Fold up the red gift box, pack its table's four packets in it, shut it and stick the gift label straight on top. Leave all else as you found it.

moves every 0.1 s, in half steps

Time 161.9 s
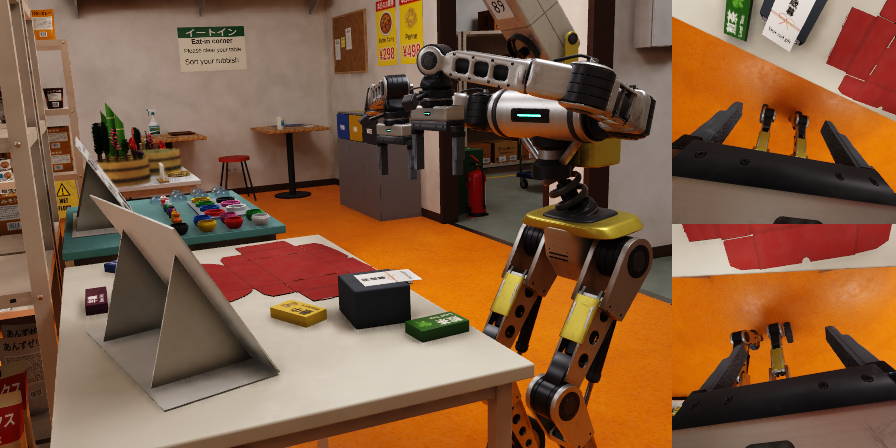C512 R536563673500600500448500585110e531518744 L550549593500600500448500585110e612510558

hold
B500500497
B500500489
B500500477
B500500466
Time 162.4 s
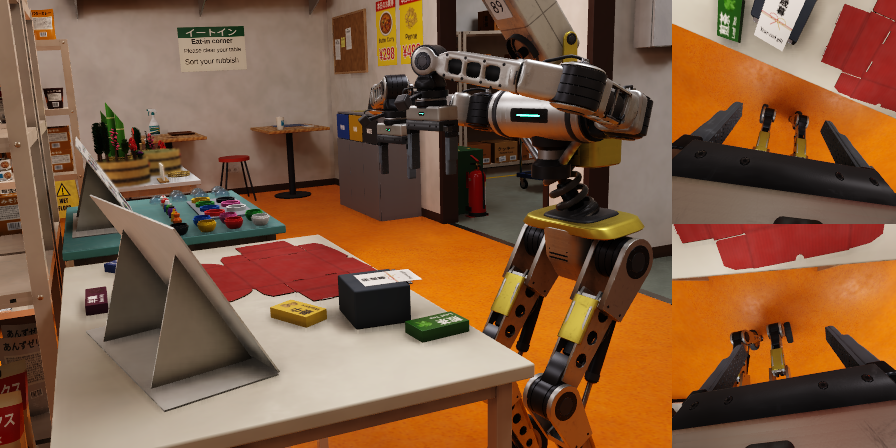C512 R536563676500600500450500587110e533518747 L548549595500600500450500587110e608510559

R500500502 L498500502 B500500456
R500500502 B500500447
B500500438
L500500502 B500500431
R500500502 B500500426
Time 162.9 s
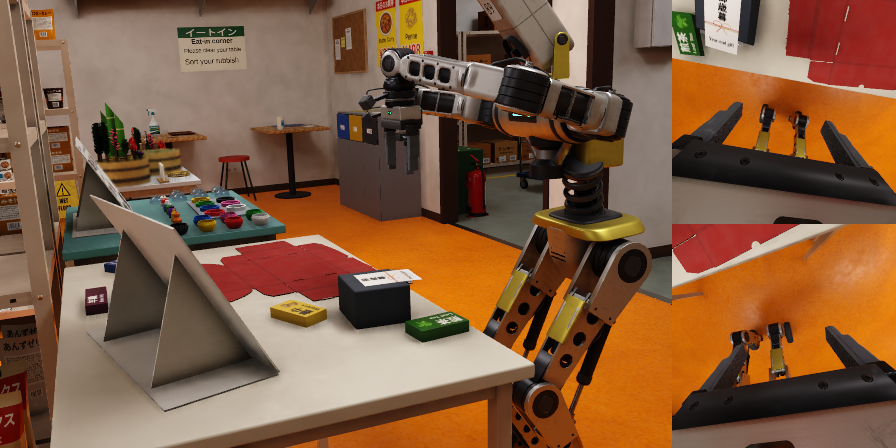C512 R540563700500600500472500596110e552518767 L532549619500600500472500596110e585510568

B500500423
B500500421
B500500421
B500500422
B500500425
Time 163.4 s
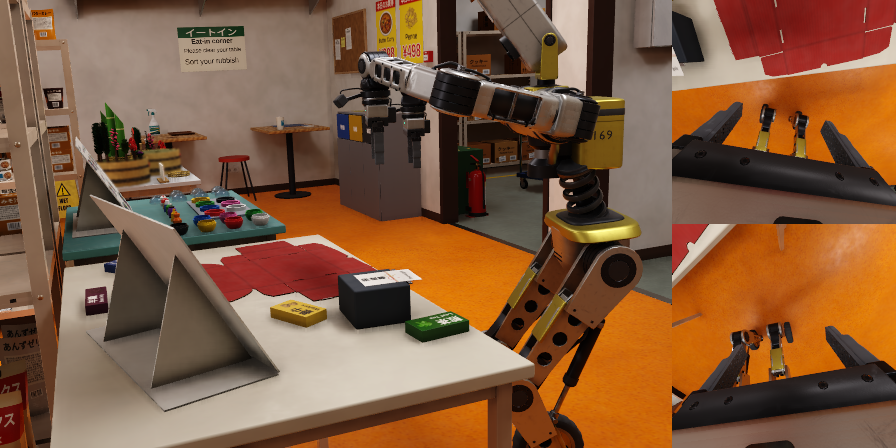C512 R553563727500600500501500600110e584518788 L522549651500600500501500600110e558510587

B500500430
B500500436
B500500444
B500500453
R500500498 B500500462
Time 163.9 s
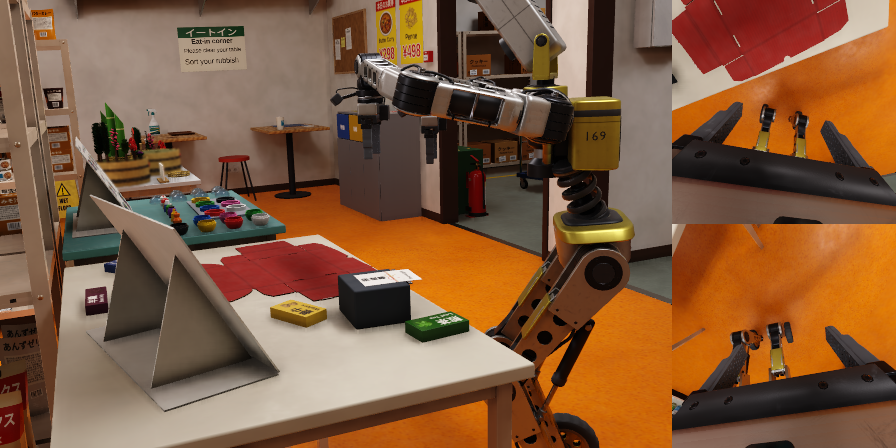C512 R567563743500600500522500597110e612518797 L521549676500600500522500597110e541510607

L500500498 B500500473
R498500498 B500500485
L500500496 B502500495
B510500500
B522500501
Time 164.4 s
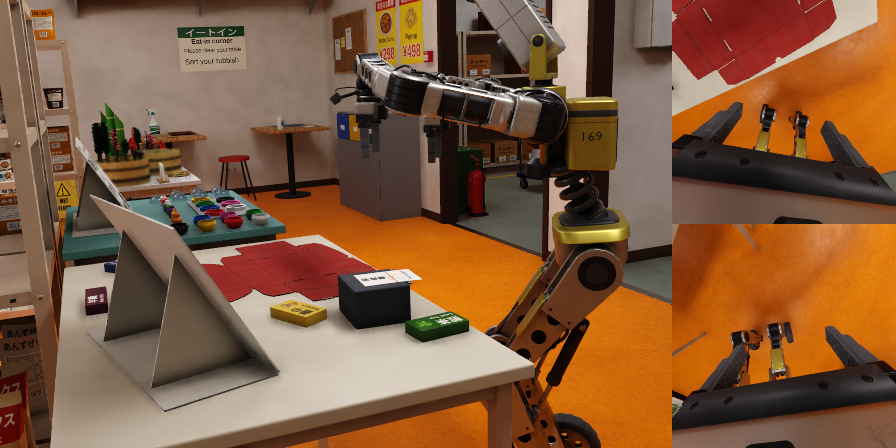C512 R567562746500600500526500596110e617518799 L519549681500600500526500597110e537510612

B535500500
B547500500
B556500500
B561500500
B563500500
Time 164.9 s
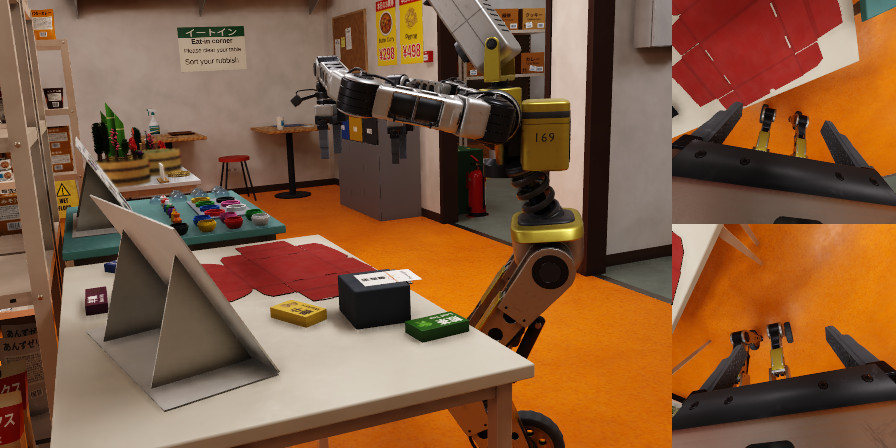C512 R540563754500600500526500597110e592518805 L491549688500600500526500597110e512510619

B563500500
B560500500
B554500500
B545500500
L502498500 B534500500
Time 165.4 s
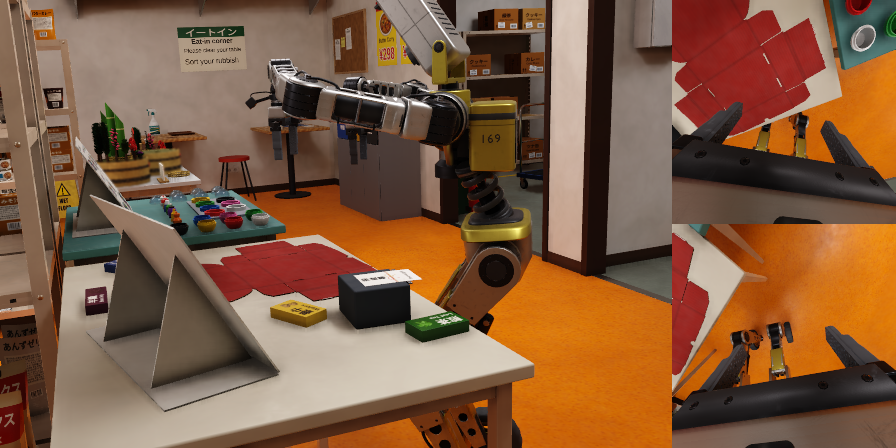C512 R512563761500600500526500597110e562518813 L463549696500600500526500597110e483510627

B521500501
hold
B501500507
B499500518
R498500498 B500500533
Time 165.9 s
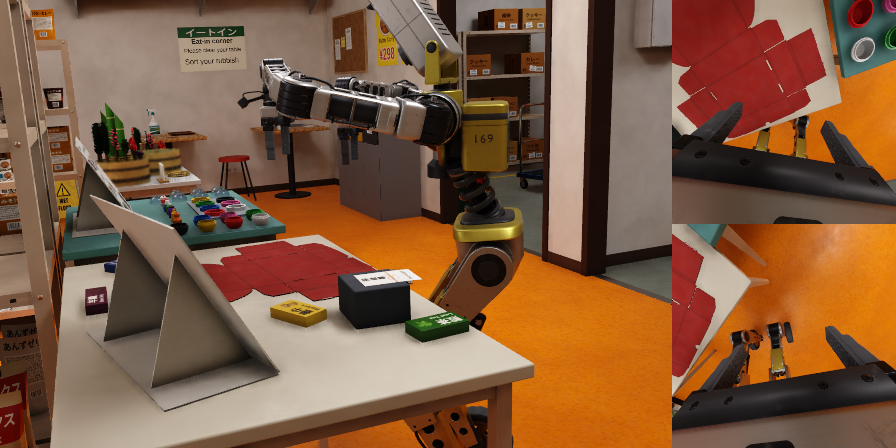C512 R506563760500600500523500597110e554518814 L460549692500600500523500597110e479510626

L498502498 B500500545
L500500496 B501500556
B501500564
R498500498 B500500571
B500500575
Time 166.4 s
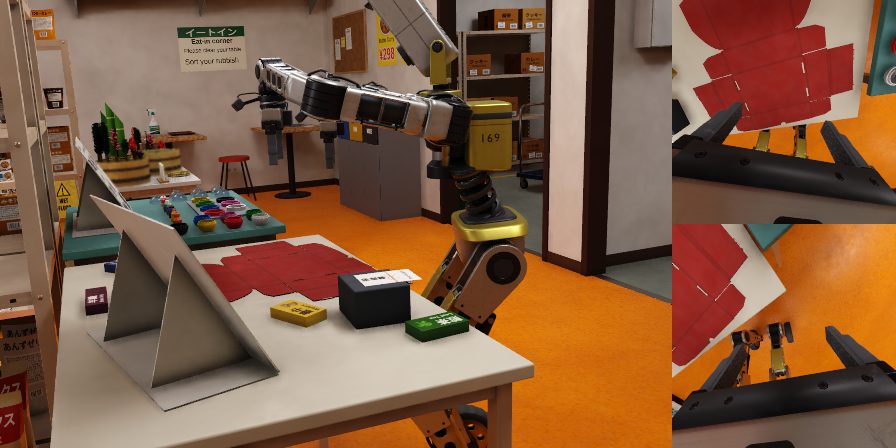C512 R493563744500600500503500600110e527518806 L461549669500600500502500600110e494510606

B500500576
B500500575
B500500571
B500500565
B500500556
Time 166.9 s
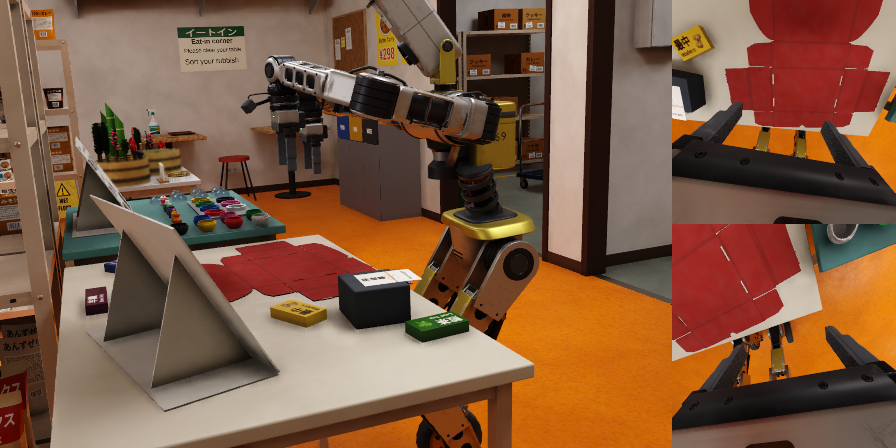C512 R480563719500600500476500597110e497518788 L470549638500600500476500597110e519510587

R500500502 B500500545
B500500533
B500500520
R500500502 L498500502
hold
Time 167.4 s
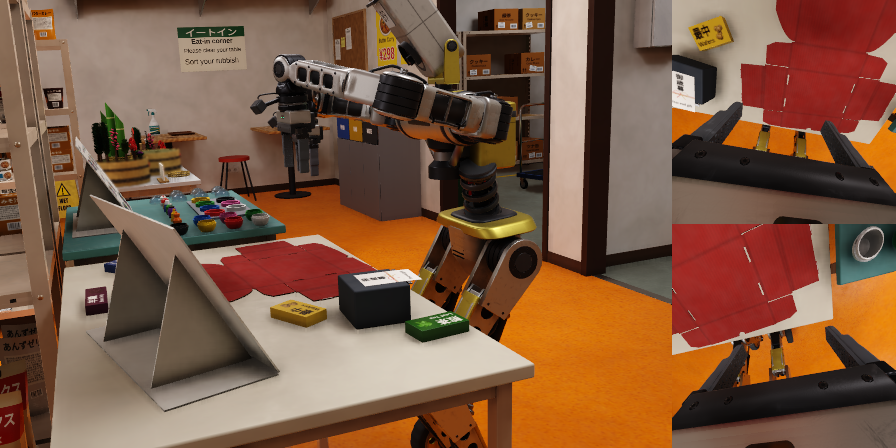C512 R478563709500600500465500594110e486518779 L476549627500600500465500594110e530510582

hold
L500500500
hold
hold
R515532481498528500500 L499538510502498496500
R528562462498558500488 L495576520502496492500
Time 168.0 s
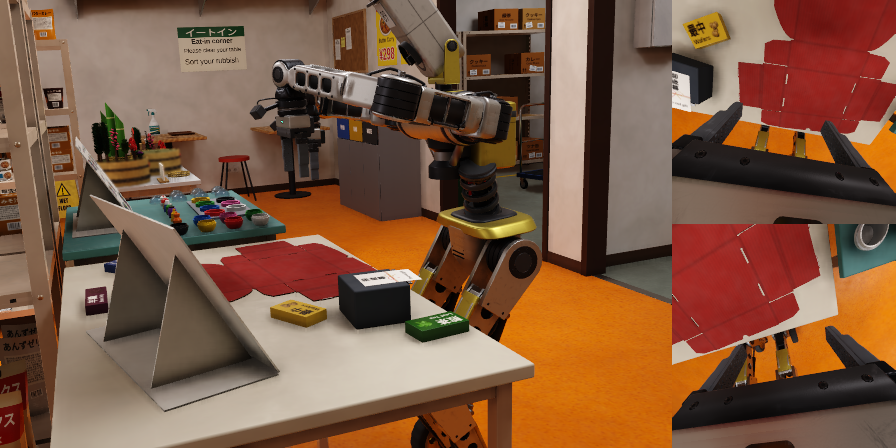C512 R480567706500600499479501598104e486519779 L476554629502600501464500593110e529511582

R533576454498568500500 L493596522501496488500
R533574454496568502488 L493592524503494490500
R535574454496570502500 L495592524503494490500
R535572454496570502487e471526452 L495592524501496490500
R534574456496570502500 L493592522501496490500
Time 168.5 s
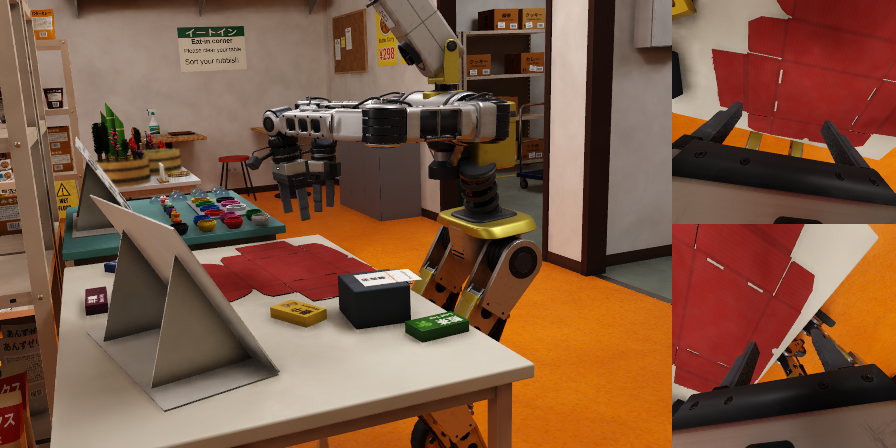C512 R488585695498600498536503593073e478526767 L474577635511599503461502592110e523524587

R534574456496570500488 L493590522503496490500
R534574456496570500500 L493590524503494490500
R534572456496568502479 L495590524501494490500
R530564460496560502500 L495580520502496492500
R524552469498550500500 L495568516502498494500
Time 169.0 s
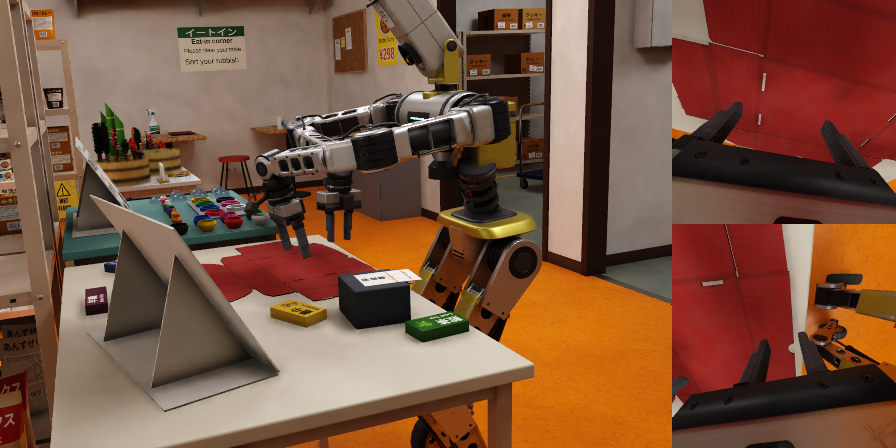C512 R497605683495600497583506556040e473539751 L472601641521598505457504590110e518537595

R513530483498530500500 L499556510
L500548504
L500544500500498500500
R500498500500500500500 L500544500
L500538500
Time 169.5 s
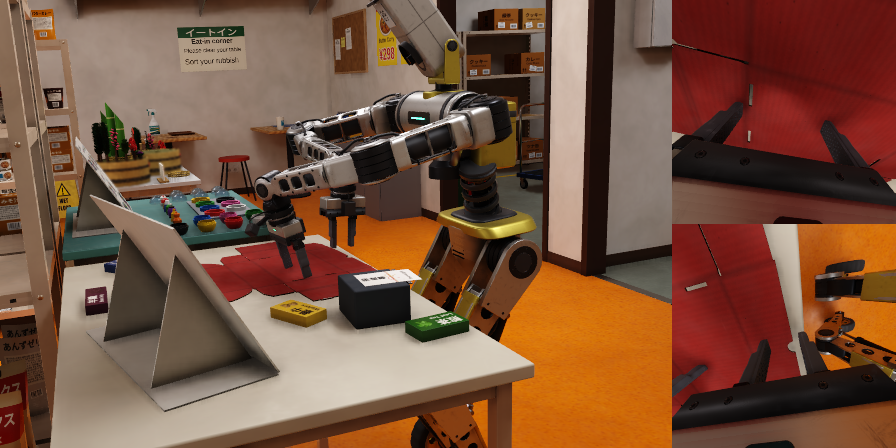C512 R499608681494600497590506544040e473542748 L472613642522597507456503590109e518543599

L500542498
L502542498
hold
hold
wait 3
R494502498
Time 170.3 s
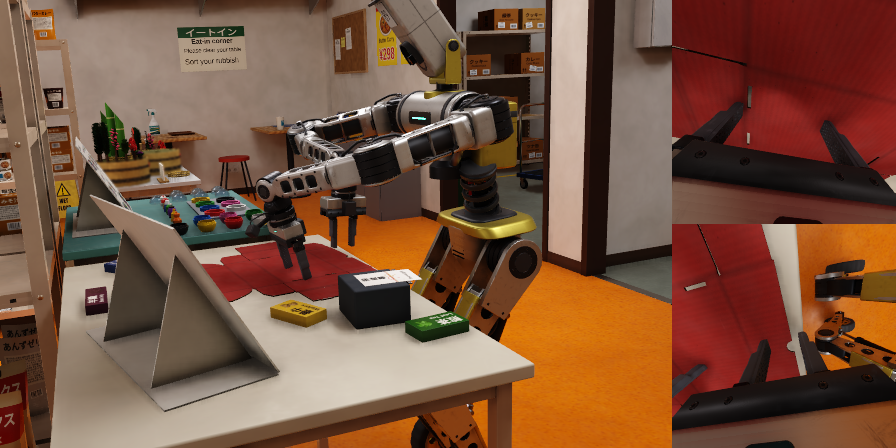C512 R499608681494600497590507544040e473542748 L472613642520597509456500590108e519544598

R492502498
hold
hold
R490524499e500502498
R484542495
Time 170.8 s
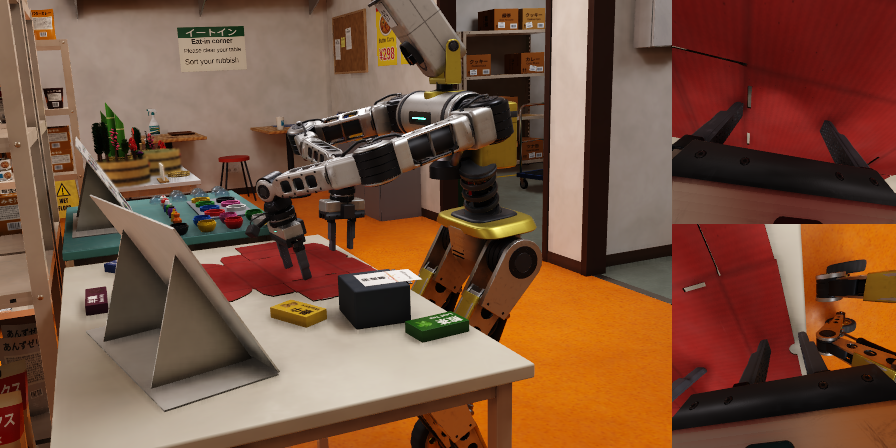C512 R498611681494600497590506544040e473543748 L472613642520597509456500590108e519544598

R475532489
R469512486
R473502489
hold
R481496491
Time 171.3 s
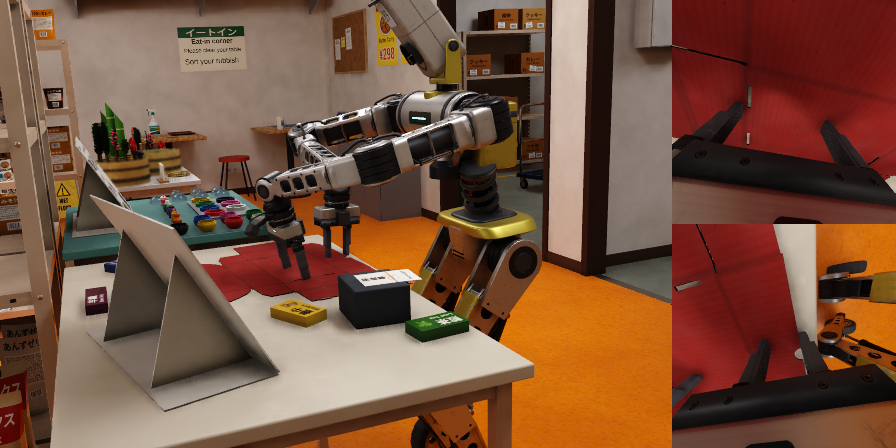C512 R495614680496600499589504544041e473544747 L471613642519598509456500590109e518544598

R481492491
R481486491
R481482489
R481480489
R479476487
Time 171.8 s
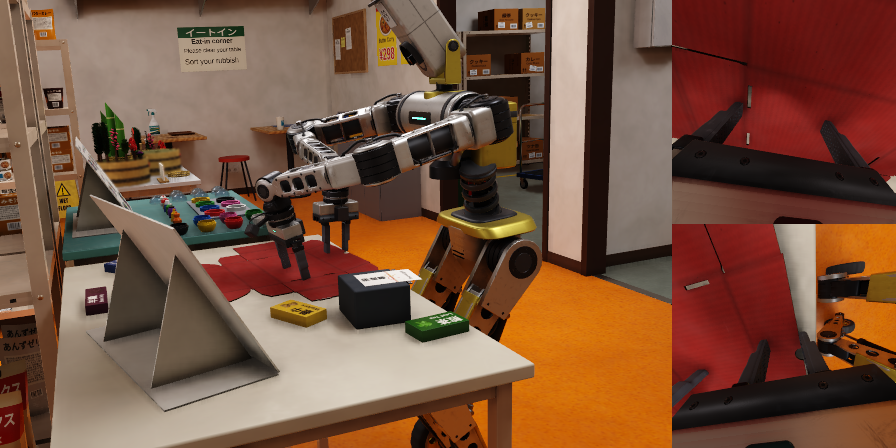C512 R494610680496600499589504544042e473542747 L471613642519598509456500590109e518544598

R477474487
R475472485
R473472483
R471476484
R475486485
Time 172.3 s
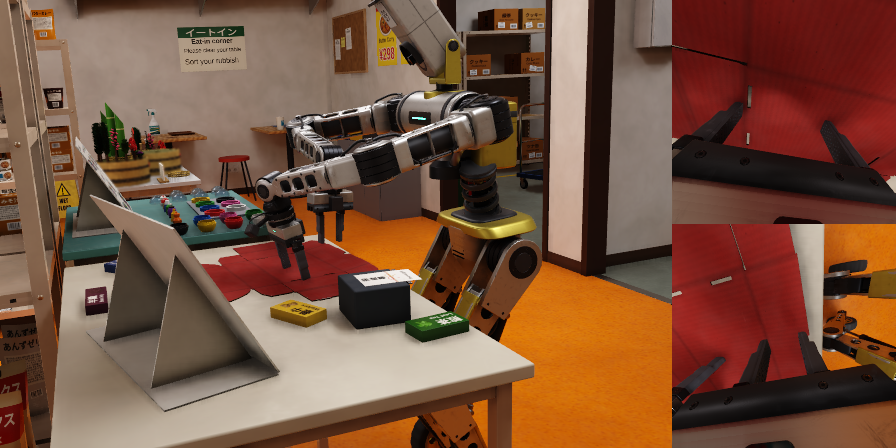C512 R490604678495600498590506544040e472538747 L471613642519598509456500590109e518544598

R490498495
hold
hold
hold
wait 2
R498504500
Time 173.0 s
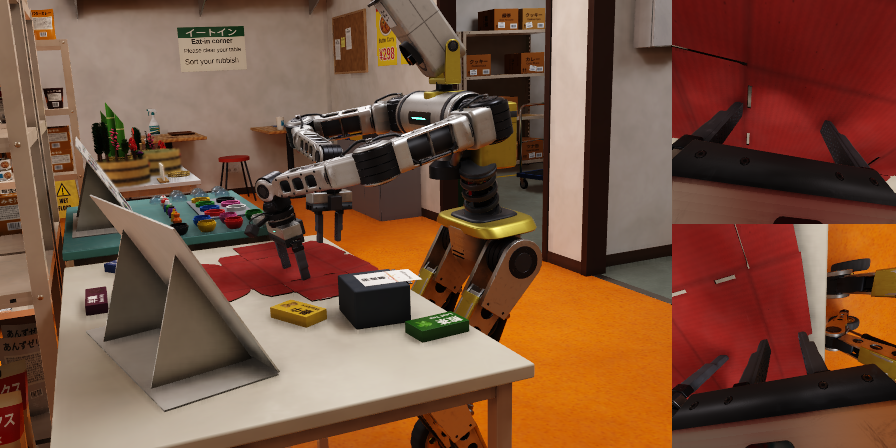C512 R490603677494600497590507544040e472538747 L471613642519598509456500590109e518544598

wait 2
R498502500
hold
R503508516
R514518541
R509526558500498500505
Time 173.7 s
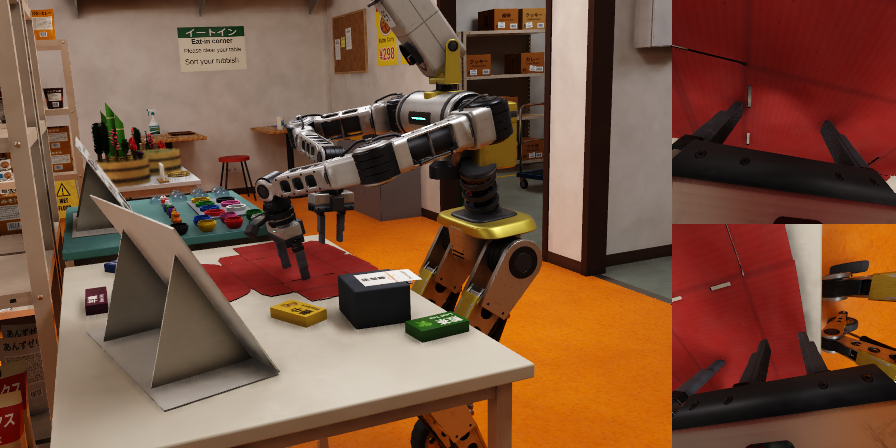C512 R492605682494600497590506544040e473539751 L471613642519598509456500590109e518544598

R487526561
R469524560500500498508
R461524556
R462524544500500500507
R471522526
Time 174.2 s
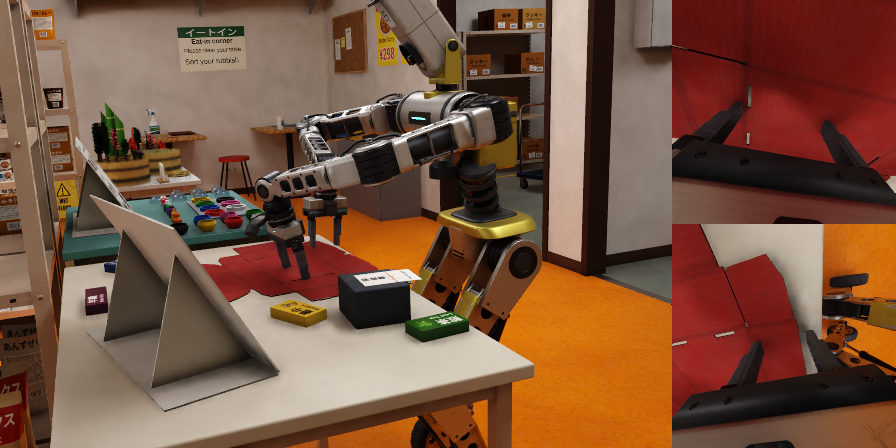C512 R486611697494600497589507544060e479539768 L471613642519598509456500590109e518544598

R476518507
R476510493
R477500489
R479486489
R477474487e494478492 L510540499494502492500
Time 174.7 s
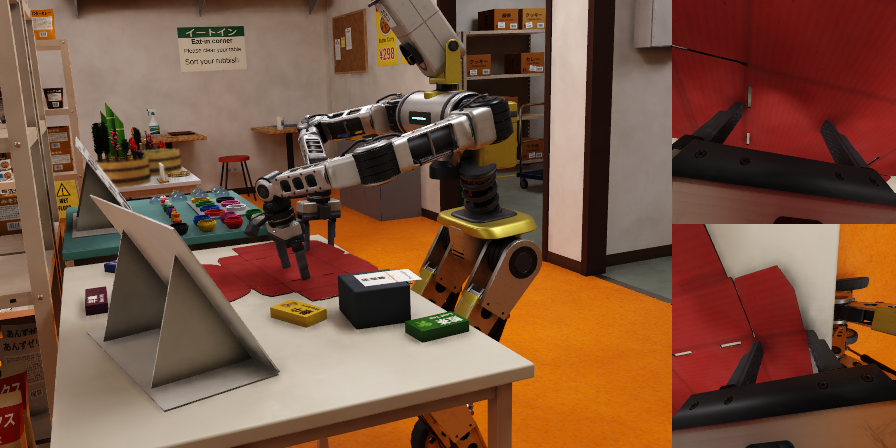C512 R482612698495600498589505545061e479539768 L471613642519598509455500589109e518544598

R473466483e494478492
R467462480e494480492
R463462478
R458466474
R452472471
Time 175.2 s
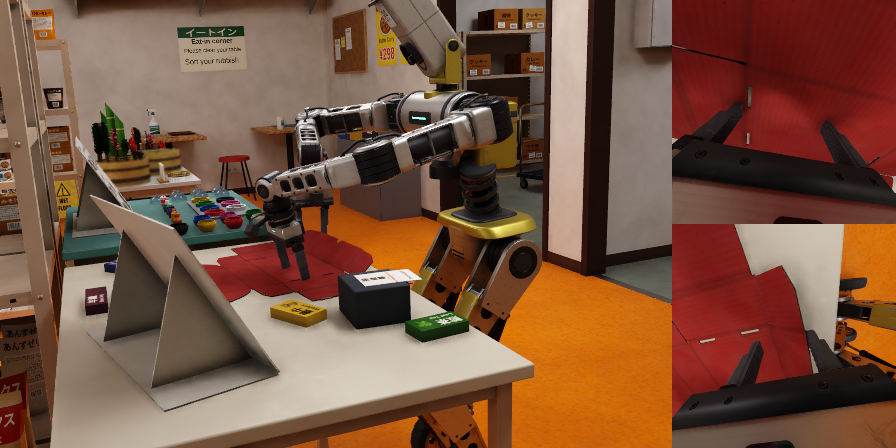C512 R478603695496600499589504545062e478534766 L471613642518598509455500589109e518544598

R444482469
R440492469
R440502471
R444508473
R451518475
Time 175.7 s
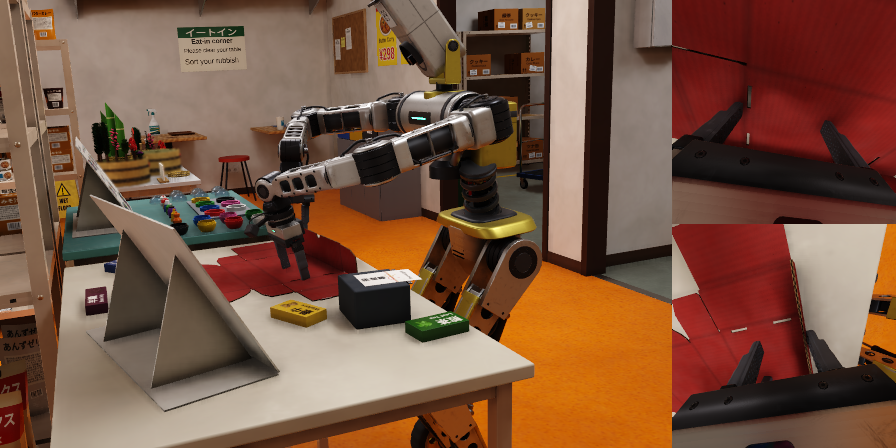C512 R465600688495600497589506545060e475533760 L471613642519598509455500589109e518544598

R455528477
R465526484
R479518491
hold
hold
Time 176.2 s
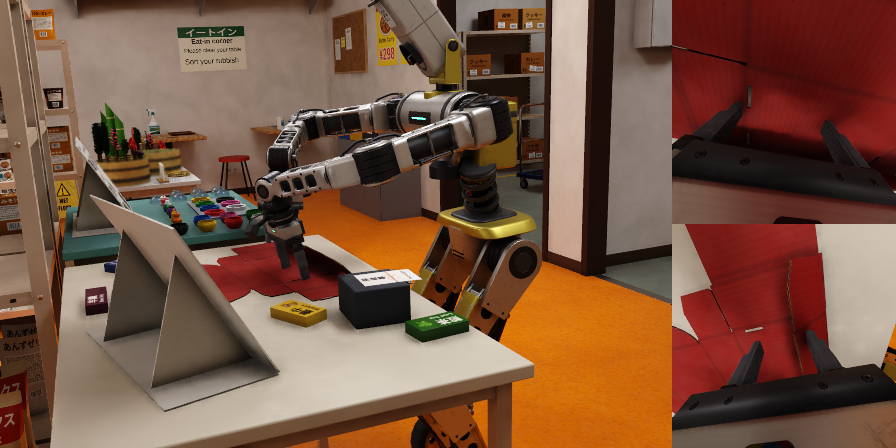C512 R458604685495600497589506545060e474535756 L471613642519598509455500589109e518544598

R506494506 L512540499492502496500
R527478515 L512540499488502503500
R542474526502500498515 L512542499484502509500
R546486529504500494500 L512542499485502511500
R532502538505500490528 L512542499484502509500
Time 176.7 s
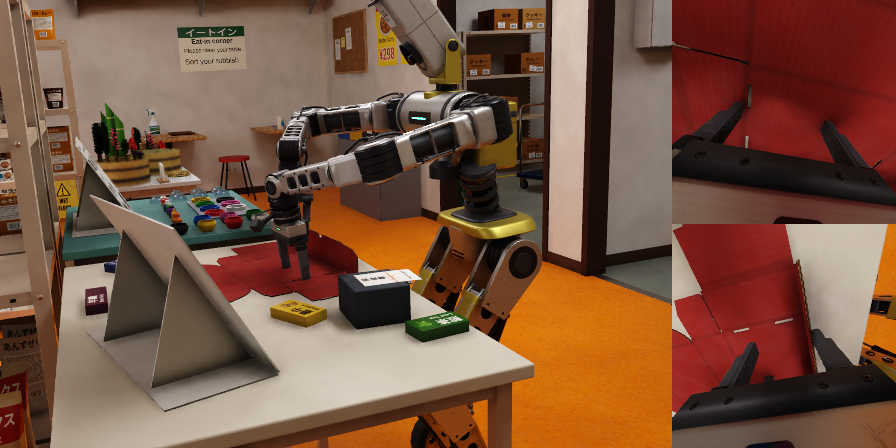C512 R466599690496600498589504545075e476533761 L471614642508600504455500589109e520543595

R509512550504500492500 L512542499484502509500
R487514559502500496508 L512542499488502505500
R473514562e525490551
R475512549e520492537
R485506523 L510540499494502492500
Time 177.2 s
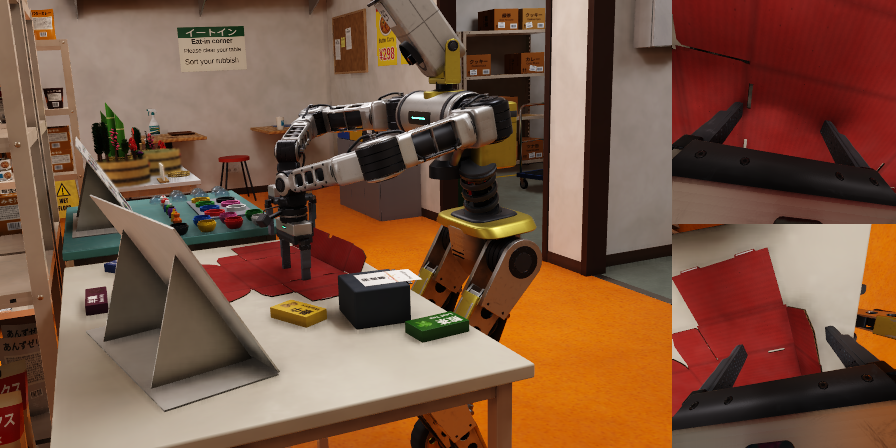C512 R465602703499600500589501545110e481532773 L471614642499600499455500589109e520542593

hold
hold
hold
hold
R452508503
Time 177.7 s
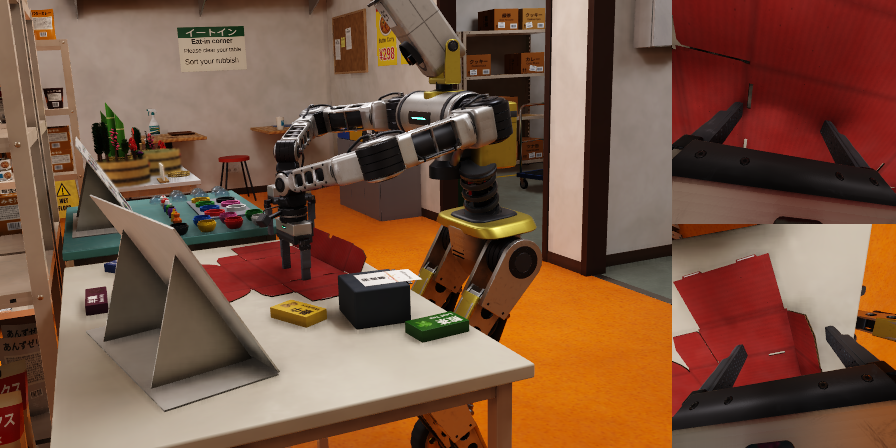C512 R463602704499600500589501545110e481532773 L471614642499600499455500589109e520542593

R410514501
R411512489500498498500
R436506474
R454502463500500500500
R465502456
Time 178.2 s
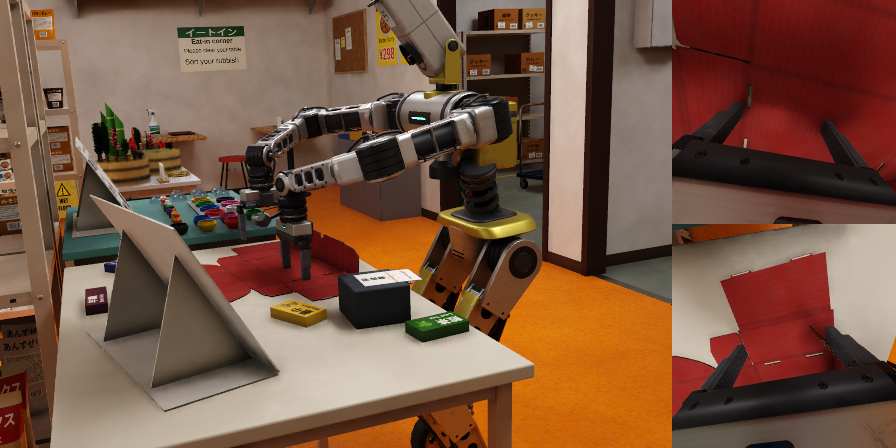C512 R446603699500600500589500545110e477534763 L471614642499600499455500589109e520542593

R481504453
R497504450
R511506443492500496500
R519508441483500491500
R531514448479500489500
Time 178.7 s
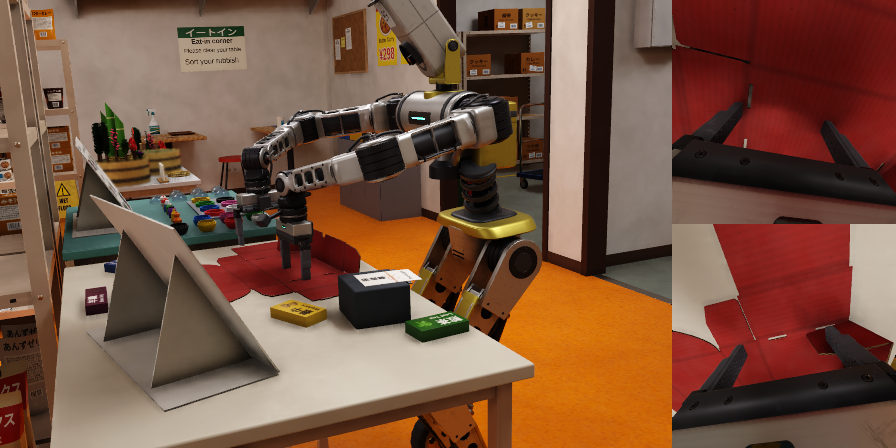C512 R447604686503600494589500545110e473536754 L471614642499600499455500589109e520542593

R544520459477500489500
R547522473479500489500
R543522486483500491500
R538516496e507504520
R534510500496500498500
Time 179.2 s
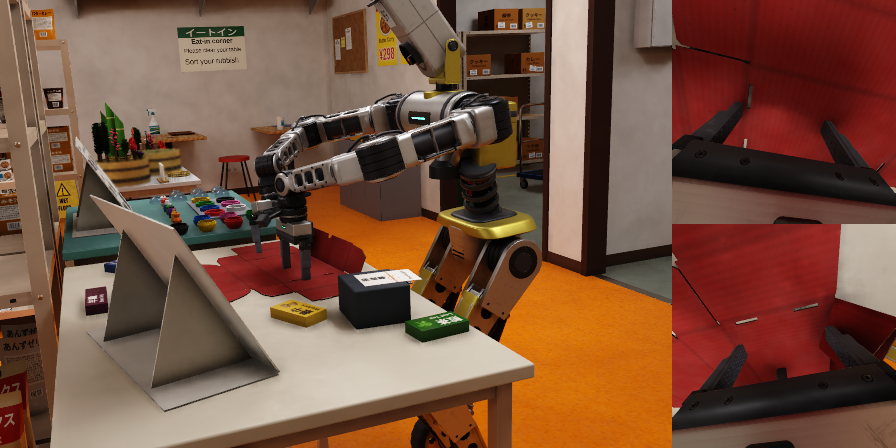C512 R460608680510597479589500546110e475540758 L471614642499600499455500589109e520542593

R524506503
R514506503
R504504502
hold
hold
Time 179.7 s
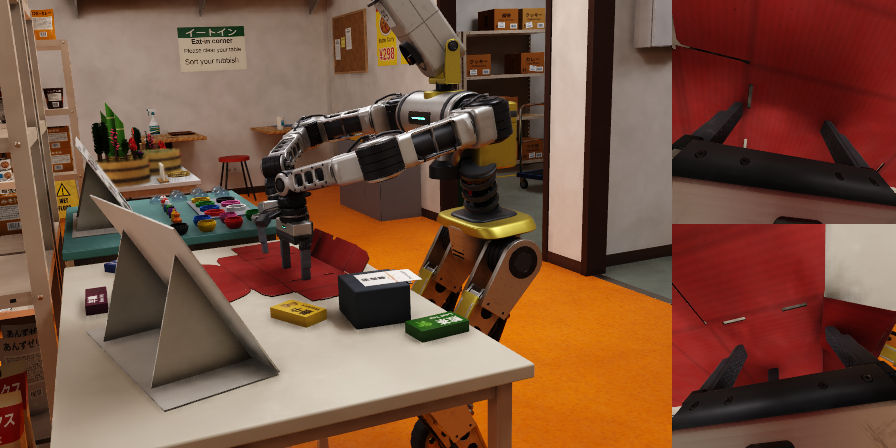C512 R463608680510597478589501546110e476540760 L471614642499600499455500589109e520542593

R490500503502502500500
R459492510510500503500
R421484520519500509500
R404484531523500511500
R406492537525502511500
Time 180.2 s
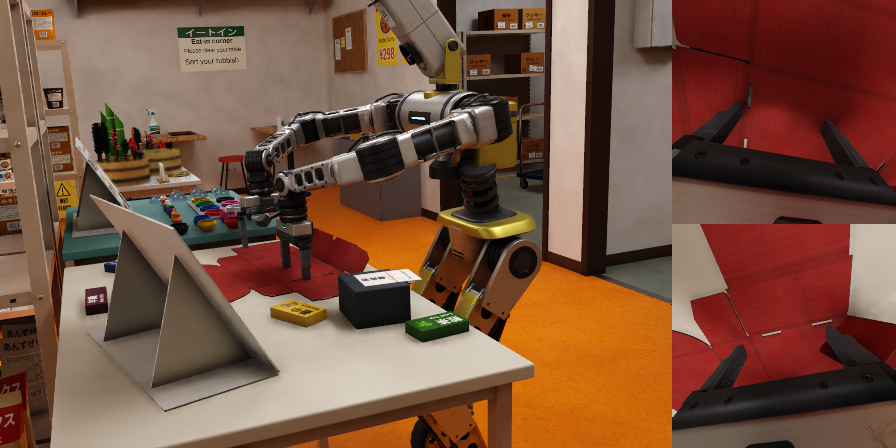C512 R447605686504600492589500545110e474537755 L471614642499600499455500589109e520542593

R419500529521508509500
R435508516514516505500
R450512503508524502500
R462512494502530498496
R467512490500534496500
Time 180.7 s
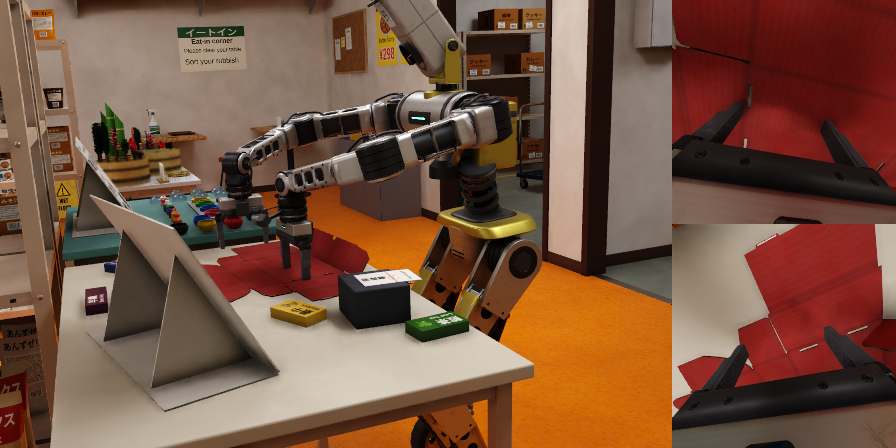C512 R434606688502600500596498529106e472536746 L471614642499600499455500589109e520542593

R469514488502534496500
R471514486502534498497
R471516486500532498494
R477522489500524498500
R486528495500516498500
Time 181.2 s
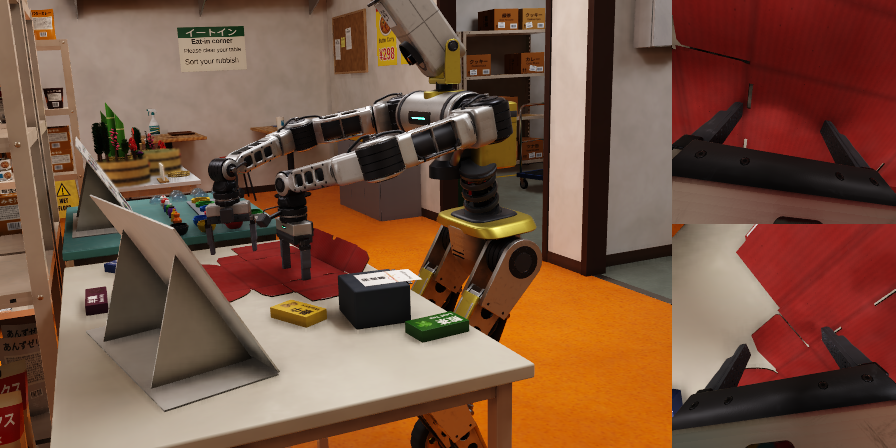C512 R427610685505600500600495501100e471539737 L471614642499600499455500589109e520542593

R492520496
R496510498
hold
hold
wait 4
R496506498
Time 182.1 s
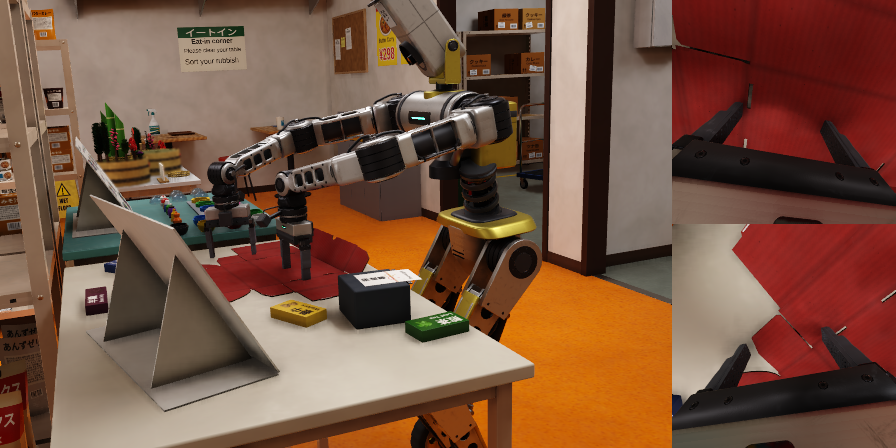C512 R426612685505600500600495498100e472540736 L471614642499600499455500589109e520542593

hold
hold
hold
R498510500
R500518498
R508516498
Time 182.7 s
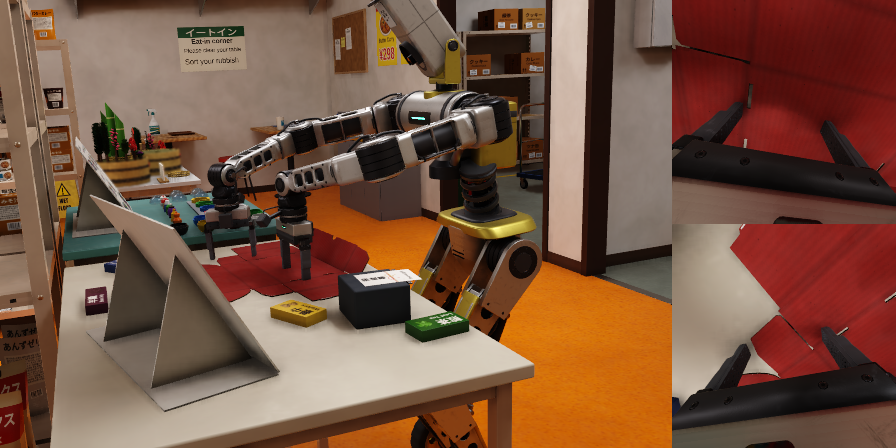C512 R427614684505600500600495498100e472541735 L471614642499600499455500589109e520542593

R516508499
hold
R504504500
R504496500
R504490498
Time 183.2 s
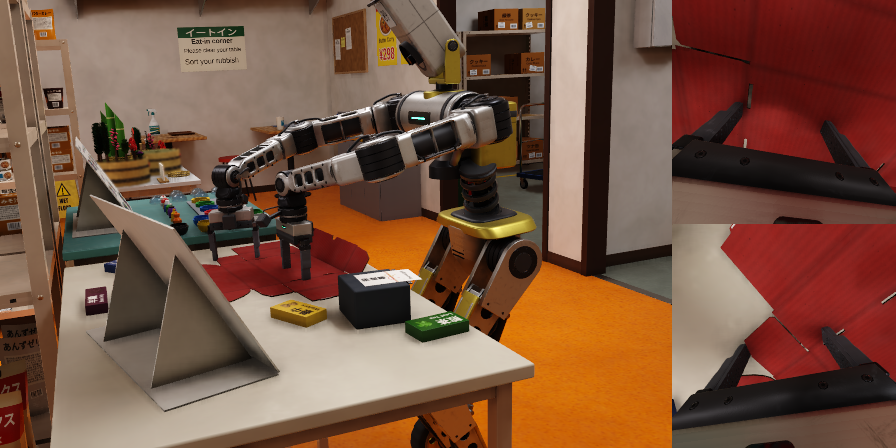C512 R429613684504600500600496498101e472541737 L471614642499600499455500589109e520542593

R504484496
R506480494
R506478492
R507476490
R509476483
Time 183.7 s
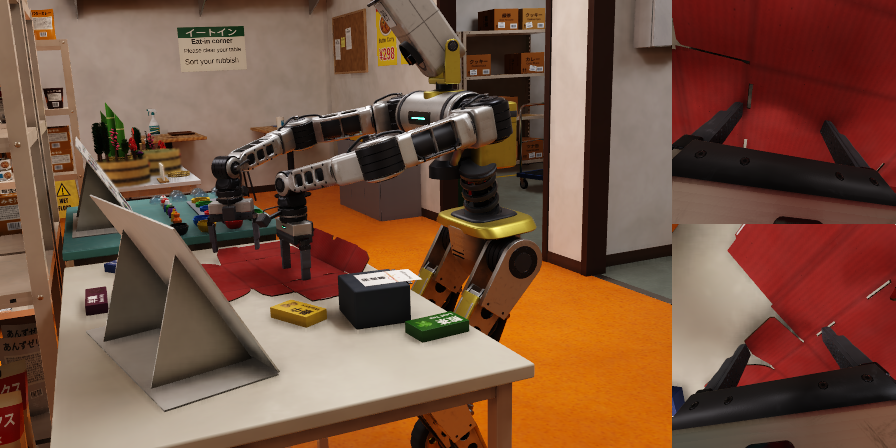C512 R429607683504600500600496497101e471538738 L471614642499600499455500589109e520542593

R509480485500496496500
R504492502500486496500
R495504524500474496497
R488512539500468496500
R484512541500466498497
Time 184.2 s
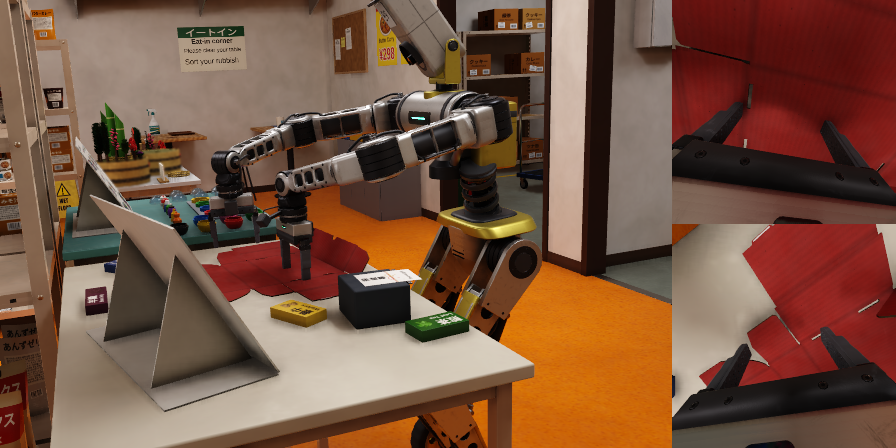C512 R429605685505600501599495510098e471537740 L471614642499600499455500589109e520542593

R484512539500466498500
R484512539502466498500
R484514539502468498500
R490520535500470500495
R499534526500480500500
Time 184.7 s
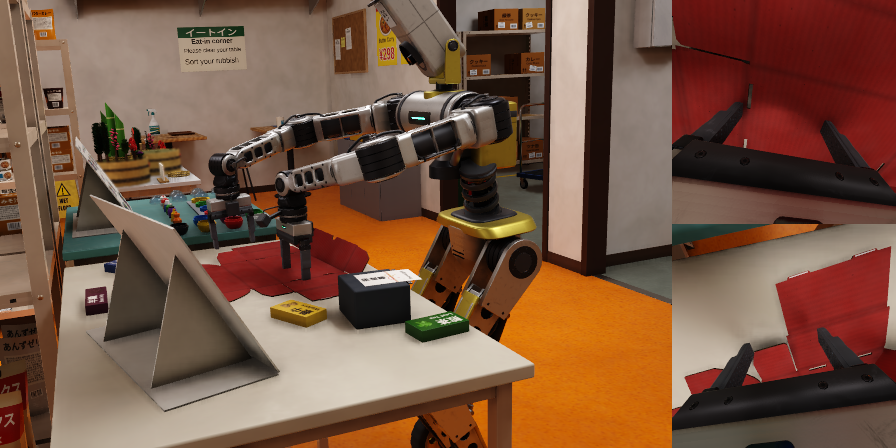C512 R426608697505600503590494543090e472538746 L471614642499600499455500589109e520542593

R509544514
R510532495
R509512483
R507492482
R505482484
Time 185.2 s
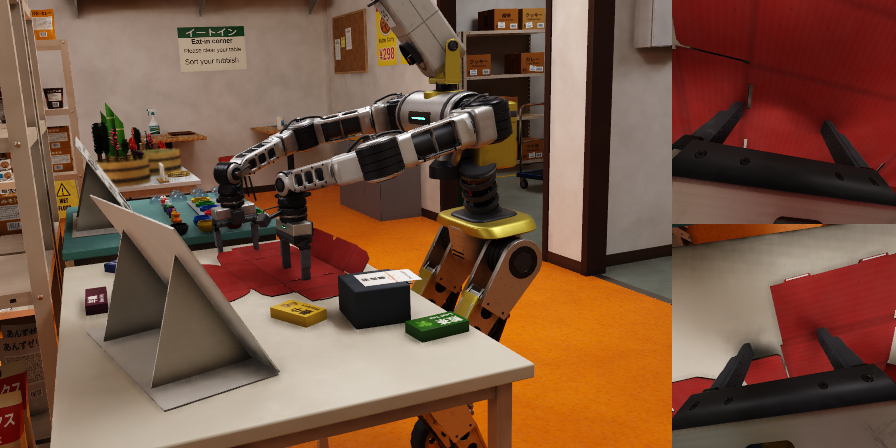C512 R428613697504600503589494545090e472540746 L471614642499600499455500589109e520542593

R507472480
R511466475
R512464469e498476496
R516468465
R518474459
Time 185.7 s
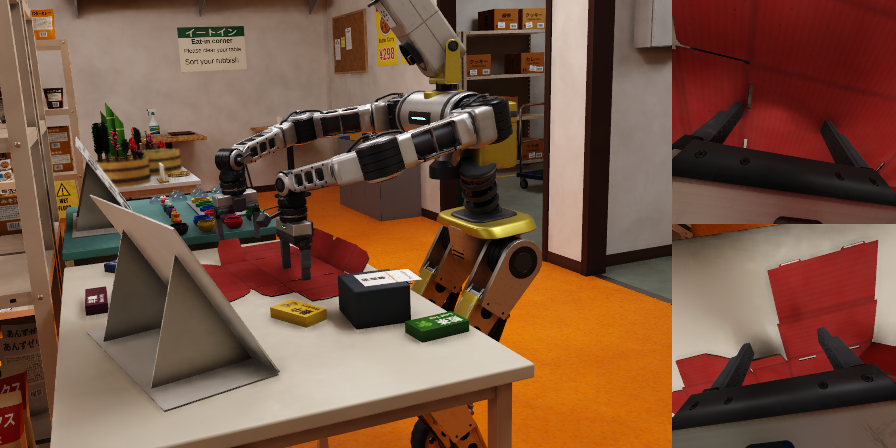C512 R430604693504600503589495545090e472535746 L471614642499600499455500589109e520542593

R521478455
R525486447496498496500
R527496442492500494500
R525510443483500489500
R523520449475500485500
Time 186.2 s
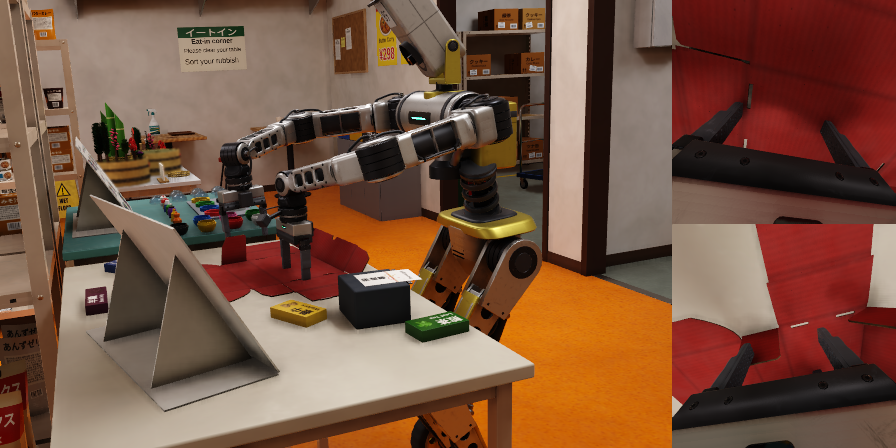C512 R438600678508600496589494545090e471535740 L471614642499600499455500589109e520542593

R520534455471500484500
R518542461471500486500
R512546469479498489500
R507544480488500493500
R503534488494500496500
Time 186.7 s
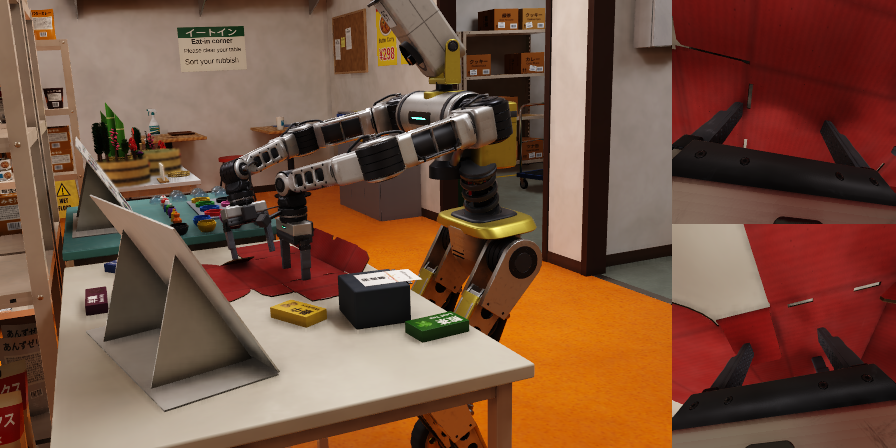C512 R443608669518596477588494547090e472544740 L471614642499600499455500589109e520542593

R500520494
R498510498
hold
hold
R496502502502500500500
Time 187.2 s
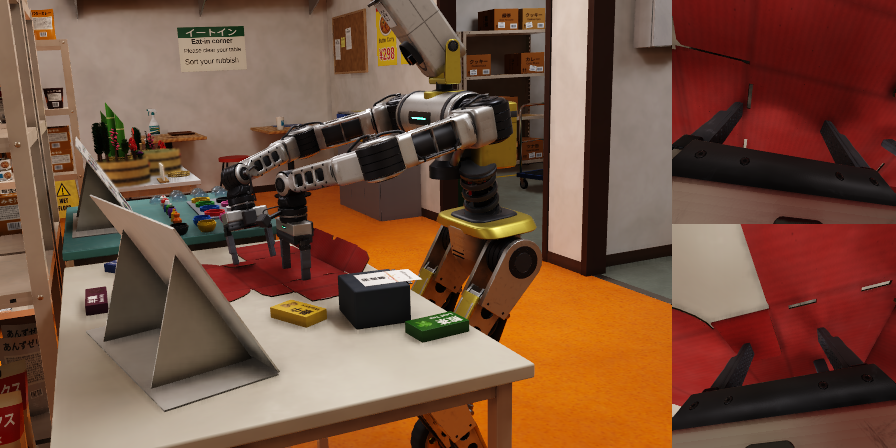C512 R443611668518595475588495547090e473545740 L471614642499600499455500589109e520542593

R489476517512500503500
R478448537523500509500
R463444556527500513500
R453462563529500514500
R442484529527500511500
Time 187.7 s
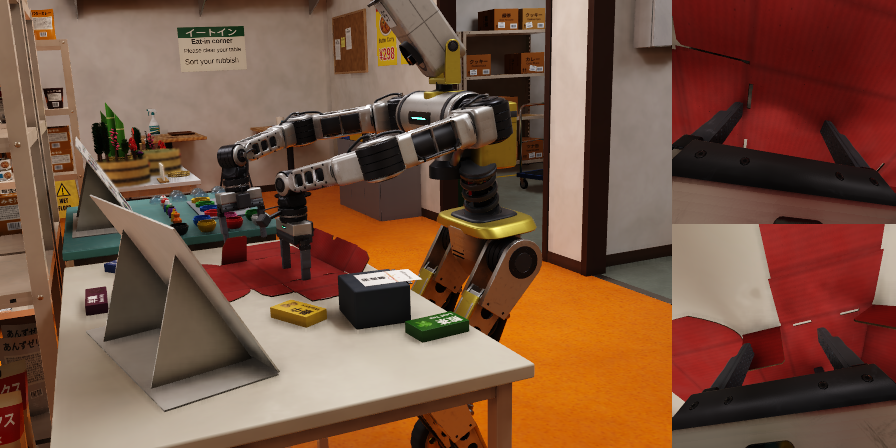C512 R437601679509599493589495546090e471536741 L471614642499600499455500589109e520542593

R439502491522500505520
R466508474520498491500
R499506476517498477500
R509504485511500481500
hold
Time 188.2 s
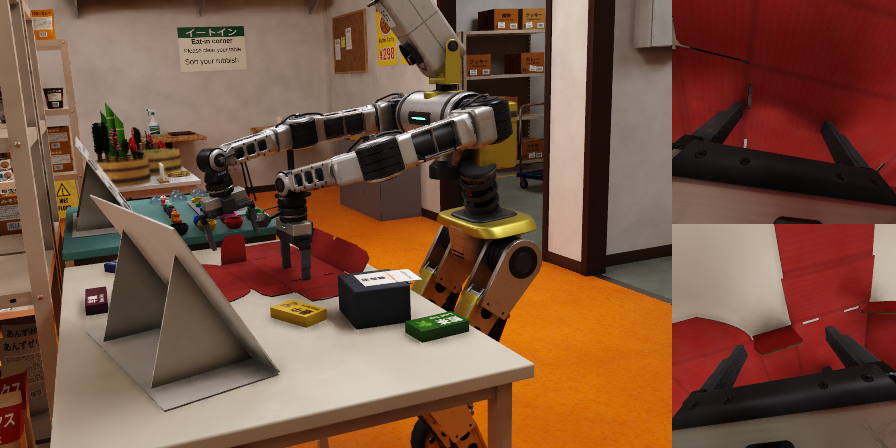C512 R431600675518598509587479544110e473536719 L471614642499600499455500589109e520542593

hold
R496504498
hold
R498504500
R511504509
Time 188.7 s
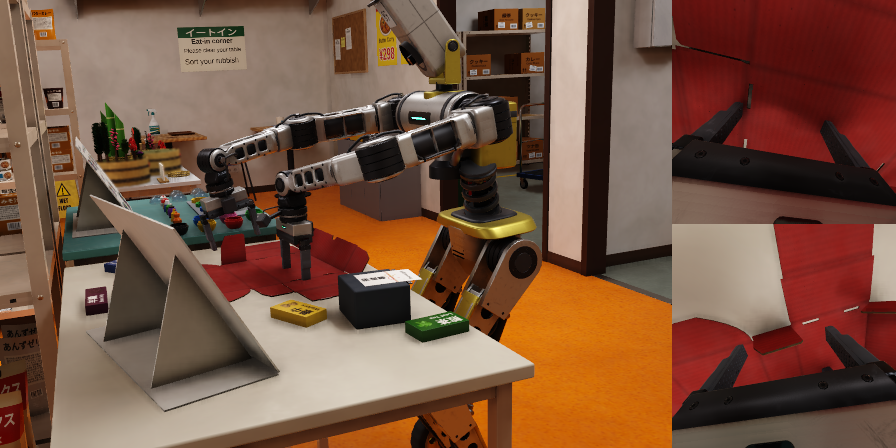C512 R431601675518598510587480544110e473536719 L471614642499600499455500589109e520542593

R523502517
R521498515
R512494507
R512492505
R515490509
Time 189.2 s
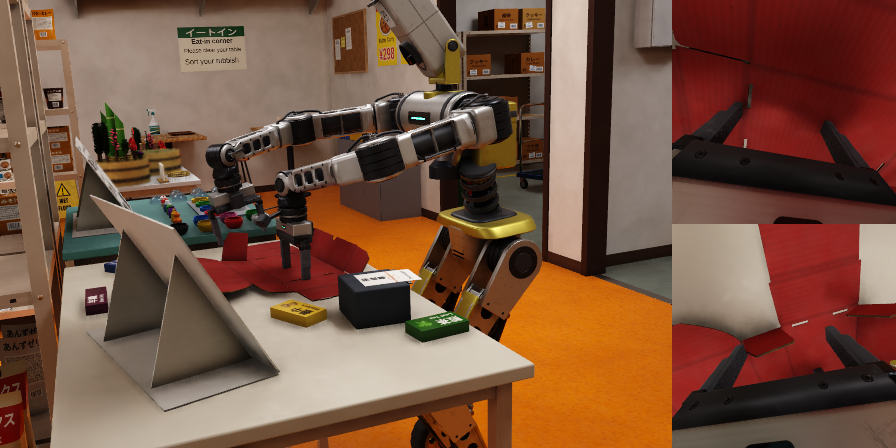C512 R435598678516598509588482544110e471535728 L471614642499600499455500589109e520542593

R521488513
R525488515
R529492516
R533496518502500496500
R537500518500500498500
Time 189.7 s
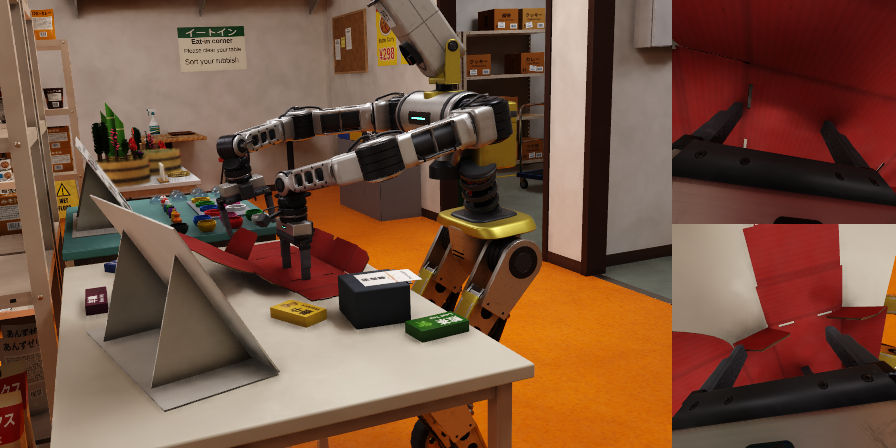C512 R442593681515599508588484545110e471532737 L471614642499600499456500590109e520542593

R537504520500500500500
R537508520500500500500
R537512522500500500500e506496542
R535516520500500498500e506500534
R533520520e506500528
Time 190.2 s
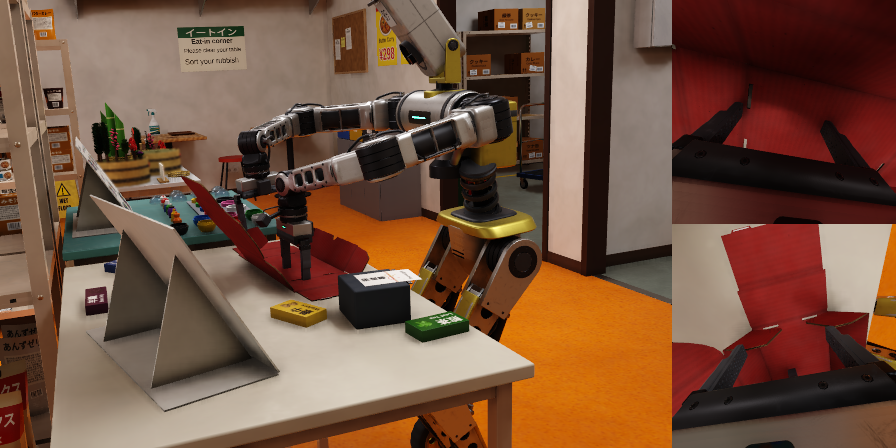C512 R450592685509599505589490545110e472530749 L471614642499600499456500590109e520542593

R531522518e505506520 Le493510514
R529524516504500494500
R523526513
R517526511504498496500
hold
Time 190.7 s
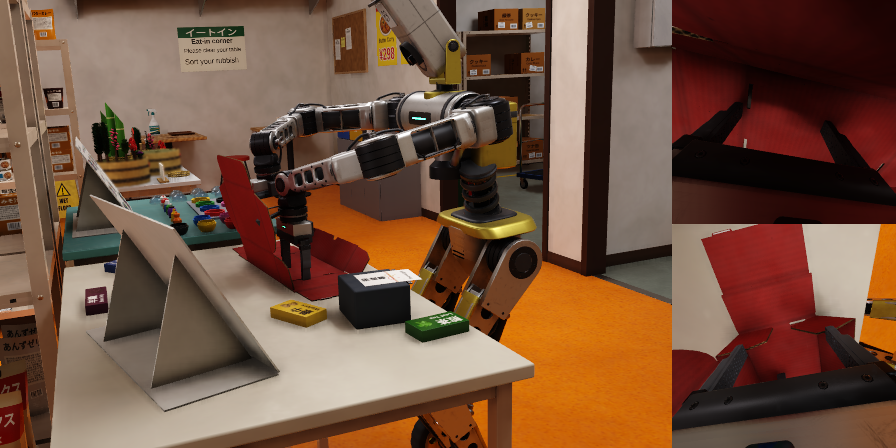C512 R456594688508600504589491545110e473531754 L471614642499600499456500590109e520541594

R504522504502500494491
R498522502500500498500
R494524500500500500472
R488528497496500506500
R485530491493500512486
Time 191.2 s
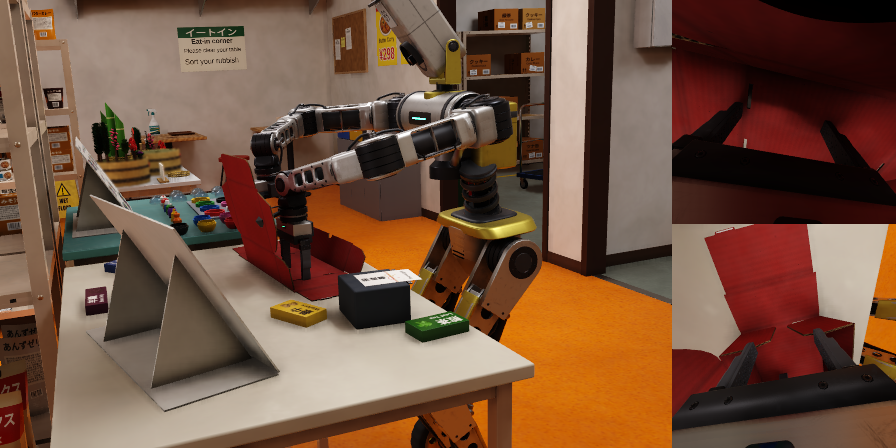C512 R455595688504600502589495545066e473531755 L471614642499600499456500590109e520541594

R493538490495500510500
R505540490496500506500
R510542493
hold
hold
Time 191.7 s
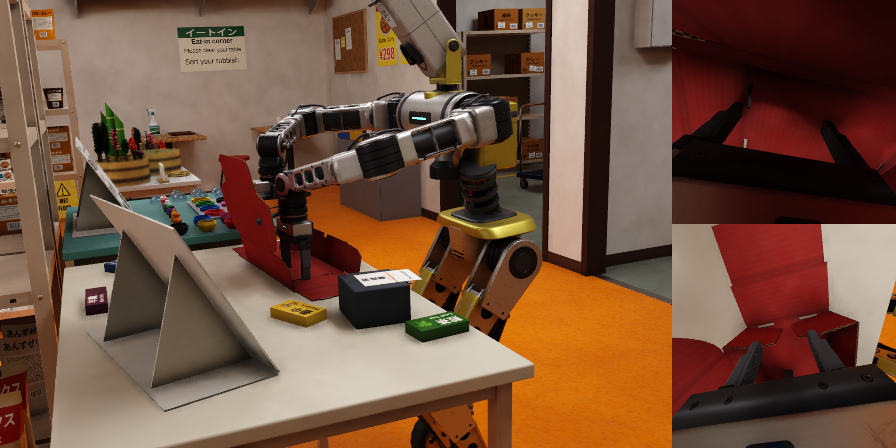C512 R455596685498600498589503545064e473531755 L471614642499600499456500590109e520541594

hold
R502540506504502494489
R500540504504502496477
R498540502504502496500
R496540500
R496540502504502494500
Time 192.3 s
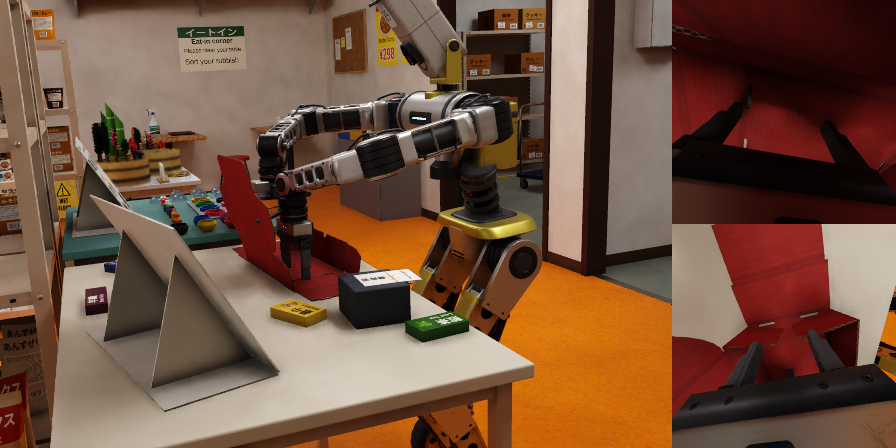C512 R454596685497600498590503544064e473532754 L471614642499600499456500590109e520541594

hold
hold
hold
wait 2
L508496496
R494528500504500496496 L508454494
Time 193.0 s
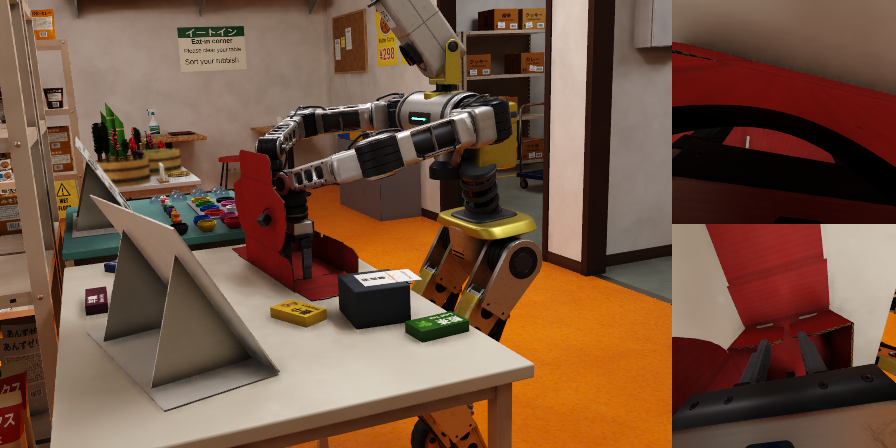C512 R454598685499600499590502544039e473532754 L472612642501600498456502590110e520540593

R494526500 L521426479506500502500
R498524500502498498500 L546430461519500509500
L565446448527500513500
R496524500 L571454446531500514500
L579464445531500514500
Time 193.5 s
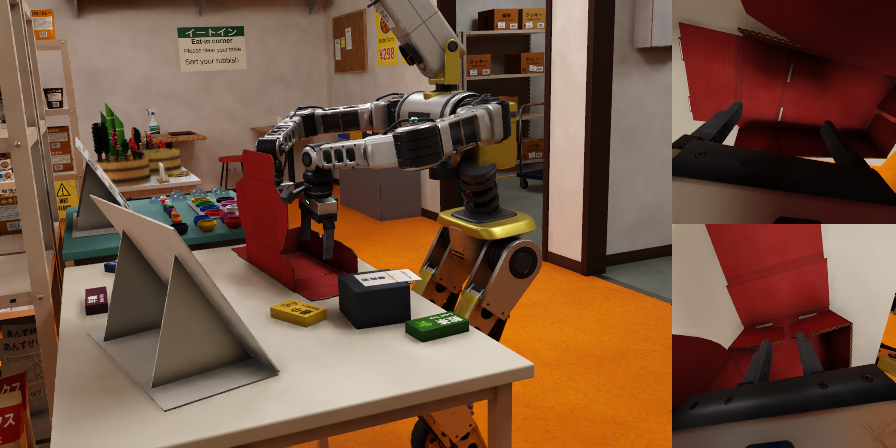C512 R454598684499600499589501545034e473532754 L486595631490598518457480588110e537534572

L585472449527500513500
L592484455516500505500
L598496458
L598512460
L590528465
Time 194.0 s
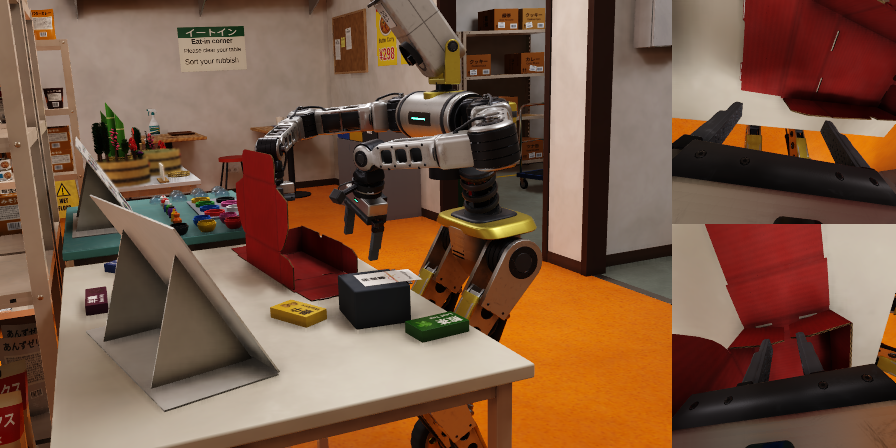C512 R454598684499600499589501545034e473532754 L512594619486595528458469585110e570533557

L555562477
L517588489
L486566493
L465524492500500500500
L449502491e464496504
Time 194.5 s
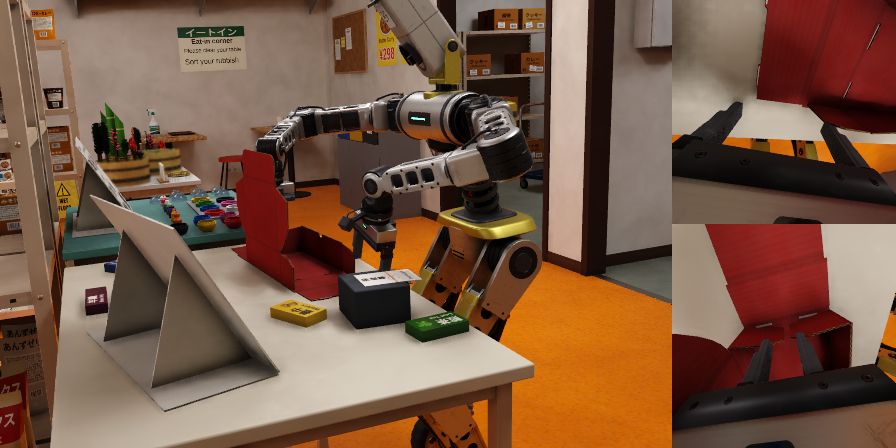C512 R454598684499600499589501545034e473532754 L512607616486595528458469585110e575538557

L438500493
L430502508
L431502526
L438502540
L449502549
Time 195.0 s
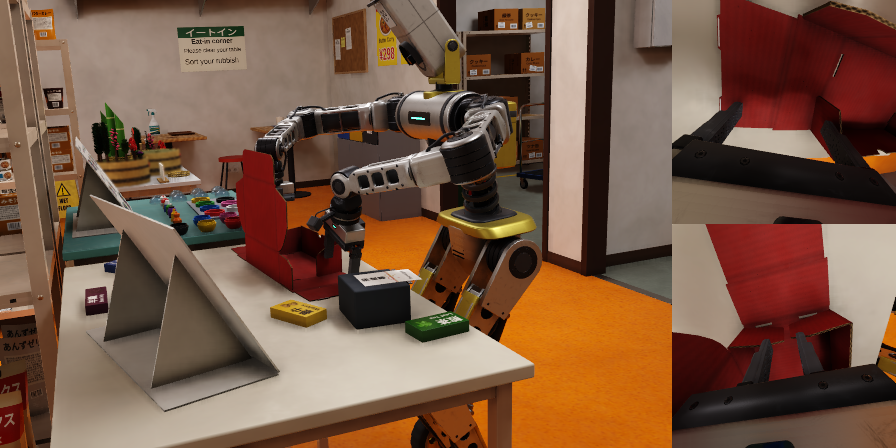C512 R454598684499600499589502545034e473532753 L497607621487595528458469585110e559539561

L465502554
L481500557
L497500554
L507502550
L512504537
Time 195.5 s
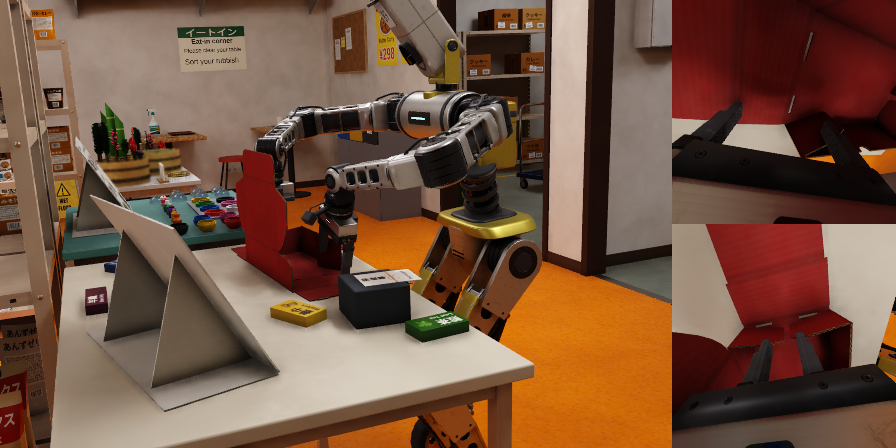C512 R454598684499600499589502545034e473532753 L494607636486595527458469585110e548541566

L514502527
L509502516
L504502508
hold
hold
hold
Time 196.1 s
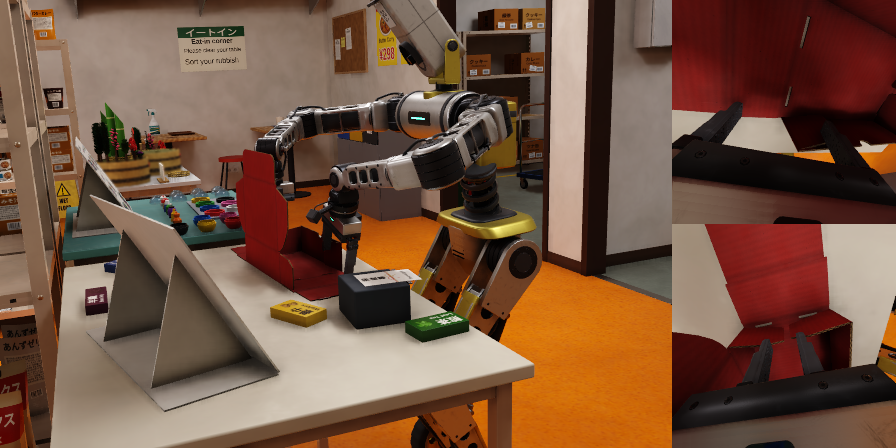C512 R454598684499600499589501545034e473532753 L496607639486595527457469585110e546542567

L500502494
L496502460
L490502422
L485500405
L485496403500500500500e547478475
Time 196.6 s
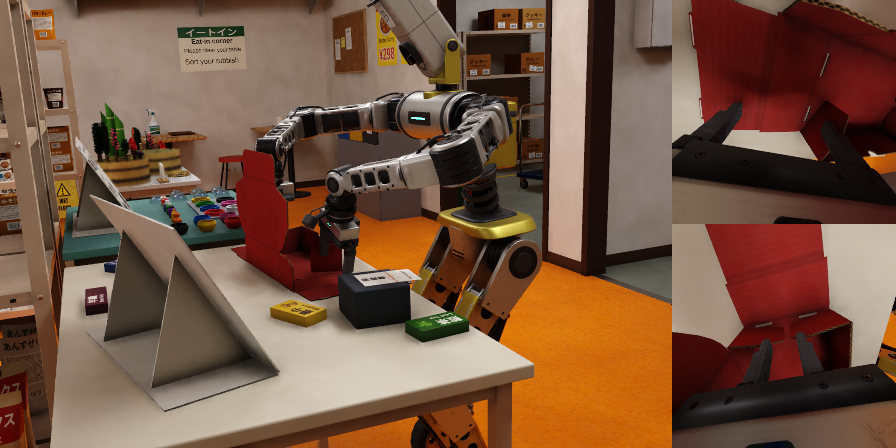C512 R454598684499600499589502545034e473532753 L494606623486595528458469585110e554540563

L481488405498498502500
L477480407496498506500
L469476410496498506500
L459476414496498506500
L444480425496498506500
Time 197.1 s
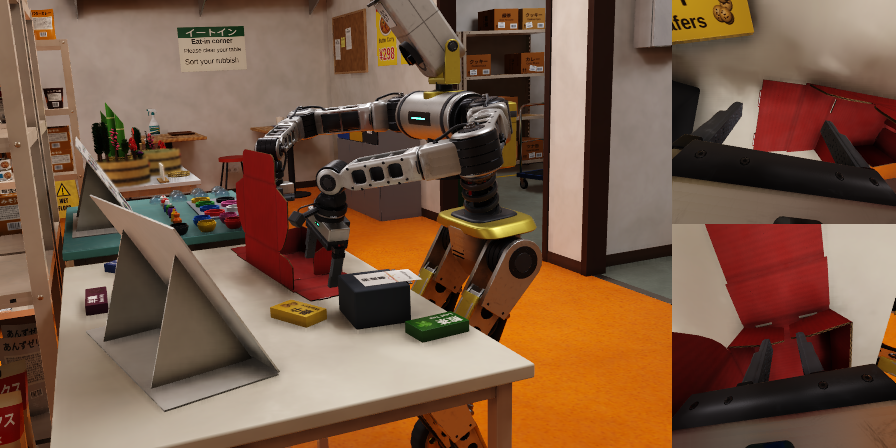C512 R454598684499600499589502545034e473532753 L486600599481595525458469585110e563536559

L430490438496498504500
L426522468498498502500
L436550494
L460542504
hold
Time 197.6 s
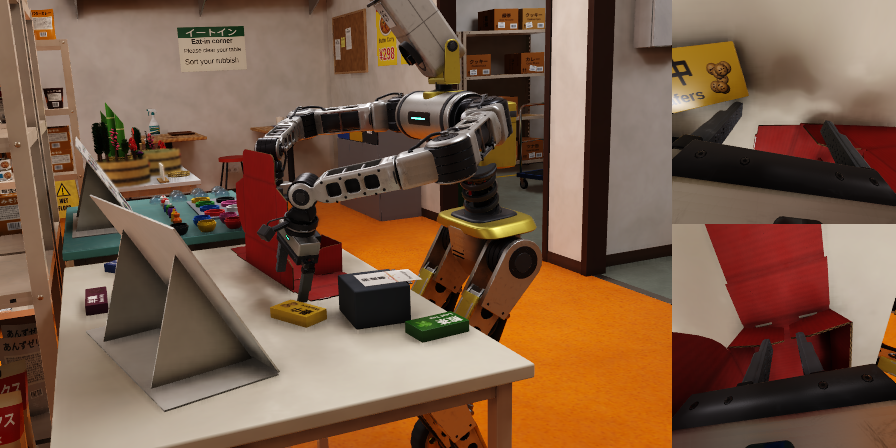C512 R454598684499600499589502545034e473532753 L471606593479595524458469585110e552539564

hold
hold
hold
L498504500
hold
L496506500
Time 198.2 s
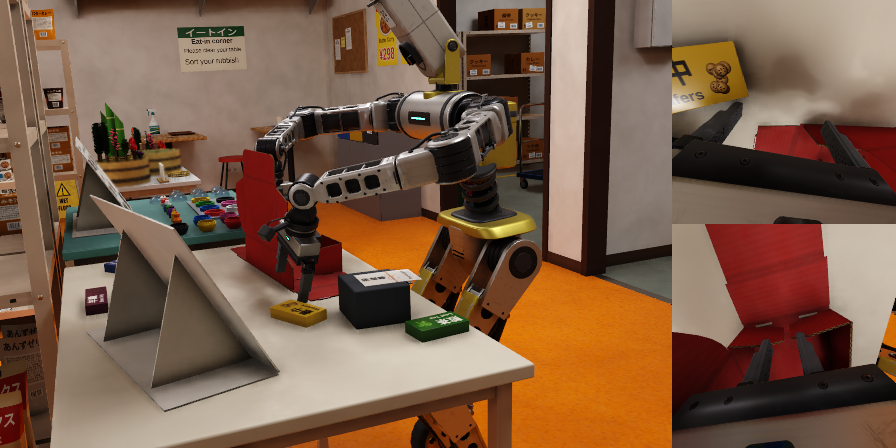C512 R454598684499600499589502545034e473532753 L472606593479595524458469585110e552539564

hold
hold
hold
L515504521
L534506542500498500500
L543506550496496504500
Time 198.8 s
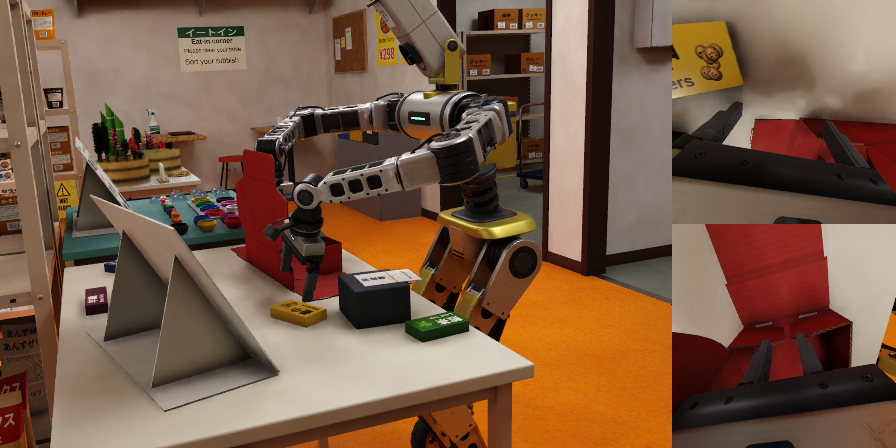C512 R454598684499600499589502545034e473532753 L475607597478595524457469585110e554539563

L541502550495496510500
L531502558495496512500e520494491
L518502569495496512500e498498500
L502502572495496512500e478504509
L488502569495496512500
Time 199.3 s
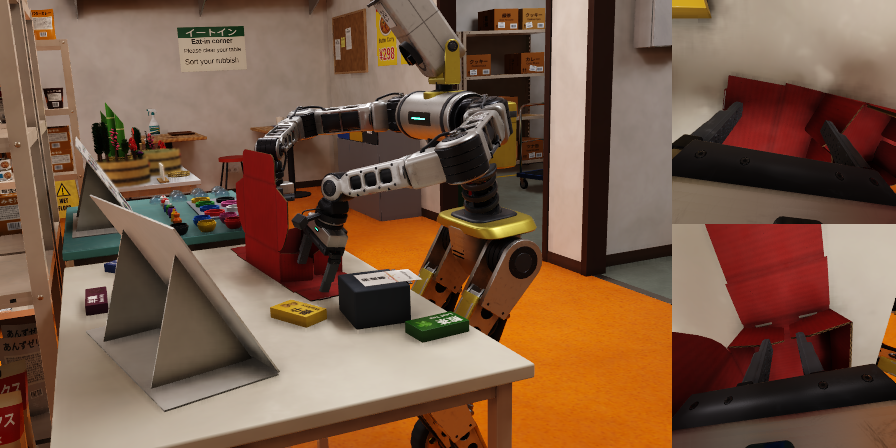C512 R454598684499600499589502545034e473532753 L482607614467593517457469585109e556539562

L473502560493496512500
L463504550495496510500
L454502537496498506500
L453502521
L459502510
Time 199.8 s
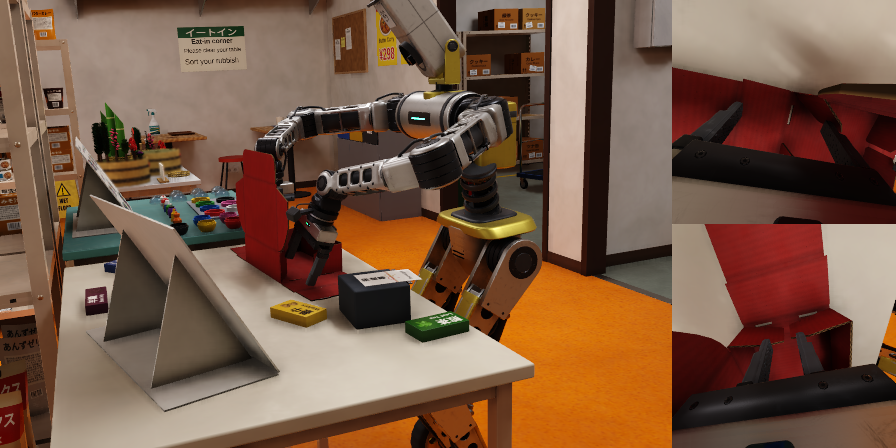C512 R454598684499600499589502545034e473532753 L473607625459590512457469585110e544542568

L468500504
L478500501
L488500499
hold
hold
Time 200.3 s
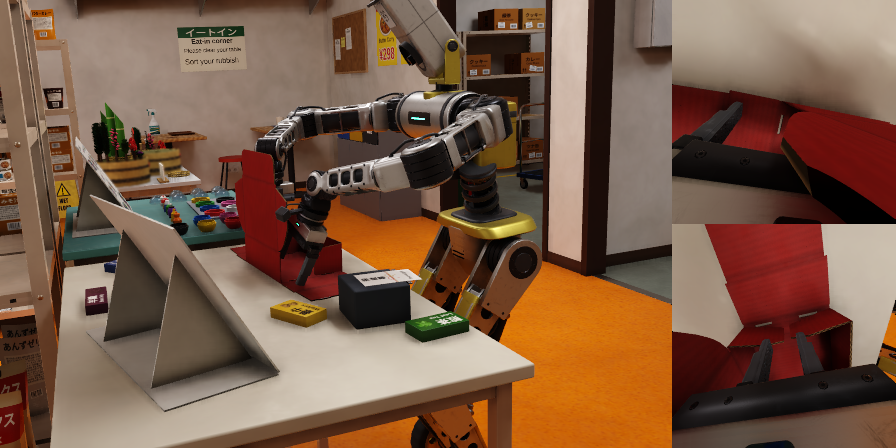C512 R454598684498600499589502545034e473532753 L468607626459590512457469585110e541542570

hold
L504502496502500498500
L533502476504502492500
L566502454507506484500
L577502444507506480500
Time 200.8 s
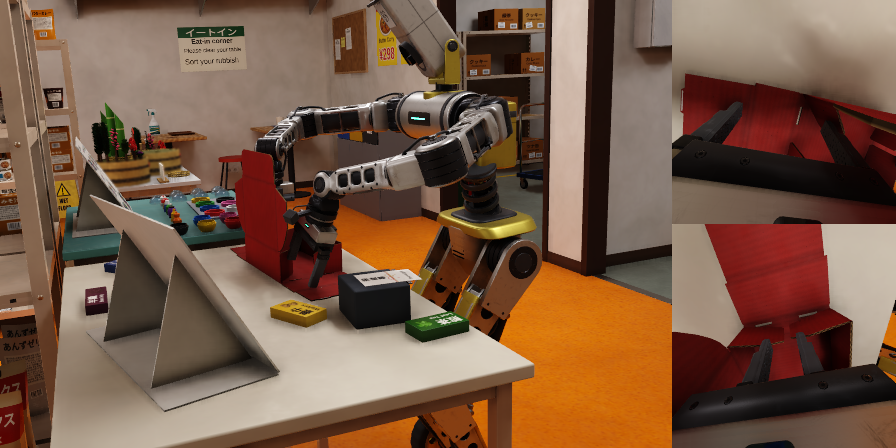C512 R454598684498600499589502545034e473532753 L478607619466593516457470585110e548541566

L571500448503506476494
L560498455492504472500
L548498461486504469480
L540500464484504467500
L534508466484504469476
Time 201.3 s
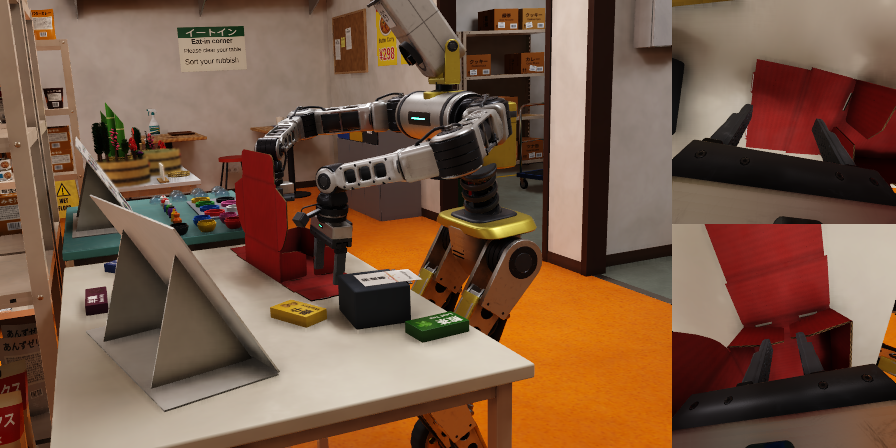C512 R454598684498600499589502545034e473532753 L491606609489599510455486588084e554536562

L526530470489502481500
L519548475
L509538485
L502516494
hold
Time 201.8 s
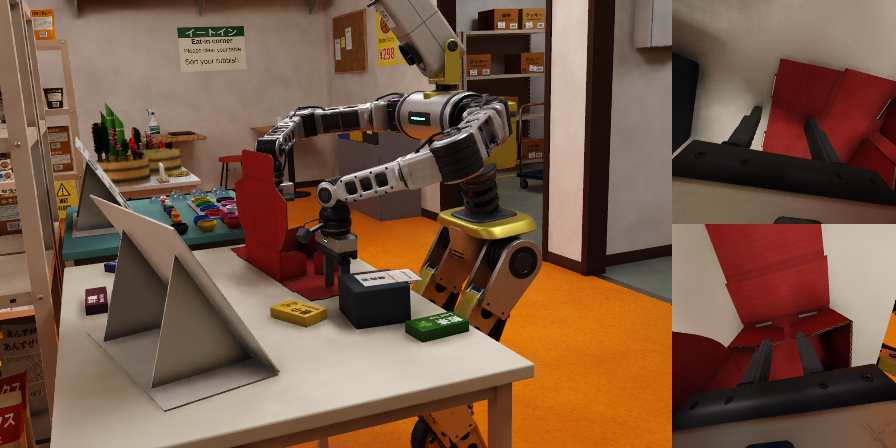C512 R454598684498600499589502545034e473532753 L495613604497600505455494589060e554538562

hold
hold
hold
L496498500
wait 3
R496522504502500496503 L498506504
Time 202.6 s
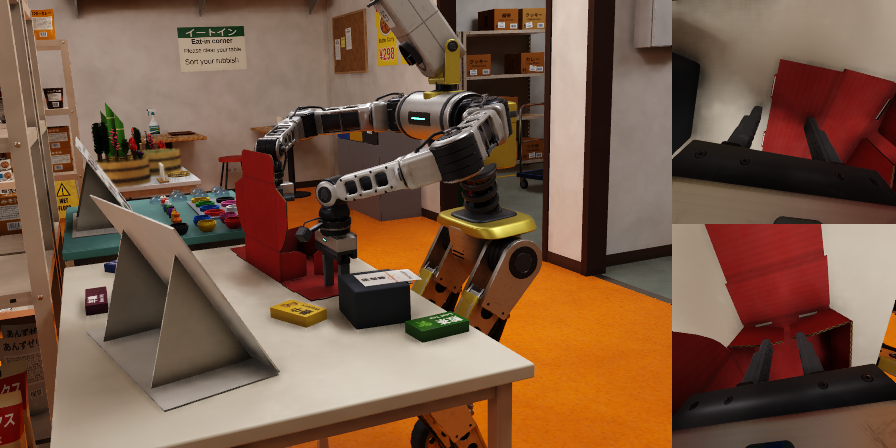C512 R454598684498600499589502545034e473532753 L495613604497600505455494589060e554538562

R494522504502500496505 L497510510
R492522504504500498500 L493508518
R490524505 L487504521
R490524505 L489504517
L492502508
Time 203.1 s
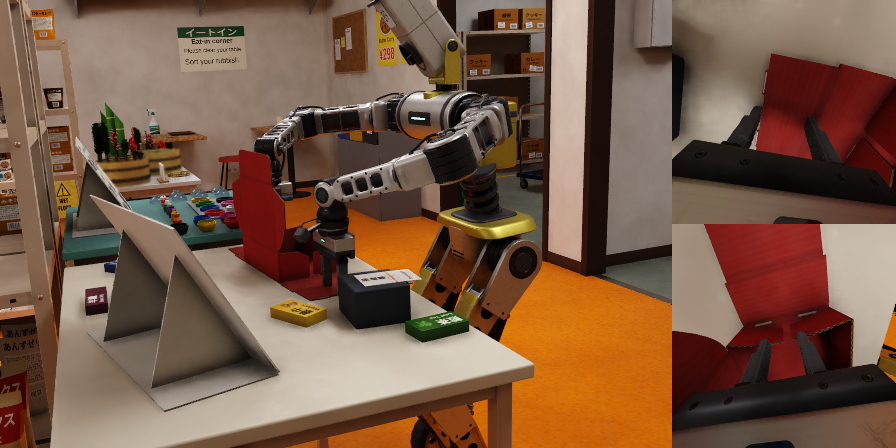C512 R453598684499600499589501545038e473532753 L494614607498600504454495589060e551539564

R496524504502498498500 L494496506
L494490506e500488498
L494482506
L496478506
L494474508
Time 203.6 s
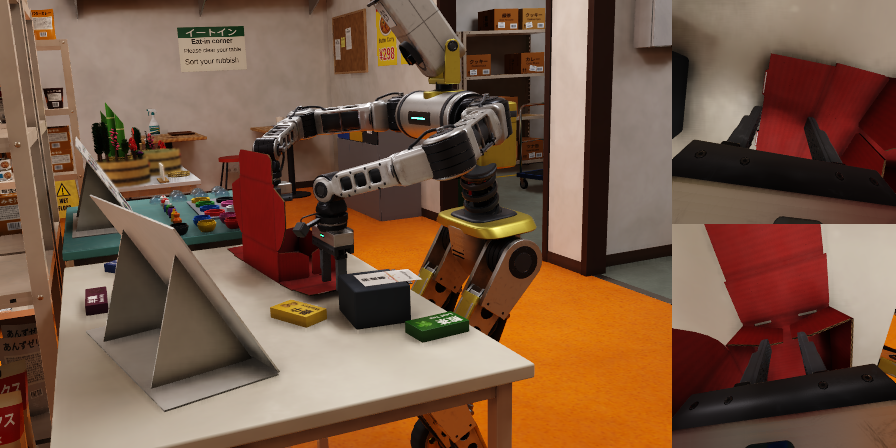C512 R453598684499600499589502546038e473532753 L494611607498600505454495589060e551537564

L493472510
L489468515
L487468519
L485470523
L485474525
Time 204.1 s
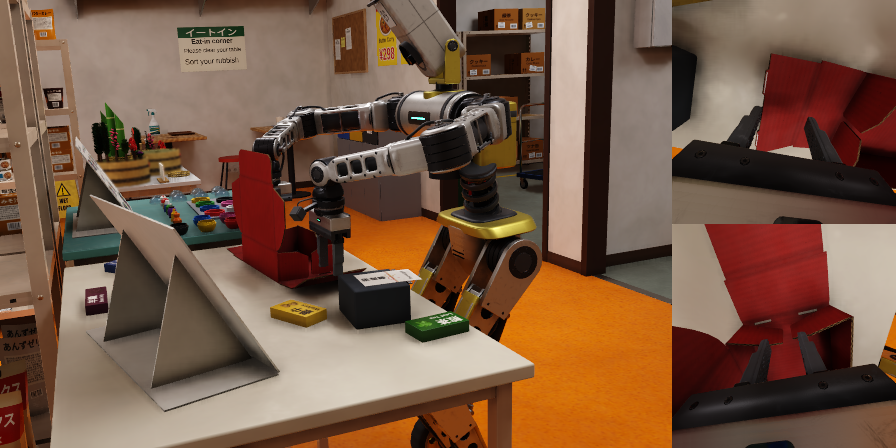C512 R452598684498600499589502546038e473532753 L492603610498600504454495589060e549534564

L485478527
L489484521
L507494486500500500500
L527502446498500498478
L538506424496500496500
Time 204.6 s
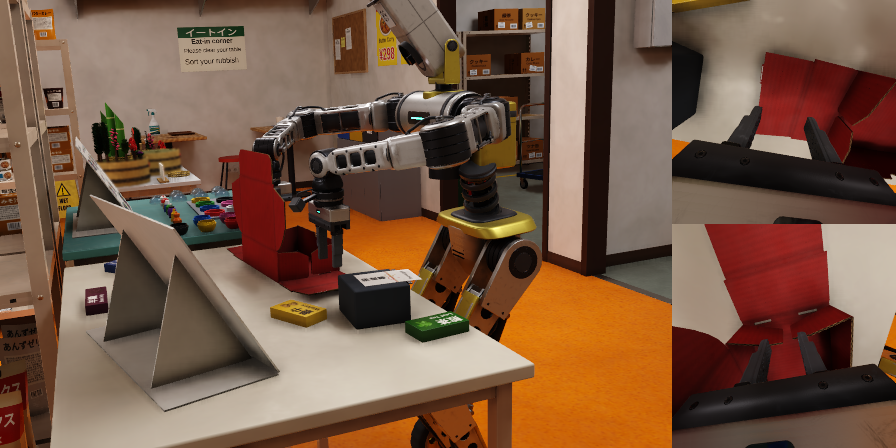C512 R452598684498600499589502546038e473532753 L493599608498600503454496589051e551532563

L536512426494500496466
L527536444
L514560467498500498483
L505568486498500498500
L498558500
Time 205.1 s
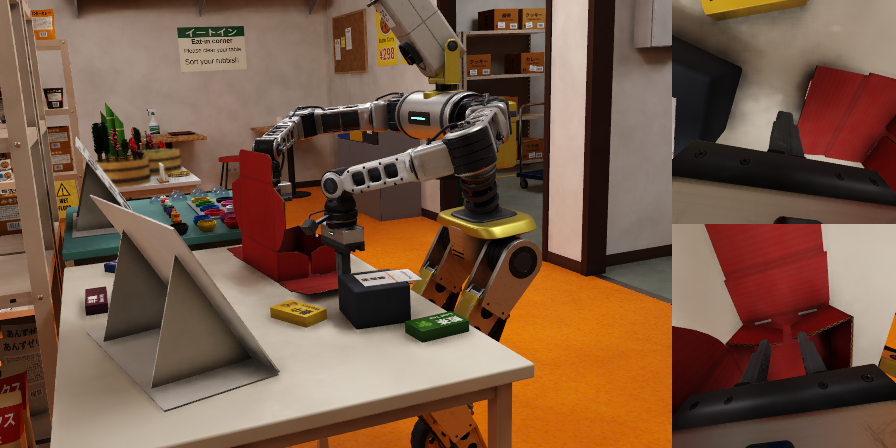C512 R452598684498600499589502546038e473532753 L500610596500600500454500589000e560536560

L491530515
L485498523e478494507
L487470523
L489454519
L487446523504500502500
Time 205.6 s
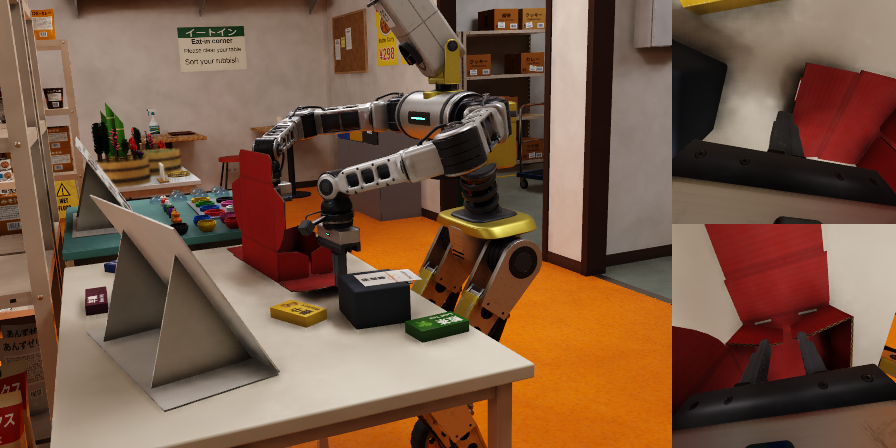C512 R453598684498600499589502546038e473532753 L498608600500600500454500589000e555535562

L482444531508500504500
L478444541514500507500
L473446550521502511500
L471456554525502513500
L471466554525500513500
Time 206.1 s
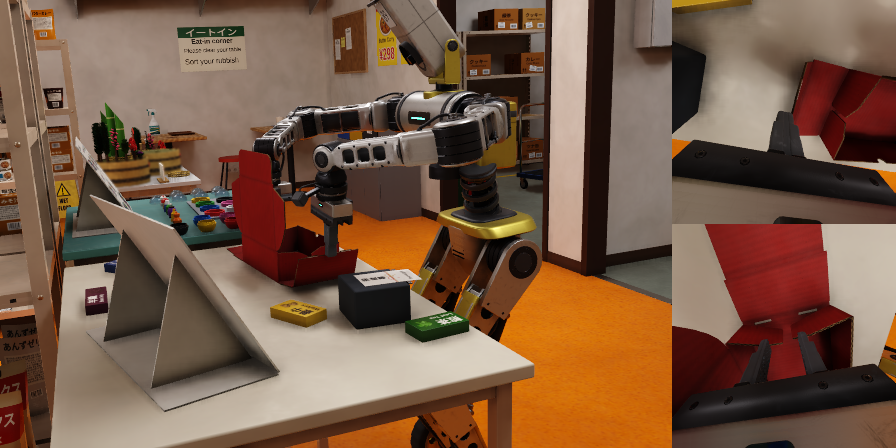C512 R452598684498600499589502546038e473532753 L492594610493599513455485588000e554531562

L473480548523500511500
L478488537521500511500
L487496521514500507500
hold
hold
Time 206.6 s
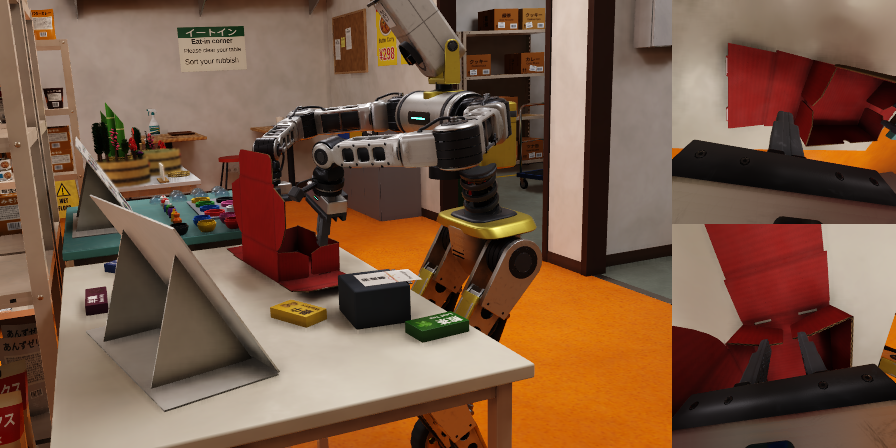C512 R453598684498600499589502546038e473532753 L488590618486595528457469585000e555533562

hold
hold
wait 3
R498524508 L509526477486498493500
R495526510 L520552455473498485536
R491528513 L523564447469498484500
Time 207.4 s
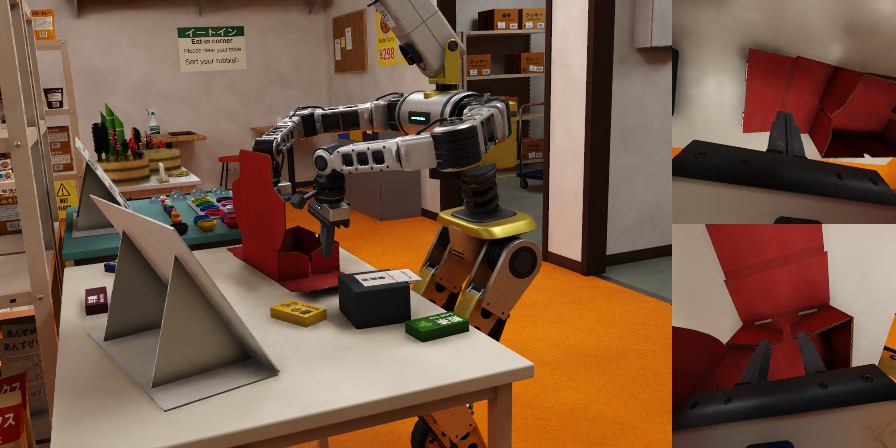C512 R452598684498600498589502546038e473532753 L490596614490598518455479587000e554533562

R489528515504500496500 L521568453473498485540e486504507
R489528515504500498500 L514574469483500491529e490516507
L503570486494500496500e496524504
L496546504
L487514519
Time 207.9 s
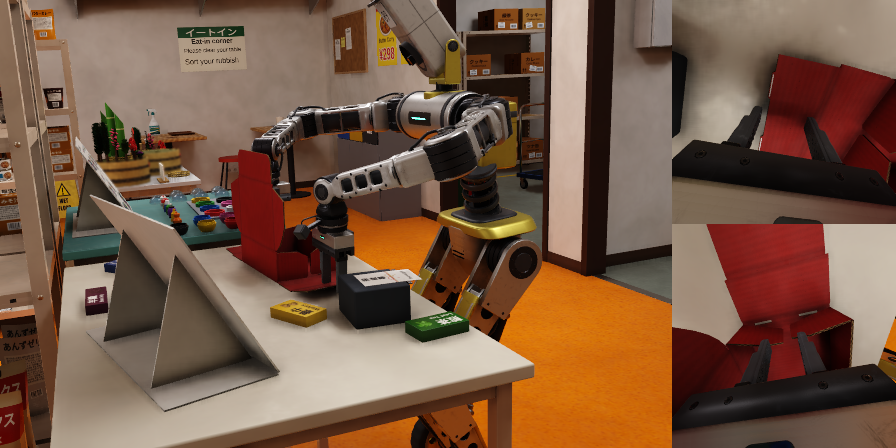C512 R452598685499600498588502548038e473533754 L493612608497600505453494588060e551538564

L487490519
L491476513
L491470513
L489470517
L487472519
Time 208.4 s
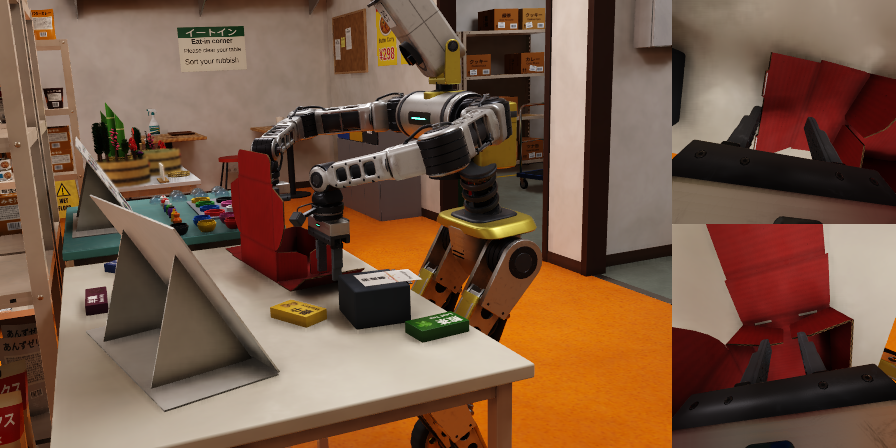C512 R451598685498600498588502548038e473532754 L491606611497600505453494588060e548536565

L487474523
L485478523
L485482525
L485486523
L491490515
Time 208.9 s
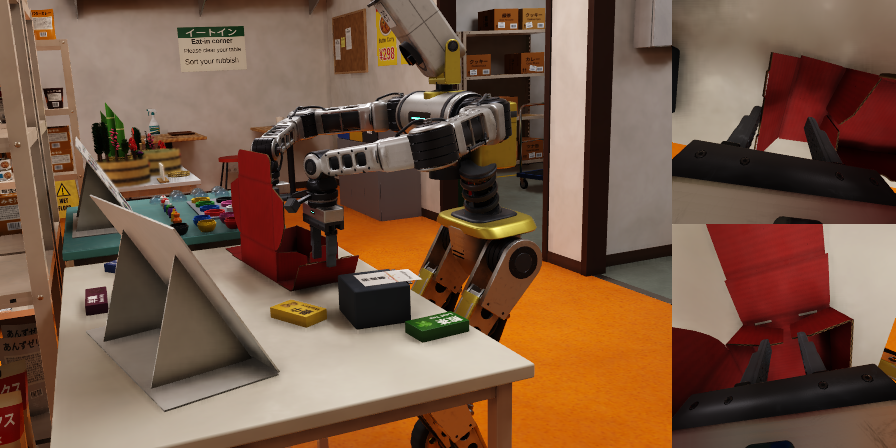C512 R451598685498600498588502547038e473532754 L489600616497600505453494588060e544534567

L509494477498500498500
L531498438496500496478
L541498416496500496500
L541504418494500496464
L529536440
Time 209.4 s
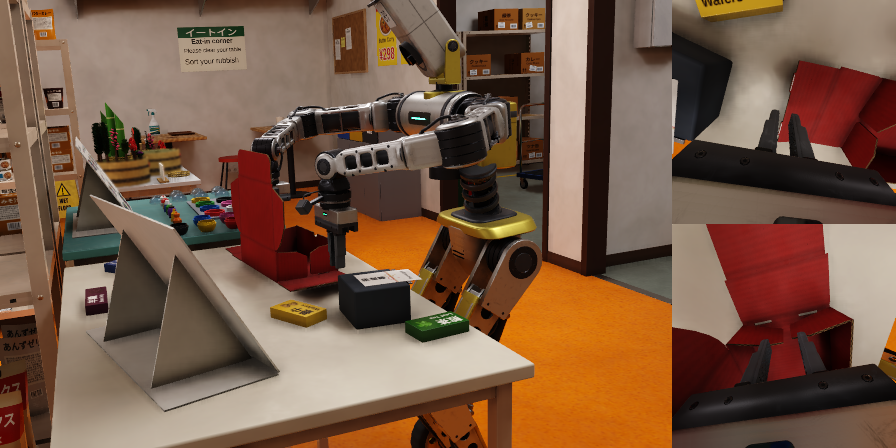C512 R451598685498600498588502547038e473532754 L497600600499600501453499588015e556532561

L514568469498500498485
L505576488e496522504
L500562498
L496534502
L496512502
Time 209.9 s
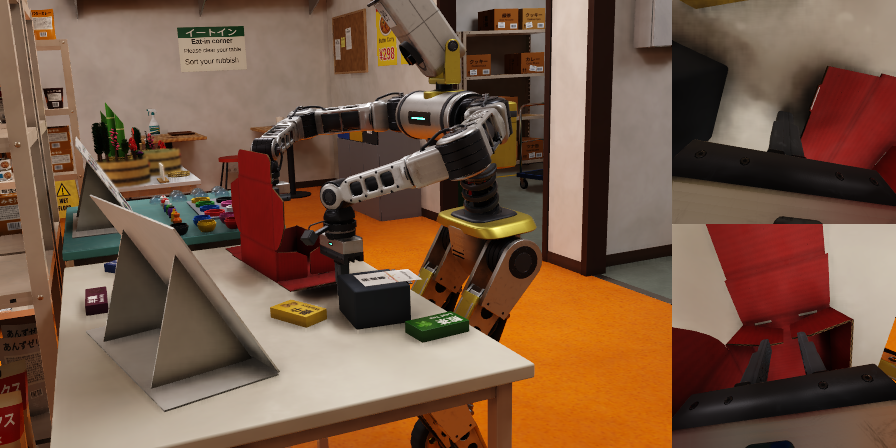C512 R451598685498600498588502547038e473532754 L499614598500600500453499588000e557537561

L496502500
hold
L496500502
L489496513
L481488525
L481470525
L485454521
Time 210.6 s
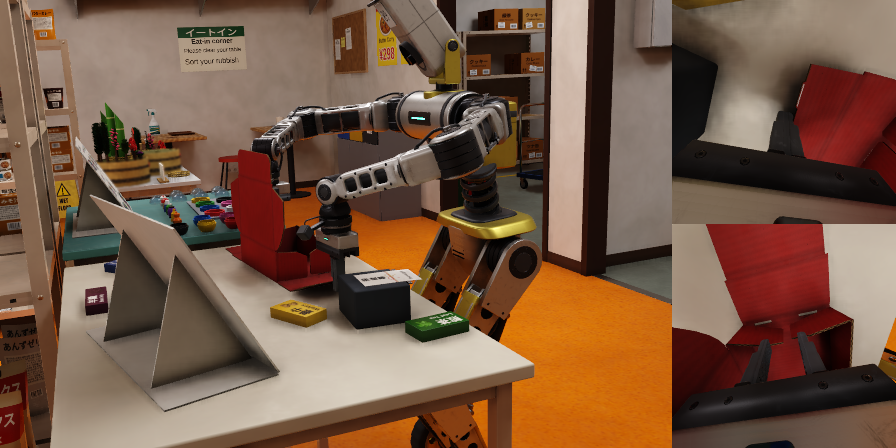C512 R451598685498600498588502547038e473532754 L496611601500600500453500588000e554536562

L485446523504500502500
L482446529506500504500
L478446539512500505500
L473446548519500509500
L471456550523500511500
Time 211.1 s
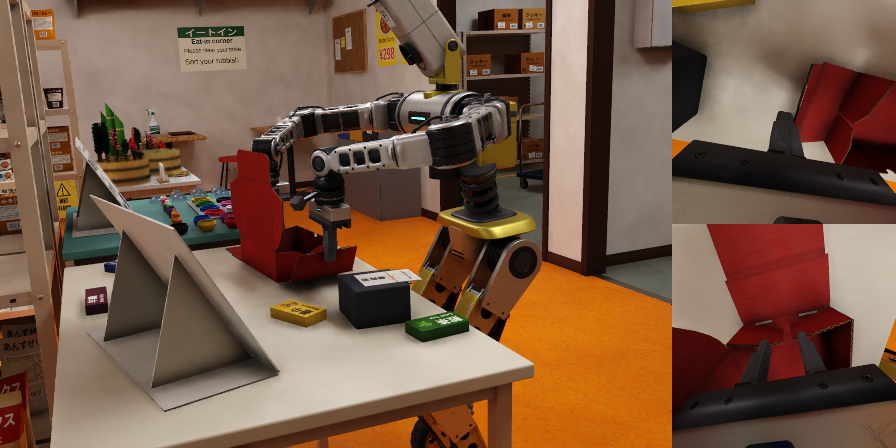C512 R451598685498600498588502547038e473532754 L492596610495599509453490588000e552532563

R498530508 L471466550525500513500
L473480546523500513500
L476490537521500511500
L485498523
L492502506504500502500
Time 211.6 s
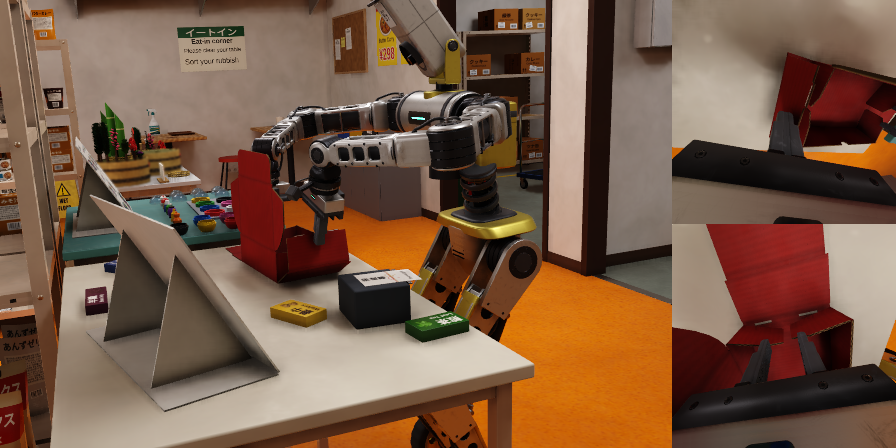C512 R451598685498600498588503547038e473532754 L486590620486595527455470584000e552533563

hold
hold
L494512504508500504515
L490518509517500509530
L489522511521500511500
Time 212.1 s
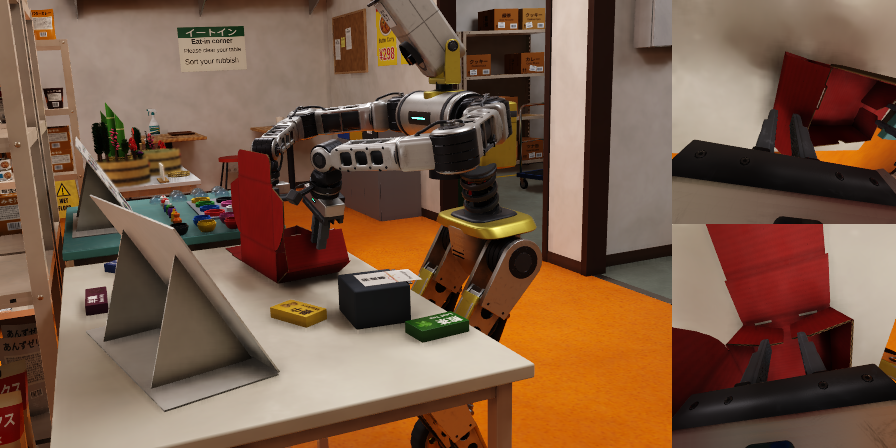C512 R451598685498600498588502547038e473532754 L486592621483593532457463582030e554535562

L489520513519500509529
L489516515
L487512519502500502529
L485510521e478498509
L485510523500500498490
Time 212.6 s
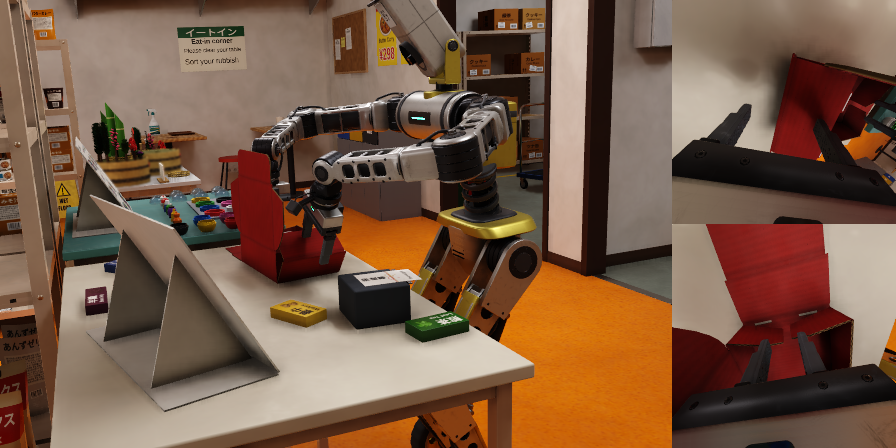C512 R451598685498600498588502547038e473532754 L483595626478589540459454579087e554538563

L483506527506500502500
L480502533512500505490
L478500537514500507500
L476500537514500507494
L480500531
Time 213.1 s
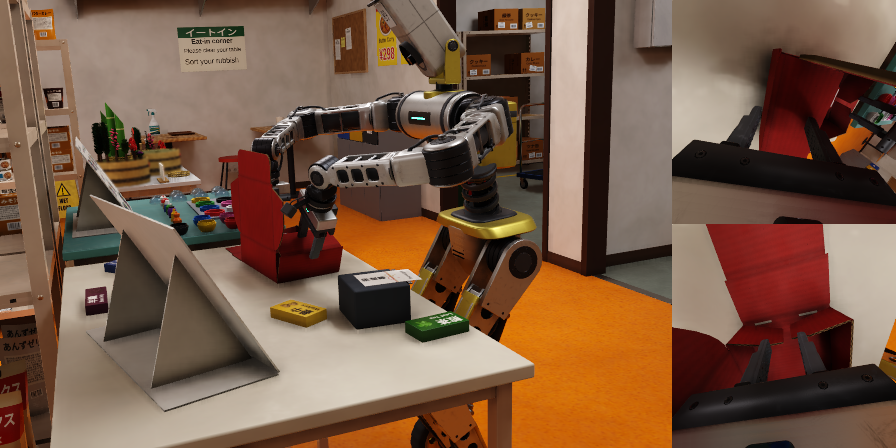C512 R451598685498600498588502547038e473532754 L479595633475584548461446575061e550541565

L483502525502500500494
L485502525498500498500
L487504523494500496500
L491512517486500493500
L494518508479500487500
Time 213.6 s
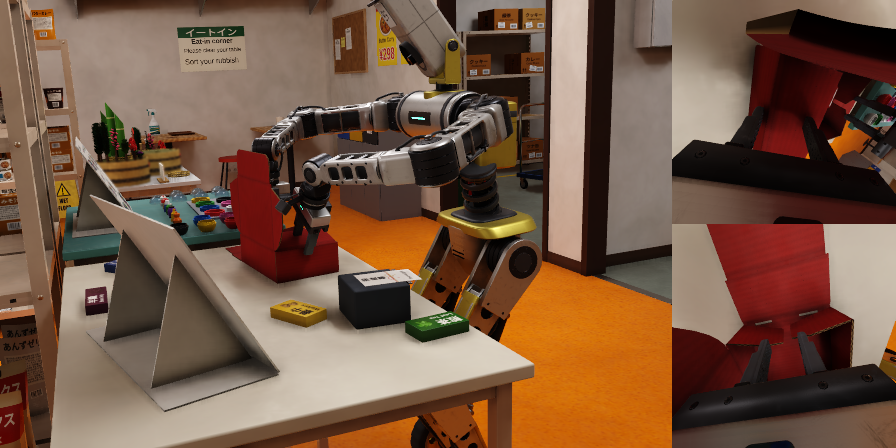C512 R451598685498600498588503547038e473532754 L476595640476586545460449576055e543541569

L496520502475500485500
L496522502473500485497
L496520502471500486500
L496520502471500486496
L494528500470498494500
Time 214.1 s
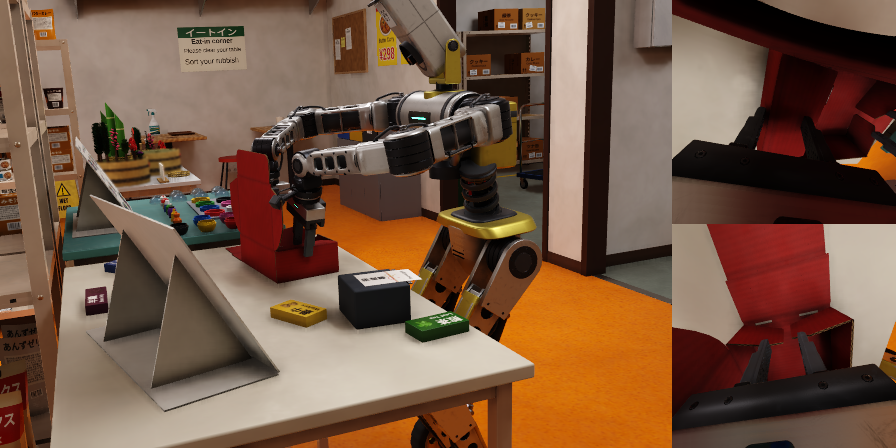C512 R451598685498600498588503547038e473532754 L476599640486596524455472585050e532536577

L492534498468496506497
L492536496467496510500
L494532496467498510500
L494526492465498510500e470488536
L495522488463500510496
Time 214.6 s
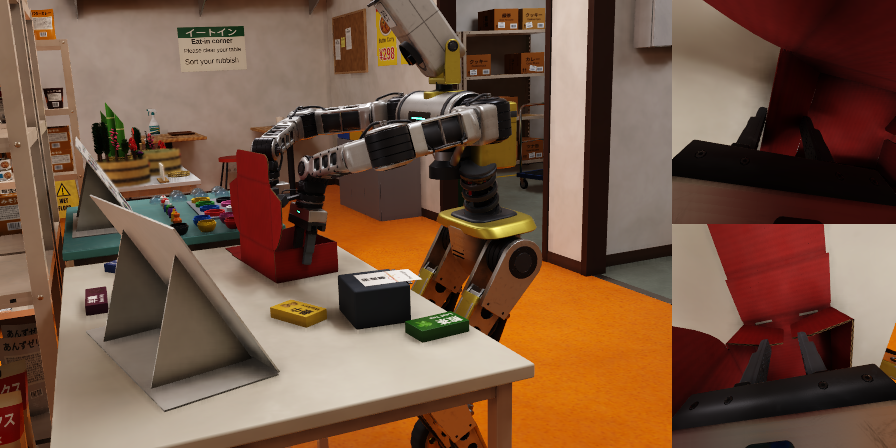C512 R451598685497600498588503547038e473533754 L474606639480598492453498588047e524534586

L495518486463502510500
L495516486465502510491
L497512484467502518493
R502530506504500494500 L499516484473504522490
L501514484487502517490
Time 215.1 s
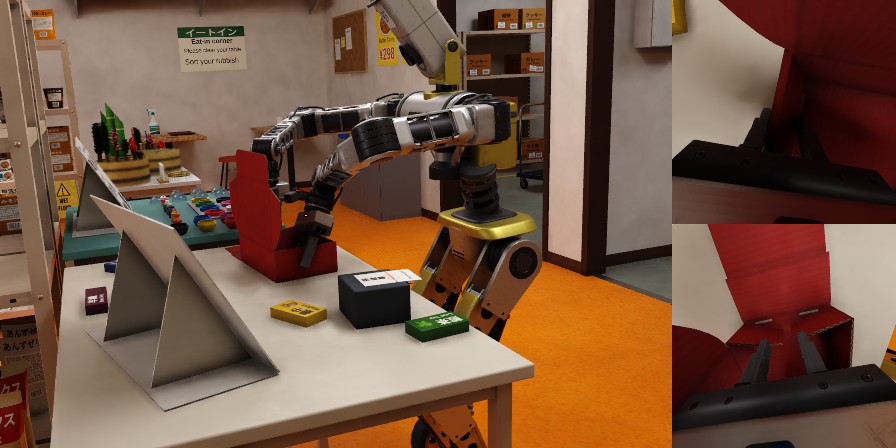C512 R451598685497600498588503547039e473533754 L474608636468588466454517587037e518532594

L505516482498500506490
L503518486504498504490
L503514486510496505490
L501514490514496505490
L501510490514498505490
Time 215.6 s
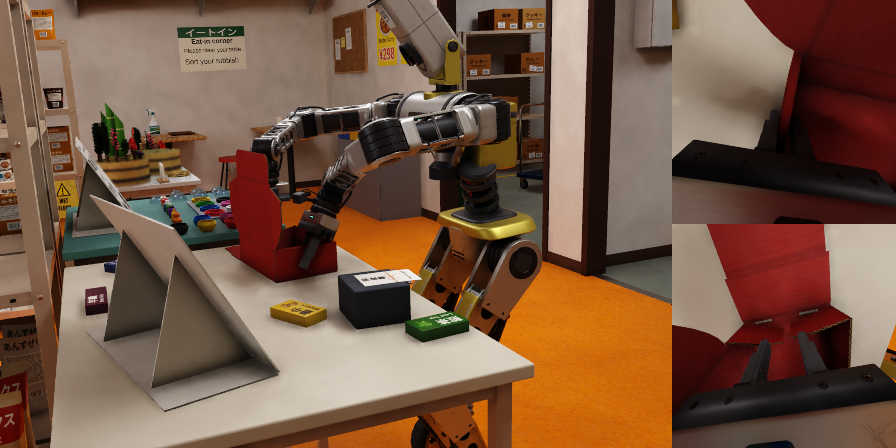C512 R451598685497600498588503547039e473533754 L474608635456586474454503589014e523533587

L500510492508498502493
L500510492500498498494
L500510496500498498495
hold
hold
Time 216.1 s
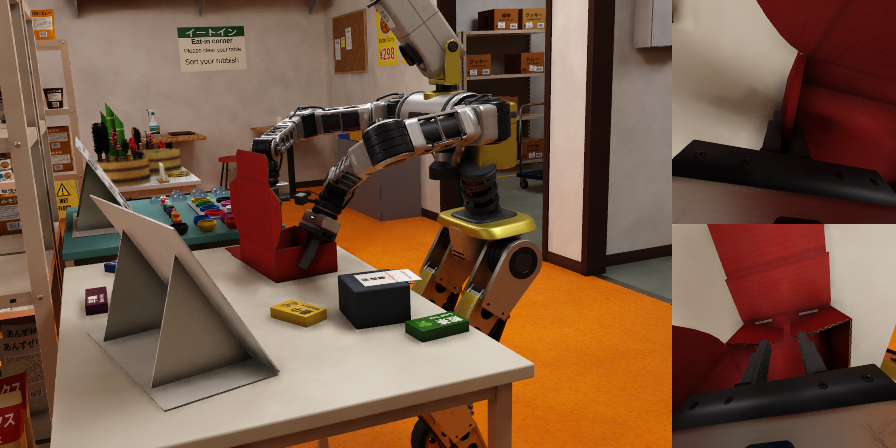C512 R451598685497600498588503547039e473533754 L474608635455586477453500588008e524533586

L500508496500500498507
hold
L500512496
L498524496
L498538498
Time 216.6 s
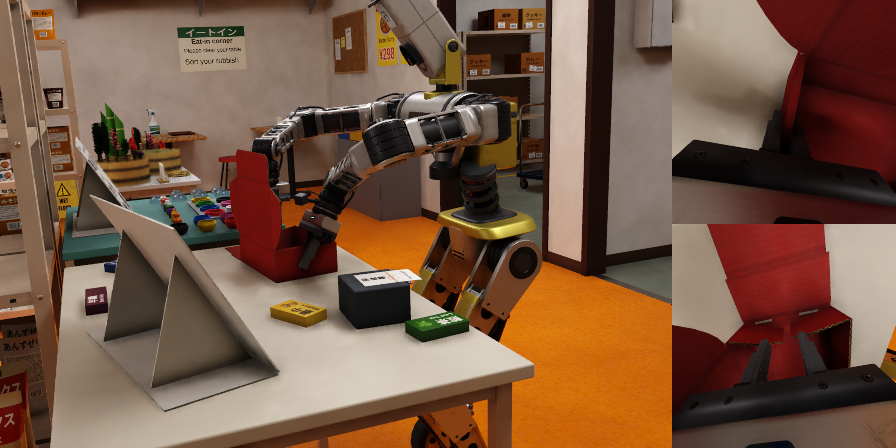C512 R451598685497600498588503547039e473533754 L474608635455586476453500589009e524533586

L498552498
L500558500
L500546500
L500540500
hold
hold
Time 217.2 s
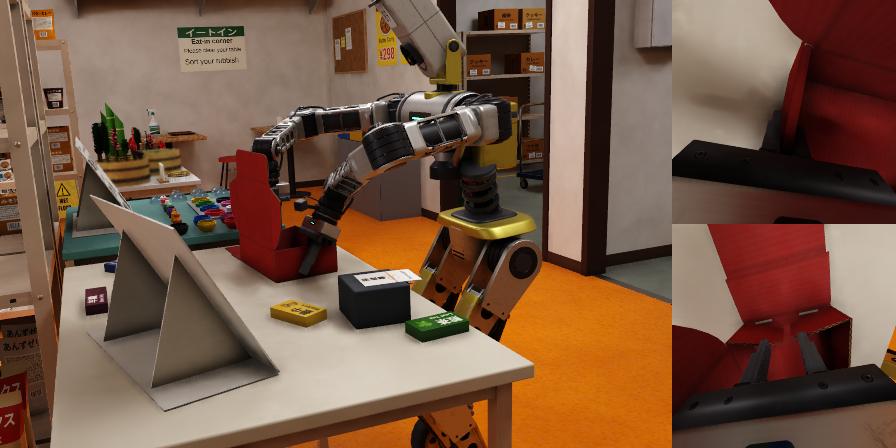C512 R451598685497600498588504547039e473533754 L474611635456586476453500588009e524536586

R501492510504494494500 L498528500500500500490
R499458516504484494500 L500520500
R493454522502464496500 L500518498
R490476531502442498508 L500516496
R486494537502432498500 L505516486
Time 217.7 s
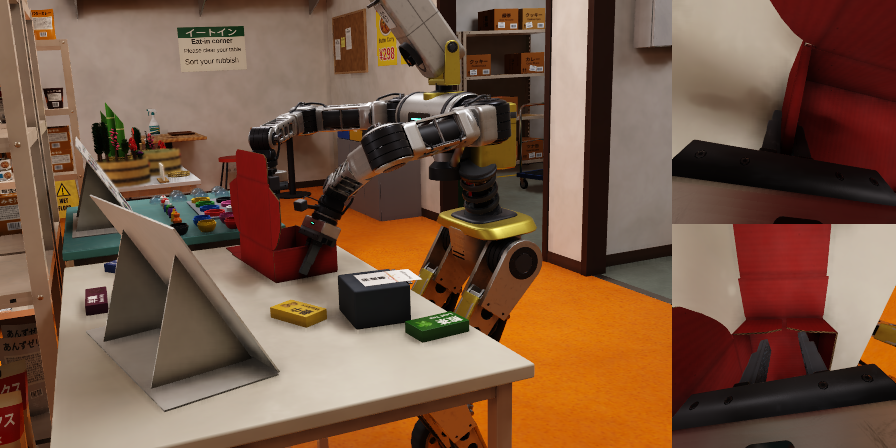C512 R450591690499600500573501568047e474530758 L474611635456587477454500589009e524535586

R486500537500430498507 L513516473
R484504537500430500500e509492526 L520516461
R482510537500428500506 L520518461
R474520542498430500500 L513518473
R470534544496430500500 L507520486
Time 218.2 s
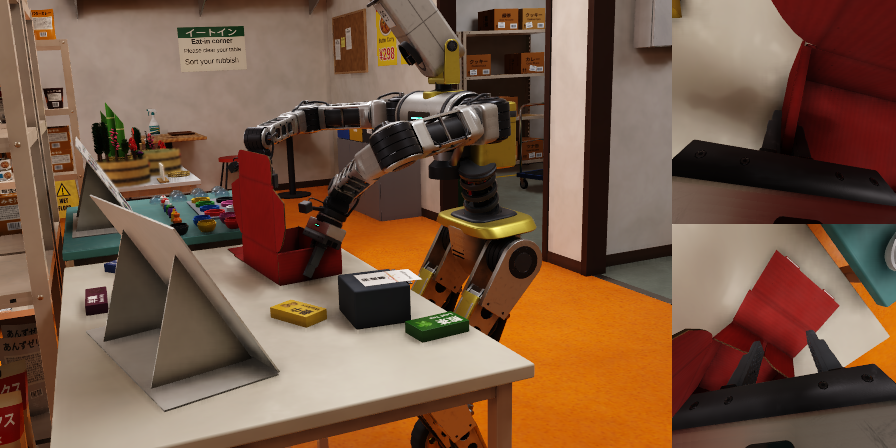C512 R445593701500600499517501599060e477529765 L477611629455587478453499589009e528534581

R468540544494430500500 L504520492
R466542540494430498503
R470550536496436498500
R474558532496444500497
R483564521498466500500
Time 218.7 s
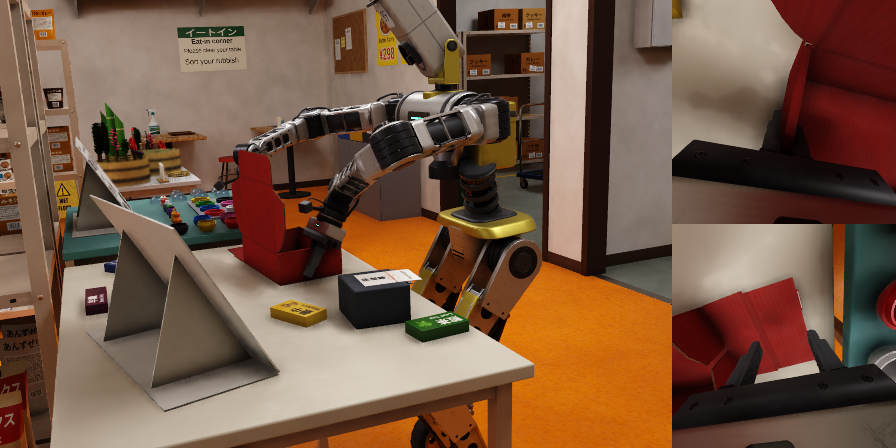C512 R437605711503600494458506591063e479535769 L477611629455587477454499589009e528534581

R492562508
R498540500
hold
R500500498500500502500
hold
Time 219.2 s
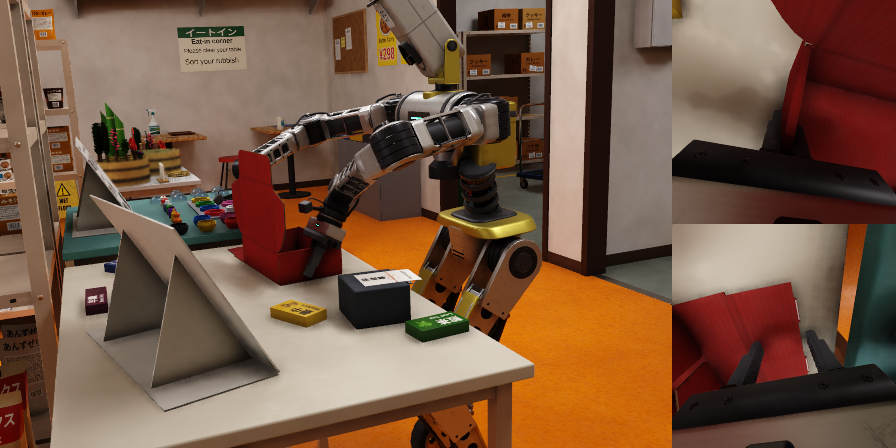C512 R437613713503600494454506588060e479538768 L477611629455587477454499589009e528534581

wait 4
R500500498
R500498498
hold
hold
R498502500
hold
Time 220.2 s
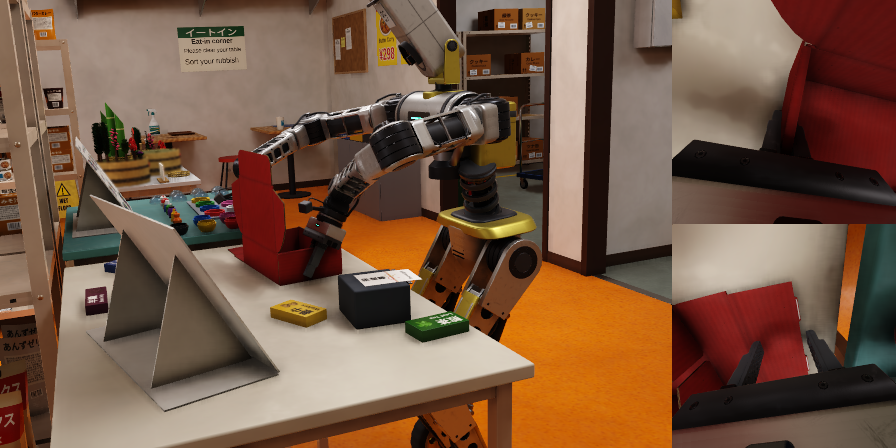C512 R437613712503600495454506588060e479538768 L477611629455587477454499589009e528534581

R500506500 L502522496
R502510498500502500500 L498524502
R505510490
R509506481
R505504484
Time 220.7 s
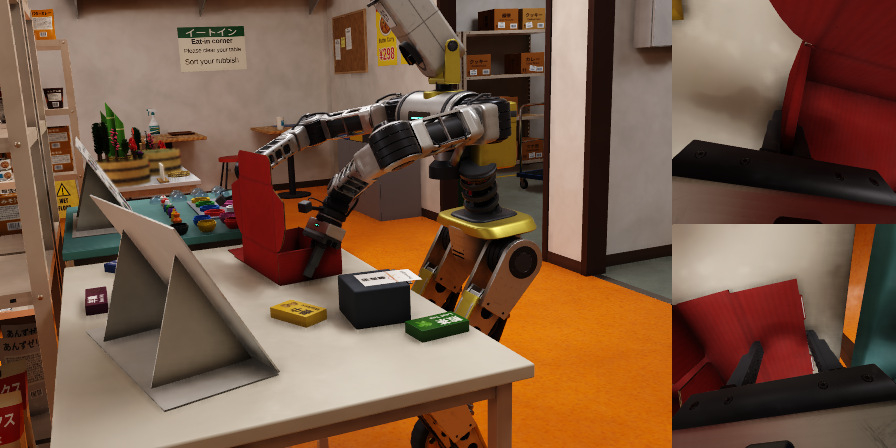C512 R438614711502600495455505589061e479538768 L477611629456587476454501589009e527534582

R505502488
R505496490
R505490490
R505482488
R505478486
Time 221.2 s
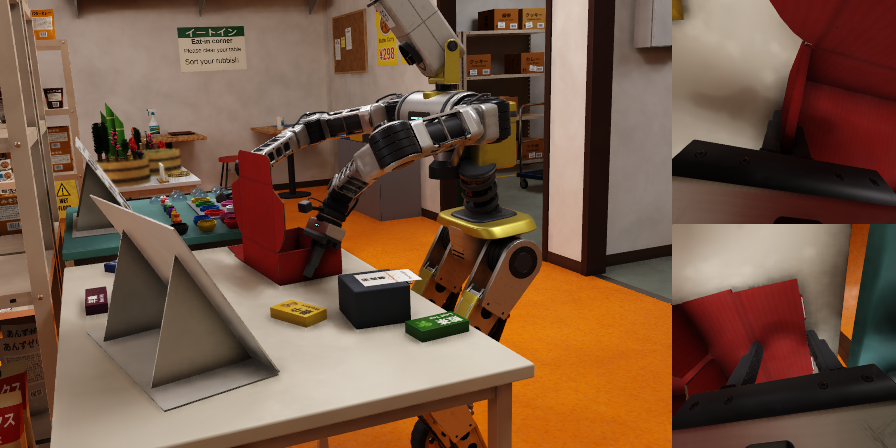C512 R438611711501600496455504589062e479537768 L477611629456587476454501589009e527534582

R507474484
R507472482
R511472477
R511472475
R512474471e496484494
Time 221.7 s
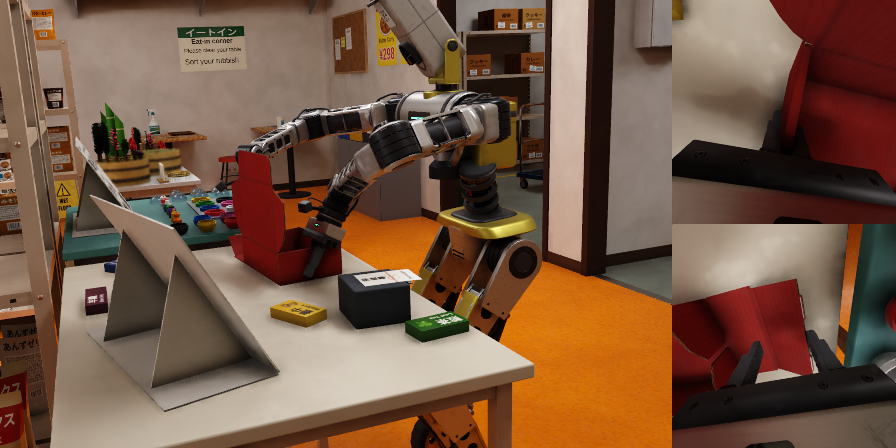C512 R439603708501600496455504589061e479535768 L477611629456587476454501589009e527534582

R514476469
R514482469
R509488477
R491496513500500498500
R471504552502500500478
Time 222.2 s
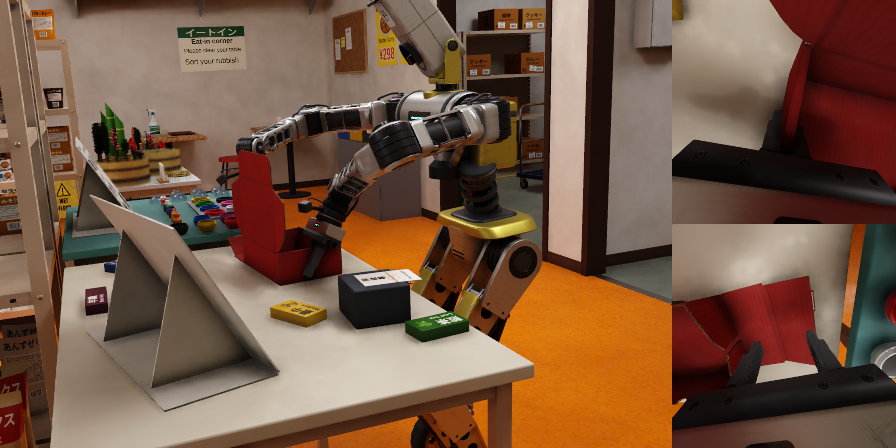C512 R440599707502600497455504589060e478532767 L477611629456587476454501589009e527534582

R460508574504500502500
R460512574504500502468
R471536554504500502500
R482562531504500502484
R491570513
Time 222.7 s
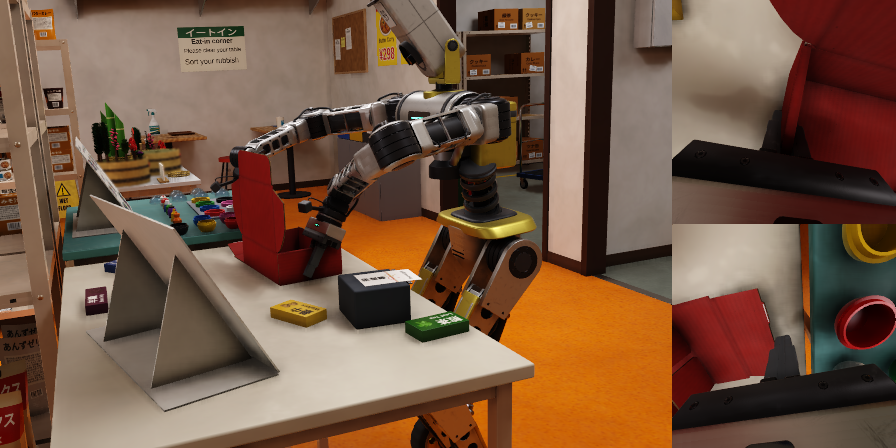C512 R432608722500600500454500589000e481534772 L477611629456587476454501589009e527534582

R496560502
R500536498
R500514498
hold
hold
R502476494498500498500
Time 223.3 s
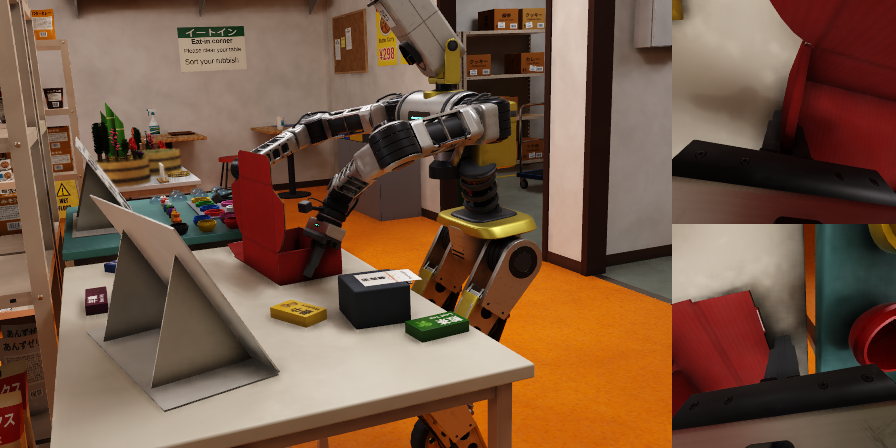C512 R433614721500600500454500589000e481537770 L477611629456587476454501589009e527534582

R507454488496500496510
R513462479492500494509
R514486471488500493527
R514504469486500493500
R512514471486500493540
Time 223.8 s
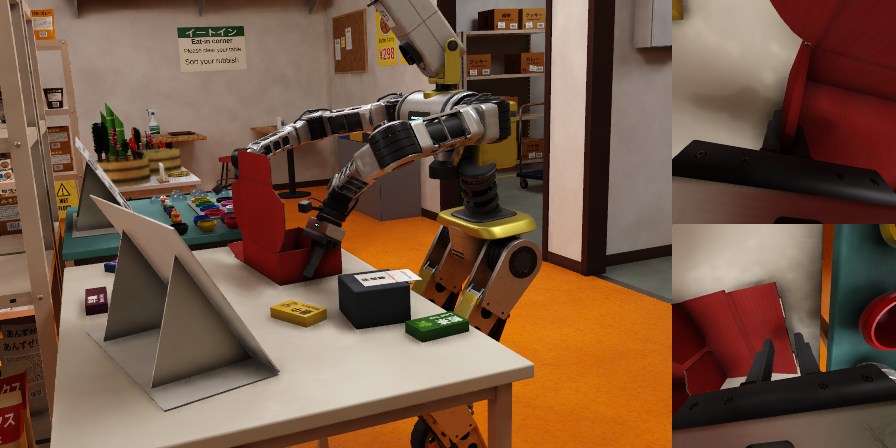C512 R436607716504600491455509589036e481536772 L477611629456587476454501589009e527534582

R509530479492500494524
R503540488e493510486
R505530484
R509510477
R507496482
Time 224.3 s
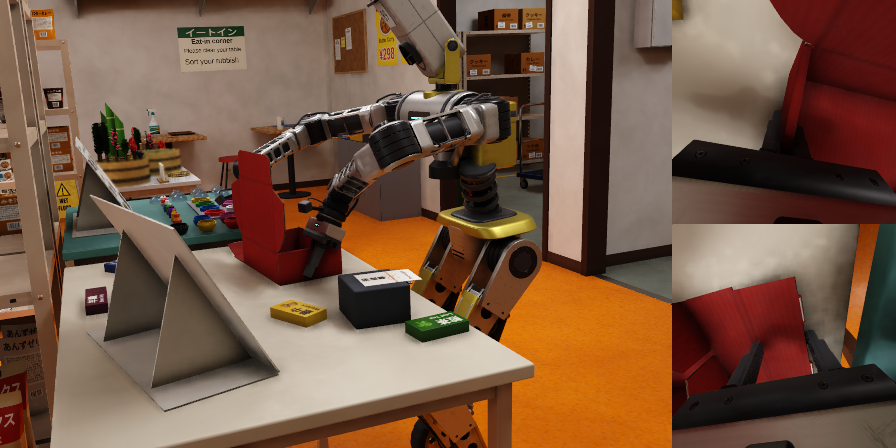C512 R438613711506599488455514588060e480538769 L477611629456587476454501589009e527534582

R503486490
R505478488500500500500
R505474488502500500500
R505474486502500502500
R507476484504500502500
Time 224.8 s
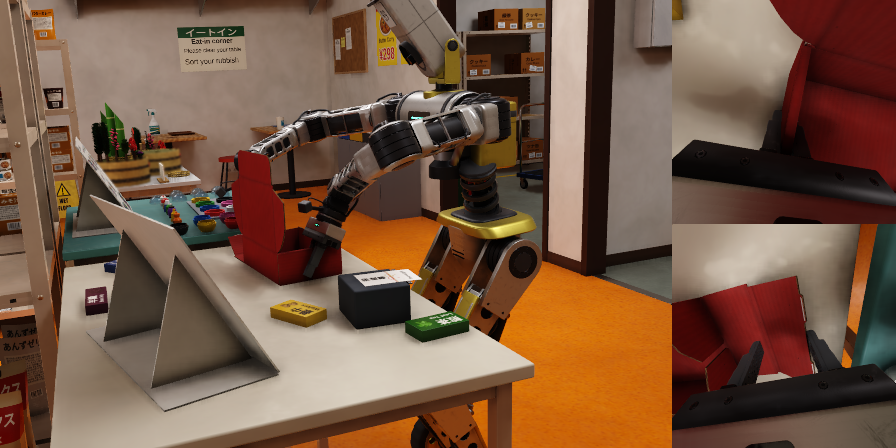C512 R440607708505599490455511589060e480536769 L477611629456587476454501589009e527534582

R507476482
R509478477504500500500
R511480475504500502500
R511484475504500502500
R509488477
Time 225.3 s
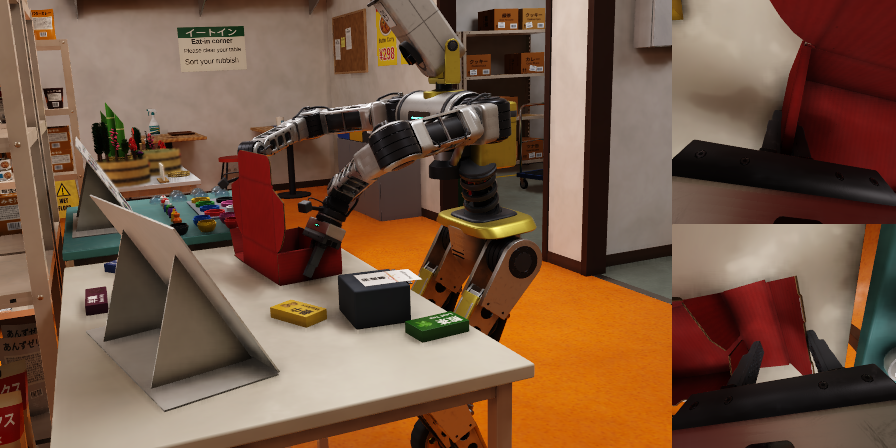C512 R442601703503600494455507589060e478533767 L477611629456587476454501589009e527534582

R505490486502500500500
R485494525504500502500
R464496566506500504477
R451498589506500504500
R455506585506500502460
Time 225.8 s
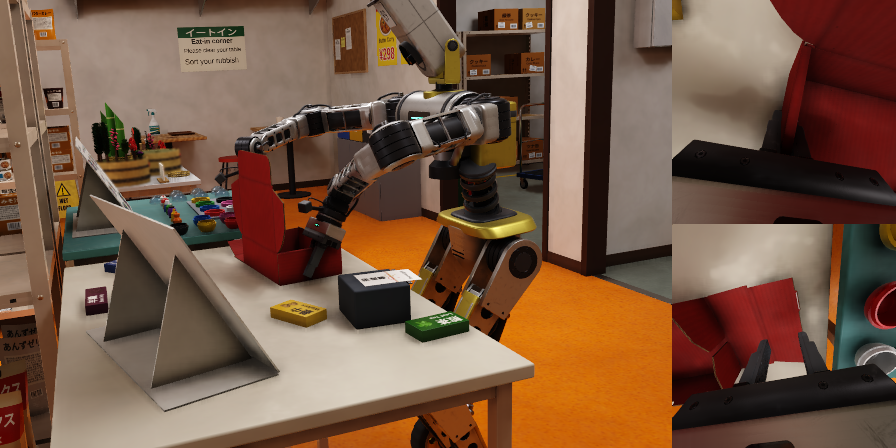C512 R437599713501600498455502589037e480532771 L477611629456587476454500589009e527534582

R467540560504500502476
R484574529502500500486
R493576510
R498558500e493514486
R500532498
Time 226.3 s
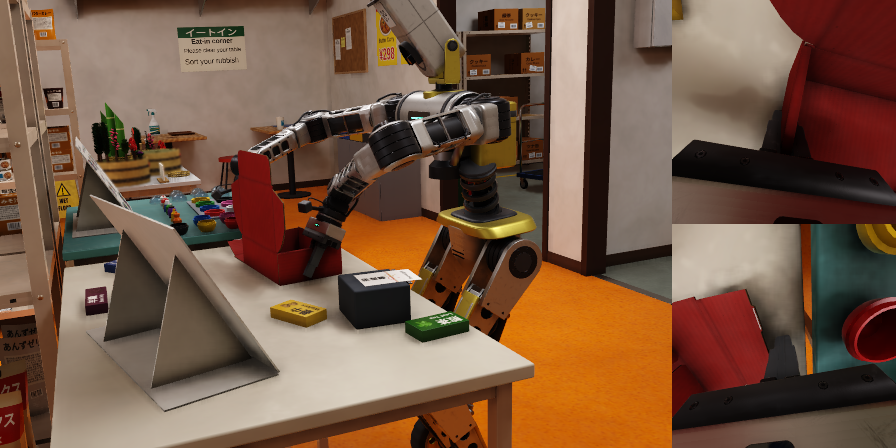C512 R433612722501600500455500589000e481536771 L477611629456587476454501589009e527534582

hold
hold
hold
R505498484
R512490469
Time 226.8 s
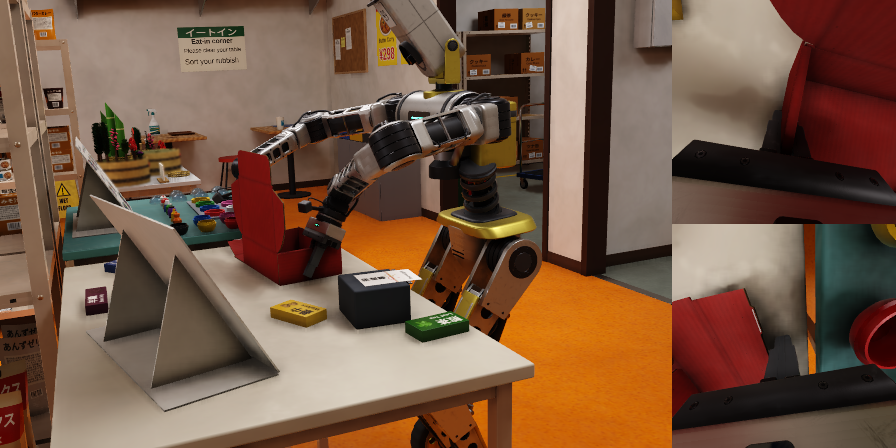C512 R433614722500600500455500589000e480536770 L477611629456587476454501589009e527534582

R510476469
R509462473
R510452471496498498500
R512444469492500496500
R516440463486500493500
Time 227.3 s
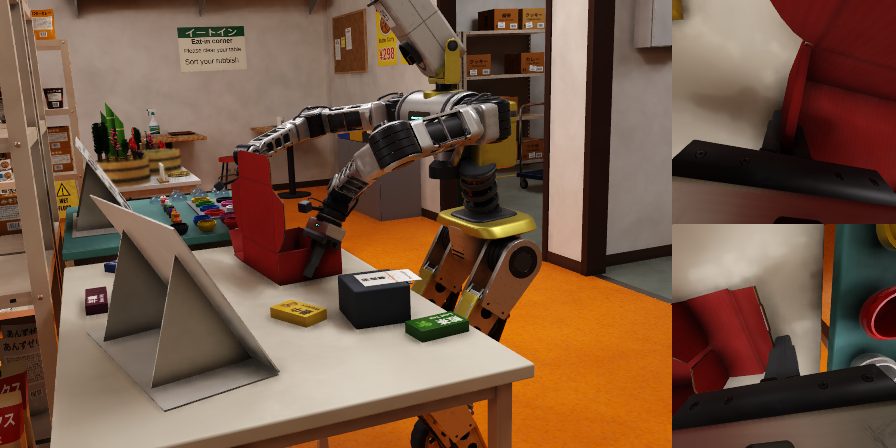C512 R437603714501600498454503589000e480533770 L477611629456587476453501589009e527534582

R520442455481500489500
R521452451477500487500
R523464449475500487500
R519480453475500487500
R516492461479500489500
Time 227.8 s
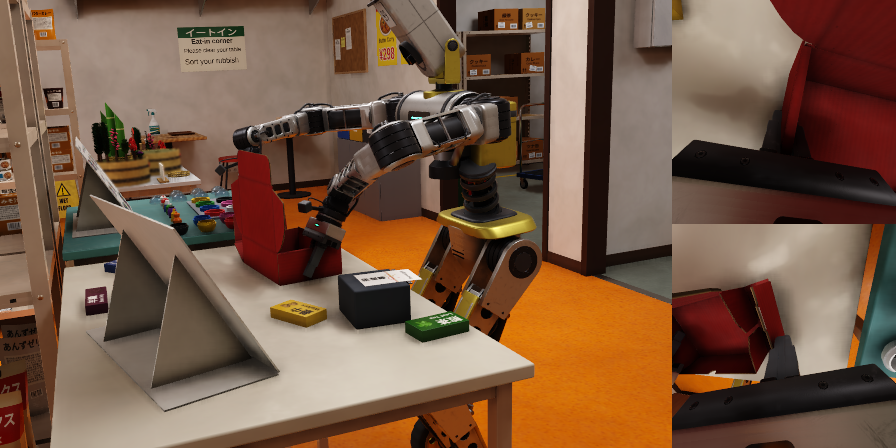C512 R443591702511597478456525586000e480532771 L477611629456587476453501588009e527534582

R509498477488500493500
R501502490
hold
R498504498
R498504498498500500515
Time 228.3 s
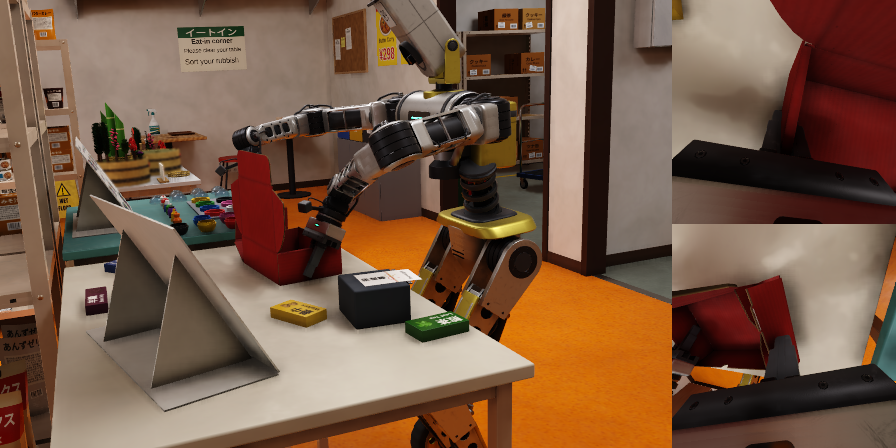C512 R445590699514595473457531585000e480532771 L477611629456587476453501588009e527534582

R500512494492500496500
R499520490485500491524
R499524490481500489500
R501522488481500491529
R503516484
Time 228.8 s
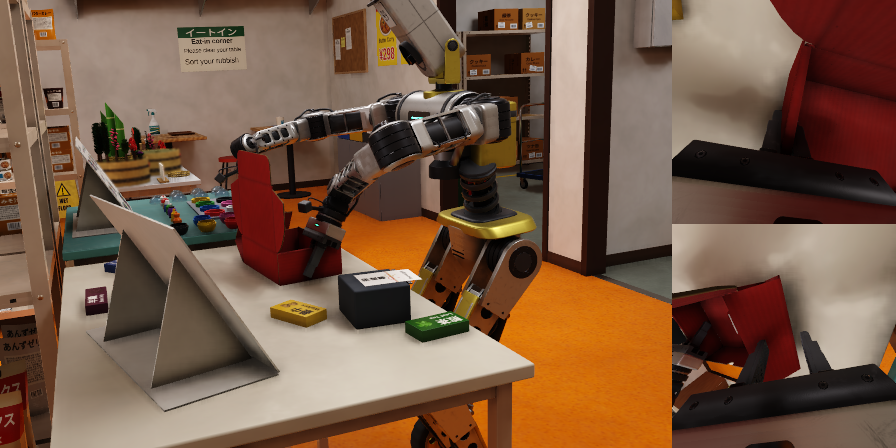C512 R445594697520590461459544580059e481536772 L477611629456587476453501588009e527534582

R507512480498500498528
R509510477
R509510477500500500490
R511506473496500498500
R514502465490500493480
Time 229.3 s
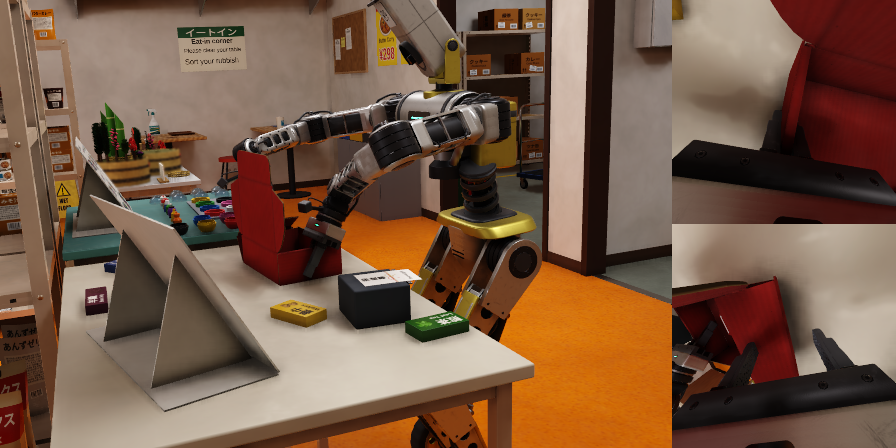C512 R448595691521588458459547578077e480538770 L477611629456587476453501588009e527534582

R518500461483500491500e498506494
R518500461484500493494
R514502469
R511504473500500498494
R509504477504500500500
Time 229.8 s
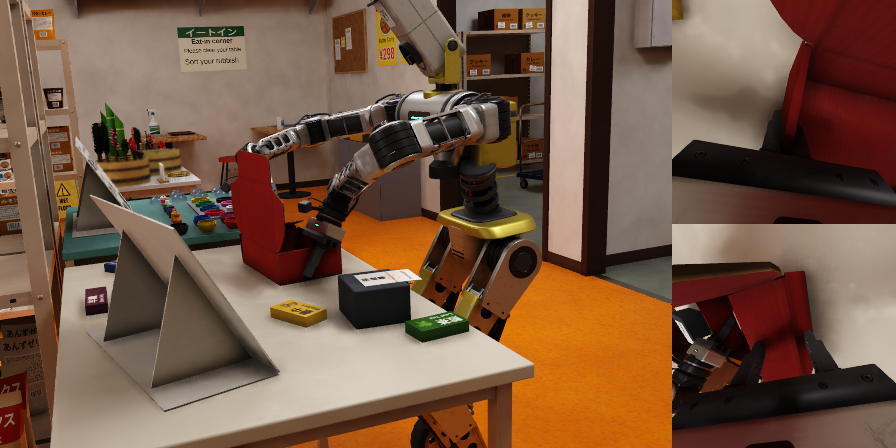C512 R453595682526583450462556573055e479539768 L477611629456587476453501588009e527534582

R509504479506500502500
R505510486514500507500
R500516494523500513500
R498518498527500515500
R498518498527500513497
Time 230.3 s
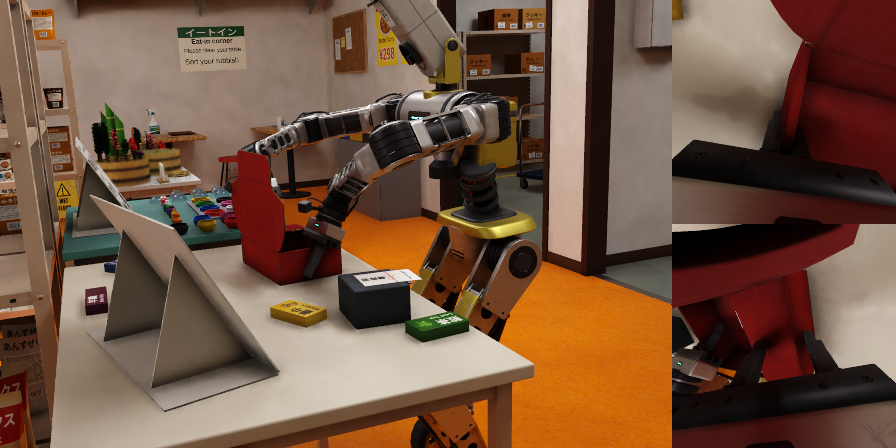C512 R454597680519591463458541581055e477537763 L477611629456587476453501588009e527534582

R500518498527500513500
R498520498527502515497
R496526498521502523500
R494532496516502529497
R492534496512504531500
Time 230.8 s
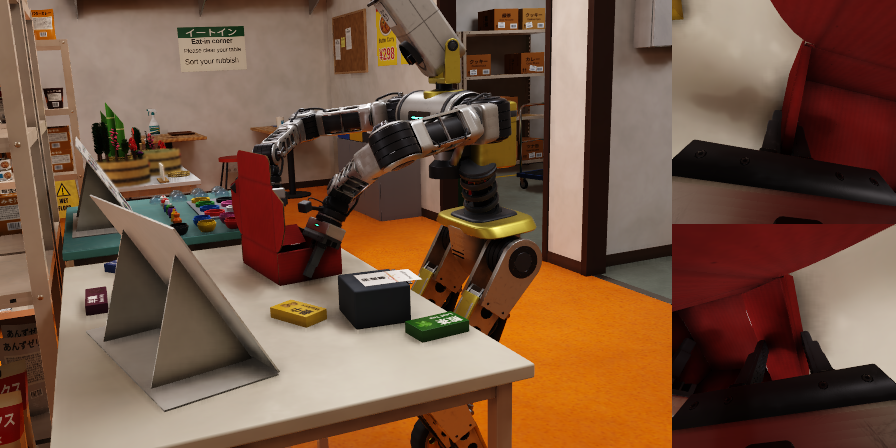C512 R454602680500599483454515588047e474534756 L477611629456587476453501588009e527534582

R492532496510504533500
R490526499510500535500
R488520503510498535497e495496482
R488516505510498533506
R488514505510498533490
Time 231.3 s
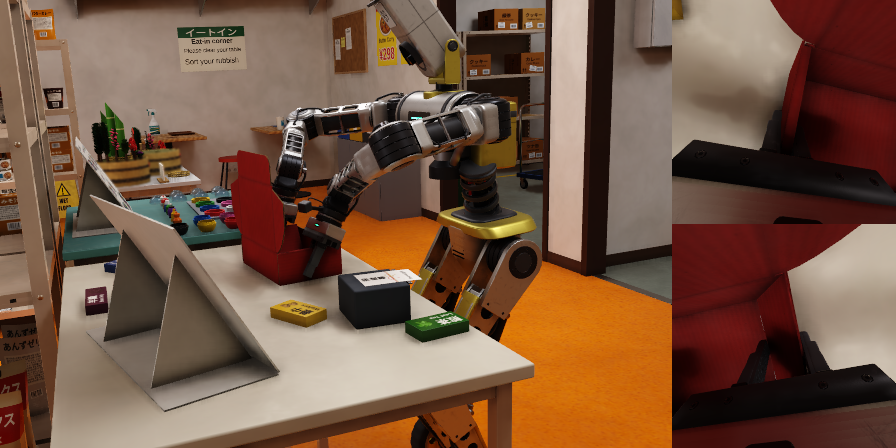C512 R451607680468595493453491588043e473533752 L477611629456587476453501588009e527534582

R486514507504498536500
R488516507496496532490
R491520511495498518490
R496522508496500504490
R496518508492502494490
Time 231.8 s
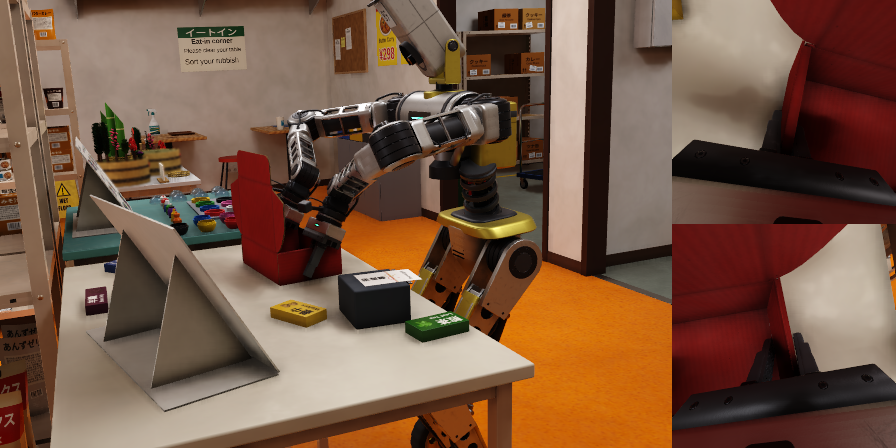C512 R448608682448585489454484587025e474535755 L477611629456587476453500588009e527534582

R498514504485502491490
R500510502483502489490
R500508500485502489491
R500506502492502494493
R500504502500502498494
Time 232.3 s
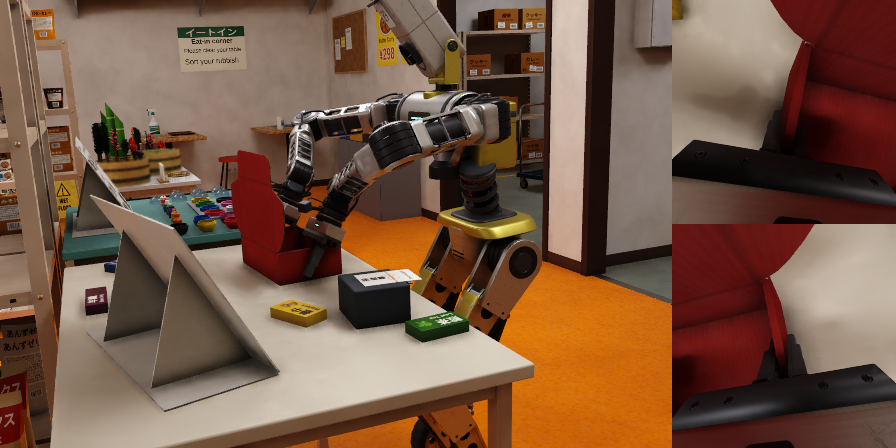C512 R448608682455586476454501589010e476536763 L477611629456587476454501589009e527534582

R500504500502500500495
hold
hold
hold
hold
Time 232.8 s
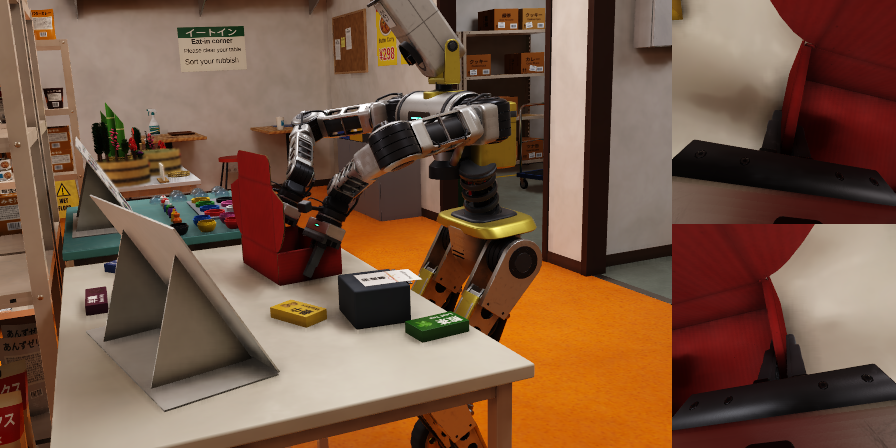C512 R448608682455586477454500589008e476536762 L477611629456587476454501589009e527534582

hold
hold
R500504500500500498507
hold
R500508500
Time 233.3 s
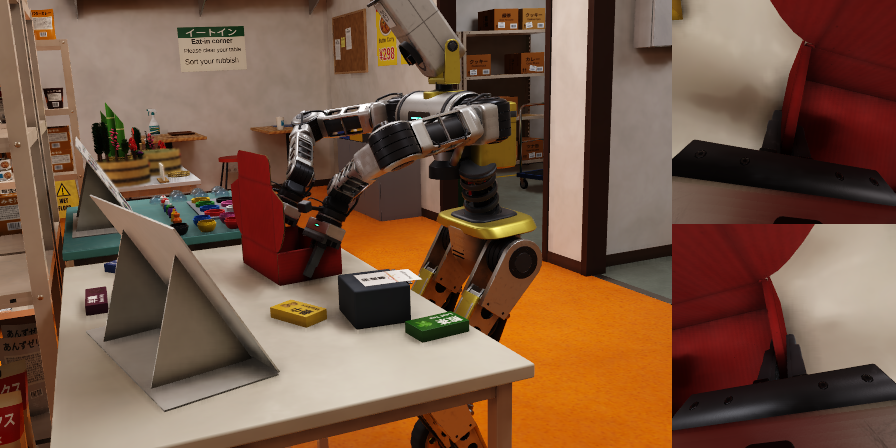C512 R448608682455586477454500589009e476536762 L477611629456587476454501589009e527534582

R500522500
R500536500
R500550500
R500558500
hold
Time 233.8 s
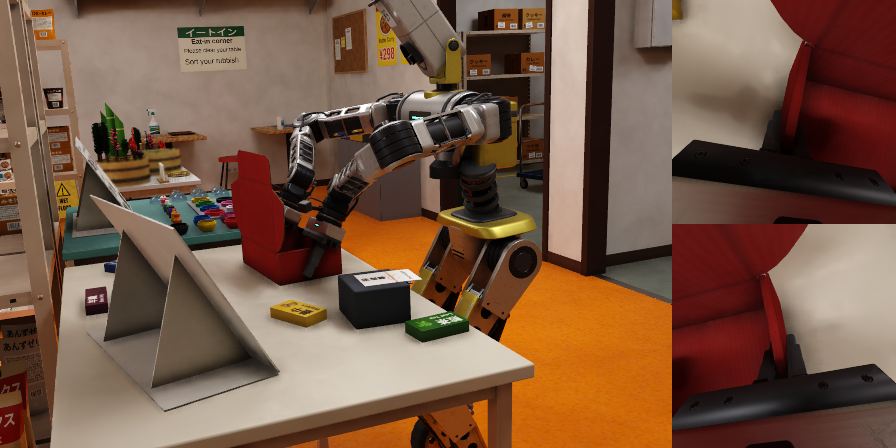C512 R448610682454585476454500589009e476537762 L477611629456587476454500589009e527534582

hold
R500542500
hold
hold
R500518500 L498512500
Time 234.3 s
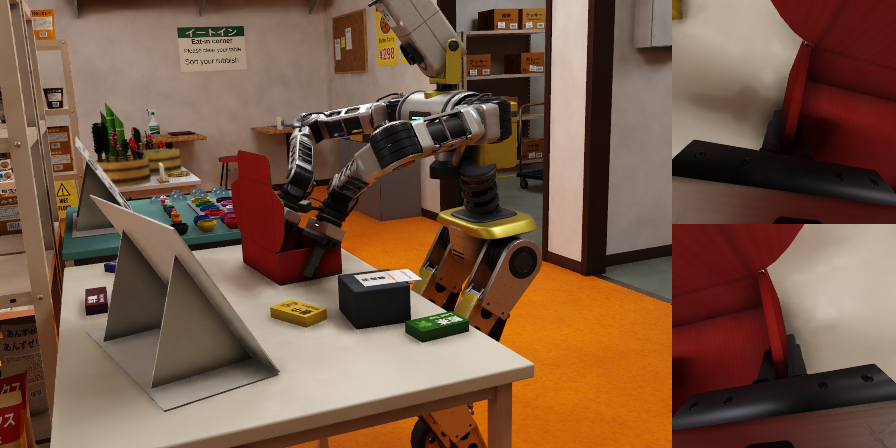C512 R448611682455586477454500589009e476537761 L477611629456587476454500589009e527534582

R500500500500500498536 L498500500500498500536
R500496500 L498498500
hold
L498500500
hold
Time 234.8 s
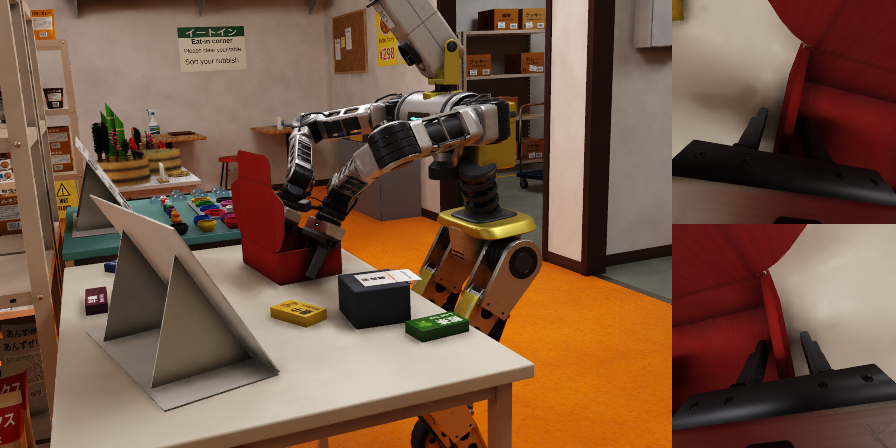C512 R448611682456587477454500589045e476537762 L477611629456587476453500588045e527534582

R498500500
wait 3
R500502500
L502502500
hold
R502502500
hold
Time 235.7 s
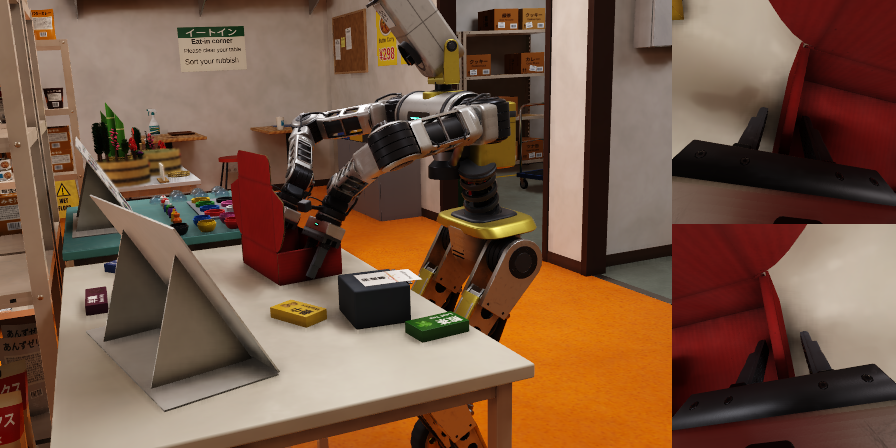C512 R448611682456587477454500589045e476537762 L477611629456587476453500588045e527534582

hold
hold
L500462500
L502422500
L502404498
L507414490502496498500
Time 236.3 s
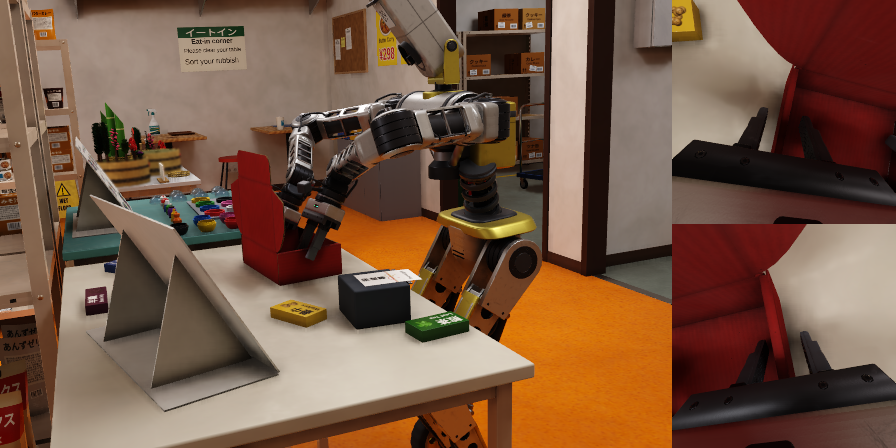C512 R448611682456587477454500589045e476537762 L477598629456586476453500588045e529526580

L528436462506472494500
L550458433511446489513
L562472418513434489500
L563476416513430487512
L555480415515430487500
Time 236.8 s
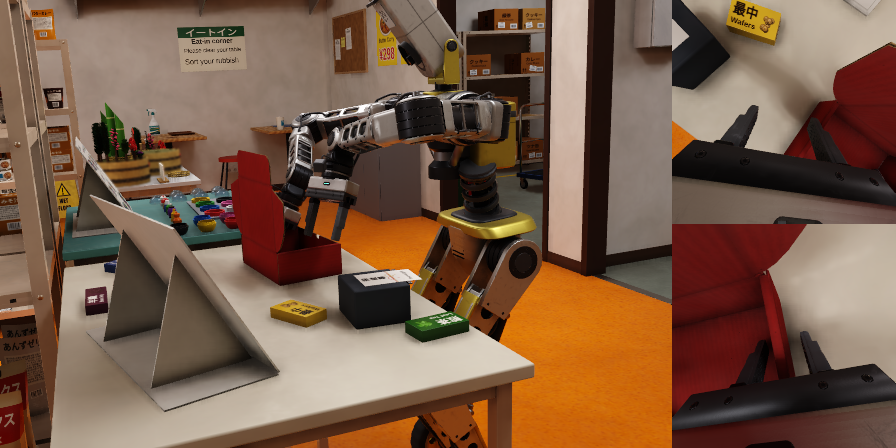C512 R448611682456587477454500589045e476537762 L490585613476592470419498558070e541521570

L545484411515430489512
L525488406516432491500e560496467
L505494408518432495506e551496475
L485506411518432497500e533506484
L469518416518432499504
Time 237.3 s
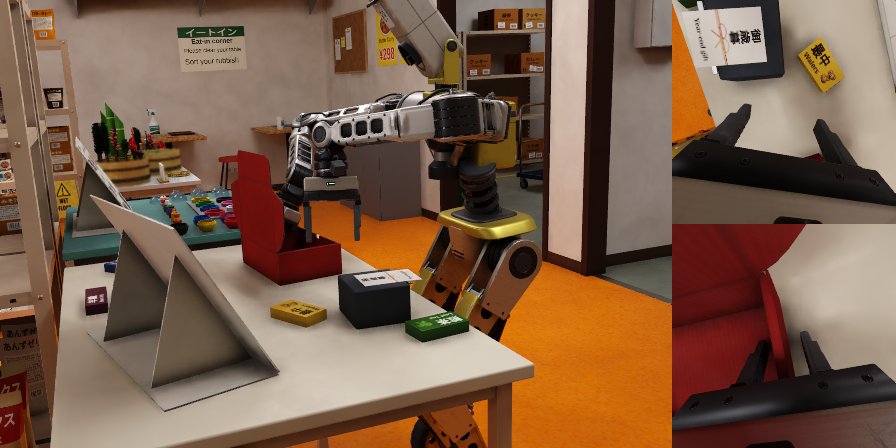C512 R448611682456587477454500589045e476537762 L494583589500598478400499498088e555521562

L454532426518432503500
L444542437517432509500
L437552445515432509500
L435554450515434509500
L444548461513446509500
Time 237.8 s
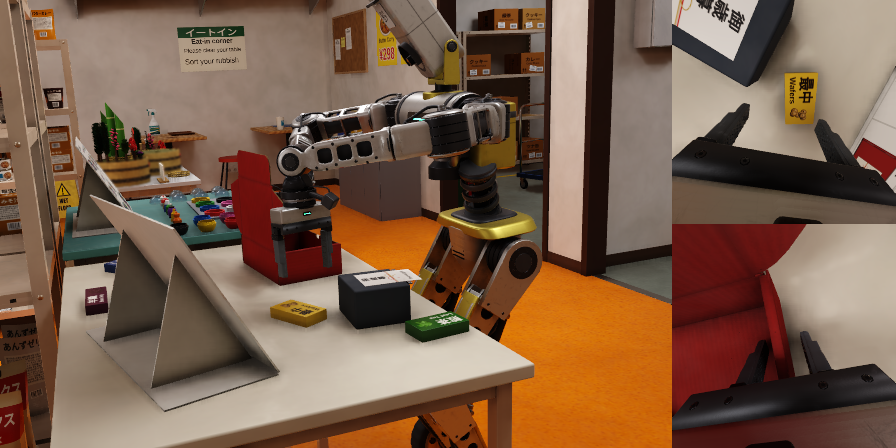C512 R448611682456587477454500589045e476537762 L480594572503600496421500439092e549528564

L458534472508462508500
L477518485502480504500
L492506496500494502500
hold
hold
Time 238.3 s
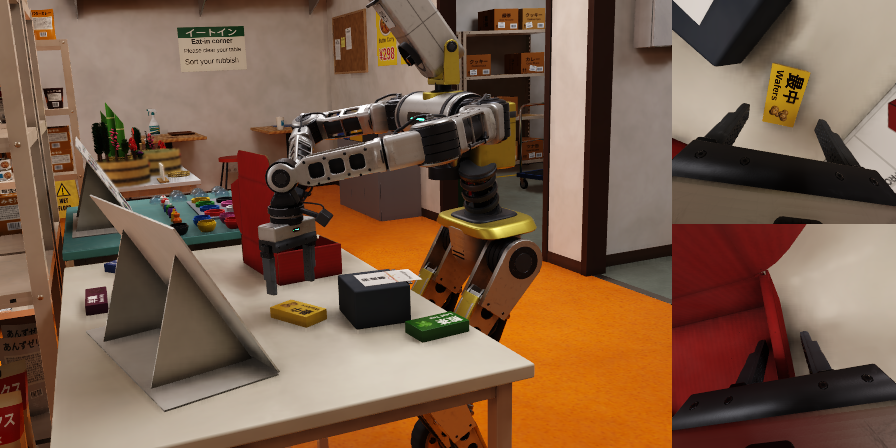C512 R448611682456587477454500589045e476537762 L474599568500600500434500425092e545531566

hold
L502534502
L504566502
L504574502
L502558502
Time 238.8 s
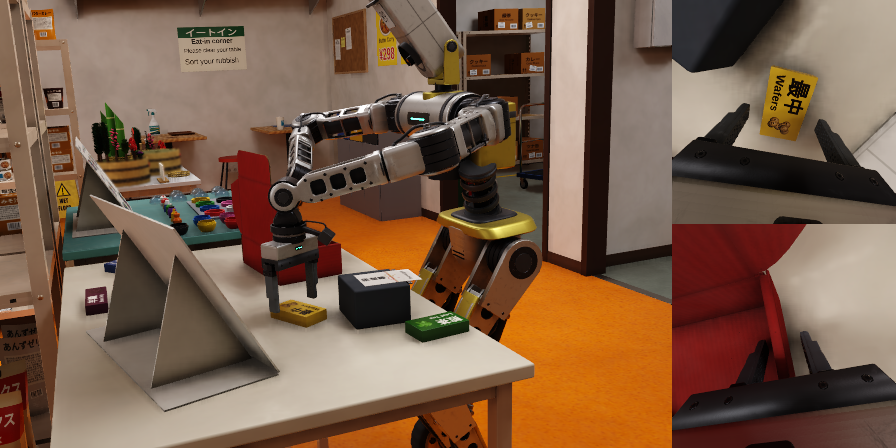C512 R448611682456587477454500589045e476537762 L475609568500600500434500425092e545536567

L500534502
L500512500
hold
L500500498500500500460
L500500500500500500460
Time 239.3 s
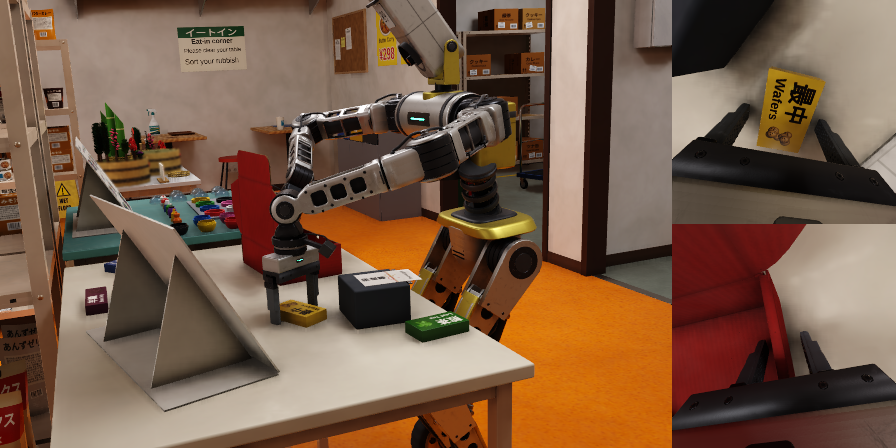C512 R448611682456587477454500589045e476537762 L475614568500600500433500425089e544538568

L500500500500500500460
L500500500500500500486
hold
hold
L502446506
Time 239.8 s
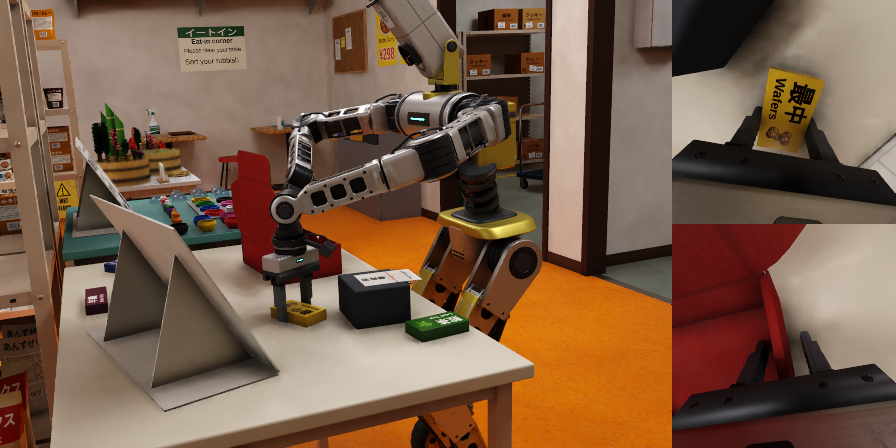C512 R448611682456587477454500589045e476537762 L475613568501600500433501425055e544538568

L505394516500504500500
L514380543500528500500e521440483
L526402573500554500500
L533416592500566500500
L536428602500570498500
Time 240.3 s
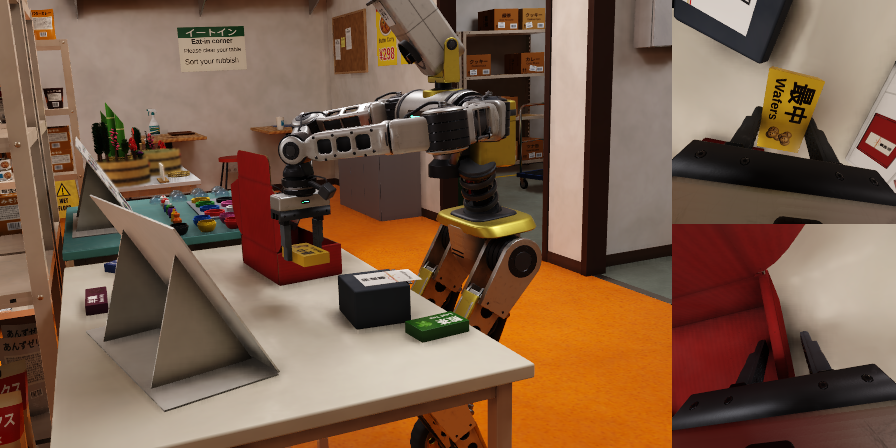C512 R448611682456587477454500589045e476537762 L481586585499600500410499456055e550526564

R500500500 L532442612500570498500
L529458621502570498500
L525476627502570498500
L523488631500570500500e450488533
L521494631500568500500e444488539
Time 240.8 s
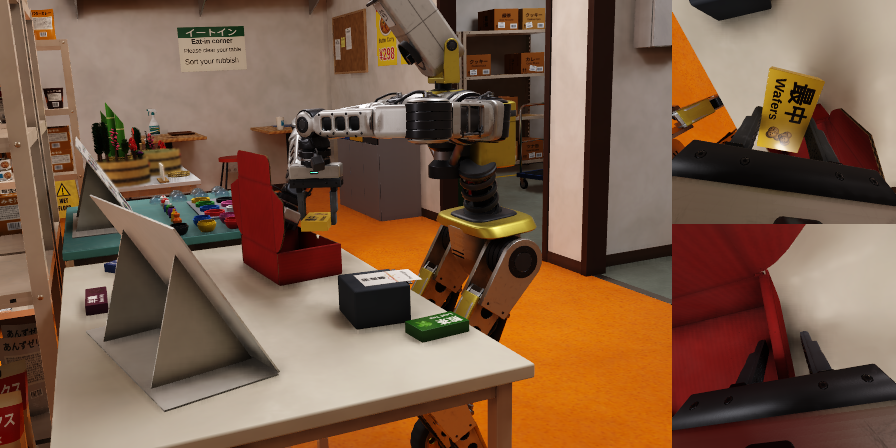C512 R448611682456587477454500589045e476537762 L488578618500600499402500520055e543521568

L519496629502568500500e439494548
L509502622502570500500e435500556
L492514611500570500500e433506564
L457534585500570500500e436522570
L427552556502568500500e446528567
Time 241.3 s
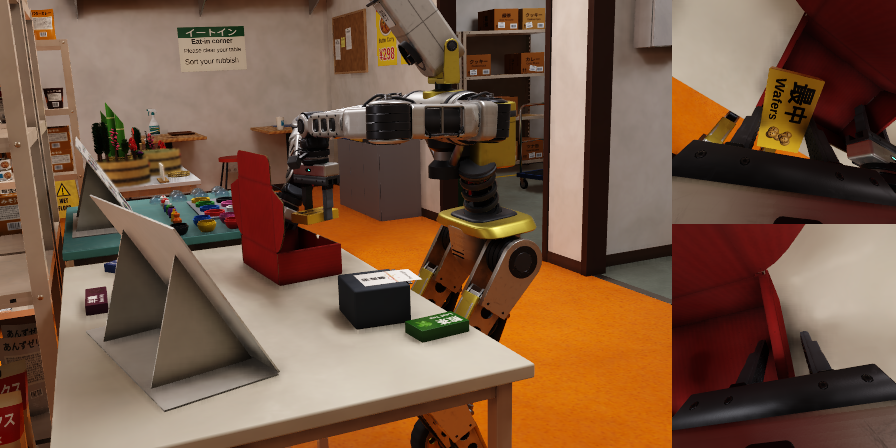C512 R448611682456587477454500589045e476537762 L486581644500600499429501571055e525522584

L424552530502554500500e459530556
L439538515500538502500
L466522506500520502500
hold
hold
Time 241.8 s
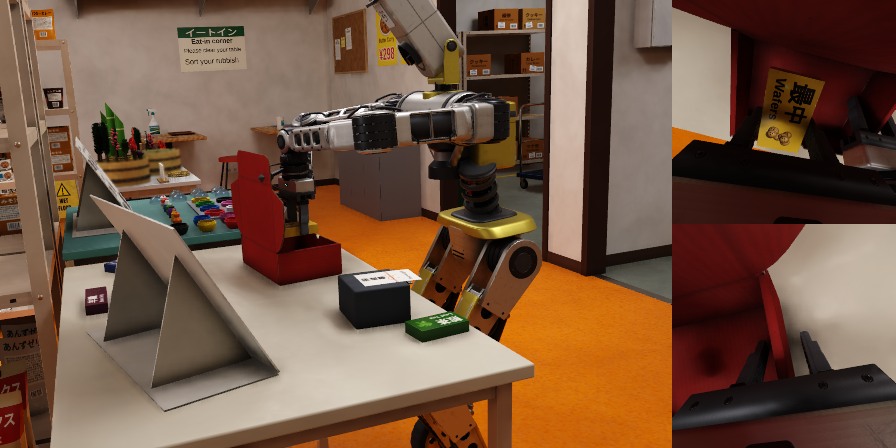C512 R448611682456587477454500589045e476537762 L473590649500600500454500589055e519528594

L500498498500500500500
hold
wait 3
L496534500500498500500
L494568500
L494582502
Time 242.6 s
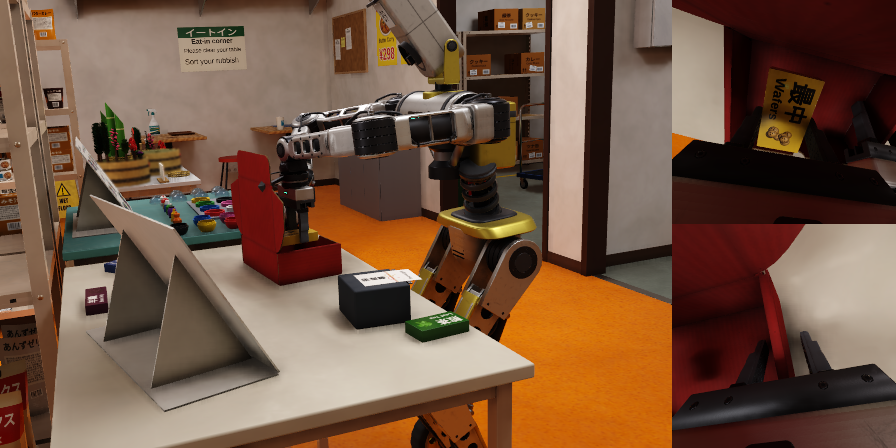C512 R448611682456587477454500589045e476537762 L473597649501600500454500589055e518531594

L498578500
L500570500
L500556500500500500514
L500530500
L500510500
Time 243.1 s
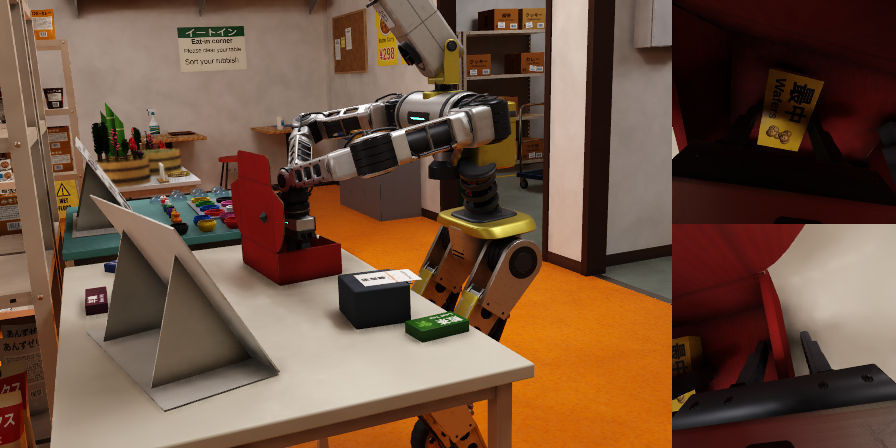C512 R448611682456587477454500589045e476537762 L472613649501600500454500589069e518540597

hold
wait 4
L500498500
hold
hold
hold
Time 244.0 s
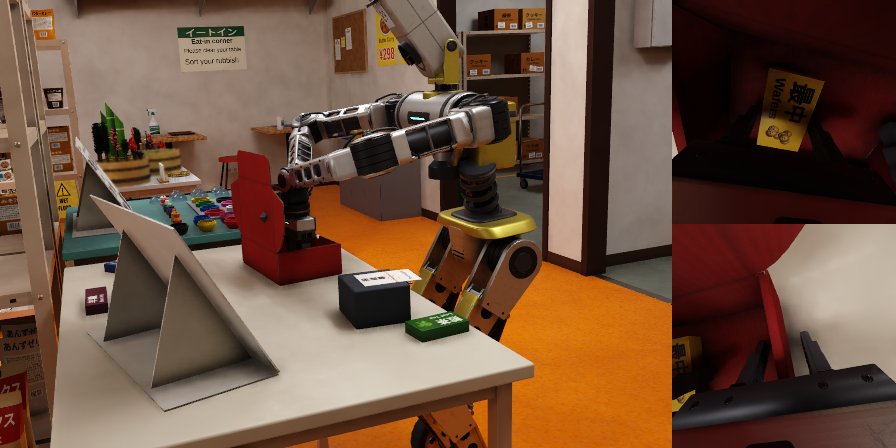C512 R448611682456587477454500589045e476537762 L472613649501600500454500589069e518540597

L500458500
L500414498
L502396496
L507404490500494500500
L530428464500470500500
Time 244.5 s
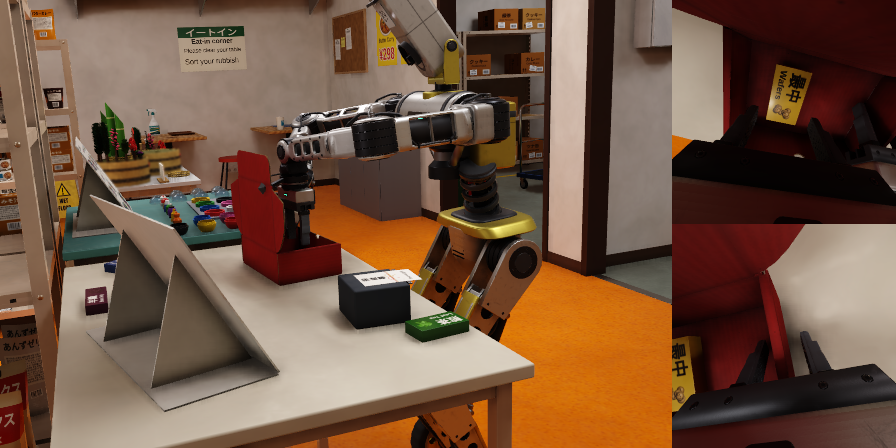C512 R448611682456587477454500589045e476537762 L473593648500600500452500588069e519530593

L556456435500444500503
L570472418500430500500
L573476416500426498500
L573476416500426498500
L573476414500426498503e588482431
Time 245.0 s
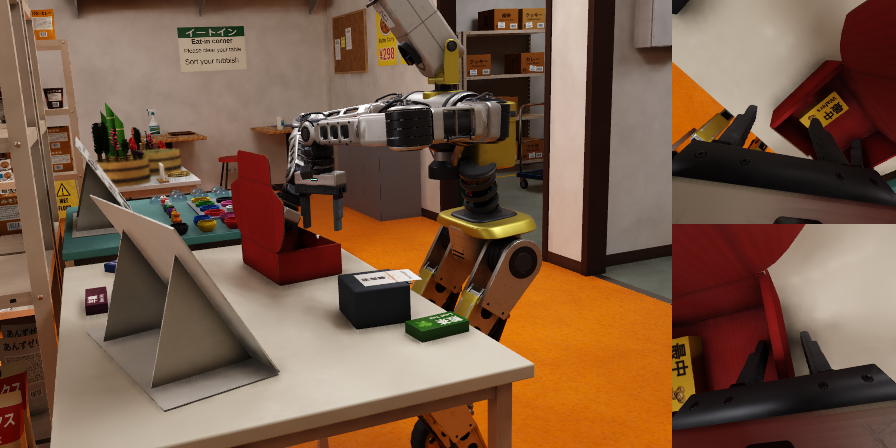C512 R448611682456587477454500589045e476537762 L490584628500600500411500545072e536524572

L571476412500426498500e597482436
L569478410500428498500e603488444
L563480406500428498500
L557484403500426498504
L548486397500426498500
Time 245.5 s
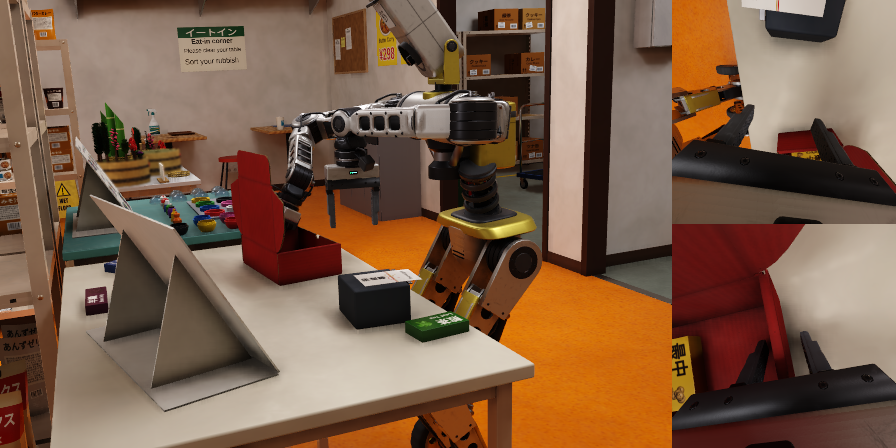C512 R448611682456587477454500589045e476537762 L508578604500600500402500479079e564522558

L542488393500428500500
L540488392498428500500
L540490394498428498500
L538492394500428498500
L538496396500428500503
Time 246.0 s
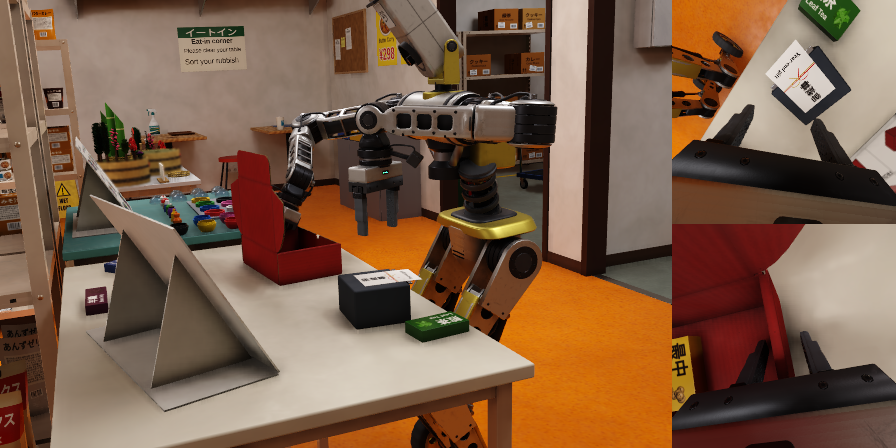C512 R448611682456587477454500589045e476537762 L519575575500600501437500422079e588525556

L541510402498428500500
L541528408498430498500
L541550416500430498500
L542566424500428500500
L542576430498428500500
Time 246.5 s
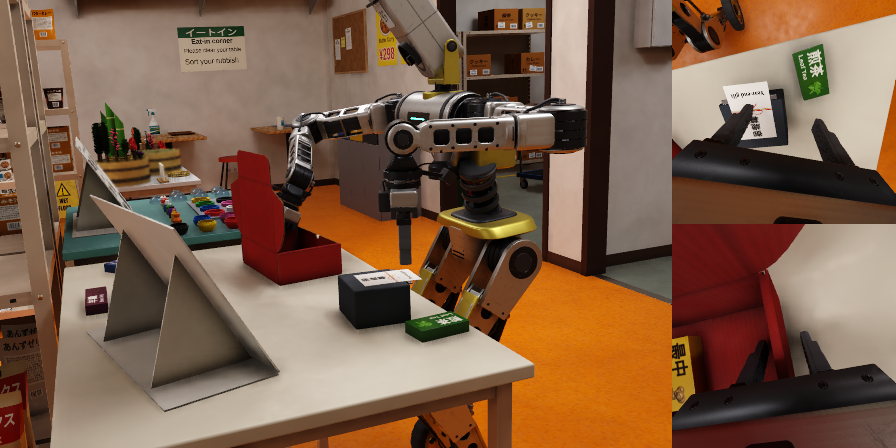C512 R448611682456587477454500589045e476537762 L530584551500600501500501400082e602527558

L540576432498432500500
L535562444498444500500
L526544460498458500500
L513522479500478500500
L504506494500494500500
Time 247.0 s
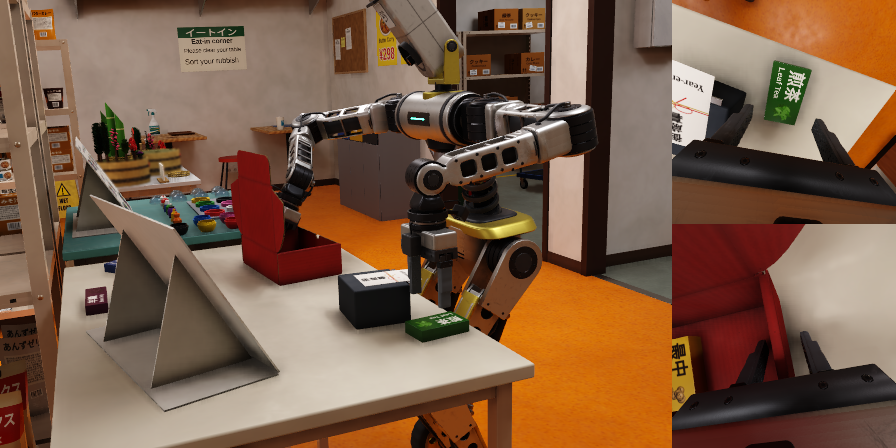C512 R448611682456587477454500589045e476537762 L538599538500600500544500410082e605528559

L498500500
hold
hold
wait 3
L498500502
hold
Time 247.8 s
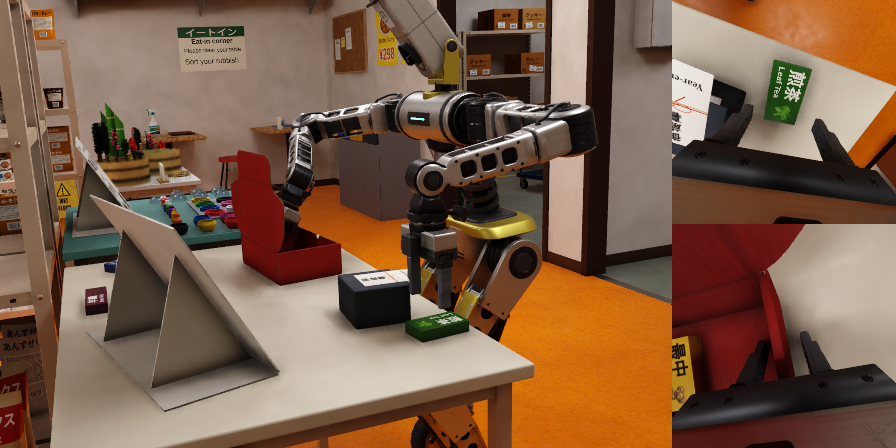C512 R448611682456587477454500589045e476537762 L538599538500600500544500410082e605528559

hold
hold
L502534502
L504566502
L504574502
L502558500
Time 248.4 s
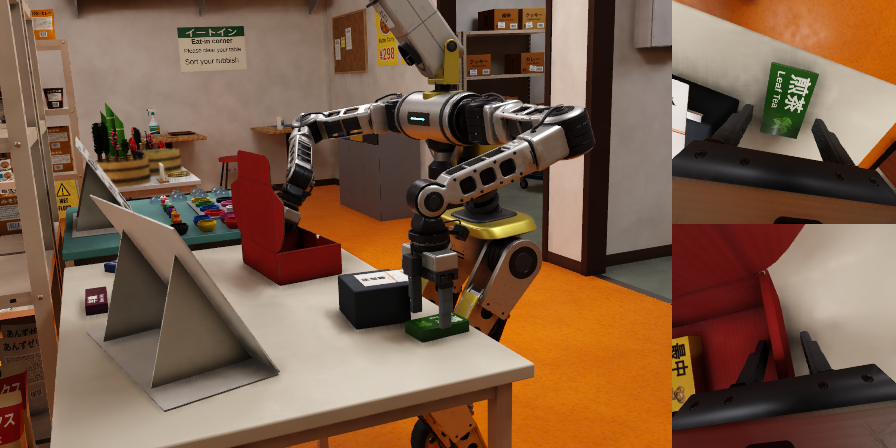C512 R448611682456587477454500589045e476537762 L538608539500600500544500410082e603530558

L502534500
hold
L500500500
L500498500500500500463
hold
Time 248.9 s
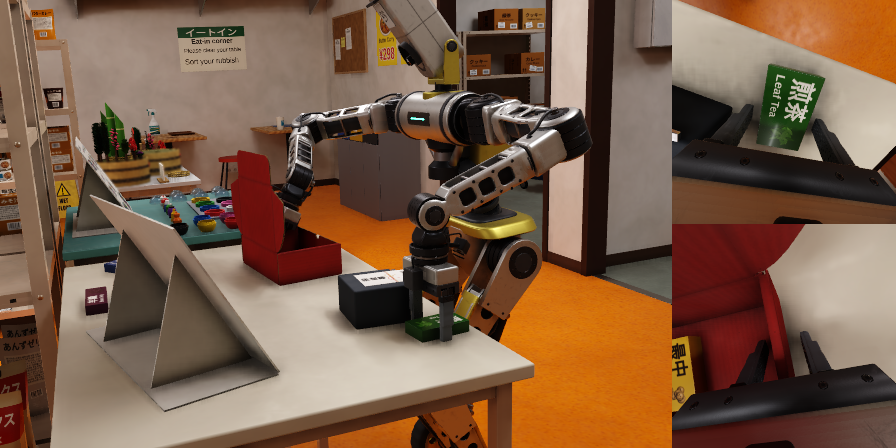C512 R448611682456587477454500589045e476537762 L538614539500600500544500410082e602530558

hold
L500500500
hold
hold
L498446500
L496392500500504500500
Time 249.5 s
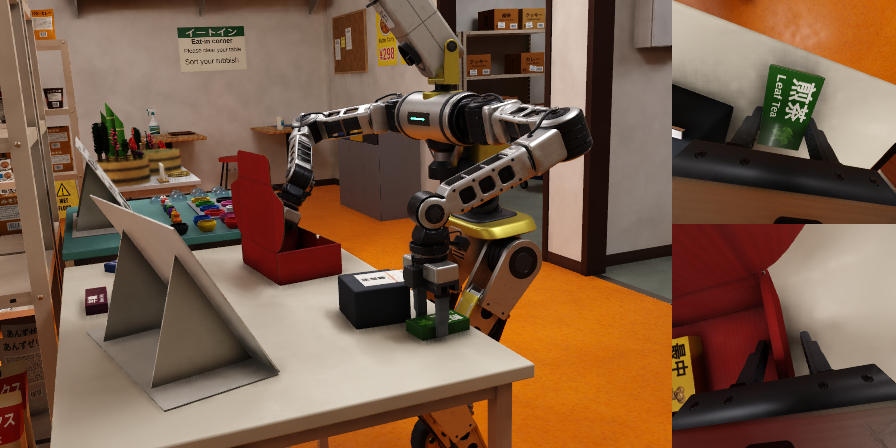C512 R448611682456587477454500589045e476537762 L538610539500600500543500410055e603530558

L494372502500528500500
L488384509500554500500
L476414535500568500500
L466446568500572500500
L459474594500574498500
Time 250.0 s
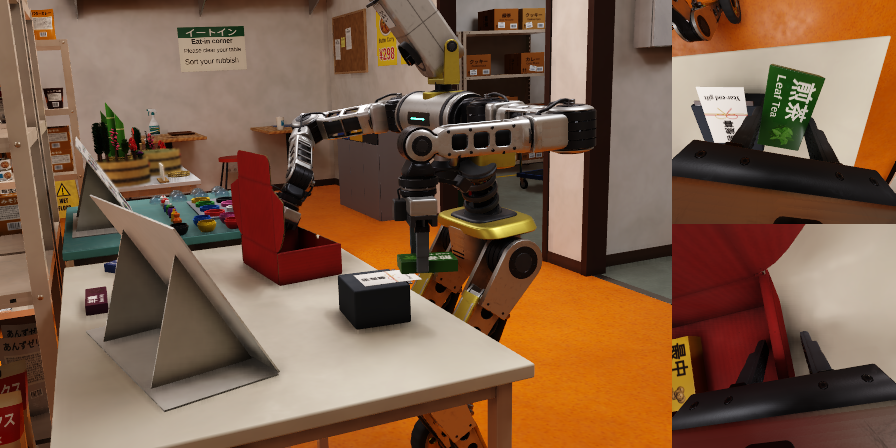C512 R448611682456587477454500589045e476537762 L533584546499600499498499400055e605528559

L454488607502574498500
L452494613502572500500
L454494615502572500500
Re500500502 L454494615500572500500e429494490
L452494615500572500500
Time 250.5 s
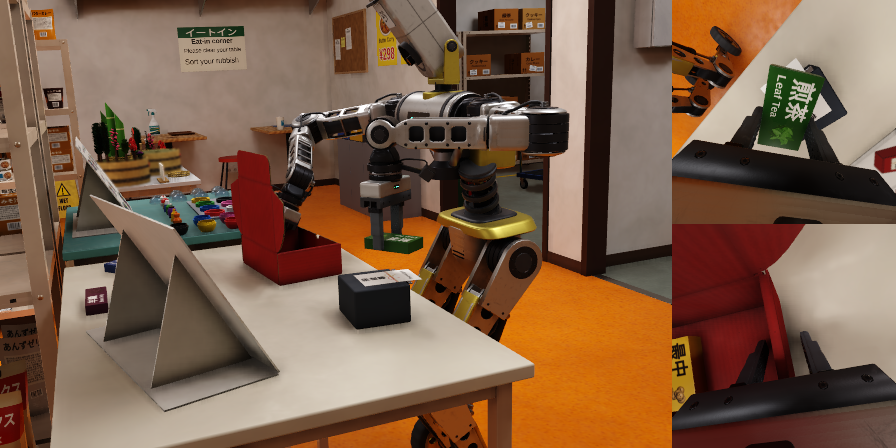C512 R448611682456587477454500589045e476537762 L521581576500600500435500424055e590528556

L452492613502572500500
L454494613502572500500
L454494613502572500500
L454494615500572500500e389490524
L454494613500572500500
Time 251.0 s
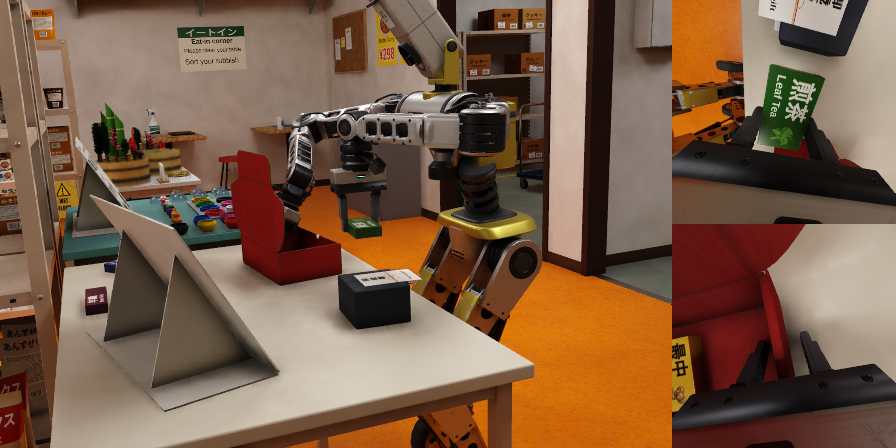C512 R448611682456587477454500589045e476537762 L510580604500600500403500475055e562526559

L452492613502572500500
L452496611502572500500
L448500607502572502500
L437510594502572502500
L424522580500572500500
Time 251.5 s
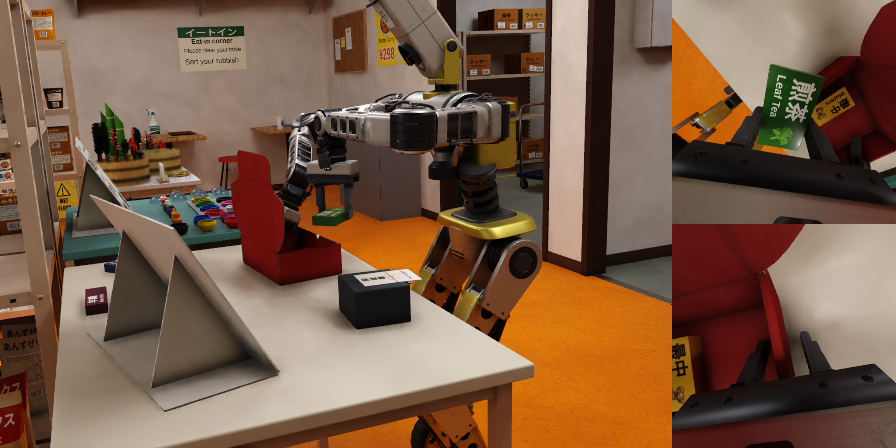C512 R448611682456587477454500589045e476537762 L494580635500600500412500548055e534526575

L413534565500572500500
L407542553500568502500
L420538539502556502500
L441530525500542502500
L469516512500522502500
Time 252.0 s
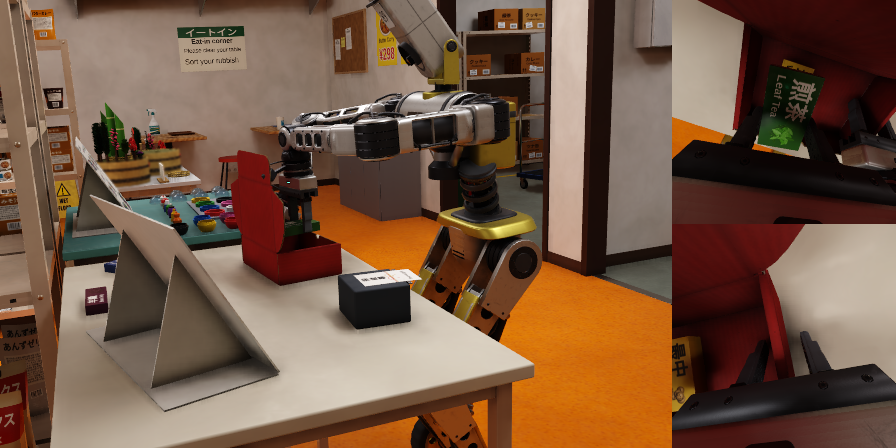C512 R448611682456587477454500589045e476537762 L474589649501600500451501587055e519531593

L488504503500506502500
hold
hold
L500500498
hold
L502500498
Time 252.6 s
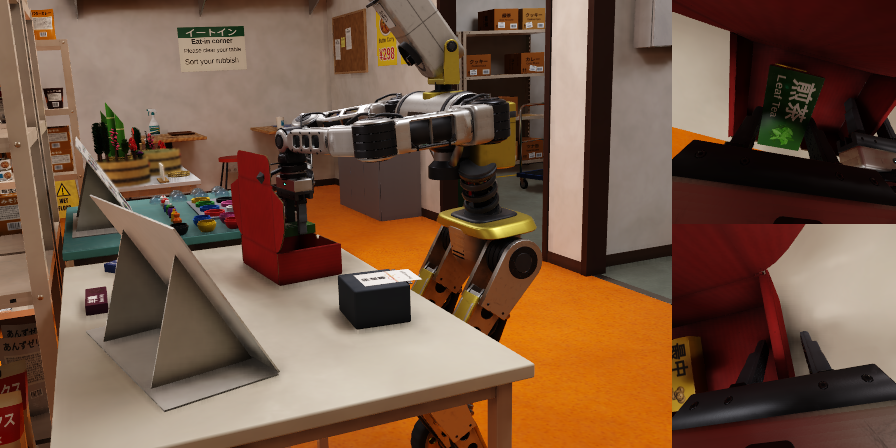C512 R448611682456587477454500589045e476537762 L472589649500600500454500589055e518531594

L502500498
L500500498
hold
hold
L500528500
L502554500
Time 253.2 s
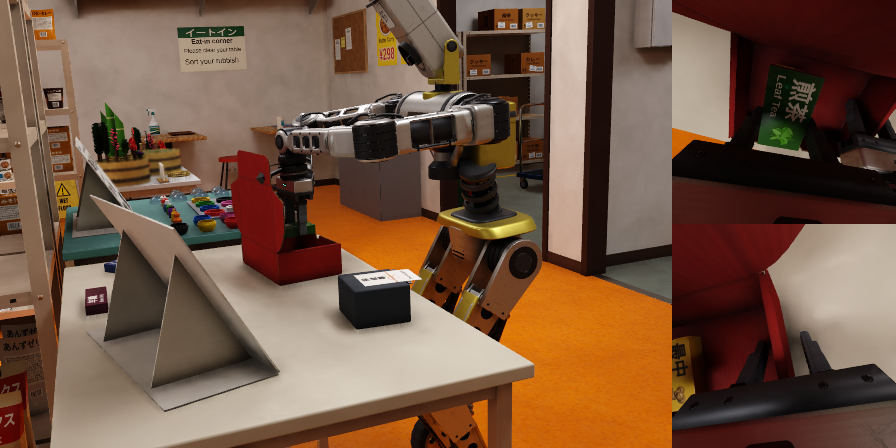C512 R448611682456587477454500589045e476537762 L472591649500600500453500588055e519532594

L502566500
L500560500
L500552500
L500540500500500500515
L500522500
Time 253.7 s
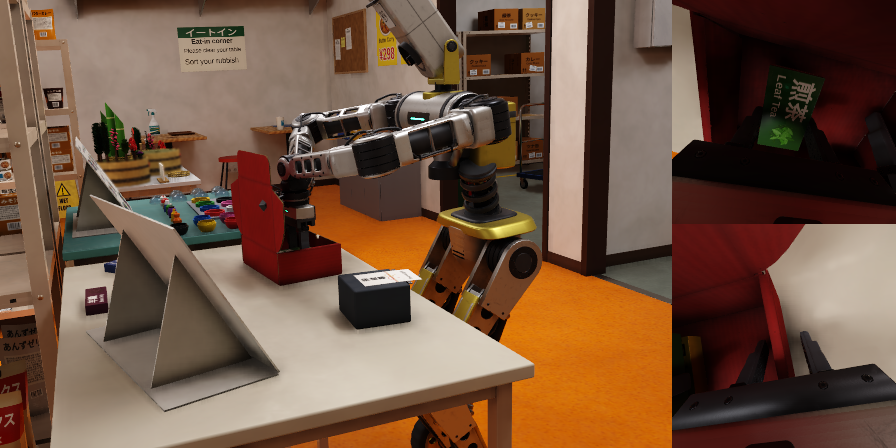C512 R448611682456587477454500589045e476537762 L473606649501600500454500589055e519540595

hold
hold
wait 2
R500500500500500500460 L500468500
R500500500500500500460 L500436500
R500500500500500500467 L502422498
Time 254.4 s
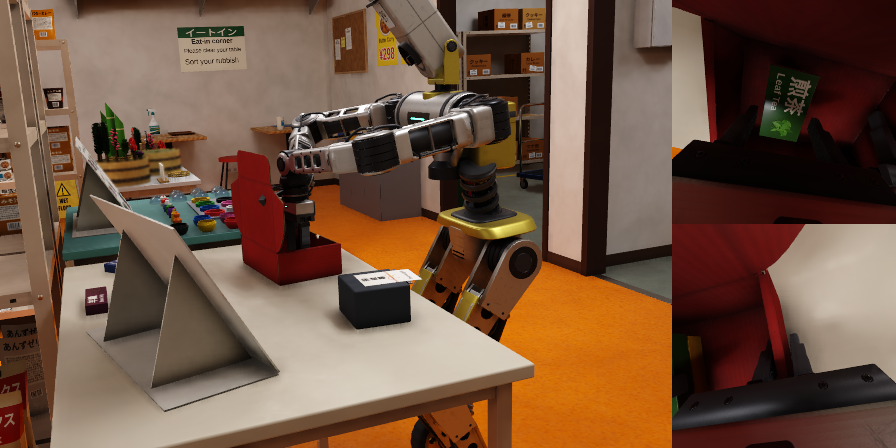C512 R448611682456587477454500589009e476537762 L472601649500600500453500588070e519537594

L510426491500498500500
L534442462500488500500
R500500498 L558460433500474500500
R499502488500496500500 L574472420500468500500
R501502474500490500500 L576474418500468498503e574480418
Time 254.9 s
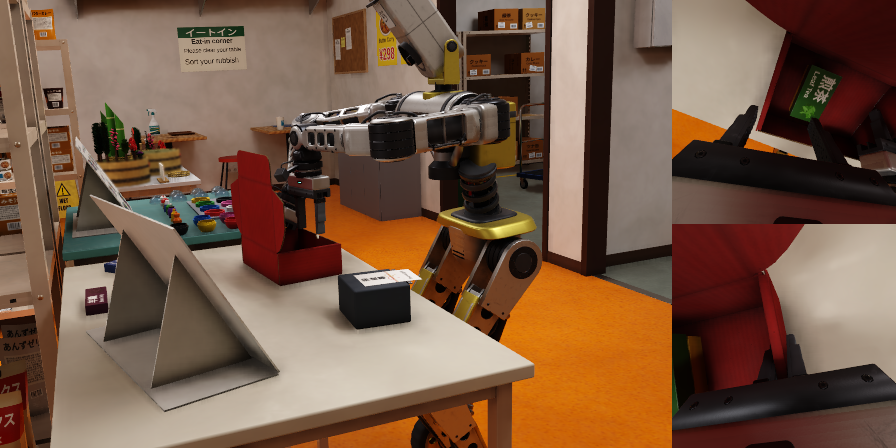C512 R448611681456587476453500588009e476537761 L484586637499600500440500580070e528530580

R503502454500484500500 L575476416500468498500
R504502434500478500500 L577476416500468498500
R505502418500472500500 L578476418500468498500
R507502409500468500500 L578476418500468498503
R509502403500466500500 L575476416500468500500
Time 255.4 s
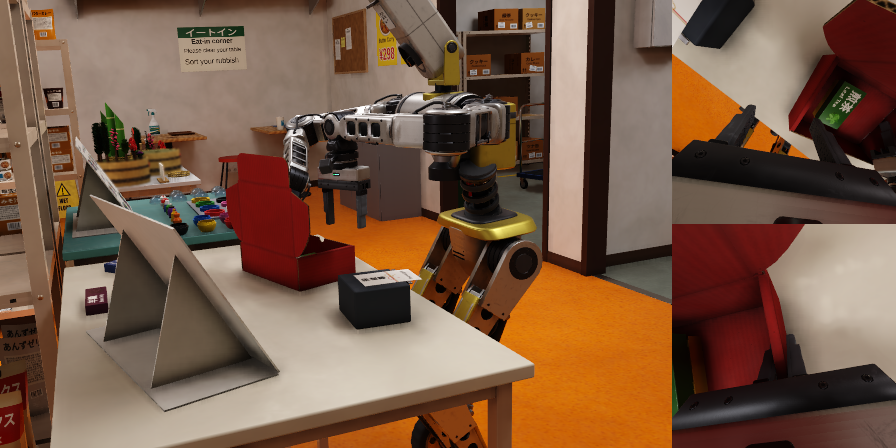C512 R449611663462587468435500576009e472538749 L504580615500600500420500560076e553526562

R510502399500466500500 L575474416500468500500
R512502399500466500500 L577476416500468498500
R513502403500468500500 L574476420500470498503e619494483
R513502409500470500500 L560480435500476498500e598490495
R513502417500472500500 L543486453500482498500e568494500
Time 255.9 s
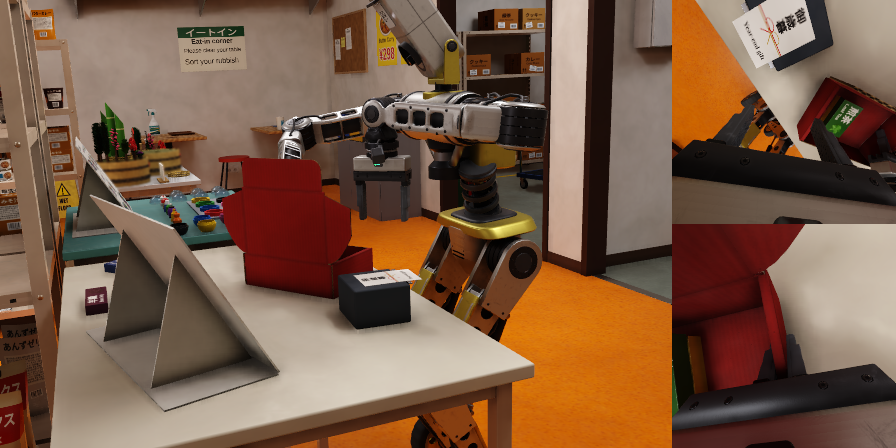C512 R452611637473587458415500553009e471538728 L523573594499600500407499536079e584525556

R512502433500478500500 L523494475500490498500e538502500
R509502451500484500500
R504502470500490500500
R501502484500496500536
R502502494
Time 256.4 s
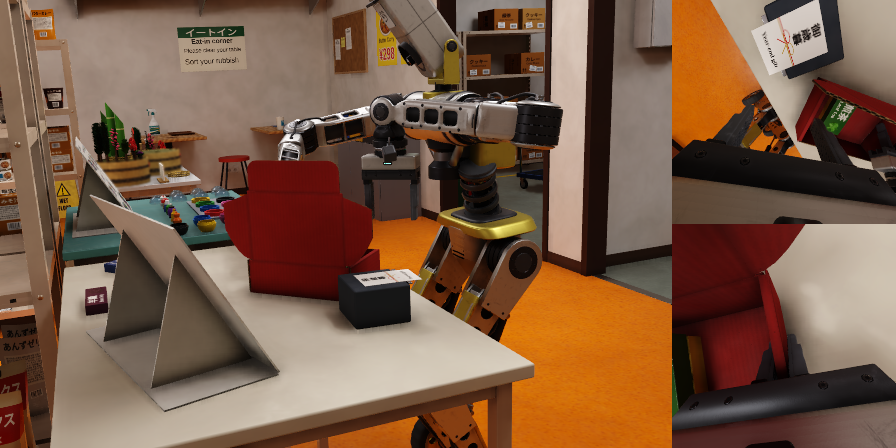C512 R455611625480587455409500541027e473539718 L526572591500600500405500531079e589525556

R500502498500500500500
hold
hold
hold
R498462500
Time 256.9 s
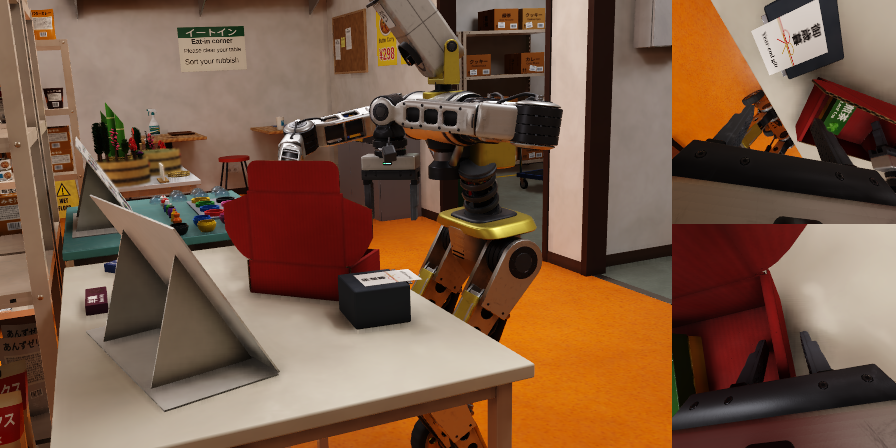C512 R455611625480587455409500541045e473539718 L526572591500600500405500531079e589525556

R498424500
R500404502
R507412514
R529432546510502495500
R553458583520502491507
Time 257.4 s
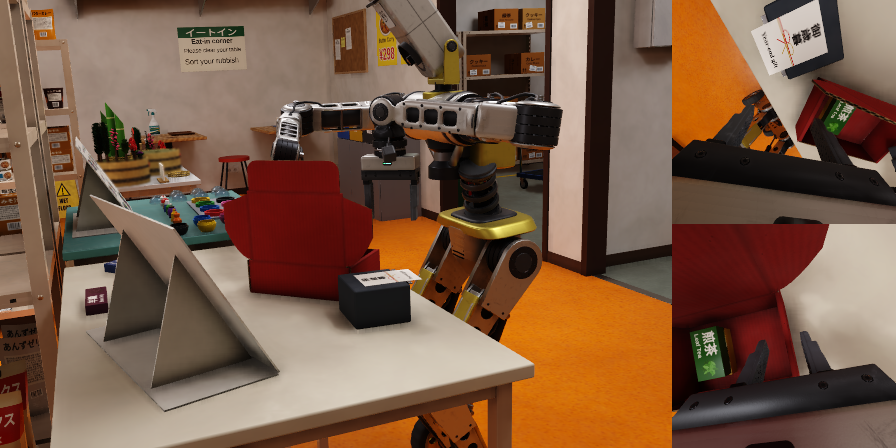C512 R459589632481589459409500542045e471527724 L526572591500600500405500531079e589525556

R566472600521504489500e497452558
R566476606523504487506
R568476606523504487500
R568476606523504487506
R568476606523504489500
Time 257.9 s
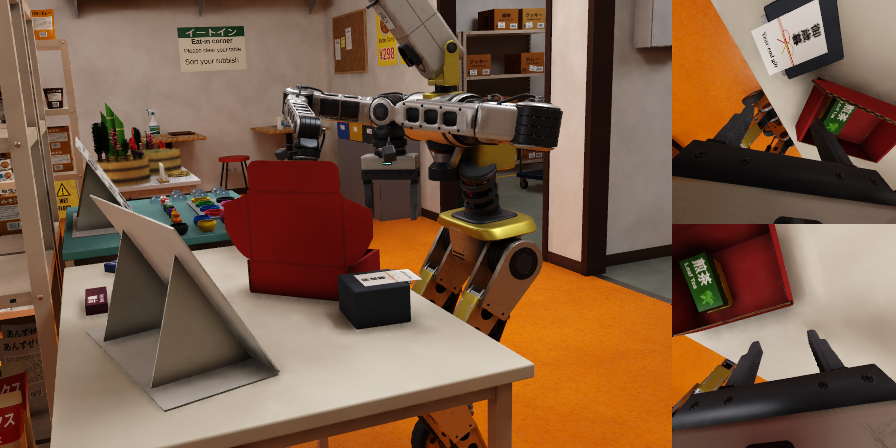C512 R477582660489597478411501545064e472517741 L526572591500600500405500531079e589526556

R568476606525502489506
R568476606525502487500
R566476604523504487510
R557480589519504489500e517476547
R544484568516502491500e514480533
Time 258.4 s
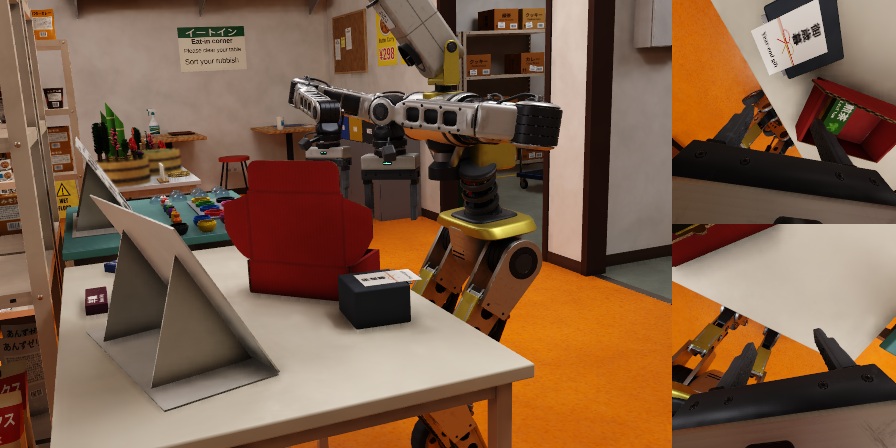C512 R493576686498600497412500548080e476511756 L526572591500600500405500531079e589525556

R526492539510502495500e507492518
hold
R500500502
hold
hold
B500500503
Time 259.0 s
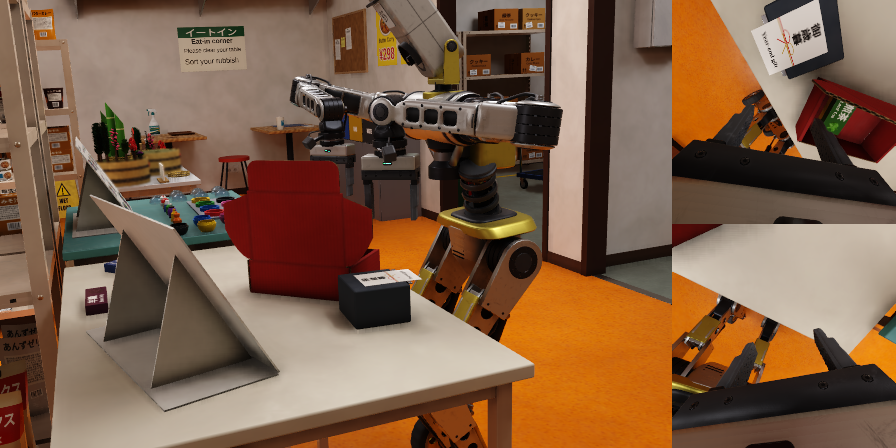C512 R495575689500600500412500548080e477510758 L526572591500600500405500531079e589525556

B501500509
B502500516
B503500522
R500500498 L502500498 B503500529
B504500535
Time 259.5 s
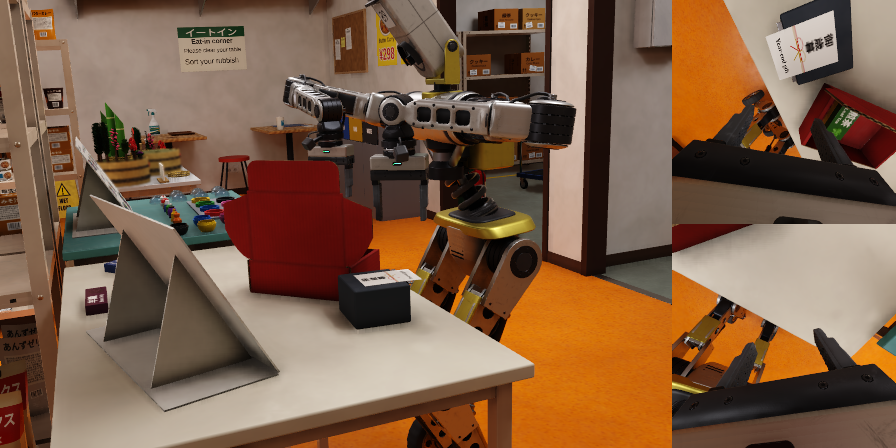C512 R494575683500600500409500542080e471509751 L532572587500600500403500525079e596525557

B505500541
B505500547
B506501553
B507501558
B507500562
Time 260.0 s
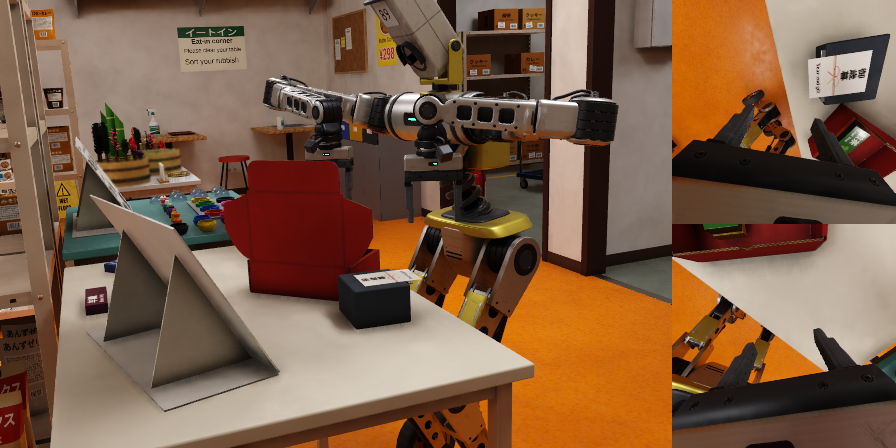C512 R494575669500600500404500527080e458509729 L546572580500600500400500509079e617525561

R500500500500498500500 B507500566
B508500571
B509501575
R500500498 B509501578
L502500500 B509501580
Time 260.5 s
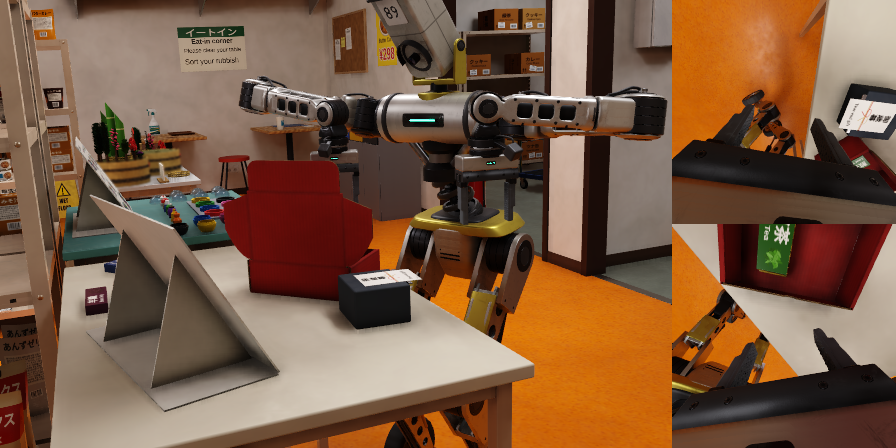C512 R497575646500600500400500501080e447509694 L571572574500600500401500483079e645525575

B509501582
B509501584
B509500585
B510500585
B510501586
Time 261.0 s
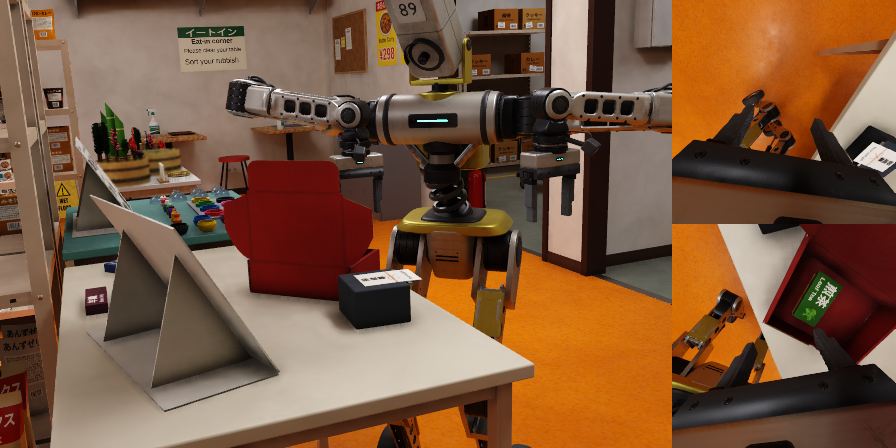C512 R511575619500600500406500467080e447509651 L605572576500600500413500451079e672525600

B510501586
B509501585
B509501583
B509501581
B509500578
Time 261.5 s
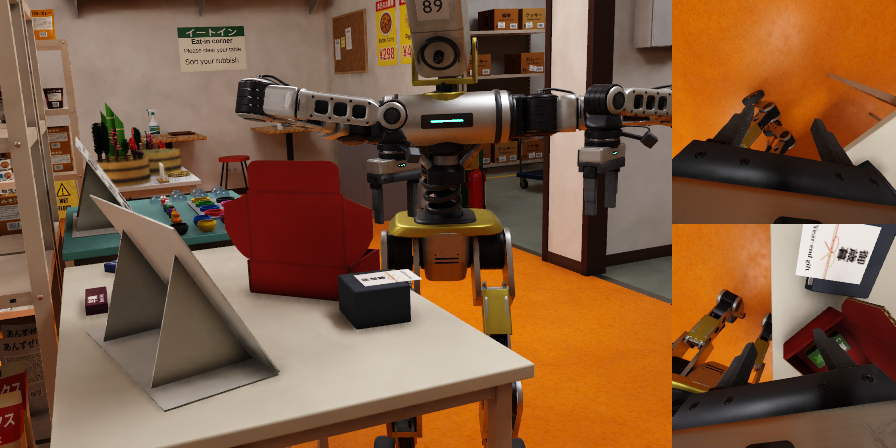C512 R531575599500600500421500439080e460509610 L633572588500600500433500426079e690525632

B509500575
B508500572
B508501569
B507501565
B507500560
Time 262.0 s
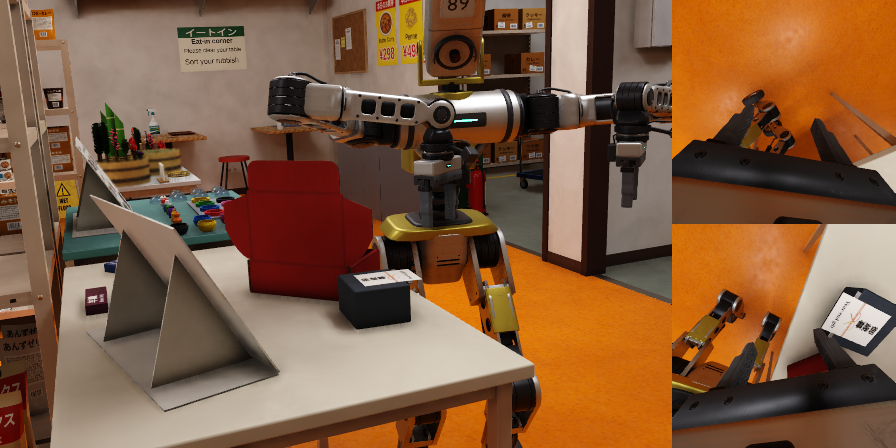C512 R552575589500600500440500420080e481509580 L653572605500600500455500411079e697525662

L498500500 B506500554
B506500549
B505500544
B504500538
R498500500 L500500498 B503500531
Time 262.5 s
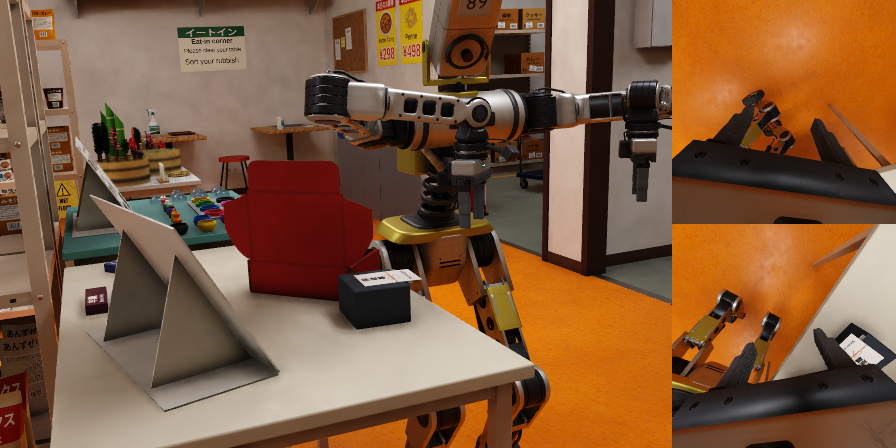C512 R567575584500600500455500411080e498509564 L664572619500600500471500404079e697525682

B503500525
B502500519
B502500512
R498500500500502500500 L498500500 B501500505
hold
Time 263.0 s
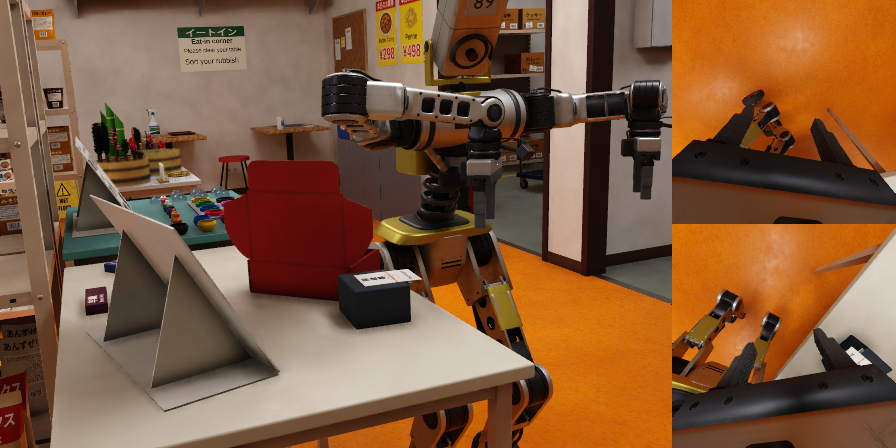C512 R572575584500600500460500408080e505510559 L667572623500600500477500403079e696525689

hold
hold
hold
hold
B494500495
B481500484
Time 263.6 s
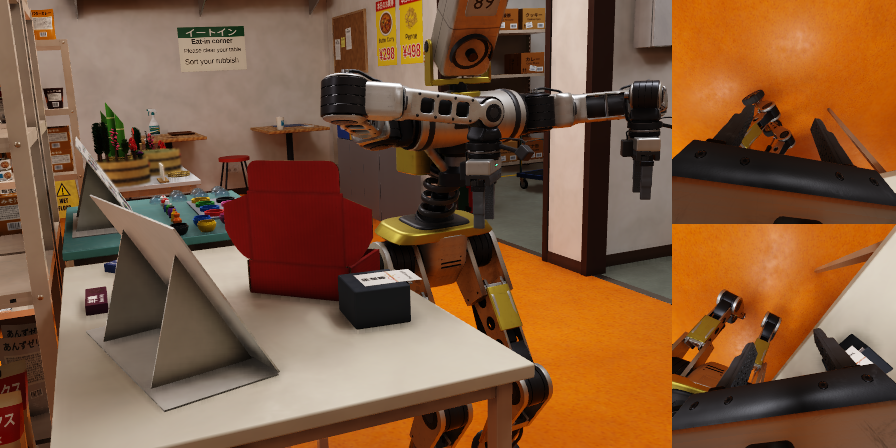C512 R571575584500600500459500409080e504510560 L666572623500600500477500403079e696525689

B466501470
R496498504 B453502460
L498498500 B445502453
B441502450
B443502452
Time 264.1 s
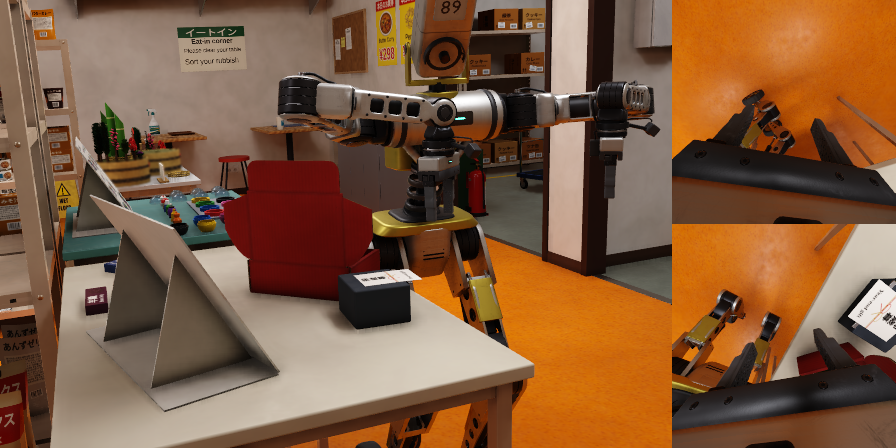C512 R550575608500600500446500416080e480510594 L650572632500600500462500407079e689525692

R500500500 B451502458
B462502467
L502502498 B476501478
hold
L502502500
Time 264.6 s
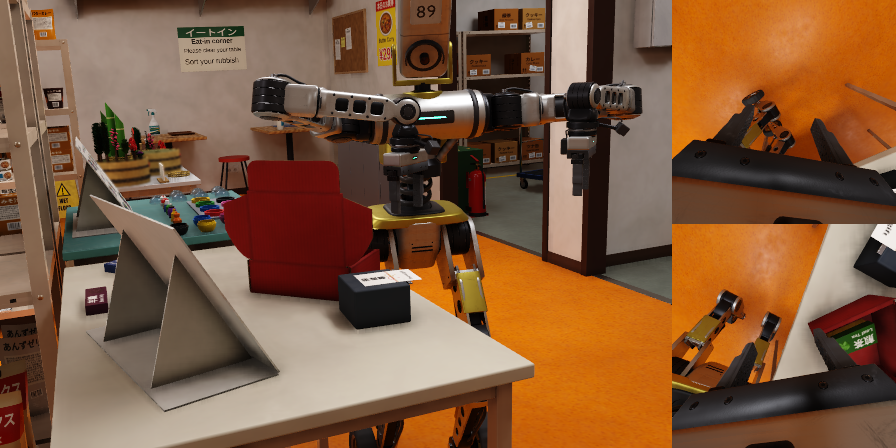C512 R537575627500600499438500422080e466510620 L639572640500600500453500412079e684525696

R502502496
R502500500
hold
hold
R492500498500504500500
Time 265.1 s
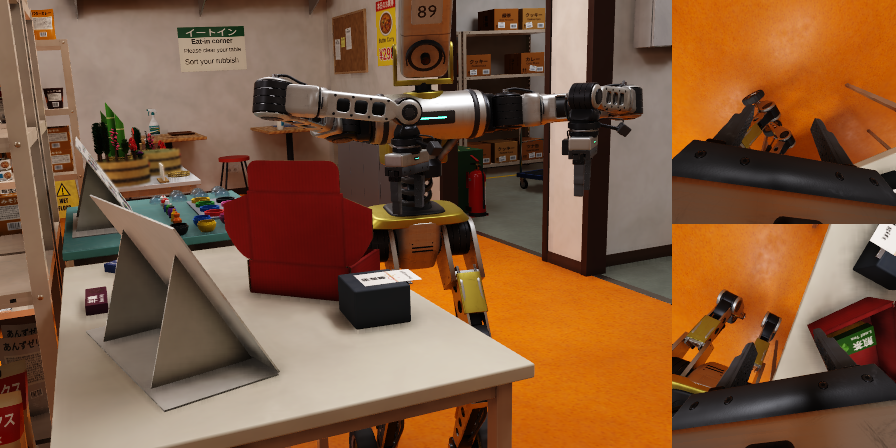C512 R538575626500600500438500422080e467510619 L640572640500600500453500412079e685525696

R448504493500524500500
R399506486500546500503
R375508483500558500500
R371508485500560500500
R373508487500560500500
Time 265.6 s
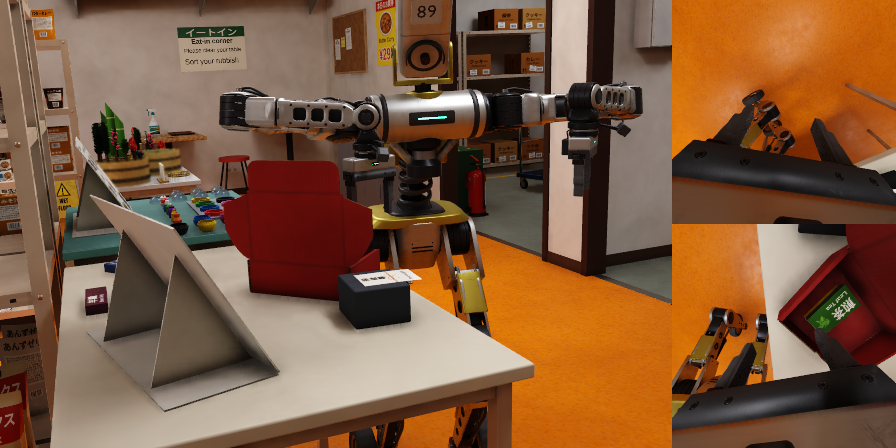C512 R517576623501600500415500447083e442517638 L639572640500600500453500412079e685525696

R373508489500560502504
R372510499500560502500
R373512513500560502500
R375514527500560502500e472558642
R378516537500560502503
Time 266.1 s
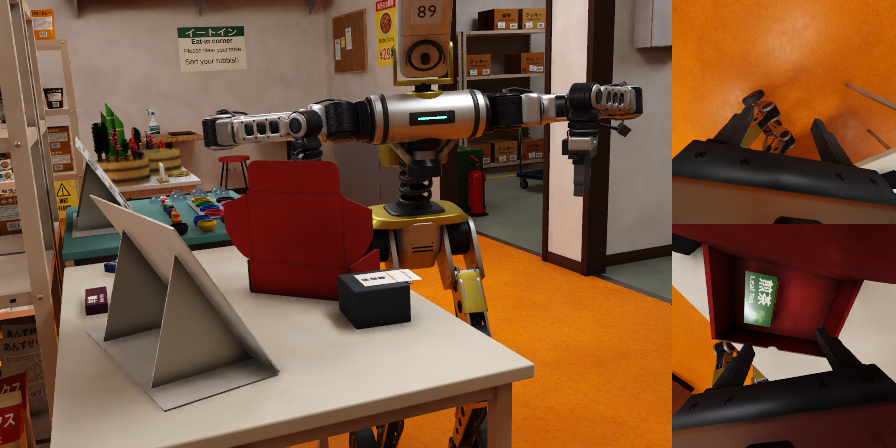C512 R479579624500600500400500506087e427531674 L640572640500600500453500412079e685525696

R380516543500560500500
R380516547500560502500
R380516545500558502500
R378516545502558502500e525504591
R378516545502560502500e522480577
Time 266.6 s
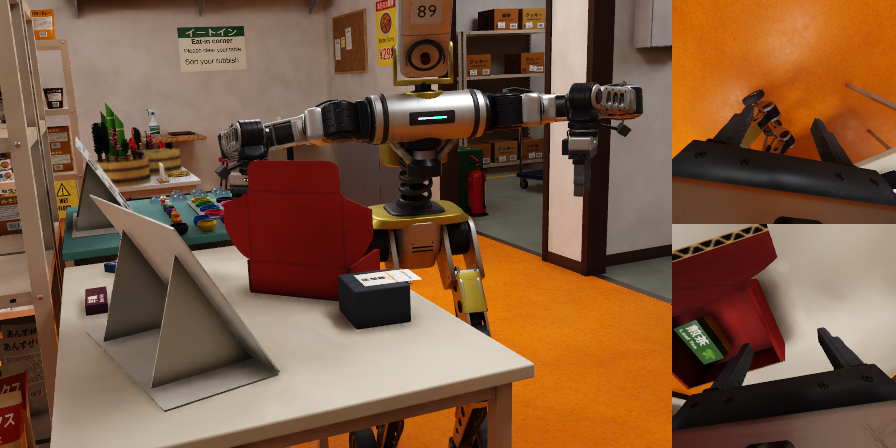C512 R448584636501600500418501557090e432540706 L640572640500600500453500412079e685525696

R378516545500560502504e522480563
R378516545500560502500e519494545
R378518543500558502500e516504533
R378520543500558502500e511508519
R380522543500560502500e504504506
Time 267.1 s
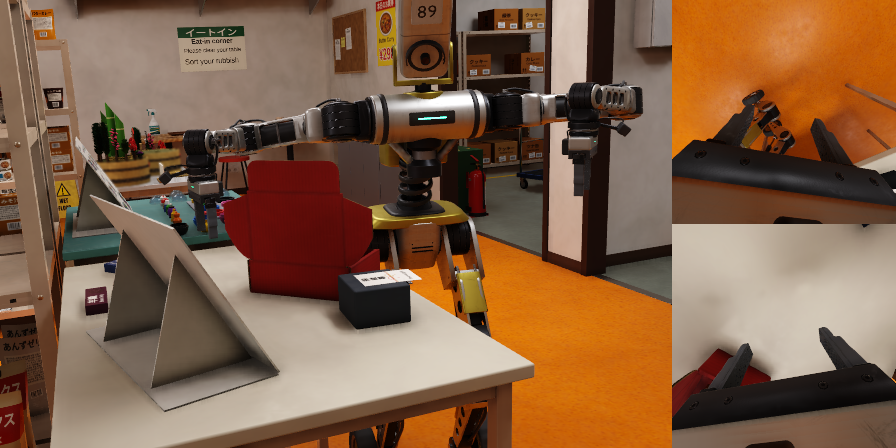C512 R418588647500600500455500589094e436539717 L640572640500600500453500412079e685525696

R380524545500560500500e498504494
R380522543500558502500e493502486
R380522543500558502500e486502473
R380522541500558502500e482504459
R386520538500556502500
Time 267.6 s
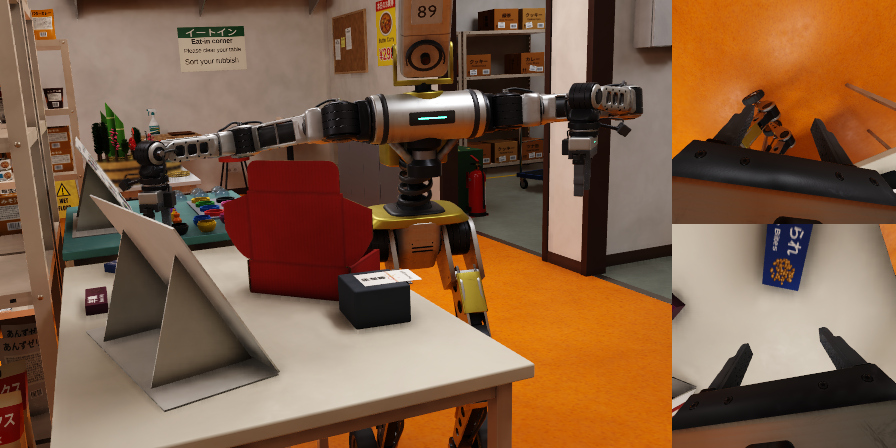C512 R387594659501600500509500600094e434540712 L640572640500600500453500412079e685525696

R392520536500554502500
R408516531500546502500
R427512524500534502500
R455506513500520504500
R480502501500508504500
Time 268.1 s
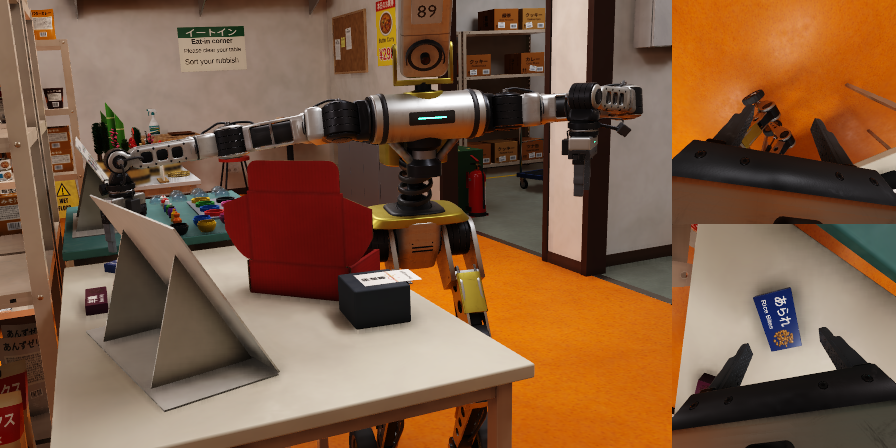C512 R362599669501600500549500587094e429538696 L639572640500600500453500412079e685525696

R494498496500502502500
hold
R500500498
hold
hold
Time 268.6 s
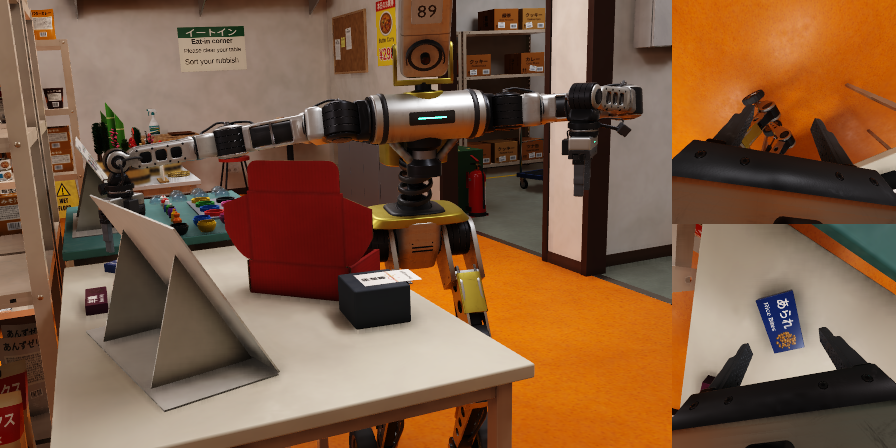C512 R362599668500600500550500587094e429538695 L640572640500600500453500412079e685525696

R500524498
R504556498
R504570498
R502564500e501532480
R500540498e501522482
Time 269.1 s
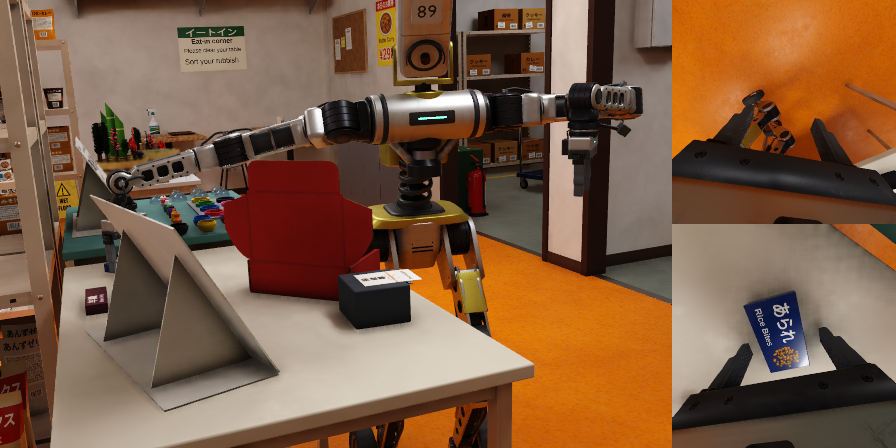C512 R362613668500600500550500587094e429543692 L640572640500600500453500412079e685525696

Re502510492
hold
R500500502500500500460
R500500502500500500460
R500500500500500500464
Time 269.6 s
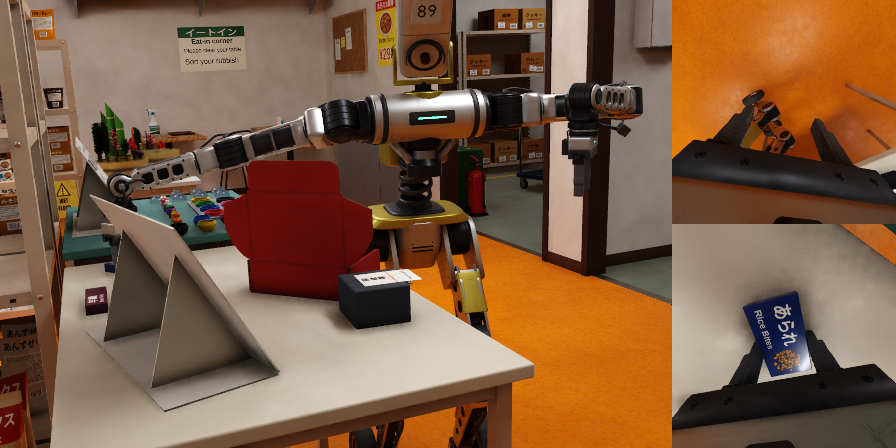C512 R362614668500600500550500587056e429544691 L640572640500600500453500412079e685525696

hold
hold
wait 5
R504448496
R514404491500498500500
R541406476500482500500e505472558
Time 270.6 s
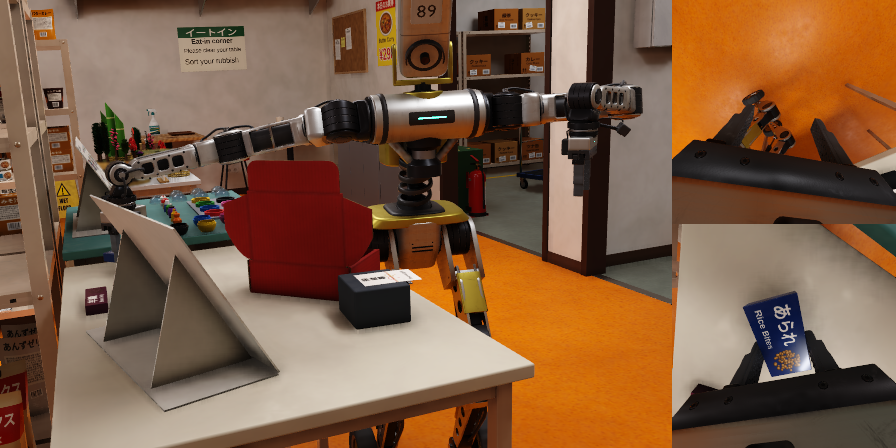C512 R363603667500600500549501587056e429540696 L639572640500600500453500412079e685525696

R566434458500466498500
R587452451502458500500
R603460452502454500500
R612468464500452498500e519502549
R617474475498452496500e523506551
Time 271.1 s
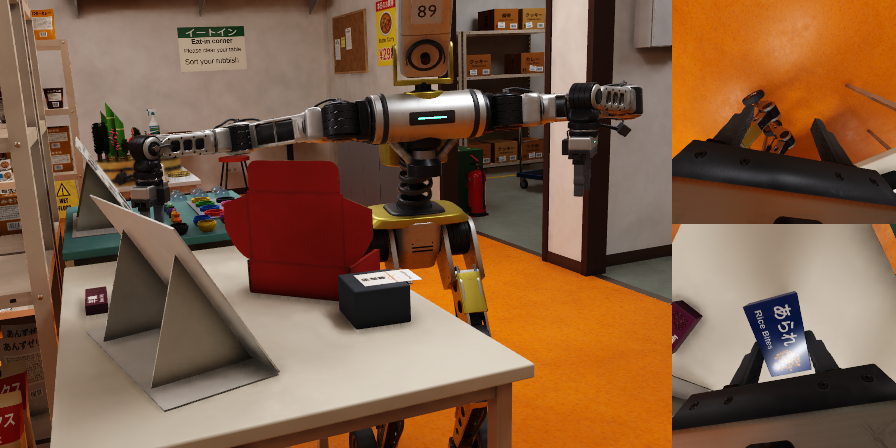C512 R387590656499600500514500599056e433537711 L640572640500600500453500412079e685525696

R621476487500452496500e525504551
R624478493500454498500e522504541
R622482491500454498500e520498537
R621484485500452498500e511476525
R621492473500452498500
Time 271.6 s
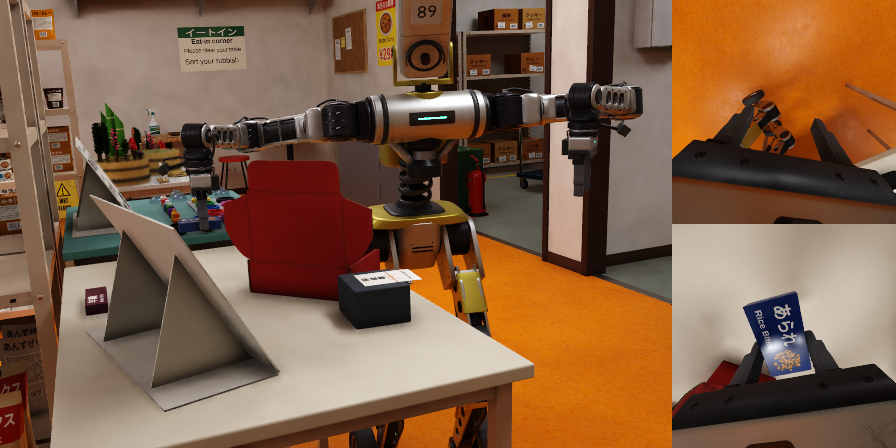C512 R418584652499600500471500596056e438536722 L640572640500600500453500412079e685525696

R618500461500452498500
R613508450500452498500e478500457
R609512442500452498500e468502436
R607512436500452498500e463498416
R607514438500452498500
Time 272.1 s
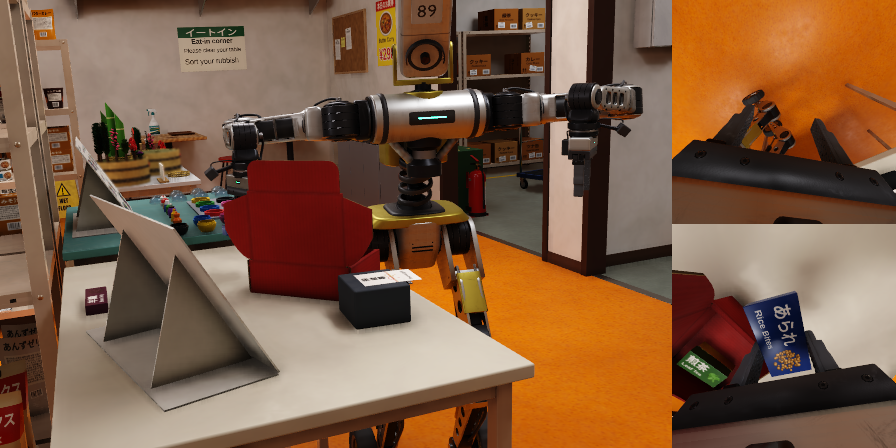C512 R448586639499600500433499574056e432534709 L640572640500600500453500412079e685525696

R607514438500454498500
R605514440500454498500
R587510447500462498500
R566508460500472498500
R537506480500484498500
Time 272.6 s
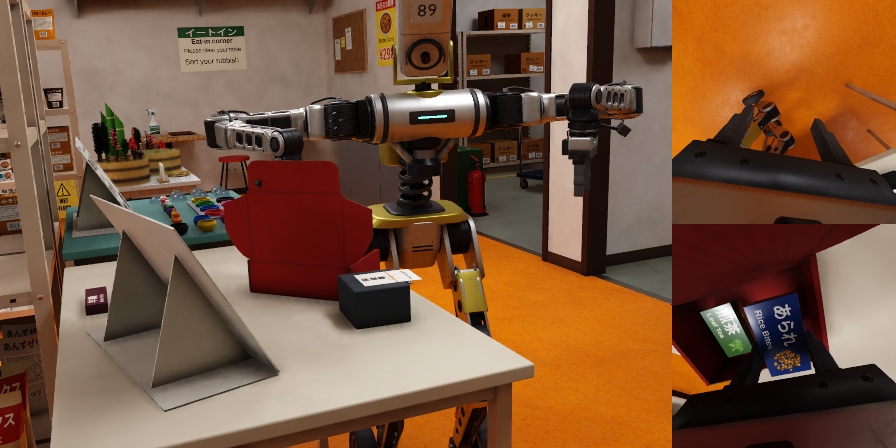C512 R471589625500600500411500546056e427529680 L640572640500600500453500412079e685525696

R514502493
hold
hold
R500510494500498500500
R501526490500496500500
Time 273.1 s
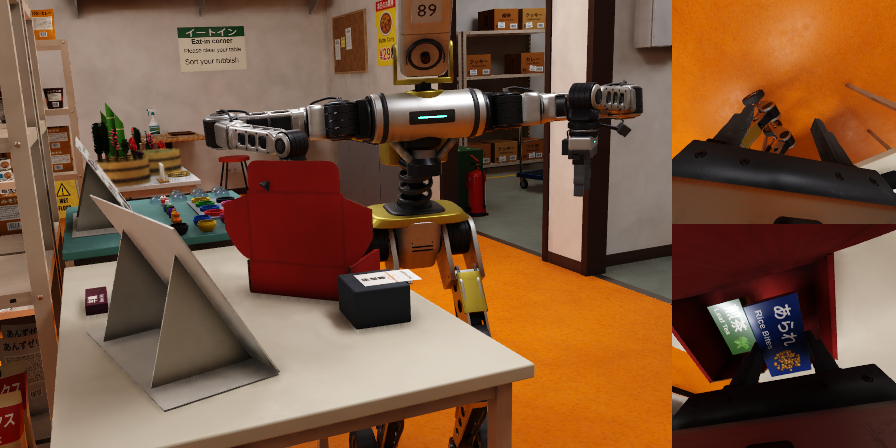C512 R474590623500600500409500542056e427529677 L640572640500600500453500412079e685525696

R502546492
R500562496e503506486
R500570498
R500568498
R500558500
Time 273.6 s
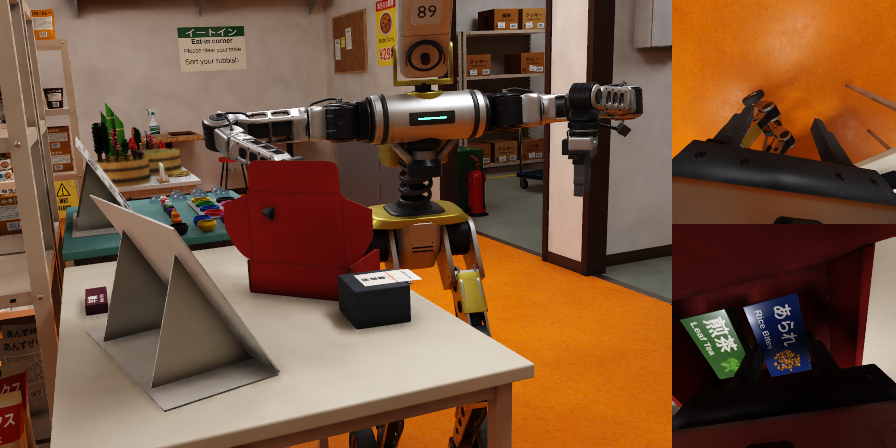C512 R475606622500600501409500540056e427529672 L640572640500600500453500412079e685525696

R500546500498500500515
R500526502
hold
hold
hold
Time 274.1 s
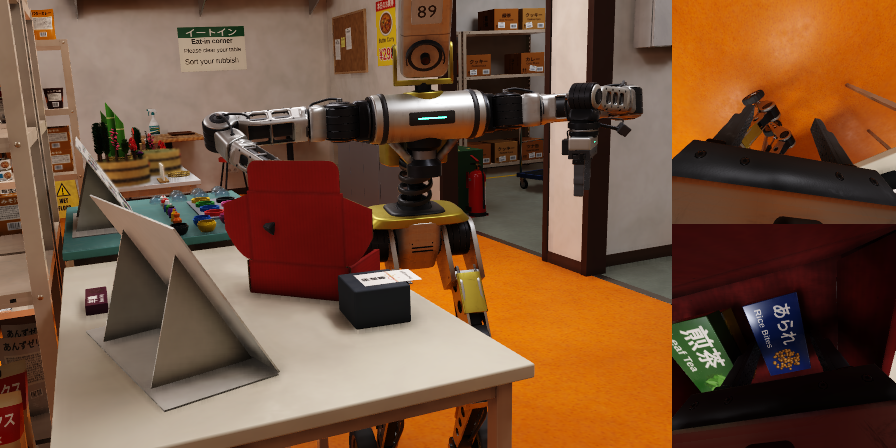C512 R475613622500600500409500540071e428530670 L640572640500600500453500412079e685525696

hold
R500458498
R500416498
R498398502
R486404507502502500500
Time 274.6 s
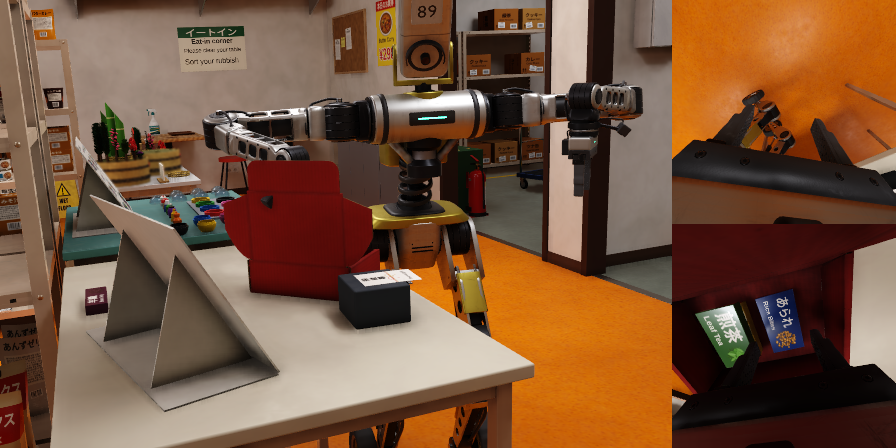C512 R474596622500600499409501541071e427529675 L640572640500600500453500412079e685525696

R449436525502514500500e498514574
R408470545500526500509e504522616
R389490558500532500500
R385496559500532502511
R383498551502532502500e525508593
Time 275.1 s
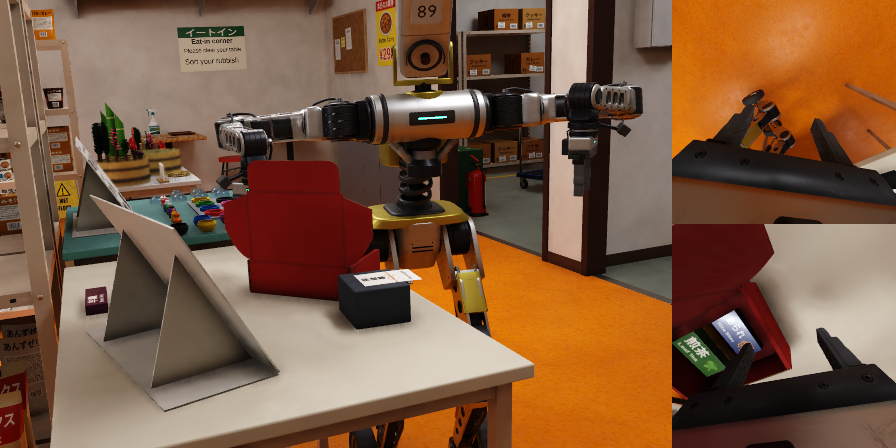C512 R449589635500600499421500562087e430532702 L640572640500600500453500412079e685525696

R380500541500532502508e524508567
R375504515495530510500e514502535
R371508487489526521500e505504512
R374512459483520527500e493500480
R378516441482516529500e486500465
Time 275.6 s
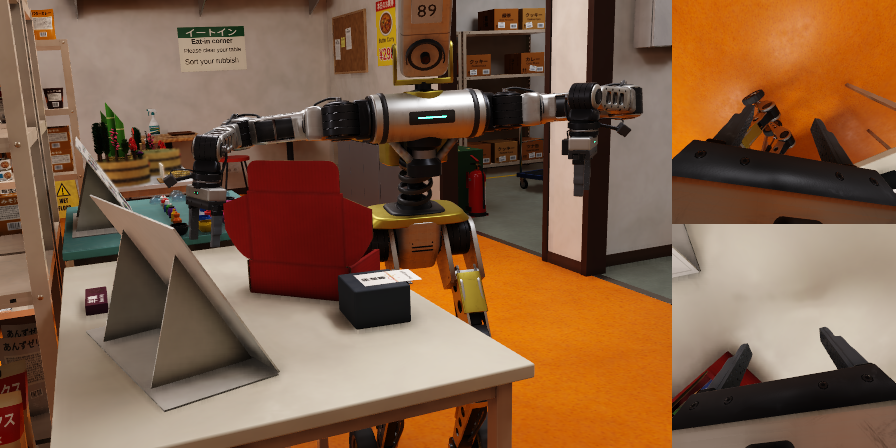C512 R415591633486599492438498579095e432534710 L640572640500600500453500412079e685525696

R382518431482516531500e483504453
R382516427482516531503e483502445
R382514427482516533500e482496437
R382514429482516533500e486500437
R384514428480516531500
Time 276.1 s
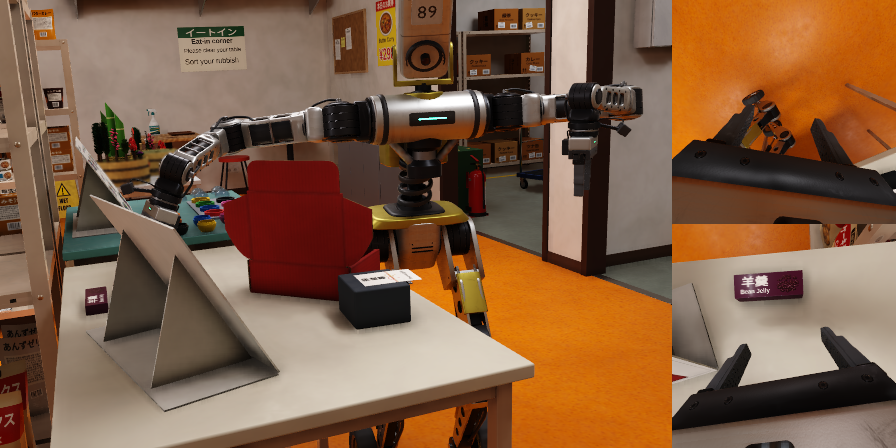C512 R384595615458589481452496588098e428534695 L640572640500600500453500412079e685525696

R384512428480516531500
R384514430482516531500
R388512432482514531500
R409506443485512527500
R435502456489508519500
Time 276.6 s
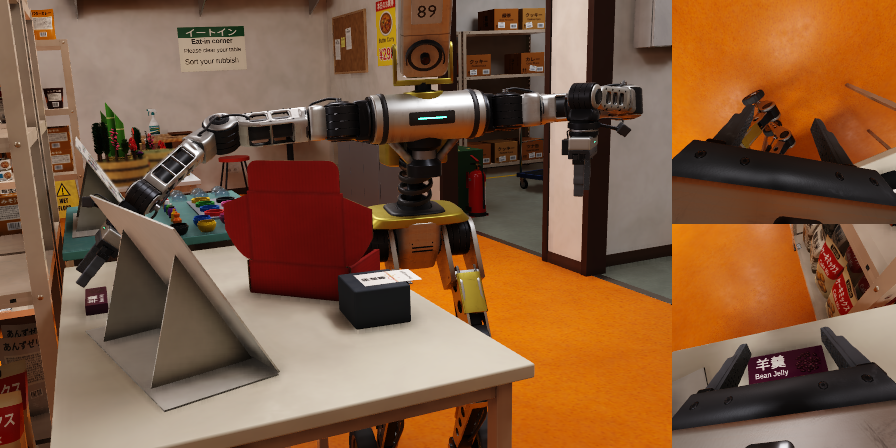C512 R356599600435572477465499594098e428530670 L639572640500600500453500412079e685525696

R466500474493504510500
hold
hold
R502500496
hold
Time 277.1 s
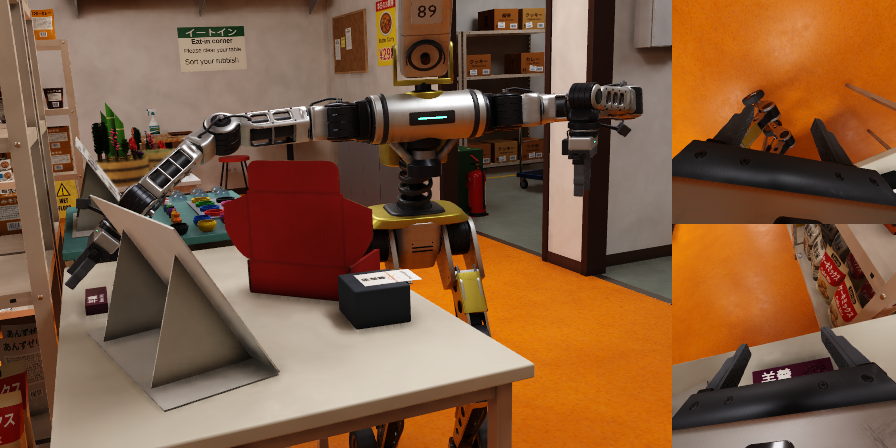C512 R353599597432570476466500594098e429530663 L640572640500600500453500412079e685525696

R500504498
R494524496
R488546493e517520453
R488556493e521532451
R494554498e518538465
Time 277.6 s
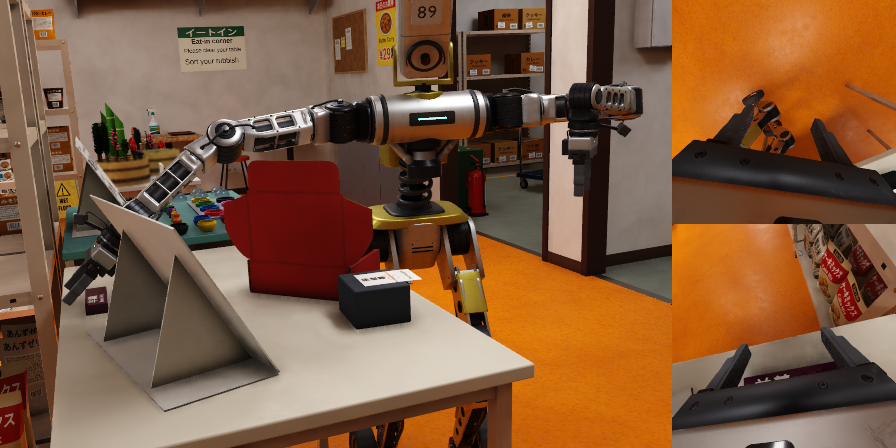C512 R351608596432570476466500594098e432534655 L640572640500600500453500412079e685525696

R521534509e498504504
R547516519
R559502523
R563502522
R565502522
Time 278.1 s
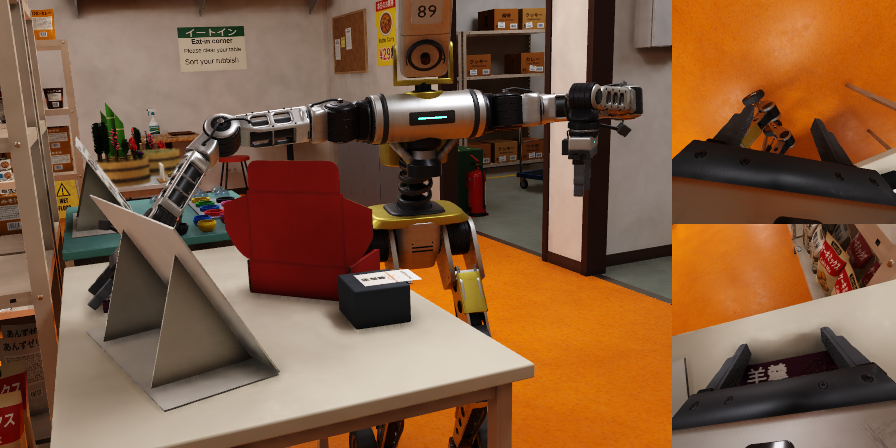C512 R364611601432569476466500594098e429531664 L640572640500600500453500412079e685525696

R565502522
R563500522
R561496523
R539470514
R510444505
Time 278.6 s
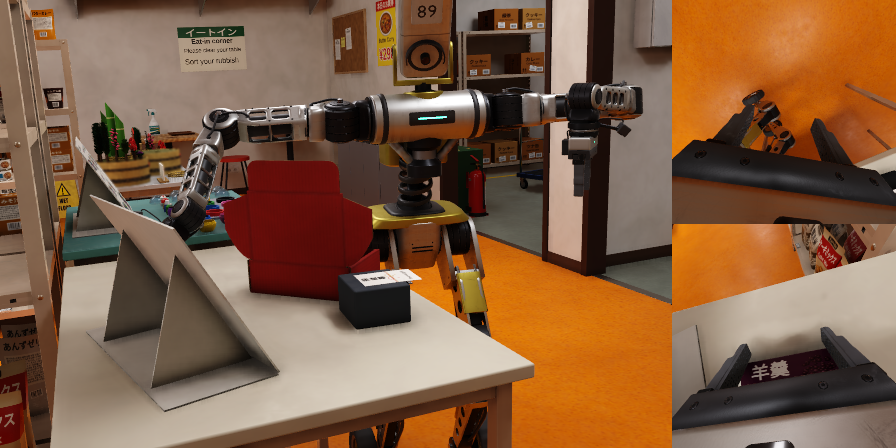C512 R378608606432569475466500594098e427528676 L640572640500600500453500412079e685525696

R498454500
R498482498
R498498498e498504506
Re498504504
hold
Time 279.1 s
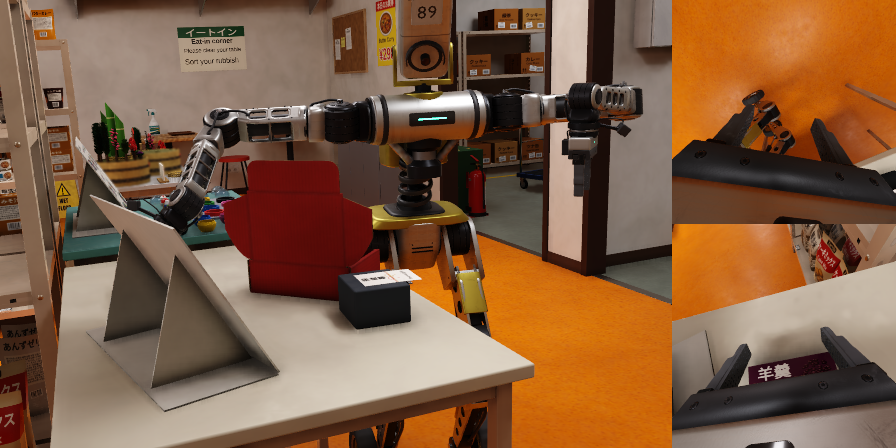C512 R377602606432570476466500594098e427528680 L640572640500600500453500412079e685525696

hold
R504500502493524486500
R508498504486550473497
R512496503484560467500
R514496503486560467497
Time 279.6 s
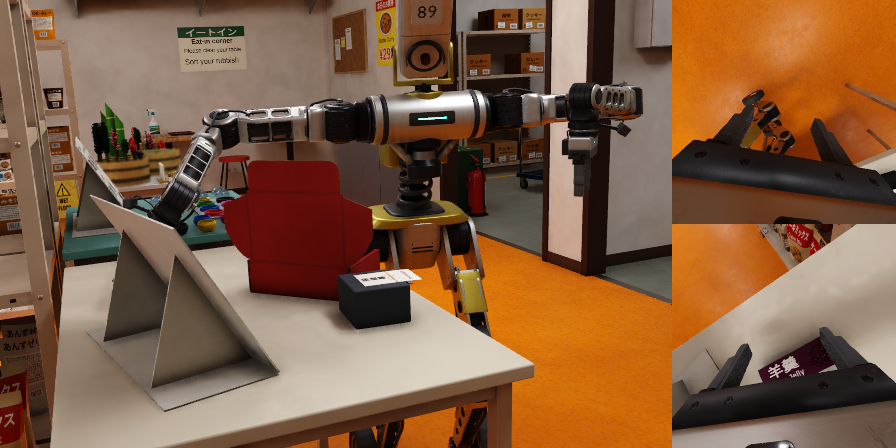C512 R379602607441580491501512599092e427528676 L640572640500600500453500412079e685525696

R514494505486562467500
R514494501484562467497
R514496501484560467500
R514496501484560467497
R516494499486560469500
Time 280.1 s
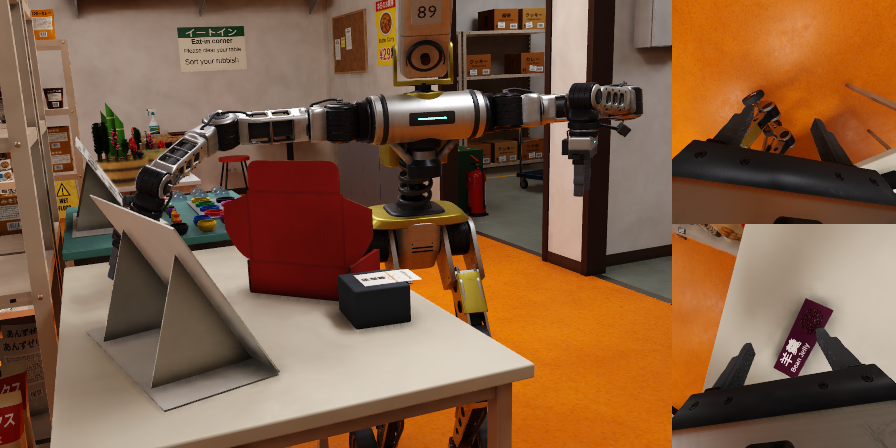C512 R383600607468595505559516579086e428529669 L640572640500600500453500412079e685525696

R516492499486560469500
R516494497484560467500
R516494497484558469493
R512494497489548475500
R508494498491534480500
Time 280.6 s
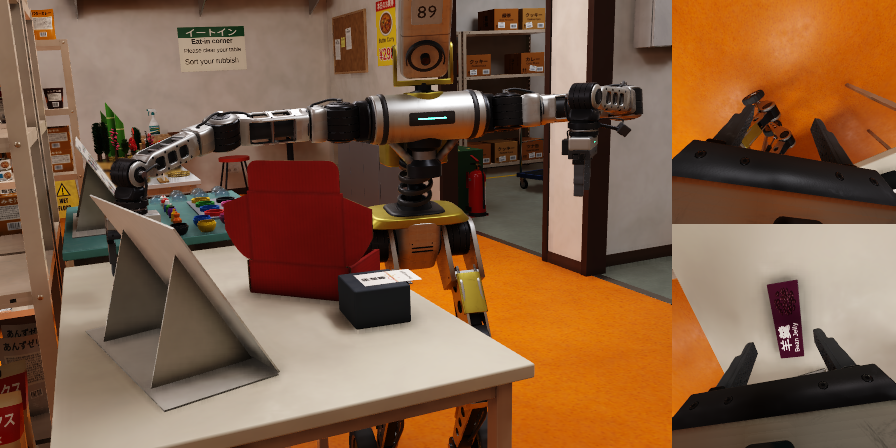C512 R387599607495600502591504541079e429529664 L640572640500600500453500412079e685525696

R506498498495518490500
hold
R500500500
hold
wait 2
R502534502
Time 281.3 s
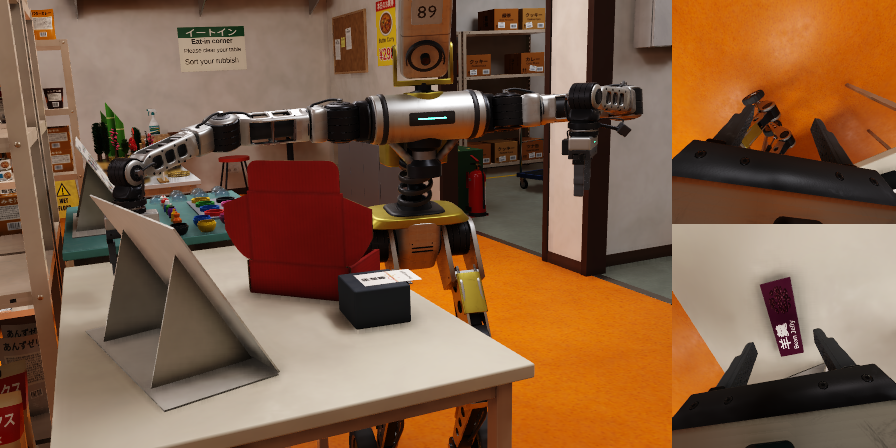C512 R387599606500600500594500534079e429529663 L640572640500600500453500412079e685525696

R502566504
R502574504
R502558500
R500532500
R500510500
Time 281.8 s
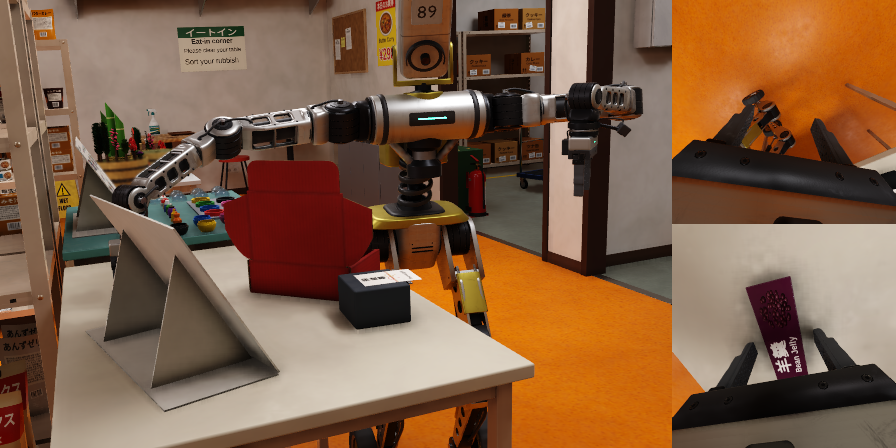C512 R388613607500600500594500534079e431532658 L640572640500600500453500412079e685525696

hold
R500500500500500500460
R500500500500500500460
R500500500500500500473
hold
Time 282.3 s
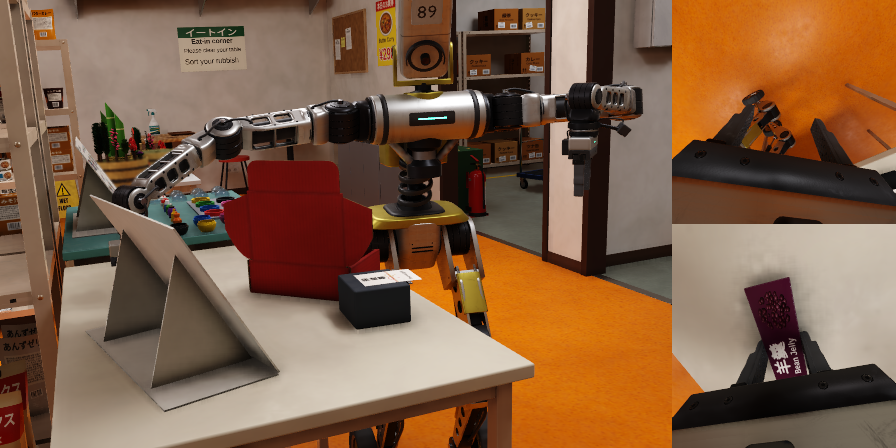C512 R388613607500600500594500534044e431532659 L640572640500600500453500412079e685525696

hold
hold
R504450504
R511404511500496498500
R528398536500474498500
R547422559500450500500
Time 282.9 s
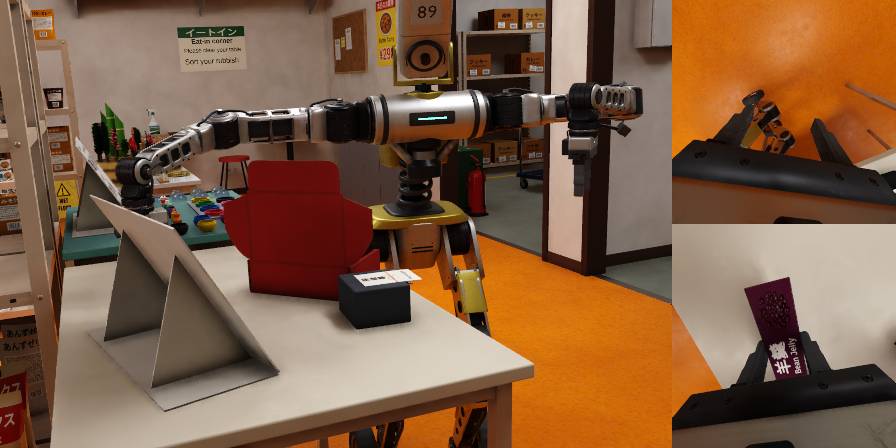C512 R392597612500600500589500546044e428528670 L640572640500600500453500412079e685525696

R562438577500438500500
R569444586500434498500e503494622
R573448588502432498500e512498611
R573450588502432498500
R573450588502432498500
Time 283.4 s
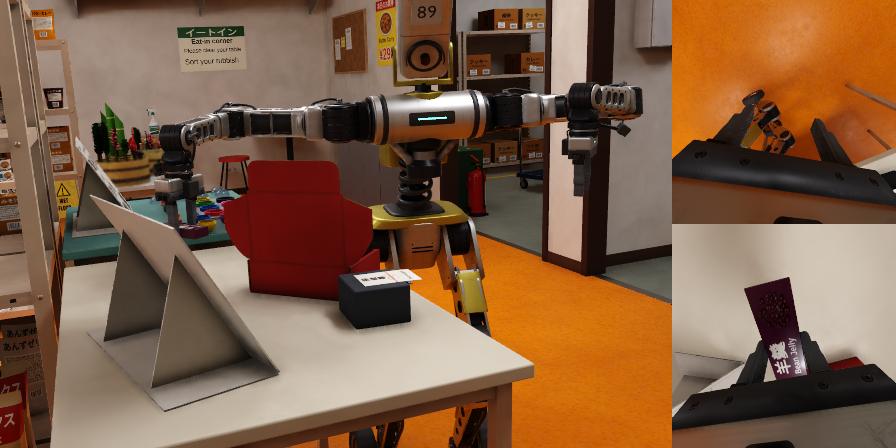C512 R410582634499600499546501589044e429526701 L640572640500600500453500412079e685525696

R573452588502432498500
R580464578502430498500e537496586
R592480561500430498500e536504572
R602502536500430498500e527506547
R609520514502430500500e511506519
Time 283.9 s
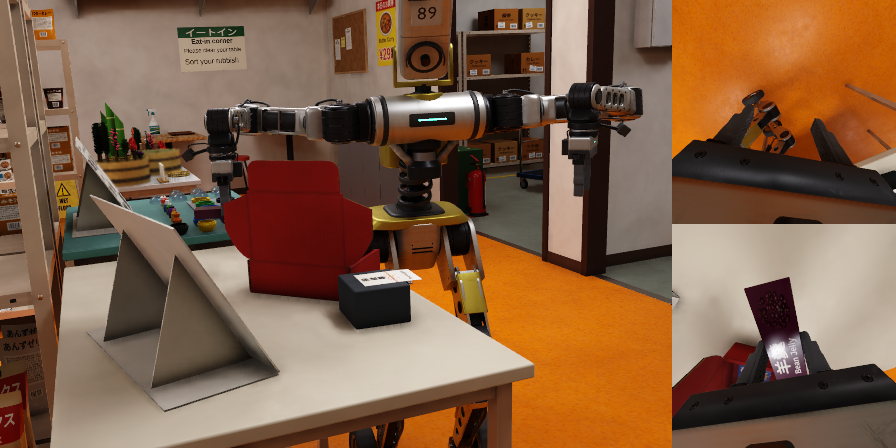C512 R434577650499600499485501599044e438525722 L640572640500600500453500412079e685526696

R609530482502432500500e487504479
R606530454502432498500e465504440
R599528438502432498500e455504406
R596526431500432498500e456504388
R596524429500432498500e463506370
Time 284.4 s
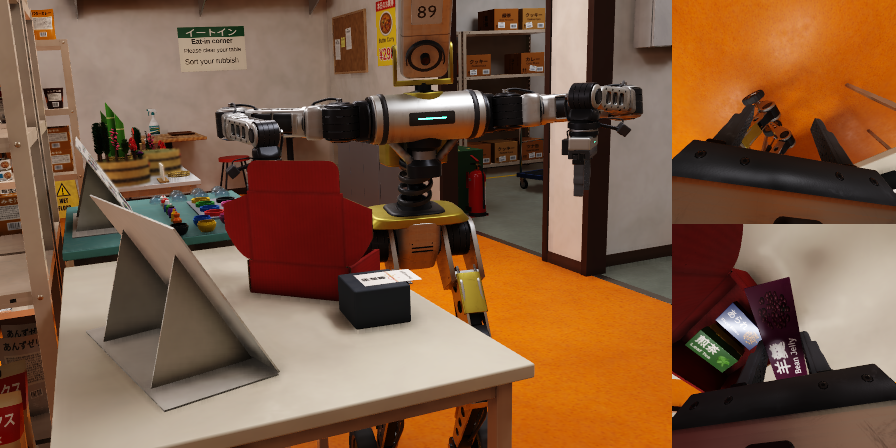C512 R461585636500600500429500570044e430526704 L639572640500600500453500412079e685525696

R592524431500434500500
R575520442498448500500
R554514459498462498500
R529506478500480498500
hold
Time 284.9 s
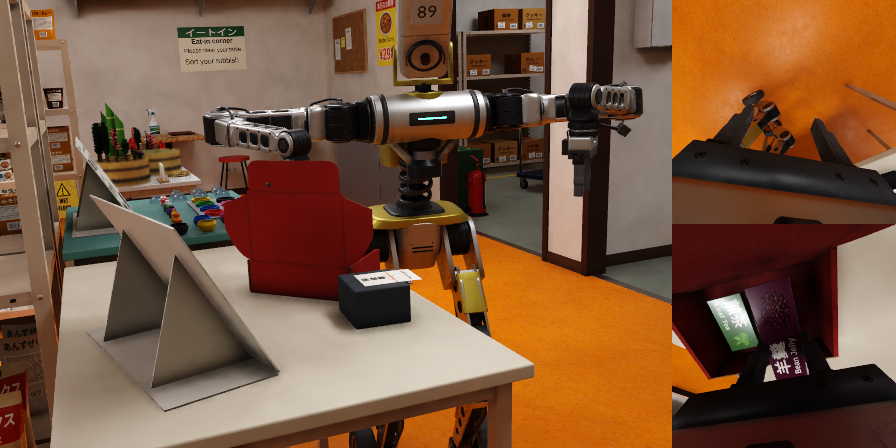C512 R476589625500600500408500540044e427527677 L640572640500600500453500412079e685525696

hold
hold
hold
R494526494
R489552491500502500500
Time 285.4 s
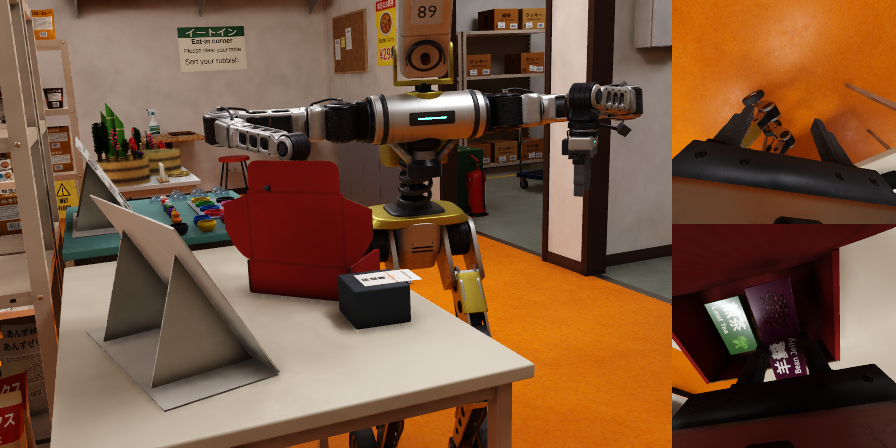C512 R475591624500600500409500541044e427527677 L640572640500600500453500412079e685525696

R492562494
R498560498
R500552500
R500540500498500500512
R500522500
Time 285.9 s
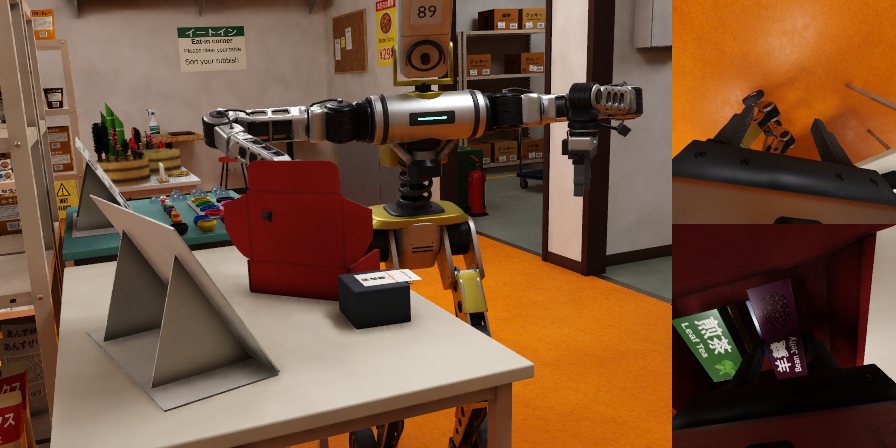C512 R474607623500600500409500541056e427528673 L640572640500600500453500412079e685525696

hold
hold
hold
R500466500
R500434500
R504422500
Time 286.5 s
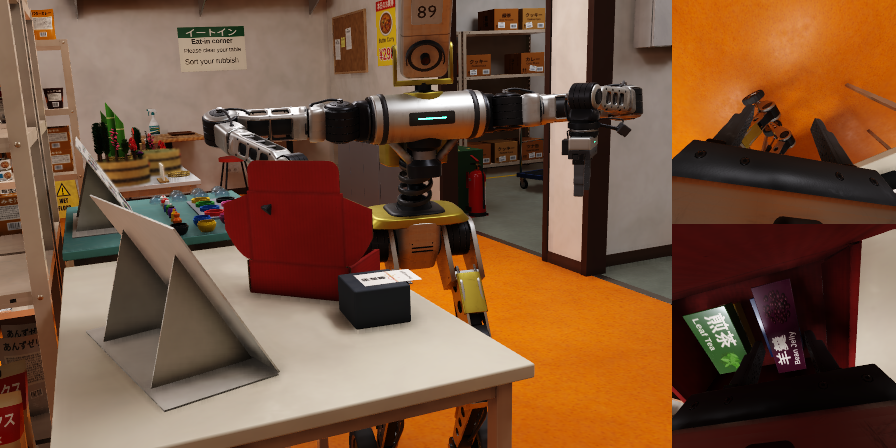C512 R474600623500600499409501541056e427527675 L640572640500600500453500412079e685525696

R514428497502496500500
R553440481502478500500
R594454467500460500507
R616464459500450502500
R618466459500448502506e552500357
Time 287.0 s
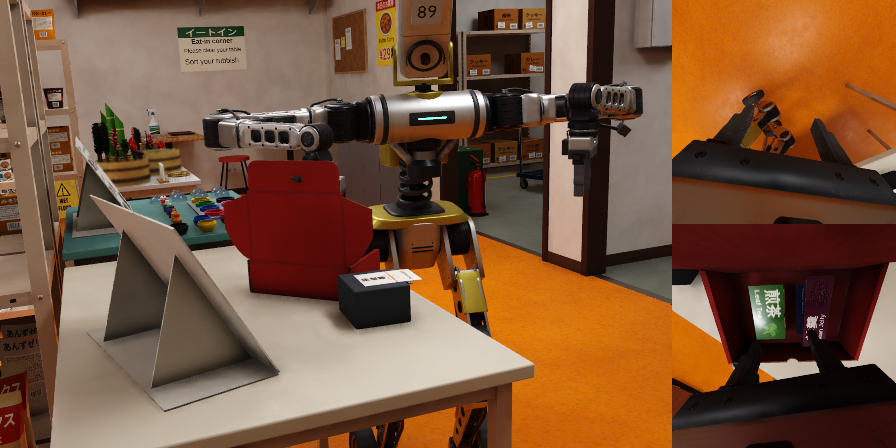C512 R488586618500600500403500522063e431529657 L640572640500600500453500412079e685525696

R620466459500450500500e568490364
R616468459500452498511e579486379 Le498498500
R600474466500458498500
R577478474500468500500
R543488486500482500500
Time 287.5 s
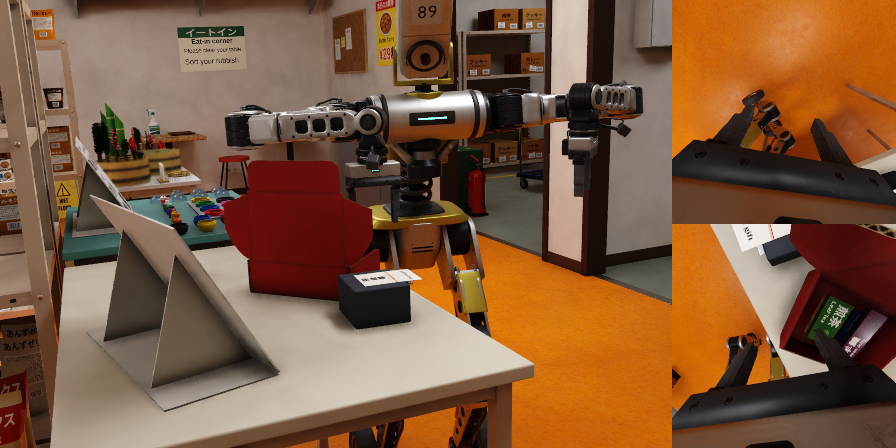C512 R518578608500600500402500480080e450526628 L640572640500600500453500412079e685525696

hold
R500500500
hold
hold
B501500495
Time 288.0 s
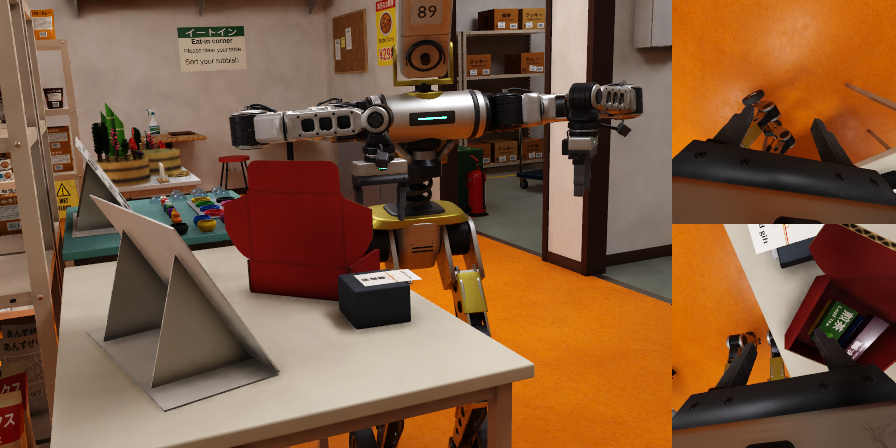C512 R521577607500600500403500475080e452526627 L640572640500600500453500412079e685525696

B501500485
B500500473
R498500500 B500500463
L498500500 B500500454
L498500498 B500500445
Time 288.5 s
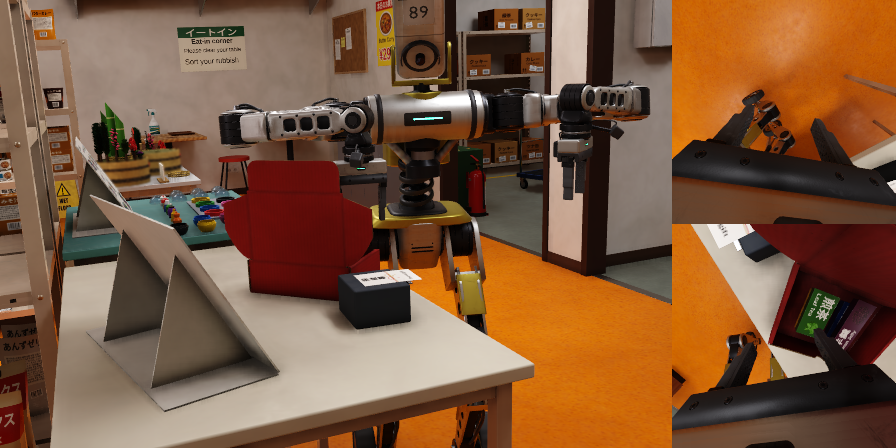C512 R509577612500600500401500487080e444526638 L630572629500600500442500419079e683525681

B500500437
R498500502 B500500431
B500500426
B500500422
B500500420
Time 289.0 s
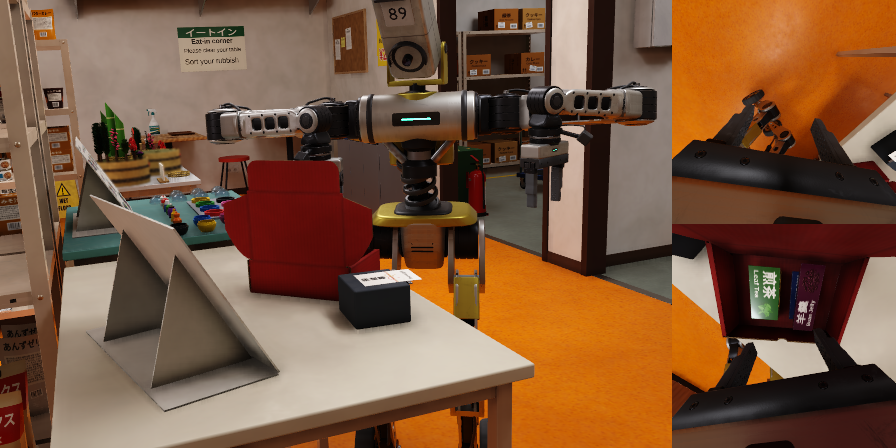C512 R488577626500600500401500512080e430526669 L610572613500600500424500435079e672525648

B500500420
B500500422
B500500424
B500500428
B500500434
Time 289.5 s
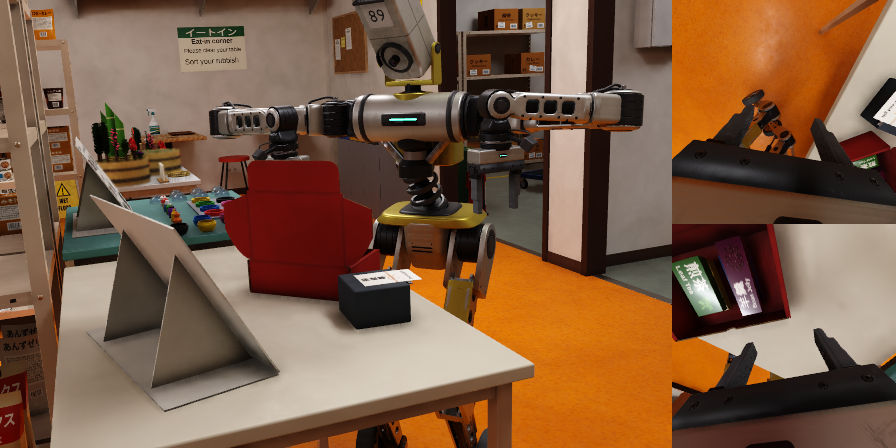C512 R466577650500600500409500542080e425526706 L578572600500600500408500462079e651525617

B500500441
B500500449
R500500498 B500500458
B500500468
B500500479
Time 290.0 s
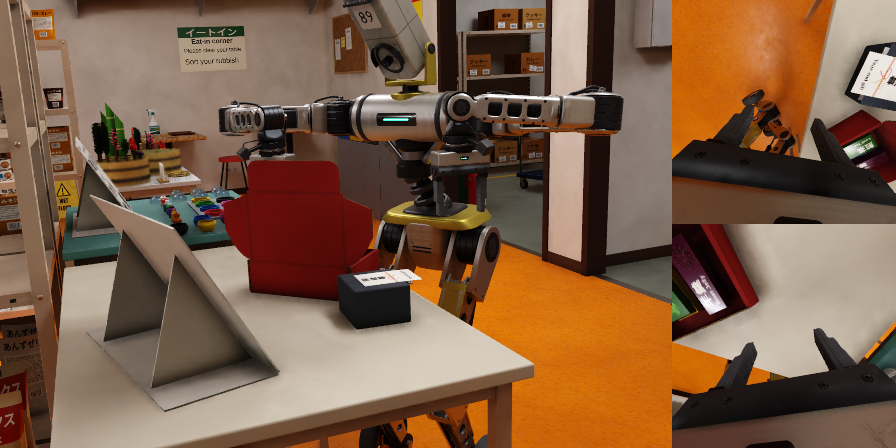C512 R459577665500600500417500556080e427526729 L561572597500600500403500477079e634525601

L502500500 B500500490
R502500498
hold
hold
hold
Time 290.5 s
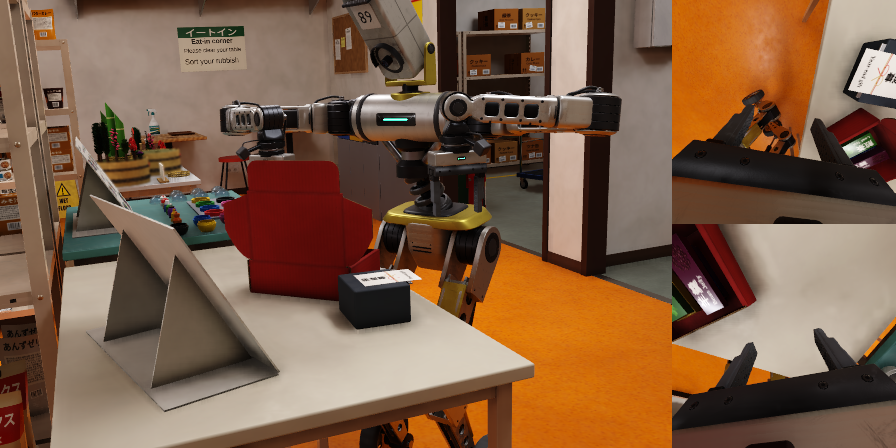C512 R458577665500600500418500557080e428526731 L560572597500600500402500478079e632525599

R486486467504528492500 L467490490506482506500
R472472431509556483490 L435478478515464511494
R465466414511568481500 L420476472519456513500
R467466414511568481489 L422476472517456515493
R469464416509566481500 L422474474515456515500
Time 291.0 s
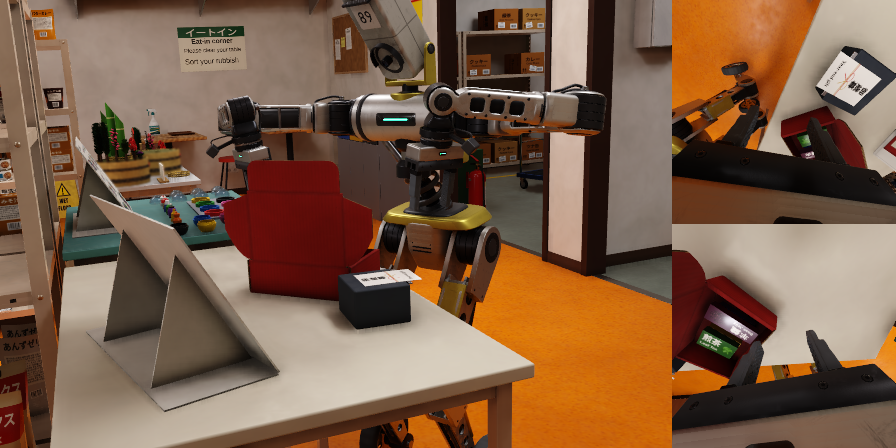C512 R451569647516599505457503590061e429524717 L543567591488599511416495447067e622523594

R467464416509566481491 L422474472517456515493
R459466420507568482500 L420474472517456515500
R454466424505568482493 L422474470517456515494
R456466422501568480500 L422472472517456513500e455490486
R459468418497566480500 L424474472515458513490e455488488
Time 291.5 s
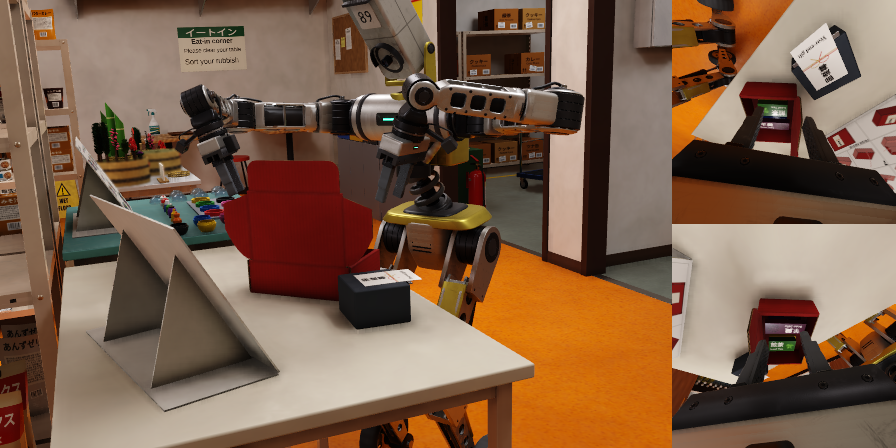C512 R441560625535593494519500598045e434522700 L522559584469593518445498417044e610522589

R468474430495554484500 L437478478511466511500e465494492
R477482447495538490500 L455486482509474510500e478496495
R488490471496520496500 L477492489504486506500
R495496490498508500500
hold
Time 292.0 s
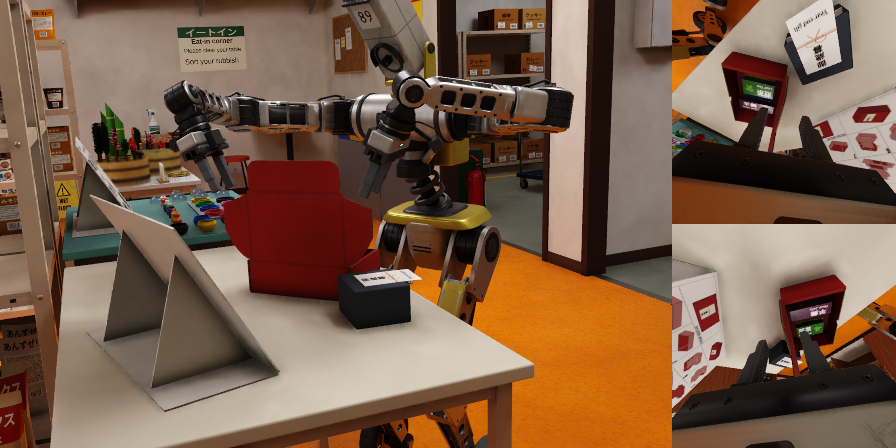C512 R437557616538591482542500591045e438520693 L514557581462591518458500409044e604520588

hold
L500500500
hold
hold
R502500502
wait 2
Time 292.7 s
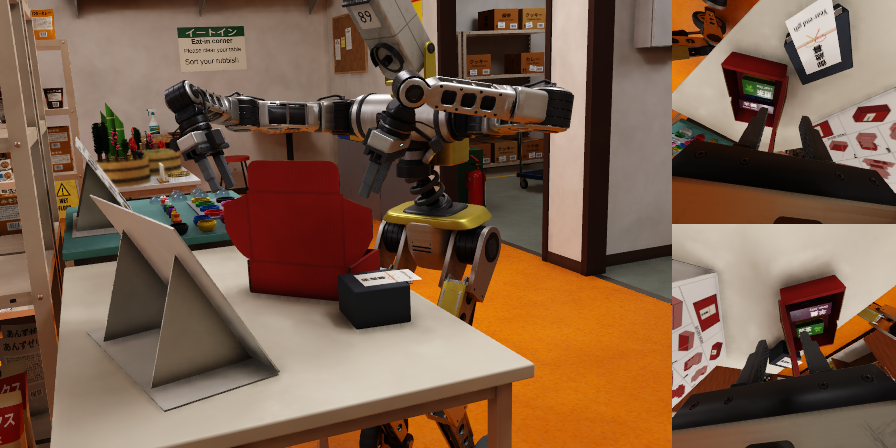C512 R437557616538591482542500591045e438520694 L514557581462591517458500409044e604521588

hold
R512530501498500500495 L489528511498500500495
R526556501496502500485 L477556519498500502485
R528566496 L471566518
R524556491500500500470 L475556511498500500470
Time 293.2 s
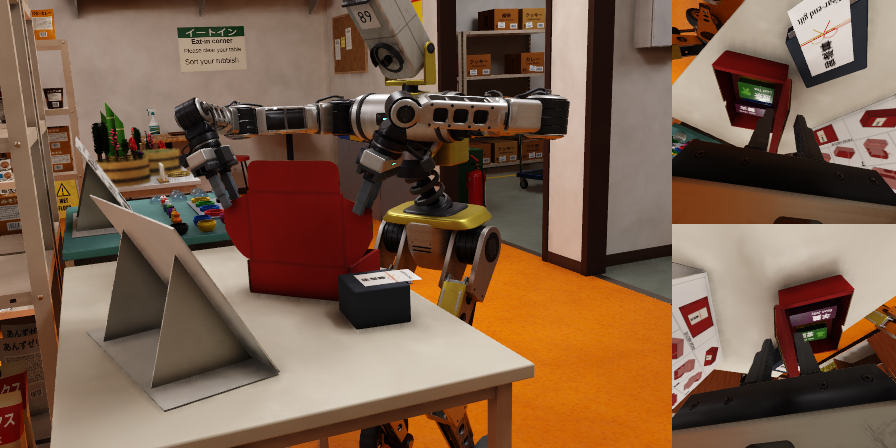C512 R441568616538591481543502590015e435525697 L509567584461591517458499409015e602524587

R516534493500500500500 L486534507
R508514498 L494514502
L494514502502500500500
R508514498502502498500 L494514502502496500500
R512514503502526498500e488502529 L496514508502472500500
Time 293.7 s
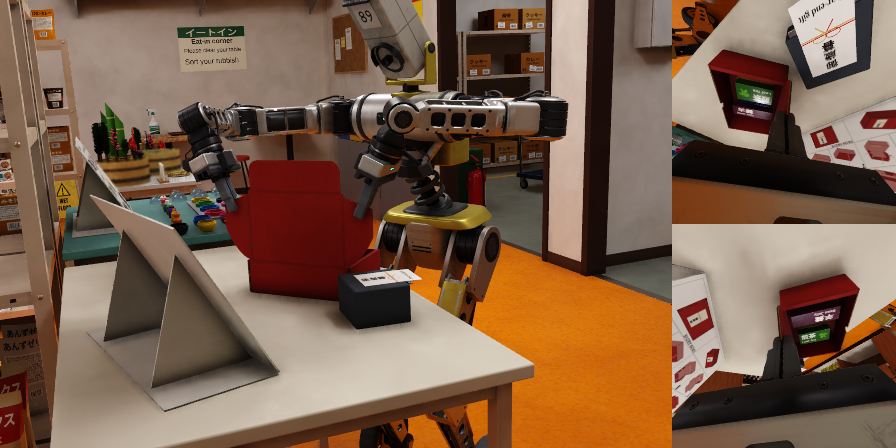C512 R442569616536591478547503588002e435527697 L509569584460591514461498408002e601525587

R517516511502552498500e477496553 L499514516502444502500
R521516513500566498500 L497514522502432502500
R523516511502568498500 L495514522504430502500
R523514509504568496500 L491514521504430500500
R524514507504570496500 L491514521504430500500e474484495
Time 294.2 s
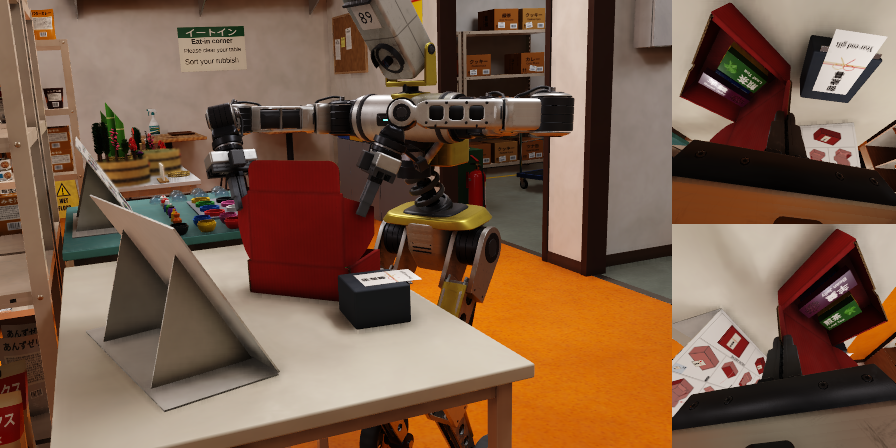C512 R446569619518590459589503545002e430525712 L509569589457590488523497403002e605523588

R524514505504570498500 L489514521504432500500
R524514503504568498500 L487514521504432500500
R524514501504568498500 L485514519504432500500
R522514497504568496500 L483512517506432500500
R522514495504568496500 L481512513506432500500e424488500
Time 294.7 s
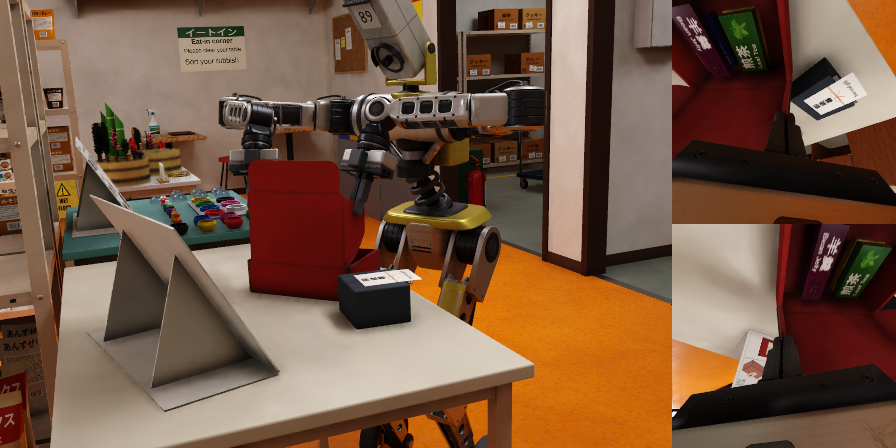C512 R452569620491589455598501482002e430520713 L506569594471589465577499436002e591519586

R520514493504570496500 L481512511506432500500
R518514491504570496500 L480512509504432500500
R513514489504566498533 L480512507504436500533
R508514494504542498500 L486512505504460500500
L494508500
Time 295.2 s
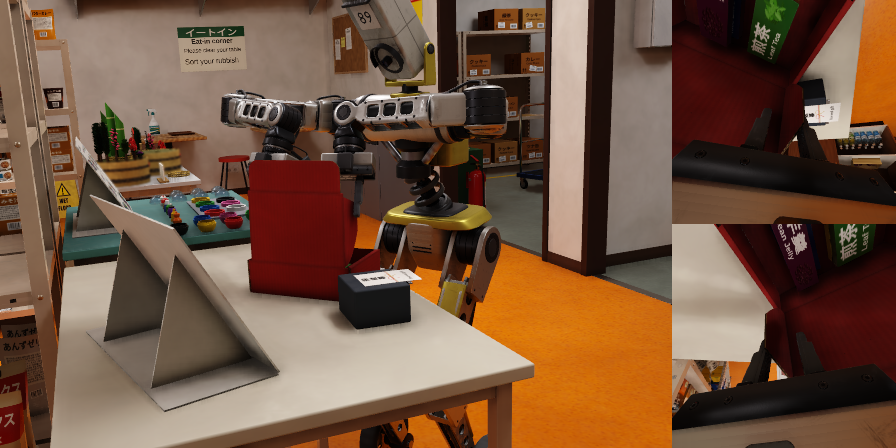C512 R455571618472590465577500437035e435518700 L502571596491590457598500480035e572518588

L500498500502498500500
R500494502500494500515 L502494502500504500515
R499470516500470500500 L515470511500530500500
R496442534502442500500 L529442518500558500500
R488440537500430502500 L537440514500572498500
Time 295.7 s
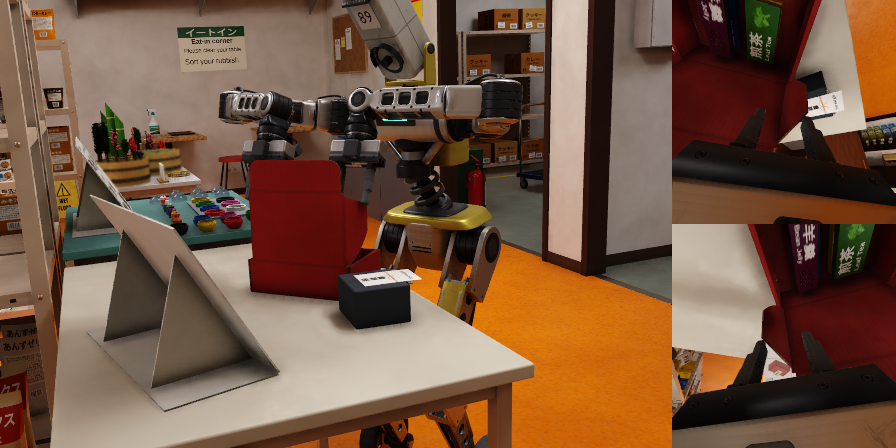C512 R455564622480590461589500455050e432516707 L505564598482590460592501460050e580516587

R477456527500428500523 L536458500500572498522
R469480514496430498500 L529480484498570504500e602506502
R466496502492430496508 L523496475497568510509e607524506
R463514492488430495500 L518514467497568514500e603540512
R463524484484432493500 L514526461497568516500e591540519
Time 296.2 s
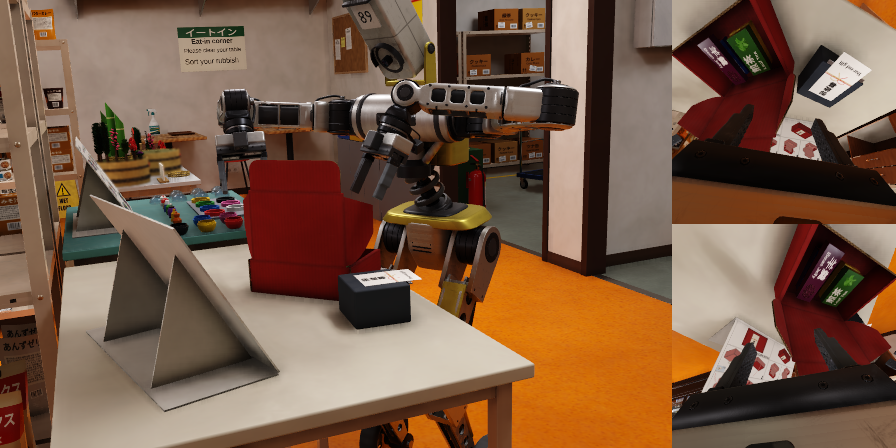C512 R446560624515586452597497525081e429521721 L513560593453586481543503410081e607520588

R461530482483432491500 L512530459497568516500
R461528484484432493500 L512528461495568518500
R463528486484432493500 L514528461495568518500
R463528488484434493503 L514526463495566518503
R465526490486440493500 L512524467497560516500
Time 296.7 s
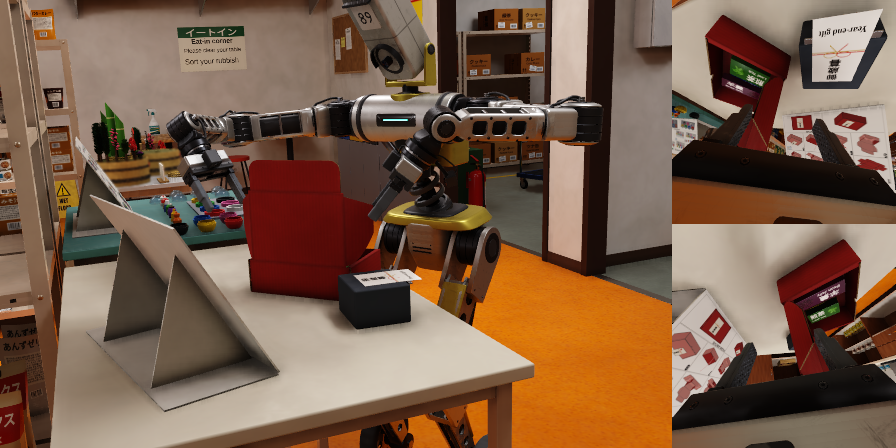C512 R436568621550577460564498576084e430532713 L517568582437577513482502402084e621528593

R471522492486448495500 L510522471497552514500
R477518491488456497500 L509518479497546512500
R494510492492474498500 L498510492496528508500
R508506492 L490504503
L490500505
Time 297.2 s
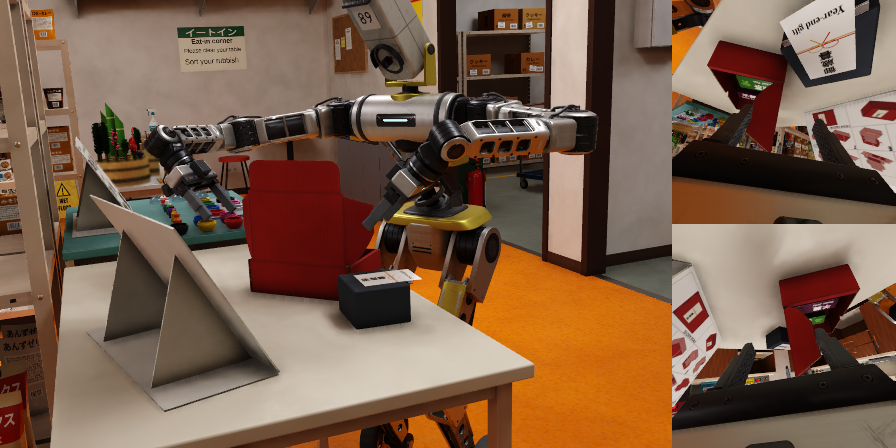C512 R434571618562573469542502590084e435534698 L517571579437573528457498410084e618532592

L496500502500500500500
R500500500502500500500
hold
hold
R507500490502500504500 L486500501498500496500
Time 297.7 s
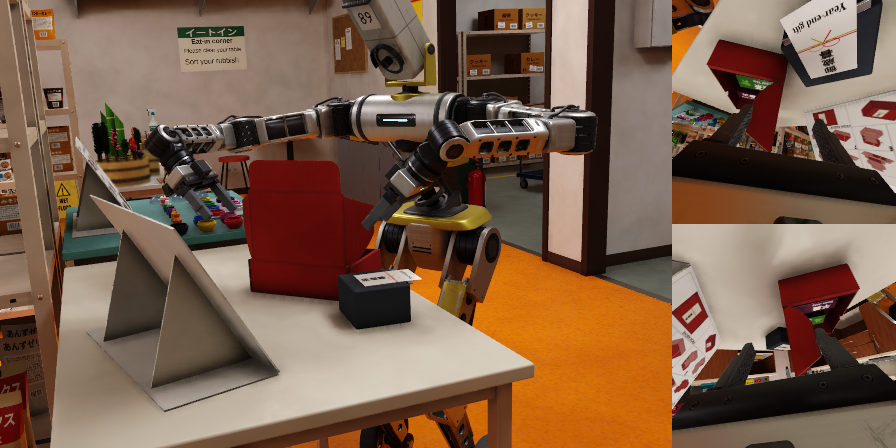C512 R434571618561573470543502590084e435534698 L516571579437573528457498410084e618532591

R519500481 L474500503498498492500
R529500488500500500500 L475500513500498498500
R534502502498500494500 L483502527504500506500
R536500506495500490500 L484502533505500510500
R536500504495500490500e491510523 L480500531505500512500
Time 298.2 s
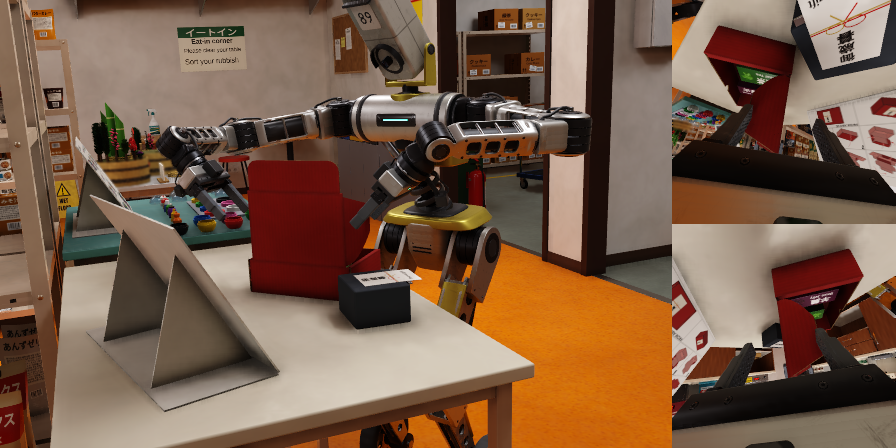C512 R442571617564571469542501591084e434536700 L510571585436571529458499409084e614533590

R536500500495500490500e493506516 L476500529505500512500
R538502496495500490500 L472500528505500510500
R538504492495500490500 L467500524504500508500
R537500488496500492486 L465500522504500508486
R541498488 L465502526
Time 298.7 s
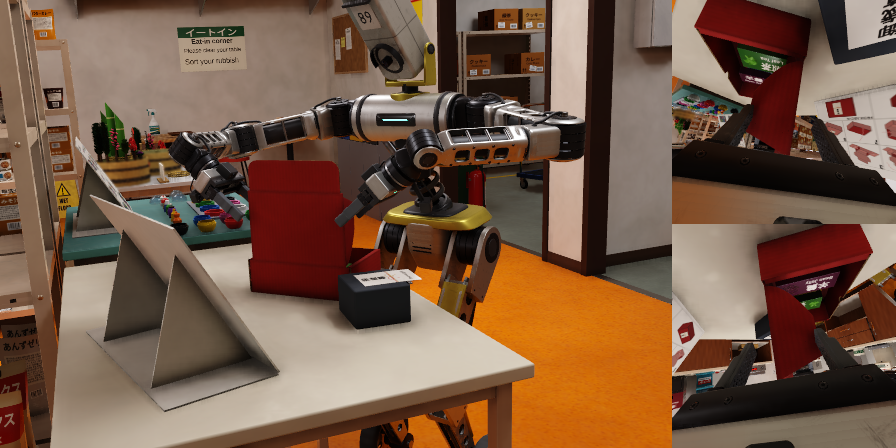C512 R452571615569565467542502591070e434538703 L502571592430564532458499409070e612535590

R545500489500500498474 L464500528500500502474e471496492
R539502486 L461500520e469494492
R531502476500500500480 L462500508500500500480e467496492
R518500471 L470500496
R509500473500500500464 L477500487500500500464
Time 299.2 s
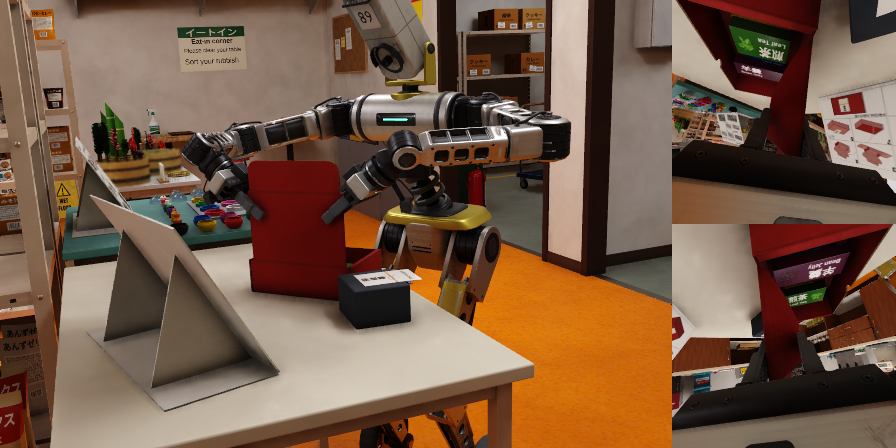C512 R460571611569564467542501591036e435539700 L494571595430564532457499410036e604534587

R501500484 L485500491
R500500494 L494502496
R502500496
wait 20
L496502500500496500500
hold
hold
hold
hold
hold
hold
hold
hold
hold
hold
hold
hold
hold
hold
hold
hold
hold
hold
hold
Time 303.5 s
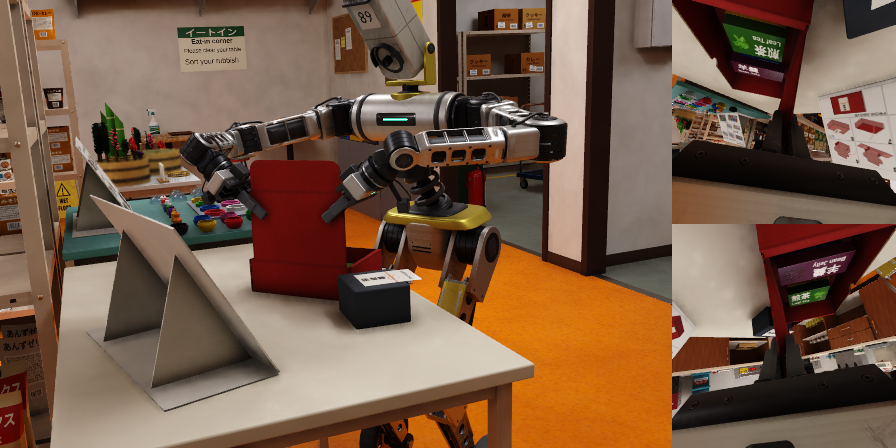C512 R460571609569564468541501591007e436539697 L492571593431564533456499410007e602535587

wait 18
R502500498500502500540
R502500498500502500540
R502502498500502500540
R500502500500502500539
hold
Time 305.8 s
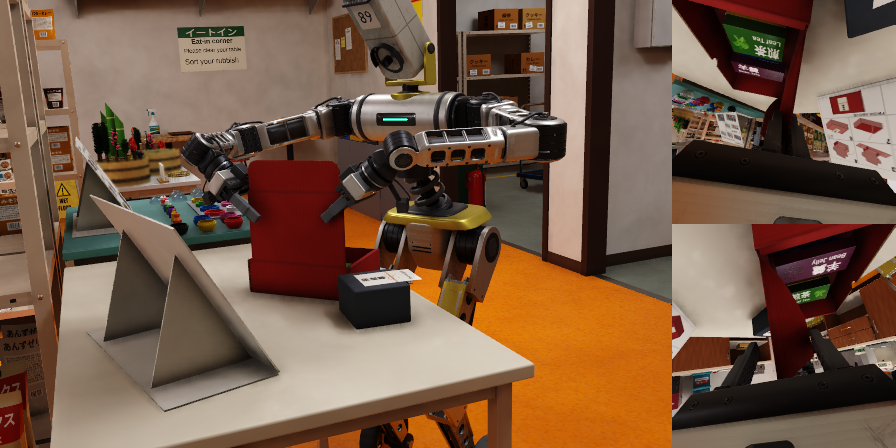C512 R460571608569564467542501591085e436539697 L492571593430564532457499410007e601535587

R498500500
R495500514
R490500539498500500500
R471502556498500500510
R441500557498500500500
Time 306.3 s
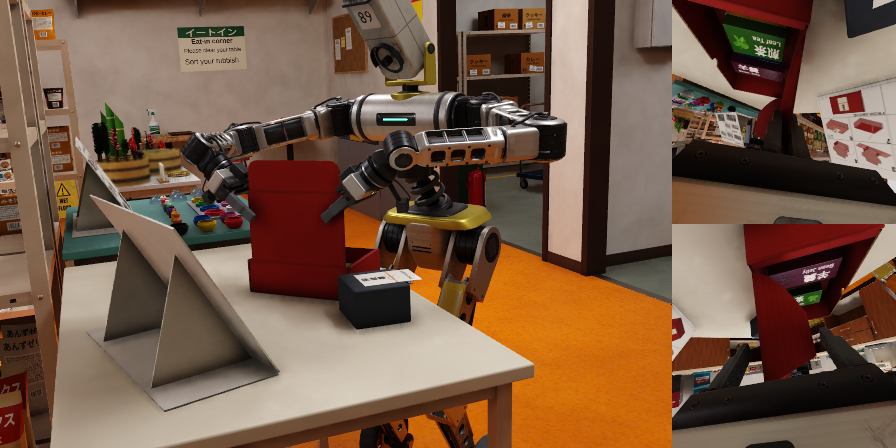C512 R457571615569564466542502591095e433539705 L492571593430564532457499410007e601535587

R424478546502500506500
R426444530507500516500
R454416509509500524488
R493406486511500523500
R530408466511500519476
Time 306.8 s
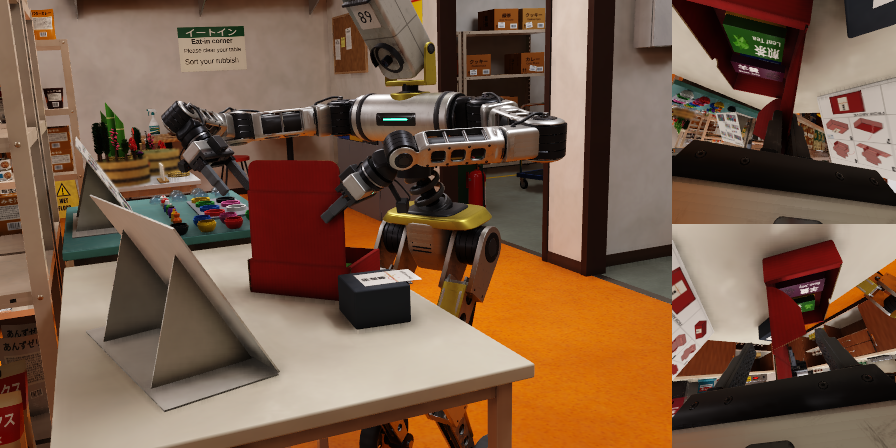C512 R443558622560573469542503591083e432528705 L492571593430564532457499410007e602535587

R552414455509502516500
R554428457505502512481
R544444467502500508500
R527466480502500504500
R512486491
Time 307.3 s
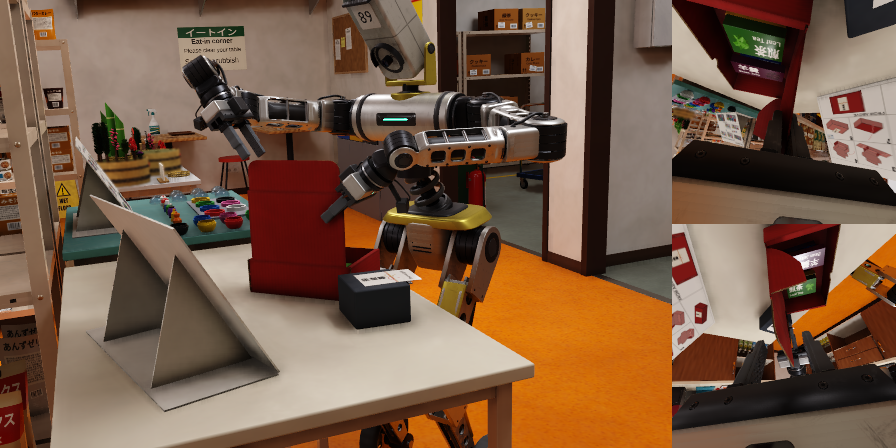C512 R455539612551582473542503590050e438517694 L492571593430564532457499410007e601535587

R502498498
hold
hold
R517532489498500502490
R535564478498500502480
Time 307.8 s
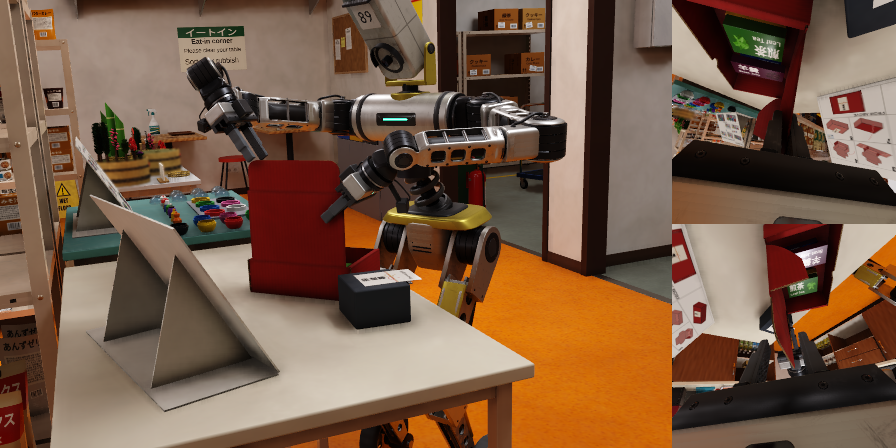C512 R457540611551582473543503590040e438517694 L492571593430564532457499410007e601535587

R543576476e500530494
R537564478500498500470
R523538487
hold
hold
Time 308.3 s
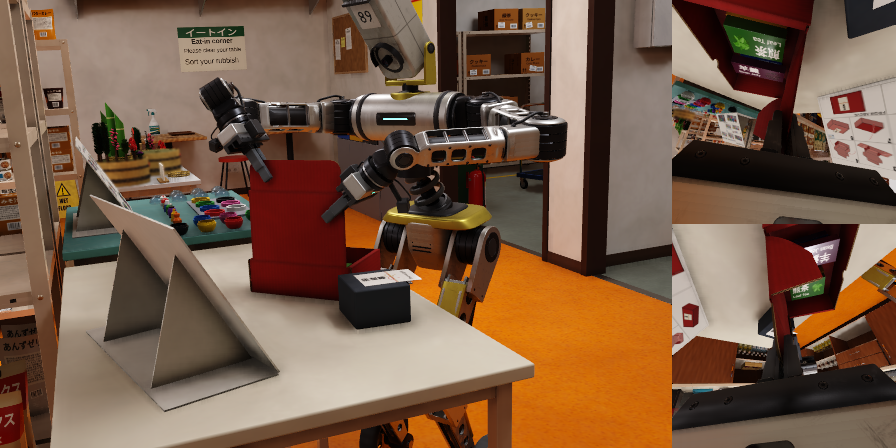C512 R463551607550582472542505591002e438522692 L492571594431564532457498410007e602535587

R510518497498500500500
R512520501475500511500
R512522503451500523500
R512524505439500527500
R510524503438500530500
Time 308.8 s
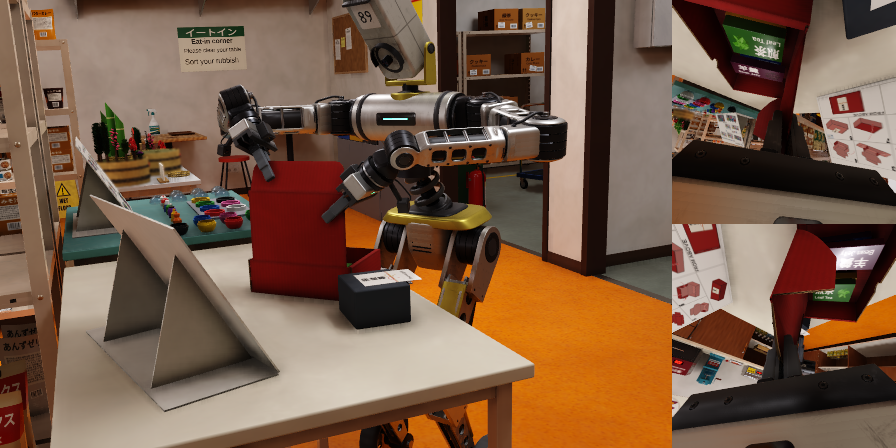C512 R464552608537573443538545581002e432526706 L492571593430565532457498410007e602535587

R510524503438502530500
R510524501440502529500
R508524500440502529500
R508522500441500527500
R508520498443500527500e510586541
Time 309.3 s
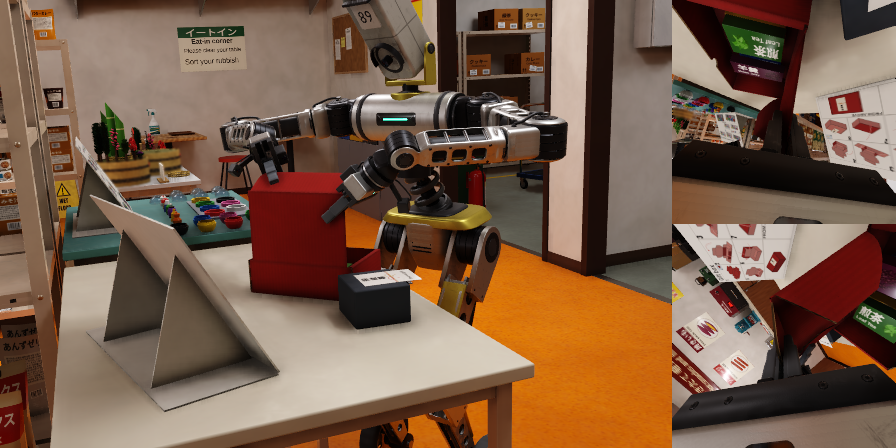C512 R465554610522540411521587544002e428537726 L492571593430565532458499409007e602535587

R508518498445500525500e524610531
R506516496447500523500
R508512494451500523500
R508510494455500521528 L496502506500500500540
R506508496471500514500 L494502508500500502540
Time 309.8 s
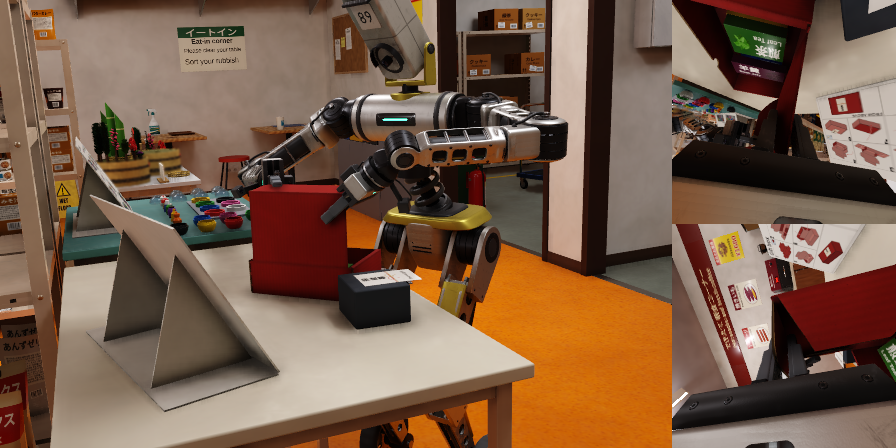C512 R467557610518495402499600495026e439566734 L492571593431565532457499409035e602535587

L494500504500500502540
R496502498 L498498498500500500537
L500498498
hold
R496502502504502500514 L502500500
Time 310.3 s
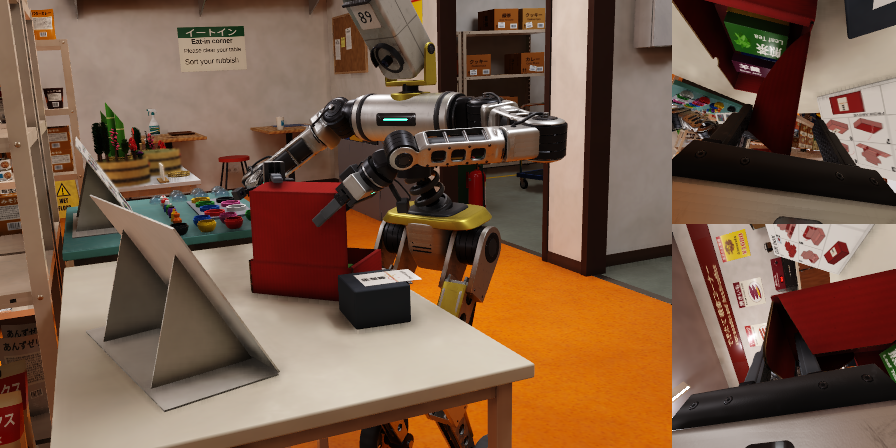C512 R467557610518494402497600494030e441570734 L492571593430564532457499410085e602535587

R490492529523500489500e471450524 L518502507
R485480561549500477500e445386547 L539502516496500502510
R484470569559500475500e443358547 L562500507
R483464557553500475529e462374534 L583502485
R486462535549504479500e478412505 L599512484507486484500
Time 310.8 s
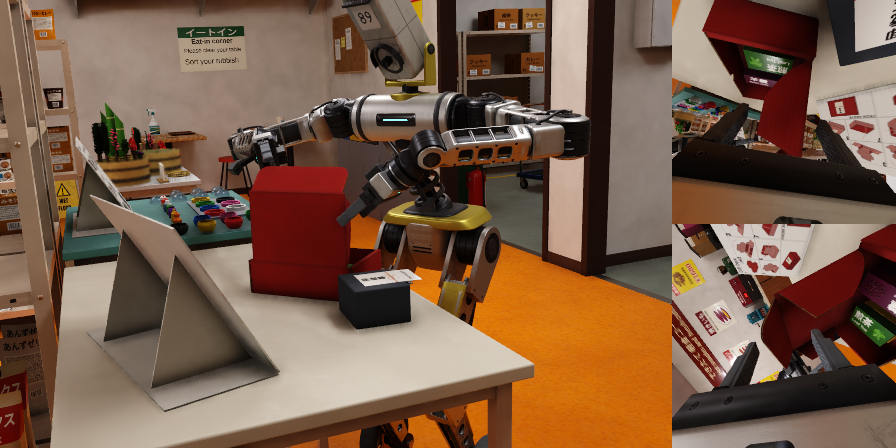C512 R462551623519531407516592534074e431545742 L508572593430565530459497409095e614534590

R493462516547506487518e484438473 L608522502518468463491
R500468496548510493500 L601532516523458451500
R503474476550516501504 L583538521527454448494
R506476462550520505500 L555536521528446456500
R506476460550520507504 L529530518526440466500
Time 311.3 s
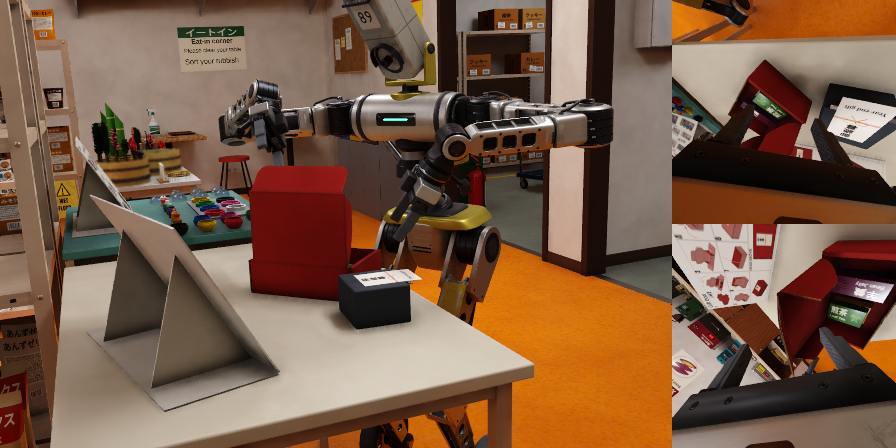C512 R463543619509569428526568569099e428531723 L529580598449584521506528404080e628530596

R506476462550520507500 L511526519524436471500
R506474464548520507504 L503528522524436471500
R508474463549520509500 L499530522525436473500
R508472463549520509504 L499530524525434473500
R518478461544518508500 L499530524525434473500e469500484
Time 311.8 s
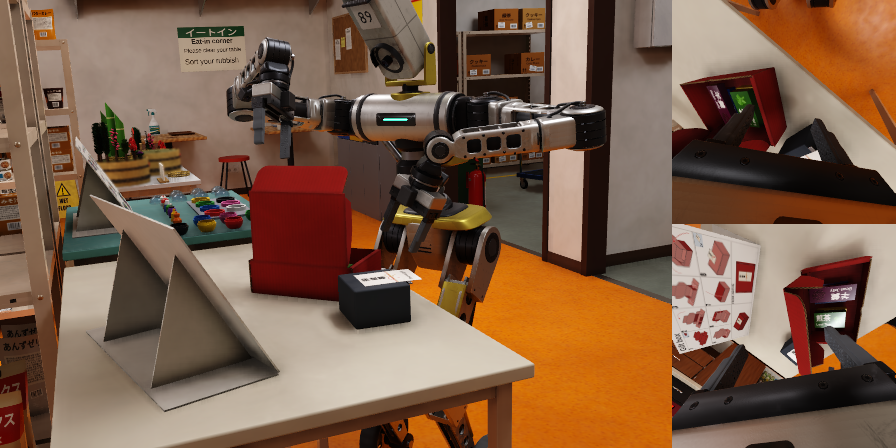C512 R465536609494594466536534587107e440513691 L529588604462591514565537434080e623530594

R528486456536516504503 L497530524525436475500e467500484
R536500458522510503500 L485536525519452481500e459506482
R540510462 L471544524511474489500
R529510474 L475534517504490496500
L488514509
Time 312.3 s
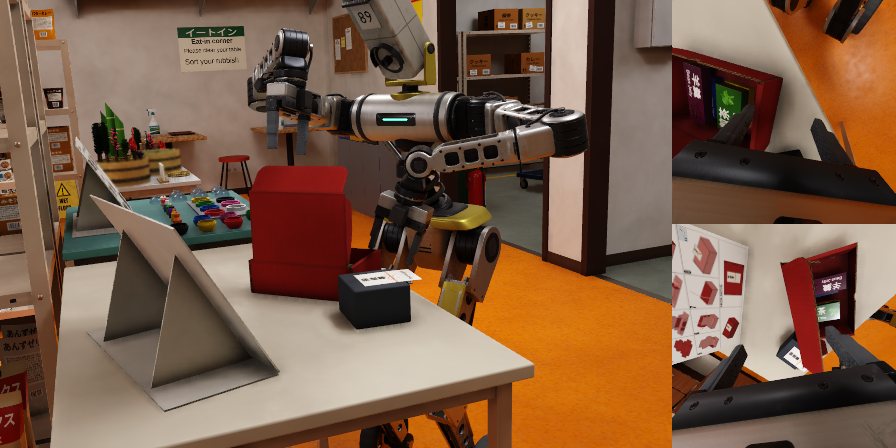C512 R474536600491598480541522588110e456507675 L525597609469594514585534461080e613533590

hold
hold
R499512490 L502510498
R499524480 L504520496
R497528476500498500500 L506524496500498500500
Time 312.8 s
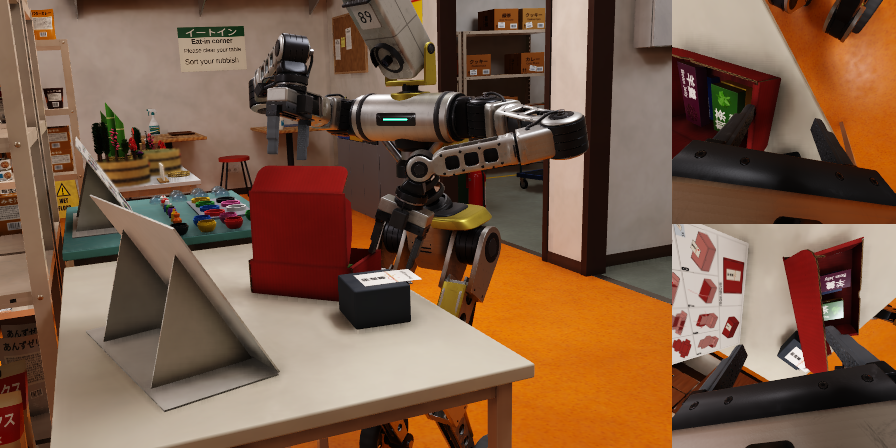C512 R474539597491597480541522588110e457508674 L525599608469594514585534461080e612534590

R499530486 L504520496
R513538521496500502500 L504516496
R527550557494500502500
R530564562504500498500
R523574551518500493493
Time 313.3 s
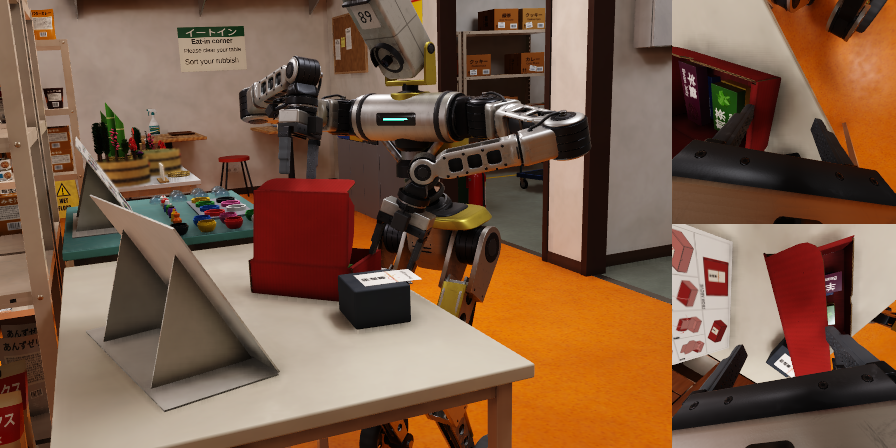C512 R479552607491598480540522589110e450514678 L525600608466593515584537461080e614534590

R518584541527500488500
R518588539531500486483
R516586537529500486500
R516580537525500489494
R514572531516500493500
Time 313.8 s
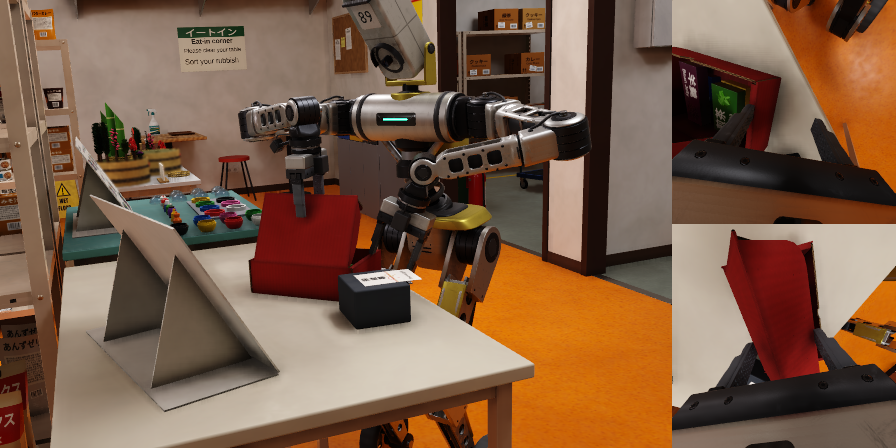C512 R484573617502600505541494591080e449526678 L525600608466593515584537461080e614534590

R509564522504500498500
R505558512496500502500
R502552508494500502500
R500538502
R498520498500500500503
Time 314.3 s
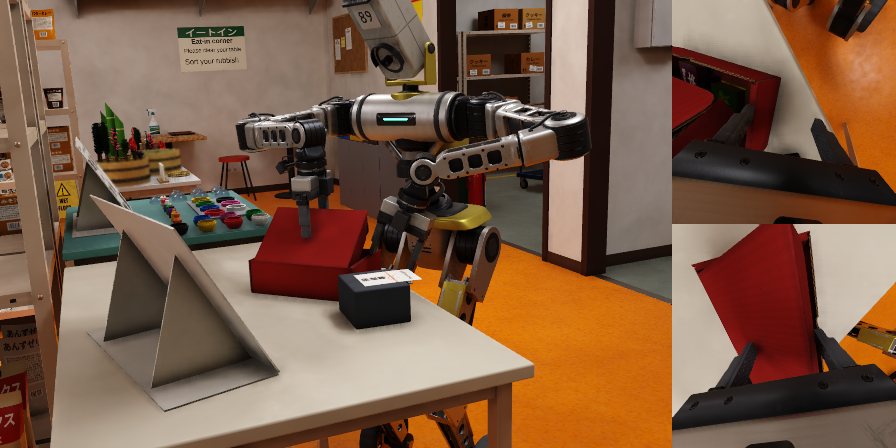C512 R485584621501600502541497591080e447533680 L525600608466593515584537461080e614534590

hold
R498508496
hold
hold
R498522500490502507500
R500536504479504511500
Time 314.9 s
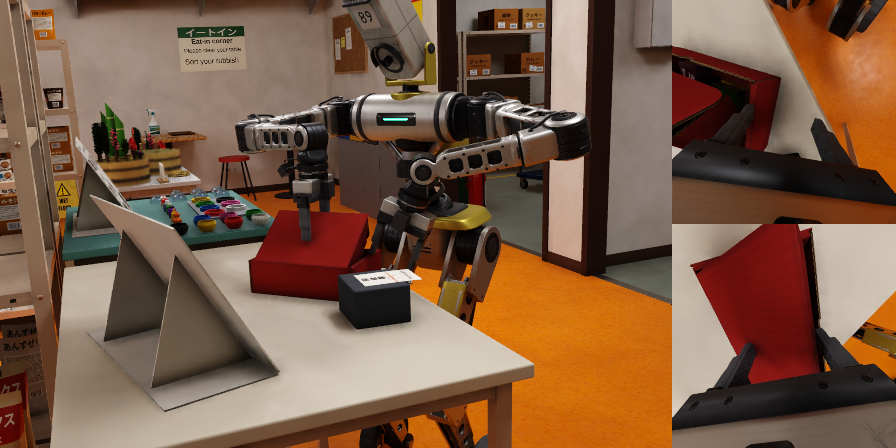C512 R485587621498600497542503591084e446533681 L525600608466593515584537461080e614534590

R502540506480502509500
R502536506488502505506
R502530506504502498500
R502524508518500491513
R505524510523500489500
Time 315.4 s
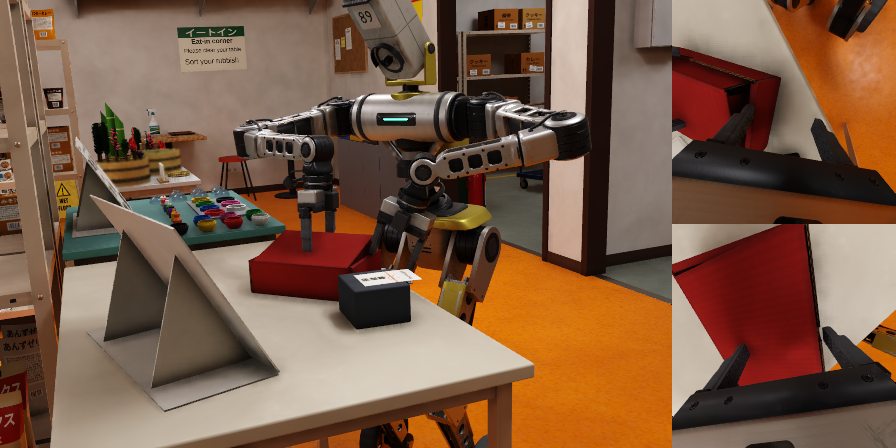C512 R486594624498600496542505590103e444537684 L525600608466593515584537461080e614534590

R505522512522500491503
R505520510512500495500
R502518506502500500500
R502516504500500500500
hold
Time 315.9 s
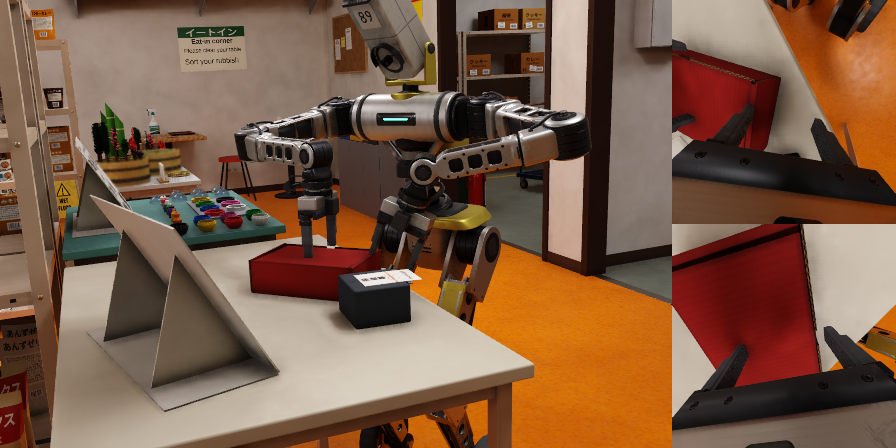C512 R487596625499600499543501590106e445539683 L525600608466593515584537461080e614534590

R502514504
hold
R496508502 L504512498
R472486494504500498500 L504496498
R439462487502498500479 L502482498498506492504
R416462503 L486476499488542493500
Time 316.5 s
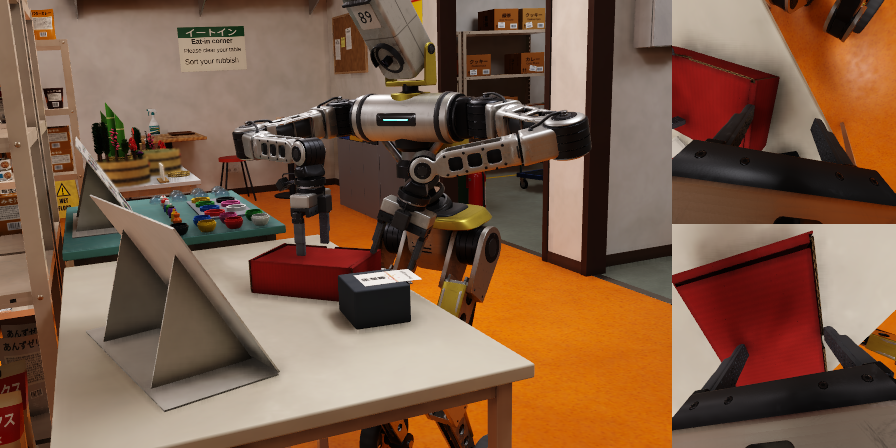C512 R481593623500600499542501591097e443537685 L526598608469594515585535460084e613534590

R407482527 L476484499479582491500
R404502541 L472492500475602489500e421482480
R412510539 L472492498475606491500
R443520527 L474492495475606491500
R477530511 L472492494475604491500
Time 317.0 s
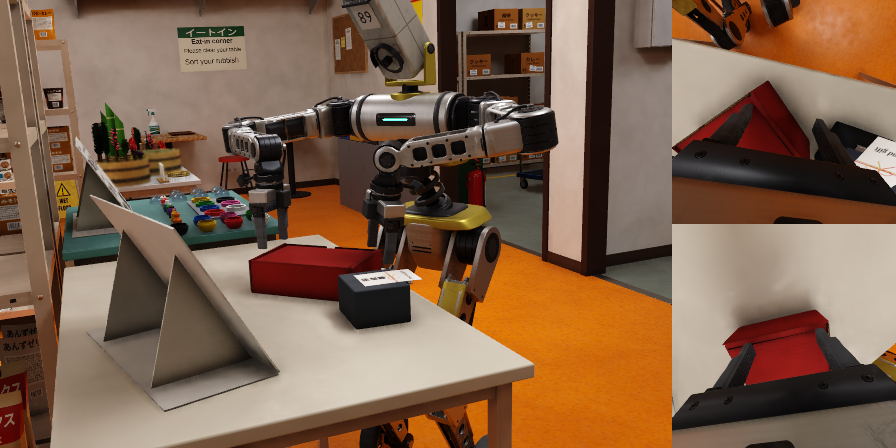C512 R459593632500600500542500591085e435536700 L519595608490599513522515404084e594530586

R496536502 L469492492475604491500
R500536500 L472494494477598491500e438482501
R498532500 L482508495486562495500e460490502
R498532500 L492524496
L498532498500502500500
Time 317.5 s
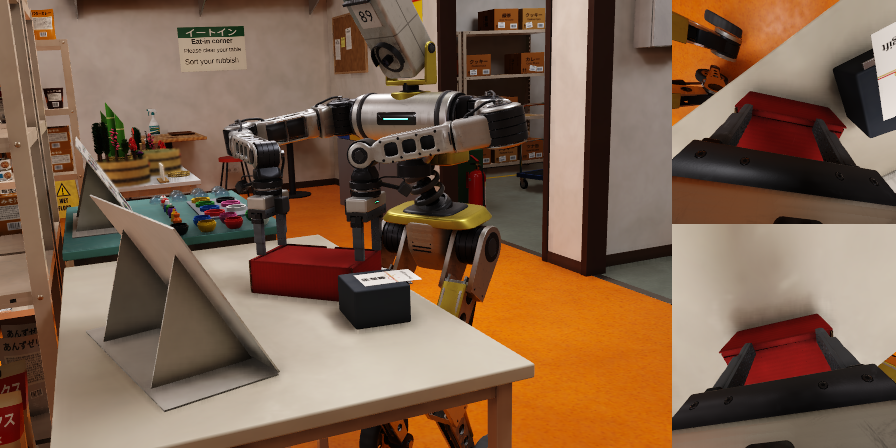C512 R459596632500600500541500591085e435537700 L514595606500600500458500409084e581528586

L498530498
L500532498
hold
hold
hold
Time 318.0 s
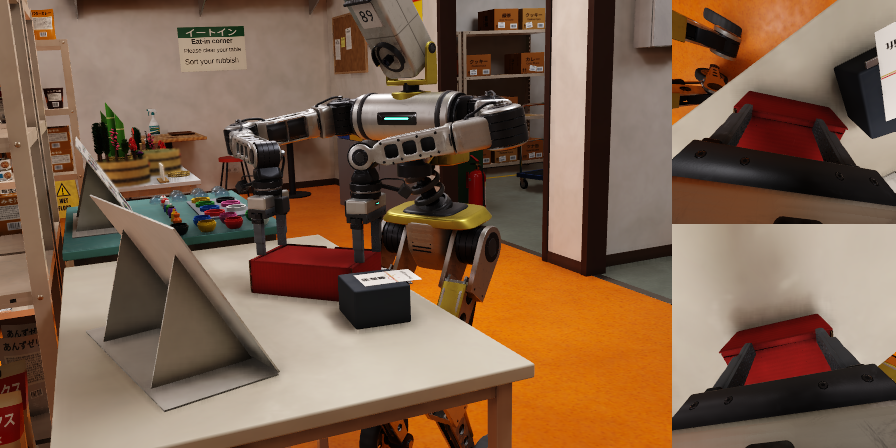C512 R459596632500600500541500591085e435537699 L513596606499600500458500409084e581528586

R494494498500512500500 L502498494
R490460495500526500496 L505468490502496496500
R487450487498546502500 L517456477511476489500
R487464485498562502489 L532462468521454481495
R485484483500570500500 L540478460527444474500
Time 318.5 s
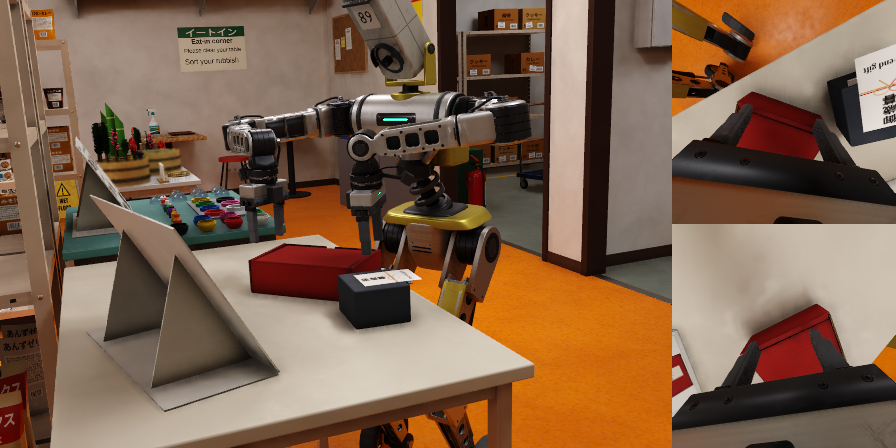C512 R456588630500600500567500574070e435534699 L517589602507599509474510404082e584526586

R481486483500572500490 L540482458528444472493
R481484483500572500500 L540482458528444472500
R483486483500572500489 L540484456528444472495
R483488483500572500500 L538488456529444474500
R481486483500572500489 L534490458529444478495
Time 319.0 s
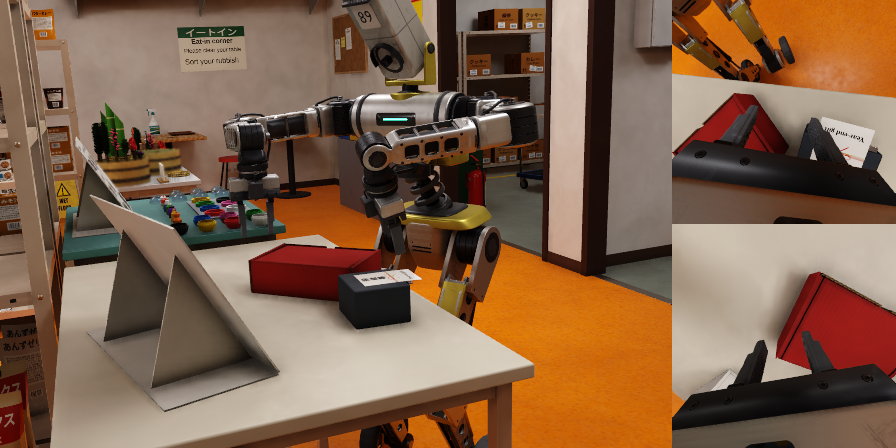C512 R452585626500600500597500522049e436533695 L527585591518590539525534409070e587527586

R481486483500570500500 L530500458533444490500
R483486483500568502484 L524508457536444502500
R487490487500556502500 L521510451535444510500
R489492491500542500500 L517508449535444514500
R494496496500522500500 L515508447535444516500
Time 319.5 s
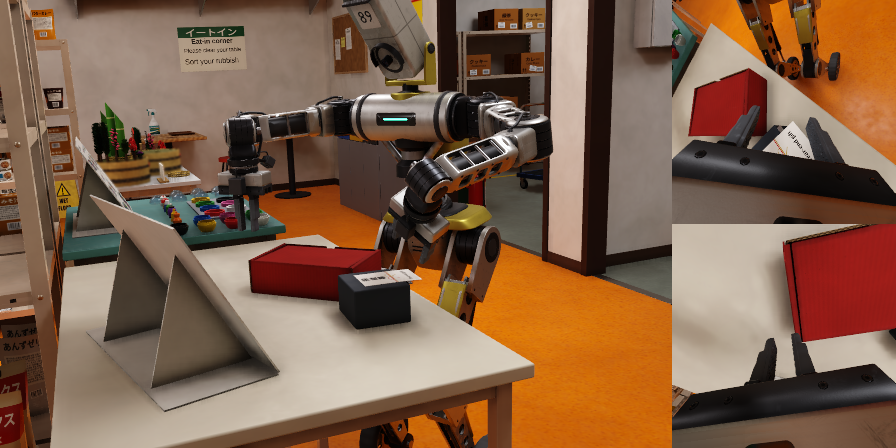C512 R447581621500600500592500461022e438531693 L534585578486569571566560455065e595535586

L517508445535444518500
R500502500 L517506443533444518500
L517506443533446516500
L513506453527456513500
L508504465521468509500
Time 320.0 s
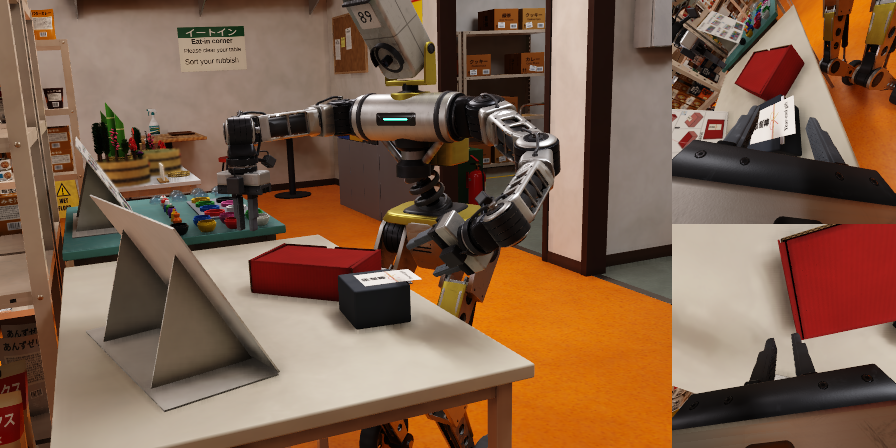C512 R447581621500600500591500459022e438531692 L538587563442541570565576509065e599544588

R500500500 L505502482510482505500
hold
L500500500
hold
hold
hold
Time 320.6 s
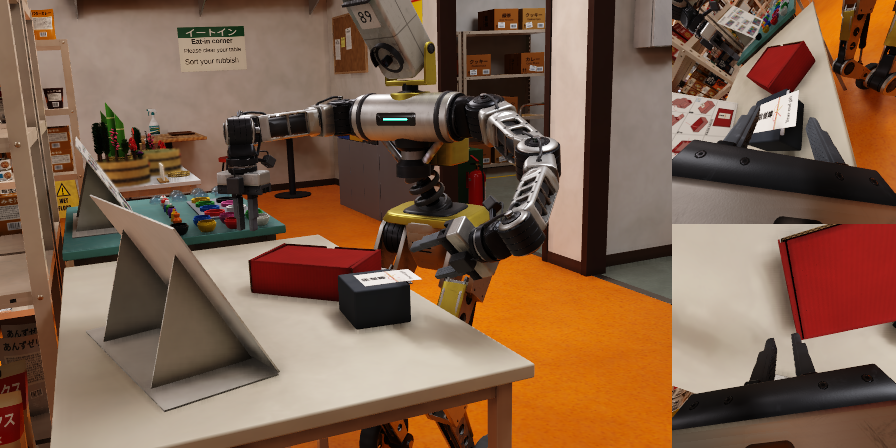C512 R447581621500600500591500459022e438531692 L539587561435537567562577518065e599546589

L498500502
hold
hold
hold
L477510523
L456520545e524498503
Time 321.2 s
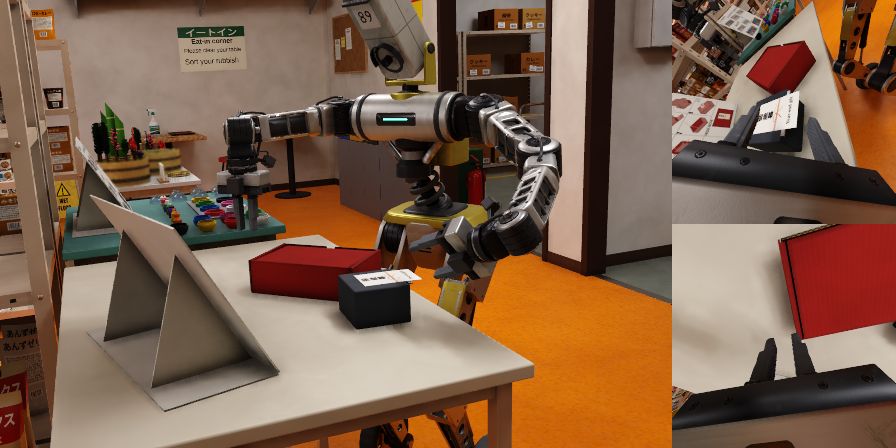C512 R447581621500600500591500459022e438531692 L537587563436537567562577517065e601546589

L455522547
L464518536
L481512521
hold
hold
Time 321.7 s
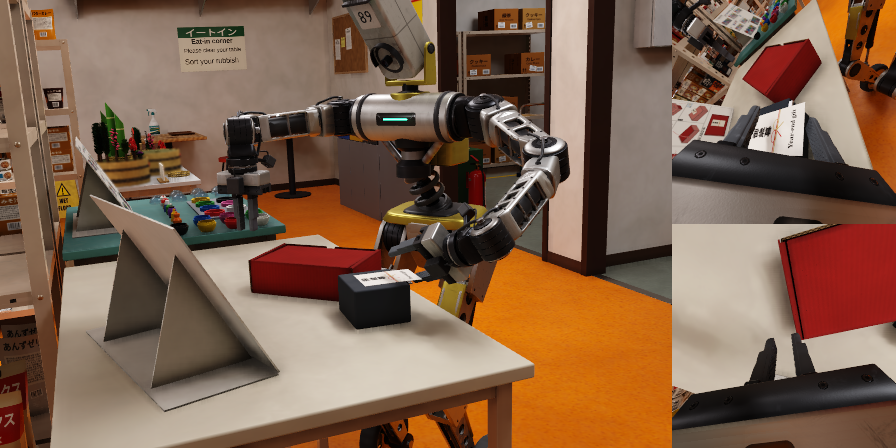C512 R447581621500600500591500459022e438531692 L529591571435537567562577517065e604546590

L500500500500500500460
L500500500500500500460
L500500500500500500460
L490496497500500502471
hold
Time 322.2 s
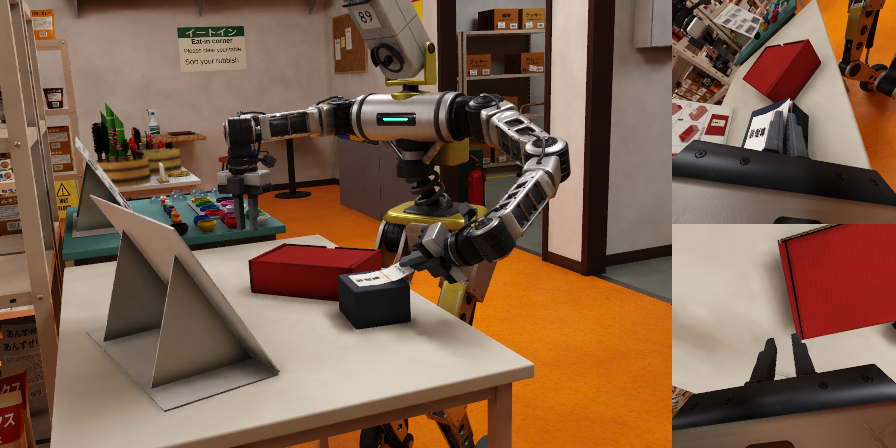C512 R447581621500600500591500459022e438531692 L529591571436537567562576518000e604546590

hold
hold
hold
hold
hold
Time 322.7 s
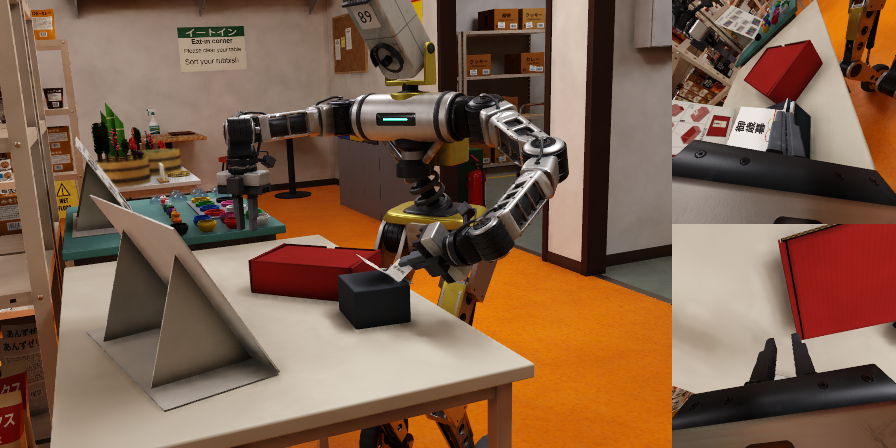C512 R447581621500600500591500459022e438531692 L529591571435536567561577517000e603546589

L502504500500500498500
L500494500
L498480500
L494466496
L490460497
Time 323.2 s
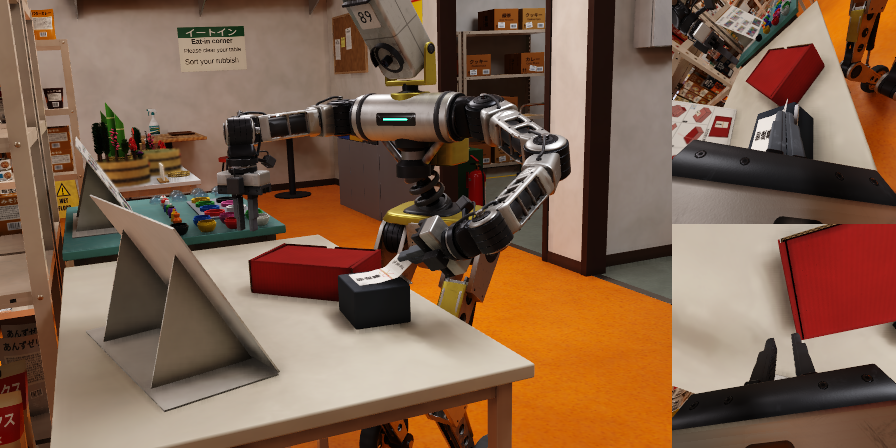C512 R447581621500600500591500459022e438531692 L528587571436537567562577517000e604544589

L484456495
L480454495
L476450493
L478446495
L486442495
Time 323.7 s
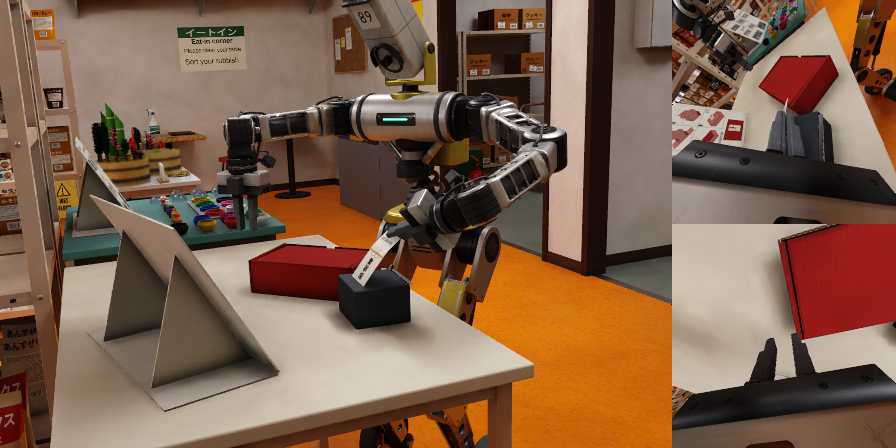C512 R447581621500600500591500459022e438531692 L523574569436537567562577517000e602540588

L494444498
L498466498
hold
L500500500
hold
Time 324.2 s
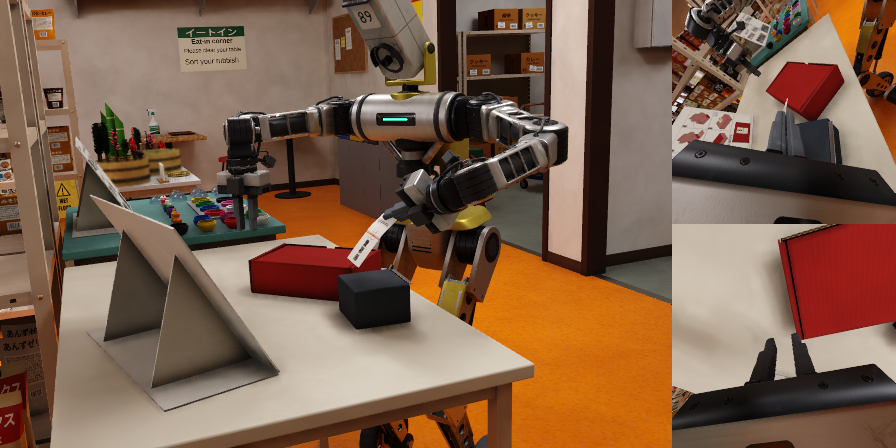C512 R447581621500600500591500459022e438531692 L522566569436537567562577517000e602537588

L496500506500498500500
L476502529500486500500
L455504557500474500500
L446504575500466500500
L439504586500462500500e559490519
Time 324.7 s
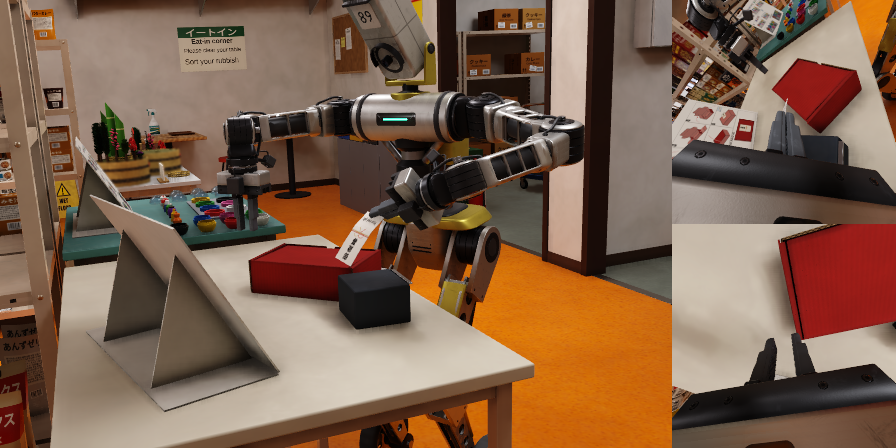C512 R447581621500600500591500459022e438531692 L514567579426537556559576527000e613537590

L433504592500458500500e545488516
L431504592500456500500e520486507
L440502581500460500500
L457500560500472502500
L468498544500480502500
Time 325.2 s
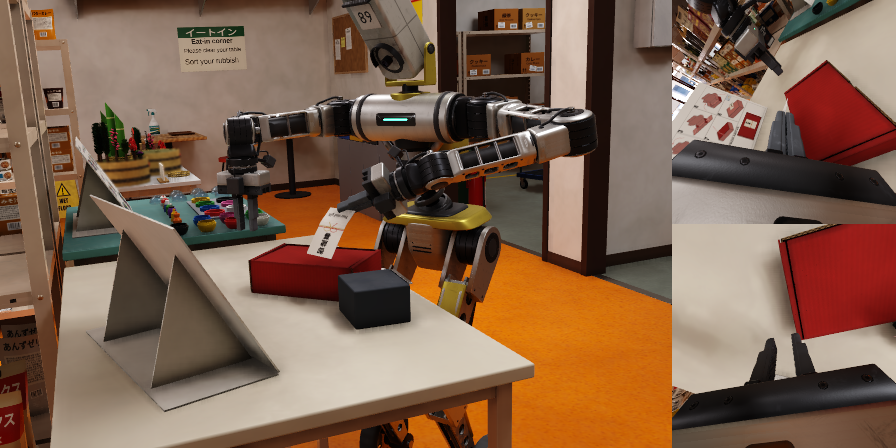C512 R447581621500600500591500459022e438531692 L498568601411537528546576545000e617532591

L472502538500484500500
L472500540500484500500
L470500542500484502500
L465502546500478502500e394388496
L459508550500472498500e378410503
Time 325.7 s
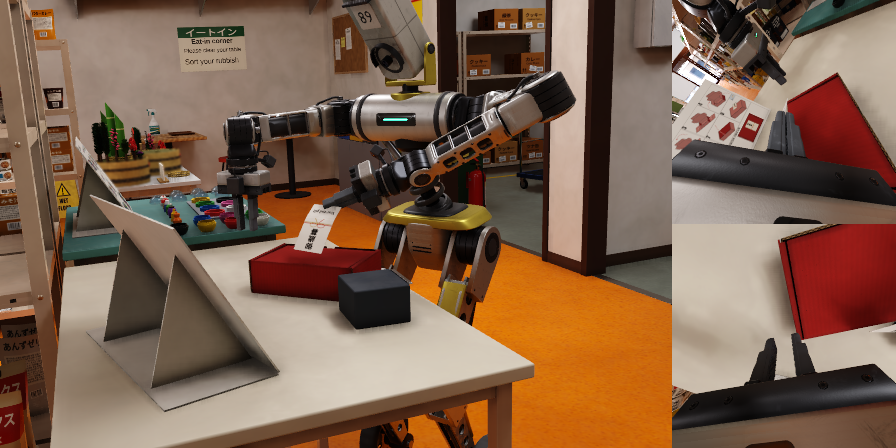C512 R447581621500600500591500459022e438531692 L490568612407535513537577553000e600511588

L459512550498470496500e382450507
L463512548500474498500e400490506
L470516540500480500500e426522500
L485534523e465558490
L499550512500496500500e495582484
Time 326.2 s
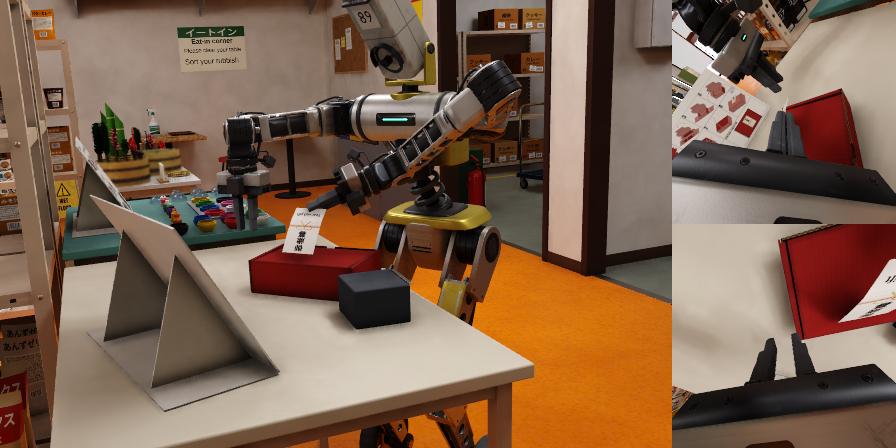C512 R447581621500600500591500459022e438531692 L481573623407537495527577558000e578511589

L509550514e507578486
L511544521e506570492
L509536522e504560496
L507532516
L505524510
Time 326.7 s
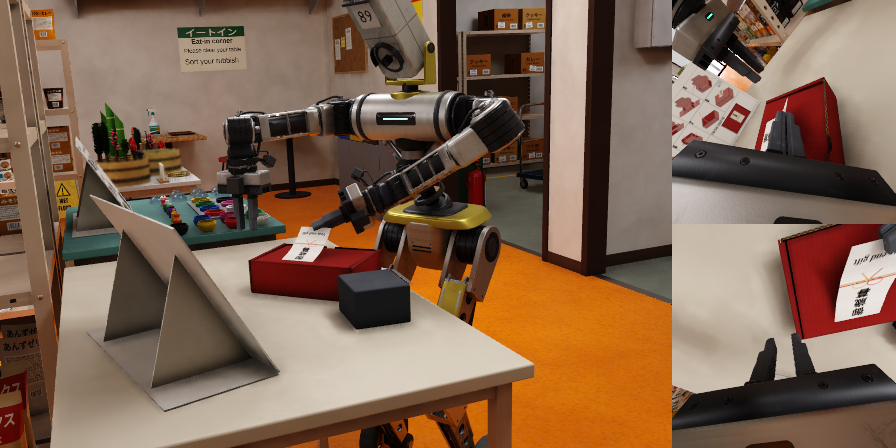C512 R447581621500600500591500459022e438531692 L483584628407537494526577559000e578528587

L504518508
L502508504
hold
hold
R535508484
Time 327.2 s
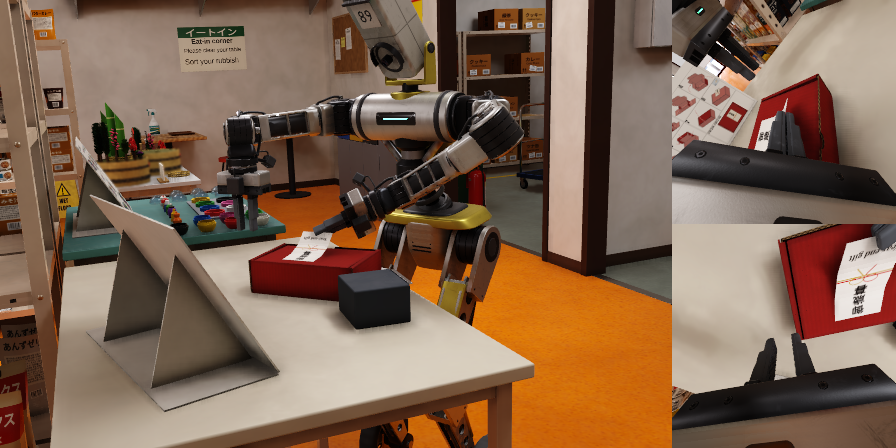C512 R447581621500600500591500459022e438531692 L484586629407537494527577559000e578530587

R570518468
R586522461500500500500
R584522463
R584522463
R580524465
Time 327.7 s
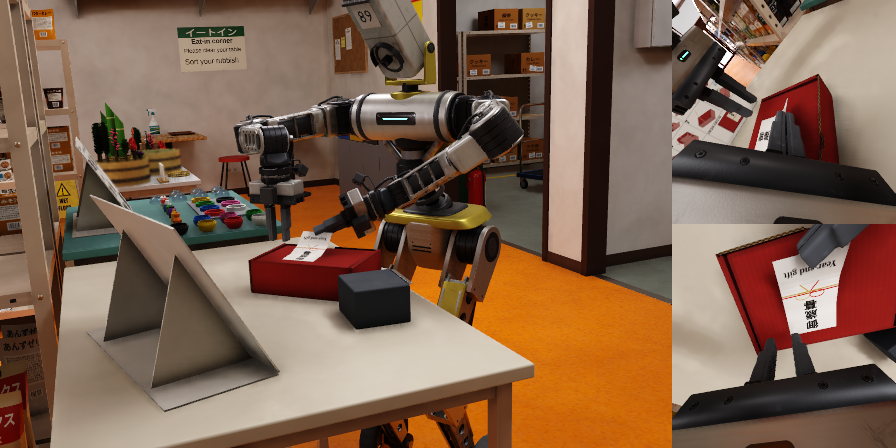C512 R465586613500600500591500458022e447534681 L484586629407537494527577559000e578530587

R559530475
R533538484
R514544493
R506540498 L500500500500500500514
R500524500
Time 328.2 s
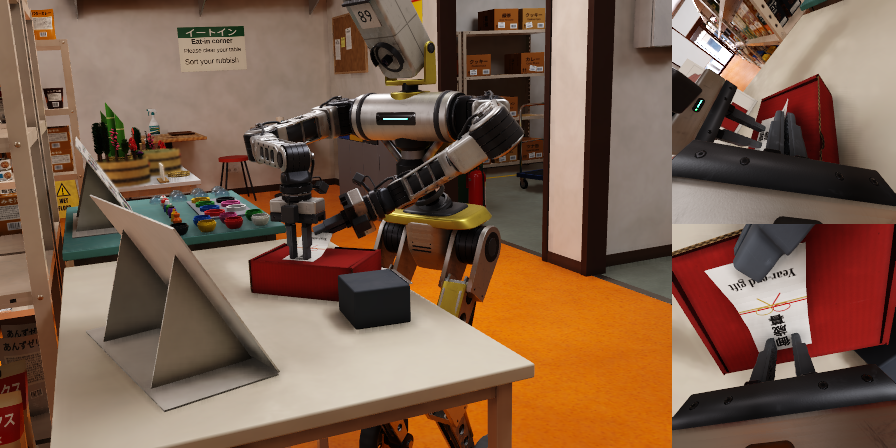C512 R477595608500600501591500458022e452539676 L484586629407537494527577559003e578530587

hold
hold
hold
L500496500
L502492506500500500508
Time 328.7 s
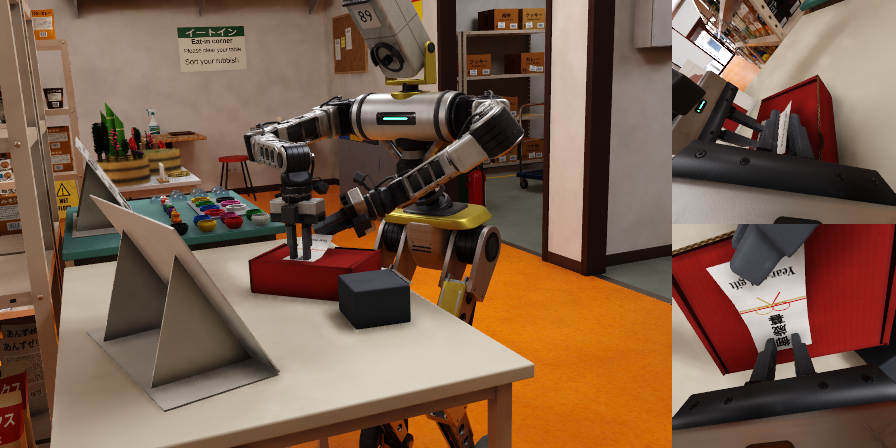C512 R477596608500600500591500458022e452539676 L484586629407537494526577558014e578530587

L509484520
L522476531500502500500
L548468507500514500500
R500512502 L573466474500526500512e648476496
R500500502 L586468455500532500500e691482513
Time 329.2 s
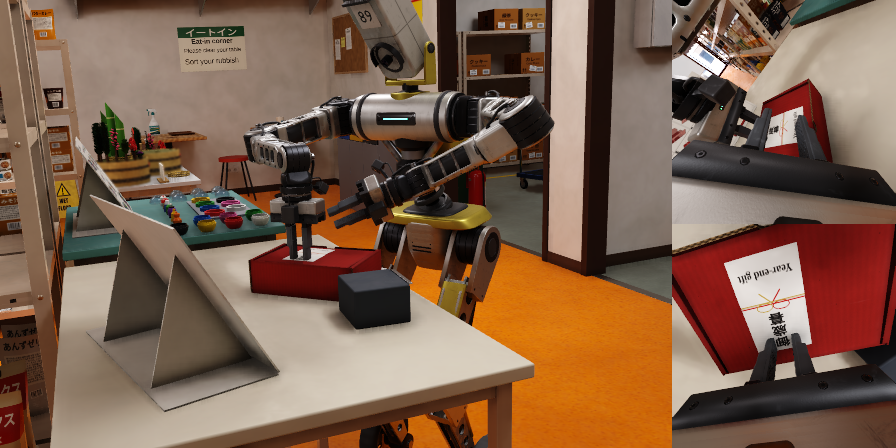C512 R477596608500600500591500458022e452539676 L496578629407537505533577555034e593526586

R502488508e492488504 L590470453500534500506
R511486525 L587474449500534500500
R518492541 L585482447500532500500
R514514531 L575488452500528500500
R505526514 L560490461500522500500
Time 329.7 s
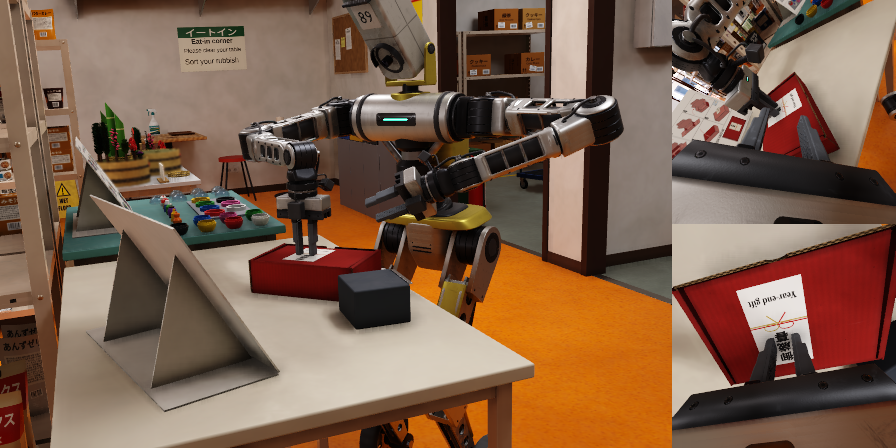C512 R479595614500600500591500458022e449538679 L516573618411536529546577544040e633528600

R500520504 L533494476500512500500
L512500491
R502500504
R505486510
R511484525
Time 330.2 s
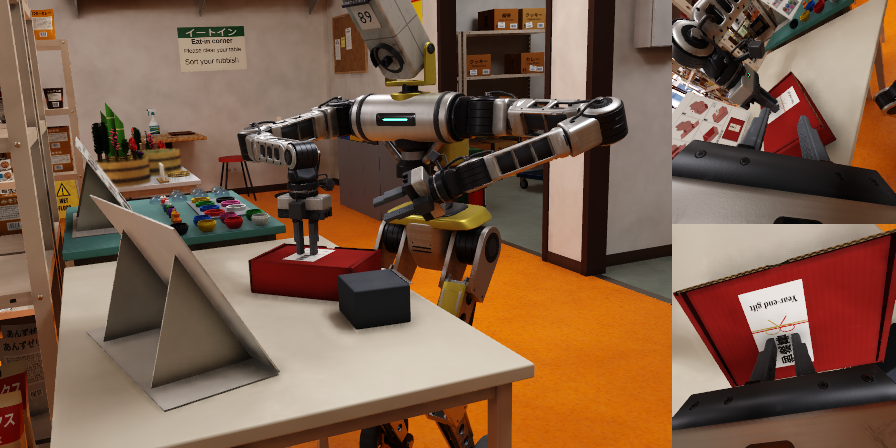C512 R480594616500600500591500458022e448538680 L521572615413536533548577542040e637529603

R518492539
R514514531
R507528514
R500522504
R500512502
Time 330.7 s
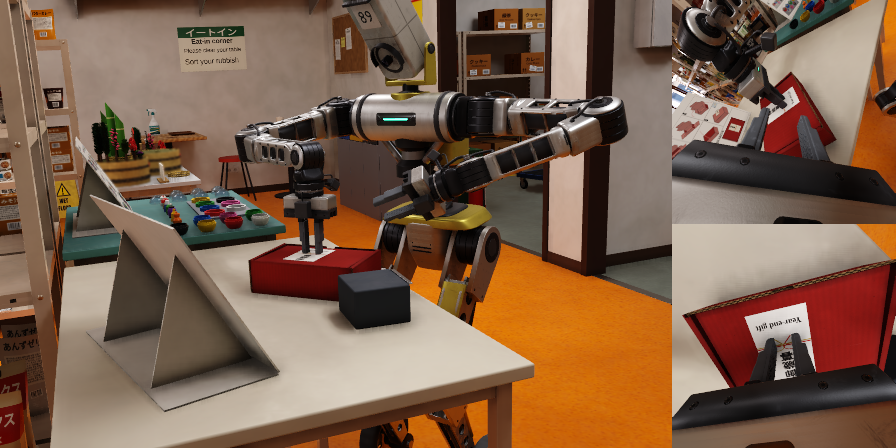C512 R483596621500600499591500458022e445539683 L521572615413536533548577542040e637528603

R500498502
R502486506
R511482523
R518492539
R514514531
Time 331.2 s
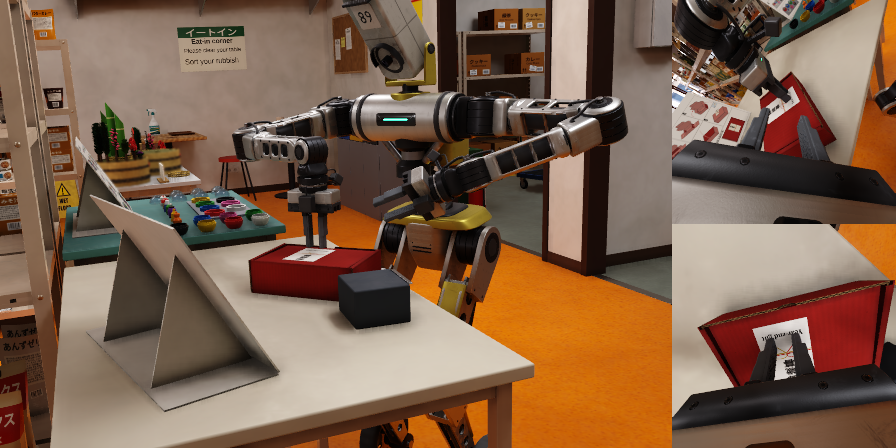C512 R485594627500600500591500458022e444538685 L521572615413536533548577542040e637529603

R507530514
R502524504
R500506502
R494468502
R480428505
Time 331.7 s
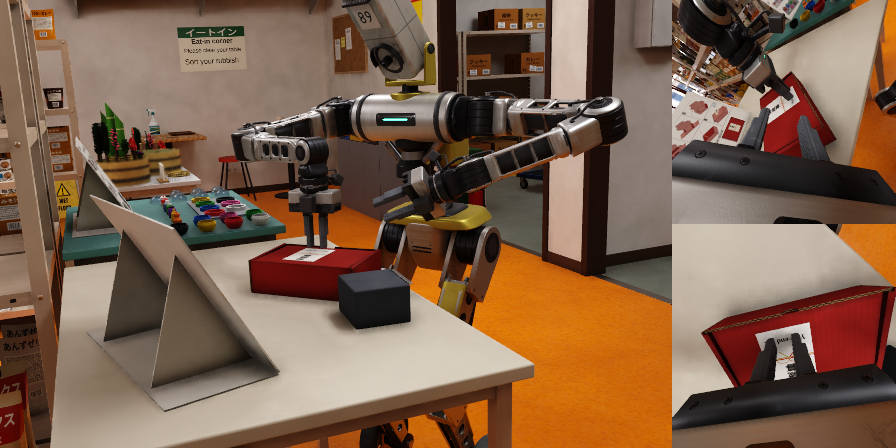C512 R484592628500600500591500458022e443539686 L521572615413536533548577542040e637529603

R446422509 L500498500
R413448517500500500517
R395464520
R393468520500500500531
R393468520
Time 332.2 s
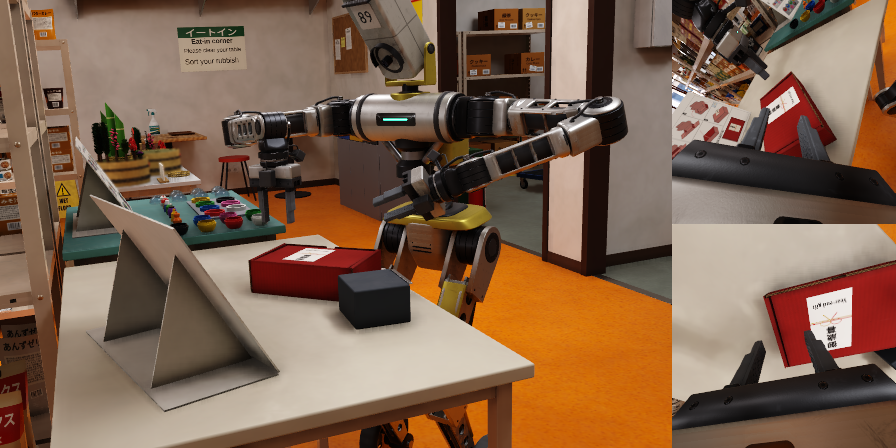C512 R463580632500600500591500458055e435531698 L521572615413536533548577542040e637529603

R395470520500500500525
R411474515
R433480512
R462490506
R486498503
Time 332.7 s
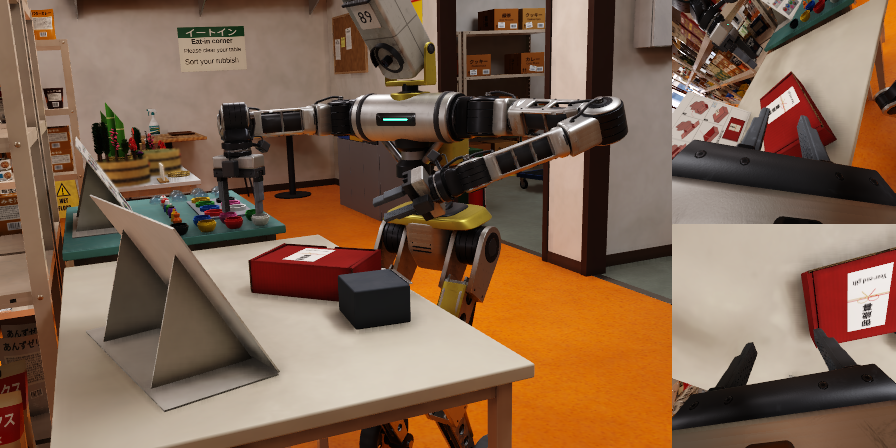C512 R442574635501600500591499459080e432528706 L521572615413536533548577542040e636529603

R498500500
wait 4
R502500500
hold
hold
hold
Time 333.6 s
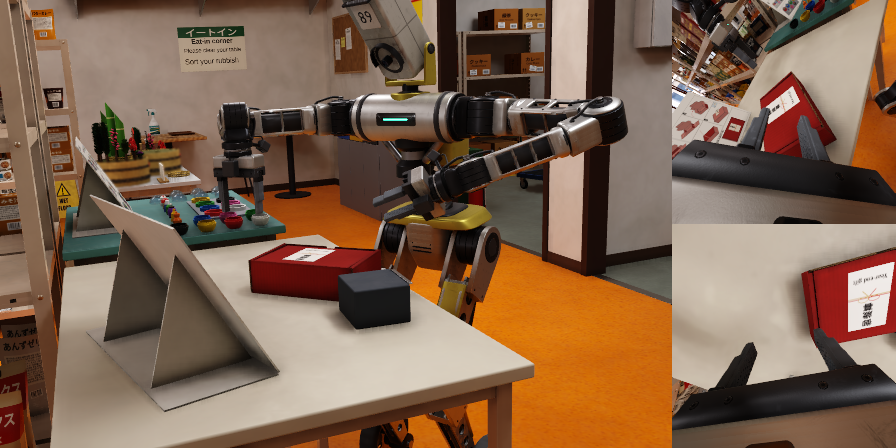C512 R443574635500600500591500458080e432528706 L521572615413536533548577542040e636529603

hold
hold
hold
hold
hold
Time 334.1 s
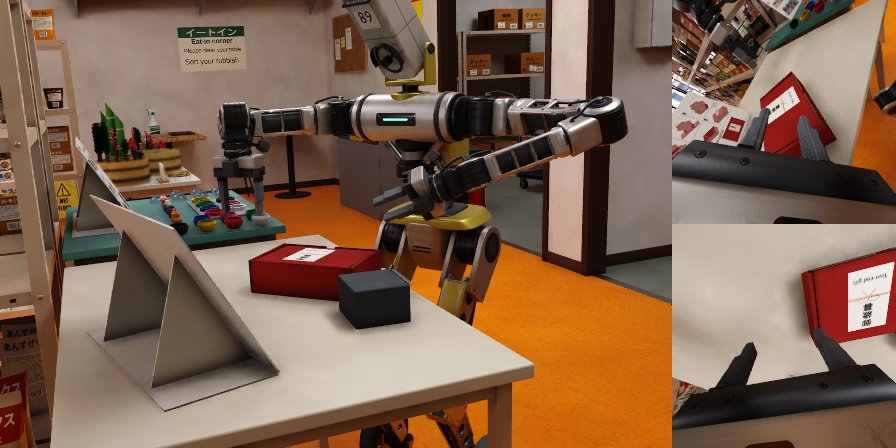C512 R443574635500600500591500458080e432528706 L521572615413536533548577542040e636529603

done
